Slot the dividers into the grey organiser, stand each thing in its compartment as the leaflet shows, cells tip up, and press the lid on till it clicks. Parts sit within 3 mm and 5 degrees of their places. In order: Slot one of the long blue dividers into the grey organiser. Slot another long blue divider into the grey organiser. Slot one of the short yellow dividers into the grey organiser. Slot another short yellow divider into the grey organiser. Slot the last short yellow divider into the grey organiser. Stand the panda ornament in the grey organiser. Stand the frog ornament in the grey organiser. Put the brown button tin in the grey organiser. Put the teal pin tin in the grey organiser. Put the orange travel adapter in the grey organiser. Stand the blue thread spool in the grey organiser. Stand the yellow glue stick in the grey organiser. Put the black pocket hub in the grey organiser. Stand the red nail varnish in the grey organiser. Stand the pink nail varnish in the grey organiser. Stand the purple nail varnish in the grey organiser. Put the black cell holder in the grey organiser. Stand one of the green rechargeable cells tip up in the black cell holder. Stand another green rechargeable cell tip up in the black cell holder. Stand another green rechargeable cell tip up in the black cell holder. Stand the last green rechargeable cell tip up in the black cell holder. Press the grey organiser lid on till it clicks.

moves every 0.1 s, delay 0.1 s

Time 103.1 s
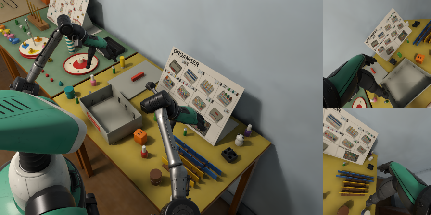C547 R520704417500600500592500539096t515488623i521606624m504606625r487607622l472604602e510685328 L438691498501600500408500461096t515512623i521394624m504394625r487393622l472396602e362704469

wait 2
Li501500500r500511501l500502501
Li502500500m501500500r500542494l502524507
Li502500500m502500500r502563467l506554496
Lr503551448l507561468
Ll505539455
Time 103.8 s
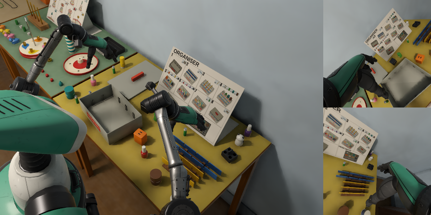C547 R520704417500600500592500539096t515488623i521606624m504606625r487607622l472604602e510685328 L438691498501600500408500461096t515512623i523395624m505394625r488437613l474423609e362704469

Ll501511465
Ll500500486
Li501502501r500499495l500499493
R501498494 L505503497t500494501i500509501m500506500
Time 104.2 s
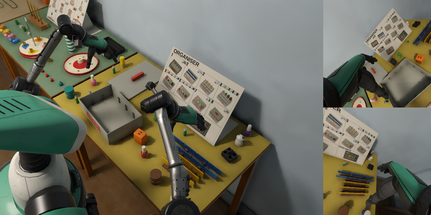C547 R520704417500600500592500539096t515488623i521606624m504606625r487607622l472604602e510685328 L438691498501600500408501461096t515512623i523394624m506394625r490461571l478462563e362704469

R502495484500499500500e506491481 L513509492499501498500t500489501i500514501m500512500
R503491469500497500500e509489466 L524519487498502496500t500489501i500512500m500512500
R505487455500494500500e509494454 L534530482497504492500t500488500i500510500m500512500
R506484444500492501500e506501445 L540539479495504489500t500487500i500511500m500512500
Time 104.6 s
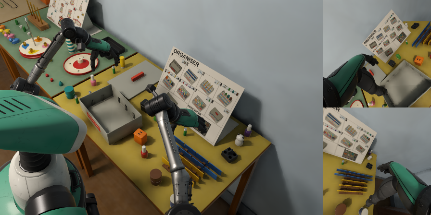C547 R521702409501600500591499542096t515488623i521606624m504606625r487607622l472604602e513682316 L445696495504600498407503462079t515501624i523409625m506406625r490460566l478461559e361706468

R507482438500490501500 L541546478494502487500t500487500i500511500m500512500
R507481436500489501500 L541549479494498486500t500487500i500511500m500512500
R507482436499489500500 L540550478495494486500t500489500i500512500m500512500
R507482437499489500500 L541547476496491489500t500490500i500512500m500512500
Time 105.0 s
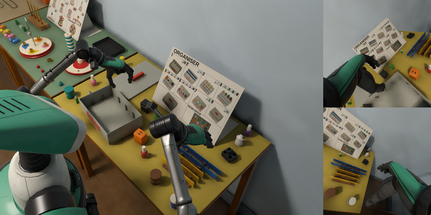C547 R523695387500600501585499552096t515488623i521606624m504606625r487607622l472604602e512682297 L460712487518598491408514463052t515487624i523421626m506419625r490460566l478461559e360714463

R507481437500490501500 L543544472497488493500t500491500i500513500m500512500
R506484446500492501500 L546538468498489497500t500491500i500506500m501512500
R504488459500495501500 L547533466499491499500t500490500i500506500m501505500
R503492474499497501500 L546529467500494500500t500500499i500502500
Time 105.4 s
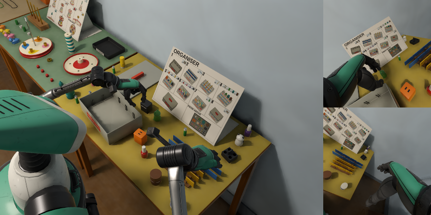C547 R524688362501600501577499563096t515488623i521606624m504606625r487607622l472604602e504682272 L478730476529595489416520450025t515475624i523436626m506434626r490460566l478461559e363717462

R502496488 L545525468501497502500t501493498i500507498m499505498r500500499
L545521468501498504500t500499500i500501500m500502500r499500500e556524503
R500500500 L550517465501498507500t500498501r499500500e571536491
L555513460501498510500i500498501r500500501
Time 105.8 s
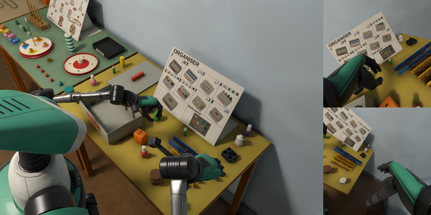C547 R525686356500600500576500566096t515488623i521606624m504606625r487607622l472604602e501682267 L496741463526596492418517445014t516469623i524441625m506439625r490460566l478461559e381720468

L559509459501496513500t501490497i499505498m499505498r500500498l501499499
L560507461501493514500t500498500i500500499m499500500r501500500l501500500
L558510464501491515500i500499500m500499500
L553515468500490515500r500500501l500500501
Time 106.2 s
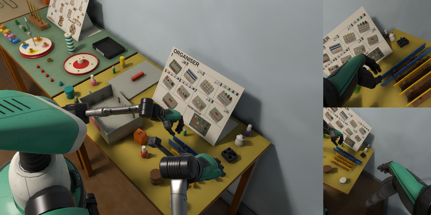C547 R525686356500600500576500565096t515488623i521606624m504606625r487607622l472604602e501682267 L518746447509599493420503440008t516464623i523442624m506441624r490460565l479461559e416730458

L538520477500492512500
L523523486500494507500
L509516495
L502507499
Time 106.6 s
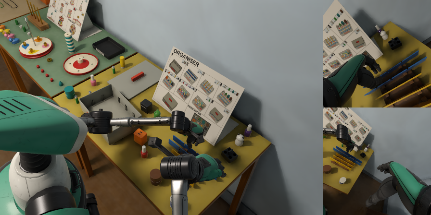C547 R525687355500600500576500565096t515488623i521606624m504606625r487607622l472604602e501682267 L534753437493600493428490432014t515468624i523439625m506438625r490460566l479461560e439726445

L499501501500500500500
hold
hold
L499505504500499500500
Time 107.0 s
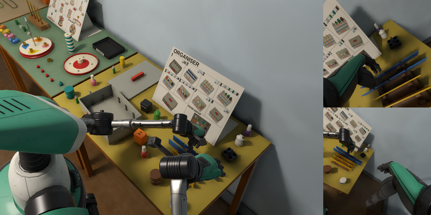C547 R525686356500600500576500565096t515488623i521606624m504606625r487607622l472604602e501682267 L534755437492599493428490431014t515468624i523439625m506438625r490460566l479461560e440727444

L498511508500498500500
L498517507
L500519503
L500517500
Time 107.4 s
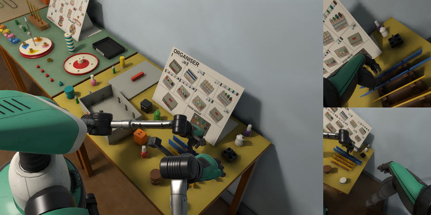C547 R525687356500600500576500565096t515488623i521606624m504606625r487607622l472604602e501682267 L534759439492599493430489430014t515468624i523439625m506438625r490460566l479461560e438728444

L500512499
L500506499
hold
L500500500
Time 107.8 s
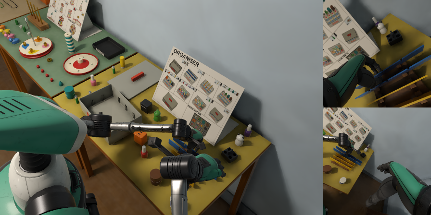C547 R525687356500600500576500565096t515488623i521606624m504606625r487607622l472604602e501682267 L534765439492599493430489430014t515468624i523439625m506438625r490460566l479461560e437729443

hold
Lt500496500i500502500m500502500
Lt500494500i500505500m500505500
hold
Lt500495500i500505500m500505500
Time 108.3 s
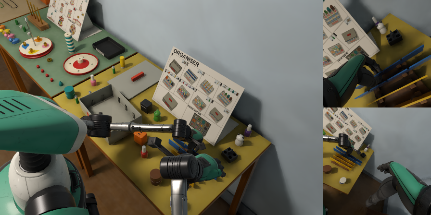C547 R525687356500600500576500565096t515488623i521606624m504606625r487607622l472604602e501682267 L534765439492599493430490430005t515463625i523443625m506442625r490460566l479461560e437729443

Lt500495500i500505500m500505500
Lt500495500i500505500m500505500
Lt500498500i500501500m500501500
Lt501490496i499504498m500503498r500500499l500500499
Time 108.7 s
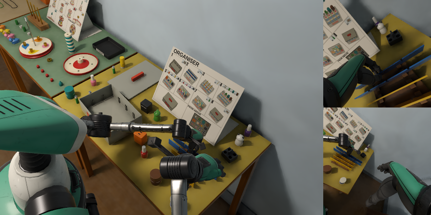C547 R525687356500600500576500565096t515488623i521606624m504606625r487607622l472604602e501682267 L534765439492599493430490430000t515461625i524446626m507446626r490460566l479461560e437729443

Lt502482493i498507497m499506496r500500497l500500497
Lt502479491i498510496m499509495l501500497
L500498500i498510496r500500497
L499489500t502480492i498511496m499510495r500500497l501499498
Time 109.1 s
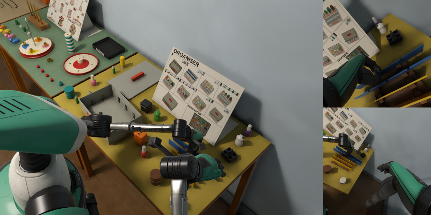C547 R525687356500600500576500565096t515488623i521606624m504606625r487607622l472604602e501682267 L534765439492599493430490430000t515459624i524446626m506446625r490460564l479461557e437729443

L499477500l501499498
L495461503500500499500r500500497l500500498e503489510
L489450507r500500497l500500498e501487515
L477449516500499499500
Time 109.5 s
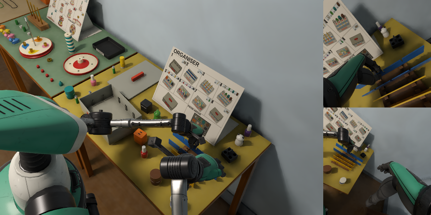C547 R525686356500600500576500565096t515488623i521606624m504606625r487607622l472604602e501682267 L533754439493600493430490430000t515459624i524447626m506446625r490460560l479460554e438727445

L464457524r500499497l500499498
L453471532501499500500
L447483535501498500500
L443492537501498500500i497510495r500499499l500499499
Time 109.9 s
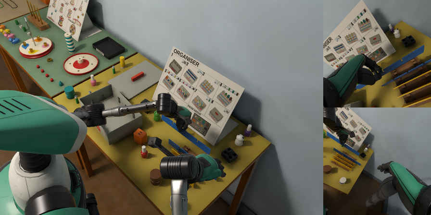C547 R525687356500600500576500565096t515488623i521606624m504606625r487607622l472604602e501682267 L518738450495600494430492429000t515459624i524447626m506446625r490459557l478459552e431725454

L443496537501499499500
L442498537501499499500e437494524
L442499537501499500500r499499499
L442499537502498500500
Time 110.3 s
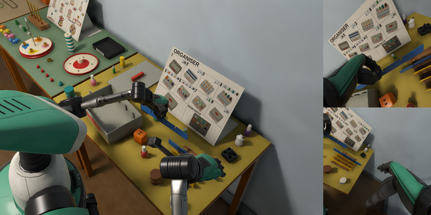C547 R525687356499600500576500565096t515488623i521606624m504606625r487607622l472604602e501682267 L492737467498600496432495427000t515459624i524446625m506446625r490458557l478458551e401724467

L443499537
L443498537501499500500e433482499
L444497536501499500500e440494486
L444498536502498499500e449508474
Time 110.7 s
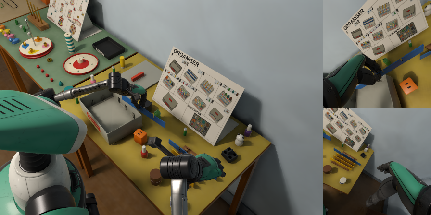C547 R525686356500600500576500565096t515488623i521606624m504606625r487607622l472604602e501682267 L473736480499600497433497426000t515459624i524446625m506446625r490458556l478458551e380719469

L443500536e458517466
L443504536
L447507535501499501500
L459513527
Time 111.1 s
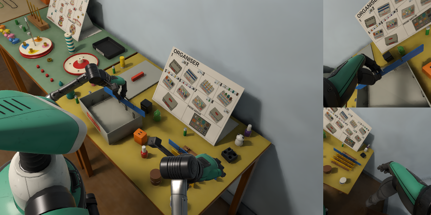C547 R525686356500600500576500565096t515488623i521606624m504606625r487607622l472604602e501682267 L448737496501600499434500425000t515459624i524446625m506446625r490458556l478458551e359725453

L473516517501499501500
L486512508
hold
hold
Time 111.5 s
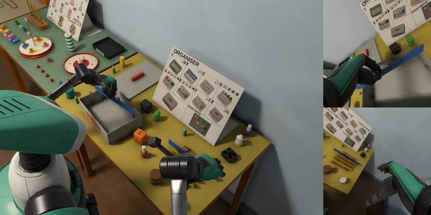C547 R525687356500600500576500565096t515488623i521606624m504606625r487607622l472604602e501682267 L441741501500600499434500425000t515459624i524446625m506446625r490458556l478458551e355728447

hold
hold
L501504500501499500500
L501509500502498500500
L501513500
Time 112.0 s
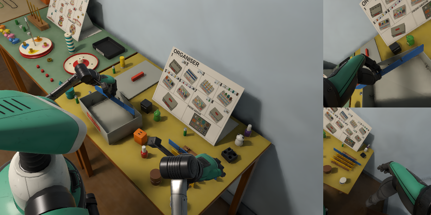C547 R525686356500600500576500565096t515488623i521606624m504606625r487607622l472604602e501682267 L441742501500600500435500424000t515459624i524446625m506446625r490458556l478458551e355728447

L500515499
L500516500500504500500
L501515501500509500500
L501513502500512500500
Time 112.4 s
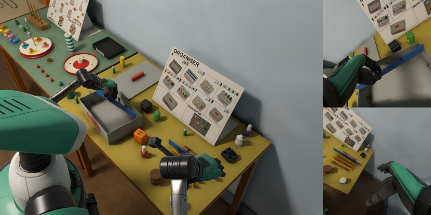C547 R525687356500600500576500565096t515488623i521606624m504606625r487607622l472604602e501682267 L441748501500600501433501426000t515459624i524446625m506446625r490458556l478458551e354729444

L501512502500512499500
L501509501500510499500
L501507500500508500500
L500504500500505500500
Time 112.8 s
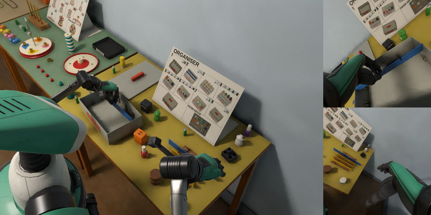C547 R525686356500600500576500565096t515488623i521606624m504606625r487607622l472604602e501682267 L442753502501600501423501436000t515459624i524446625m506446625r490458556l478458551e353728443

hold
hold
hold
L501502500500501500500
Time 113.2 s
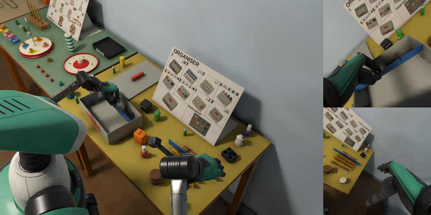C547 R525687356500600500576500565096t515488623i521606624m504606625r487607622l472604602e501682267 L442754502501600501420501440000t515459624i524446625m506446625r490458556l478458551e353728443

L501506500500502500500
L501510499
L500513499
L500515499
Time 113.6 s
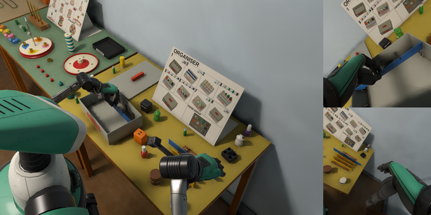C547 R525686356500600500576500565096t515488623i521606624m504606625r487607622l472604602e501682267 L442757502501600501419501441000t515459624i524446625m506446625r490458556l478458551e353728443

L500516499
L500515499
L500514499
L500511499
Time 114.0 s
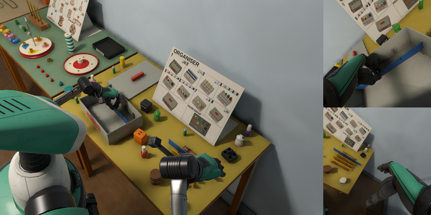C547 R525686356500600500576500565096t515488623i521606624m504606625r487607622l472604602e501682267 L442763502501600501419501441000t515459624i524446625m506446625r490458556l478458551e353730441

L500508499
L500504500
hold
hold
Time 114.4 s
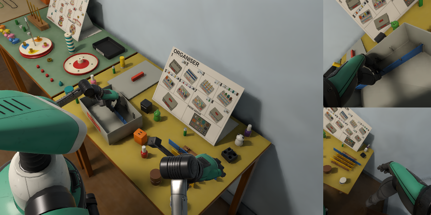C547 R525687356500600500576500565096t515488623i521606624m504606625r487607622l472604602e501682267 L442766502501600501419501441000t515459624i524446625m506446625r490458556l478458551e353730440

Lt502485494i498509497m500507496
Lt501495498i499503499m500502499
Lt500501500i500499500m500499500
Lt500501500
Lt500501500i500498500m500498500
Lt500502500i500498500m500498500
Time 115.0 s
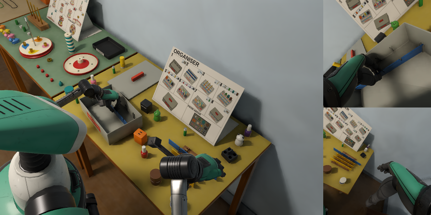C547 R525687356500600500576500565096t515488623i521606624m504606625r487607622l472604602e501682267 L442766502501600501419501441001t515461625i524445625m506445625r490458556l478458551e353730440

Lt500506500i500494500m500494500r500501501l500501501
Lt500508500i500493500m500494500r501503503l500502504
Lt500506500i500496500r500501506l500501503
Li500498500r500501505l501502503
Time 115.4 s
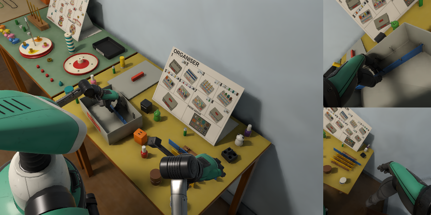C547 R525687356500600500576500565096t515488623i521606624m504606625r487607622l472604602e501682267 L442766502501600501419501441011t515466625i524440625m506439625r490459558l478459553e353730440

L500498500l501501504
L500489500r500500502l501501504
L501477500r500500502l500499503
L505462497r500500502l500500502
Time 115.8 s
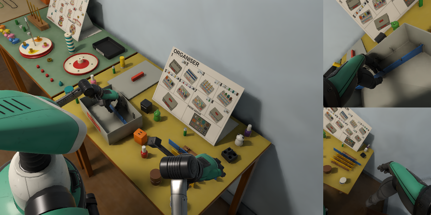C547 R525687356500600500576500565096t515488623i521606624m504606625r487607622l472604602e501682267 L442764502501600501419501441016t515469625i524438625m506438625r490460563l479461558e353730440

L512454492499500501500r500500502e505489521
L527457481499499501500r500500502e512488528
L540469470499498501500e519489532
L549483462498498501500
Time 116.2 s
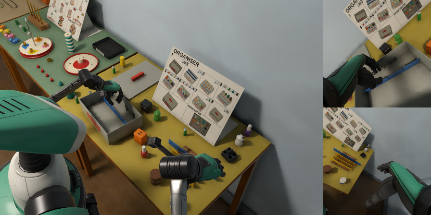C547 R525686356500600500576500565096t515488623i521606624m504606625r487607622l472604602e501682267 L449747496500600501420500440016t515469625i524438625m506438625r490460566l478461560e357726451

L553492460498498501500
L554497459498498501500
L553499460499497501500
L552499460498497501500e556502519
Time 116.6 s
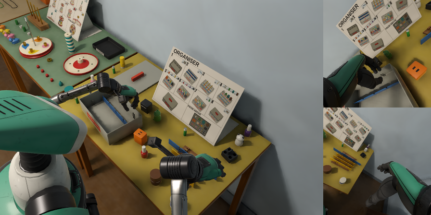C547 R525686356500600500576500565096t515488623i521606624m504606625r487607622l472604602e501682267 L468744482498600499422497438016t515469625i524438625m506438625r490460566l478461560e368722462

L553499460498497501500e564515505
L554499458498498501500e569521494
L554500458498498501500
L554500458498498501500
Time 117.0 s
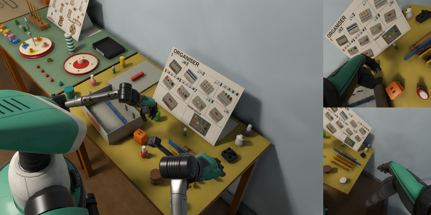C547 R525686356500600500576500565096t515488623i521606624m504606625r487607622l472604602e501682267 L488744465495600497425494434016t515469625i524438625m506438625r490460566l478461560e393725466

L553500458499498500500
L552501459499498500500
L551505459499498500500
L549512462499498501500
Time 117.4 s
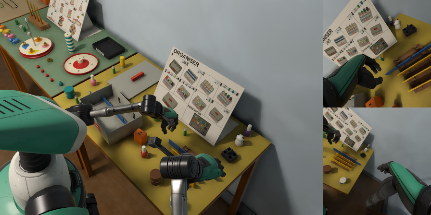C547 R525686356500600500576500565096t515488623i521606624m504606625r487607622l472604602e501682267 L512744446493600494428491432016t515469625i524438625m506438625r490460566l478461560e425729453

L544520465499498500500
L531525476
L516526487499499499500
L505518496
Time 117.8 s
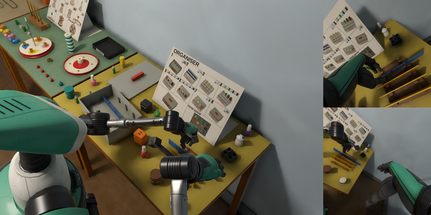C547 R525687356500600500576500565096t515488623i521606624m504606625r487607622l472604602e501682267 L527751434492599493429489430016t515469625i524438625m506438625r490460566l478461560e436729445

hold
hold
hold
L500507501t500498500
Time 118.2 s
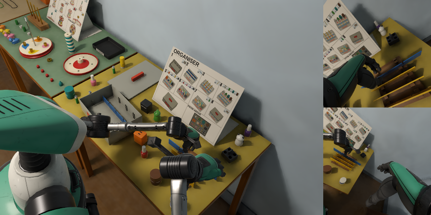C547 R525686356500600500576500565096t515488623i521606624m504606625r487607622l472604602e501682267 L528755433492599492429489430016t515469625i524438625m506438625r490460566l478461560e436730443

L500514501t500499500i500501500m500501500
L500519501
L500519501
L499516500
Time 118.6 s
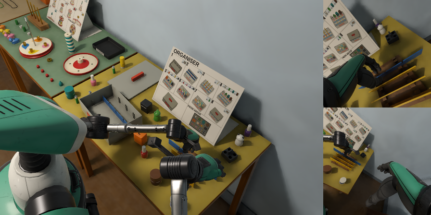C547 R525687356500600500576500565096t515488623i521606624m504606625r487607622l472604602e501682267 L529761433492599492430489430014t515468625i524438625m506438625r490460566l478461560e434732442

L500511500e497501502
L500505500
hold
hold
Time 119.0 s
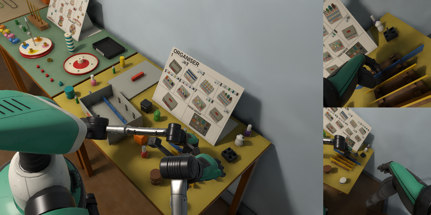C547 R525687356500600500576500565096t515488623i521606624m504606625r487607622l472604602e501682267 L529765433493599492429489430014t515468625i524438625m506438625r490460566l478461560e434732443

Lt500497500i500503500m500503500
Lt500495500i500505500m500505500
Lt500495500i500505500m500505500
Lt500495500i500505500m500505500
Lt500495500i500505500m500505500
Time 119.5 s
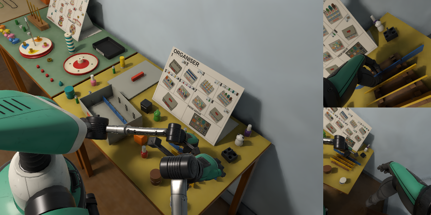C547 R525687356500600500576500565096t515488623i521606624m504606625r487607622l472604602e501682267 L529765433493599492429489430006t515464625i524443625m506443625r490460566l478461560e434732443

Lt500495500i500505500m500505500
Lt500496498i499502499m500501499
Lt501488495i498504498m500504497r500499498l501499498
Lt502481492i498507496m499507495r500500497
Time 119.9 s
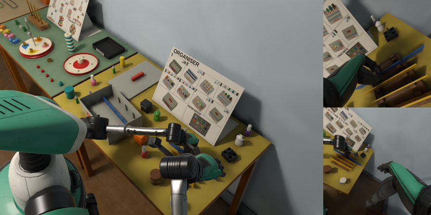C547 R525686356500600500576500565096t515488623i521606624m504606625r487607622l472604602e501682267 L529765433493599492429489430000t515462625i524446626m506446626r490460566l478461560e434732443

Lt502481492i498509496m499509495r500500497l501500497
L499498500i498510496r500500497l501500497
L499489500r500500497
L499477500r500500497l500500498
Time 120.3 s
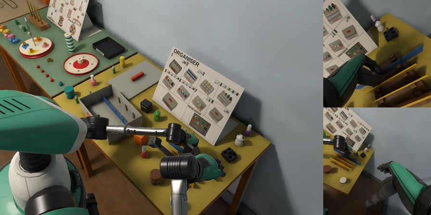C547 R525687356500600500576500565096t515488623i521606624m504606625r487607622l472604602e501682267 L529765434493599492429489430000t515459624i524446625m506446625r490460563l479461556e434732443

L496460503r500500497l500500498
L489448507501500500500
L475448515501499499500r500499497l500499498
L461456523
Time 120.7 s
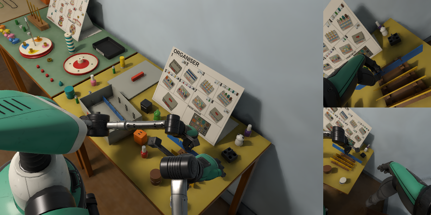C547 R525687356500600500576500565096t515488623i521606624m504606625r487607622l472604602e501682267 L527751435493600493429490430000t515459624i524446625m506446625r490460559l479460554e435729445

L449471530501499500500e465499529
L443483533501499500500r500499499l500499499
L440493534501498500500
L440496535501498500500
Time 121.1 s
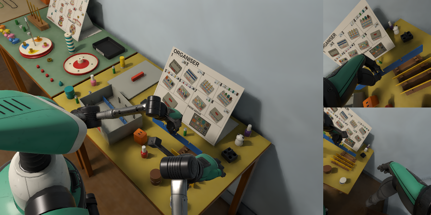C547 R525687356499600500576500565096t515488623i521606624m504606625r487607622l472604602e501682267 L505737447495600494430493429000t515459624i524446625m506446625r490459557l478459552e417729458

L440498535502498500500r499499499l500499499
L439498535502498500500
L439498535
L439498535501499500500
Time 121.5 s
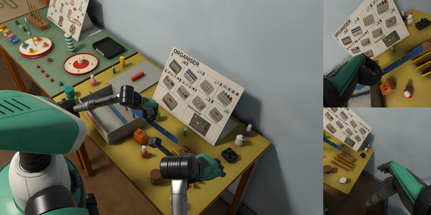C547 R525687356499600500576500565096t515488623i521606624m504606625r487607622l472604602e501682267 L484736460497600496432495427000t515459624i524446625m506446625r490458556l478458551e396728464

L440498534501499499500e430493485
L440497534502498499500e440506469
L440498535502498500500
L439499535502498501500
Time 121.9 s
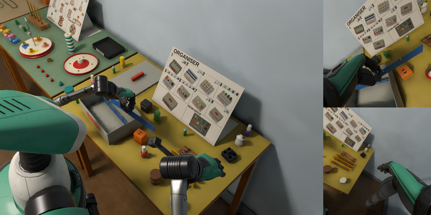C547 R525687356499600500576500565096t515488623i521606624m504606625r487607622l472604602e501682267 L458735476500600498433498426000t515459624i524446625m506446625r490458556l478458551e363727454

L440503534502499501500
L443507532502499501500
L455513526
L470515517501499500500
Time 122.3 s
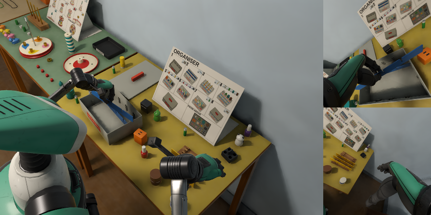C547 R525686356500600500576500565096t515488623i521606624m504606625r487607622l472604602e501682267 L438736488500600499434500425000t515459624i524446625m506446625r490458556l478458551e354731441

L486511508
L495504503
hold
L500500500
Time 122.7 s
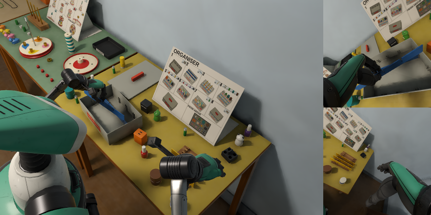C547 R525686356500600500576500565096t515488623i521606624m504606625r487607622l472604602e501682267 L430740492500600500434500425000t515459624i524446625m506446625r490458556l478458551e351732434

L500501499
L499506499500500498500
L497512498501500497500
L497517498501500497500
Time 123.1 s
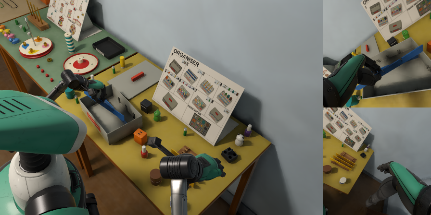C547 R525686356500600500576500565096t515488623i521606624m504606625r487607622l472604602e501682267 L430742492502600500435501424000t515459624i524446625m506446625r490458556l478458551e350733432

L499517499
L500516501500504499500
L501515501500509500500
L501513501500512500500r500499500
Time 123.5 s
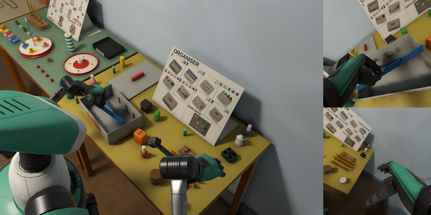C547 R525686356500600500576500565096t515488623i521606624m504606625r487607622l472604602e501682267 L429749492504600501432503427000t515459624i524446625m506446625r490458556l478458551e349734426

L501511501500512500500
L501509501500510500500t501483494
L501507501500508500500
L500504501500505500500
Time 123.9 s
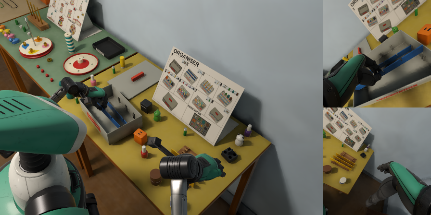C547 R525686356500600500576500565096t515488623i521606624m504606625r487607622l472604602e501682267 L430753493504600500421503438000t515459624i524446625m506446625r490457556l478458551e348733426

hold
hold
hold
L501503499500500499500
L501506499
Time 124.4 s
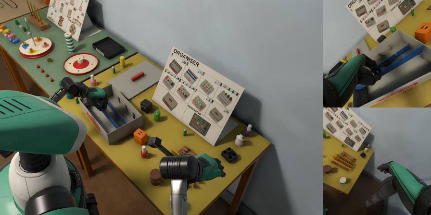C547 R525687356500600500576500565096t515488623i521606624m504606625r487607622l472604602e501682267 L430754493504600500419503441000t515459624i524446625m506446625r490457556l478458551e347733426

L501510500
L500513500
L500515499
L500516498
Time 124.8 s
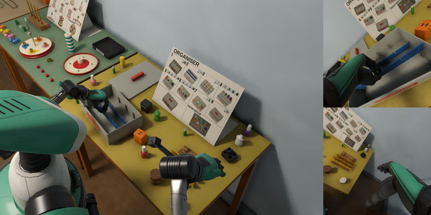C547 R525686356500600500576500565096t515488623i521606624m504606625r487607622l472604602e501682267 L430759493505600500419504441000t514459624i524446625m506446625r490457556l478458551e348733424

L501515499
L501514499
L500511499
L500508499
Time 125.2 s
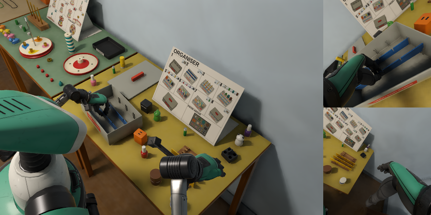C547 R525686356500600500576500565096t515488623i521606624m504606625r487607622l472604602e501682267 L430765493505600500420504441000t514459624i524446625m506446625r490457556l478458551e348734423

L500504499
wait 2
Lt502487495i498508497m500507497
Lt501496499i499503499m500502499
Lt500501500i500499500m500499500
Lt500501500i500499500m500499500
Lt500502500i500498500m500498500
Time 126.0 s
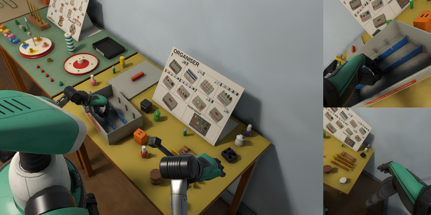C547 R525687356500600500576500565096t515488623i521606624m504606625r487607622l472604602e501682267 L430766493504600500419504441002t514461624i524444626m506444625r490457556l478458551e348734422

Lt500502500i500498500m500498500
Lt500506500i500494500m500494500r500501501l500501501
Lt500507500r500502504l500500503
Ll500501504
Li500498500r500501507l501502506
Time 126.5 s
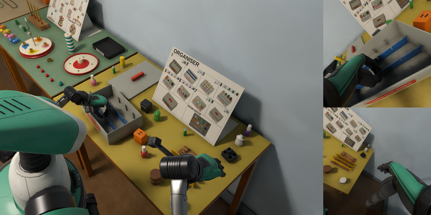C547 R525686356500600500576500565096t515488623i521606624m504606625r487607622l472604602e501682267 L430766493504600500419504441013t514467624i524439626m506439625r490459558l478458553e348734422

hold
Lr500500504l500501502
L500498500r500500502l500500502
L500489500r500500502
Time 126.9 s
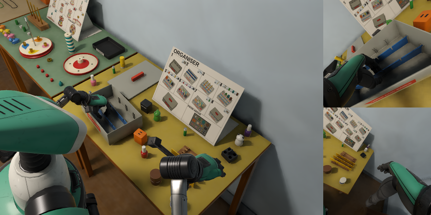C547 R525686356500600500576500565096t515488623i521606624m504606625r487607622l472604602e501682267 L430766493504600500420504441016t514468624i524438626m506438625r490459564l478460558e348734422

L501476500l501500501
L507460496l501501501
L516451490499499500500
L533457479499499501500
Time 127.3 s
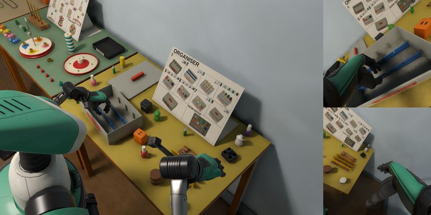C547 R525686356500600500576500565096t515488623i521606624m504606625r487607622l472604602e501682267 L431757492505600500420504441016t514469624i524438626m506438625r490460566l479461559e348733425

L547470470499499502500
L555484464499498502500
L557492461498498502500e530495544
L558497460498498501500e538494546
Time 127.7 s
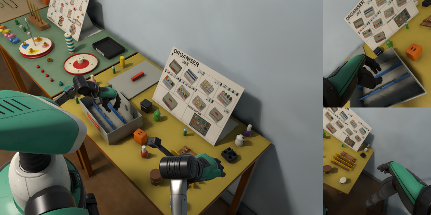C547 R525686356500600500576500565096t515488623i521606624m504606625r487607622l472604602e501682267 L447744481502600499421501439016t514469624i524438626m506438625r490460566l479461560e355733439

L558499461498498501500e548495544
L558500461498497501500e560500535
L559499461498497502500e570505522
L559499460498498502500e575510507
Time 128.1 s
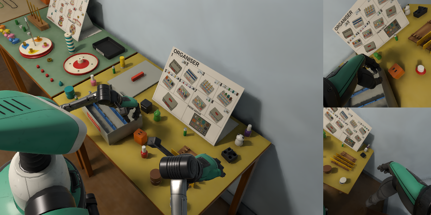C547 R525686356500600500576500565096t515488623i521606624m504606625r487607622l472604602e501682267 L470744464499600497423497436016t514469624i524438626m506438625r490460566l479461560e374731457

L559499459498498501500
L558499458498498501500
L558499458498498501500
L558501459498498501500
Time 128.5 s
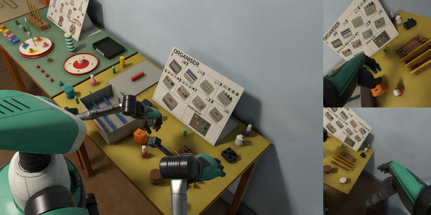C547 R525687356500600500576500565096t515488623i521606624m504606625r487607622l472604602e501682267 L493743448496600495426493433016t514469624i524438626m506438625r490460566l479461560e405735456

L557504460499498501500
L554512462499498501500
L549519465
L535525475499499500500
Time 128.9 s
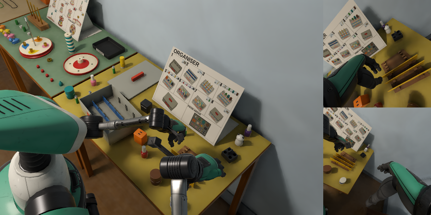C547 R525687356500600500576500565096t515488623i521606624m504606625r487607622l472604602e501682267 L516745432493600493429490431016t514469624i524438626m506438625r490460566l479461560e430734444

L520526486
L507519495
hold
hold
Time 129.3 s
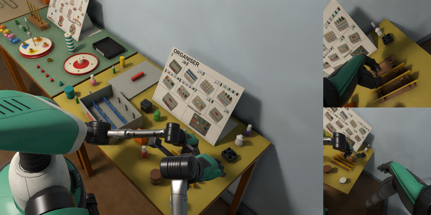C547 R525687356500600500576500565096t515488623i521606624m504606625r487607622l472604602e501682267 L527754424492599493429489430016t514469624i524438626m506438625r490460566l479461560e436734437

hold
L500508500t501498500i500501500m500501500
L500516501t501499500
L499520501
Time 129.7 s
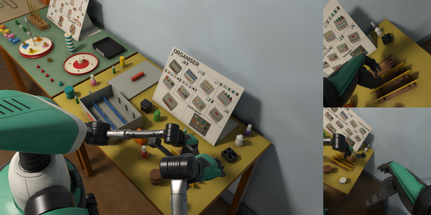C547 R525686356500600500576500565096t515488623i521606624m504606625r487607622l472604602e501682267 L527755424493599492429490430015t515468624i524438626m506438625r490460566l479461560e436734437

L499519500
L499516499
L500512500
L500506500
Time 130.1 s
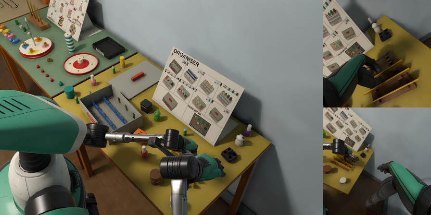C547 R525687356500600500576500565096t515488623i521606624m504606625r487607622l472604602e501682267 L526764425493599492429490430014t515467624i524439626m506439625r490460566l479461560e433736436

hold
L500500500
hold
Lt500497500i500503500m500503500
Lt500495500i500505500m500505500
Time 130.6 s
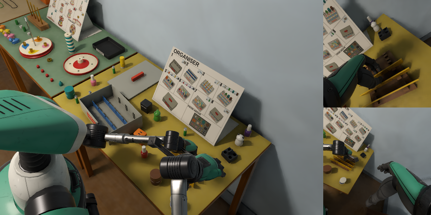C547 R525687356500600500576500565096t515488623i521606624m504606625r487607622l472604602e501682267 L526765425493599492429490430014t515467624i524439626m506439625r490460566l479461560e433737436

Li500506500
Lt500495500i500506500m500505500
Lt500496500i500506500m501505500
Lt500496500i500505500m501505500
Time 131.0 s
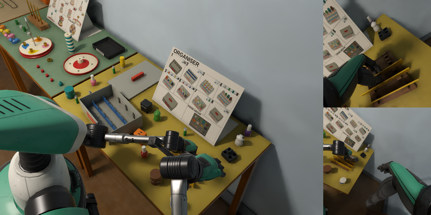C547 R525687356500600500576500565096t515488623i521606624m504606625r487607622l472604602e501682267 L527765425493599492429490430001t515462625i524446626m506446626r490460566l479461560e433737436

Lt500496499i499503499m500501499
Lt501487495i498505497m499504497r500500497l500499498
Lt502480491i497508495m499507495l501500497
Li498510495m499508495r500500497l501500497
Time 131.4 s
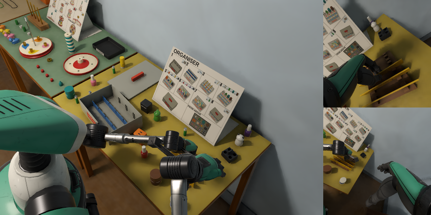C547 R525687356500600500576500565096t515488623i521606624m504606625r487607622l472604602e501682267 L527765425493599492429490430000t515460624i524446626m506446625r490460565l479461559e433737436

L499498500t502482492i498511495m499509495r500500497l501500497
L499488500t502482493i498511496r500500497e504496505
L499475501500501500500r500500497l500500498
L496458504500505500500r500500497l500500498
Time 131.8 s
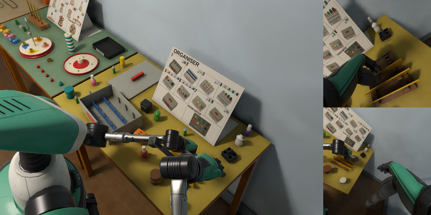C547 R525687356500600500576500565096t515488623i521606624m504606625r487607622l472604602e501682267 L526761425493599493429490430000t515460624i524447625m506446625r490460561l479461555e434735437

L489447510500510500500
L476448521500514500500m500509496r500499497l500499498
L464457531500517500500
L454472538500519499500
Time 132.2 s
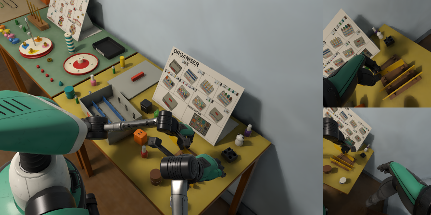C547 R525687355500600500576500565096t515488623i521606624m504606625r487607622l472604602e501682267 L520743430493600494420491441000t515460624i524447625m506446625r490459558l479460553e433732443

L450485542501520499500r500499499l500499499
L448494543501521499500
L448497543501522499500
L448498543500523499500r499499499l500499499
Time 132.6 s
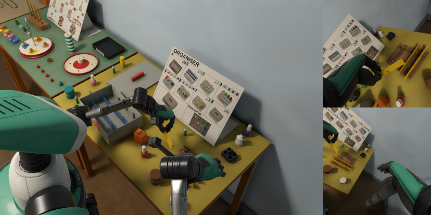C547 R525687356500600500576500565096t515488623i521606624m504606625r487607622l472604602e501682267 L500737447494600497406493466000t515460624i524447625m507446625r490458557l478459552e413732457

L449498543500523499500
L449498543500523499500
L449498542500523499500e448489500
L449499542500523499500e459495493
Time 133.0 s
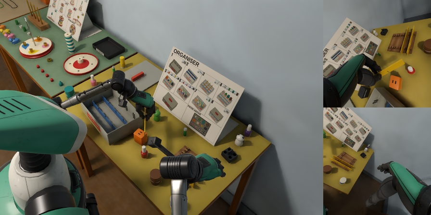C547 R525687356500600500576500565096t515488623i521606624m504606625r487607622l472604602e501682267 L477736467496600500400496502000t515460624i524447625m507446625r489458556l478458551e381726464

L449499543500523499500e469498491
L448499544499522500500e478497493
L447499544499522500500e485496496
L447499544499521500500t503482493r500499500
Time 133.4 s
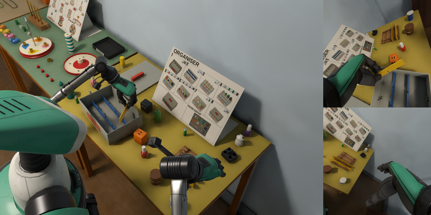C547 R525686356500600500576500565096t515488623i521606624m504606625r487607622l472604602e501682267 L460735482498600500404498530000t515459624i524447625m507446625r489458556l478458551e372726461

L446501544499520500500e486485505
L446504543499517500500e480476508
L449507541499515500500e480472510
L460512533500511501500e486477508
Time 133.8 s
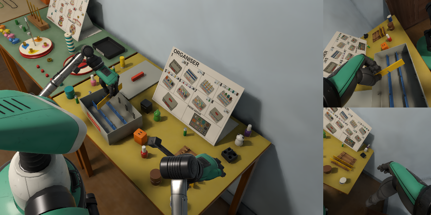C547 R525687356500600500576500565096t515488623i521606624m504606625r487607622l472604602e501682267 L436736501500600500417500556000t516460624i524447625m507446625r490457556l478458551e364718463

L473515522500507501500e490482505
L486512511500504501500e493489502
hold
hold
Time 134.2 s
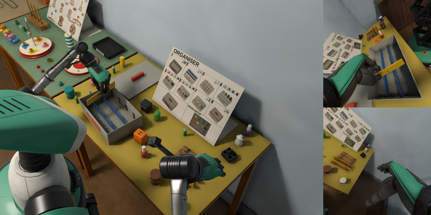C547 R525687356500600500576500565096t515488623i521606624m504606625r487607622l472604602e501682267 L429741508500600500421500562000t516460624i524447625m507446625r490457556l478458551e361713464

hold
L499506500499497497500
L499513499498495494500
L498517499
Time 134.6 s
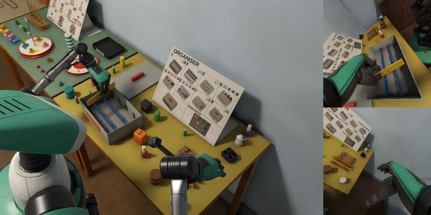C547 R525687356500600500576500565096t515488623i521606624m504606625r487607622l472604602e501682267 L429742508502600499420503560000t516460624i524447625m507446625r490457556l478458551e361714464

L499517500500500498500
L500516500500506500500t504482493m498510495
L500515500500511500500
L500512500500514500500
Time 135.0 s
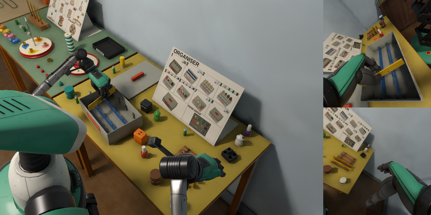C547 R525686356500600500576500565096t515488623i521606624m504606625r487607622l472604602e501682267 L429749507505600498422506562000t516460624i524447625m506447625r490457556l478458551e361717461

L500511500500514500500
L500509500500513500500
L500507500500511500500m501508496
L500504500
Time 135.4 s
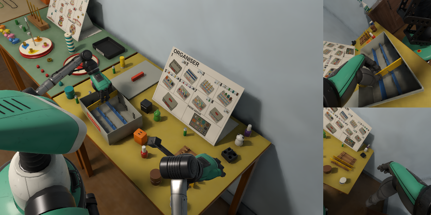C547 R525686356500600500576500565096t515488623i521606624m504606625r487607622l472604602e501682267 L429753507505600497435506576000t516460624i524447625m505447625r490457556l478458551e364715465

L500501500500502500500
hold
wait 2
L500504499500502500500
L500509499500505500500
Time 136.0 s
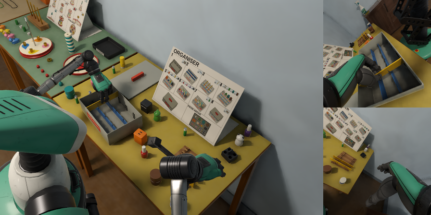C547 R525686356500600500576500565096t515488623i521606624m504606625r487607622l472604602e501682267 L429754508505600497438506578000t516460624i525447625m507447625r490457556l478458551e365714466

L500514499
L500517500
L500519500
L500518500e500501499
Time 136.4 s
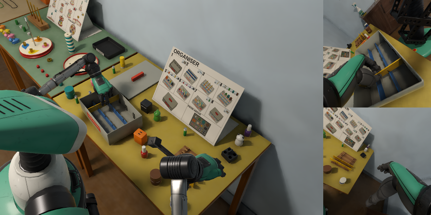C547 R525687356500600500576500565096t515488623i521606624m504606625r487607622l472604602e501682267 L429759507504600496441506581000t516460624i524447625m507447625r490457556l478458551e366715466

L500514499501500500500
L500510499
L500505500
hold
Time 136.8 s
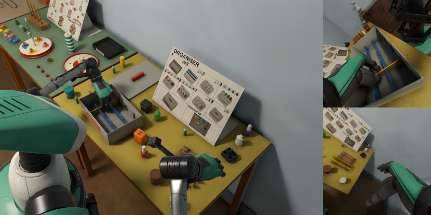C547 R525686356500600500576500565096t515488623i521606624m504606625r487607622l472604602e501682267 L430765507504600497441505581000t516460624i524447625m507447625r490457556l478458551e366715465

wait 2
Lt502486495i497508497m499507497
Lt500495498i499503499m500502499
Lt500501500i500499500m500499500
Lt500501500m500499500
Lt500502500i500498500m500498500
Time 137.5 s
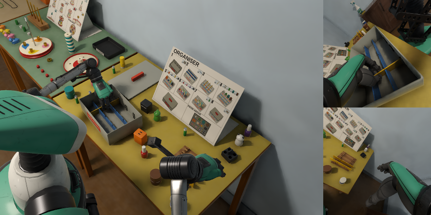C547 R525687356500600500576500565096t515488623i521606624m504606625r487607622l472604602e501682267 L430766507504600497441505581001t516461624i524446626m507446625r490457556l478458551e366715465

Lt500502500i500498500m500498500
Lt500506500i500493500m500494500r500501501l500501501
Lt500506500i500493500m500493500r500500503
Lt499505500r500502506l501502505
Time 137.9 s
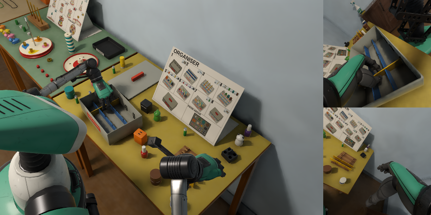C547 R525687356500600500576500565096t515488623i521606624m504606625r487607622l472604602e501682267 L430766507504600497441505581009t516465624i524441626m507442625r490458557l478459551e366715465

Lr500501504l501501503
L500498500r500503504l501501506
L500489500i499500500r500502503
L501477499r500501503l501501504
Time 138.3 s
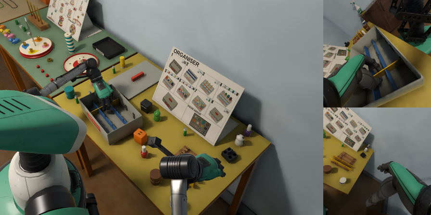C547 R525686356500600500576500565096t515488623i521606624m504606625r487607622l472604602e501682267 L430765507504600497441505581016t515469624i524438626m507438625r490460562l478460557e366715465

L506462495500495501500l500500502
L513454488500490502500r500499502l500500501
L525458476499486502500
L536469466499483502500
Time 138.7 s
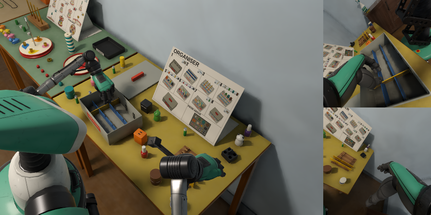C547 R525686356500600500576500565096t515488623i521606624m504606625r487607622l472604602e501682267 L433750504503600498434504575016t515469624i523438626m507437625r490460565l478461559e364714465

L544482461499480503500
L546491459499478503500e499506495
L546497458498477502500e500504497
L544499458498476502500
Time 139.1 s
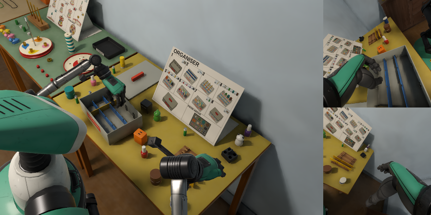C547 R525686356500600500576500565096t515488623i521606624m504606625r487607622l472604602e501682267 L450743488499600497416501554016t515469624i523438626m507437625r490460566l478461559e363716463

L544500459498476502500
L544500460498475502500
L544500461497475501500
L543500461497475501500
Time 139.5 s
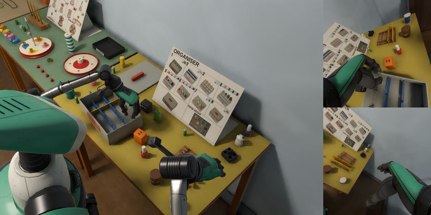C547 R525687356500600500576500565096t515488623i521606624m504606625r487607622l472604602e501682267 L467743471495600493403497522016t515469624i523438626m507437625r490460566l478461559e366716465

L543499461497475501500
L542500461497475501500
L543500461496475500500
L544500459496476500500
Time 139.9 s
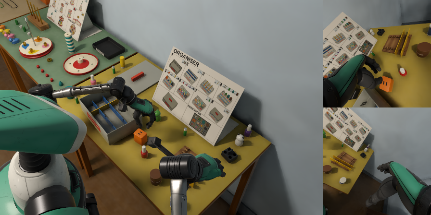C547 R525686356500600500576500565096t515488623i521606624m504606625r487607622l472604602e501682267 L483743455496599487401494488016t515469624i523438626m507437625r490460566l478461559e377714471

L545500459497476500500
L544500458497477500500
L544501457497478500500
L545504457497479500500
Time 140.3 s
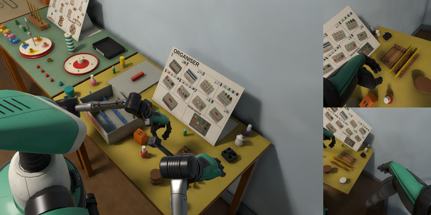C547 R525687356500600500576500565096t515488623i521606624m504606625r487607622l472604602e501682267 L501744438500598481410492456016t515469624i523438626m507437625r490460566l478461559e401726465

L544511458498481500500
L540519462498484499500
L527524473498488499500
L515525485499492499500
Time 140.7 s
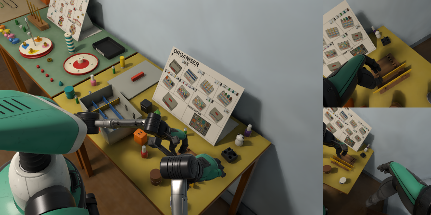C547 R525687356500600500576500565096t515488623i521606624m504606625r487607622l472604602e501682267 L518749422506597478424490436016t515469624i523438626m507437625r490460566l478461559e423733450

L505518495
hold
hold
hold
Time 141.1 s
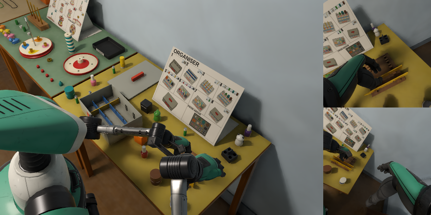C547 R525686356500600500576500565096t515488623i521606624m504606625r487607622l472604602e501682267 L521755419507597478427490432016t515469624i523438626m507437625r490460566l478461559e425735446

L500508500500499500500i500501500
L500516501t500496499i500503499m499503499r500500499
L500521500t500499500i500501500m499501500r500500501
L500519500r500500501
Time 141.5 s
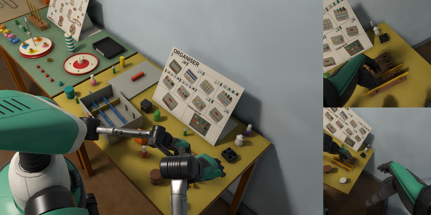C547 R525687356500600500576500565096t515488623i521606624m504606625r487607622l472604602e501682267 L521760419507597478428490431012t515467624i523440625m506439625r490460566l478461559e424737445

L500516500
L499512500
L499506500
hold
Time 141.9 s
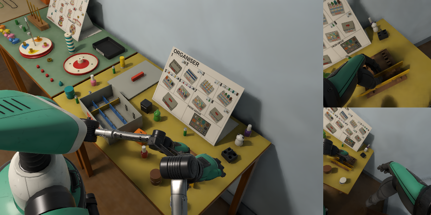C547 R525687356500600500576500565096t515488623i521606624m504606625r487607622l472604602e501682267 L521765419507597478428490431014t515468624i523439626m506439625r490460567l478461559e422738445

L500500500
hold
Lt500498500i500504500m500503500
Lt500496500i500506500m500505500
Lt500496500i500506500
Lt500496500i500506500m500505500
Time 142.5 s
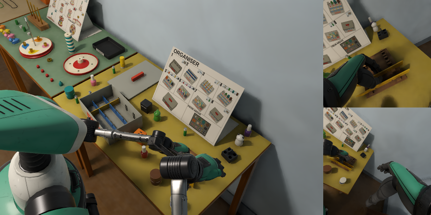C547 R525687356500600500576500565096t515488623i521606624m504606625r487607622l472604602e501682267 L521765419507597478428490431008t515465624i524443626m506442625r490460567l478461559e422738444

Lt500496500i500506500m500505500
Lt500496500m500505500
Lt500499500i500503499m500501500r500500499
Lt501492497i499506498m500503498r500500498l501500499
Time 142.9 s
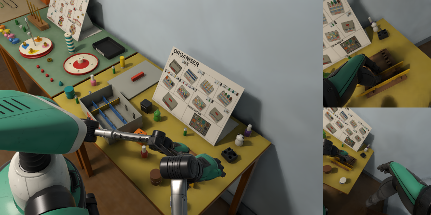C547 R525687356500600500576500565096t515488623i521606624m504606625r487607622l472604602e501682267 L521765420507597478428490431001t515463625i524447626m506446626r490460567l478461559e422738444

Lt502484494i498508496m500506496r500500497l501500497
Lt502479491i497509496m500508495r500500497
L500498500m499506496r500500497l501500497
L500488500t502478492i497510496m499507497r500500497
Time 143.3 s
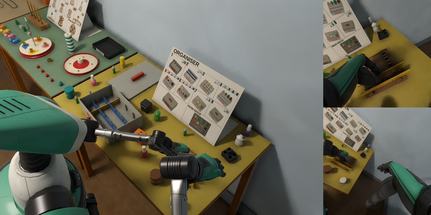C547 R525687356500600500576500565096t515488623i521606624m504606625r487607622l472604602e501682267 L521765420507597478428490431000t515462624i523450626m507449624r490460563l479461557e422738444

L499475501500502500500r500500497l500500498
L495458504500506500500t503479492r500500497l500500498
L489448510500511500500e503485520
L478448521501515499500i498508497m500508496r500499497l500499498
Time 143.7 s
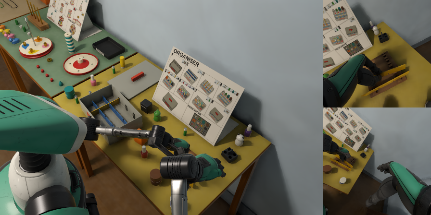C547 R525687356500600500576500565096t515488623i521606624m504606625r487607622l472604602e501682267 L520753420506597478425490435000t514462624i523451625m506448625r490460560l479461554e424734448

L467457531501519499500
L459472539500521499500
L454484542500523499500r500499498l500499498
L452493543501524499500
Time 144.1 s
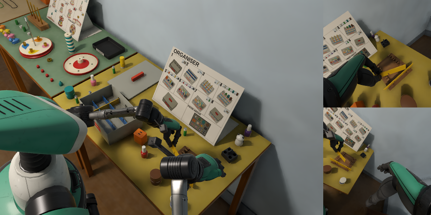C547 R525687356500600500576500565096t515488623i521606624m504606625r487607622l472604602e501682267 L506738433502597478410492457000t514462624i523450625m507448625r490459558l478460552e408728462

L452496543501525499500
L453498543500525499500t504479492r499498499l500499500
L453498542500525499500e445476508
L453498542500525499500e454483501
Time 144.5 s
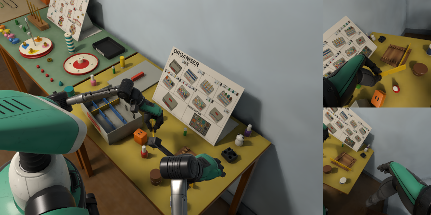C547 R525687356500600500576500565096t515488623i521606624m504606625r487607622l472604602e501682267 L489737448498598479401494486000t514462624i523450625m507448625r490458556l478459551e389721469

L453498543499525499500e465491496
L453498543499525499500e475497494
L453498543499524499500m498509495
L451499544499523499500
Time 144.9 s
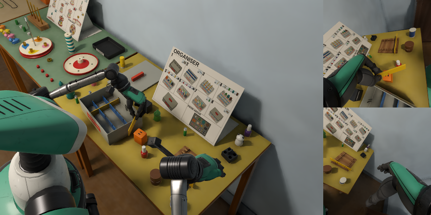C547 R525687356500600500576500565096t515488623i521606624m504606625r487607622l472604602e501682267 L471736465493598480402497520000t515462624i523450625m507448625r490457556l478458551e373717468

L450500545499523500500
L450503545500521500500
L452506542500518500500
L461512533499513500500e491486503
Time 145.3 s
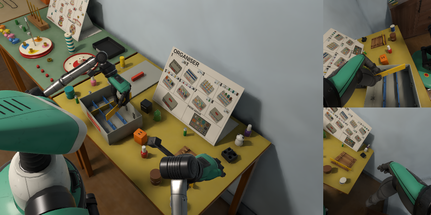C547 R525686356500600500576500565096t515488623i521606624m504606625r487607622l472604602e501682267 L451736483489598482413500549000t514462624i523450626m506448625r490457556l478458551e369716467

L473515523499509501500e491485504
L486511512500505501500e495490503
hold
hold
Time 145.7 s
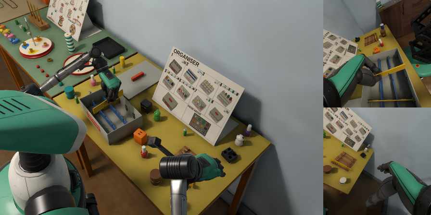C547 R525687356500600500576500565096t515488623i521606624m504606625r487607622l472604602e501682267 L440740494488598483421501561000t514462624i523450626m506448625r490457556l478458551e366712468

hold
L500503500501497501500
L500506500501494501500
L499507500501492500500
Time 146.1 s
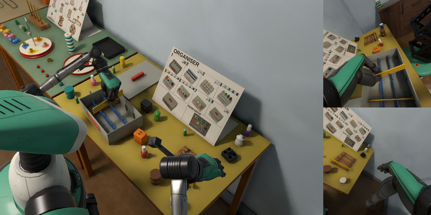C547 R525686356500600500576500565096t515488623i521606624m504606625r487607622l472604602e501682267 L440741494487598483420500560000t514462624i523450626m506448625r490457556l478458551e366712467

L500507500501493499500
L500511499
L500514499
L500516500500505500500
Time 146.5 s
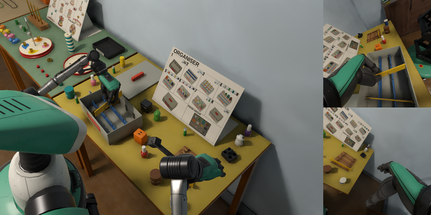C547 R525686356500600500576500565096t515488623i521606624m504606625r487607622l472604602e501682267 L440744494489598483415500553000t514462624i523450626m506448625r490457556l478458551e365715465

L500515500500511500500t505479491i499508497
L500512500500515500500
L500511499500515500500
L500509499500513500500
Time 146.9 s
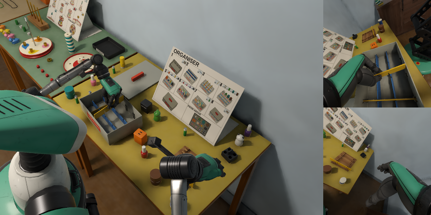C547 R525687356500600500576500565096t515488623i521606624m504606625r487607622l472604602e501682267 L440751494487598485422499563000t515462624i524450625m506448625r490457556l478458551e367714466

L500507499500510500500
L500504500500506500500
hold
hold
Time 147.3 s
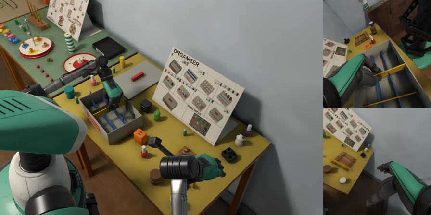C547 R525687356500600500576500565096t515488623i521606624m504606625r487607622l472604602e501682267 L440754494485598487433499574000t515462624i524450625m506448625r490457556l478458551e369713468

hold
L500503499500499499500
L500506499
L500511499
L500513499
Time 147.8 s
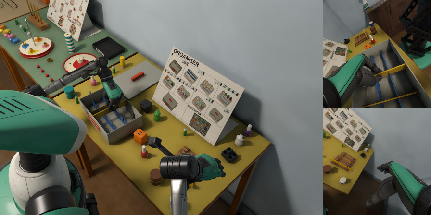C547 R525687356500600500576500565096t515488623i521606624m504606625r487607622l472604602e501682267 L440755493486598487432500574000t515462624i524450625m506448625r490457556l478458551e369714468

L500515499
L499515500500500499500
L499515500
L499514500
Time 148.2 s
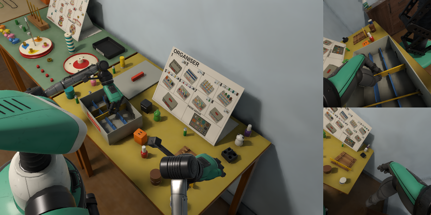C547 R525687356500600500576500565096t515488623i521606624m504606625r487607622l472604602e501682267 L440762493486598486432501573000t515462624i524450625m506448625r490457556l478458551e370716467

L500511499
L500508499
hold
hold
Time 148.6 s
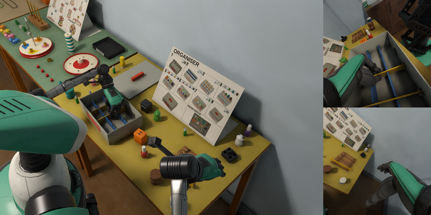C547 R525687356500600500576500565096t515488623i521606624m504606625r487607622l472604602e501682267 L440766493486598486432501573000t515462624i524450625m506448625r490457556l478458551e370717466

hold
Lt504483494i498505498m500506497
Lt501494498i499502499m500502499
Lt500501500i500499500m500499500
Lt500501500i500499501
L499501500t500501500i500497501m500498500
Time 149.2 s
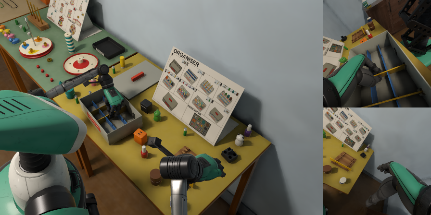C547 R525687356500600500576500565096t515488623i521606624m504606625r487607622l472604602e501682267 L440766493486598487432501573000t515464624i524450625m506447625r490457556l478458551e370717466

Lt500501500i500496501m500497500
Lt500505500i501493500m500494500r500501501l500501501
Lt500507500i499491499m500492500r500501502l500500503
Lt500504500i500490500r500502506l500501504
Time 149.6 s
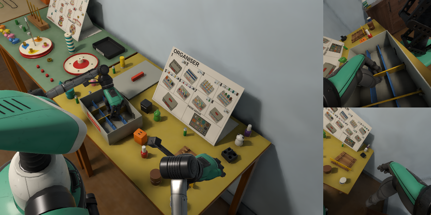C547 R525686356500600500576500565096t515488623i521606624m504606625r487607622l472604602e501682267 L440766493486598487432501573008t515467624i524445626m506443625r490458556l478458552e370717466

Lt500501500i499494500r500501504l501502506
L500498500r501503504l501502503
L500489500r501502503l501500502e498493503
L501478500500499500500t500499500r500501503l500500502
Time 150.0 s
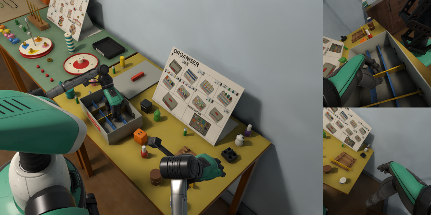C547 R525687356500600500576500565096t515488623i521606624m504606625r487607622l472604602e501682267 L440765493486598486432501573017t515469624i523437626m506438625r490461562l478460557e370716466

L505463496500496500500l500500502
L511455489500491500500
L522458478500486500500r500499501
L533470467500482501500r500499501l501501501
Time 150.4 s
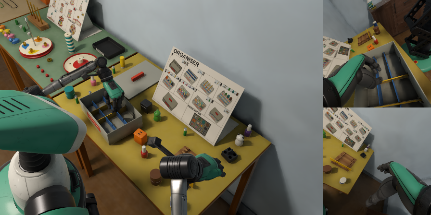C547 R525687356500600500576500565096t515488623i521606624m504606625r487607622l472604602e501682267 L443750490488598486426500567016t515469624i523437626m506438625r490461564l478460559e368714467

L539482461499479500500r500499501
L541491458499477500500r500500501
L540497459499476499500r500500501
L540499459500475499500
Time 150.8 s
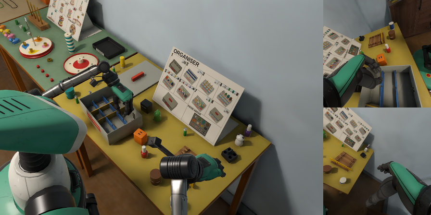C547 R525687356500600500576500565096t515488623i521606624m504606625r487607622l472604602e501682267 L458744474491598482410499543016t515469624i523437626m506438625r490460566l479461560e367717465

L539500460500475499500e503502500
L539499460500475499500e508500504
L539499460500474499500
L539500460500474499500
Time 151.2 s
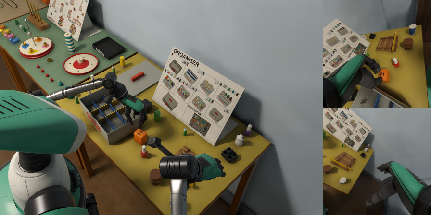C547 R525687356500600500576500565096t515488623i521606624m504606625r487607622l472604602e501682267 L476744456498598480400499505016t515469624i523437626m506438625r490460566l479461560e371718466

L539500460500474499500
L539500460500474499500e544527494
L540500459500474499500e554535485
L540500458500475499500
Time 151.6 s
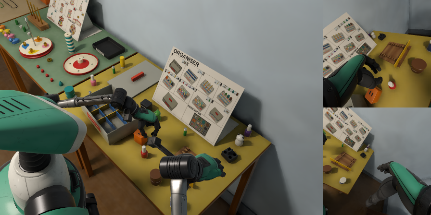C547 R525686356500600500576500565096t515488623i521606624m504606625r487607622l472604602e501682267 L489744442504598480404499473016t515469624i523437626m506438625r490460566l479461560e382723466

L541501457500476499500
L542504456500478499500
L541511457500480499500
L537518460501482500500
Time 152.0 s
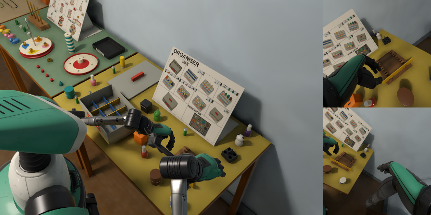C547 R525686356500600500576500565096t515488623i521606624m504606625r487607622l472604602e501682267 L506745424511598482418499443016t515469624i523437626m506438625r490460566l479461560e407735455

L526524471501487500500
L514524483501491500500
L505517494
L501507498
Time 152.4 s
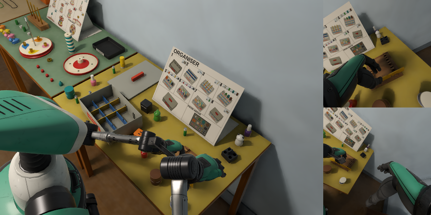C547 R525687356500600500576500565096t515488623i521606624m504606625r487607622l472604602e501682267 L515754414514598485429499430016t515469624i523437626m506438625r490460566l479461560e420740442

hold
hold
L499507500t500499500i500502500
L498514499500501499500m500501500
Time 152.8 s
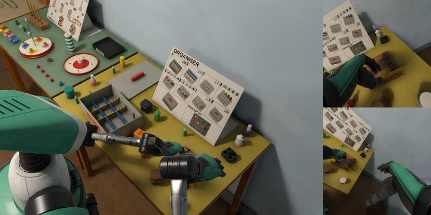C547 R525687356500600500576500565096t515488623i521606624m504606625r487607622l472604602e501682267 L515755414514598485429500430016t515469624i523437626m506438625r490460566l479461560e420740441

L498519499
L499518500i500500499
L500515500
L500512500e496500502
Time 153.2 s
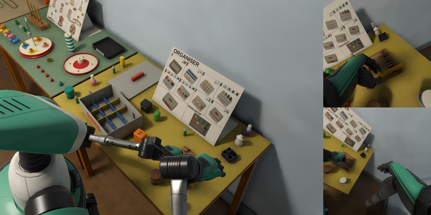C547 R525687356500600500576500565096t515488623i521606624m504606625r487607622l472604602e501682267 L515763414515598485428500430014t515468624i523439625m506439625r490460566l479461560e417742441

Le498499503
hold
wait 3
Lt500497500i500501500m500502500
Lt500495500i500503500m500504500
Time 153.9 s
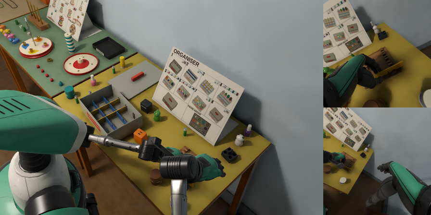C547 R525687356500600500576500565096t515488623i521606624m504606625r487607622l472604602e501682267 L515765414515598485428500430014t515468624i523439625m506439625r490460566l479461560e416742442

Lt500495500m500504500
Lt500495500i500503500m500505500
Lt500495500i500504500m500505500
Lt500495500m500505500
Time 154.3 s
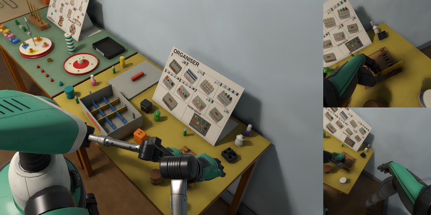C547 R525687356500600500576500565096t515488623i521606624m504606625r487607622l472604602e501682267 L515765414515598485428500430005t515463625i523442625m506443625r490460566l479461560e416742442

Lt500497500i500504500m500501500
Lt500500499i500504500m500500499
Lt500498499i500501500m500502499
Lt501490497i499502499m499505498r500500499l500500499
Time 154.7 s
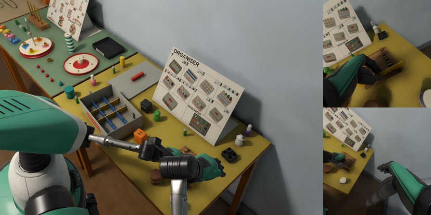C547 R525686356500600500576500565096t515488623i521606624m504606625r487607622l472604602e501682267 L515765414515598485428500430001t515461625i524445625m506445626r490460566l479461560e416742442

Lt502482494i499505498m499508497r500500497l500500497
Lt503477491i498508496m499510495l501500497
L500498500t502479492i498509496r500500497
L500489500500501500500t502480492m499511495r500500497l501499497
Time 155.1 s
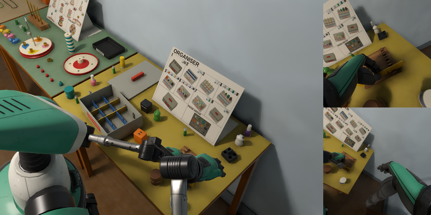C547 R525687356500600500576500565096t515488623i521606624m504606625r487607622l472604602e501682267 L515765414515598485428500430000t515459624i524445625m506446625r490460564l479461557e416742442

L499476501500502500500
L495460506500507500500r500500497l500500498
L490449512500513500500r500500497l500500498
L480449522500519500500
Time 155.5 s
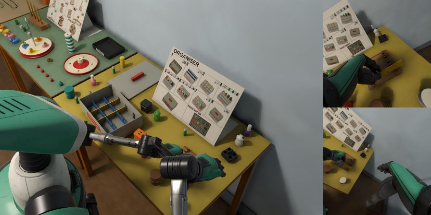C547 R525687356500600500576500565096t515488623i521606624m504606625r487607622l472604602e501682267 L514753415514598484424500435000t515458624i523445625m505446626r490460560l479460554e418739445

L470458531500522500500
L462472539499525500500r500499498l500499498
L458484542499526501500
L457493543500527501500
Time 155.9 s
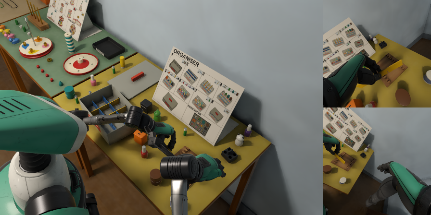C547 R525687356500600500576500565096t515488623i521606624m504606625r487607622l472604602e501682267 L504739426509598481409501458000t515458624i523445625m505446626r490460558l479460553e408734456

L458497543500527500500t502481492m500511494r499499499l500499499
L458498542500527500500
L458498542500527500500
L458498542500527500500r500498500e464482502
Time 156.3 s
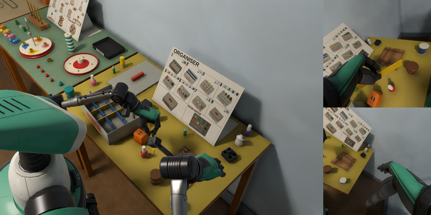C547 R525687356500600500576500565096t515488623i521606624m504606625r487607622l472604602e501682267 L486737443502598479400500494000t515458624i523445625m505446625r490459556l478459551e384723467

L458498543499527501500e475491498
L457499544499527501500e484496497
L455500545500526501500
L454503545500523501500
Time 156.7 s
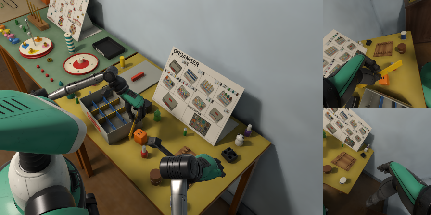C547 R525687356500600500576500565096t515488623i521606624m504606625r487607622l472604602e501682267 L469736460494598480405501532000t515459624i523445625m505447625r490457556l478458551e372718467

L455506544500520501500
L464512535500516501500
L475516524500511502500
L487512512500506502500
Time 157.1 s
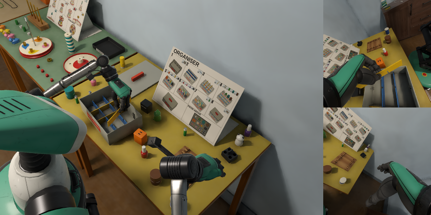C547 R525686356500600500576500565096t515488623i521606624m504606625r487607622l472604602e501682267 L451739478489598483419501559000t515459624i523445625m505447625r490457556l478458551e369717466

L495505504t501481492r500500499
hold
L500500500
L500501500500500500500
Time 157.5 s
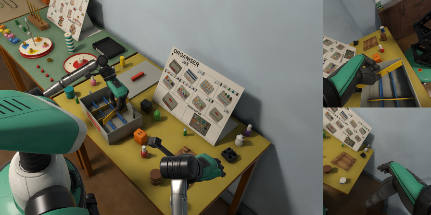C547 R525687356500600500576500565096t515488623i521606624m504606625r487607622l472604602e501682267 L449741480488598483421500561000t514459624i523445625m505447625r490457556l478458551e369716466

L499504501498503498500
L498508501497506496500
L498512501
L499515501499503499500
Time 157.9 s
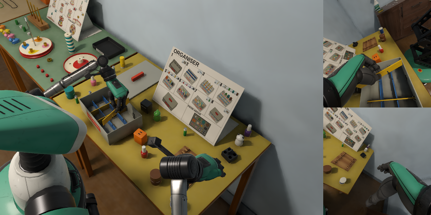C547 R525686356500600500576500565096t515488623i521606624m504606625r487607622l472604602e501682267 L449742480489598481424504564000t514459624i523445625m505447625r490457556l478458551e369717466

L500516500500506500500
L500515500500512500500
L501513500500514500500
L501511500500514500500
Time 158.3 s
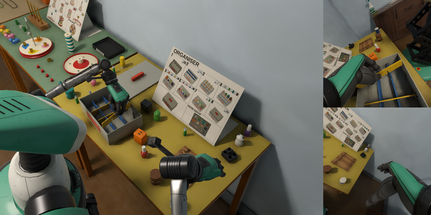C547 R525686356500600500576500565096t515488623i521606624m504606625r487607622l472604602e501682267 L449749480488598482430505571000t514459624i523445625m505447625r490457556l478458551e371718466

L501509499500513499500e509494507
L500506499500511499500t500481492e506492507
L499503500500506500500e503494505
hold
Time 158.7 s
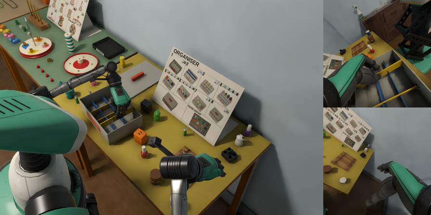C547 R525686356500600500576500565096t515488623i521606624m504606625r487607622l472604602e501682267 L449753480486598484444506583000t514459624i523445625m505447625r490457556l478458551e374715469

L500500500
hold
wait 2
L500503500499500499500
L500507499
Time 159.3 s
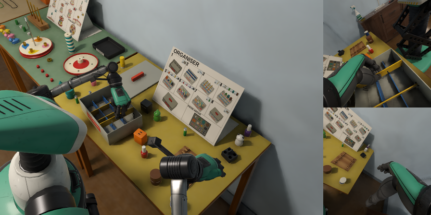C547 R525686356500600500576500565096t515488623i521606624m504606625r487607622l472604602e501682267 L449753481485598484446505584000t514459624i523445625m505446625r490457556l478458551e375715469

L500511499
L500513500
L500514500i498510496m500512493
L500515499
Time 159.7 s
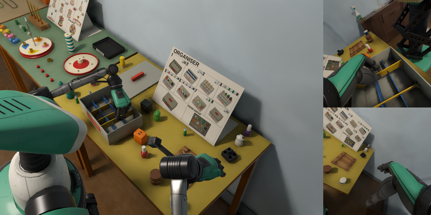C547 R525687356500600500576500565096t515488623i521606624m504606625r487607622l472604602e501682267 L449758480486598483446507584000t514459624i523445625m505447625r490457556l478458551e375717468

L500514499
L500513500
L500511500
L500508500
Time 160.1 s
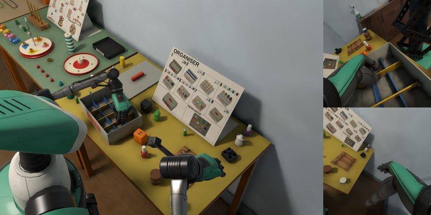C547 R525687356500600500576500565096t515488623i521606624m504606625r487607622l472604602e501682267 L449763480486598483446507584000t514459624i523446625m504447625r490457556l478458551e375718467

hold
hold
hold
Lt500487495i499507497m501509495
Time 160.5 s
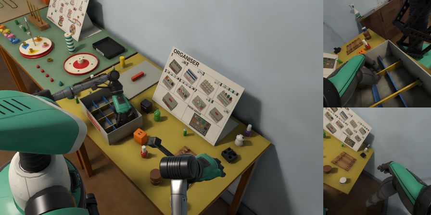C547 R525686356500600500576500565096t515488623i521606624m504606625r487607622l472604602e501682267 L449765480486598483446507584000t514459624i523446625m504447625r490457556l478458551e376719467

Lt500496499i500502499m501502499
Lt500501500i500499500m500499500
Lt500501500i500498500m499499500
Lt500502500i500498500m499498500
Lt500502500i500498500m499498500
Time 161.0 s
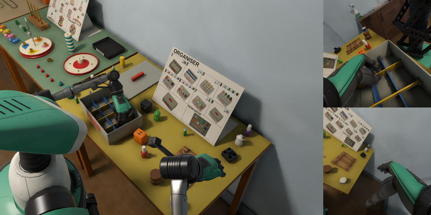C547 R525687356500600500576500565096t515488623i521606624m504606625r487607622l472604602e501682267 L449765480486598483446507584001t514461625i523444625m505445625r490457556l478458551e376719467

Lt500508499i500494500m500493500r500501502l500501501
Lm501494500r500501504l500501504
Lt501505500i501497500m502495500l501502506
Lr500501506
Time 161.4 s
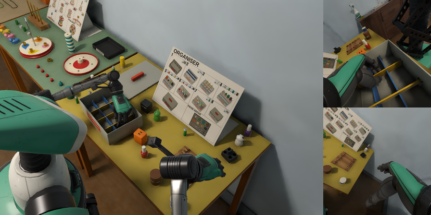C547 R525687356500600500576500565096t515488623i521606624m504606625r487607622l472604602e501682267 L449765480486598483446507584013t514467624i523439625m504440625r490458558l478459552e376719467

L500498500i501500500r500500504l500500502
L500489500r500499503l500500502
L500477499500499500500r500500502
L503462497501497499500
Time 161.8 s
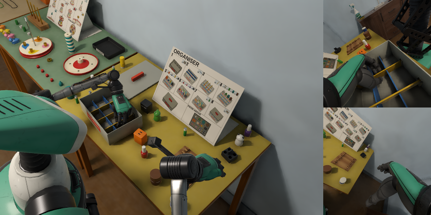C547 R525687356500600500576500565096t515488623i521606624m504606625r487607622l472604602e501682267 L449764480486598483446507584016t515469625i524438625m506438625r490458563l478460557e375719467

L508452492502495499500l500500502
L516448484503492498500r500501501
L523449476503489497500
L529454469504487497500r500501501e502492505
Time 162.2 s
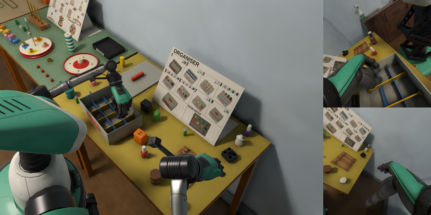C547 R525686356500600500576500565096t515488623i521606624m504606625r487607622l472604602e501682267 L453746477489598485440505580016t515469625i524438625m506438625r490459565l478461559e374715469

L533458465505486497500r500500501l501500500
L536462462505486497500
L537464461505486497500
L538465461505486497500
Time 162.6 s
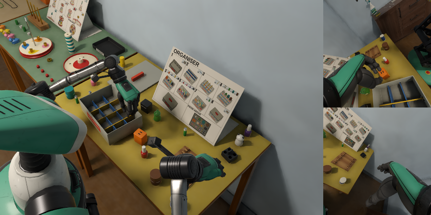C547 R525686356500600500576500565096t515488623i521606624m504606625r487607622l472604602e501682267 L467727461495600492425502566016t515469625i524438625m506438625r490460566l479461560e378709473

L538465461505487497500
L538465462504488497500
L536467464503490497500
L530474470502493498500
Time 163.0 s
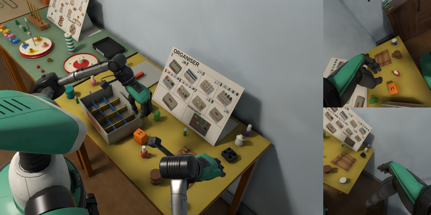C547 R525686356500600500576500565096t515488623i521606624m504606625r487607622l472604602e501682267 L482713446499600498414500552016t515469625i524438625m506438625r490460566l479461560e394705477

L521481478502495499500
L511490489
L503496496
hold
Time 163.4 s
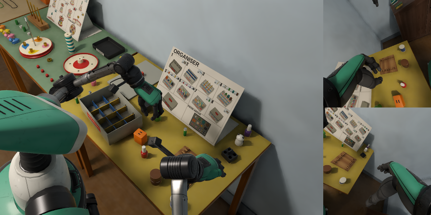C547 R525687356500600500576500565096t515488623i521606624m504606625r487607622l472604602e501682267 L489706438499600500411499546016t515469625i524438625m506438625r490460566l479461560e404706476

hold
B500501501
B502504508
B506510521
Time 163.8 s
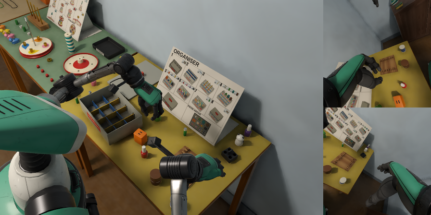C547 R525687356500600500576500566096t515488623i521606624m504606625r487607622l472604602e501682267 L489706438500600500411500546016t515469625i524438625m506438625r490460566l479461560e404706476

B510517535
B513525548
B515531560
L499500503 B517535569
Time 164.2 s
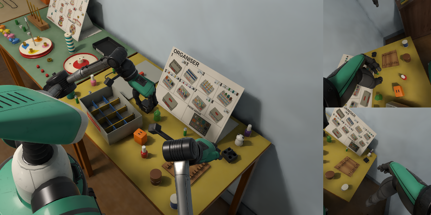C547 R525687373499600500569500572096t515488623i521606624m504606625r487607622l472604602e509682283 L482706452500600501408500538016t515469625i524438625m506438625r490460566l479461560e394706483

B518538575
B519540579
B519540579
B519539577
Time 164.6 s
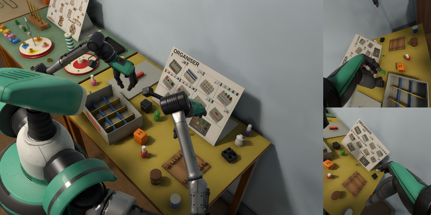C547 R518687414499600500553500585096t515488623i521606624m504606625r487607622l472604602e521682322 L460706482500600500402500518016t515469625i524438625m506438625r490460566l479461560e367706494

B518536571
B516532563
B513526551
B510520539
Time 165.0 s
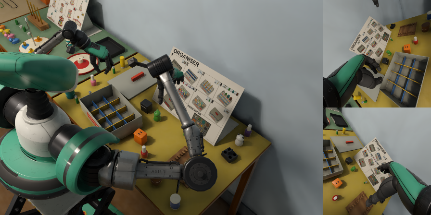C547 R503687452500600499535501594096t515488623i521606624m504606625r487607622l472604602e525682363 L432707508500600500400500498016t515469625i524438625m506438625r490460566l479461560e340706500

B507512525
hold
hold
hold
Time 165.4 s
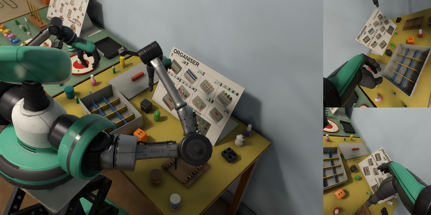C547 R495686466500600499527501596096t515488623i521606624m504606625r487607622l472604602e525682378 L420707515500600500400500490016t515469625i524438625m506438625r490460566l479461560e329706500

hold
hold
hold
hold
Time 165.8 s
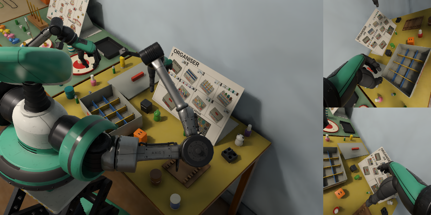C547 R496686465500600500527500596096t515488623i521606624m504606625r487607622l472604602e525682378 L421706515500600500400500490016t515469625i524438625m506438625r490460566l479461560e329706500

hold
hold
Ri499500500m500491500r500498500
Ri497500500m500470494r500475500l501490505
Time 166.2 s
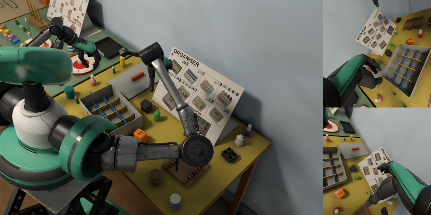C547 R496687465500600500528500596096t515488623i521606624m504606625r487607622l472604602e525682378 L421706515500600500400500491016t515469625i524438625m506438625r490460566l479461560e329706500

Ri495500500m501447474r501445484l504460505
Ri495500500m502450453r502441459l507438483
Rm502470457r502462446l506448457
Rr502488462l503476456
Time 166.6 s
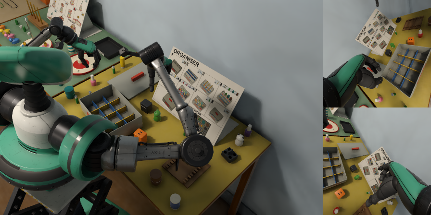C547 R496687465500600500528500596073t515488623i516605624m505547589r489545593l477549598e525682378 L421706515500600500400500491016t515469625i524438625m506438625r490460566l479461560e329706500

Rl500498474
Rm500500498l500501493
Rr500500499l501500498
Rl501500498
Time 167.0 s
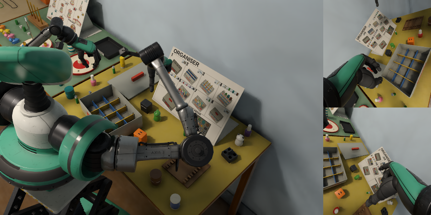C547 R496687465500600500528500596072t515488623i515605624m506544574r490540567l479539562e525682378 L421706515500600500400500491016t515469625i524438625m506438625r490460566l479461560e329706500

R504502499t500505502i500489502
R512507498500502500500t500510502i500484502
R523515497500504499500t500511501i500484501l500500499
R536523495500508498500t500512500i500489500
R545529493500511497500t500510500i500489500
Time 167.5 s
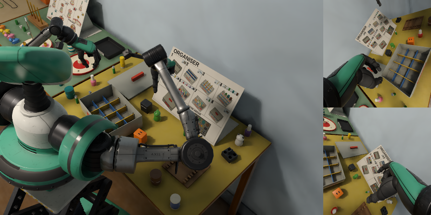C547 R502691464501600500531500595053t515498625i515588626m506544574r490540566l479539560e524683371 L421706515500600500400500491016t515469625i524438625m506438625r490460566l479461560e329706500

R551532490500514497500t500511500i500490500
R552533488501516498500t500511500i500496500
R553533487501518499500t500510500i500497500
R554533487502517499500t500506500i501490499m500500499r500500499
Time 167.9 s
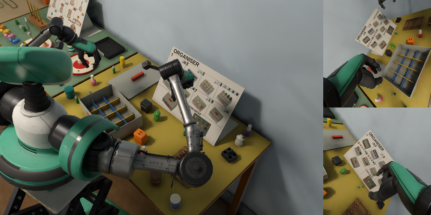C547 R520702461503600499547499588036t515510625i515579626m506544574r490540566l479539560e523684361 L421706515500600500400500491016t515469625i524438625m506438625r490460566l479461560e329706500

R555532488502515499500t500498500i500498500m500500501
R556531488502513500500t500499500i499500500m500500501
R557531489502511501500t500501499i500504500m500500501
R558530491503510501500t500503500i500502500
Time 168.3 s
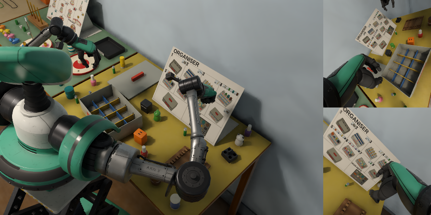C547 R542715455503600501565497576031t515513625i515575625m506544575r490540566l479539559e520684352 L421706515500600500400500490016t515469625i524438625m506438625r490460566l479461560e329706500

R558531493502510501500
R557532495502510501500
R555534498501512501500
R552537502499514500500r500500501
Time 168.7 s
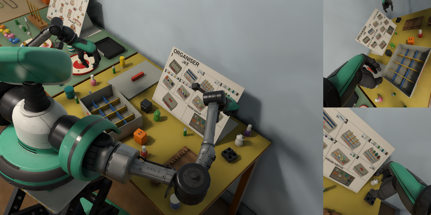C547 R569730451501600503576497565029t515516625i515577625m506544575r490540566l479539559e521688355 L421706515500600500400500490016t515469625i524438625m506438625r490460566l479461560e329706500

R546541505498515501500
R537540506498514501500e504516532
R525535505499510500500
R513524503499506499500
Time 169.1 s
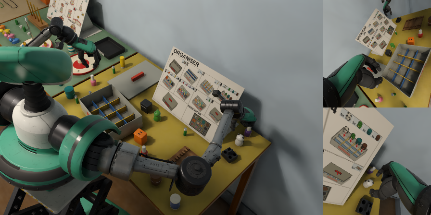C547 R587746452499600500587501549029t515516625i515577625m506544575r490540566l479539559e522694367 L421706515500600500400500490016t515469625i524438625m506438625r490460566l479461560e329706500

R504512501
hold
hold
hold
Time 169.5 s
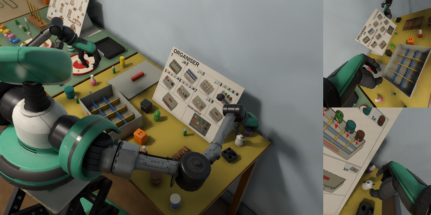C547 R589750452500600500589500546029t515516625i515577625m506544575r490540566l479539559e522696368 L421706515500600500400500491016t515469625i524438625m506438625r490460566l479461560e329706500

R500500501
R500501501
R502508500500502500500
R503517499500503500500
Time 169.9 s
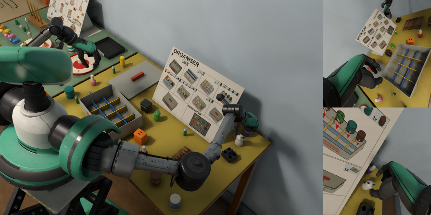C547 R589751452500600500589500546029t515516625i515577625m506544575r490540566l479539559e522696369 L421706515500600500400500491016t515469625i524438625m506438625r490460566l479461560e329706500

R502523499500503500500
R501524500
R500520500
R500515500
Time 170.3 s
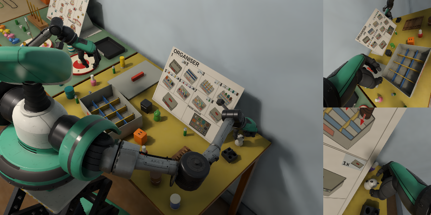C547 R590761452500600500590500543029t515516625i515577625m506544575r490540566l479539559e522699371 L421706515500600500400500491016t515469625i524438625m506438625r490460566l479461560e329706500

R500508499
hold
hold
hold
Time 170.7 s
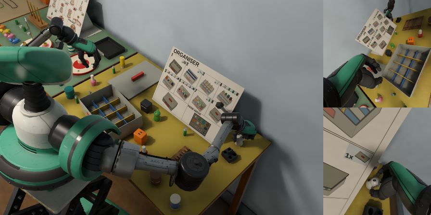C547 R590763452500600500590500543029t515516625i515577625m506544575r490540566l479539559e522700371 L421706515500600500400500491016t515469625i524438625m506438625r490460566l479461560e329706500

hold
hold
R500499500
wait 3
Rt500505500i500495500
hold
Rt500505500i500495500
Rt500505500i500495500
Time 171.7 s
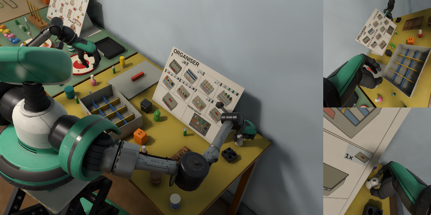C547 R590763452500600500590500543022t516521625i515573625m506544575r490540566l479539559e522700371 L421706515500600500400500491016t515469625i524438625m506438625r490460566l479461560e329706500

Rt500505500i500495500
Rt500505500i500495500
Rt500505500i500495500
Rt500506500i500495500
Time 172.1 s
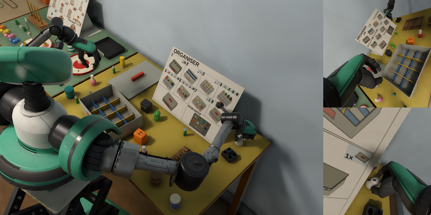C547 R590763452500600500590500543015t516526625i516567626m506543575r490540566l479539559e522700371 L421706515500600500400500491016t515469625i524438625m506438625r490460566l479461560e329706500

Rt500502499i500499499
Rt500506498i500495498m500500499r500500499
R500500500t500510497i501490497m500500497r500500497l500500498
Rt500512497i501488497l501500497
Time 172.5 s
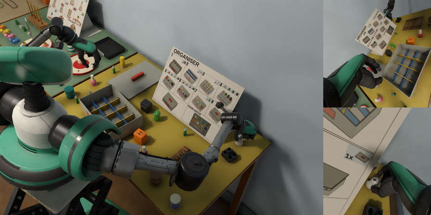C547 R590763452500600500590500543012t516528624i515566625m506544574r490540565l479539559e522700371 L421706515500600500400500491016t515469625i524438625m506438625r490460566l479461560e329706500

R500494500500501500500m500500497r500500497
R499484499500503500500m500500497r500500497l501501497
R497474495500508502500m500500497r500500497
R492469487498517507500m500500497r500500497l500500498
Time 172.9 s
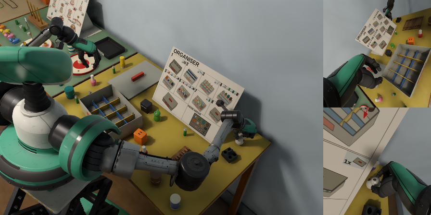C547 R589758451499600500592501538012t515528624i515566625m506544570r491540561l479540555e522698370 L421706515500600500400500491016t515469625i524438625m506438625r490460566l479461560e329706500

R486469482498524511500m500500497r500500497l500500498
R480474479498527513500
R476480479499528514500m500500497r500501497l500501498
R473485480499528514500
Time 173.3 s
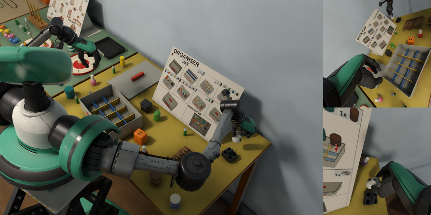C547 R582748444485599501599514508012t515528624i515566625m506544567r491540559l479540553e522695368 L421706515500600500400500491016t515469625i524438625m506438625r490460566l479461560e329706500

R471489482500529514500m500500497
R469493484501529513500m500501498r499501499l500501499
R468495485502530512500
R468498488503530511500
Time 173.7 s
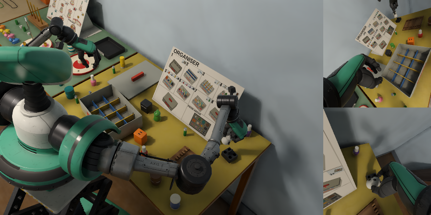C547 R568744438470594515588533465012t515528624i515566625m507545563r490541557l479541551e522692363 L421706515500600500400500491016t515469625i524438625m506438625r490460566l479461560e329706500

R470499490503530510500m500500499r500502499l500501499
R471500493503531509500
R471499496503531508500
R471498499503531506500
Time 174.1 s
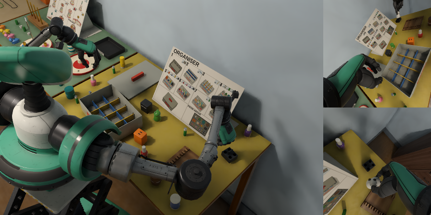C547 R556743436470590533561544435012t515528624i515566625m507545563r490543556l478542551e521691358 L421706515500600500400500491016t515469625i524438625m506438625r490460566l479461560e329706500

R472497501502532505500
R473497503501532504500
R473496504500532504500
R472496505500532504500
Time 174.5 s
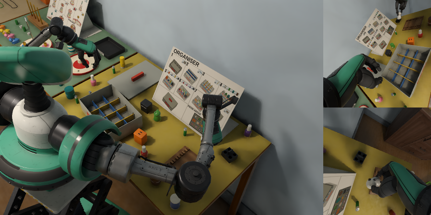C547 R546742437484588546525548416012t515528624i515566625m507545563r490543556l478542551e521691357 L421706515500600500400500491016t515469625i524438625m506438625r490460566l479461560e329706500

R472495505500532504500
R472494506500532504500
R472493506500532504500
R471493506499531504500
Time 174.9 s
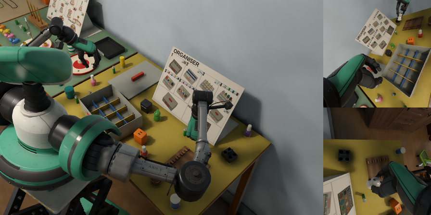C547 R537740439500587549489549413012t515528624i515566625m507545563r490543556l478542551e521691358 L421706515500600500400500491016t515469625i524438625m506438625r490460566l479461560e329706500

R471493506499531505500
R471492507500531505500
R471492508500531505500e501500505
R472492509499531506500
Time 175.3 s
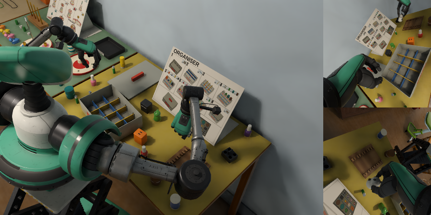C547 R526737442516588545451547427012t515528624i515566625m507545563r490543556l478542551e521693360 L421706515500600500400500491016t515469625i524438625m506438625r490460566l479461560e329706500

R472492511498531507500
R473493514497530507500
R473493516496529508500
R474495518495529509500
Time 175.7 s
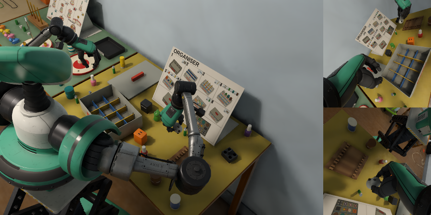C547 R513734448526591531418538458012t515528624i515566625m507545563r490543556l478542551e522696367 L421706515500600500400500491016t515469625i524438625m506438625r490460566l479461560e329706500

R475498520495528510500
R476501523495528510500
R477505524494527511500
R478511525494526513500
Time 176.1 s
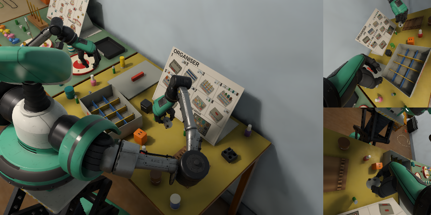C547 R505734455523596517404525487012t515528624i515566625m507545563r490543556l478542551e522699373 L421706515500600500400500491016t515469625i524438625m506438625r490460566l479461560e329706500

R480520526494526514500
R484529525494525514500
R490534522495523512500
R496534515498519509500
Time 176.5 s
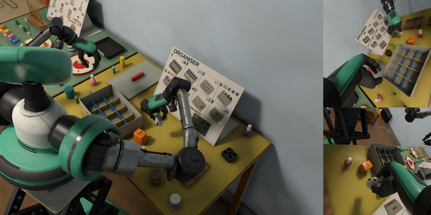C547 R497744465507600502402506521012t515528624i515566625m507545563r490543556l478542551e520705381 L421706515500600500400500490016t515469625i524438625m506438625r490460566l479461560e329706500

R499527508500513505500
R500514502500506502500
hold
hold
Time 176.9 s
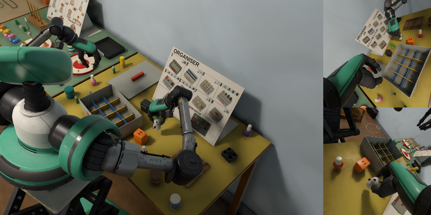C547 R496753468500600500407500536012t515528624i515566625m507545563r490543556l478542551e518710381 L421706515500600500400500491016t515469625i524438625m506438625r490460566l479461560e329706500

R500505500500500500500
R501510500
R501516500t499511497i502489497
R500517500500500500500
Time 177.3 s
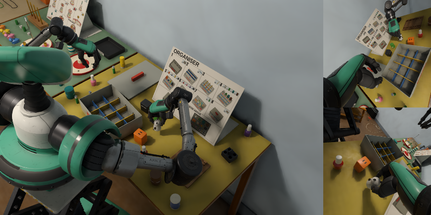C547 R496756468500600499407500536012t515528624i515566625m507545563r490543556l478542551e518711381 L421706515500600500400500491016t515469625i524438625m506438625r490460566l479461560e329706500

R499517500
R500514500
R500510500
R500507500
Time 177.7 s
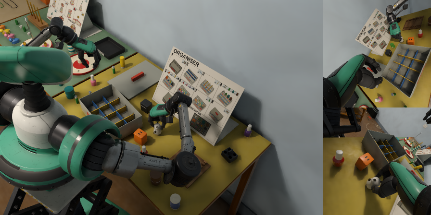C547 R496762468500600499407500536012t514528624i515566625m507545563r490543556l478542551e517713381 L421706515500600500400500491016t515469625i524438625m506438625r490460566l479461560e329706500

hold
hold
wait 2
R500501500
R500502500
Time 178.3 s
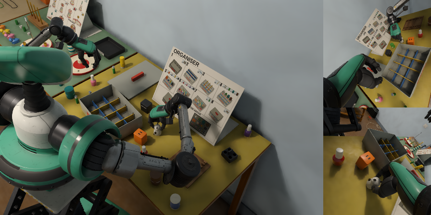C547 R496763469500600499407500536012t514528624i515566625m507545563r490543556l478542551e517713381 L421706515500600500400500491016t515469625i524438625m506438625r490460566l479461560e329706500

R500503500
R500499500
Rt501511497
hold
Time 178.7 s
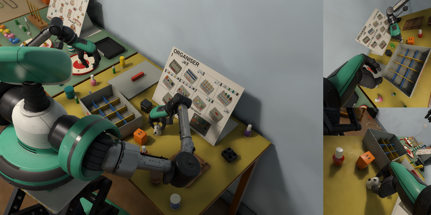C547 R496764469500600499407500536012t514528624i515566625m507545563r490543556l478542551e517713381 L421706515500600500400500491016t515469625i524438625m506438625r490460566l479461560e329706500

hold
hold
hold
Li500499501
Lt500507501i499491502m500505496
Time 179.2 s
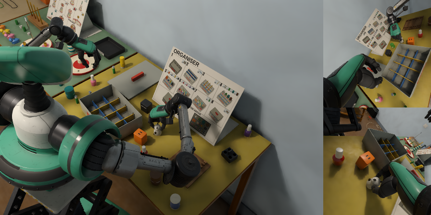C547 R496764469500600499407500536012t515528624i515566625m507545563r490543556l478542551e517713381 L421706515500600500400500491016t515469625i524438625m506438625r490460566l479461560e329706500

Lt500521502i498476503m499516482
Lt500534500i496466500m500519465
Lt500534498i493468497m501511461
Lt500525497i494479496m501502471
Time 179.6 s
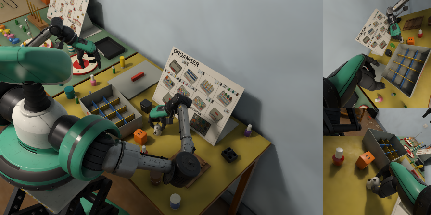C547 R496764469500600499407500536012t515528624i515566625m507545563r490543556l478542551e517713381 L421706515500600500400500491047t515494626i521409628m506456597r490460566l479461560e329706500

Lt500512497i495491497m500500485
Rt502511497 Lm500500493
hold
R499500500t501507499i501493499 L502501498t500496501i500503501
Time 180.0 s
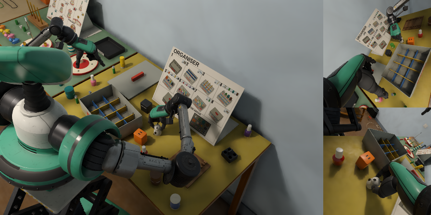C547 R496763469500600499407500536012t516528624i515566625m507545563r490543556l478542551e517713381 L421706515500600500400500491070t515511623i515396624m506456575r490460566l479461560e329706500

Rt499502500i500498500 L510504494501502500500t500490501i500509501
Rt499499500i500501500 L521509487502505500500t500485501i500512501
Rt499499500i500502500 L533516479504510500500t500486501i500509500
Rt499498500i500502500 L543520473505514500500t500488500
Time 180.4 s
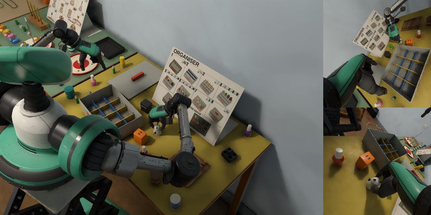C547 R496763469500600499407500536015t515526624i515567625m507545563r490543556l478542551e517713381 L426709511500600502400500495052t515499624i515408627m506456574r490460566l479461560e332707501

Rt499498500i500502500 L548523470507517499500t500487500i500506499
R501497500t500493500i500507500m500499503r500499502l500499501 L549523469508519498500t500490500i500509500
R500488499t500492500i500508500m500499506r500497503l501497503 L548524469508521498500t500496500i500510500
R501476499500501500500i500507500m500500507r500498506l500499504 L547523469508522497500t500498500i500504500
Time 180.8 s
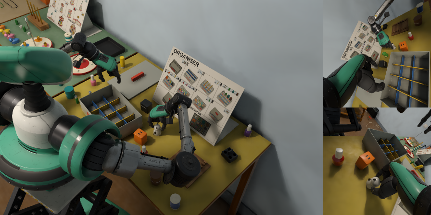C547 R496763469500600499407500536021t514522624i515572625m507544564r490542557l478541551e517713381 L445719500502599511402500520034t515486625i515417626m506456574r490460566l479461560e347713503

R506463496500504500500m500500506r500499504l500499503 L547523470509522496500t500498500i500504500
R514456491500509500500m500500505l500499506 L546523470509523495500i500504500
R526457483500515500500t501499500m500500504r500500502 L546523470508523495500t500501500i500501500
R535465475499519501500 L546524470507522495500t500500499i500501500
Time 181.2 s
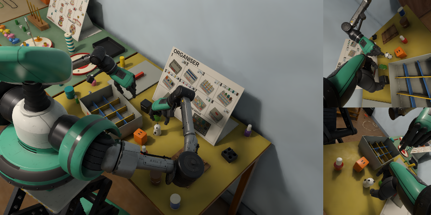C547 R502746465501600500412501547028t515517624i515577625m507544573r490541562l478539558e520706375 L467730486513597522415499553030t515484625i515422626m506456574r490460566l479461560e367718500

R541473471500521501500r500500502 L547525470507521494500t500499500
R543479470500522501500r500500502 L547527471506520493500t500499500
R544483470500523500500r500500502 L546529472505519493500
R544485470499524500500r500500502 L542531475504516494500
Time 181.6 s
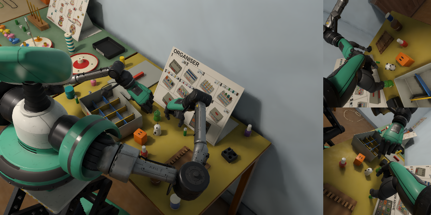C547 R516737454500600500427500569029t515517624i515577625m507544574r490540564l478539559e521697362 L484739475525594524431500573029t515484624i515422626m506456574r490460566l479461560e378720497

R545485469499524500500 L530530482503512496500
R545484469500523500500 L518525489502507497500
R545484469500520500500 L508514496501503498500
R543485471500517500500
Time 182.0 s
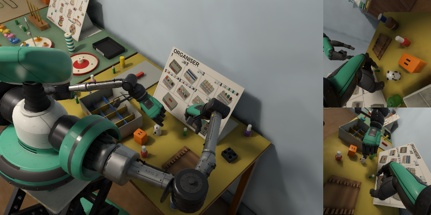C547 R534731441500600500454500589029t515517624i515577625m507544574r490540566l478539559e517684347 L496750468533592523443499582029t515484624i515422626m506456574r490460566l479461560e388723490

R536488476500513500500
R525492483500508499500
R512496491
R504499497499501500500
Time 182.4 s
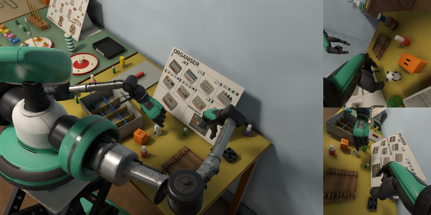C547 R547726432500600500469500595029t515517624i515577625m507544574r490540566l478539559e514675340 L496750469533591523443500582029t515484624i515422626m506456574r490460566l479461560e388723490

hold
R499500501500500500500
hold
hold
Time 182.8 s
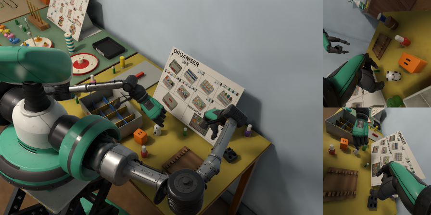C547 R547726432500600500469500595029t515517624i515577625m507544574r490540566l478539559e514675340 L496750469533591523443500582029t515484624i515422626m506456574r490460566l479461560e388723490

L497505502
L496510505500499500500
L496516504
L498519502
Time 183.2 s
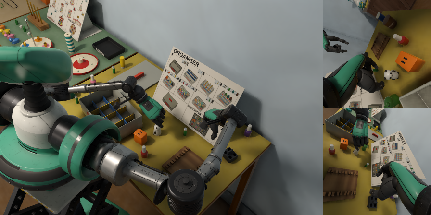C547 R547726432500600500469500595029t515517624i515577625m507544574r490540566l478539559e514675340 L495753470533591524442500582029t515484624i515422626m506456574r490460566l479461560e387724490

L500520500
L500518499
L500515499
L500511500
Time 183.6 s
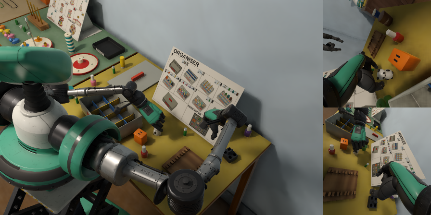C547 R547726432500600500469500595029t515517624i515577625m507544574r490540566l478539559e514675340 L495761470533591524442500582029t515484624i515422626m506456574r490460566l479461560e385726489

L500506500
hold
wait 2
Lt500495500i500506500
hold
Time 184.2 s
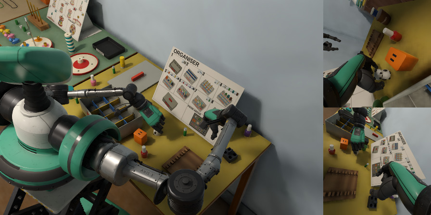C547 R547726432500600500469500595029t515517624i515577625m507544574r490540566l478539559e514675340 L495763470533591524442500582029t515484624i515422626m506456574r490460566l479461560e385727488

Li500506500
Lt500496500i500507500
Lt500496500i500507500
Lt500496500i500507499
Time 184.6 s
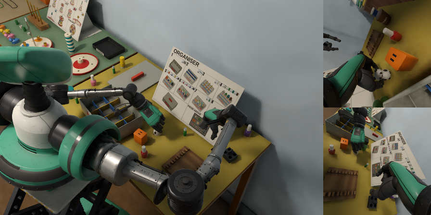C547 R547726432500600500469500595029t515517624i515577625m507544574r490540566l478539559e514675340 L495763470533591524442500582019t515478624i515431626m506456574r490460566l479461560e385727488

Lt500496500i500507500
Lt500495500i500504500
Lt500496499i500504499
Lt500492498i501508497m500500498r500500498l500500498
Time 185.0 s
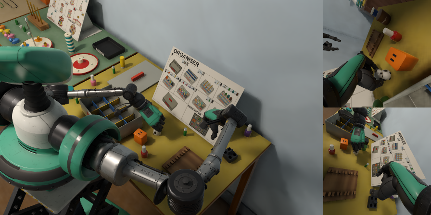C547 R547726432500600500469500595029t515517624i515577625m507544574r490540566l478539559e514675340 L495763470533591524442500582015t515476625i515435626m506456574r490460566l479461560e385727488

Lt501489497i502512496m500500497r500500497
Lm500500497l501500497
L500494500t501487497i502512497m500500497r500500497
L499484500m500500497r500500497l501500498
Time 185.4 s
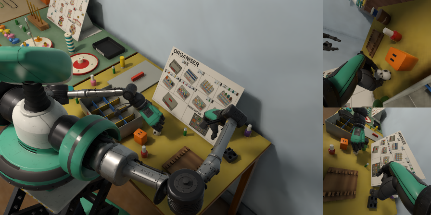C547 R547726432500600500469500595029t515517624i515577625m507544574r490540566l478539559e514675340 L495763470533591524442500582014t515475624i516436625m506456572r490460563l479460557e385727488

L498470502500497500500m500500497l500500498
L495456504500494500500m500500497r500500497l500500498
L488449510500490500500
L478449519500487500500m500500497r500499497l500499498
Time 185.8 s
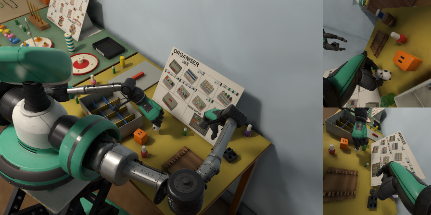C547 R547726432500600500469500595029t515517624i515577625m507544574r490540566l478539559e514675340 L494749471532591525438500578014t515475624i516436626m506456568r491460560l479460554e385723492

L468458528499485500500
L461470535499484500500m500500497l500499498
L456483539500482501500r499499498l500499498
L454492541500481501500
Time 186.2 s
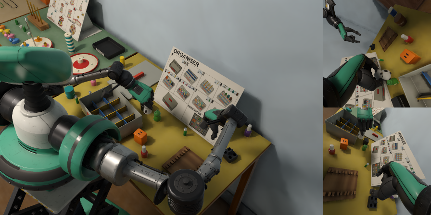C547 R547726432500600500469500595029t515517624i515577625m507544574r490540566l478539559e514675340 L482735481528591530425501566014t515475624i516436626m506456565r491459558l479459553e376721497

L453496541500481501500m500499499r499499499
L452498541500482501500
L452499541500482501500
L452499542500482501500
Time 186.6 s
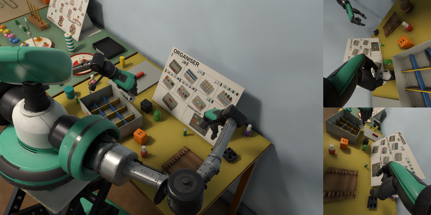C547 R547726432500600500469500595029t515517624i515577625m507544574r490540566l478539559e514675340 L463732498519591536410501544014t515475624i516436626m506455563r490458556l478459551e357720500

L453501542500484501500
L453504541500486501500
L460509535500489501500
L471514525500492501500
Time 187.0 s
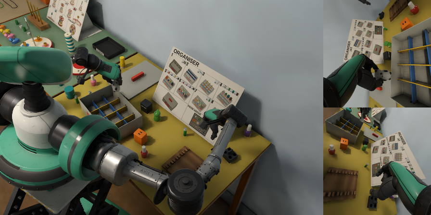C547 R547726432500600500469500595029t515517624i515577625m507544574r490540566l478539559e514675340 L444732515510591539403501523014t515475624i516436626m506455563r490458556l478459551e338716499

L484513514
L493507506500498500500
hold
hold
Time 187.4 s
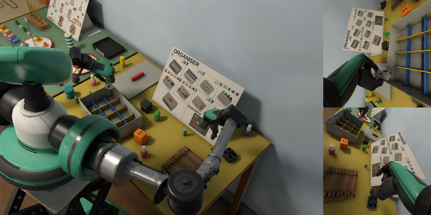C547 R547726432500600500469500595029t515517624i515577625m507544574r490540566l478539559e514675340 L436737523507592540401501515014t515475624i516436626m506455563r490458556l478459551e330714496

hold
L500505500501497500500
L499511501501495500500t502488497r500499499
L499519500500496500500
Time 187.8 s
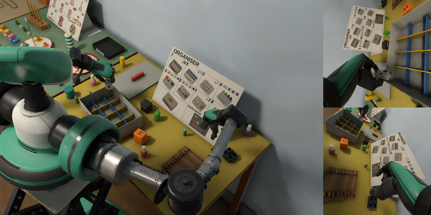C547 R547726432500600500469500595029t515517624i515577625m507544574r490540566l478539559e514675340 L436738523505591540401500512014t515475624i516436626m506455563r490458556l478459551e330715496

L499523500
L500527500
L500527500
L500528500
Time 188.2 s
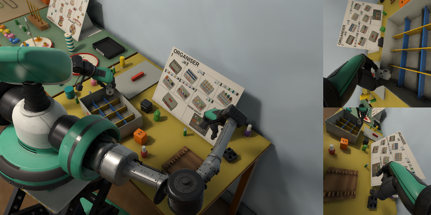C547 R547726432500600500469500595029t515517624i515577625m507544574r490540566l478539559e514675340 L436748523504591540401500510014t516475624i516436626m506455563r490457556l478458551e329717494

L500527499
L500524499
L499520499
L500514500
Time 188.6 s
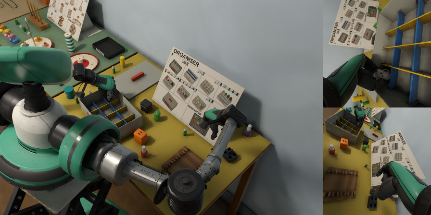C547 R547726432500600500469500595029t515517624i515577625m507544574r490540566l478539559e514675340 L436759523504591540400500510014t516475624i516436626m506455563r490457556l478458551e328720491

L500509500
L500504500
hold
hold
L500499500
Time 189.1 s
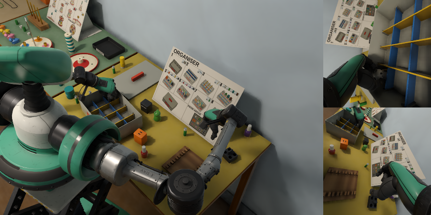C547 R547726432500600500469500595029t515517624i515577625m507544574r490540566l478539559e514675340 L436762523504591541400500510014t516475624i516436626m506455563r490457556l478458551e328722490

L500497500
L500497501500501500500
L500498502500502500500
L500501502
L500503500
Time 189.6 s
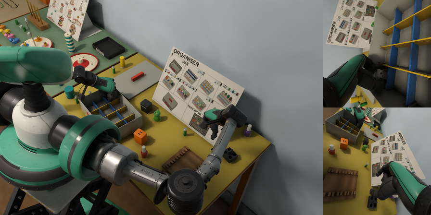C547 R547726432500600500469500595029t515517624i515577625m507544574r490540566l478539559e514675340 L436761523505591540401500511014t516475624i516436626m506455563r490457556l478458551e328721491

hold
hold
L500501500
hold
R499500500 Lt501491498i501509497
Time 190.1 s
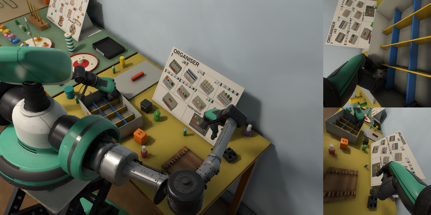C547 R547726432500600500469500595029t515517624i515577625m507544574r490540566l478539559e514675340 L436762523505591540401500512014t516475624i516436626m506455563r490457556l478458551e328721491

R491503502503501501500 Lt500497499i500503499
R481508505508501502500 Lt500501500i500499500
R469513506515502503500 Lt500501500i500499500
R461517506522504504500e482480479 Lt500501500i500498500
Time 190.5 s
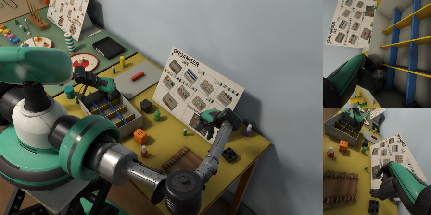C547 R542729434498600507470493595029t515517624i515577625m507544574r490540566l478539559e513672338 L436762523505591540401500512016t515476624i516435626m506455563r490457556l478458551e328721491

R459519508526507503500e481491477 Lt500502500i500498500
R462520513526510502500 L500499500t500506500i500493500m500500502r500501501l500501501
R470519522521512499500 L500492500t500505500i500493500m500501505r500503503l501502503
R478515531516515496500 L500484501t500502500m500502507r500502506l500502505
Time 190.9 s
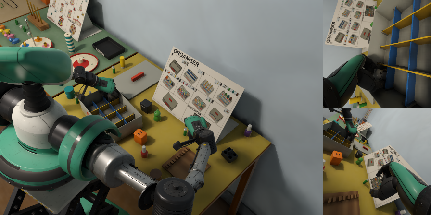C547 R526736440498591541480460589029t515516624i515577625m507544574r490540566l478539559e506668330 L436762523505591540401500512022t515480624i516430626m506455564r490458556l478459551e328721491

R483512541509517494500 L500472501t500499500m500501507r500501504l500501503
R488508552502519493500 L499459501t500498500m500500506r500500503l500500502e500485510
R490501561497521493500 L489451504496498500500r500499504l501500502
R489495565494521496500 L471454508490495501500
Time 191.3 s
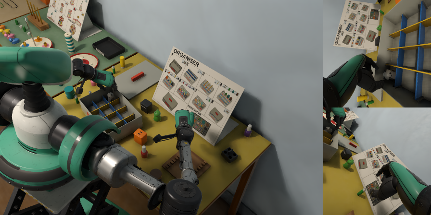C547 R522740458517586548498452588029t515516624i515577625m507544574r490540566l478539559e511677335 L435749523505591540401501512023t515480624i516427626m506457573r490460561l478461556e328718493

R483486564492517499500 L455463511485493501500m500500501r500499503
R476477560492513503500e519532570 L447471513482491501500r500500502l500500502
R468479551489508506500 L444476514480491501500
R463490540483502507500 L444479514480491500500l500500502
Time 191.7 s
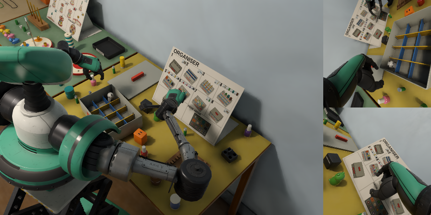C547 R515735483525591532518463591029t515517624i515577625m507544574r490540566l478539559e521692359 L417735527501598521400501501023t515479624i516426626m506457574r490459565l479461558e317705493

R460509525478498505500 L450481512484493500500
R461528512477497501500 L460485509489495500500
R469538503481497498500 L473490506493497500500
R480536500488498498500 L487495503
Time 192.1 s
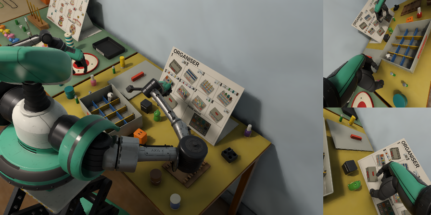C547 R500742491519598504518492598029t515516624i515577625m507544574r490540566l478539559e522697385 L399727531501600502400501493023t515479624i516426626m506457574r490459566l478461559e305689488

R489525500494500498500
R495512500
R499502500500500500500
hold
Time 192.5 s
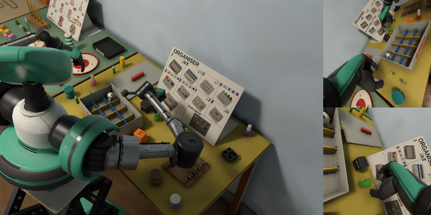C547 R495751491521598496517500598029t515516624i515577625m507544574r490540566l478539559e520701393 L397727531500600500400500492023t515479624i516426626m506457574r490459566l478461559e303685486

hold
R501509501500501500500
R502518501500502500500e498504502
R501523501500502500500e497506501
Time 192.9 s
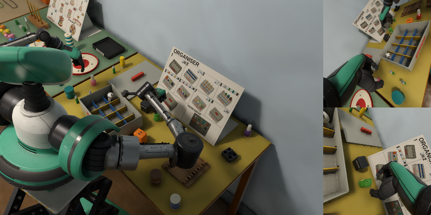C547 R496753491520598496518500598029t515516624i515577625m507544574r490540566l478539559e520701392 L397727531500600500400500492023t515479624i516426626m506457574r490459566l478461559e303686486

R501522500e497507500
R499519500e498507500
R499514500
R500507500
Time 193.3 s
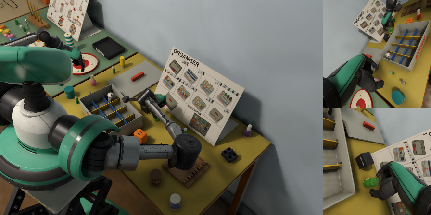C547 R496761491520598496519500598029t515516624i515577625m507544574r490540566l478539559e519704393 L397727531500600500400500492023t515479624i516426626m506457574r490459566l478461559e304686486

hold
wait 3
Rt500503500i500497500
Rt500505500i500495500
Ri500495500
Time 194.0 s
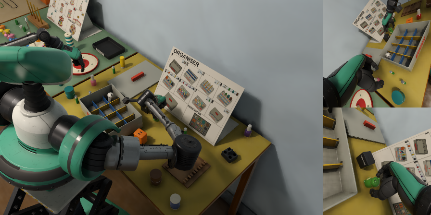C547 R496763491520598496519500598028t515517624i515577625m507544574r490540566l478539559e519705393 L397727531500600500400500492023t515479624i516426626m506457574r490459566l478461559e303686486

Rt500505500i500495500
R500500500t500504500i500495500
Rt500504500i500495500
Rt500504500i500495500
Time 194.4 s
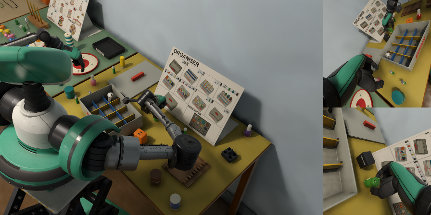C547 R496763491520598496519500598019t515523625i515570625m507544574r490540566l478539559e519705393 L397727531500600500400500492023t515479624i516426626m506457574r490459566l478461559e303686486

Rt500505500i500497500
Rt500502499i500497499
Rt500506498i501493498m500500499r500500499l501500499
Rt500510497i501488497m500500497r500500497l501501497
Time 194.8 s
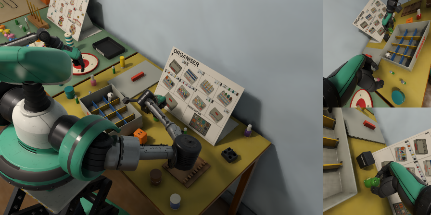C547 R496763491520598496519500598016t515525625i515568626m507544574r490540566l478539559e519705393 L397727531500600500400500492023t515479624i516426626m506457574r490459566l478461559e303686486

Rt500511497
R500498500m500500497r500500497l501500497
R500490500t501511498i502489497m500500497r500500497l500500498
R499479500500498500500m500500497l500500498
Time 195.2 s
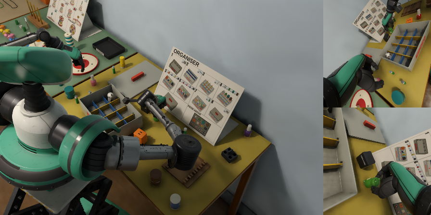C547 R496763491520598496519500598014t515526624i515566625m507544571r490540563l479540556e519705393 L397727531500600500400500492023t515479624i516426626m506457574r490459566l478461559e303686486

R497466501500491500500m500500497r500500497l500500498
R493457502500484500500
R487454504500478500500t500511497m500500497r500501497l500501498
R480458506500475500500
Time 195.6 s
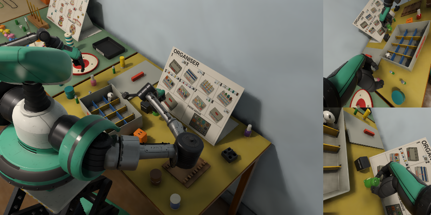C547 R494748492521598499504500600014t516526624i515566625m507544567r490540559l479540554e521698392 L397727531500600500400500492023t515479624i516426626m506457574r490459566l478461559e303686486

R474466508500474500500m500500497l500501498e502484508
R468473510500473501500r499501498
R465481512500472501500
R463486513500472501500m500501499r499501499l500501499
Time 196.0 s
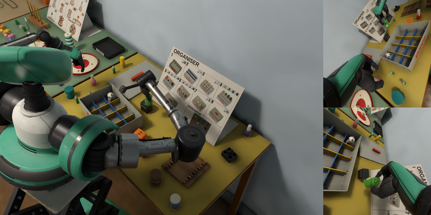C547 R483735496520598507467500594014t516526624i515566625m507544564r490542557l478541551e521694397 L397727531500600500400500492023t515479624i516426626m506457574r490459566l478461559e303686486

R462492513500472500500
R461495512500472500500
R460497513500472501500
R459498514500473501500
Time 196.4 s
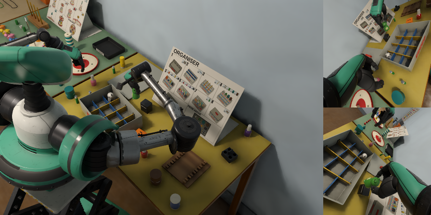C547 R469732501517598513437500578014t516526624i515566625m507545563r490542556l478542551e518694405 L397727531500600500400500492023t515479624i516426626m506457574r490459566l478461559e303686486

R457501515501474500500e481502533
R457504515501476500500e479502532
R465509512500482500500
R475513508500488500500
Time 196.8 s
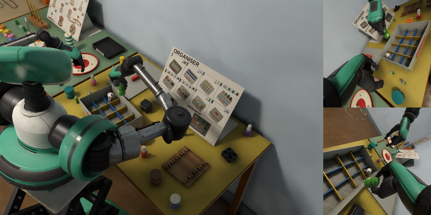C547 R452733508511598518413500550014t516526624i515566625m507545563r490542556l478542551e511695418 L397727531500600500400500492023t515479624i516426626m506457574r490459566l478461559e303686486

R488510503500494501500
hold
R501500500501500500500
hold
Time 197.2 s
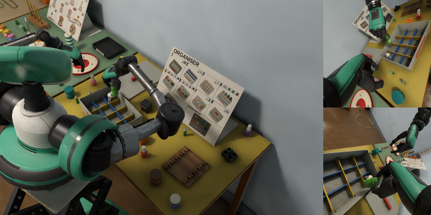C547 R445736510508598519408500540014t516526624i515566625m507545563r490542556l478542551e506697423 L397727531500600500400500492023t515479624i516426626m506457574r490459566l478461559e304686486

R500500500500500500500
hold
Rt499510498r500501500
R500499499
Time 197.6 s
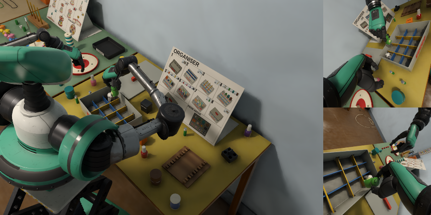C547 R445737510508598519408500539014t516526624i515566625m507545563r490542556l478542551e506697423 L397727531500600500400500492023t515479624i516426626m506457574r490459566l478461559e303685486

hold
R501502499500499500500
R504507499499497500500
R505515499499497500500
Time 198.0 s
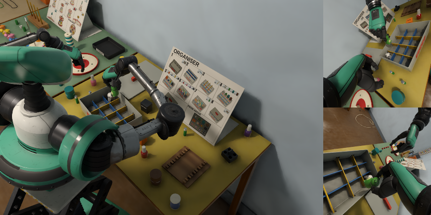C547 R445737510508598519408500539015t515526624i515566625m507545563r490543556l478542551e507697423 L397727531500600500400500492023t515479624i516426626m506457574r490459566l478461559e303685486

R503521499
R500526499
R500528500
R499529500
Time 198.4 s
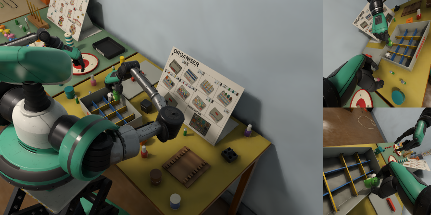C547 R447745510507598518407500537015t515526624i515566625m507545563r490543556l478542551e506701422 L397727531500600500400500492023t515479624i516426626m506457574r490459566l478461559e303685486

R500529500
R500526500e497508499
R500523499
R500517499
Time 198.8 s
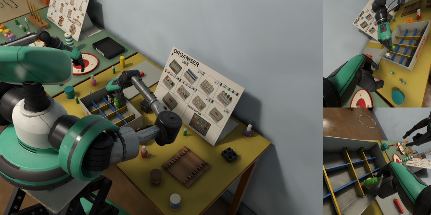C547 R447757510507598518407500537015t515526624i515566625m507545563r490543556l478542551e504706421 L397727531500600500400500492023t515479624i516426626m506457574r490459566l478461559e303685486

R500512499
R500507500
hold
hold
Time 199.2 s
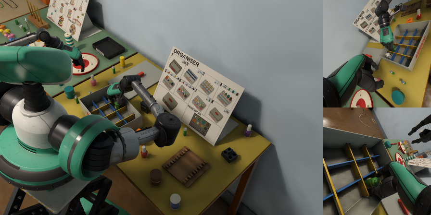C547 R447762510507598519407500537015t515526624i515566625m507545563r490543556l478542551e504708421 L397727531500600500400500492023t515479624i516426626m506457574r490459566l478461559e303685486

Rt501508498i501492498
Rt500503500i500497500
Rt500499500i500501500
R500501500t500499500i500501500
Rt500498500i500502500
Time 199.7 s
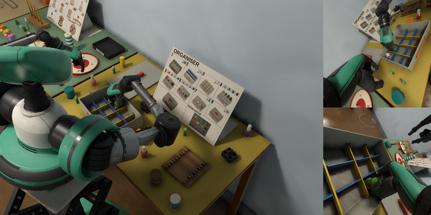C547 R447762509507598519407500537017t515524624i515567625m507545563r490543556l478542551e504708421 L397727531500600500400500492023t515479624i516426626m506457574r490459566l478461559e303685486

Rt500498500i500502500
Rt500495500i500506500m500499502r500499501l500499501
Ri500506500m500499505r500500503
Rm500498507r500499504l501498505
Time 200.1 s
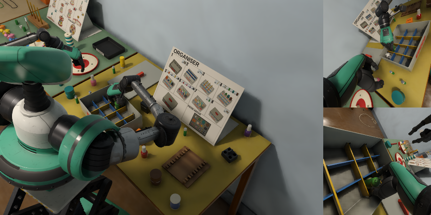C547 R447763510507598519407500537020t515522624i515570625m507545563r490543556l478542551e504708421 L397727531500600500400500492023t515479624i516426626m506457574r490459566l478461559e303685486

Rm499499507r500497505l501499504
R500498500i500501500m499500506r500498506l501498504
R500491500r500499505l501498503
R500482500l501499503
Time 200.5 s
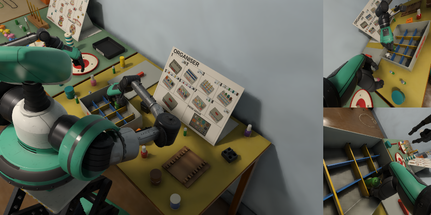C547 R447762510507598519407500537025t515519624i515575625m506543572r490540562l479539556e504708421 L397727531500600500400500492023t515479624i516426626m506457574r490459566l478461559e303685486

R500471500m500500501r500500502
R500463500
R500463499l500501501
R500470499
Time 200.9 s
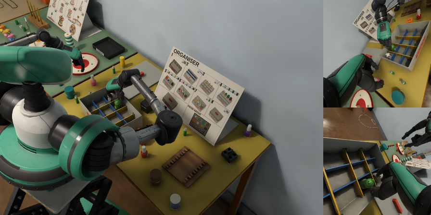C547 R446750510508598519407500537025t515519624i515575625m506543574r490540566l479538559e506703421 L397727531500600500400500492023t515479624i516426626m506457574r490459566l478461559e303685486

R500482500
Re501493502
hold
hold
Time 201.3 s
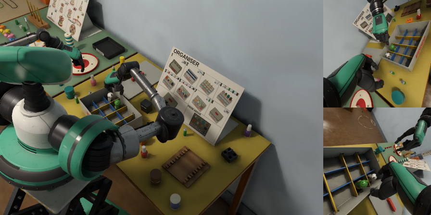C547 R446744509507598519407500537025t515519624i515575625m506543574r490540566l479539559e506701422 L397727531500600500400500492023t515479624i516426626m506457574r490459566l478461559e303685486

R505500490500499500500t500497500i500503500
R510500479500498500500t500491500i500508500
R517500464500496500500t500491500i500509500
R523500453500495500500
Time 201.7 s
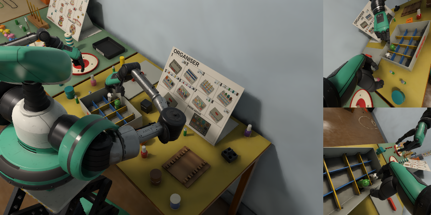C547 R448744506507598519407500536030t515516624i515578625m506543574r490540566l479539559e509700418 L397727532500600500400500492023t515479624i516426626m506457574r490459566l478461559e303685486

R527500445500493500500
R528500441499492500500
R529500439499491500500e521492441
R529500440499490500500e517487440
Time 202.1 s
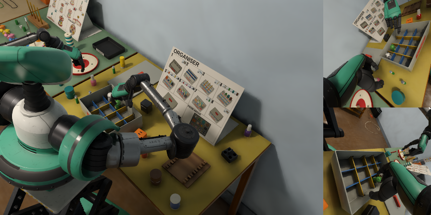C547 R458744485506598520404500527039t514510624i515585625m506543574r490540566l479539559e518701399 L397727531500600500400500492023t515479624i516426626m506457574r490459566l478461559e303685486

R529501440499490501500
R529500440499489501500
R529500439499489500500
R529500439499489500500
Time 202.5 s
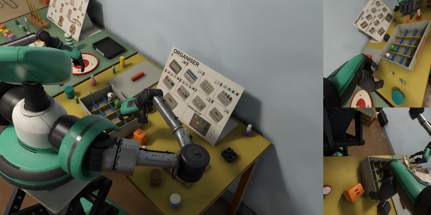C547 R470744457502598521401500512039t514509624i515585625m506543574r490540566l479539559e522693367 L397727531500600500400500492023t515479624i516426626m506457574r490459566l478461559e303685486

R529500440499489500500
R530501440499490500500
R530501440499490500500
R529503440499491501500
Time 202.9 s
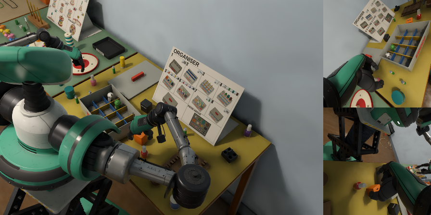C547 R480744435500598521400501499039t514509624i515585625m506543574r490540566l479539559e518685349 L397727531500600500400500492023t515479624i516426626m506457574r490459566l478461559e303685486

R528508441499492501500
R526513445499493500500e474476467
R520518460499495500500
R512520475499496500500
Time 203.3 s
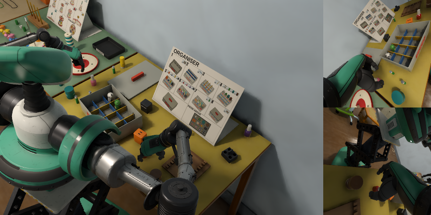C547 R491747411498598521401500488039t514509624i515585625m506543574r490540566l479539559e507672331 L397727531500600500400500492023t515479624i516426626m506457574r490459566l478461559e303685486

R506514489
R503505496
hold
hold
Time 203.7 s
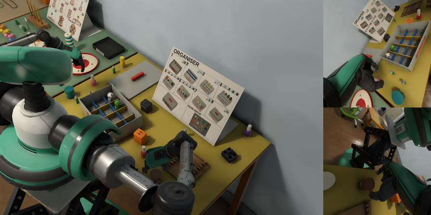C547 R494752405497598520401500484039t515509624i515585625m506543574r490540566l479539559e505671329 L397727531500600500400500492023t515479624i516426626m506457574r490459566l478461559e303686486

R501507500
R502515500501501500500
R502519499
R501517499
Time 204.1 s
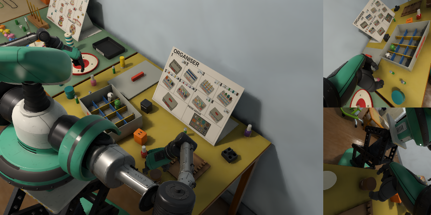C547 R494755405497598520401500485039t515509624i515585625m506543574r490540566l479539559e506671330 L397727531500600500400500492023t515479624i516426626m506457574r490459566l478461559e303685486

R500514500
R500510500
R500505500
hold
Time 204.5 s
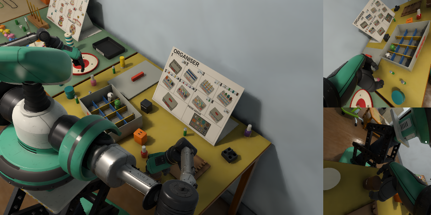C547 R494761405497598521401500485039t515509624i515585625m506543574r490540566l479539559e508673332 L397727531500600500400500492023t515479624i516426626m506457574r490459566l478461559e303686486

R500500500
hold
Rt501504500i500497500
Rt501507500i500495500
Rt500506500i500495500
Rt500504500i500495500
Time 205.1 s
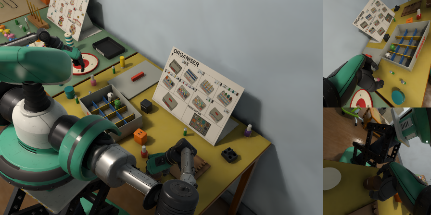C547 R495762405497598521401500485035t515513624i515582625m506543574r490540566l479539559e508673332 L397727531500600500400500492023t515479624i516426626m506457574r490459566l478461559e303686486

Rt500503500i500495500
Rt500503500i500495500
Rt500503500i500495500
Rt500501500i500498500
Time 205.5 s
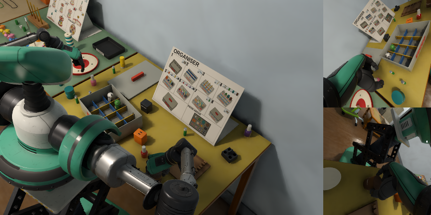C547 R494762405497598521401500485028t515517624i515576626m506543574r490540566l479539559e508673332 L397727531500600500400500492023t515479624i516426626m506457574r490459566l478461559e303686486

Rt500505499i500495499m500500499r500500499l500500499
Rt501510498i501491498m500500497r500500497l500500497
R500498500t501511498i501489498l501500497
R500489500t501512498i501488498m500500497r500500497
R500477502499503500500m500500497r500500497l501501498
R503462507497509500500m500500497l500500498
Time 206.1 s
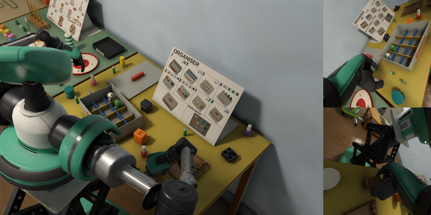C547 R495757405497598521401500487026t515518624i515575625m506543570r490540562l479539556e507671331 L397727531500600500400500492023t515479624i516426626m506457574r490459566l478461559e304686486

R506451513496516499500m500500497r500500497l500500498
R509447521494521499500m500500497r500501497l500500498
R509449527494524500500
R506452535494525500500m501500497r500501497l500501498
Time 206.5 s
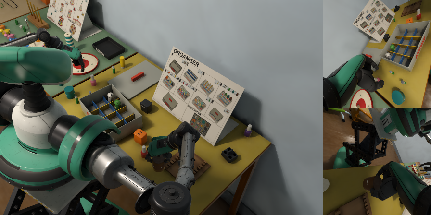C547 R498737412503599514401501514026t515518624i515575625m506543566r490540559l479540553e504669328 L397727531500600500400500492023t515479624i516426626m506457574r490459566l478461559e303686486

R502455540496525500500
R496461546497525500500
R491468550499525500500t500511499m500501499r500501499l500501499
R485478553500525499500
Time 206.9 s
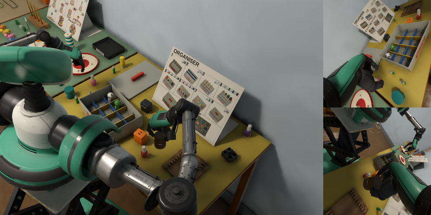C547 R498722427506600507410503543026t515518624i515575625m507543564r490541557l478541552e509672333 L397727531500600500400500492023t515479624i516426626m506457574r490459566l478461559e304686486

R482486555501526498500
R480491554502526498500t500512498m500501499r499502499
R480492553502527498500e518520548
R478492551502528498500
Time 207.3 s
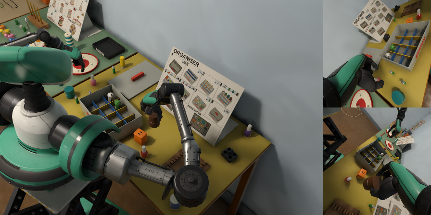C547 R491716452511599504434504575027t515518624i515575625m507545563r490543556l478541551e520684354 L397727531500600500400500492023t515479624i516426626m506457574r490459566l478461559e304685486

R476492550503528497500
R472495546503528496500
R469498542503528496500
R465507538503528496500
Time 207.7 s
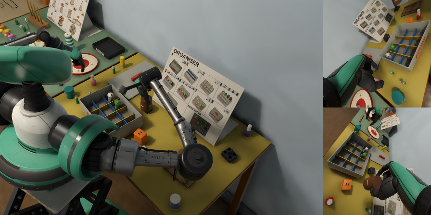C547 R482714469515599502464504593027t515518624i515575625m507545563r489543556l478541551e524688372 L397727531500600500400500492023t515479624i516426626m506457574r490459566l478461559e304685486

R464518533503528496500
R467533525503526496500
R472543516502523496500e484518543
R481544507502518497500e487518527
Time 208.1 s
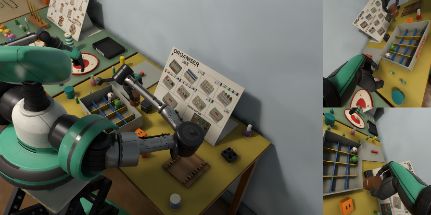C547 R468725482519598498505501600027t515518624i515575625m507545563r489543556l478541551e519696402 L397727532500600500400500492023t515479624i516426626m506457574r490459566l478461559e304685486

R489536501501512498500e491515514
R496520499501506499500
R499507499
R500501499500500500500
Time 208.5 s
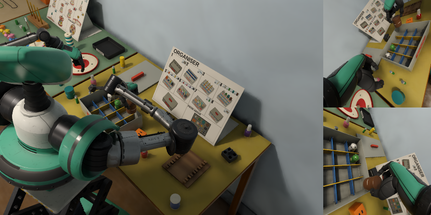C547 R465735482520598497516500599027t515518624i515575625m507545563r489543556l478541551e516699405 L397727531500600500400500492023t515479624i516426626m506457574r490459566l478461559e303685486

hold
R500500500
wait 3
R500500499
hold
hold
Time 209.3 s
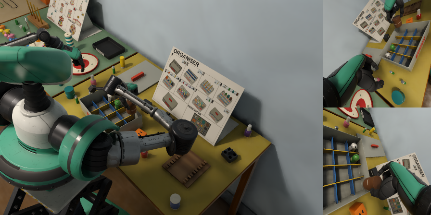C547 R465735482520598497516500599027t515518624i515575625m507545563r489543556l478541551e516700405 L397727531500600500400500492023t515479624i516426626m506457574r490459566l478461559e303685486

hold
R500505500
R500511501501500499500
R500519501
R500524500
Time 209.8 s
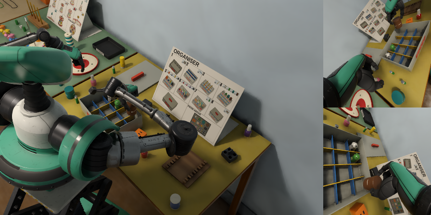C547 R465738482521598497516499599027t515518624i515575625m507545563r489543556l478541551e516701405 L397727531500600500400500492023t515479624i516426626m506457574r490459566l478461559e303685486

R500528500
R500529500
R500529500
R500529499
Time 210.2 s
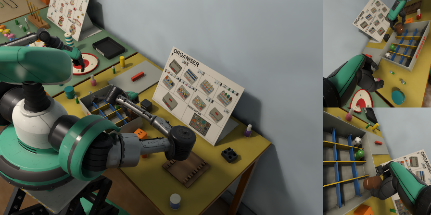C547 R465750482521598497516500599027t515518624i515575625m507545563r489543556l478541551e515705403 L397727531500600500400500492023t515479624i516426626m506457574r490459566l478461559e303685486

R500525499e498507497
R500521499
R500514500
R500510500
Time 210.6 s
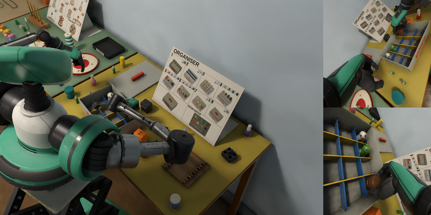C547 R465760482521598497516499599027t515518624i515575625m507545563r489543556l478541551e514709401 L397727531500600500400500492023t515479624i516426626m506457574r490459566l478461559e303686486

hold
hold
Rt502511498
hold
hold
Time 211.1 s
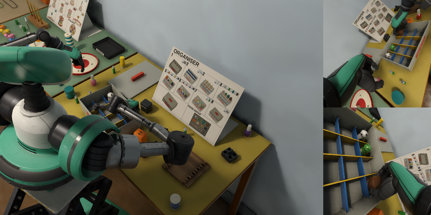C547 R465761482521598497516499599027t514518624i515575625m507545563r489543556l478541551e514710401 L397727531500600500400500492023t515479624i516426626m506457574r490459566l478461559e303685486

R500500499
R500498499
R499498498
R498499498
R498501498
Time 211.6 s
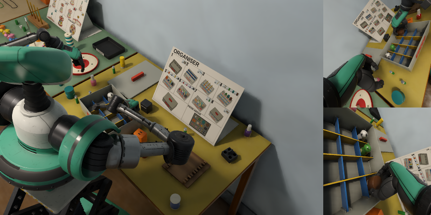C547 R465761482521598497516499599027t515518624i515575625m507545563r489543556l478541551e514710401 L397727531500600500400500492023t515479624i516426626m506457574r490459566l478461559e304686486

R499503499
hold
hold
hold
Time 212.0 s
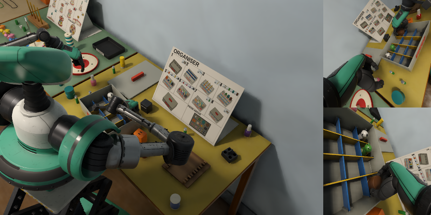C547 R465761482521598497516499599027t515518624i515575625m507545563r489543556l478541551e514710401 L397727531500600500400500492023t515479624i516426626m506457574r490459566l478461559e303685486

R500500500
hold
R500500500
hold
hold
R500500500
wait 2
Rt501508499i501493499 L494506500501501500500t500504500i500497500
Rt500502500i500498500 L487514501503502500500t500509500i500491500
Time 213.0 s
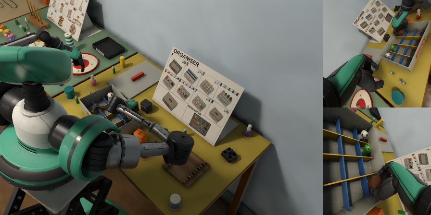C547 R465761482521598497516499599027t515518624i515575625m507545563r489543556l478541551e514710401 L397727531500600500400500492023t515479624i516426626m506457574r490459566l478461559e303686486

Rt500499500i500501500 L479524500506505501500t500511500i500489500
Rt500499500i500501500 L474531500508508501500
Rt500498500i500502500 L470538501510510500500
R500499500t500498500i500502500 L471541501511510500500
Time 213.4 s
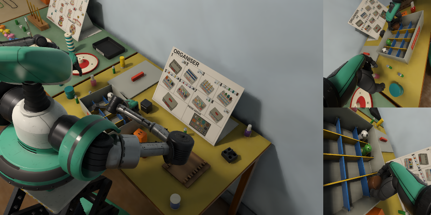C547 R465761482521598497516499599029t515517624i515576625m507545563r489543556l478541551e514710401 L390735532500600507400500499038t515489624i515416626m506456574r490459566l478461560e300672482

R500492500t500496500i500504500m500499502r500499502l500500501 L478537500510508500500
R500483500i500504500m500499506r500498504l500499503 L488529499506506500500
R500469499m500498507r501497505 L495516500503503500500
R502457499m500499507r500499506l501498505
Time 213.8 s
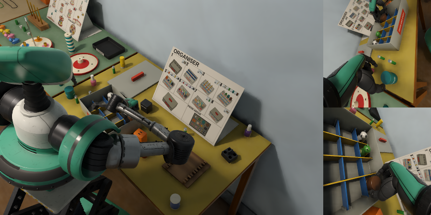C547 R465756482521598497516499599034t514513624i515581625m507544566r490541559l478541553e515708402 L381751533502598520401500510040t515491624i516415626m506456574r490459566l478461560e299668480

R512450494500500502500m499500506r500500504l501500503
R524449489500500505500r500500504l500501503e517473478
R533451484500500507500l500500502e520471464
R538453483501500508500m500500501r500500502e517473456
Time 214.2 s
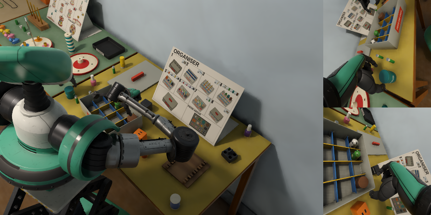C547 R471737479517598498516499599035t515512624i515581625m506543573r490540564l478541557e520698394 L381752533502598521401500511040t515491624i516415626m506456574r490459566l478461560e299668480

R540456482501500508500r500500501e513475452
R541458481500500508500l501500501
R540459481500500507500
R538461483500500507500l500500501
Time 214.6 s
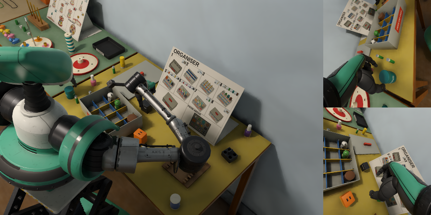C547 R486719471506600499516500599035t515512624i515581625m506543574r490540566l479540559e524689375 L381752533502598521401500511040t515491624i516415626m506456574r490459566l478461560e299668480

R531469486500500505500l500499501
R522478490500500503500
R511488495
R504495498
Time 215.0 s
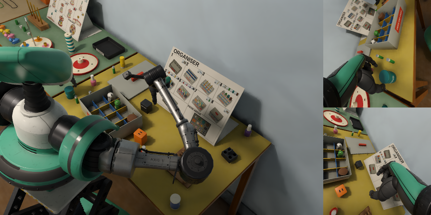C547 R496708466501600500515500599035t515512624i515581625m506543574r490540566l479539560e524685367 L381752533502598521401500511040t515491624i516415626m506456574r490459566l478461560e299668480

hold
R500500500
L500501500
L499505502
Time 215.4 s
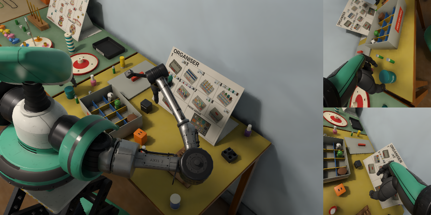C547 R497707465501600500515500599035t515512624i515581625m506543574r490540566l479539560e523685366 L381752533502598521401500511040t515491624i516415626m506456574r490459566l478461560e299668480

L498510503
L498515503500501499500
L499518501
L500516500500500500500
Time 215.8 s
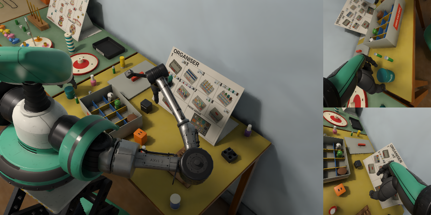C547 R497707465501600500516500599035t515512624i515581625m506543574r490540566l479539560e524685366 L380757534503598521401501511040t515491624i516415626m506456574r490459566l478461560e300672481

L500512499
L500506499
hold
hold
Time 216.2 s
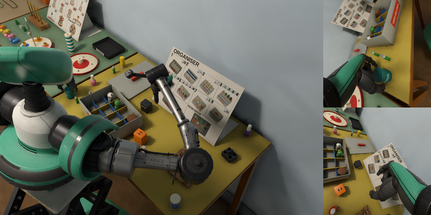C547 R497707465501600500516500599035t515512624i515581625m506543574r490540566l479539560e523685366 L380761534502598521401500511040t515491624i515415626m506456574r490459566l478461560e300674482

Lt500496500i499502500
Lt500494500i499504500
Lt500494500i500504500
Lt500496500i500504500
Lt500497500i500505500
Lt500497500i500505500
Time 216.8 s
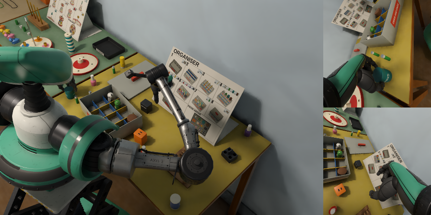C547 R497707465501600500516500599035t515512624i515581625m506543574r490540566l479539560e523685366 L380761534502598521401500511031t515485624i515420626m506456574r490459566l478461560e300674482

Lt500497500i500505500
Lt500501500i500502500
Lt500497500i500505499
Lt501492499i501509498m500500497r500500498l500500498
L500498500t501488498i501511498r500500497l501500497
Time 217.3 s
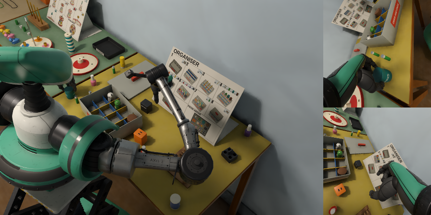C547 R497707465501600500516500599035t515512624i515581625m506543574r490540566l479539560e523685366 L380761534502598521401500511029t515484624i515424625m506456574r490459566l478461559e300674482

L500489500t501488498m500500497
L501477500t501487498i501511498m500500497r500500497l501499497
L504461498500502500500m500500497r500500497
L511450495500503500500i501511499m500500497l500500498
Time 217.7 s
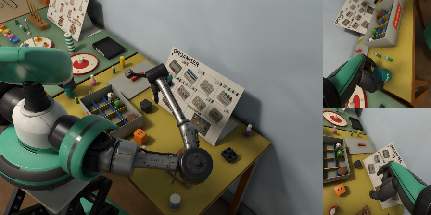C547 R497707465501600500516500599035t515512624i515581625m506543574r490540566l479539560e524685366 L381752534503598521401500512027t515483624i515425625m506456569r490459561l479460555e299669480

L524447489500504500500m500500497r500500497l500500498
L536453483500505500500
L548467477499506500500m500500497r500499497l500499498
L555480474499507499500
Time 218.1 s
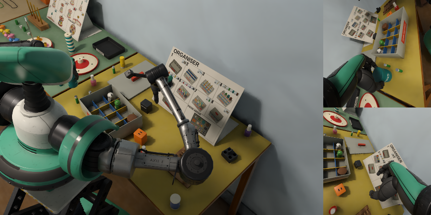C547 R497707465501600500516500599035t515512624i515581625m506543574r490540566l479539560e523685366 L391735529503598521402500518027t515482624i515425626m506456566r490460559l479460553e299667479

L557490473500506499500e524586527
L557493473500506499500m500499498r500499498l500499499e538583527
L560494472501506499500
L561496470500507500500
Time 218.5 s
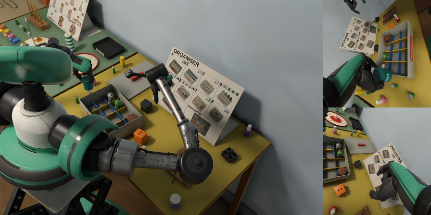C547 R497707465501600500516500599035t515512624i515581625m506543574r490540566l479539560e523684366 L414731517506598520404500527027t515482624i515425626m506456564r490458557l478459552e309696489

L561496470500507500500
L560497470500506500500
L559500470501505499500
L556504471500505499500
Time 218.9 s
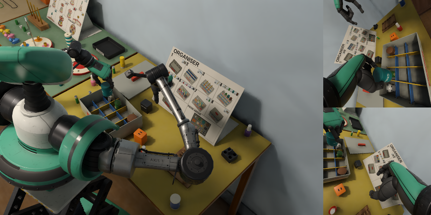C547 R497707465501600500516500599035t515512624i515581625m506543574r490540566l479539560e523685366 L439730505507598519406499535027t515482624i515425626m506455563r490458556l478458551e334713499

L544510477500504499500
L529514484
L514511492500501499500
L504505497
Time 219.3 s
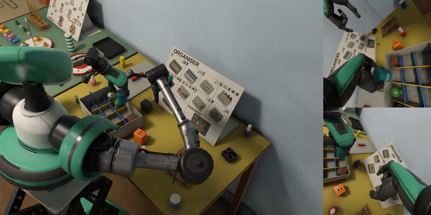C547 R498707465501600500516500599035t515512624i515581625m506543574r490540566l479539560e523685366 L455734496507598519408499539027t515482624i515425626m506455563r490458556l478458551e352718501

hold
Lt500488499i502512498r499499500
L500500500
L500505499500500501500
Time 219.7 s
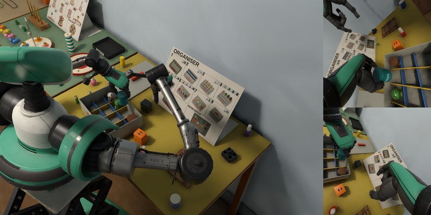C547 R497707465501600500516500599035t515512624i515581625m506543574r490540566l479539560e523685366 L455735496508598519408500539027t515482624i515425626m506455563r490458556l478458551e353719500

L500510499500500502500
L500518499
L500523500
L500528500
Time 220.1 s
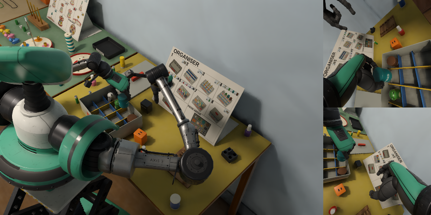C547 R497707465501600500516500599035t515512624i515581625m506543574r490540566l479539560e523685366 L455740496506598519408498539027t515482625i515425626m506455563r490457556l478458551e353720500

L500528499
L500529499
L499528499
L499526500
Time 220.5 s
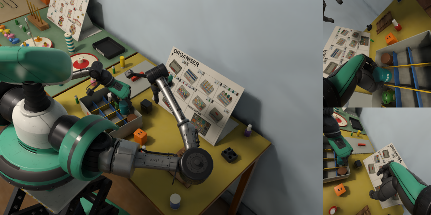C547 R497707465501600500516500599035t515512624i515581625m506543574r490540566l479539560e523685366 L455753496506598519408498539027t515482625i516425626m506455563r490457556l478458551e350724496

L500521500
L500515500
L500510500
L500505500
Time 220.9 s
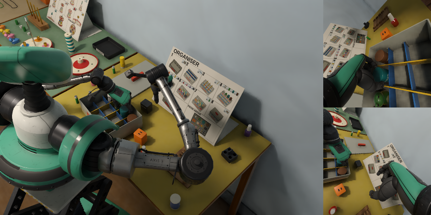C547 R497707465501600500516500599035t515512624i515581625m506543574r490540566l479539560e523685366 L455760496507598519408498539027t514482625i516425626m506455563r490457556l478458551e349726494

hold
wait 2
L500500500t502488498l500500499
hold
hold
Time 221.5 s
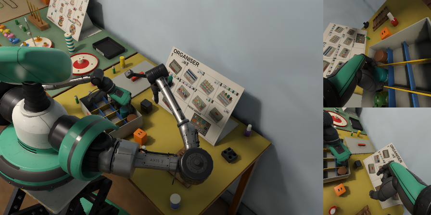C547 R497707465501600500516500599035t515512624i515581625m506543574r490540566l479539560e523685366 L455760496506598519408498539027t514482625i516425626m506455563r490457556l478458551e349726494

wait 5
R500496500 Lt502491499i500508499
R500491500 Lt501497500i500503500
R500487500 Lt500501500i500499500
R500487500 Lt500501500
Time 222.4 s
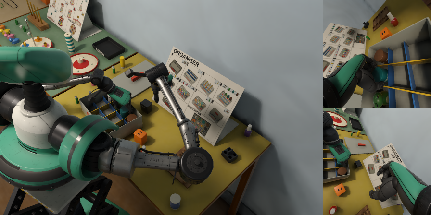C547 R497705465501600500516500599035t515512624i515581625m506543574r490540566l479539560e524684367 L455760496506598519408498539028t515483625i515424626m506455563r490457556l478458551e349726494

R500492500 Lt500502500i501498500
L500498500t500502500i500498500
L500491500t500505500i500495500m500500502r500501501l500501501
L500481500m500501506r500500503
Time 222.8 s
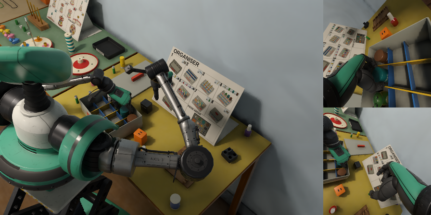C547 R497702465500600500516500599035t515512624i515581625m506543574r490540566l479539560e524684368 L455760496506598519408498539032t514485625i516422626m506455563r490457556l478458551e349726495

L500467500499499500500r500501504l500501504
L502458497499496500500t501501500m500500506r501503505l502502505
L509462486498487501500m500500506r500502506l501501506
L515476475497479501500r500501505
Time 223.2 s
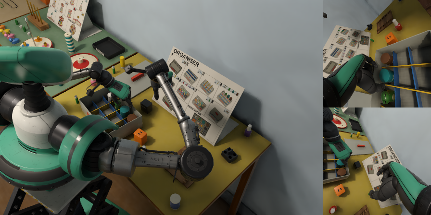C547 R497702465501600500516500599035t515512624i515581625m506543574r490540566l479539560e524684368 L456747495506598518407499536037t515489625i515418626m506456570r490460561l478461555e353723497

L518488469496474501500l500500503
L518495470495472500500r500500502
L516499472495471500500t500499500
L515500474496472499500
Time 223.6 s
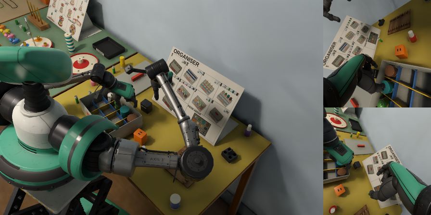C547 R497702465501600500516500599035t515512624i515581625m506543574r490540566l479539560e524684368 L463742483499599513400499500037t515489625i515418626m506456574r490460566l478461559e365727494

L514501474496472499500
L514502474496472499500
L515503474496472499500e532506484
L515504473497472498500e532499489
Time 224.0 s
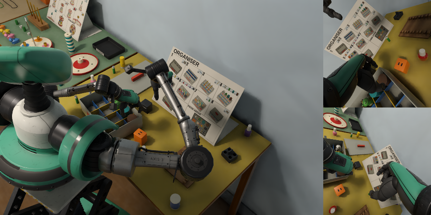C547 R497702465501600500516500599035t515512624i515581625m506543574r490540566l479539560e524684368 L467743474496600507406499465036t515488625i515418626m506456574r490460566l478461559e374731489

L515508473497472497500e532500485
L515512473497474497500e530506478
L512516477498478498500e522509476
L508518483499483498500e513508480
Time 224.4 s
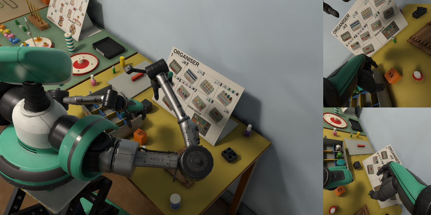C547 R497702465501600500516500599035t515512624i515581625m506543574r490540566l479539560e524684368 L473746463498600501426499432036t515488625i515418626m506456574r490460566l478461559e386732482

L504513491499491499500
hold
hold
L499500500500500500500
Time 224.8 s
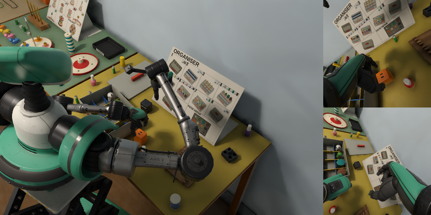C547 R497702465501600500516500599035t515512624i515581625m506543574r490540566l479539560e524684368 L476751458500600499438499422036t515488625i515418626m506456574r490460566l478461559e390734476

L499501501
L499507503500499500500t500496500i500505500r500500499
L499514505501499500500t500499500i500501500r500499500
L499519504t500496500i500504500
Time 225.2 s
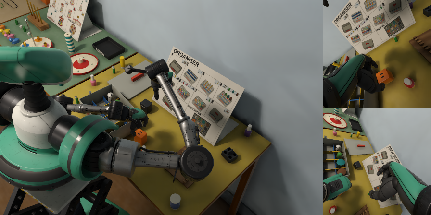C547 R497702465501600500516500599035t515512624i515581625m506543574r490540566l479539560e524684368 L475753459500600499439499421033t515487625i515420626m506456574r490460566l478461559e389735476

L499518501t500501500i500498500r500500501
L499515500
L500511500
L500506500
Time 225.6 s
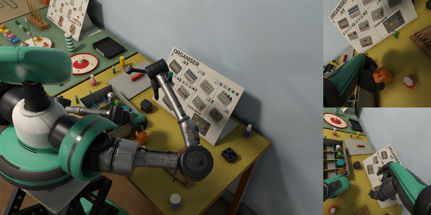C547 R497702465501600500516500599035t515512624i515581625m506543574r490540566l479539560e524684368 L475760460500600500439500421034t515487625i515420626m506456574r490460566l478461559e386737476

hold
hold
hold
Lt500495500i500505500
hold
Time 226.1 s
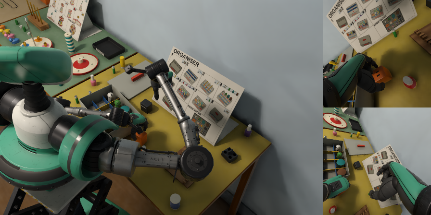C547 R497702465501600500516500599035t515512624i515581625m506543574r490540566l479539560e524684368 L475761460500600500439500421033t515486625i515420626m506456574r490460566l478461559e386737476

Lt500495500i500505500
Lt500496500i500505500
Lt500496500i500506500
Lt500496500i500506500
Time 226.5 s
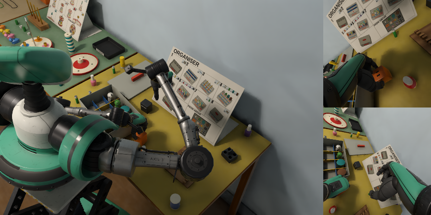C547 R497702465501600500516500599035t515512624i515581625m506543574r490540566l479539560e524684368 L475761460500600500439500421024t515481625i515427626m506456574r490460566l478461559e386737476

Lt500495500i500501500
Lt500496499i500504499r500500499
Lt500492498i501509498m500500498r500500498l501500499
Lt500489498i501514497m500500497r500500497l501500497
L500494500m500500497r500500497
L500485500t501488498m500500497r500500497l501500497
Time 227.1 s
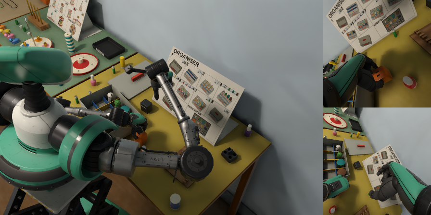C547 R497702465501600500516500599035t515512624i515581625m506543574r490540566l479539560e524684368 L475761460500600500439500421022t515479624i515429625m506456572r490460565l479461558e386737476

L501470502500502498500m500500497r500500497
L503456506500505496500m500500497r500500497l500500498e508488512
L501446513500508495500e504485518
L496443522500510494500m500500497r500499497l500500498e496479527
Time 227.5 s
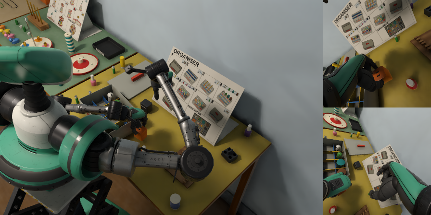C547 R497702465500600500516500599035t515512624i515581625m506543574r490540566l479539560e524684368 L476751460502600500436502423022t515479625i515429625m507456568r490460561l479461555e388735478

L483453530500511495500e479471542
L468468537500511498500m500500497r500499497l500499498e461473545
L456485540500509502500e447484533
L451498541499506504500m500499498r500499498e441493520
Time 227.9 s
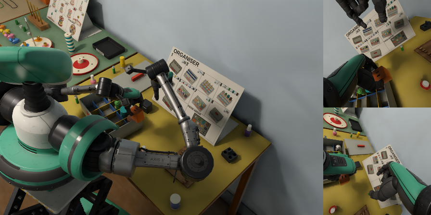C547 R498702465500600500516500599035t515512624i515581625m506543574r490540566l479539560e524684368 L470732472508600500426506433022t515479625i515429625m507456565r490459558l479461553e381725492

L450504541500504505500
L451505543500503506500m500499499r499499499l500499499
L452500544500501505500
L452498544500500504500
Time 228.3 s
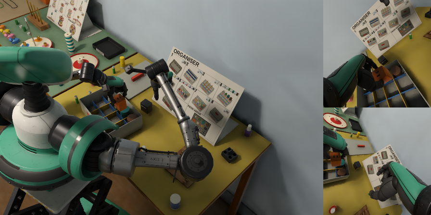C547 R497702465500600500516500599035t515512624i515581625m506543574r490540566l479539560e524684368 L450732489503600499421501439022t515479625i515429625m507455563r490458556l478460552e357722499

L452498543
L453500542
L459504536501501500500e448482486
L470510526
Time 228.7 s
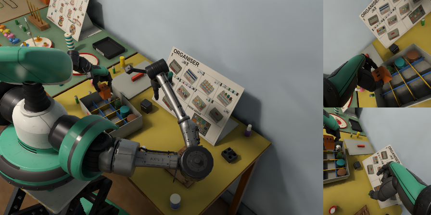C547 R497702465500600500516500599035t515512624i515581625m506543574r490540566l479539560e524684368 L431731507500600499421499439022t515479625i515429625m507455563r490458556l478459551e333715498

L483511515
L493506507
L499501502
hold
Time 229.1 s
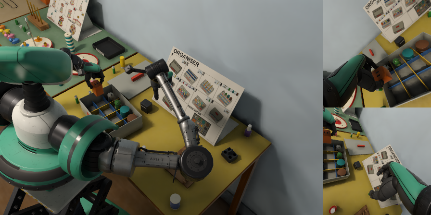C547 R497702465500600500516500599035t515512624i515581625m506543574r490540566l479539560e524684368 L423735514500600500420500440022t515479625i515429625m507455563r490458556l478459551e321711494

hold
L501505500499501499500
L501512501498501499500
L501519501498501500500
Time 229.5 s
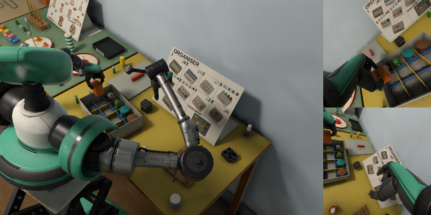C547 R497702465501600500516500599035t515512624i515581625m506543574r490540566l479539560e524684368 L423736514500600499420500440022t515479625i515429625m507455563r490458556l478459551e321711493

L500523501
L500526500
L500527500
L500528499
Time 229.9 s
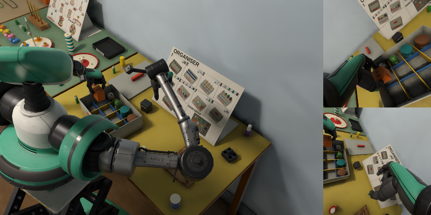C547 R497702465501600500516500599035t515512624i515581625m506543574r490540566l479539560e524684368 L423747515500600498419499441022t515479625i515429625m507455563r490458556l478459551e320713491

L500528499
L500524499
L500520499
L500514500
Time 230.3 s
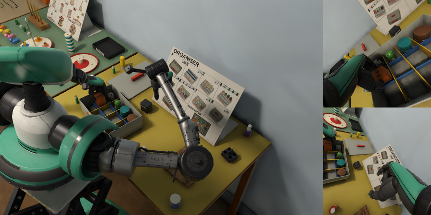C547 R497702465501600500516500599035t515512624i515581625m506543574r490540566l479539560e524684368 L423758515500600498419499441022t515479625i515429625m507455563r490458556l478459551e319716488

L500509500
L500504500
hold
hold
R502504491500499501500t500501500i500499500 Lt500494499i501506499
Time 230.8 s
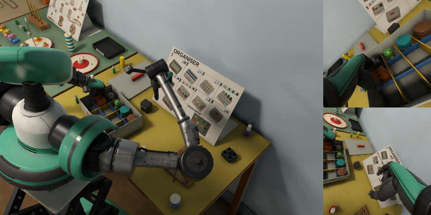C547 R497702465501600500516500599035t515512624i515581625m506543574r490540566l479539560e524684368 L423760515500600498419499441022t515479625i515429625m507455563r490458556l478459551e319717488

R504510479500496501500 Lt500501500i500501500
R508517463500491502500 Li500499500
R510523452500487503500 L500501499t500501500i500498500
R512526445500483504500 Lt500502500i500498500
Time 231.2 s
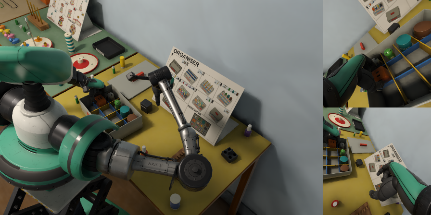C547 R499706457499600500510500600034t515513624i515581625m506543574r490540566l479539560e521682356 L423760515500600498419499441025t515481625i515428625m507455563r490458556l478459551e319717488

R512527443500480505500 L500499500t500503500i500497500
R512527444500479505500e458477447 L500491501t500507500i500492500m500501504r500500503l500500502
R512527445500478505500e463487461 L499480502t500505500m500500506r500501504l500501503
R512526445499476505500e471494472 L493466505m500500506r500502508l501502506
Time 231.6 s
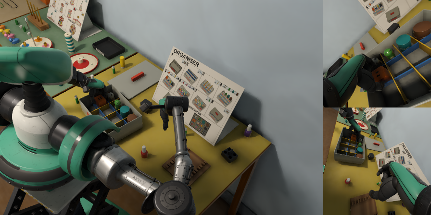C547 R503717435494600499484500599034t515513624i515581625m506543574r490540566l479539560e505671329 L423759515500600498419499441030t515485625i515424626m507455564r490458557l478459551e319717488

R512527445498476505500e478497481 L485456509501500500500m500500506r500501505
R511526445498476505500 L473453517m500501505r500500504l500500503
R511527445497476505500 L463457523m500501504r500500502l500500502
R511528444497476504500 L457462527r500500502
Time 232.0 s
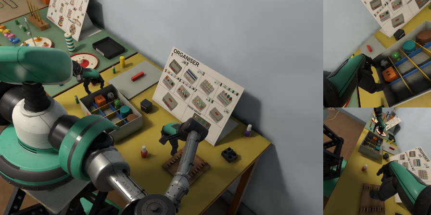C547 R507728412489599495453500588034t515513624i515581625m506543574r490540566l479539560e494669319 L417743518500600499419500441035t515488625i515419625m507456572r490460564l478461557e314707490

R511531445497478504500 L456467527501500501500
R511535446496480503500 L463474523r500500501l501500501
R510537451496482502500 L474481517
R507536464497486502500 L486490509
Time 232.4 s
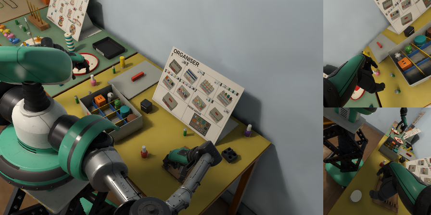C547 R511740390487598488429499570034t515513624i515581625m506543574r490540566l479539560e492668318 L401729529500600500419500441035t515488625i515419625m507457574r490460565l478461559e302681485

R504530478498491501500
R502518490 L499500501
R501507497499498500500
hold
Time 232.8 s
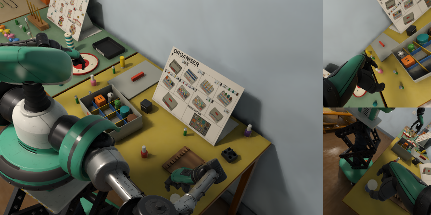C547 R513752379487598484420500560034t515513624i515581625m506543574r490540566l479539560e494669319 L397727531500600500419500441035t515488625i515419625m507457574r490460566l479461559e301673483

hold
R500507501
R500514501
R500518501
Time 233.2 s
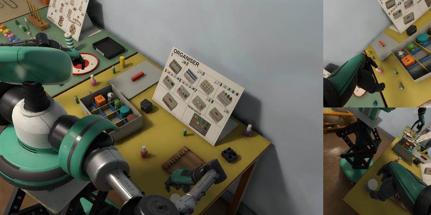C547 R513753379487598483420500559034t515513624i515581625m506543574r490540566l479539560e495669320 L397727531500600500419500441035t515488625i515419625m507457574r490460566l479461559e301673483

R499518501
R500515500
R500511500
R500506500501500499500
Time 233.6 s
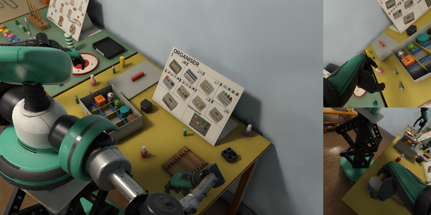C547 R513761379487598483420500560034t515513624i515581625m506543574r490540566l479539560e498671322 L397727531500600500420500441035t515488625i515419625m507457574r490460566l479461559e301673483

hold
hold
hold
Rt500505500i500495500
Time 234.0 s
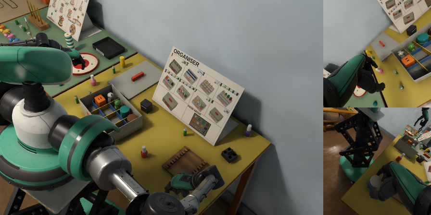C547 R513762379488598484420500559034t515513624i515581625m506543574r490540566l479539560e498671322 L397727531500600500420500441035t515488625i515419625m507457574r490460566l479461559e301673483

hold
Ri500495500
Rt500504500i500495500
Ri500495500
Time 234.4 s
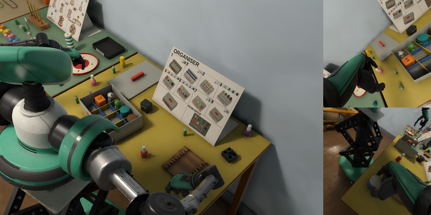C547 R513762379488598484420500559027t515517624i515576625m506543574r490540566l479539560e498671322 L397727531500600500420500441035t515488625i515419625m507457574r490460566l479461559e301673483

Rt500503500i500495500
Rt500504500i500495500
Ri500495500
Rt500500501i501500500
Rt501503499i501496499l500500499
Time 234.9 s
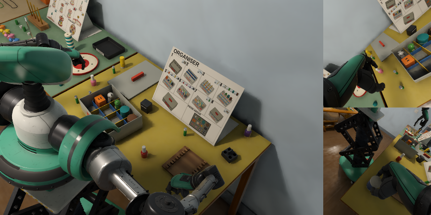C547 R513762379488598484420500559021t515521624i515571625m506543574r490540566l479539560e498671322 L397727531500600500419500441035t515488625i515419625m507457574r490460566l479461559e301673483

Rt501508498i501492498m500500497r500500498l500501498
Rt501511498i501489498r500500497l501500497
R500493500m500500497r500500497l501501497
R500482500t500511498i501489498m500500497r500500497
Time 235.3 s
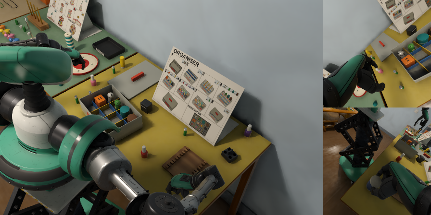C547 R513762379488598484420500559019t515522624i515569625m506543572r490540564l479539558e498671322 L397727531500600500419500441035t515488625i515419625m507457574r490460566l479461559e301673483

R498467503500499500500m500500497r500500497l501501498e488496491
R494452508m500500497r500500497l500500498e486496490
R488446518499498500500t501511498m500500497r500500497l500500498
R480449530499498500500
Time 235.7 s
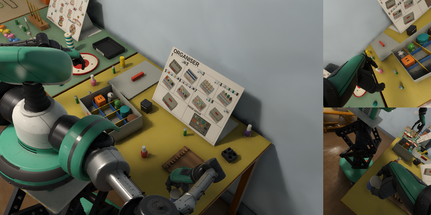C547 R512750381488598484419500559019t515522624i515569625m506543568r490540561l479540555e494669319 L397727531500600500420500441035t515488625i515419625m507457574r490460566l479461559e301673483

R472462542500497501500m500500497r500501497l500501498
R465476551500497501500
R462488556
R461494557500498501500m500501498r499501499l500501498
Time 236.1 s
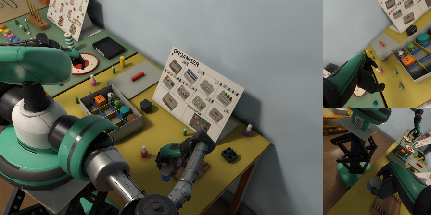C547 R502734396489598483417501556019t515522624i515569625m506543565r490541557l478541552e497670321 L397727531500600500420500441035t515488625i515419625m507457574r490460566l479461559e301673483

R461497557500497501500
R461499558500497500500
R460499558501497500500r500502499
R460498558501497500500
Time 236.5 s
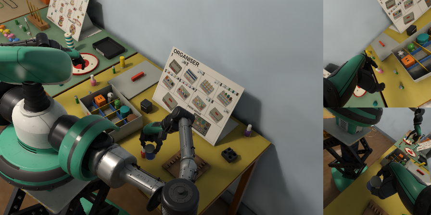C547 R487732420489598481415501552019t515522624i515569625m506544563r490542556l478542551e512677337 L397727531500600500420500441035t515488625i515419625m507457574r490460566l479461559e301673483

R460498558501497500500
R460498559501497500500e517522575
R460498559501497500500e509517577
R460498559501497500500e501512577
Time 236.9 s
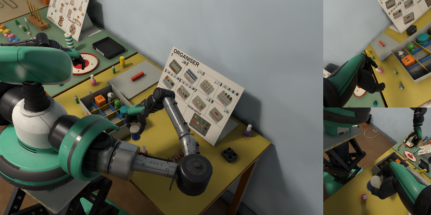C547 R470731446490598481412501548019t515522624i515569625m506544563r490543556l478542550e524689373 L397727531500600500420500441035t515488625i515419625m507457574r490460566l479461559e301673483

R460499558501497500500e493510574
R460499558501497500500e486507572
R460499558501497500500e479505569
R460500558501498500500e473503566
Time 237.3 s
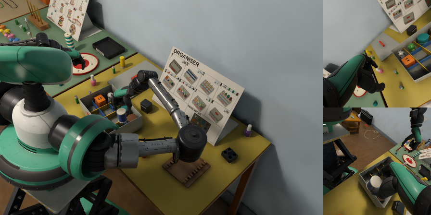C547 R456731467491598480410501544019t515522624i515569625m506544563r490543556l478542550e521692395 L397727531500600500420500441035t515488625i515419625m507457574r490460566l479461559e301673483

R461501558501498500500e467501561
R462505556e463501556
R467510548502499500500e464502545
R476516534502499500500e472505530
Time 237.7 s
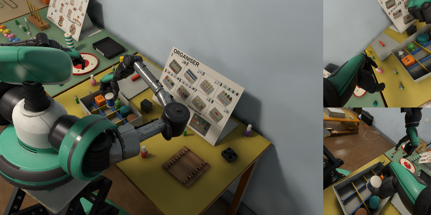C547 R439731493491597479409501541019t515522624i515569625m506544563r490543556l478542550e505693426 L397727531500600500420500441035t515488625i515419625m507457574r490460566l479461559e301673483

R486515520
hold
hold
R500500500
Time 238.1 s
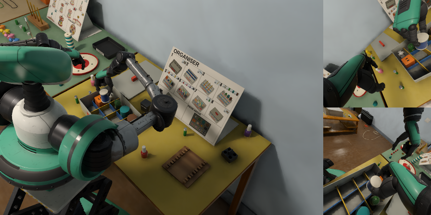C547 R434736500492598480408500540019t515522624i515569625m506544563r490543556l478542550e501694430 L397727531500600500419500441035t515488625i515419625m507457574r490460566l479461559e301673483

hold
R500503501501500501500
R501508502501500502500
R501515502501500503500
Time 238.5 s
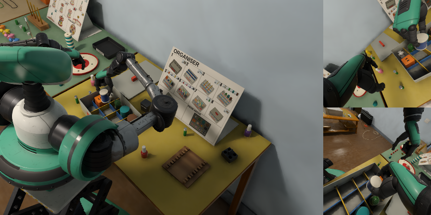C547 R434736501491598481409500540019t515522624i515569625m506544563r490543556l478542550e501695430 L397727531500600500420500441035t515488625i515419625m507457574r490460566l479461559e301673483

R500521501
R500526500
R500528501
R500528500
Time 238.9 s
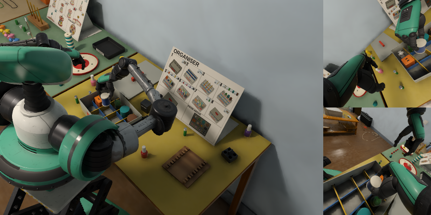C547 R435744501489598482409497540019t515522624i515569625m506544563r490543556l478542550e500699429 L397727531500600500420500441035t515488625i515419625m507457574r490460566l479461559e301673483

R500528500e497510499
R500527500e497508499
R500523500
R500517500
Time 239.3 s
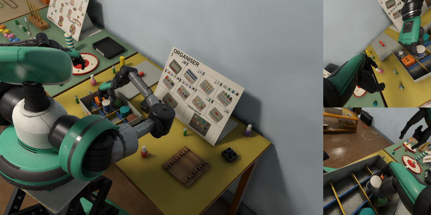C547 R435756501489598482408497540019t515522624i515569625m506544563r490543556l478542550e498704429 L397727531500600500420500441035t515488625i515419625m507457574r490460566l479461559e301673483

R500512499
R500507500
hold
R500501500
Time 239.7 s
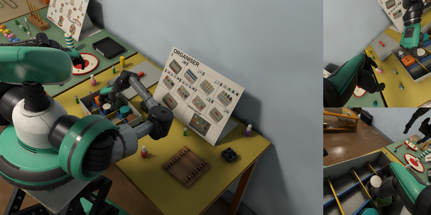C547 R435761501489598482409497540019t515522624i515569625m506544563r490543556l478542550e497706428 L397727531500600500420500441035t515488625i515419625m507457574r490460566l479461559e301673483

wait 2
R500499500
R500497499
hold
R500498498
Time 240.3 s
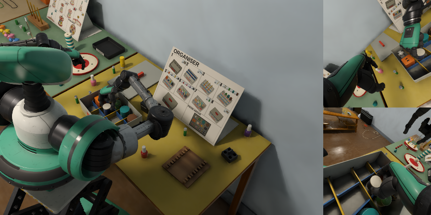C547 R435761501489598482408497540019t515522624i515569625m506544563r490543556l478542550e497706428 L397727531500600500419500441035t515488625i515419625m507457574r490460566l479461559e301673483

R500501498
R500503499
hold
hold
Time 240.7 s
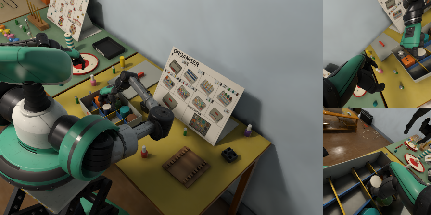C547 R435761501489598482409497540019t516522624i515569625m506544563r490543556l478542550e498706428 L397727531500600500419500441035t515488625i515419625m507457574r490460566l479461559e301673483

Rt500508498i501492498 L507502508500498499500t500497500i500503500
Rt500503500i500497500 L513504519499495498500t500495500i500505500e515559517
Rt500499500i500501500 L522508532496489497500i500505500e530579524
Rt500499500i500501500 L529510541495484496500t500496500i500504500
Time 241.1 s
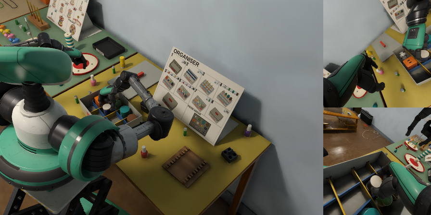C547 R435761501489598482409497540020t515522624i515570625m506544563r490543556l478542550e498706428 L400727534501600499421500438031t515486625i515422625m507457574r490460566l479461559e303684486

Rt500498500i500502500 L535511545495480495500i500503500
R501499500t500498500i500502500 L536511545495477494500t500493499i501508499m500500498r500500498l500500499
R500489499t500494500i500506500m500500502r500499501l500499501 L534510544496475493500t500499500i500502500m499500500r501500500l500500501
R501477499t500496500i500506500m500499506r500499502l501497503 L532511543497474492500i500499500m500500501r500500501l500500501
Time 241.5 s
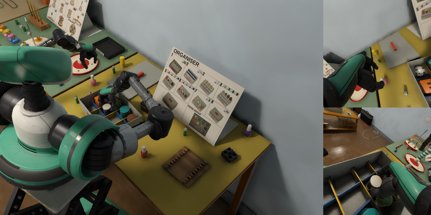C547 R435762501489598482409497540023t515520624i515572625m506544563r490543556l478542550e498706428 L413732551509599492440499420024t515481624i515427625m507457573r490460565l479461559e322708496

R508464495501503499500m500498507r500498506l500499504 L531510543498473491500t500502500r500500501
R518457490501507499500m500499507r500499504l500499503 L532511543498473490500i500498500
R533458482503513498500m500500505r500499507l501499506e537478468 L533511543499474490500
R545468475503517498500m500501504r500499505l501499504e542479454 L533513544500475491500
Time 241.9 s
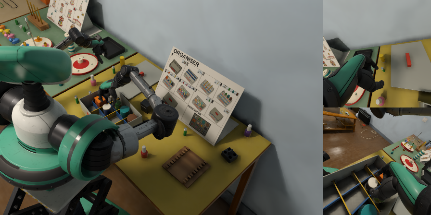C547 R438749499489598484410497544029t515516624i515578625m506543570r490541561l478540554e503701425 L427736569524597492472499404024t515481624i515426625m507457574r490460566l479461560e342715501

R552477470503520497500r500499503l501500504 L533515544501476492500
R553482470503521497500r500500502 L532518543502478492500
R552484471503522496500r500500501l500500501 L525521534502483494500
R551486471503523495500 L516521522502489496500
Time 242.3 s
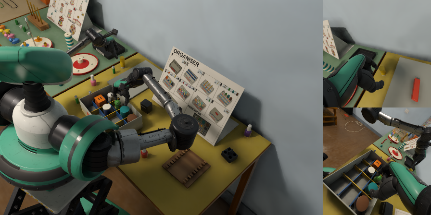C547 R457738488490599492425498567030t515516624i515578625m506544574r490540565l479539559e519694403 L441742587537593500504499400025t515481624i515426625m507457574r490460566l479461560e363715503

R551486471502522495500e513482443 L507513511502494498500
R552485471502522495500 L501504505
R552485471501520495500
R551486471500517495500
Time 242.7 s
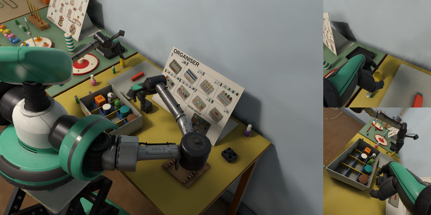C547 R478732476495600499450498587030t515516624i515578625m506544574r490540566l479539559e524687379 L446748593540591505514499401025t515481624i515426625m507457574r490460566l479461560e372713502

R543488477500513497500
R532491483500508498500
R517495491500504499500
R506498497 L500500500
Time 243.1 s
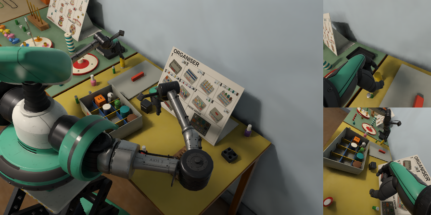C547 R496727466499600501468499595030t515516624i515578625m506544574r490540566l479539559e523684362 L446748593540591506514500401025t515481624i515426625m507457574r490460566l479461560e372713502

R500500500
L500500500
L499501501
L496505505
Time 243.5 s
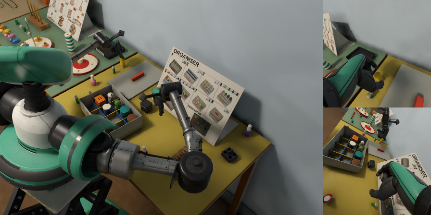C547 R498727465500600500469500595030t515516624i515578625m506544574r490540566l479539559e522683361 L446748593540591506514500401025t515481624i515426625m507457574r490460566l479461560e372713502

L493511509
L494516508
L498519504
L500517500
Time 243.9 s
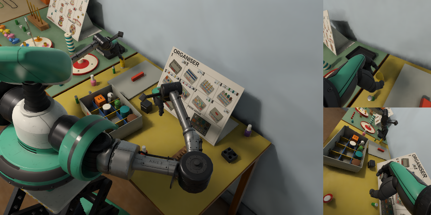C547 R498727465500600500469500595030t515516624i515578625m506544574r490540566l479539559e522683361 L444752596540591506514500401025t515481624i515426625m507457574r490460566l479461560e373713502

L500513499
hold
L500502500
L500500500
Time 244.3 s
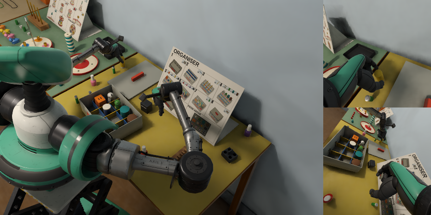C547 R498727465500600500469500595030t515516624i515578625m506544574r490540566l479539559e522683361 L444758596540591506514500401025t515481624i515426625m507457574r490460566l479461560e374714502

hold
L500500500500499500500t500497500i500503500
Lt500495500i500505500
hold
Lt500496500i500505500
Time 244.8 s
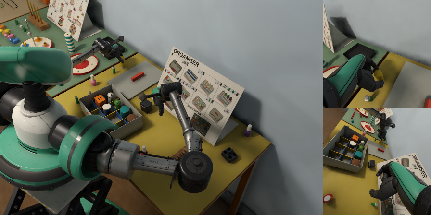C547 R498727465500600500469500595030t515516624i515578625m506544574r490540566l479539559e522683361 L444758596540591506515500401020t515478624i515429625m507457574r490460566l479461560e374714501

Lt500496500i500505500
Li500505500
Lt500496500i500505500
Lt500501500i500503500
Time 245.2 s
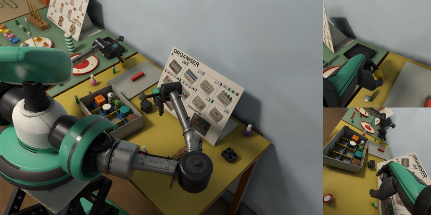C547 R498727465500600500469500595030t515516624i515578625m506544574r490540566l479539559e522683361 L444758596540591506515500401013t515474625i515435626m507457574r490460566l479461560e374714501

Lt500497499i500504499m500500499l500500499
Lt500492498i501508497m500500497r500500497l500500497
L499498500t501487497i502510497l501500497
L499488500t501488497m500500497r500500497
L500475499500501500500i501510497m500500497r500500497l501499497
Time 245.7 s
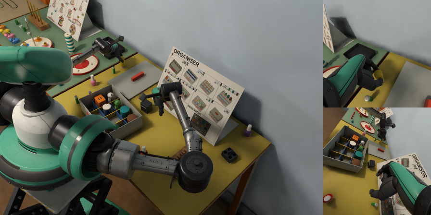C547 R498727465500600500469500595030t515516624i515578625m506544574r490540566l479539559e522683361 L444757596540591506515500401012t515473624i516436625m507456572r490460563l479461557e374714501

L501458496500504500500m500500497e488491507
L500448490500509500500m500500497r500500497e482490508
L500446476500513500500m500500497r500500497l500500498e474496505
L500453460500517499500e469503501
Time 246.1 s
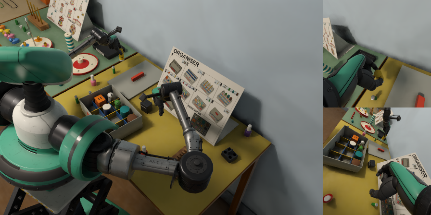C547 R498727465500600500469500595030t515516624i515578625m506544574r490540566l479539559e523684361 L444740593541591503508500400012t515473624i515436625m507456568r490460560l479460555e369711504

L500468446499520500500m500500497r500499497l500500498e465510496
L500481440499522500500e465512493
L501492437499523500500m500500497l500499498e467512492
L501496438499524500500
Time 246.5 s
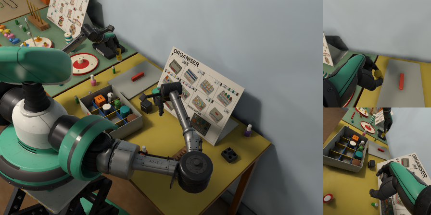C547 R497727465500600500469500595030t515516624i515578625m506544574r490540566l479539559e522683361 L444729571540591493481501402012t515473624i515436625m507456565r490459557l479460552e356715503

L501497438499525500500m500499498r500499499l500499499
L502497438499526500500
L502497438499526500500
L502497438499525500500r499498499
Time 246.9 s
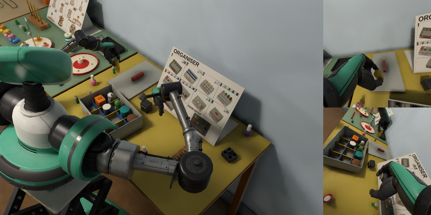C547 R497727465500600500469500595030t515516624i515578625m506544574r490540566l479539559e522684361 L444727542534592479445501416012t515473624i515436625m507455563r490458556l478459551e343719499

L501497437499524500500
L502498436499524500500
L502498436499523500500
L502499435499522500500
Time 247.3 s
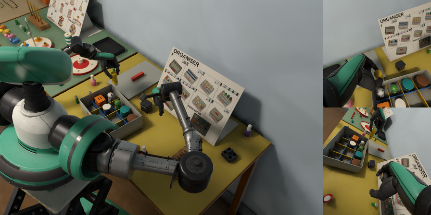C547 R498727465500600500469500595030t515516624i515578625m506544574r490540566l479539559e522684361 L444727520526592470424501435012t515473624i515436625m507455562r490457556l478459551e339720497

L502502434498520500500
L502505437498518500500
L502511450499513500500
L501514466499509500500
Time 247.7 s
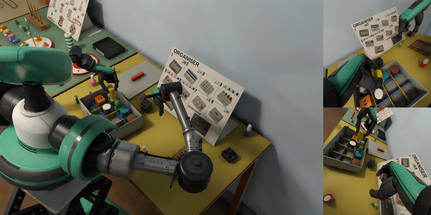C547 R498727465500600500469500595030t515516624i515578625m506544574r490540566l479539559e522684361 L444728494517592464410500457012t515473624i515436625m507455562r490457556l478459551e337722494

L500511483
hold
hold
hold
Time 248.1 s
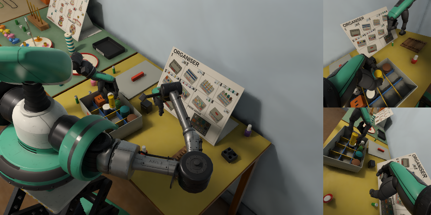C547 R497727465500600500469500595030t515516624i515578625m506544574r490540566l479539559e522684361 L444732488515591462407500462012t515473624i515436625m507455562r490457556l478459551e336724492

L500505499501500500500
L500511497503501500500
L499519497
L499523499501500500500
L500527500
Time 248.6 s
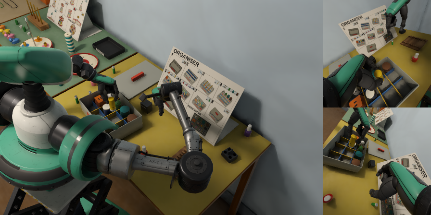C547 R498727465500600500469500595030t515516624i515578625m506544574r490540566l479539559e522683361 L444736487515592465407501463012t515473624i515436625m507455562r490457556l478459551e335725491

L500529500
L500529499
L500528499
L500525499
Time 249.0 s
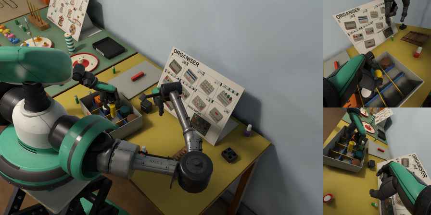C547 R498727465500600500469500595030t515516624i515578625m506544574r490540566l479539559e522684361 L443749487515592464407501463012t515473624i515436625m507455562r490457556l478459551e332728487

L500521500
L500515500
L500510500
hold
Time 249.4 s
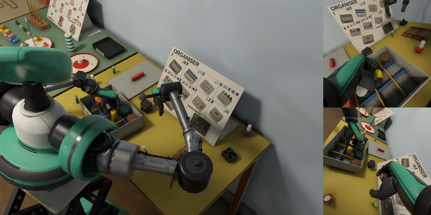C547 R498727465500600500469500595030t515516624i515578625m506544574r490540566l479539559e522684361 L444757487515592464407501463012t515473624i515436625m507455562r490457556l478459551e331730485

L500501500
hold
hold
R500489500 Lt500495499i501505499
R500476500 Lt499500500i500501500
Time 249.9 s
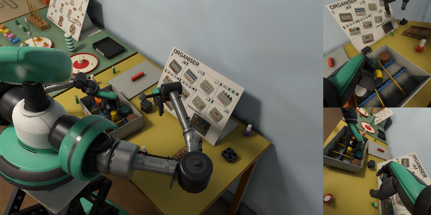C547 R498727465500600500469500595030t515516624i515578625m506544574r490540566l479539559e522683361 L444758487515592465407501463012t515472624i515436625m507455562r490457556l478459551e331730485

R500457500 Lt500501500i500499500
R500444500 Lt500502500i500498500
R500434501e502482515 Lt500502500i500498500
R500434500 L500498500t500503500i500497500
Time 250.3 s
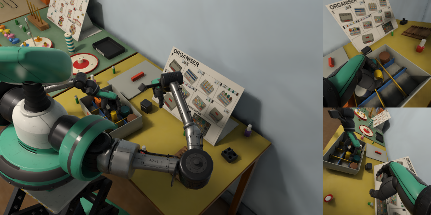C547 R498712465500600501469499595030t515516624i515578625m506544574r490540566l479539559e523681363 L444758487515592465407501463015t515474624i515434625m507455562r490457556l478459551e331730485

R500444500 L500490500t500506500i500492500m500501504r500502504l500500502
R499459500 L501482501m500501506r500501503l500501503
R500477500 L509472506501497500500m499500507r500502507l501502506
L519468511502494501500i500498500m499500506r500500504
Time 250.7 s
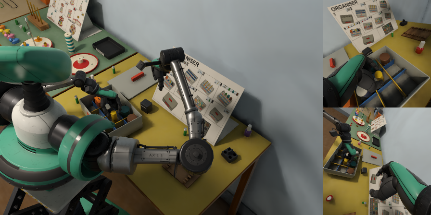C547 R497689465500600501469499595030t515516624i515578625m506544574r490540566l479539559e524675368 L444754487515592465407501462023t515480624i515427625m507456566r490458558l478459553e331729485

L532474520504489503500m500500505r500500504l500500503
L543485526505486504500t500501500m500500504r500500502l500500502
L548495530506483504500r500500502
L549500530507482504500l501501502
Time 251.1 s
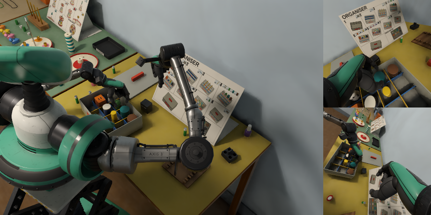C547 R497687465500600500469500595030t515516624i515578625m506544574r490540566l479539559e524674369 L455745495516594471413500450025t515481624i515425625m506456573r490458563l478460557e347730491

L547507529507482505500r500501501
L543514526506484504500r500501501
L531521518504488503500
L518522510503492502500r500501501
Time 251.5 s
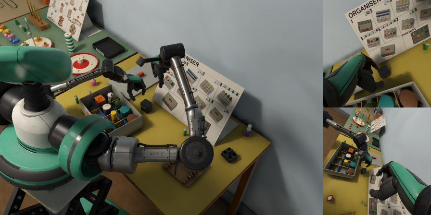C547 R498687465500600500469500595030t515516624i515578625m506544574r490540566l479539559e524674369 L475747507516597482427499431026t515481624i515425625m506456574r490459565l479461559e368729492

R499499500 L507516505
hold
hold
hold
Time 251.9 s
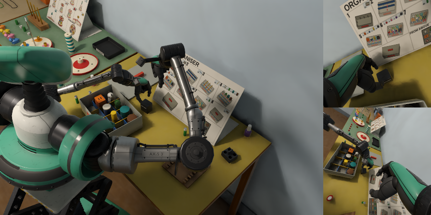C547 R497687465500600500469500595030t515516624i515578625m506544574r490540566l479539559e524674369 L479753510515598486432500426026t515481624i515425625m506456574r490460566l479461559e373729490

L498506502500499500500t500503500i500497500
L496511504t500506500i500494500e494502501
L496516503500499500500e493504500
L498518501e495505498
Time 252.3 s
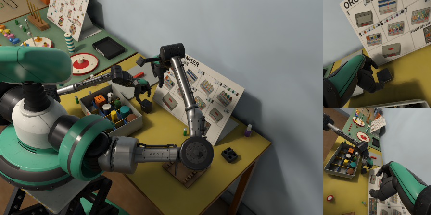C547 R498687465500600500469499595030t515516624i515578625m506544574r490540566l479539559e524674369 L479755511515598486433500426030t515484624i515422625m506456574r490460566l479461559e372730490

L500516500
L500512500
L500506500
hold
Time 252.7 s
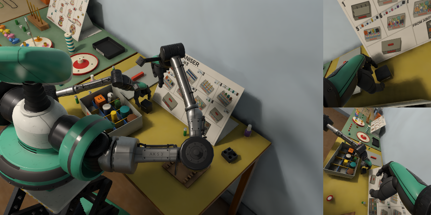C547 R497687465500600500469499595030t515516624i515578625m506544574r490540566l479539559e524675370 L478762511515598486433500425035t515487624i515419625m506456574r490460566l479461559e371732489

L500500500
hold
Lt500496500i500503500
Lt500494500i500505500
Li500505500
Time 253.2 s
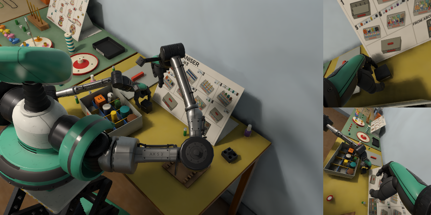C547 R497687465500600500469499595030t515516624i515578625m506544574r490540566l479539559e524675370 L478762511515598486433500425032t515485624i515421625m506456574r490460566l479461559e371732489

Lt500496500i500505500
Lt500497500i500505500
Lt500497500i500505500
Lt500497500i500505500
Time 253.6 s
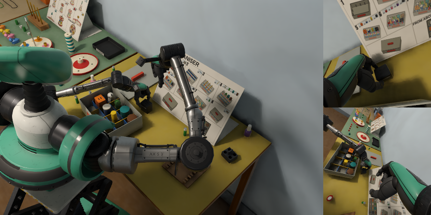C547 R497687465500600500469499595030t515516624i515578625m506544574r490540566l479539559e524675370 L478762511515598486433500425024t515480624i515427626m506456574r490460566l479461559e371732489

Lt500501500i500501500
Lt500496500i500505499r500500499
Lt501491499i501509498m500500497r500500497l500500498
L500498500t501488498i501511498l501500497
L500489500m500500497r500500497
L499476499t501488498i501512498m500500497r500500497l501499497
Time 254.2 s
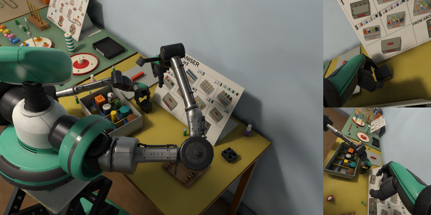C547 R497687465500600500469499595030t515516624i515578625m506544574r490540566l479539559e524675370 L478761511515598486433500425022t515479624i515429625m506456571r490460563l479461557e371732489

L497459496500502499500m500500497
L493447492500504500500m500500497r500500497l500500498
L485444481500506500500m500500497r500499497l500500498
L477449469500507500500e490490510
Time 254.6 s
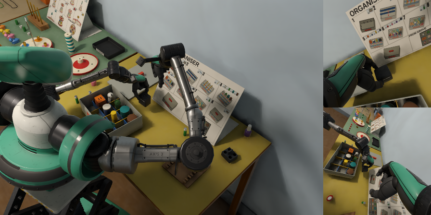C547 R497687465500600500469499595030t515516624i515578625m506544574r490540566l479539559e524675370 L476745509515598486431500428022t515479624i515429626m506456568r490460560l479461554e372729492

L468463457500508500500m500500497r500499498l500499498e481497506
L462477450500508500500e476503501
L459492446499507501500m500500497r500499498l500499498e473509495
L461500448499506501500e473509492
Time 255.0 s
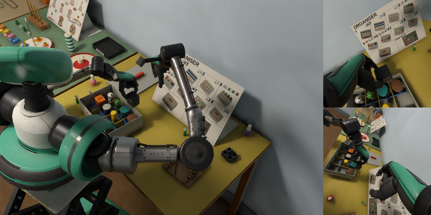C547 R497687465500600500469499595030t515516624i515578625m506544574r490540566l479539559e524675369 L463732491515598485424502435022t515479624i515429626m506456564r490459558l478460552e365727494

L470509459499505501500
L480515473499504501500t500488498m500499499r500499499l500499499
L490512487
hold
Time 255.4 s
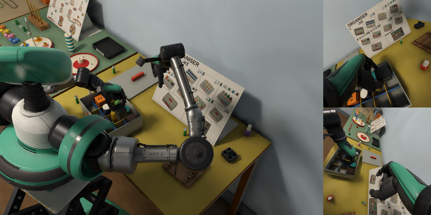C547 R497687465500600500469499595030t515516624i515578625m506544574r490540566l479539559e524674369 L452736477513598484420501440022t515479624i515429626m506455562r490458556l478459551e355731491

L500501499
hold
L500501500499500500500
L498504501496501498500
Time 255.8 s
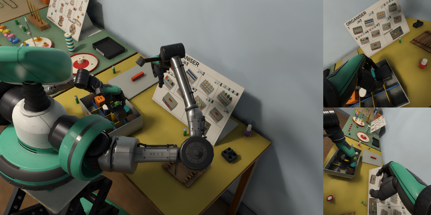C547 R497687465500600500469499595030t515516624i515578625m506544574r490540566l479539559e524674369 L452736476513598484420500440022t514479624i515429626m506455562r490458556l478458550e354731490

L497510502493501496500
L497516502494500496500
L499521501497500498500
L500523500
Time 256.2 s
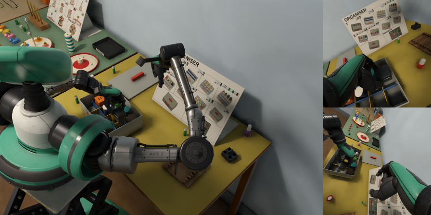C547 R497687465500600500469499595030t515516624i515578625m506544574r490540566l479539559e524674369 L451741477517596476420499441022t514479624i515429626m506455562r490458556l478458550e348733488

L500524499
L500520499
L500515500
L500508500
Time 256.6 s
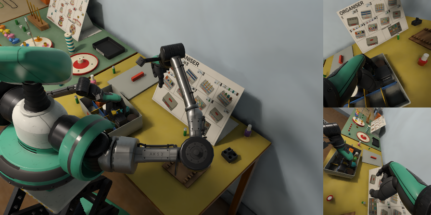C547 R497687465500600500469499595030t515516624i515578625m506544574r490540566l479539559e524674369 L451750476517596476419499441022t514479624i515429626m506455562r490458556l478458550e344734485

L499503500
hold
hold
L500503500501500499500
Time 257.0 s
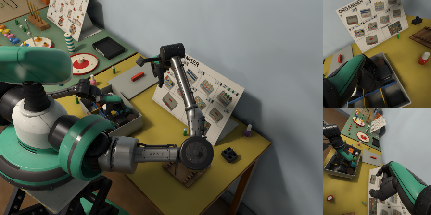C547 R497687465500600500469499595030t515516624i515578625m506544574r490540566l479539559e524674369 L451752477517596476419499441022t514479624i515429626m506455562r490458556l478458550e343735484

L500508500501499499500
L500514500
L500516500
L500516500
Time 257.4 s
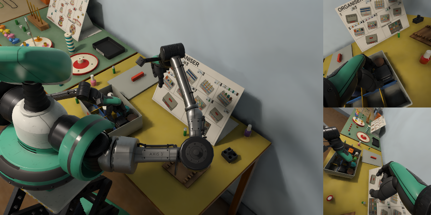C547 R497687465500600500469499595030t515516624i515578625m506544574r490540566l479539559e524674369 L451756477518596477420500440022t514479624i515429626m506455562r490458556l478458550e342735483

L500514499
L500511500
L500508500
hold
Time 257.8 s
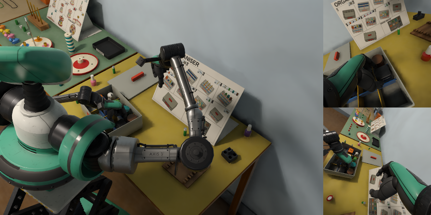C547 R497687465500600500469499595030t515516624i515578625m506544574r490540566l479539559e524674369 L451761477518596477420500440022t514479624i515429626m506455562r490458556l478458550e340736481

hold
L499502499500500500500
hold
hold
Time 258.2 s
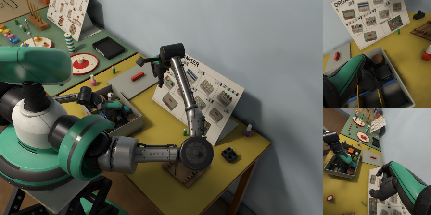C547 R497687465500600500469499595030t515516624i515578625m506544574r490540566l479539559e524674369 L451761477518596478420501440022t514479624i515429626m506455562r490458556l478458550e340736481

L500500500500500500500
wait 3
L500500500500500500500
hold
hold
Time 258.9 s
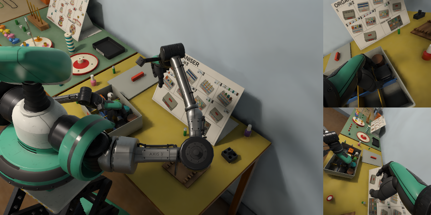C547 R497687465500600500469499595030t515516624i515578625m506544574r490540566l479539559e524674369 L451762477517596479420501440022t514479624i515429626m506455562r490458556l478458550e340737481

hold
R499501499500499499500i500499500 Lt502489498i502511498r499499500
R497509496500497500500t500505500i500495500 Lt501495499i501505499
R495518491500495500500 Lt500501500i499500500r500501500
R492532484500490500500t500505500i500495500 Li499499500r501501500
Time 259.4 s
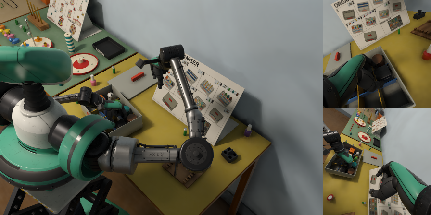C547 R497689464500600500467500594026t515518624i515575626m506544574r490540566l479539559e524675369 L451761477517596479420501440023t515479624i515428626m506455562r490457556l478458550e340737481

R488541478500485500500t500504500i500495500 Lt500501500i500498500
R486548475499480500500t500504500 Lt500502500i501498500
R486549474499477500500t500501500 L500498500t500504500i501497500
R486550475500476501500t500505499i501493499m500500499r500500499l500500499 L499490500498500500500i500497500
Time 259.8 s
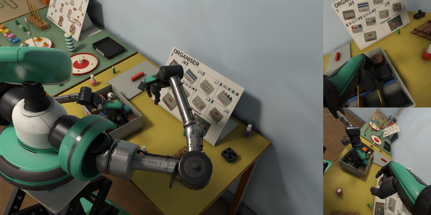C547 R492706456501600500446501584019t516523624i515570626m506544574r490540566l479539559e522679359 L451761477517596479420501440025t514480624i515426626m506455562r491458556l478458550e340737481

R486549475500475501500t499500500i500498500m500500501r500499500l501500500 L499478501t500504500
R486549475500475500500t499501500i499501500m500500501r500500501 L494463510498501500500t500501500m500501502r500500501l500501501
R486550476500475500500i499503500m500500501r500500501l500500501 L488454522498502502500t500499500m500501506r499501504l500501503
R487552477500477500500 L479456537497504503500l501502506
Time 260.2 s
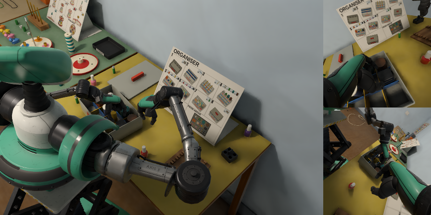C547 R486727445501600500421501561017t515524624i515568625m506543575r490540566l479539559e520682352 L450751479517596476419500441030t514484624i515423626m506456563r491458556l478459551e341735484

R488551479500480500500 L472463548496505504500i500501500m500500506r500501507l500500504
R491544484499485500500 L466470555496504503500m500500506r500501505l500500502
R494533490499490500500 L462474555498503502500m500500505r500500504l500500502
R497518496500495500500 L458478553501502501500t501500500m500500504r500500502
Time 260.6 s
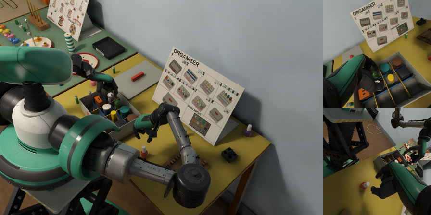C547 R481746438501600499408501538017t515524624i515569625m506544575r490540566l478539560e519685351 L438736498512595471416494445028t514483624i515424626m506456572r490460564l478460556e335724492

L454482550504501501500r500500502
R500500499 L449487547508499500500l500500502
L447490545510497499500
L447494545511496499500
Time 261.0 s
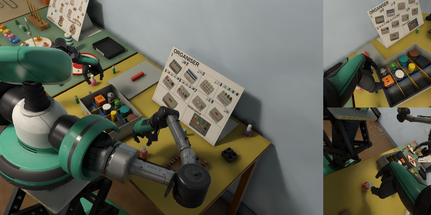C547 R481749437501600500407501536017t515524624i515569625m506544575r490540566l478539560e520686352 L419729519512597479416498445028t515483624i515424626m506456574r490460566l478460558e320713491

L448497546512496499500l501500501e463470478
L447500544512497501500l501501501e474486477
L445502539511497503500e484505476
L440502530507498507500e490514477
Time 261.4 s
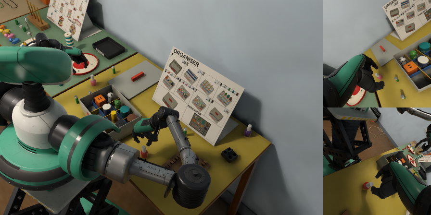C547 R481749437501600500407501536017t515524624i515569625m506544575r490540566l478539560e519686352 L398728538513599495419508442028t515483624i515424626m506456574r490460566l479461559e304702482

L438502520503498510500
L448499514500499510500
L462498511499499508500
L480498507
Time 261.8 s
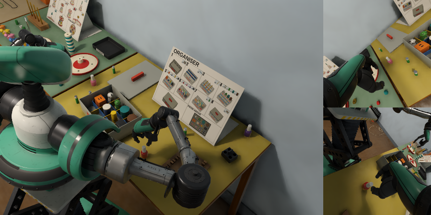C547 R481749437501600500407501536017t515524624i515569625m506544575r490540566l478539560e519686352 L376728547503600500419502441028t515483624i515424626m506456574r490460566l479461560e301707474

L493500503
hold
hold
R501507501
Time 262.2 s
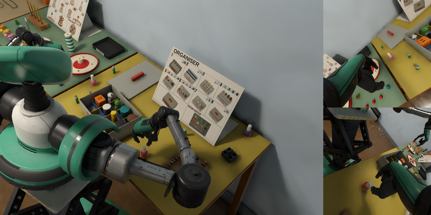C547 R481749437501600500407501536017t515524624i515569625m506544575r490540566l478539560e519686352 L372728548500600499420500441028t515483624i515424626m506456574r490460566l479461560e301707474

R502514501500501501500
R502519501
R501518501501500500500
R500515500
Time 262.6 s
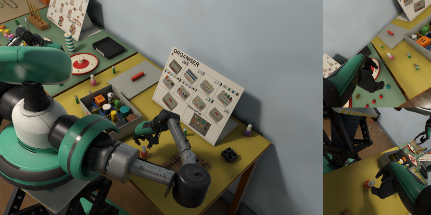C547 R482756438500600500407500536017t515524624i515569625m506544575r490540566l478539560e520688353 L372728548500600499420500441028t515483624i515424626m506456574r490460566l479461560e301707475

R500511500
hold
hold
hold
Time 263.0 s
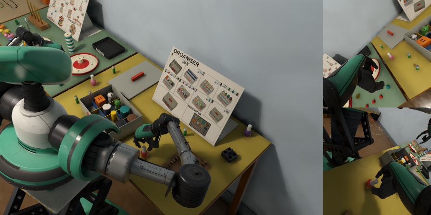C547 R482759438500600500407500536017t515524624i515569625m506544575r490540566l478539560e520689353 L372728548500600499420500441028t515483624i515424626m506456574r490460566l479461560e301707475

Rt500503500i500498500
Rt500505500i500496500
Ri500496500
Rt500504500i500496500
Rt500504500i500496500
Ri500496500
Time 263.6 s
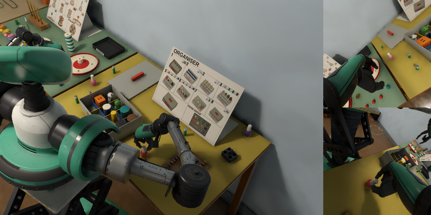C547 R482759438500600500407500536010t515529624i515565625m506543575r490540566l478539560e520689353 L372728548500600499420500441028t515483624i515424626m506456574r490460566l479461560e301707475

Rt500504500i500495500
Rt500504500i501495500
Rt500499500i500499500
Rt501504499i501496499m500500499r500500499l501500499
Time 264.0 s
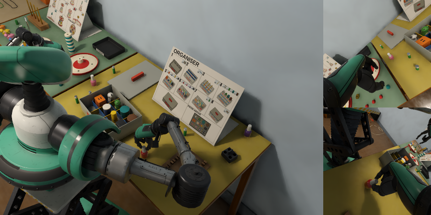C547 R482759438500600500407500536005t515532625i515561626m506543575r490540566l478539560e520689353 L372728548500600499420500441028t515483624i515424626m506456574r490460566l479461560e301707475

Rt501508497i501491497m500500497r500500497l501500497
Rt501512496i502489496
R500499500m500500497r500500497l501500497
R499490500t501511497i502489497m500500497r500500497l501500497
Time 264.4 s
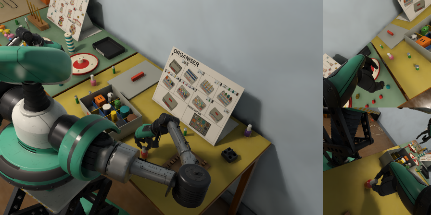C547 R482759438500600500407500536003t515533624i516560625m506544572r490540564l479539558e520689353 L372728548500600499420500441028t515483624i515424626m506456574r490460566l479461560e301707475

R499477500m500500497r500500497
R497461503m500500497r500500497l500500498
R492450508i501489496m500500497r500500497l500500498e503488504
R482447517500501500500e506492517
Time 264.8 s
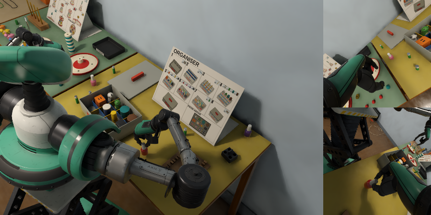C547 R481750438500600500407500536003t515533624i516560626m506544569r490540561l479539555e520687352 L372728548500600499420500441028t515483624i515424626m506456574r490460566l479461560e301707475

R472452527m500500497r500501498l500501498
R462466536499501500500
R456479542499501500500t501512497m500500497r500501498
R453489545
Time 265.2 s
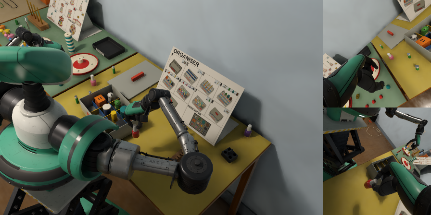C547 R469731450500600500407500538003t515533624i516559625m507544565r490541558l479540552e524687371 L372728548500600500420500440028t515483624i515424626m506456574r490460566l479461560e301707475

R452494546m500501498r499501499l500501499e496505569
R451497546501502500500e490503567
R451497546e483501566
R451498546r500502499l500501500e478500563
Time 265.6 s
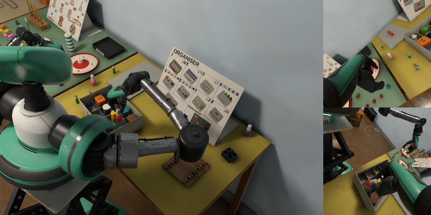C547 R452728467500600499408501539004t515534624i516560625m507545563r490541557l478541551e522688393 L372728548500600499420500440028t515483624i515424626m506456574r490460566l479461560e301707475

R451497546501501501500e472498560
R451499546e467498557
R452499546501502500500
R453503545
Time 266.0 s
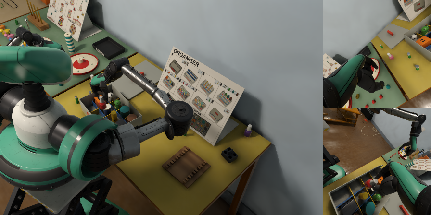C547 R432727486500600499408500540004t515534624i516560625m507545563r490543556l478542551e512688419 L372728548500600499420500441028t515483624i515424626m506456574r490460566l479461560e301707475

R455506543
R466512533
R478515521
R491512510
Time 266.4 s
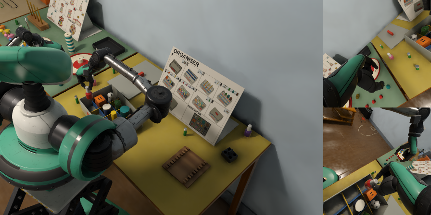C547 R414730504500600498409501541004t515534624i516560625m507545563r490543556l478542551e493689437 L372728548500600499420500440028t515483624i515424626m506456574r490460566l479461560e301707475

R497505504
hold
hold
R501505500501500501500e502501498
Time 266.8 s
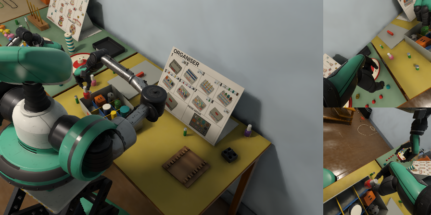C547 R413732506500600499409500541004t515534624i516560625m507545563r490543556l478542551e492690438 L372728548500600499420500441028t515483624i515424626m506456574r490460566l479461560e301707475

R501511501500500502500e501505498
R501519501e500509498
R500524500e499512498
R500527500500500501500e499513498
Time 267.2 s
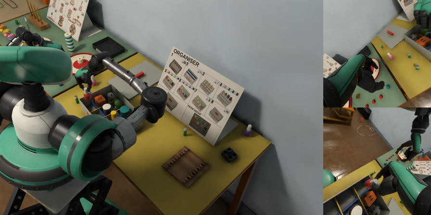C547 R413736506498600499409499541004t515534624i516560625m507545563r490543556l478542551e492692437 L372728548500600499420500441028t515483624i515424626m506456574r490460566l479461560e301707475

R500527500
R500528500
R500527500
R500524500
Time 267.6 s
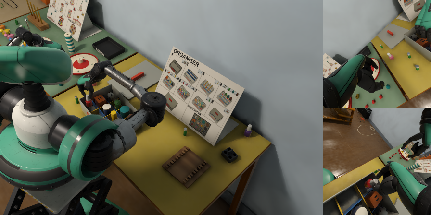C547 R413748506498600499409498541004t515534624i516560625m507545563r490543556l478542551e492697436 L372728548500600499420500440028t515483624i515424626m506456574r490460566l479461560e301707475

R500520500
R500514500
R500509500
R500504500
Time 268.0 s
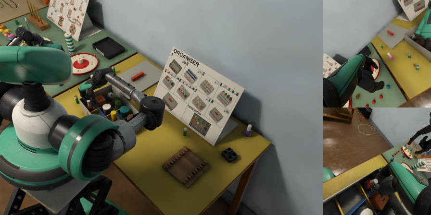C547 R413757506498600499409498541004t515534624i516560625m507545563r490543556l478542551e490702436 L372728548500600499420500441028t515483624i515424626m506456574r490460566l479461560e301707475

hold
hold
hold
R501499498
R501499497
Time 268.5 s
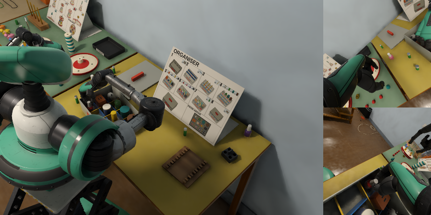C547 R413758506498600499409498541004t515534624i516560625m507545563r490543556l478542551e490702436 L372728548500600499420500441028t515483624i515424626m506456574r490460566l479461560e301707475

R501500498
R500501499
hold
hold
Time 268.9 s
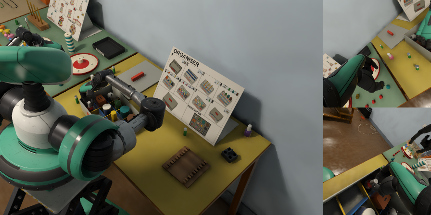C547 R413758506498600500409498541004t515534624i516560625m507545563r490543556l478542551e491702435 L372728548500600499420500441028t515483624i515424626m506456574r490460566l479461560e301707475

Rt501506498i501494498 L507503502499501500500t500495500i500506500
Rt500499500i500499500 L516507504498502499500
Ri500501500 L526510506497504498500t500495500i500506500
Rt500498500i500502500 L531512507497505497500t500499500i500502500
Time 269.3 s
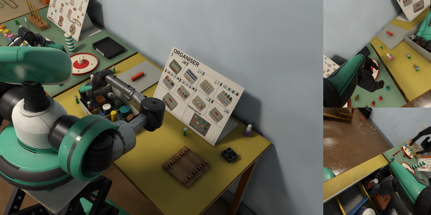C547 R413758505498600499409498541005t515533624i515560625m507545563r490543556l478542551e491702435 L375729549501600498419499442022t515480624i515428626m506456574r490460566l479461560e301704477

Rt500498500i500502500 L531513508497505497500t500496500i501506499m500500499r500500499l500500499
Rt500497500i499502500 L528514508497505497500t500498500i500501500m499500500r499500500l501500500e516502519
Rt500495500i499505500m500498503r500499504l501498502 L528513508496505496500m499500500r500500501l500500501e525527517
Rm500498505l500499503 L530514507496506496500m500500501r500500501l500500501
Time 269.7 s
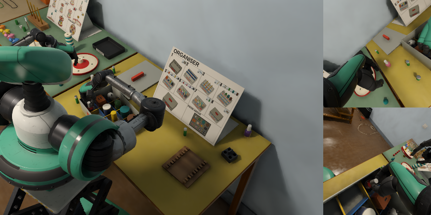C547 R413758505498600499409498541009t515530624i515563626m507545563r490543556l478542551e491702435 L388735552504600492415499448017t515476624i515432625m506456574r490460566l479461559e308702487

R500493500m500499507r500498507l501498506 L534518508495507496500
R500482500i500501500r500500504l500499504 L540524510494508496500
R508470497500502500500r500501503e512483498 L538527509495507497500
R519461491500505500500m500500502r500500502l500500502e523477491 L527525506497505498500
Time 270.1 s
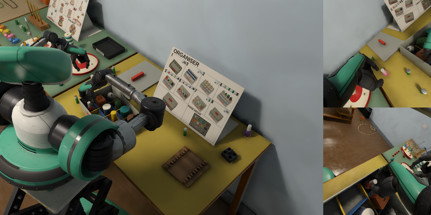C547 R413755505498600499409498541014t515526624i515568626m507543569r490541563l479539557e491701435 L401742555508598484410500456017t515476624i515431626m506456575r490460567l479461560e320711492

R536463484500509499500m500500502 L513517502
R549471477500512499500m499500502 L505507500
R558481473500515500500m499500502r500499501l501500501
R560486472499517500500m500500502e541488449 L500499499500500500500
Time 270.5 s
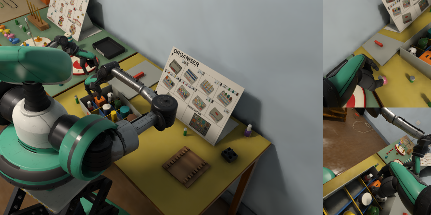C547 R428740498498600501415498553014t515526624i515568626m506543572r490541565l478539558e508692422 L408749556508598481408500460017t515476624i515431626m506456575r490460567l479461560e328716495

R560489472499519499500r500499501e536488446
R560488473499520499500e530488445
R560489473499520499500m500501501r500500501e525490443
R560488473499519499500e519489442
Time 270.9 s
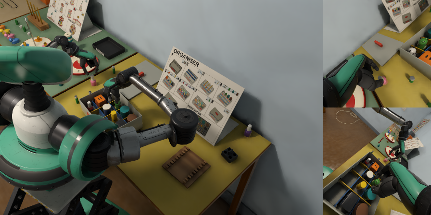C547 R449736488499600501430498571014t515526624i515568626m507543573r490540566l479539559e519689405 L408749556508598480408500460017t515476624i515431626m506456575r490460567l479461560e328716495

R560489473499519499500e513490442
R561489473499519499500e508490442 L500500500
R561489472499517499500
R560488473499515500500
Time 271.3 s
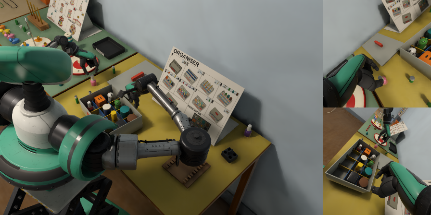C547 R473731476500600501452499588014t515526624i515568626m507544574r490540566l479539559e524684381 L408749556508598481408500460017t515476624i515431626m506456575r490460567l479461560e328716495

R552490476499512500500
R542493481499508500500
R526496489499504499500
R511498496499502499500
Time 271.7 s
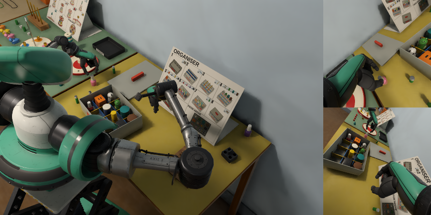C547 R496727465500600501468499595014t515526624i515567626m507544574r490540566l479539559e523682361 L408749556508598481408500460017t515476624i515431626m506456575r490460567l479461560e328716495

hold
R500499500
hold
L498502502
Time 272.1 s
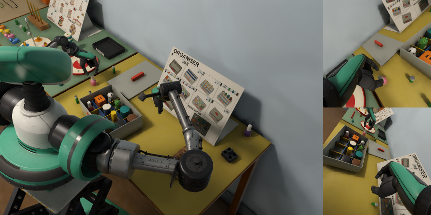C547 R497726465501600500469500595014t515526624i515568626m507544574r490540566l479539559e523682361 L408749556508598481408500460017t515476624i515431626m506456575r490460567l479461560e328716495

L496507505
L497513505
L499517502
L499516500
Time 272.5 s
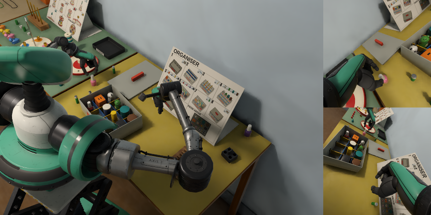C547 R497726465501600500469500595014t515526624i515568626m507544574r490540566l479539559e523682361 L407752558508598480408500460017t515476624i515431626m506456575r490460567l479461560e329716494

L499513500501500500500
L500508500
hold
L500500500
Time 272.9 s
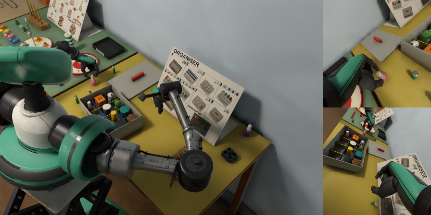C547 R497726465501600500469500595014t515526624i515568626m507544574r490540566l479539559e523682361 L407758558508598481408500460017t515476624i515431626m506456575r490460567l479461560e329718493

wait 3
Lt500497500i500505500
Lt499495500i500506500
Li500507500
Lt500495500i501507500
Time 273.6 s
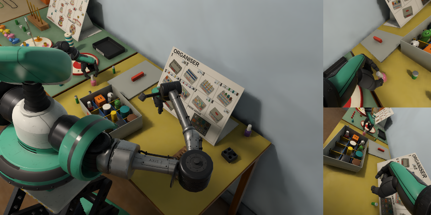C547 R497726465501600500469500595014t515526624i515568626m507544574r490540566l479539559e523682361 L407758558508598481408500460012t515473624i515436626m506456575r490460567l479461560e329718493

Lt500496500i501507500
Lt500496500i501507500
Lt500499500i500504499
Lt501494498i501507497m500500499r500500499l500500499
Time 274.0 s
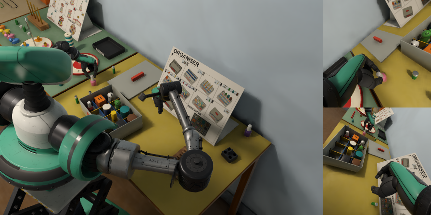C547 R497726465501600500469500595014t515526624i515568626m507544574r490540566l479539559e523682361 L407758558508598481408500460006t515470625i516441627m506456575r490460567l479461560e329718493

Lt501490497i502510496m500500497r500500497l501500497
Lt501487496i502511496
L500497500m500500497r500500497l501499497
L500488500i501512496m500500497r500500497l501500497
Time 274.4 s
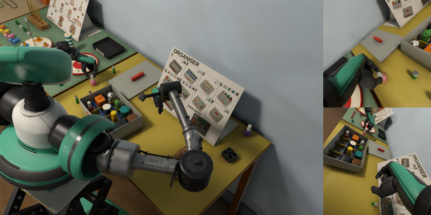C547 R497726465501600500469500595014t515526624i515568626m507544574r490540566l479539559e523682361 L407758558508598481408500460005t515469624i516442626m506456572r490460564l479461557e329718493

L500476499500501500500m500500497r500500497
L501462496500504500500i502512496m500500497r500500497l500500498
L504452489500507500500
L507448476500510500500m500500497r500499497l500500498
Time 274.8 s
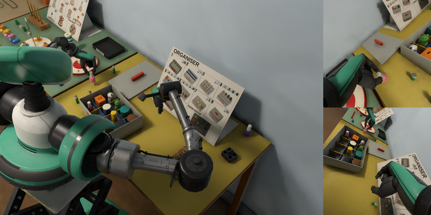C547 R497726465501600500469500595014t515526624i515568626m507544574r490540566l479539559e523682361 L407749557508598481407500462005t515469624i516442626m506456569r490460561l479461555e328716495

L509453463499512500500
L511465451499513500500m500500497r500499498l500499498
L513478443499514500500
L514488439499515500500m500500497r499499498
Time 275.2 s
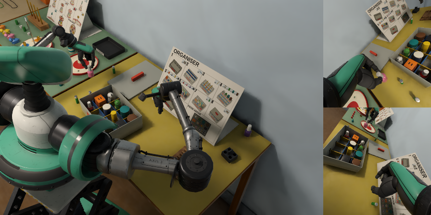C547 R497726465501600500469500595014t515526624i515568626m507544574r490540566l479539559e523682361 L410731543505598480403500477005t515469624i516442626m506456566r490459558l479460553e326712496

L515493438499515500500
L515496437499515500500m500499498r500499499l500499499
L515498436499514500500
L515501437499513500500t502488497r500498499
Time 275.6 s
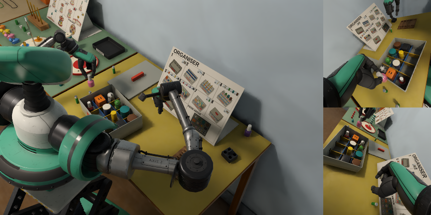C547 R497726465501600500469500595014t515526624i515568626m507544574r490540566l479539559e523682361 L416727518500598480400500497005t515469624i516442626m506456563r490459556l478459552e323712494

L514505442499511499500e501506497
L511510456498508499500
L507514471498505500500
L503510486499502500500
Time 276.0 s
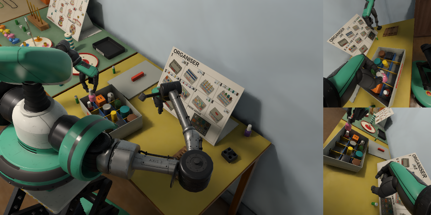C547 R497726465501600500469500595014t515526624i515568626m507544574r490540566l479539559e523682361 L421730495497598480401500513005t515469624i516442626m506455563r490457556l478459551e323715492

hold
L500500500
hold
L501501499
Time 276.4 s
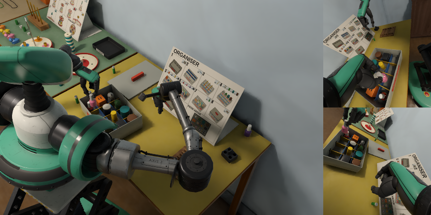C547 R497726465501600500469500595014t515526624i515568626m507544574r490540566l479539559e523682361 L421732492497598480401500514005t515469624i516442626m506455562r490457556l478459551e323716492

L502505499500500501500
L503512499500500502500
L503519499
L501524500
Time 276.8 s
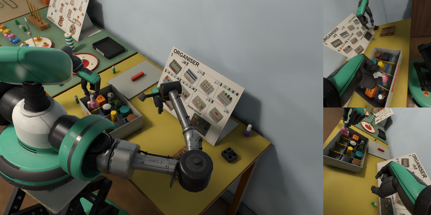C547 R497726465501600500469500595014t515526624i515568626m507544574r490540566l479539559e523682361 L422734492495598479401498514005t515469624i516442626m506455562r490457556l478459551e324717492

L500527500
L499528500
L500528499501500500500
L500527499
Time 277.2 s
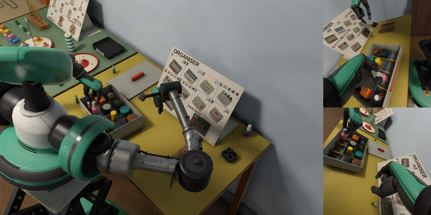C547 R497726465501600500469500595014t515526624i515568626m507544574r490540566l479539559e523682361 L422745492495598479401498514005t515469624i516442626m506455562r490457556l478459551e323719489

L500524500
L500519500
L500514499
L500509500
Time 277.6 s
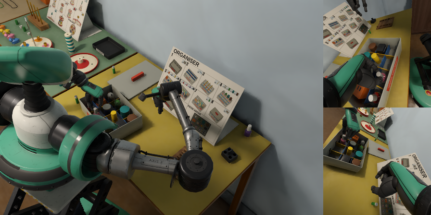C547 R497726465501600500469500595014t515526624i515568626m507544574r490540566l479539559e523682361 L422756492495598480401498514005t515469624i516442626m506455563r490457556l478459551e321722486

hold
L500501500
hold
hold
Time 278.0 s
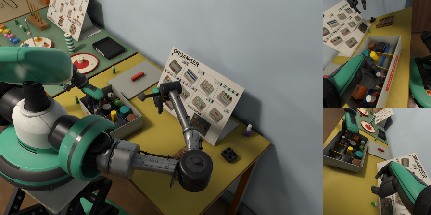C547 R497726465501600500469500595014t515526624i515568626m507544574r490540566l479539559e523682361 L422758492495598480401498514005t515469624i516442626m506455562r490457556l478459551e321722486

R511501498500501500500t500498500i500502500 Lt501492498i501508497
R524502496501503500500 Lt500498499i500502499
R542504493502506500500 Lt500501500i500499500
R555505491503509499500 Lt500501500i500499500
R564507489503512498500 Lt500502500i500498500
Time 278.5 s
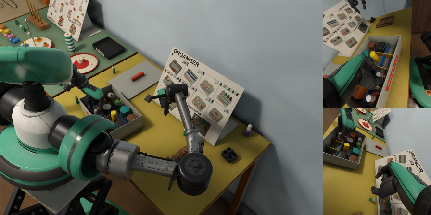C547 R509727463501600501475499597017t515524624i515569626m507544574r490540566l479539559e521682355 L422758492495598480401498514007t515470624i516441626m506455562r490457556l478459551e321722486

R566507488503514497500 L500498500t500502500i500498500
R567507488503515497500 L499490500t500506500i499492500m500500502r500501502l500501501
R567506489503516496500 L498478502t500506500i499491500m500501505r500502504l500501503
R566507489503517496500 L492466509501497500500t500503500m500503506r500503505
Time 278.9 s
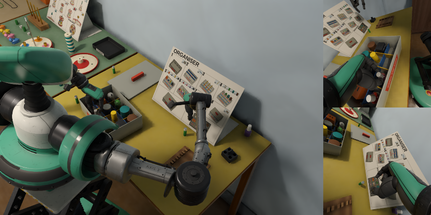C547 R533730458504600505491496600017t515524624i515569626m507544574r490540566l479539559e519682351 L422756492495598480401498514012t515473624i516438626m506455563r490457556l478459551e321721486

R565507489504517495500 L483460518501493500500m500500505r500501506l501501505
R565507489504517495500 L471465530503488500500t500499500m500499504
R564506489503517495500 L463475539504484500500m500499504r500500504l500500503
R560506490502516495500e504500509 L461483541504482500500m500500502l500500502
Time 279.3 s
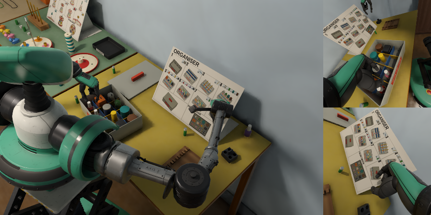C547 R560733453511599508514491599017t515524624i515569626m507544574r490540566l479539559e519682350 L416742499497598482400498505018t515476624i515430626m507456569r490459563l479460556e315713487

R555506492502515495500 L464487538504482500500m500500502r500500502l500500502e470463484
R556505493502515495500 L465488537505481501500m500500502e480489480
R561507493502515495500 L462489540505479501500r500500501e488513476
R563510499501514495500 L458488543505478502500
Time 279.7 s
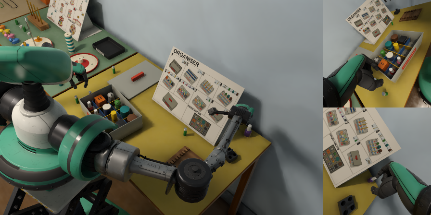C547 R584735449518598507535487593017t515524624i515569626m507544574r490540566l479539559e521683355 L402736515501599488402499479017t515476624i515430626m507456573r490459565l478460559e303700481

R561512510501513495500 L457487544505478502500m500500501l501501501
R538516526501512496500 L457488545505479503500
R502519542500509496500 L457489546505481503500
R479522544500506496500 L461489541504484503500
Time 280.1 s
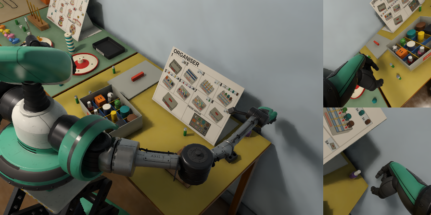C547 R607741453524597504552483584017t515524624i515569626m507544574r490540566l479539559e524687374 L383730536502600497414500448017t515476624i515430626m507456574r490460566l479461560e300707473

R478523533 L469491532502489503500
R487520516501502499500 L480494520501494502500
R495511506 L491497509501497501500
hold
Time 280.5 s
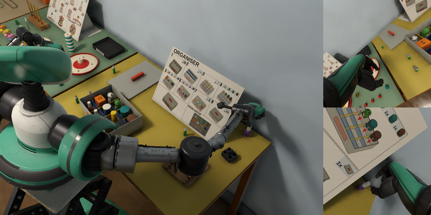C547 R601750464527596503555482581017t515524624i515569626m507544574r490540566l479539559e524690378 L372727548500600499422500437017t515476624i515430626m507456574r490460566l479461560e300706474

L500500500
hold
hold
R501506501499500499500
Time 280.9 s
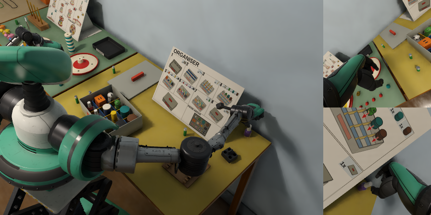C547 R601750464527596504555481581017t515524624i515569626m507544574r490540566l479539559e524690378 L372727548500600500423500436017t515476624i515430626m507456574r490460566l479461560e300706474

R503513500
R502517500
R502516499
R500513500
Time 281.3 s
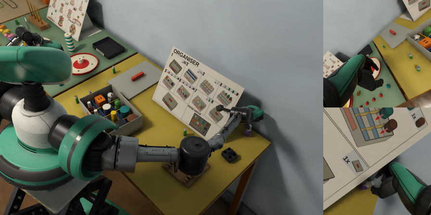C547 R601754464528596503555482582017t515524624i515569626m507544574r490540566l479539559e523691380 L372727548500600500423500436017t515476624i515430626m507456574r490460566l479461560e300706474

R500509500
R500505500
hold
hold
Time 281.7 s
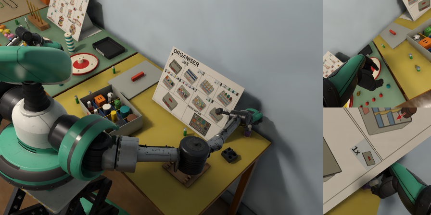C547 R601759465528596503555482582017t515524624i515569626m507544574r490540566l479539559e523693382 L372727548500600500423500436017t515476624i515430626m507456574r490460566l479461560e300706474

hold
Rt500506500i500494500
hold
Ri500493500
Rt500504500i501493500
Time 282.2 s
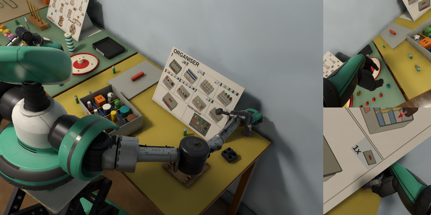C547 R601759465528596503555482582010t515529624i515564626m507544574r490540566l479539559e523693382 L372727548500600500423500436017t515476624i515430626m507456574r490460566l479461560e300706474

Rt500504500i501493500
Rt500504500i501493500
Rt500503499i500495498
Rt501507498i501492497m500500498r500500498l500500499
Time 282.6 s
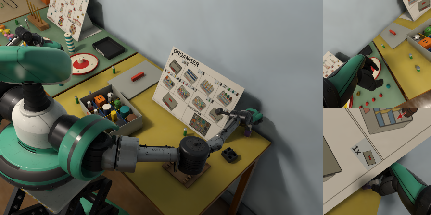C547 R601758465528596503555482582006t515531625i516560627m507544574r490540566l479539559e523693382 L372727548500600500423500436017t515476624i515430626m507456574r490460566l479461560e300706474

Rt501512496i502488495m500500497r500500497l500500497
Ri502489496m500500497
R500493500t501513496i502488496m500500497r500500497l501500497
R499482499m500500497r500500497e502490493
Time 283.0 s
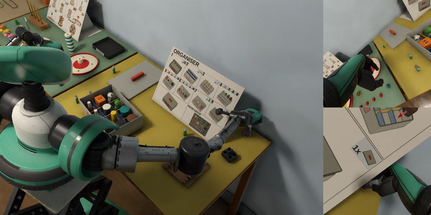C547 R601758465528596503555482582005t515531624i516558625m507544571r490540563l479539556e523693382 L372727548500600500423500436017t515476624i515430626m507456574r490460566l479461560e300706474

R498465498500497500500m500500497l501501498e503484487
R495450495500494500500m500500497r500500497l500500498e503480480
R490440492500491500500
R483436490499488500500m500500497r500501497l500500498
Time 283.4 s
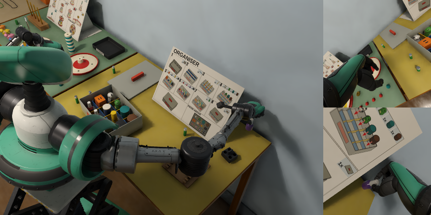C547 R600743463528596504551481584004t515532624i516558626m507544568r490540560l479540554e524688377 L372727548500600500423500436017t515476624i515430626m507456574r490460566l479461560e300706474

R475438489499487500500
R467441490499486500500t502512497m500500497r499501498l500501498
R457451491499486501500
R447463494499485501500
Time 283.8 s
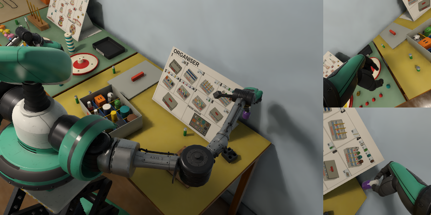C547 R589719460528596508534482592005t515532624i516558626m507544565r490541557l479540552e523681365 L372727548500600500423500437017t515476624i515430626m507456574r490460566l479461560e300706474

R439478497499485501500t502513496m500501498r500501499l500501499
R434491499499485501500
R432498501499485501500
R432501504499484502500r500502499
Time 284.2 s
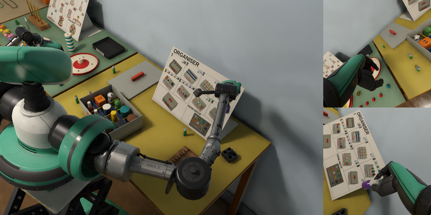C547 R564711459526596513515483597005t515532624i516558626m507545563r490542556l478541551e520679353 L372727548500600500423500436017t515476624i515430626m507456574r490460566l479461560e300706474

R433500507500484502500
R433499509500483502500
R433499509499483502500
R433500510499483502500
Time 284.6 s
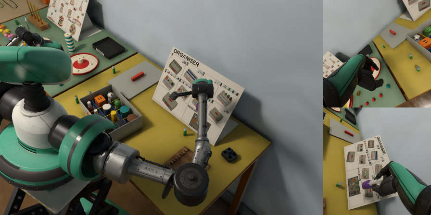C547 R537711463521596518493483598005t515532624i516558626m507545562r490543556l478542551e519679349 L372727548500600500423500436017t515476624i515430626m507456574r490460566l479461560e300706474

R433500511499483502500
R434500512499483502500e507496516
R434499512499483502500
R435499512499483501500
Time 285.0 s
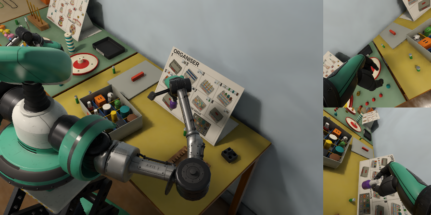C547 R510711468515597521471485594005t515532624i516558626m507545562r490543556l478542551e520679352 L372727548500600500423500436017t515476624i515430626m507456574r490460566l479461560e300706474

R434501511498483501500
R435499511499483501500
R434498510500484501500
R434497509500485500500
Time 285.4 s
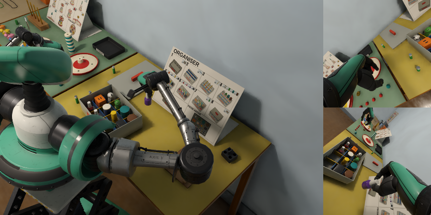C547 R483711473509597522449486585005t515532624i516558626m507545562r490543556l478542551e523678364 L372727548500600500423500436017t515476624i515430626m507456574r490460566l479461560e300706474

R433497507501486500500e502497543
R433498505502486501500e499495543
R434504503502487501500e497497543
R436514502502488501500e493503546
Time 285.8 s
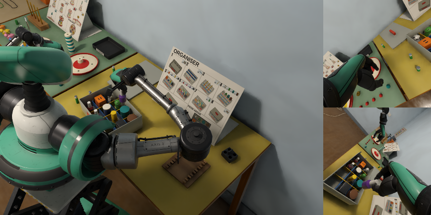C547 R452711477504597525432485572005t515532624i516558626m507545562r490543556l478542551e524677387 L372727548500600500423500436017t515476624i515430626m507456574r490460566l479461560e300706474

R444527501502490502500e491511541
R456541499502491502500
R471545499502493501500
R485540498502494501500
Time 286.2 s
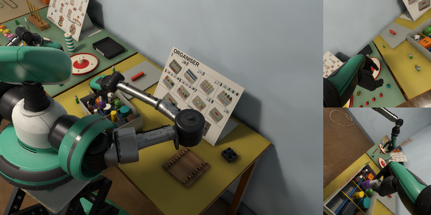C547 R433725478500596527423482562005t515532624i516558626m507545562r490543556l478542551e521683401 L372727548500600500423500436017t515476624i515430626m507456574r490460566l479461560e300706474

R496527499
R500513499
hold
hold
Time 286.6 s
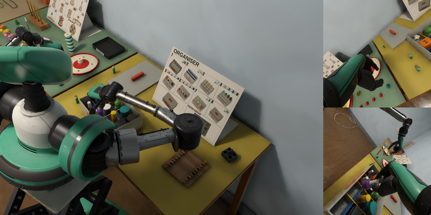C547 R432732477498596528422481559005t515532624i516558626m507545562r490543556l478542551e520688401 L372727548500600500423500437017t515476624i515430626m507456574r490460566l479461560e300706474

hold
R500505502499500497500
R500511503497500495500
R499519503
R499524501499500498500
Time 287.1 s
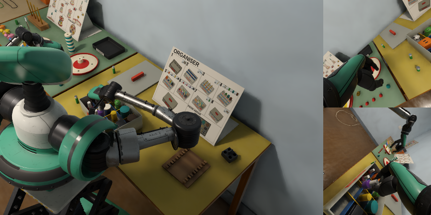C547 R432735478502597526421486560005t515532624i516558626m507545562r490543556l478542551e520688403 L372727548500600500423500436017t515476624i515430626m507456574r490460566l479461560e300706474

R500528500e498512501
R500528499e498512500
R500529499
R500528500
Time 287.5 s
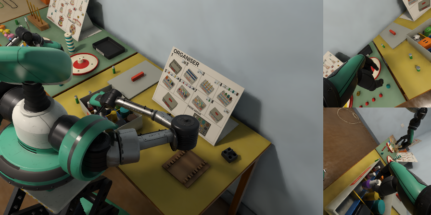C547 R432748478503597525421487560005t515532624i516558626m507545562r490543556l478542551e518694404 L372727548500600500423500436017t515476624i515430626m507456574r490460566l479461560e300706474

R500525500
R500520500
R500515500
R500510499
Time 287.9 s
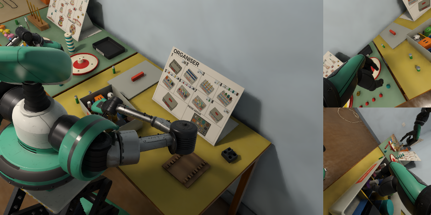C547 R432757478503597525421487560005t515532624i516558626m507545562r490543556l478542551e517699404 L372727548500600500423500436017t515476624i515430626m507456574r490460566l479461560e300706474

R500505500
hold
hold
hold
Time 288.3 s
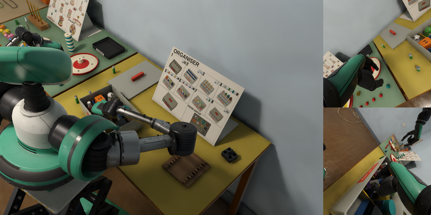C547 R432758478503597526421487560005t515532624i516558626m507545562r490543556l478542551e517700403 L372727548500600500423500436017t515476624i515430626m507456574r490460566l479461560e300706474

R500499499
R500498499
R500497499
R500498498
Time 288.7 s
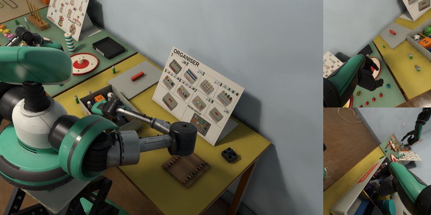C547 R432758478503597525421487560005t515532624i516558626m507545562r490543556l478542551e517700403 L372727548500600500423500436017t515476624i515430626m507456574r490460566l479461560e300706474

R500501498
R499503499
R500503500
R500502500
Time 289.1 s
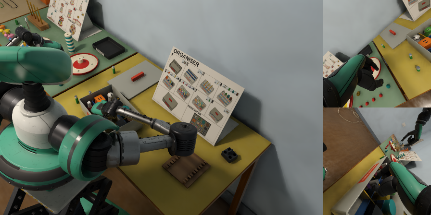C547 R432758478503597525421487560005t515532624i516558626m507545562r490543556l478542551e517700403 L372726548500600500423500436017t515476624i515430626m507456574r490460566l479461560e300706474

hold
hold
R500500500
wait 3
R500500500
hold
hold
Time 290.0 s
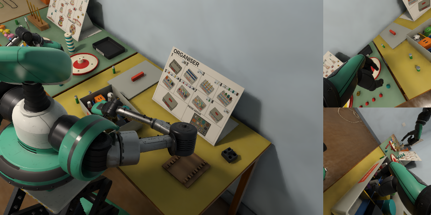C547 R432758478503597525421487560005t515532624i516558626m507545562r490543556l478542551e517700403 L372727548500600500423500436017t515476624i515430626m507456574r490460566l479461560e300706474

hold
Rt502509498i501492498
Rt500503499i500498499
Rt500499500i500501500
Rt500499500i500501500
Rt500498500i500502500
Rt500498500i500502500
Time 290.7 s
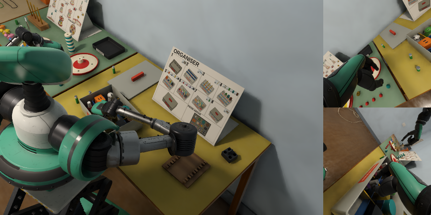C547 R432758478503597525421487560008t515530624i516560626m507545562r490543556l478542551e517700403 L372727548500600500423500436017t515476624i515430626m507456574r490460566l479461560e300706474

Rt500494500i499508500m500500502r500499502l500499501
Rt500493500i499509500m500499505r500498504l500499503
Rt500496500m500497506r500496505l501498506
Rt500499500m500499504r500498506
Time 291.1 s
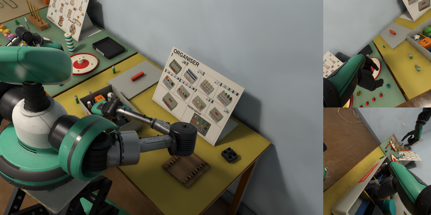C547 R432758478503597525421487560018t515524624i515568626m507544566r490542558l478540553e517700403 L372727548500600500423500436017t515476624i515430626m507456574r490460566l479461560e300706474

Rr500500504
Rm499500502r500501503l500500502
R500497500i500499500r500500502l500500502
R500488500t500501500m500500502r500500502
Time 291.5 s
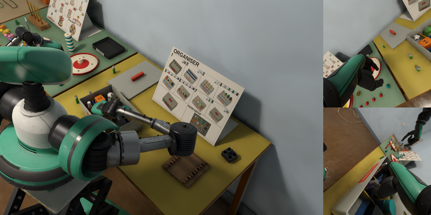C547 R432758478503597525421487560018t515524624i515570626m506543569r490541564l479539557e517700403 L372727548500600500423500436017t515476624i515430626m507456574r490460566l479461560e300706474

R503478499m500500502r500500502l500500502
R515468495499501500500m500500502
R531466491498502500500m500500502
R548475487497503499500m500500502
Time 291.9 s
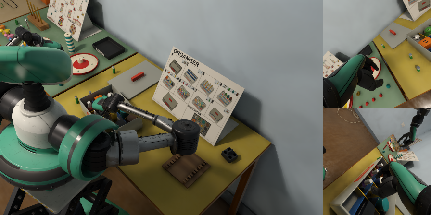C547 R436748476503597525421487561017t515525624i515569626m506543571r490541566l478539560e519695401 L372727548500600500423500436017t515476624i515430626m507456574r490460566l479461560e300706474

R560487484496504499500m500500502
R566495482495504499500m500501502
R567499481495504499500
R567500482495505499500
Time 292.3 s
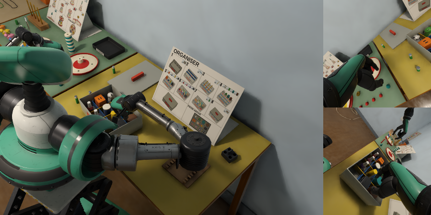C547 R459743469506598520425491565017t515525624i515569626m506543574r490541566l478539560e524687381 L372727548500600500423500437017t515476624i515430626m507456574r490460566l479461560e300706474

R567500482494506498500
R567500482493506498500
R567500482493505499500
R567500482493505499500
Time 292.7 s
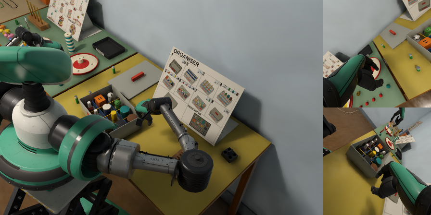C547 R490743460509599510430499572017t515525624i515569626m506544574r490541566l478539560e522684359 L372727548500600500423500436017t515476624i515430626m507456574r490460566l479461560e300706474

R567500483494506499500
R566500483494506499500
R566500482493506499500e498496492
R566500482493506498500e500495499
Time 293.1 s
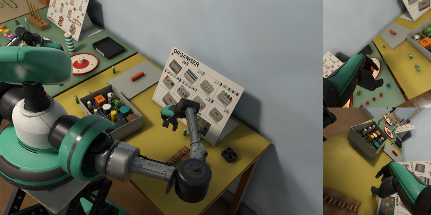C547 R513743453510599503436504576017t515525624i515569626m506544574r490541566l478539560e520683354 L372727548500600500423500436017t515476624i515430626m507456574r490460566l479461560e300706474

R566500483494505498500
R566500483494505499500
R566500483494505499500
R566502483494505499500
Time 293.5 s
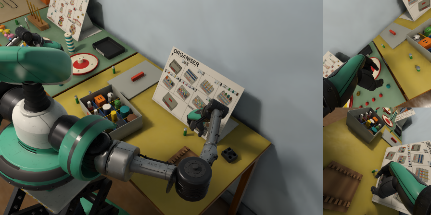C547 R540743445510599493442511580017t515525624i515569626m506544574r490541566l478539560e521682354 L372727548500600500423500436017t515476624i515430626m507456574r490460566l479461560e300706474

R565505483495504499500
R562512484495503499500
R556519485496503499500e506504533
R539525490497502499500
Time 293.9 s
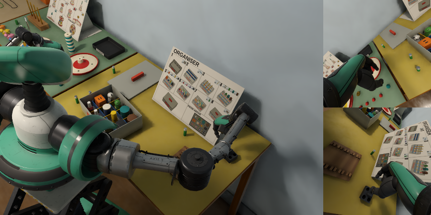C547 R566747437510599486446517582017t515525624i515569626m506544574r490541566l478539560e523683363 L372727548500600500423500436017t515476624i515430626m507456574r490460566l479461560e300706474

R522524495
R507517498
R502506500499501499500
hold
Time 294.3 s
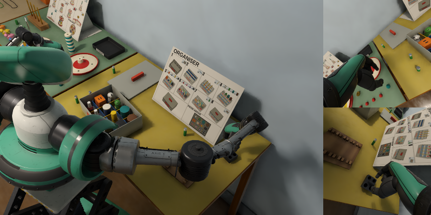C547 R574755434510598484447519583017t515525624i515569626m506544574r490541566l478539560e524686372 L372727548500600500423500436017t515476624i515430626m507456574r490460566l479461560e300706474

hold
hold
R500501500t500501500i500498500
R501506499501500500500t500503500i500497500
R502512499t501505499i501493499m500500499r500500499l501500499
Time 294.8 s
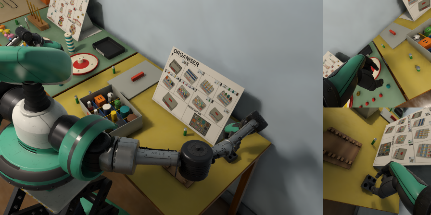C547 R574755434510598483448519583016t515525624i515568626m506544574r490541566l478539560e524686372 L372727548500600500423500436017t515476624i515430626m507456574r490460566l479461560e300706474

R502516500t500502500i500496500m499500500r500499500l501500500
R501516500t500501499i500497499
R500513500t500505499i500494498m500500499r500500499l500500499
R500509500t500499500i500499500m500500501r500501500l499500500
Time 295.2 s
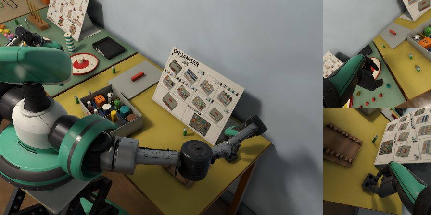C547 R575761434510598484448519583010t515528624i515563625m506544574r490540566l479539559e524688374 L372727548500600500423500436017t515476624i515430626m507456574r490460566l479461560e300706474

R500505500t500503500i500497500m501500500l500500499
Rt501506499i501494499m500500497r500500498l500500498
Rt500500501i500502501m500500501r500500501l500500501
Ri499505501m500500501
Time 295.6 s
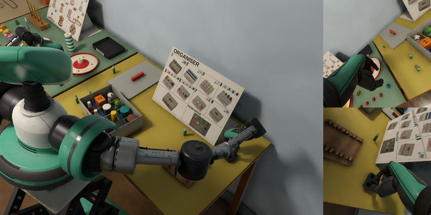C547 R575763434510598484448519583005t515532623i516559625m507544573r490541565l479539558e524689375 L372727548500600500423500436017t515476624i515430626m507456574r490460566l479461560e300706474

Rt499499501i499501501m500500502
Rt500504500i501495500
Rt500506500i501494500
Rt500505500i501494500
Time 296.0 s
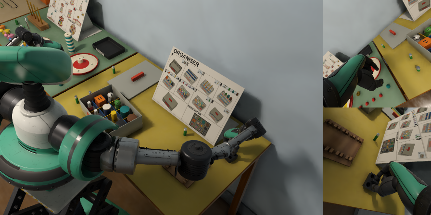C547 R575763434510598484448519583005t515532624i516560626m506544574r490541566l478539560e524689374 L372727548500600500423500436017t515476624i515430626m507456574r490460566l479461560e300706474

Rt500505500i500495500
Rt500505500i501494500
Rt500502499i500496499
Rt500506498i501492497m500500498r500500498l501500498
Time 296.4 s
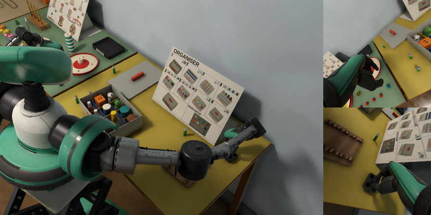C547 R575763434510598484448519583000t515536625i516555626m506543574r490541566l478539560e524689374 L372727548500600500423500436017t515476624i515430626m507456574r490460566l479461560e300706474

R500499500t501510496i501492496m500500497r500500497
R500489500t501512496i501495497m500500497l501500497
R499477500m500500497r500500497l501500497
R495461501t501508497i501493497m500500497r500500497
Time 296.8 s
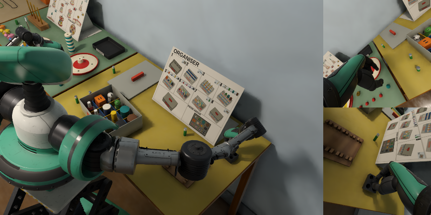C547 R575760434510598484448519583000t515538624i516554626m506544571r490541564l479539557e524687373 L372727548500600500423500436017t515476624i515430626m507456574r490460566l479461560e300706474

R488449502
R476446505t501506498i501491497m500500497r500500497l500500498
R463452507e496483472
R449465510500499500500m500500497r499500497l500500498
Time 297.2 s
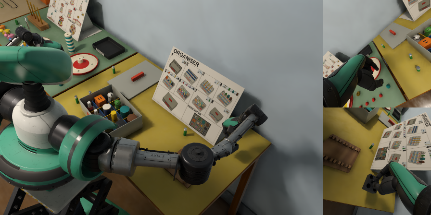C547 R568741436511598485448519583000t515538623i516555626m506544568r491540560l479539555e523681363 L372727548500600500423500436017t515476624i515430626m507456574r490460566l479461560e300706474

R441479512
R436490513499499501500m500500497r500501498l500501498
R435496513
R435499513500499501500
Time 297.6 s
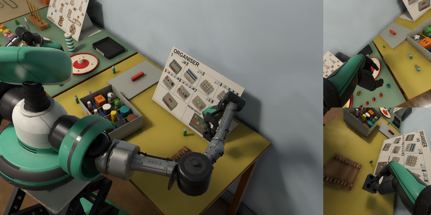C547 R548733441511598484447519583000t515538624i516554626m506544565r490540558l479540553e521680356 L372727548500600500423500436017t515476624i515430626m507456574r490460566l479461560e300706474

R435499513500499501500t502507498m500501498r499501499l500501499
R434499514500499501500
R434498514500499501500
R435499513r500501499l500501499e504495512
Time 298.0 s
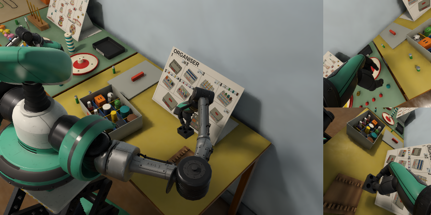C547 R522733447511598484446520582000t515538624i516554626m507545563r490542557l478541551e521680354 L372727548500600500423500436017t515476624i515430626m507456574r490460566l479461560e300706474

R436499513500499501500e504495518
R436498513500499500500
R435498513
R435499513500499500500
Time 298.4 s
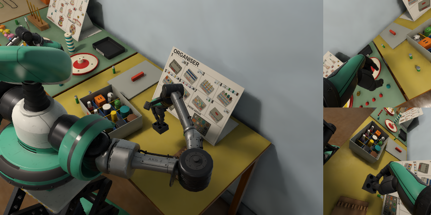C547 R495732453511598484445520581000t515538624i516554626m507545562r490542556l478542550e523678361 L372726548500600500423500437017t515476624i515430626m507456574r490460566l479461560e300705474

R435498514e505495542
R436499514e501492550
R436500513
R437503513501499501500
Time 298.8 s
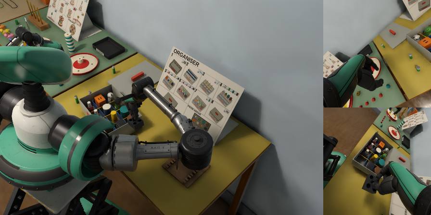C547 R469732459512598484444520580000t515538624i516554626m507545562r490542556l478542550e524677379 L372727548500600500423500436017t515476624i515430626m507456574r490460566l479461560e300706474

R441506511
R455512508
R471514506e489502530
R487511503
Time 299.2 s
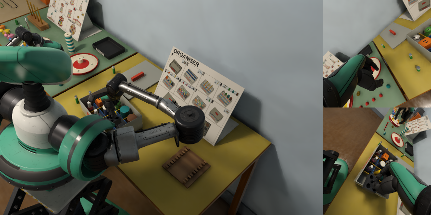C547 R446734464512598484443520580000t515538624i516554626m507545562r490542556l478542550e521677401 L372727548500600500423500436017t515476624i515430626m507456574r490460566l479461560e300706474

hold
hold
hold
hold
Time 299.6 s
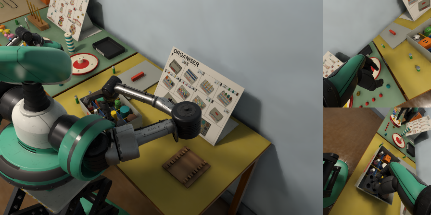C547 R442737465511598485443519580000t515538624i516554626m507545562r490542556l478542550e519677404 L372727548500600500423500437017t515476624i515430626m507456574r490460566l479461560e300706474

hold
R500505500505502503500
R500510500509503506500
R501517499507502505500
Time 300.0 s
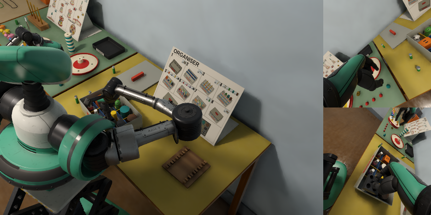C547 R442738465508599489444514582000t515538624i516554626m507545562r490542556l478542550e520678403 L372727548500600500423500436017t515476624i515430626m507456574r490460566l479461560e300706474

R501522499503501502500
R500527500
R499528500
R499528500
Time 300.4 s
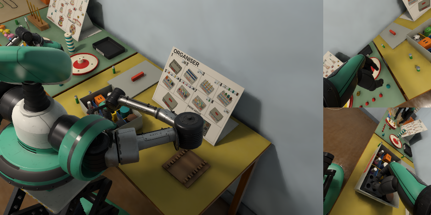C547 R442749465505600493445509583000t515538624i516554626m507545562r490542556l478542550e521685399 L372727548500600500423500436017t515476624i515430626m507456574r490460566l479461560e300706474

R500527499
R501523500e499509502
R500519500
R500513501
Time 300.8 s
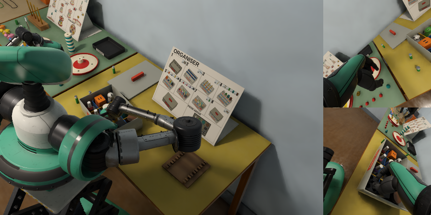C547 R442758465505600493445509583000t515538624i516554626m507545562r490542556l478542550e520689400 L372727548500600500423500436017t515476624i515430626m507456574r490460566l479461560e300706474

R500509500
R500504499
hold
hold
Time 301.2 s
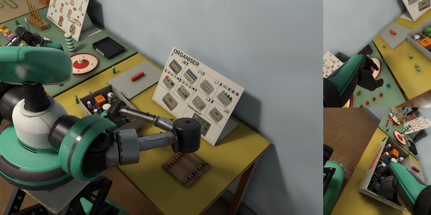C547 R442762465505600493445509583000t515538624i516554626m507545562r490542556l478542550e520691400 L372726548500600500423500436017t515476624i515430626m507456574r490460566l479461560e300706474

hold
R500500500t501503499i501495498 L505505493498501499500t500498500i500503500
Rt500501500i500501500 L511510485494503497500t501494499i501508499m500500499r500500499l500500499
Rt500499500 L518517476489506494500t500499500i500503500m499500500r499500500l500499500
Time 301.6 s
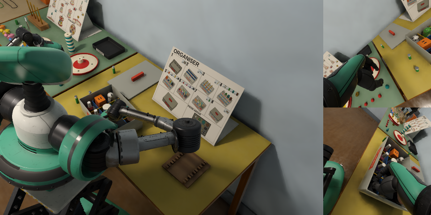C547 R442762465505600493445509583000t515537624i516555625m507545562r490542556l478542550e520691400 L374729545502600496422499438014t515474624i515433626m507456574r490460566l479461560e300707474

Rt500498500i500502500 L523522471484509491500t500499500r499500500
Rt500498500i500502500 L525526469480511490500m500500501r500500501
R500498500t500497500i499503500 L525529470477512490500
R500489500t500497500i499504500 L524533471477512491500l500501500
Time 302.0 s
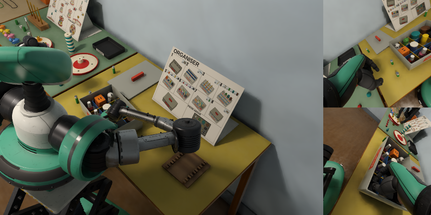C547 R442762465505600493445509583001t515535624i516557626m507545562r490542556l478542550e520691400 L383737534510596474414495449013t515473624i515434626m506456574r490460566l479460560e302709474

R502476500 L522536473478511491500
R507460500500501500500i499503500m500500502r500498503l500499501 L517535480482509493500
R516449501500503501500i500502500m500499507r500498506l501498505 L511531488488507496500
R531447501501505501500m500499505r500498506l500498504e509470469 L505519494494503498500
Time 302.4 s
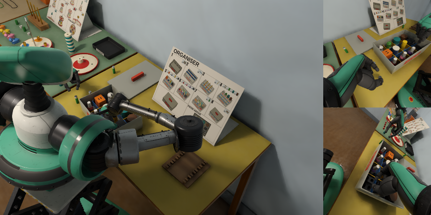C547 R444750465505600493446508584005t515532624i515561626m507545563r490541557l478541551e521687399 L391751523513583446407491464013t515473624i515434626m507456574r490460567l479461560e306713478

R545450501501506501500m500499507r500500503l501499506 L501507497498501499500
R554454500502508501500m500500505r500500502 L500500499
R557458500502509502500m500500505r500500502l501499504
R559460501502509502500r500500502l500500502
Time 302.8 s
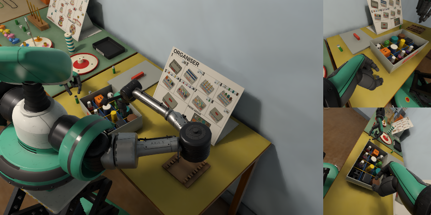C547 R465728465503600496455504589005t515532624i516562626m507543572r490540563l479539558e524677377 L391754522513581443406492466013t515473624i515434626m507456574r490460567l479461560e309716478

R559461502502509502500m499500502r500500502
R559461502502508501500r500500502l500500501
R556463502501507501500m500500501
R546469501501505500500
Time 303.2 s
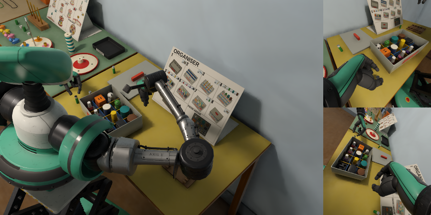C547 R486714465500600499465501594005t515532624i516562626m506543574r490540565l478539560e524676366 L391754522513581444406492466013t515473624i515434626m507456574r490460567l479461560e309716478

R533477501501504500500
R518488500
R507495501
hold
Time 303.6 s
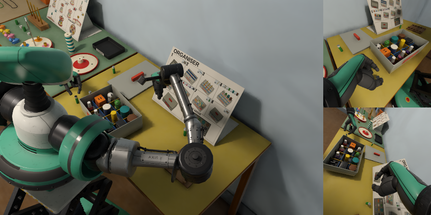C547 R498706465500600500469500595005t515532624i516562626m507543574r490540566l479539560e523675363 L391754522513582444406491466013t515473624i515434626m507456574r490460567l479461560e309716478

hold
L500506502
L499513503
L499517502
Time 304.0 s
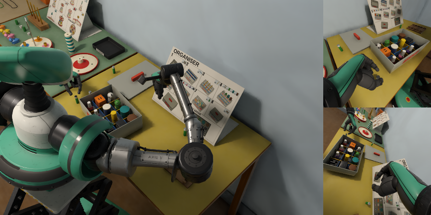C547 R498706465500600500469500595005t515532624i516562626m507543574r490540566l479539560e523675363 L391756523513582444406491466013t515473624i515434626m507456574r490460567l479461560e310717478

L500516500
L500514499
L500510499
L500505500
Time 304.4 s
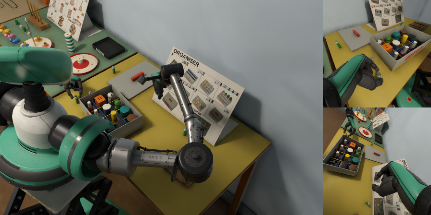C547 R498707466500600500469500595005t515532624i516562626m507543574r490540566l479539560e523675363 L391762523513581443406491466013t515473624i515434626m507456574r490460567l479461560e311719477

hold
L500500500
hold
Lt500498500i500504500
Lt499495500i500506500
Li500507500
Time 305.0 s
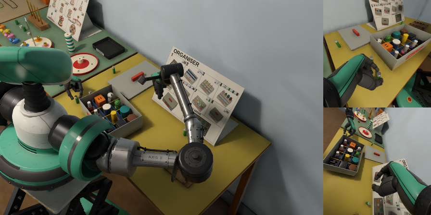C547 R498707466500600500469500595005t515532624i516562626m507543574r490540566l479539560e523675363 L391763523513582444406492466012t516472624i515435626m507456574r490460567l479461560e311720477

Lt500496500i501507500
Lt500496500i501507500
Lt501500500i500503499
Lt501496499i501506498m500500499r500500499l500500499
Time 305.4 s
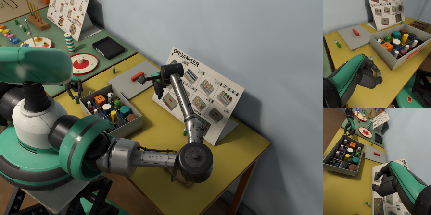C547 R498707466500600500469500595005t515532624i516562626m507543574r490540566l479539560e523675363 L391763523513582444406492466004t515468625i516442627m507456574r490460567l479461560e311720477

Lt501491497i502509496m500500497r500500497l501500497
L500498500
L500490500t500490497i501509497m500500497r500500497l501499497
L501478500m500500497r500500497l501499497
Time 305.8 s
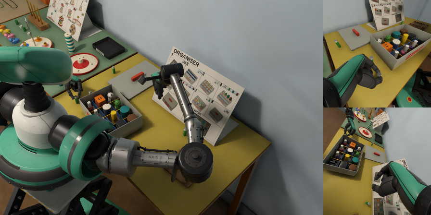C547 R498707466500600500469500595005t515532624i516562626m507543574r490540566l479539560e523675363 L391762523513581444406491466003t515468624i517443625m507456572r490460564l479461557e311720477

L503463497499503500500m500500497r500500497
L507452493499505500500t501491498m500500497r500500497l500500498
L516449483499508499500m500500497r500500497l500500498
L525453473498510499500e505490514
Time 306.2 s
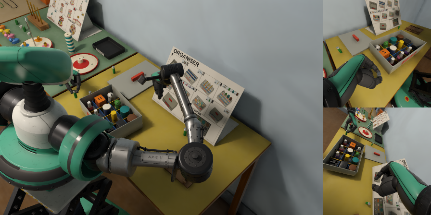C547 R498707466500600500469500595005t515532624i516562626m507543574r490540566l479539560e523675363 L393749521511581443405491469003t515467624i516443626m507456569r490460561l479460554e310716480

L534464462497511499500m500500497r500499497l500499498e511498514
L539476457498512500500
L542487453498513499500m500500497
L543493452497513499500
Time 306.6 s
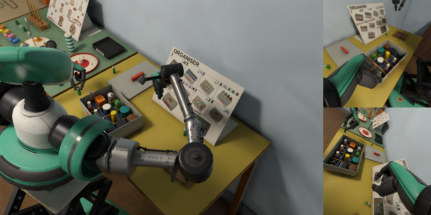C547 R498707465500600500469500595005t515532624i516562626m507543574r490540566l479539560e523675363 L406734505501580440401491486003t515467624i516443626m507456565r490459557l479459552e317716487

L543496451497513499500m500499498r499499499l500499499
L543496451497512499500
L543497450498512499500
L543498450498511499500r500498499
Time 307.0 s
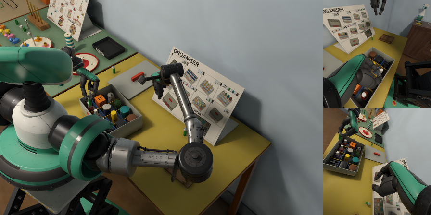C547 R498707466500600500469500595005t515532624i516562626m507543574r490540566l479539560e523675363 L423732485490577437401491505003t515467624i516443626m507455563r490458556l478458551e332724491

L542501452498510499500
L539504455498508499500
L530510465499506500500
L520514477500503500500
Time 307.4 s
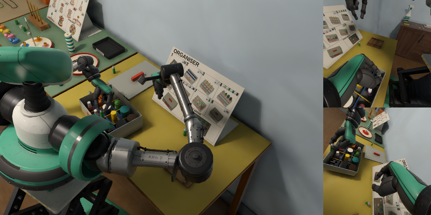C547 R498707466500600500469500595005t515532624i516562626m507543574r490540566l479539560e523675363 L437733467482576438402492518003t515467624i516443626m507455563r490457556l478458551e346729492

L509511489500501499500
hold
L500500500
hold
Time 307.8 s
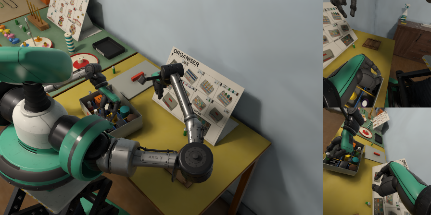C547 R498707466500600500469500595005t515532624i516562626m507543574r490540566l479539560e523675363 L442737461480576438403492522003t515467624i516443626m507455563r490457556l478458551e351732490

L500501500499500500500
L499506502496499498500
L498511504493499495500
L497518505491499494500
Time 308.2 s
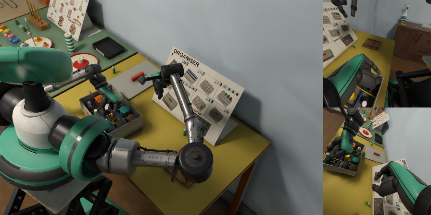C547 R498707465500600500469500595005t515532624i516562626m507543574r490540566l479539560e523675363 L442738461482574435402494521003t515467624i516443626m507455563r490457556l478458551e349733488

L497523504491500495500
L498526502494500497500
L499525500
L500523500
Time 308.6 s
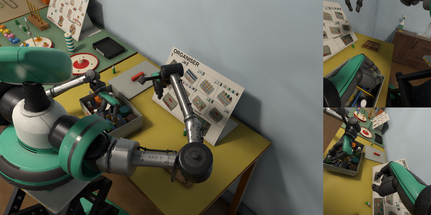C547 R498707466500600500469500595005t515532624i516562626m507543574r490540566l479539560e523675363 L442747463486568428402503521003t515467624i516443626m507455563r490457556l478458551e346736484

L500519500
L500513500
L500509499
L500505499
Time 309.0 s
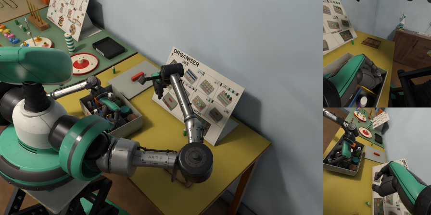C547 R498707465500600500469500595005t515532624i516562626m507543574r490540566l479539560e523675363 L442754463486568428402502521003t515467624i516443626m507455563r490457556l478458551e345737482

hold
hold
hold
L499499501502500499500
L498497501506499499500
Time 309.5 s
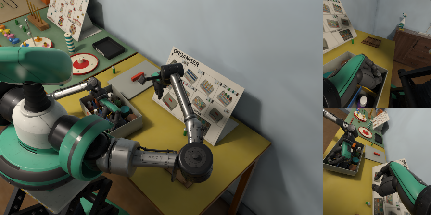C547 R498707466500600500469500595005t515532624i516562626m507543574r490540566l479539560e523675363 L442755462486568428402503521003t515467624i516443626m507455563r490457556l478458551e345738482

L498496501507499499500
L499498501
L499501501
L500503501
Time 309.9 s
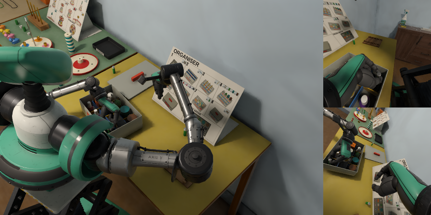C547 R498706465500600500469500595005t515532624i516562626m507543574r490540566l479539560e523675363 L441755463488573433402502520003t515467624i516443626m507455563r490457556l478458551e344737483

hold
L500502499501500500500
L500501498504500501500
L501501496507500501500
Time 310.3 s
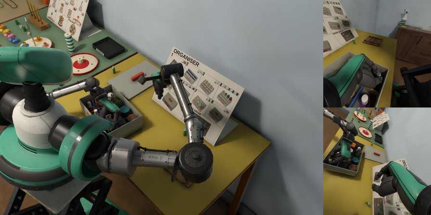C547 R498707466500600500469500595005t515532624i516562626m507543574r490540566l479539560e523675363 L441756463488573433402502520003t515467624i516443626m507455563r490457556l478458551e344737482

L501502496508500502500
L501504495508500502500
L500500500500500500500
hold
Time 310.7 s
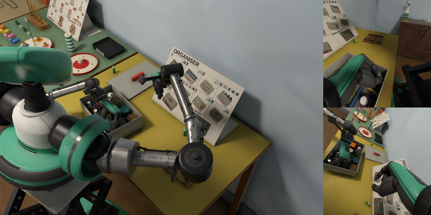C547 R498706465500600500469500595005t515532624i516562626m507543574r490540566l479539560e523675363 L442756462486579441402498520003t516467624i516443626m507455563r490457556l478458551e344736483

hold
hold
hold
hold
hold
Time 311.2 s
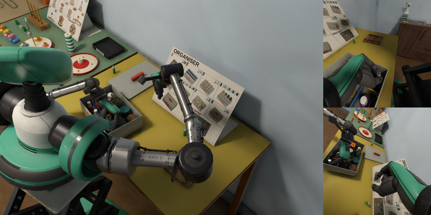C547 R498707465500600500469500595005t515532624i516562626m507543574r490540566l479539560e523675363 L441756462487578439402500520003t515467624i516443626m507455563r490457556l478458551e344736483

L499500500500500501500
L498502499500500502500
L498503499
L499502500500500501500
L500500500500500500500
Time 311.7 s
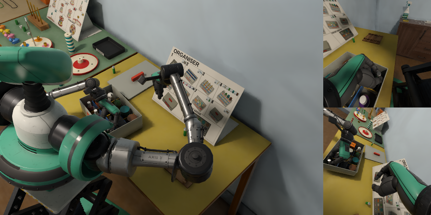C547 R498707465500600500469500595005t515532624i516562626m507543574r490540566l479539560e523675363 L441757462486578439402498520003t515467624i516443626m507455563r490457556l478458551e344736483

hold
L500500500
hold
hold
hold
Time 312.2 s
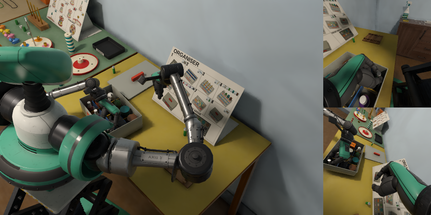C547 R498707465500600500469500595005t515532624i516562626m507543574r490540566l479539560e523675363 L441756462486578438402498520003t515467624i516443626m507455563r490457556l478458551e344736483

hold
L500500499
L501500498
L501500497
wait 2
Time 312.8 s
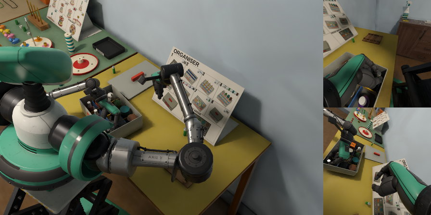C547 R498707465500600500469500595005t515532624i516562626m507543574r490540566l479539560e523675363 L441757461486578439402498520003t516467624i516443626m507455563r490457556l478458551e344736483

hold
L501500499
L501500498
L501500498
hold
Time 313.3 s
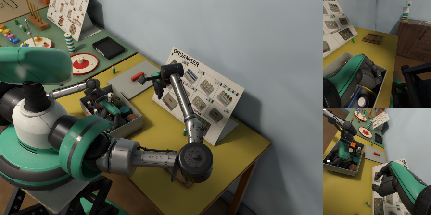C547 R498707465500600500469500595005t515532624i516562626m507543574r490540566l479539560e523675363 L442757461486578439402498520003t515467624i516443626m507455563r490457556l478458551e344737483

hold
hold
Lt500495499i501504499
Lt501500500i500501500
Lt500501500i500499500
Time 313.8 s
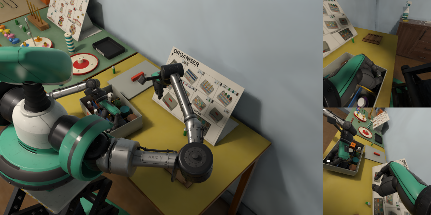C547 R498707465500600500469500595005t515532624i516562626m507543574r490540566l479539560e523675363 L442757461486578439402498520004t516468625i516443626m507455563r490457556l478458551e344737483

Lt500502500i500499500
Lt500503500i500498500
Lt500503500i500497500
Lt500504500i499497499
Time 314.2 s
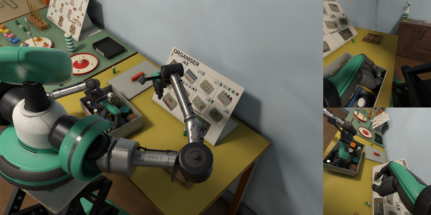C547 R498707466500600500469500595005t515532624i516562626m507543574r490540566l479539560e523675363 L442757461486578439402498520006t515469624i516441626m507455563r490457556l478458551e344737483

Lt500505500
Lt500505500i499497500
Lt500505501
L500494499t500505501i499497501
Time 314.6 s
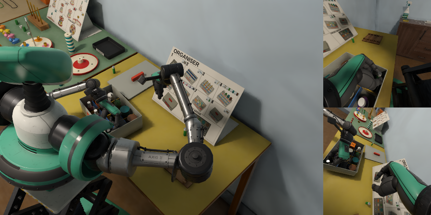C547 R498707466500600500469500595005t515532624i516562626m507543574r490540566l479539560e523675363 L442757461486578438402498520008t515470623i516440625m507455563r490457556l478458551e344737483

L500484499t501506501i499496501
L497471504501500499500
L492462514502501499500
L484466529505502499500t502503501i500499500m500500501
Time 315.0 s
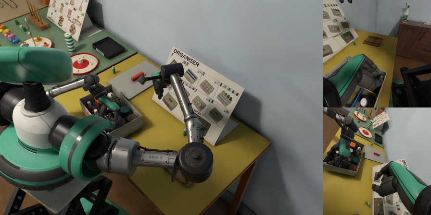C547 R498707465500600500469500595005t515532624i516562626m507543574r490540566l479539560e523675363 L441747463486579440402499521014t515475624i515436626m507455563r490457556l478458551e344734486

L476480546508503499500t500496500m500500502r500501502l500501501
L471493556510504498500t499494500m500501507r500502506l501502505
L470500560511504497500m500501504r500502504l500502504
L470502559512505497500m499501507r500502506
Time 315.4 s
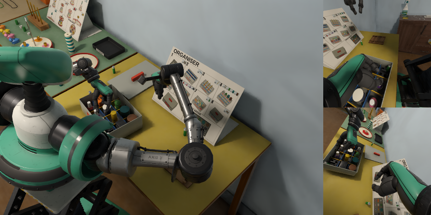C547 R498707466500600500469500595005t515532624i516562626m507543574r490540566l479539560e523675363 L432742481486585449403499524010t515471625i515436626m507456567r490459560l479460554e340728490

L470503558512505497500m499500505r500501505l501502503
L470504558513505496500i500501500m500500505l501501503
L469505558513505496500
L470509557512505496500m500500502r500500501l500500501
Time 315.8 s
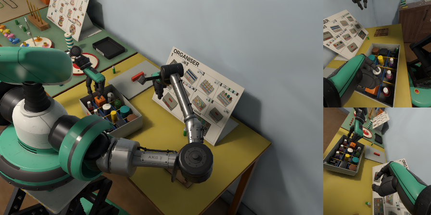C547 R498707465500600500469500595005t515532624i516562626m507543574r490540566l479539560e523675363 L420743506489593465405500530009t515470625i515436626m506456573r490460565l479462557e334722493

L471515555510505497500r500500501l500500501
L476521544508504497500
L484525529506502498500l500499501
L492522514504501499500
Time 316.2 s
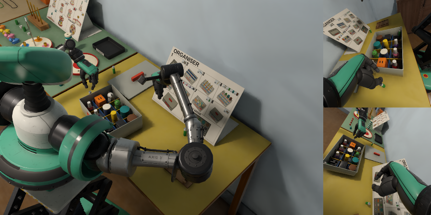C547 R498707466500600500469500595005t515532624i516562626m507543574r490540566l479539560e523675363 L409751528493597479407501536008t515470625i515437626m506456574r490460566l479462559e331719494

L498511505l500499501
hold
L500500500
hold
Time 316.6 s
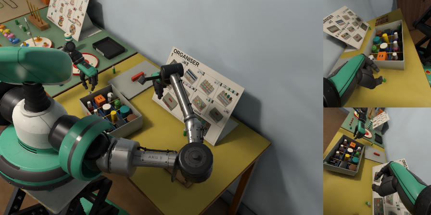C547 R498707465500600500469500595005t515532624i516562626m507543574r490540566l479539560e523675363 L409754530493598480407501536008t515470625i515437626m506456574r490460566l478461559e331719494

L499503501t500503500i500497500
L499508502501500501500
L499513503
L499514502
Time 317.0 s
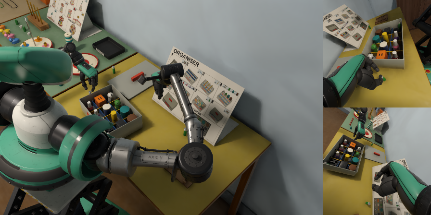C547 R498707466500600500469500595005t515532624i516562626m507543574r490540566l479539560e523675363 L408756530492598481407500536012t515472625i515435626m506456575r490460566l478461560e331720494

L500512500
L500510499
L500506500
L500503500
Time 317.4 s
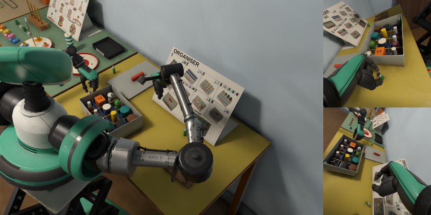C547 R498707466500600500469500595005t515532624i516562626m507543574r490540566l479539560e523675363 L408761530492598481407500536013t515473625i515434626m506456575r490460566l478461560e332721493

hold
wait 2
Lt500493500i500506500
hold
Lt500494500i500507500
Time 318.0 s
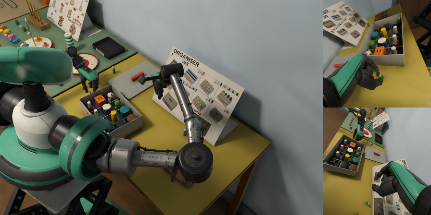C547 R498707466500600500469500595005t515532624i516562626m507543574r490540566l479539560e523675363 L408762531492598481407500536011t515472625i515435626m506456574r490460566l478461560e332721493

Lt500495500i501507500
Lt500499499i500503499
Lt501494498i501506498m500500499r500500499l501500499
Lt501490496i501509496m500500497r500500497l501500497
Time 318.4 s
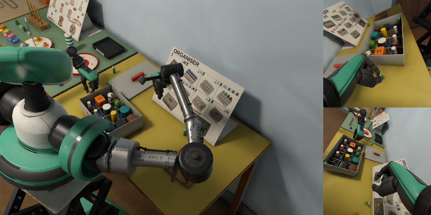C547 R498707465500600500469500595005t515532624i516562626m507543574r490540566l479539560e523675363 L408762531492598481407500536004t515467625i516441626m506456574r490460566l478461560e332721493

hold
L500494500m500500497r500500497l501500497
L500483500500501500500t501491498m500500497r500500497l501500498
L502468497500504500500m500500497l500500498
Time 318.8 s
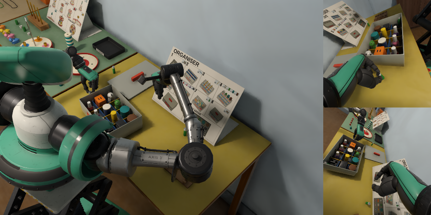C547 R498707466500600500469500595005t515532624i516562626m507543574r490540566l479539560e523675363 L408761530492598481407500536002t515466624i516442625m506456572r490460563l479461557e332721493

L504453492500508500500m500500497r500500497l500500498
L509447482499512500500
L515449469499516500500m500500497r500499497l500499498
L522461456499519500500
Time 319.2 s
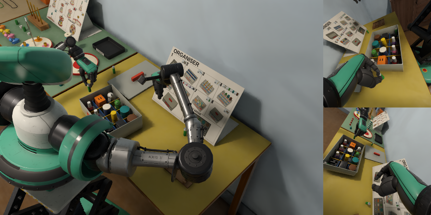C547 R498707466500600500469500595005t515532624i516562626m507543574r490540566l479539560e523675363 L410742526490598482412500548002t515466624i516442625m506456568r490460560l479461554e335717497

L526474447500520500500e515494510
L527485443499521500500m500500497r500499498l500499498e517496508
L527492441499522500500e521497508
L528495440499522500500e527499507
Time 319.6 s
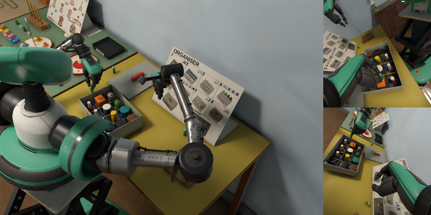C547 R498707465500600500469500595005t515532624i516562626m507543574r490540566l479539560e523675363 L419733507486598486427499568002t515466624i516442625m506456566r490459558l479459552e340715500

L528497439499521500500m500499498r499499499e532503505
L528499439499519500500
L528502440499517500500
L524507448499513499500e531502500
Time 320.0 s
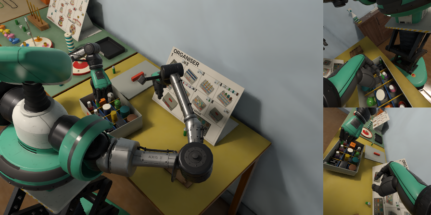C547 R498707466500600500469500595005t515532624i516562626m507543574r490540566l479539560e523675363 L429732483481598490450499587003t515466624i516442625m506455563r490458556l478459551e353717502

L517512461499509499500e519499501
L509513478499505499500
L504507491
hold
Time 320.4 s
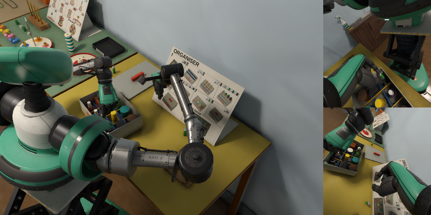C547 R498707465500600500469500595005t515532624i516562626m507543574r490540566l479539560e523675363 L437736466480598492464500593003t515466624i516442625m506455562r490458556l478459551e364718501

hold
hold
L502505502499500505500
L505511503498500511500
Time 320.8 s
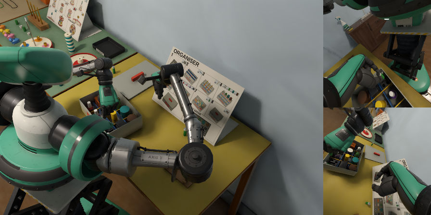C547 R498707466500600500469500595005t515532624i516562626m507543574r490540566l479539560e523675363 L437736466481598492464500593003t515466624i516442625m506455562r490458556l478459551e363718501

L507518504497500514500
L506521503497500513500e516497499
L503524502498500508500e507495502
L501524501e500498501
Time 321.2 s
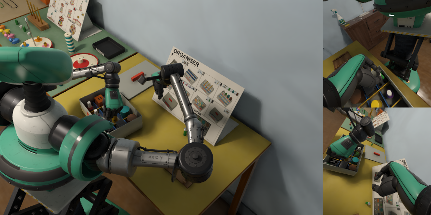C547 R498707466500600500469500595005t515532624i516562626m507543574r490540566l479539560e523675363 L439743467464593488464498593003t515466624i516442625m506455562r490458556l478459551e370718500

L499522501
L500517500
L500513499
L500509499
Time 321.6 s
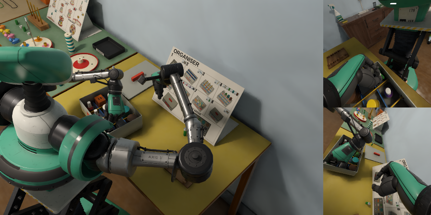C547 R498706466500600500469500595005t515532624i516562626m507543574r490540566l479539560e523675363 L439751468462592488464497593003t515466624i516442625m506455562r490458556l478459551e370718500

hold
L500501500
L500500500
hold
hold
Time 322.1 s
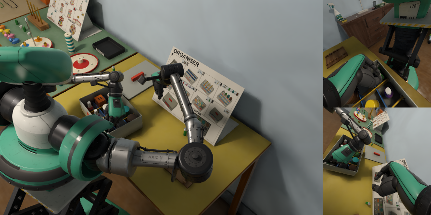C547 R498707466500600500469500595005t515532624i516562626m507543574r490540566l479539560e523675363 L439754467462592488464497593003t515466624i516442625m506455562r490458556l478459551e369719500

L500501500500501501500
L501502500
L501502500500501501500
L501502500
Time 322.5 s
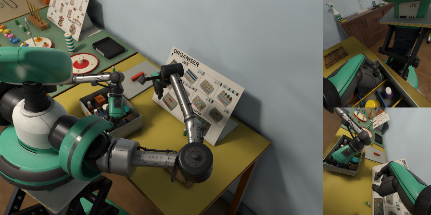C547 R498707466500600500469500595005t515532624i516562626m507543574r490540566l479539560e523675363 L439755467461591488465497593003t515466624i516442625m506455562r490458556l478459551e370719499

L501502500
L501502500
L499502500500500499500
L498502499501500498500
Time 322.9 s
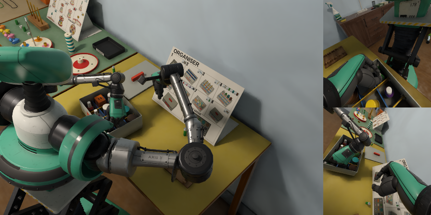C547 R498707466500600500469500595005t515532624i516562626m507543574r490540566l479539560e523675363 L440755467461591488465497594003t515466624i516442625m506455562r490458556l478459551e371720499

L496501499502500495500
L495501499502500492500
L494502499502500490500
L494503498503500489500
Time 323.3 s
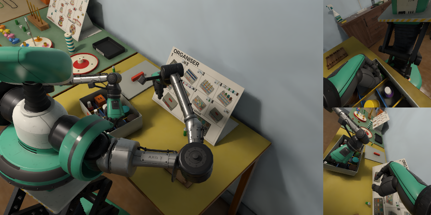C547 R498707466500600500469500595005t515532624i516562626m507543574r490540566l479539560e523675363 L438757467470595491465498594003t515466624i516442625m506455562r490458556l478459551e365721499

L494503498503500489500
hold
hold
hold
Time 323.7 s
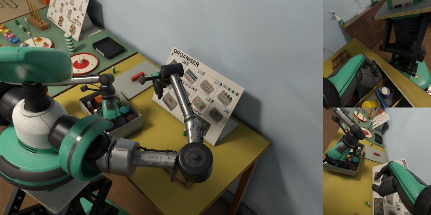C547 R498706465500600500469500595005t515532624i516562626m507543574r490540566l479539560e523675363 L437758467480598493465499594003t515466624i516442625m506455562r490458556l478459551e359721499

L500500499
hold
L500500498
L500499498
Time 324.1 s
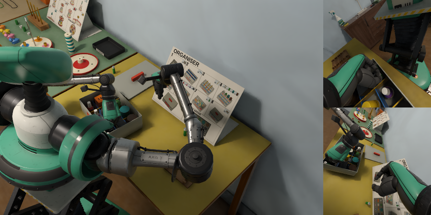C547 R498707466500600500469500595005t515532624i516562626m507543574r490540566l479539560e523675363 L437758467480598493465499594003t515466624i516442625m506455562r490458556l478459551e359721499

L500499498
hold
hold
L500500500500500499500t501493498i501507498r500499500
Lt500498499i500502499
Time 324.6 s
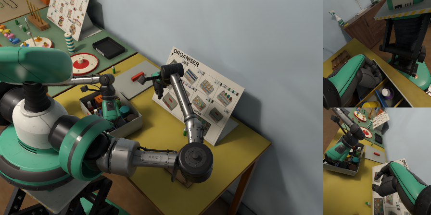C547 R498707466500600500469500595005t515532624i516562626m507543574r490540566l479539560e523675363 L437758466479598493465499594003t515466624i516442625m506455562r490458556l478459551e360721499

Lt500501500i500499500r500501500
Lt500501500i500499500r500501500
Lt500502500i500498500
Lt500502500i500498500
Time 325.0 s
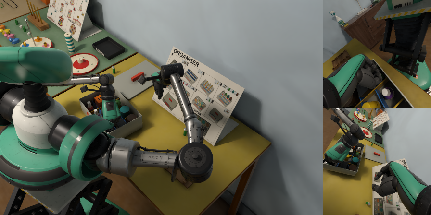C547 R498707466500600500469500595005t515532624i516562626m507543574r490540566l479539560e523675363 L437758466480598493465499594005t515467624i516440626m506455562r490458556l478459551e359721499

Lt500505500i499494500m500500502r500500501l500501501
Lm500503504r500502503l501502503
Lm500502507r500501506l500501505
Lm500501504r500501504
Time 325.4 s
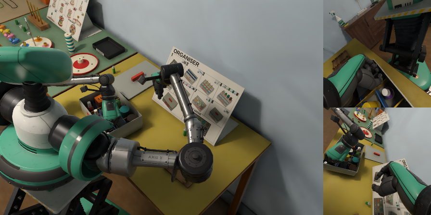C547 R498707466500600500469500595005t515532624i516562626m507543574r490540566l479539560e523675363 L437758466480598493465499594012t515472624i515434626m507456565r490460558l478460553e359721499

L500498500m500500503r500500503l500500502
L500489500m500500502r500500502l500500502
L499477501r500500502
L499464510501498499500m500500502r500500502
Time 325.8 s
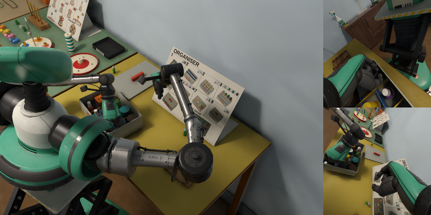C547 R498707466500600500469500595005t515532624i516562626m507543574r490540566l479539560e523675363 L437756466480598493465499594012t515473624i515433626m507457569r490460562l478460556e359721499

L498459523501495498500m500500502r500500502l501500502
L498469543502491496500m500500502r500500502
L496485558503487494500m500500502r500500502
L496497566504484493500m500500502e473487504
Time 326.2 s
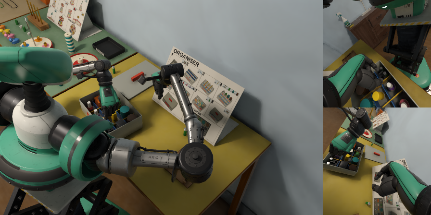C547 R498707465500600500469500595005t515532624i516562626m507543574r490540566l479539560e523675363 L437741478485599494456499590012t515473624i515433626m507457572r490460565l479460559e355714503

L495501566505483492500l500501501
L496502565506482491500m499499502
L496503563507481491500
L496503562509480492500
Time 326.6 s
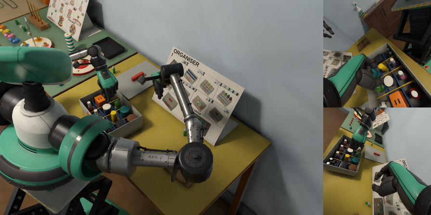C547 R498707466500600500469500595005t515532624i516562626m507543574r490540566l479539560e523675363 L436741502497600497438500579012t515473624i515433626m507457573r490460566l479461560e347711504

L496503562510480492500
L497503562510479493500
L497503562510479493500
L497503561511480494500
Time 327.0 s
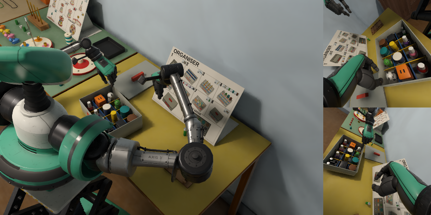C547 R498707466500600500469500595005t515532624i516562626m507543574r490540566l479539560e523675363 L435742528507599510418500558013t515473624i515433626m506457574r490460566l478461560e341710503

L498503562512481495500e500496502
L498505562511481496500e505496504
L498507563511482496500
L499513562510484497500
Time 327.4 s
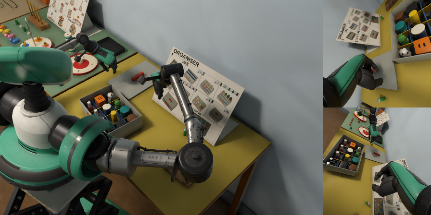C547 R498707465500600500469500595005t515532624i516562626m507543574r490540566l479539560e523675363 L434743554509596526406500533013t515473624i515433626m506457574r490460566l478461560e342708504

L500518558509486498500
L500524541507489499500
L501525524506493500500
L501518509
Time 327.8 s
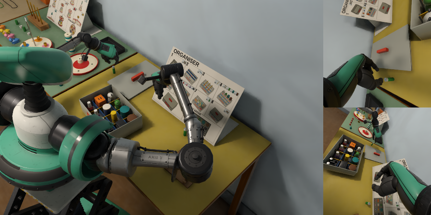C547 R498707466500600500469500595005t515532624i516562626m507543574r490540566l479539560e523675363 L434750577506593537401501514013t515473624i515433626m506457574r490460566l478461560e350709505

L501507502502499500500
hold
hold
hold
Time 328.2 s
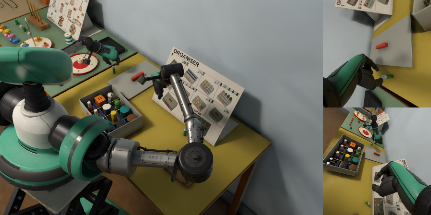C547 R498706465500600500469500595005t515532624i516562626m507543574r490540566l479539560e523675363 L434754580505591540401501511013t515473624i515433626m506457574r490460566l478461560e351711505

hold
L498504504
L496509507
L497513506
L498514502
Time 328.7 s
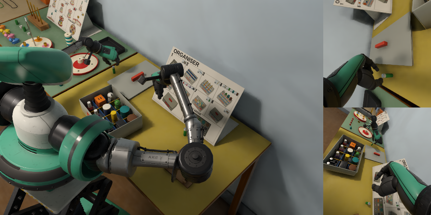C547 R498707465500600500469500595005t515532624i516562626m507543574r490540566l479539560e523675363 L433756581505591540401500511013t515473624i515433626m506457574r490460566l478461560e352711505

L499513500
L500509500
L501504500500500500500
hold
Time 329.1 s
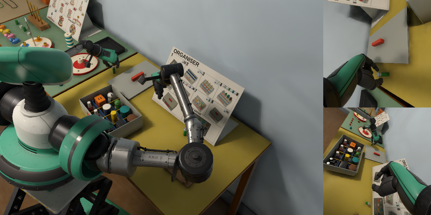C547 R498707466500600500469500595005t515532624i516562626m507543574r490540566l479539560e523675363 L433761582505591540401500511013t515473624i515433626m506457574r490460566l478461560e353713504

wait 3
Lt500497500i500504500
Lt500495500i500506500
Lt500495500i501506500
Lt500495500i501507500
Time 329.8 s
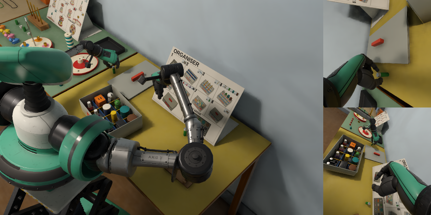C547 R498707466500600500469500595005t515532624i516562626m507543574r490540566l479539560e523675363 L433762582505591540401500511009t515470624i515436626m506457574r490460566l478461560e354713504

Lt500495500i501506500
Lt500495500i500507500
Lt501496499i501505498m500500499
Lt501492497i501509496m500500497r500500497l501499498
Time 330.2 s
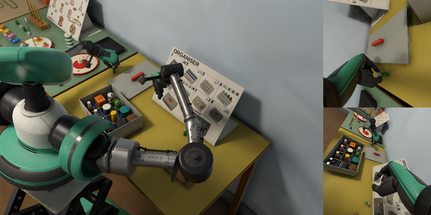C547 R498707465500600500469500595005t515532624i516562626m507543574r490540566l479539560e523675363 L433762582505591540401500511003t515467625i516441627m506456574r490460566l478461560e354713504

L500499500t501491497i502509496
L500489500500501500500t501488497i502510497m500500497r500500497l501499497
L500476499500502500500t501489497m500500497r500500497l501500497
L500459494500506500500m500500497r500500497
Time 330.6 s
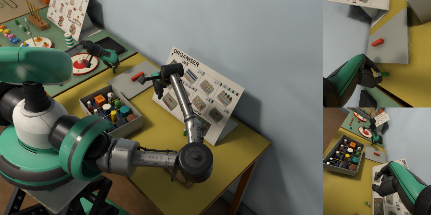C547 R498707466500600500469500595005t515532624i516562626m507543574r490540566l479539560e523675363 L433761582505591540401500512002t515466625i516442626m506456571r490460563l479460557e354712504

L501449486500511500500i501511496m500500497r500500497l500500498
L502448473500516499500e484484504
L504456460500519499500m501500497r500499497l500500498
L505469448500521499500
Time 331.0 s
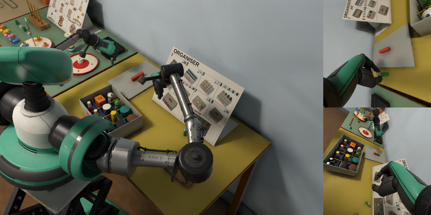C547 R498707466500600500469500595005t515532624i516562626m507543574r490540566l479539560e523675363 L434742576511591540403501525002t515466625i516442626m506456568r490460560l479460555e349707506

L506482442500523499500i502510497m500500497r500499498l500499498
L506492439499524499500
L506496439499525499500m500500497r500499498l500499498
L506498440499525499500
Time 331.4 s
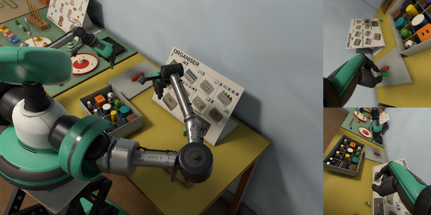C547 R498707465500600500469500595005t515532624i516562626m507543574r490540566l479539560e523675363 L436733554524590535415501553002t515466625i516442626m506456565r490459558l479459552e341707504

L506498440499526498500
L506498441499526498500m500499499r499498499l500499499
L506498441498526499500e501504499
L507498441498526499500e505504500
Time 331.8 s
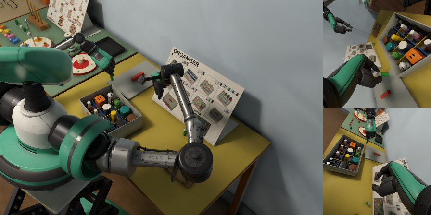C547 R498707466500600500469500595005t515532624i516562626m507543574r490540566l479539560e523675363 L438732529536590525439503579002t515466625i516442626m507456563r490458556l478459551e338710502

L507498440499526499500e509505500
L508498439499525499500e512508500
L508498438498525499500e515509501
L508498438498524499500
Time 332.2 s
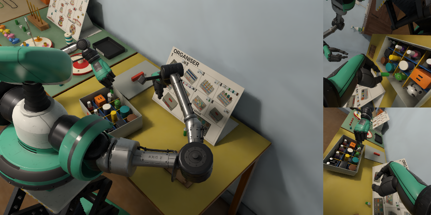C547 R498706466500600500469500595005t515532624i516562626m507543574r490540566l479539560e523675363 L441731505544589510470504595002t515466625i516442626m507455562r490457555l478458550e340711502

L508499438498522499500
L508502438499520499500
L507506440499517499500
L505510453499513499500
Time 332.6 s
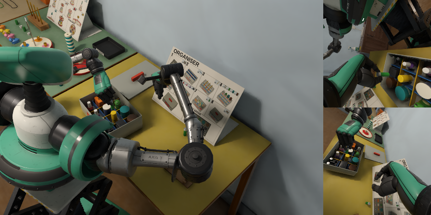C547 R498707466500600500469500595005t515532624i516562626m507543574r490540566l479539560e523675363 L444732479545589495501505600002t515466625i516442626m507455562r490457556l478458550e348716502

L504513469498508500500
L502510485499504500500
hold
hold
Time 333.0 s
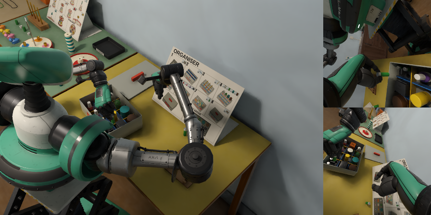C547 R498707466500600500469500595005t515532624i516562626m507543574r490540566l479539560e523675363 L446736464544589488515506599002t515466625i516442626m507455562r490457556l478458550e353720500

hold
L499505501495500499500
L499511503490500499500
L499518504488500499500
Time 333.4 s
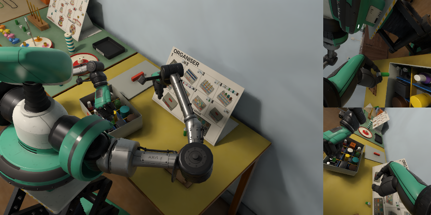C547 R498707465500600500469500595005t515532624i516562626m507543574r490540566l479539560e523675363 L446738464545588484515511598002t515466625i516442626m507455562r490457556l478458550e353720500

L499522504489501499500
L499525502
L500524500498500500500
L500521499
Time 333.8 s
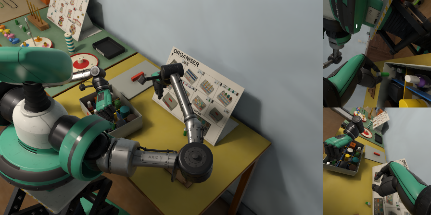C547 R498707466500600500469500595005t515532624i516562626m507543574r490540566l479539560e523675363 L445747465546585473516522596002t515466625i516442626m507455562r490457556l478458550e350725496

L500518500e498502497
L500513500500500500500e498500499
L499509500
hold
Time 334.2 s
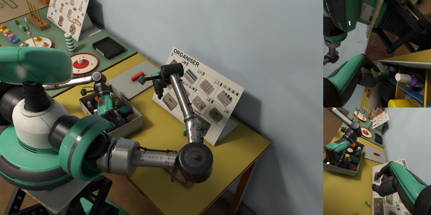C547 R498706466500600500469500595005t515532624i516562626m507543574r490540566l479539560e523675363 L445753465546585473516523596002t515466625i516442626m507455562r490457556l478458550e349726495

L500501500
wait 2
L500500501
hold
L500501501
L500501501
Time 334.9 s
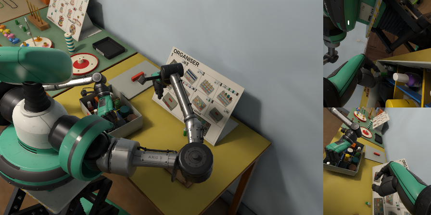C547 R498707466500600500469500595005t515532624i516562626m507543574r490540566l479539560e523675363 L445754466546585473516523596002t515466625i516442626m507455562r490457556l478458550e349727494

L500502501
L500502501
L500502500500500501500
L500502499501500501500
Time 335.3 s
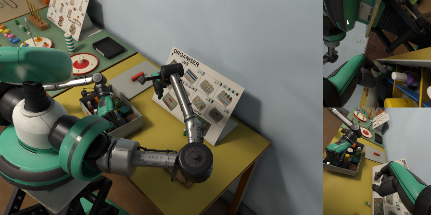C547 R498707466500600500469500595005t515532624i516562626m507543574r490540566l479539560e523675363 L445755466545585473515523596002t515466625i516442626m507455562r490457556l478458550e349727494

L501501498504500501500
L501501496507500501500t502490497
L501502495508500502500
L501504495507500502500
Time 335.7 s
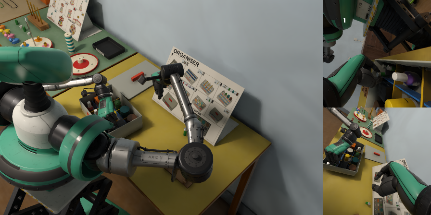C547 R498707466500600500469500595005t515532624i516562626m507543574r490540566l479539560e523675363 L446756465544587478515517597002t515466625i516442626m507455562r490457556l478458550e350726495

L501504496507500502500
L500505498
L500505499
hold
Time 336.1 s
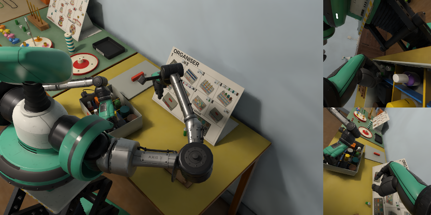C547 R498707465500600500469500595005t515532624i516562626m507543574r490540566l479539560e523675363 L446758464542589485515509598002t516466625i516442626m507455562r490457556l478458550e351726495

hold
hold
L500500499
L501500498
hold
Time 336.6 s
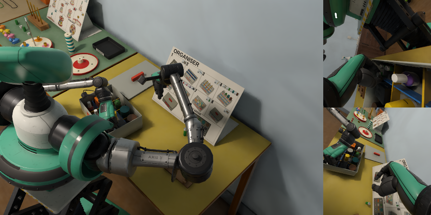C547 R498707466500600500469500595005t515532624i516562626m507543574r490540566l479539560e523675363 L446759464542589485515510598002t516466625i516442626m507455562r490457556l478458550e351726495

L501499498
hold
hold
L500500500
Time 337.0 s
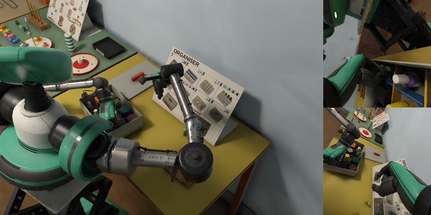C547 R498707466500600500469500595005t515532624i516562626m507543574r490540566l479539560e523675363 L446759463542589485515510598002t516466624i516442626m507455562r490457556l478458550e352726495

hold
R501501500t500496501i499503500 Lt501493498i501508497
R505506500t500495501i499505500 Lt500498499i500503499
R511514500 Lt500501500i500499500
R520525500500499500500t500498500 Lt500501500i500498500
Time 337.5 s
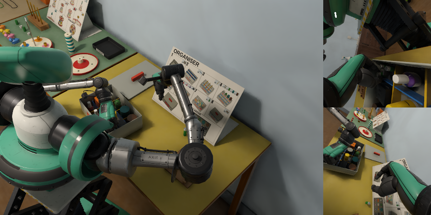C547 R499708466500600500469500595011t515529625i515565625m507544574r490540566l479539560e523675363 L446759463542589485515510598004t515467625i516442626m507455562r490457556l478458550e352726495

R528534500500498500500i500501500 Lt500501500i500498500
R533541500500497500500 Lt500502500i499497500
R535545501500496500500 L500498500t500503500i499495500
R536548501500496500500 L500489500t500503500i499494501
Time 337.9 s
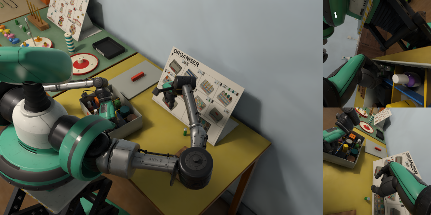C547 R512725466500600500465500594012t515528625i515566625m507544574r490540566l479539560e523680361 L446759463542589485515510598007t515470625i516441625m507455562r490457556l478458550e351726495

R534549501501497500500 L500477500500499500500t500501500i499493501
R530550500501497500500 L497462504500496501500t500499500i499493501
R526548499e501509508 L492453510501492502500
R518540499500498499500e501506508 L483459522501484504500m500500502r500501502l500501501
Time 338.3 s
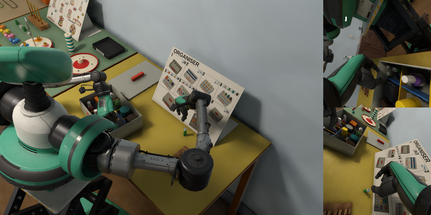C547 R524743466499600500461500592012t515528625i515566625m507544574r490540566l479539560e523683363 L446748465542590487511509599011t515471625i516435626m507455562r490457556l478458550e351724497

R509530500e501505507 L475472533501477506500i500502500m500501507r500502504l500501503
R502517500 L471484538500473507500i500503499m500501508r500503505l501502506
L471488537499471507500i500503499m500500505r500501506l501501504
R500499500 L474491535499471508500m499499503e458475495
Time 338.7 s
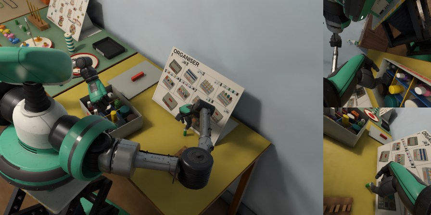C547 R527754465500600500460500592012t515528625i515566625m507544574r490540566l479539560e523686366 L436737478536593501478508597009t515470625i515436626m507456569r490460560l478460555e339716499

L475492533498471508500m499500502r500499504l500500502
L477492532498470507500m500500502r500500502
L477493532497470507500m500500502r500500502
L477493533496470507500m500500502l500500502
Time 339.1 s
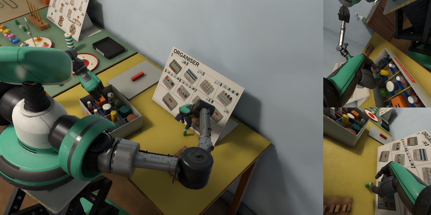C547 R528754465500600500460500592012t515528625i515566625m507544574r490540566l479539560e523685366 L424734494522597511435506576009t515470625i515436625m506456572r490459565l478460557e320704496

L477494533495470507500r500501501
L476493533495471506500m500500501
L476493534495471505500m500501501l501501501
L475493535495471505500
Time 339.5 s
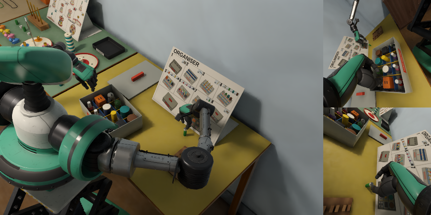C547 R528754465500600500460500592012t515528625i515566625m507544574r490540566l479539560e523685366 L415731506510599511412504547009t515470625i515436625m506456573r490460566l478460559e313697493

L473492538494471504500m500500501
L471492540494472503500
L471492541494474502500
L474493536495480502500
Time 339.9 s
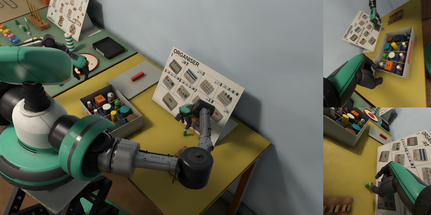C547 R528754465500600500460500592012t515528625i515566625m507544574r490540566l479539560e523685366 L404728521502600505400502508009t515470625i515436625m506456574r490460566l479461560e305687488

L479494529496486501500
L488496516498493501500
hold
hold
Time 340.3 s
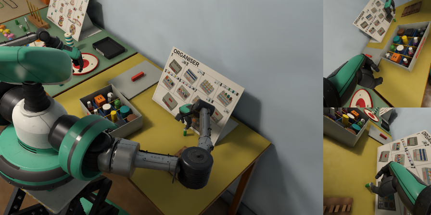C547 R528754465500600500460500592012t515528625i515566625m507544574r490540566l479539560e523685366 L397726531500600499400500491009t515470625i515436625m506456574r490460566l479461560e303683486

L500500499501500500500
hold
hold
R502506501
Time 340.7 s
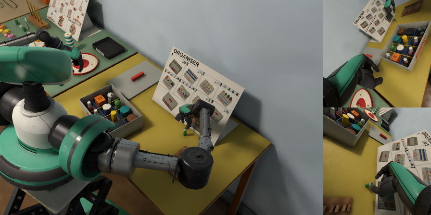C547 R528754465500600500460500592012t515528625i515566625m507544574r490540566l479539560e523685366 L397726531500600500400500491009t515470625i515436625m506456574r490460566l479461560e303682486

R503513501501500500500
R503518500
R501517499
R500513500
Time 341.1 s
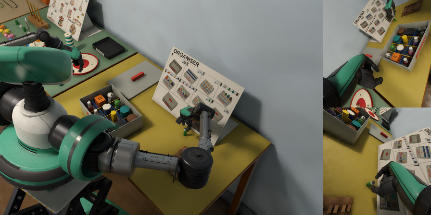C547 R529759466500600500460500592012t515528625i515566625m507544574r490540566l479539560e523687367 L397726531500600500400500491009t515470625i515436625m506456574r490460566l479461560e303682486

R499510500
hold
R500502500
R500500500
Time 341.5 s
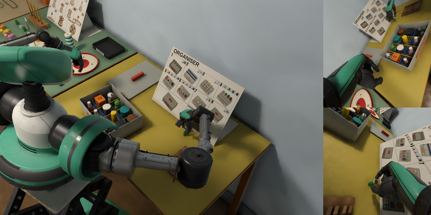C547 R529763466500600501460500592012t515528625i515566625m507544574r490540566l479539560e523688368 L397726531500600500400500491009t515470625i515436625m506456574r490460566l479461560e303682486

hold
Rt500504500i500497500
Rt500506500i500495500
Ri500495500
Rt500505500i501494500
Rt500505500i501494500
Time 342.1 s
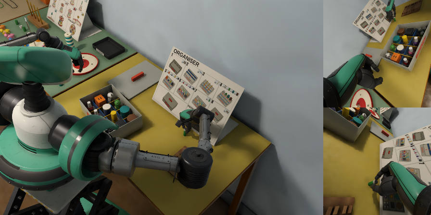C547 R528763466500600501460500592005t515533625i515562626m507543574r490540566l479539560e523688368 L397726531500600500400500491009t515470625i515436625m506456574r490460566l479461560e303682486

Rt500503500i501496500
Rt500505498i500496498m500500499l500500499
Rt501509497i501492497m500500497r500500497l501500497
R500498500
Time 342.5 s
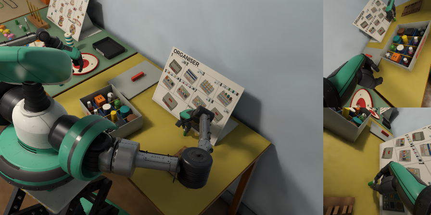C547 R528762466500600501460500592003t515534625i516560626m507544574r490540566l478539560e523688368 L397726531500600500400500491009t515470625i515436625m506456574r490460566l479461560e303682486

R500489500500499500500t501509497i502491497m500500497r500500497
R499476500m500500497r500500497l501500497
R495460500500497500500m500500497
R488449500500495500500m500500497r500500497
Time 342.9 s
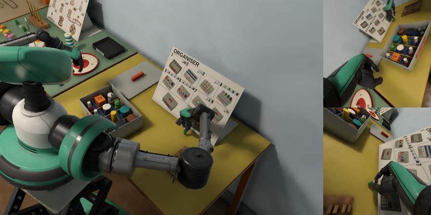C547 R528756466500600501459499591001t515535624i516559625m507544570r490540562l479539556e523686366 L397726531500600500400500491009t515470625i515436625m506456574r490460566l479461560e303682486

R473446501500493500500m500500497r500500497l500500498
R458452501499492501500
R445466500499491501500m500500497r500501498l500501498e501490502
R438479501499490500500
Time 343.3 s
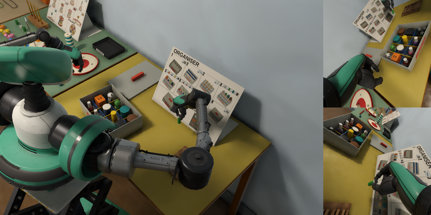C547 R518738466500600501452499587001t515535624i516559625m507544567r490540559l479539553e523683364 L397726531500600500400500491009t515470625i515436625m506456574r490460566l479461560e303682486

R434490501500489500500m500500497r500501498l500501499
R432494501500489501500 L500498501
R431497500499489501500
R432497500500489501500m500501499r499501499l500501499
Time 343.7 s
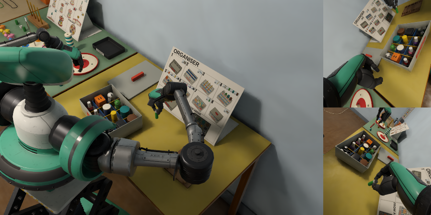C547 R492732467500600500439500579002t515535624i516559625m507544564r490541557l479540552e524681368 L397726531500600500400500491009t515470625i515436625m506456574r490460566l479461560e303683486

R432497501500489500500e501496532
R432498501500490500500e499495538
R433500501500491500500r500502499e496496544
R437506500500493501500e493500545
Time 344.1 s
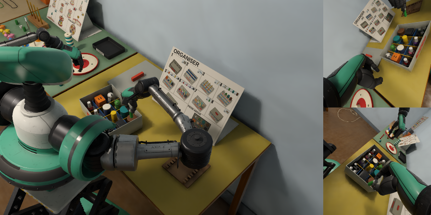C547 R464731468501600500428500569002t515535624i516559625m507545563r490542556l478541551e525680381 L397726531500600500400500491009t515470625i515436625m506456574r490460566l479461560e303682486

R451510501500495501500
R468513500501497501500
R485510499501498501500
R495504499
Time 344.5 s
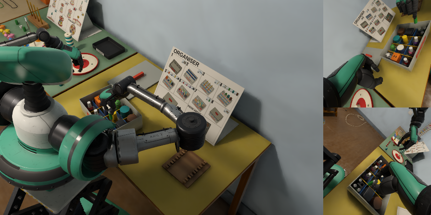C547 R444735469500600500423500563002t515535624i516559625m507545563r490543555l478541551e522681396 L397726531500600500400500491009t515470625i515436625m506456574r490460566l479461560e303683486

hold
hold
hold
Rt502509497
R501502502498500502500
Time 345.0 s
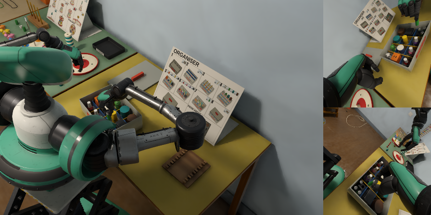C547 R442736469500600500422500563002t515535624i516559625m507545563r490543555l478541551e522681397 L397726531500600500400500491009t515470625i515436625m506456574r490460566l479461560e303683486

R503507504494500505500
R505514507491500508500
R505520508490501509500
R504523506492501507500
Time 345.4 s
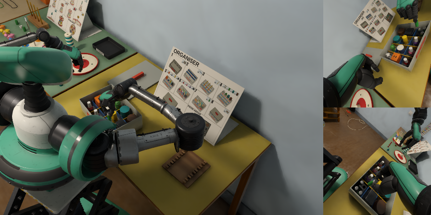C547 R443739470493600493422499563002t516535624i516559625m507545563r490543555l478541551e522684398 L397726531500600500400500491009t515470625i515436625m506456574r490460566l479461560e303683486

R502525502
R501524500499500501500e498508502
R500521500
R500516500
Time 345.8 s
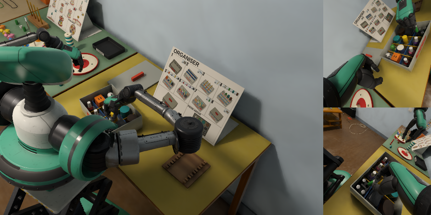C547 R444749471487598486423499564002t516535624i516559625m507545563r490543555l478541551e521690399 L397726531500600500400500491009t515470625i515436625m506456574r490460566l479461560e303683486

R500512500
R500507500
hold
hold
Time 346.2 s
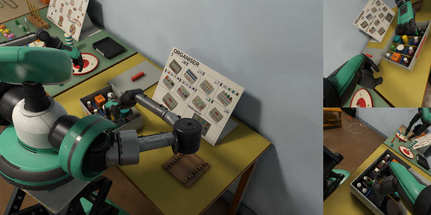C547 R444754471487598486423499564002t516535624i516559625m507545563r490543555l478541551e520692400 L397726531500600500400500491009t515470625i515436625m506456574r490460566l479461560e303683486

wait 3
R501500499
R501501498501500501500
hold
R500502500
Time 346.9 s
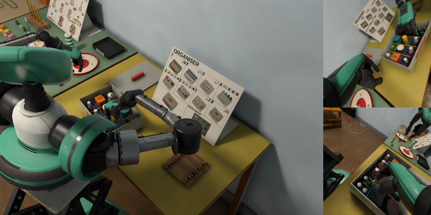C547 R444755471486598487423498564002t516535624i516559625m507545563r490543555l478541551e521692399 L397726531500600500400500491009t515470625i515436625m506456574r490460566l479461560e303683486

R500502501
R500502501
R500502500501500499500
R499502499502500499500
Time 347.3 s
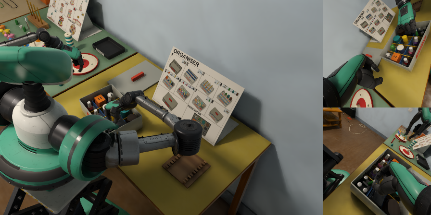C547 R444755471486598487423497564002t516535624i516559625m507545563r490543555l478541551e520692399 L397726531500600500400500491009t515470625i515436625m506456574r490460566l479461560e303683486

R499502497504500497500
R498502496506500496500
R498503496507500496500
R498505496506500497500
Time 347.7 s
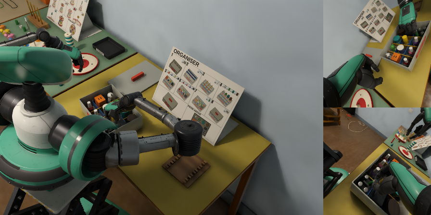C547 R444757470490599493423497563002t516535624i516559625m507545563r490543555l478541551e521692397 L397726531500600500400500491009t515470625i515436625m506456574r490460566l479461560e303683486

R498505497505500497500
R499503498503500498500
R499501499
hold
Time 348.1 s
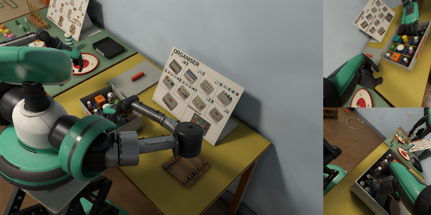C547 R443758470494600499423496563002t516535624i516559625m507545563r490543555l478541551e521692396 L397726531500600500400500491009t515470625i515436625m506456574r490460566l479461560e303683486

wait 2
Lt500502500i500497501m500500501
Lt499512502i500486503m499498516
Lt499527502i503471502m498481539
Lt500535499i507467498m498458546
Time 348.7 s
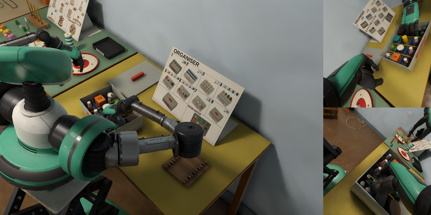C547 R443758470494600499423496563002t516535624i516559625m507545563r490543555l478541551e521692396 L397726531500600500400500491020t515477626i515427628m506456585r490460566l479461560e303683486

Lt501530496i507474496m499447532
Li505486496m502461513
Lm502475502
Lm502488499
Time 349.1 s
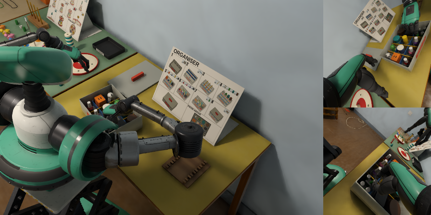C547 R443758470494600499423496563002t516535624i516559625m507545563r490543555l478541551e521692396 L397726531500600500400500491096t515511623i523398625m505402626r490460566l479461560e303683486

Rt501508498 Lt500499500i501499500m501499499
Rt500503499i500496499 L506501503499497500500t500494501i501504500m500509499
Rt500499500i500501500 L516503507499493500500t500489501i501509500m500512500
L527506512497486500500t500485501i500510500m500512500
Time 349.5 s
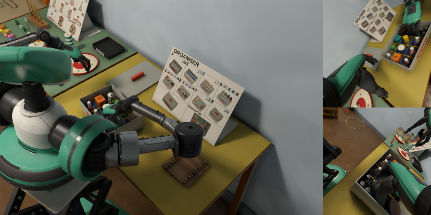C547 R443758470494600499423496563003t516534624i516559625m507545563r490543555l478541551e521692396 L399727532500600500401500488092t515508624i524401626m506402625r490460566l479461560e304684487

Rt500499500i500502500 L534509516496479499500t500487500i500510499m500512500
Rt500498500i500502500 L537509518496474498500t500488500i500510500m500512500e528526519
Rt500496500i500504500 L537508518496472498500t500487500i500511500m500512500
R500492499m500500502r500499502l500499501 L535507517496471497500t500487500i500512500m500512500
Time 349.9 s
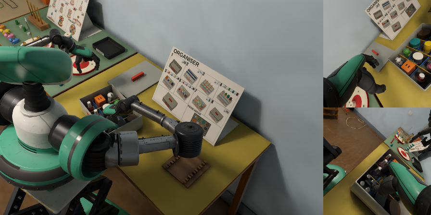C547 R443758470494600499423496563006t516532624i516562626m507545563r490543555l478541551e521692396 L412730538502600494409500460061t515492624i524415626m506417625r490460566l479461560e313696494

R500482499t500497500i499503500m500499505r500498504l500499503 L533508515496471497500t500489500i500511500m500512500
R508467499501503500500t499498500m500500506r500498507e505484490 L531508514497470496500t500491500i500505500m500505500
R519456498500507499500m500500506r500500505l501499505e508478480 L530507514497470496500t500498500i500506500m500504500
R532451498500512499500r500500503e509475469 L529507514498470496500t500497500
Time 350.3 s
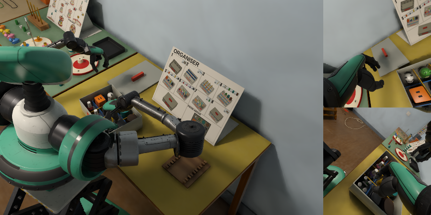C547 R445749470494600500424495565011t515529624i516566626m507544568r490541561l478540554e522689395 L426733544510599490432499426036t515478624i524426626m506428625r490460566l479461560e326704500

R542453497500514498500r500500502l500500503 L529506513498470495500m500503499
R549457496500516498500m499500502r500500502l500500502 L528507512499470495500t499500500m500501500
R552460496499517498500m499500502r500500502l500500502 L528508512499470495500t500499500
R554462496499518498500r500500502 L528508513499470495500
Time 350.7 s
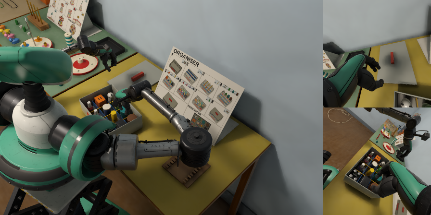C547 R463731468496600501439497579012t515528624i515566626m506544571r490541564l478540558e525680380 L438736550520598493468500405032t515477624i524430626m506431625r490460566l479461560e339710503

R555462497499518498500m500500502 L529508513500470494500t500499500e542508503
R555462497499517498500r500499501l501499501 L529509512501470495500
R554463497499515498500r500499501 L530510512501470495500
R546469497499511498500m500499501 L530514513501470495500
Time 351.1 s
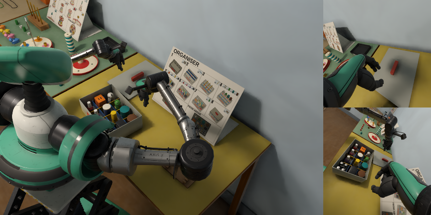C547 R487713466499600501462499593012t515528624i515566626m506544574r490540566l479539560e523676364 L452740556530595504514499401031t515476625i524430626m506431625r490460566l479461560e361714503

R536475497499507499500 L531517514502471495500
R521485499499504499500 L531522513503471495500
R509493500 L530527512504472495500
L523531508503476497500
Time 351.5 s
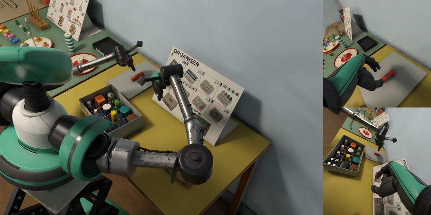C547 R498706465500600500469500595011t515528624i515566626m506543574r490540566l479539560e523675362 L465748562532593519552499415031t515476625i524430626m506431625r490460566l479461560e384715498

R500500500500500500500 L514530505503482498500
L506522502502489499500
L501511500501495499500
hold
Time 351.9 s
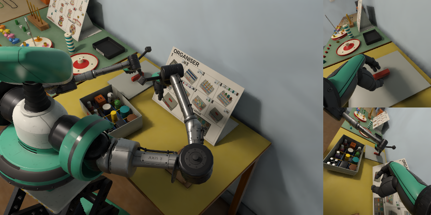C547 R498707465500600500469500595011t515528624i515566626m506543574r490540566l479539560e523675362 L468757564530592527566500425031t515476625i524430626m506431625r490460566l479461560e394714493

hold
L496505507500499500500
L494512512501498500500
L495518510501498500500
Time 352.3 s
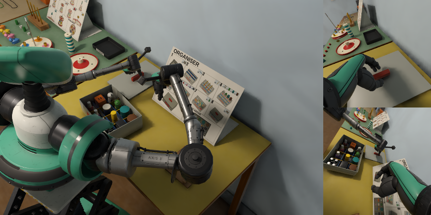C547 R498706465500600500469500595011t515528624i515566626m506543574r490540566l479539560e523675362 L467759565530591527567500426031t515476625i524430626m506431625r490460566l479461560e394714493

L498520503
L500518500
L500513499
L499507500
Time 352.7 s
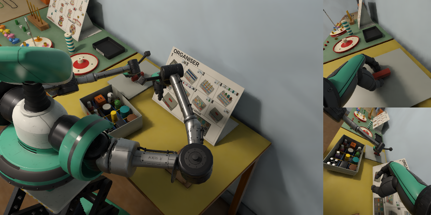C547 R498707465500600500469500595011t515528624i515566626m506543574r490540566l479539560e523675362 L467766567530591528568501427031t515476625i524430626m506431625r490460566l479461560e397715491

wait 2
Lm500499501
L500502499t500497500i500503500m500502501
Lt500495500i500506500m500504501
Lt500495500
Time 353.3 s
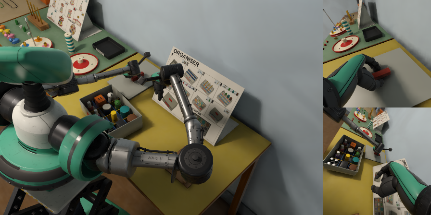C547 R497707465500600500469500595011t515528624i515566626m506543574r490540566l479539560e523675362 L467766567530591529568501427029t515475625i524432626m507431625r490460566l479461560e396715491

Lt500495500i500506500m499505500
Lt500495500i500506500m499506500
Lt500498500i500506500
Lt500501500i500506500m500506500
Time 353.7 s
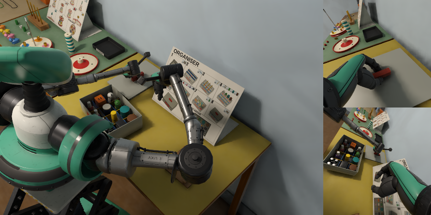C547 R497706465500600500469500595011t515528624i515566626m506543574r490540566l479539560e523675362 L467766567530591529568501427019t515470625i524439626m507435626r490460566l479461560e396715491

Li500501499m500506499
Lm500506499
Lm500505500
Lm499505500
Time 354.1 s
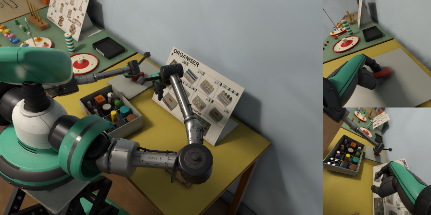C547 R497707465500600500469500595011t515528624i515566626m506543574r490540566l479539560e523675362 L467766567530591529568501427017t515472625i524441625m507440625r490460566l479461560e397715491

Lm499502500
Lt501491498i499502500m499502499l500500499
R500500500 Lt501484496i499505499m500504498r500500497l500500498
L500501500499500500500t502480494i499507498m500507497l501500497
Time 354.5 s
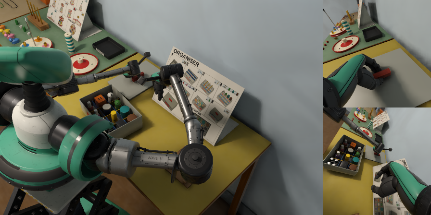C547 R497706465500600500469500595011t515528624i515566626m506543574r490540566l479539560e523675362 L467766567530591529568501427016t515472625i524441625m506442625r490460566l479461559e397715491

L499493500i499507497r500500497
L499480501499502500500i499508497m499509496r500500497l501499497e491496509
L498462504499506499500t501488497i499506498m499507497r500500497e482493516
L495449505498511499500t501487496r500500497l500500498
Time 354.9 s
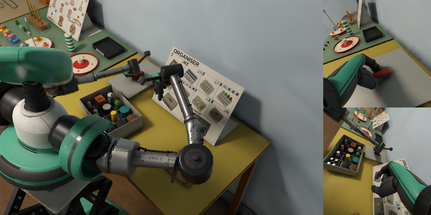C547 R498707465500600500469500595011t515528624i515566626m506543574r490540566l479539560e523675362 L467764567530591527567500426013t515469624i524441625m507441625r490460562l479461556e395714492

L489445499497517499500t501485496i498507498m499508497r500499497l500500498
L483448489497522500500t501483495i498508497m499508496l500500498
L478461477497526500500t501482495m499509496r500499498l500499498
L477475467498528500500r500499498e443509509
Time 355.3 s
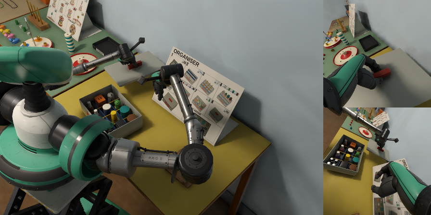C547 R498707465500600500469500595011t515528624i515566626m506543574r490540566l479539560e523675362 L462741565536592516546497411013t515470624i523441625m506442625r490460558l479460553e376714501

L477488461499528499500l500499499e443509503
L479495459499528499500e446507499
L480499458499529499500r499499499l500499499
L481501457499529500500
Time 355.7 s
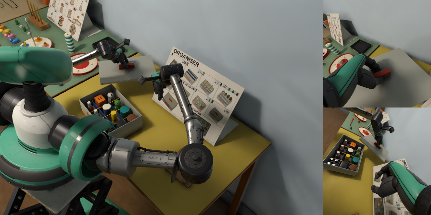C547 R497706465500600500469500595011t515528624i515566626m506543574r490540566l479539560e523675362 L453736549540592500509496400013t515470625i523441625m506442625r490459557l478459552e354717502

L482500456499529500500
L483500455499528500500r500498499
L485501454499528500500
L487500453500528499500
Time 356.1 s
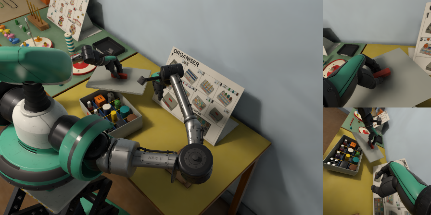C547 R497707465500600500469500595011t515528624i515566626m506543574r490540566l479539560e523675362 L446737533537592486474496403013t515470625i523442625m506442625r490458556l478458551e341717500

L490499451500527499500e471490493
L492499450500526498500e475490494
L493500449500526498500
L493503449500524498500
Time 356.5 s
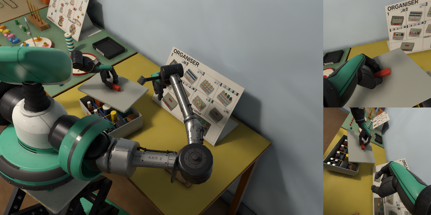C547 R497707465500600500469500595011t515528624i515566626m506543574r490540566l479539560e523675362 L441737510530592473437498422013t515470625i523442625m506442625r490457556l478458551e327713496

L495507459500519498500
L496511471500513498500
L497509485499507499500
L499504494
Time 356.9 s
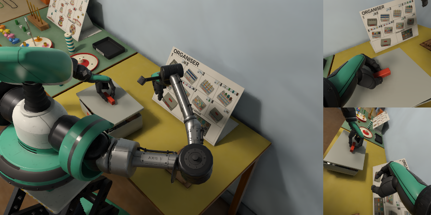C547 R497707465500600500469500595011t515528624i515566626m506543574r490540566l479539560e523675362 L439741495524591468420500439013t515470625i523442625m506442625r490457556l478458551e323712494

hold
hold
L500500500501500500500
L501501499502501499500
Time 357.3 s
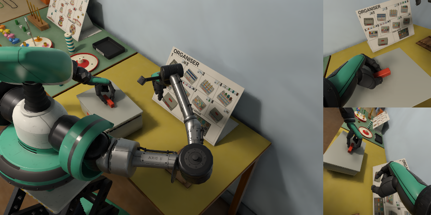C547 R497707465500600500469500595011t515528624i515566626m506543574r490540566l479539560e523675362 L439741494524591466420499440013t515470625i523442625m506442625r490457556l478458551e323712494

L501504498
L501506499502501499500
L500507500
L500506500
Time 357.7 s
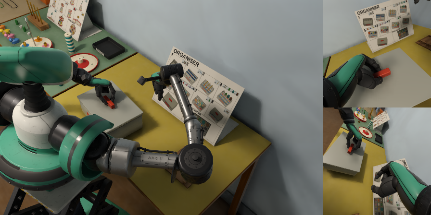C547 R497707465500600500469500595011t515528624i515566626m506543574r490540566l479539560e523675362 L439743494525592468419501441013t515470625i523442625m506442625r490457556l478458551e323713493

L500506500
L500505500
L500505499t500483494
L500503499
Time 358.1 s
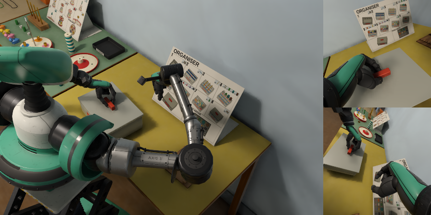C547 R497707465500600500469500595011t515528624i515566626m506543574r490540566l479539560e523675362 L439746494525592469419502441013t515470625i523442625m506442625r490457556l478458551e322714493

L500502500
hold
hold
hold
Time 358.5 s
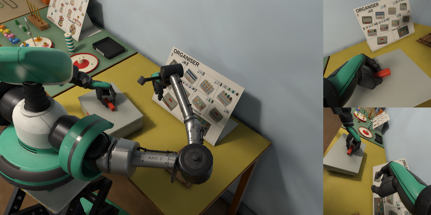C547 R497707465500600500469500595011t515528624i515566626m506543574r490540566l479539560e523675362 L439747494525592469419502441013t514470624i523442625m505442625r490457556l478458551e322714492

hold
L499499500
L498500501
hold
L499499501
hold
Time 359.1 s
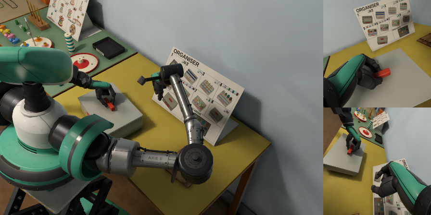C547 R497707465500600500469500595011t515528624i515566626m506543574r490540566l479539560e523675362 L439747494525592469419502441013t514470624i523442625m505442625r490457556l478458551e322714492

L500499500
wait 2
L500501500t502475491i498512495m500512494
L500504500t502472490i498513495m500513494
L500506500t502472489m500513493
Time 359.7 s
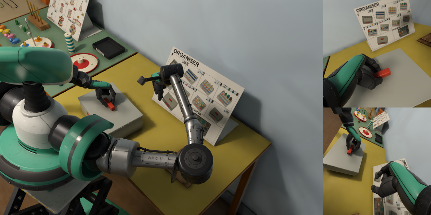C547 R497707465500600500469500595011t515528624i515566626m506543574r490540566l479539560e523675362 L439747495525592469419502441013t514470624i523442625m506442625r490457556l478458551e322714492

L500507499i498513495
L500509499m499513494
L500511499
L500511499
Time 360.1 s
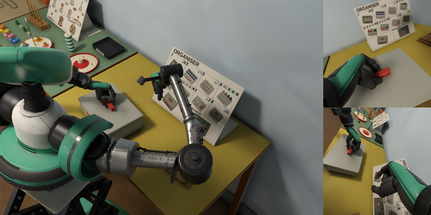C547 R497706464500600500469500595011t515528624i515566626m506543574r490540566l479539560e523675362 L439748495526592469419503441012t515469624i523442625m507443624r490457556l478458551e322714492

L500511499t503471489m498512495
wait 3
L500507499t502485496i499506498m500506498
L500504499t501500500i500501500m500501500
Lt500501500i500499500m500499500
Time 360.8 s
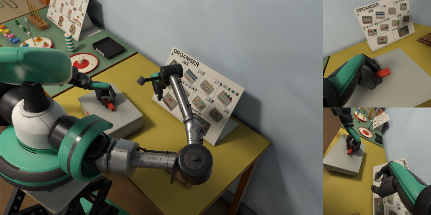C547 R497706464500600500469500595011t515528624i515566626m506543574r490540566l479539560e523675362 L439748495526592469419503442012t515469624i523442625m507442624r490457556l478458551e321714492

L500504499t500501500i500498500m500498500
Lt500501500i500498500m500497501
Lt500502500i500497500m500496501
Lt500508499i500491500m500487501r500502504l500501503
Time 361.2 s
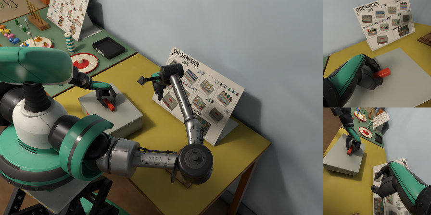C547 R497707465500600500469500595011t515528624i515566626m506543574r490540566l479539560e523675362 L439748495525592469419503442016t515472624i523440625m507442623r490457556l478458551e322714492

L500501500t500513500i500487501m500481502
L500494500t500513499m499479502r500502507l501502506
L501484500t500507500i501494500m499482502r500500504
L501471501t500499500m500494501r500500504l500500503
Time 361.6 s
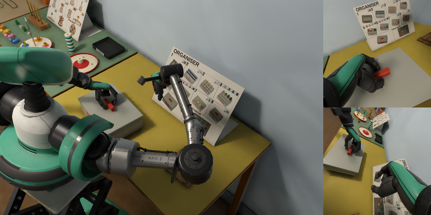C547 R497707465500600500469500595011t515528624i515566626m506543574r490540566l479539560e523675362 L439748495525592469419502441041t515483624i523428626m506425625r490459560l478460555e322714492

L501459501t500496501m500504501r500500502l500500502
L500451501m501507500r500500502
L501449500m500506500
L501457500r500501501l501500501
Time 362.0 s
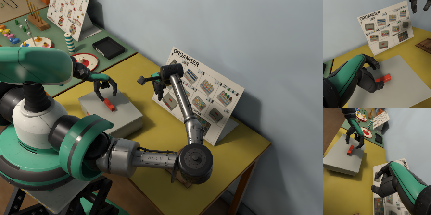C547 R497706465500600500469500595011t515528624i515566626m506543574r490540566l479539560e523675362 L439733495525592469419502441042t515482624i524426625m506423626r490459564l478461558e324711495

L500469500r500501501
L500483501
L500494500r500500501
hold
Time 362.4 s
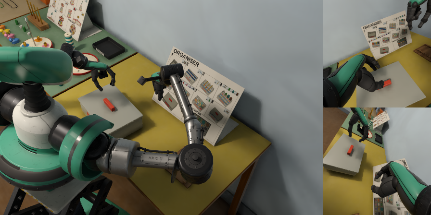C547 R498707465500600500469500595011t515528624i515566626m506543574r490540566l479539560e523675362 L439719495525592469419502441040t515481625i524426625m506426625r490460565l479461559e328708499

hold
hold
hold
hold
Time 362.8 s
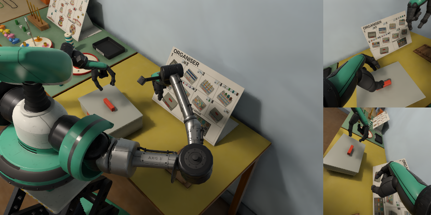C547 R497707465500600500469500595011t515528624i515566626m506543574r490540566l479539560e523675362 L439719495525592469419502442040t515481625i524426625m506426625r490460566l479461559e328708499

hold
hold
hold
hold
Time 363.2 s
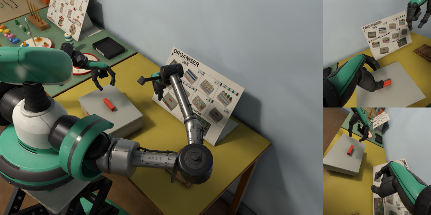C547 R497707465500600500469500595011t515528624i515566626m506543574r490540566l479539560e523675362 L439719495525592469419502442040t515481625i524426625m506426625r490460566l479461559e328708499

done
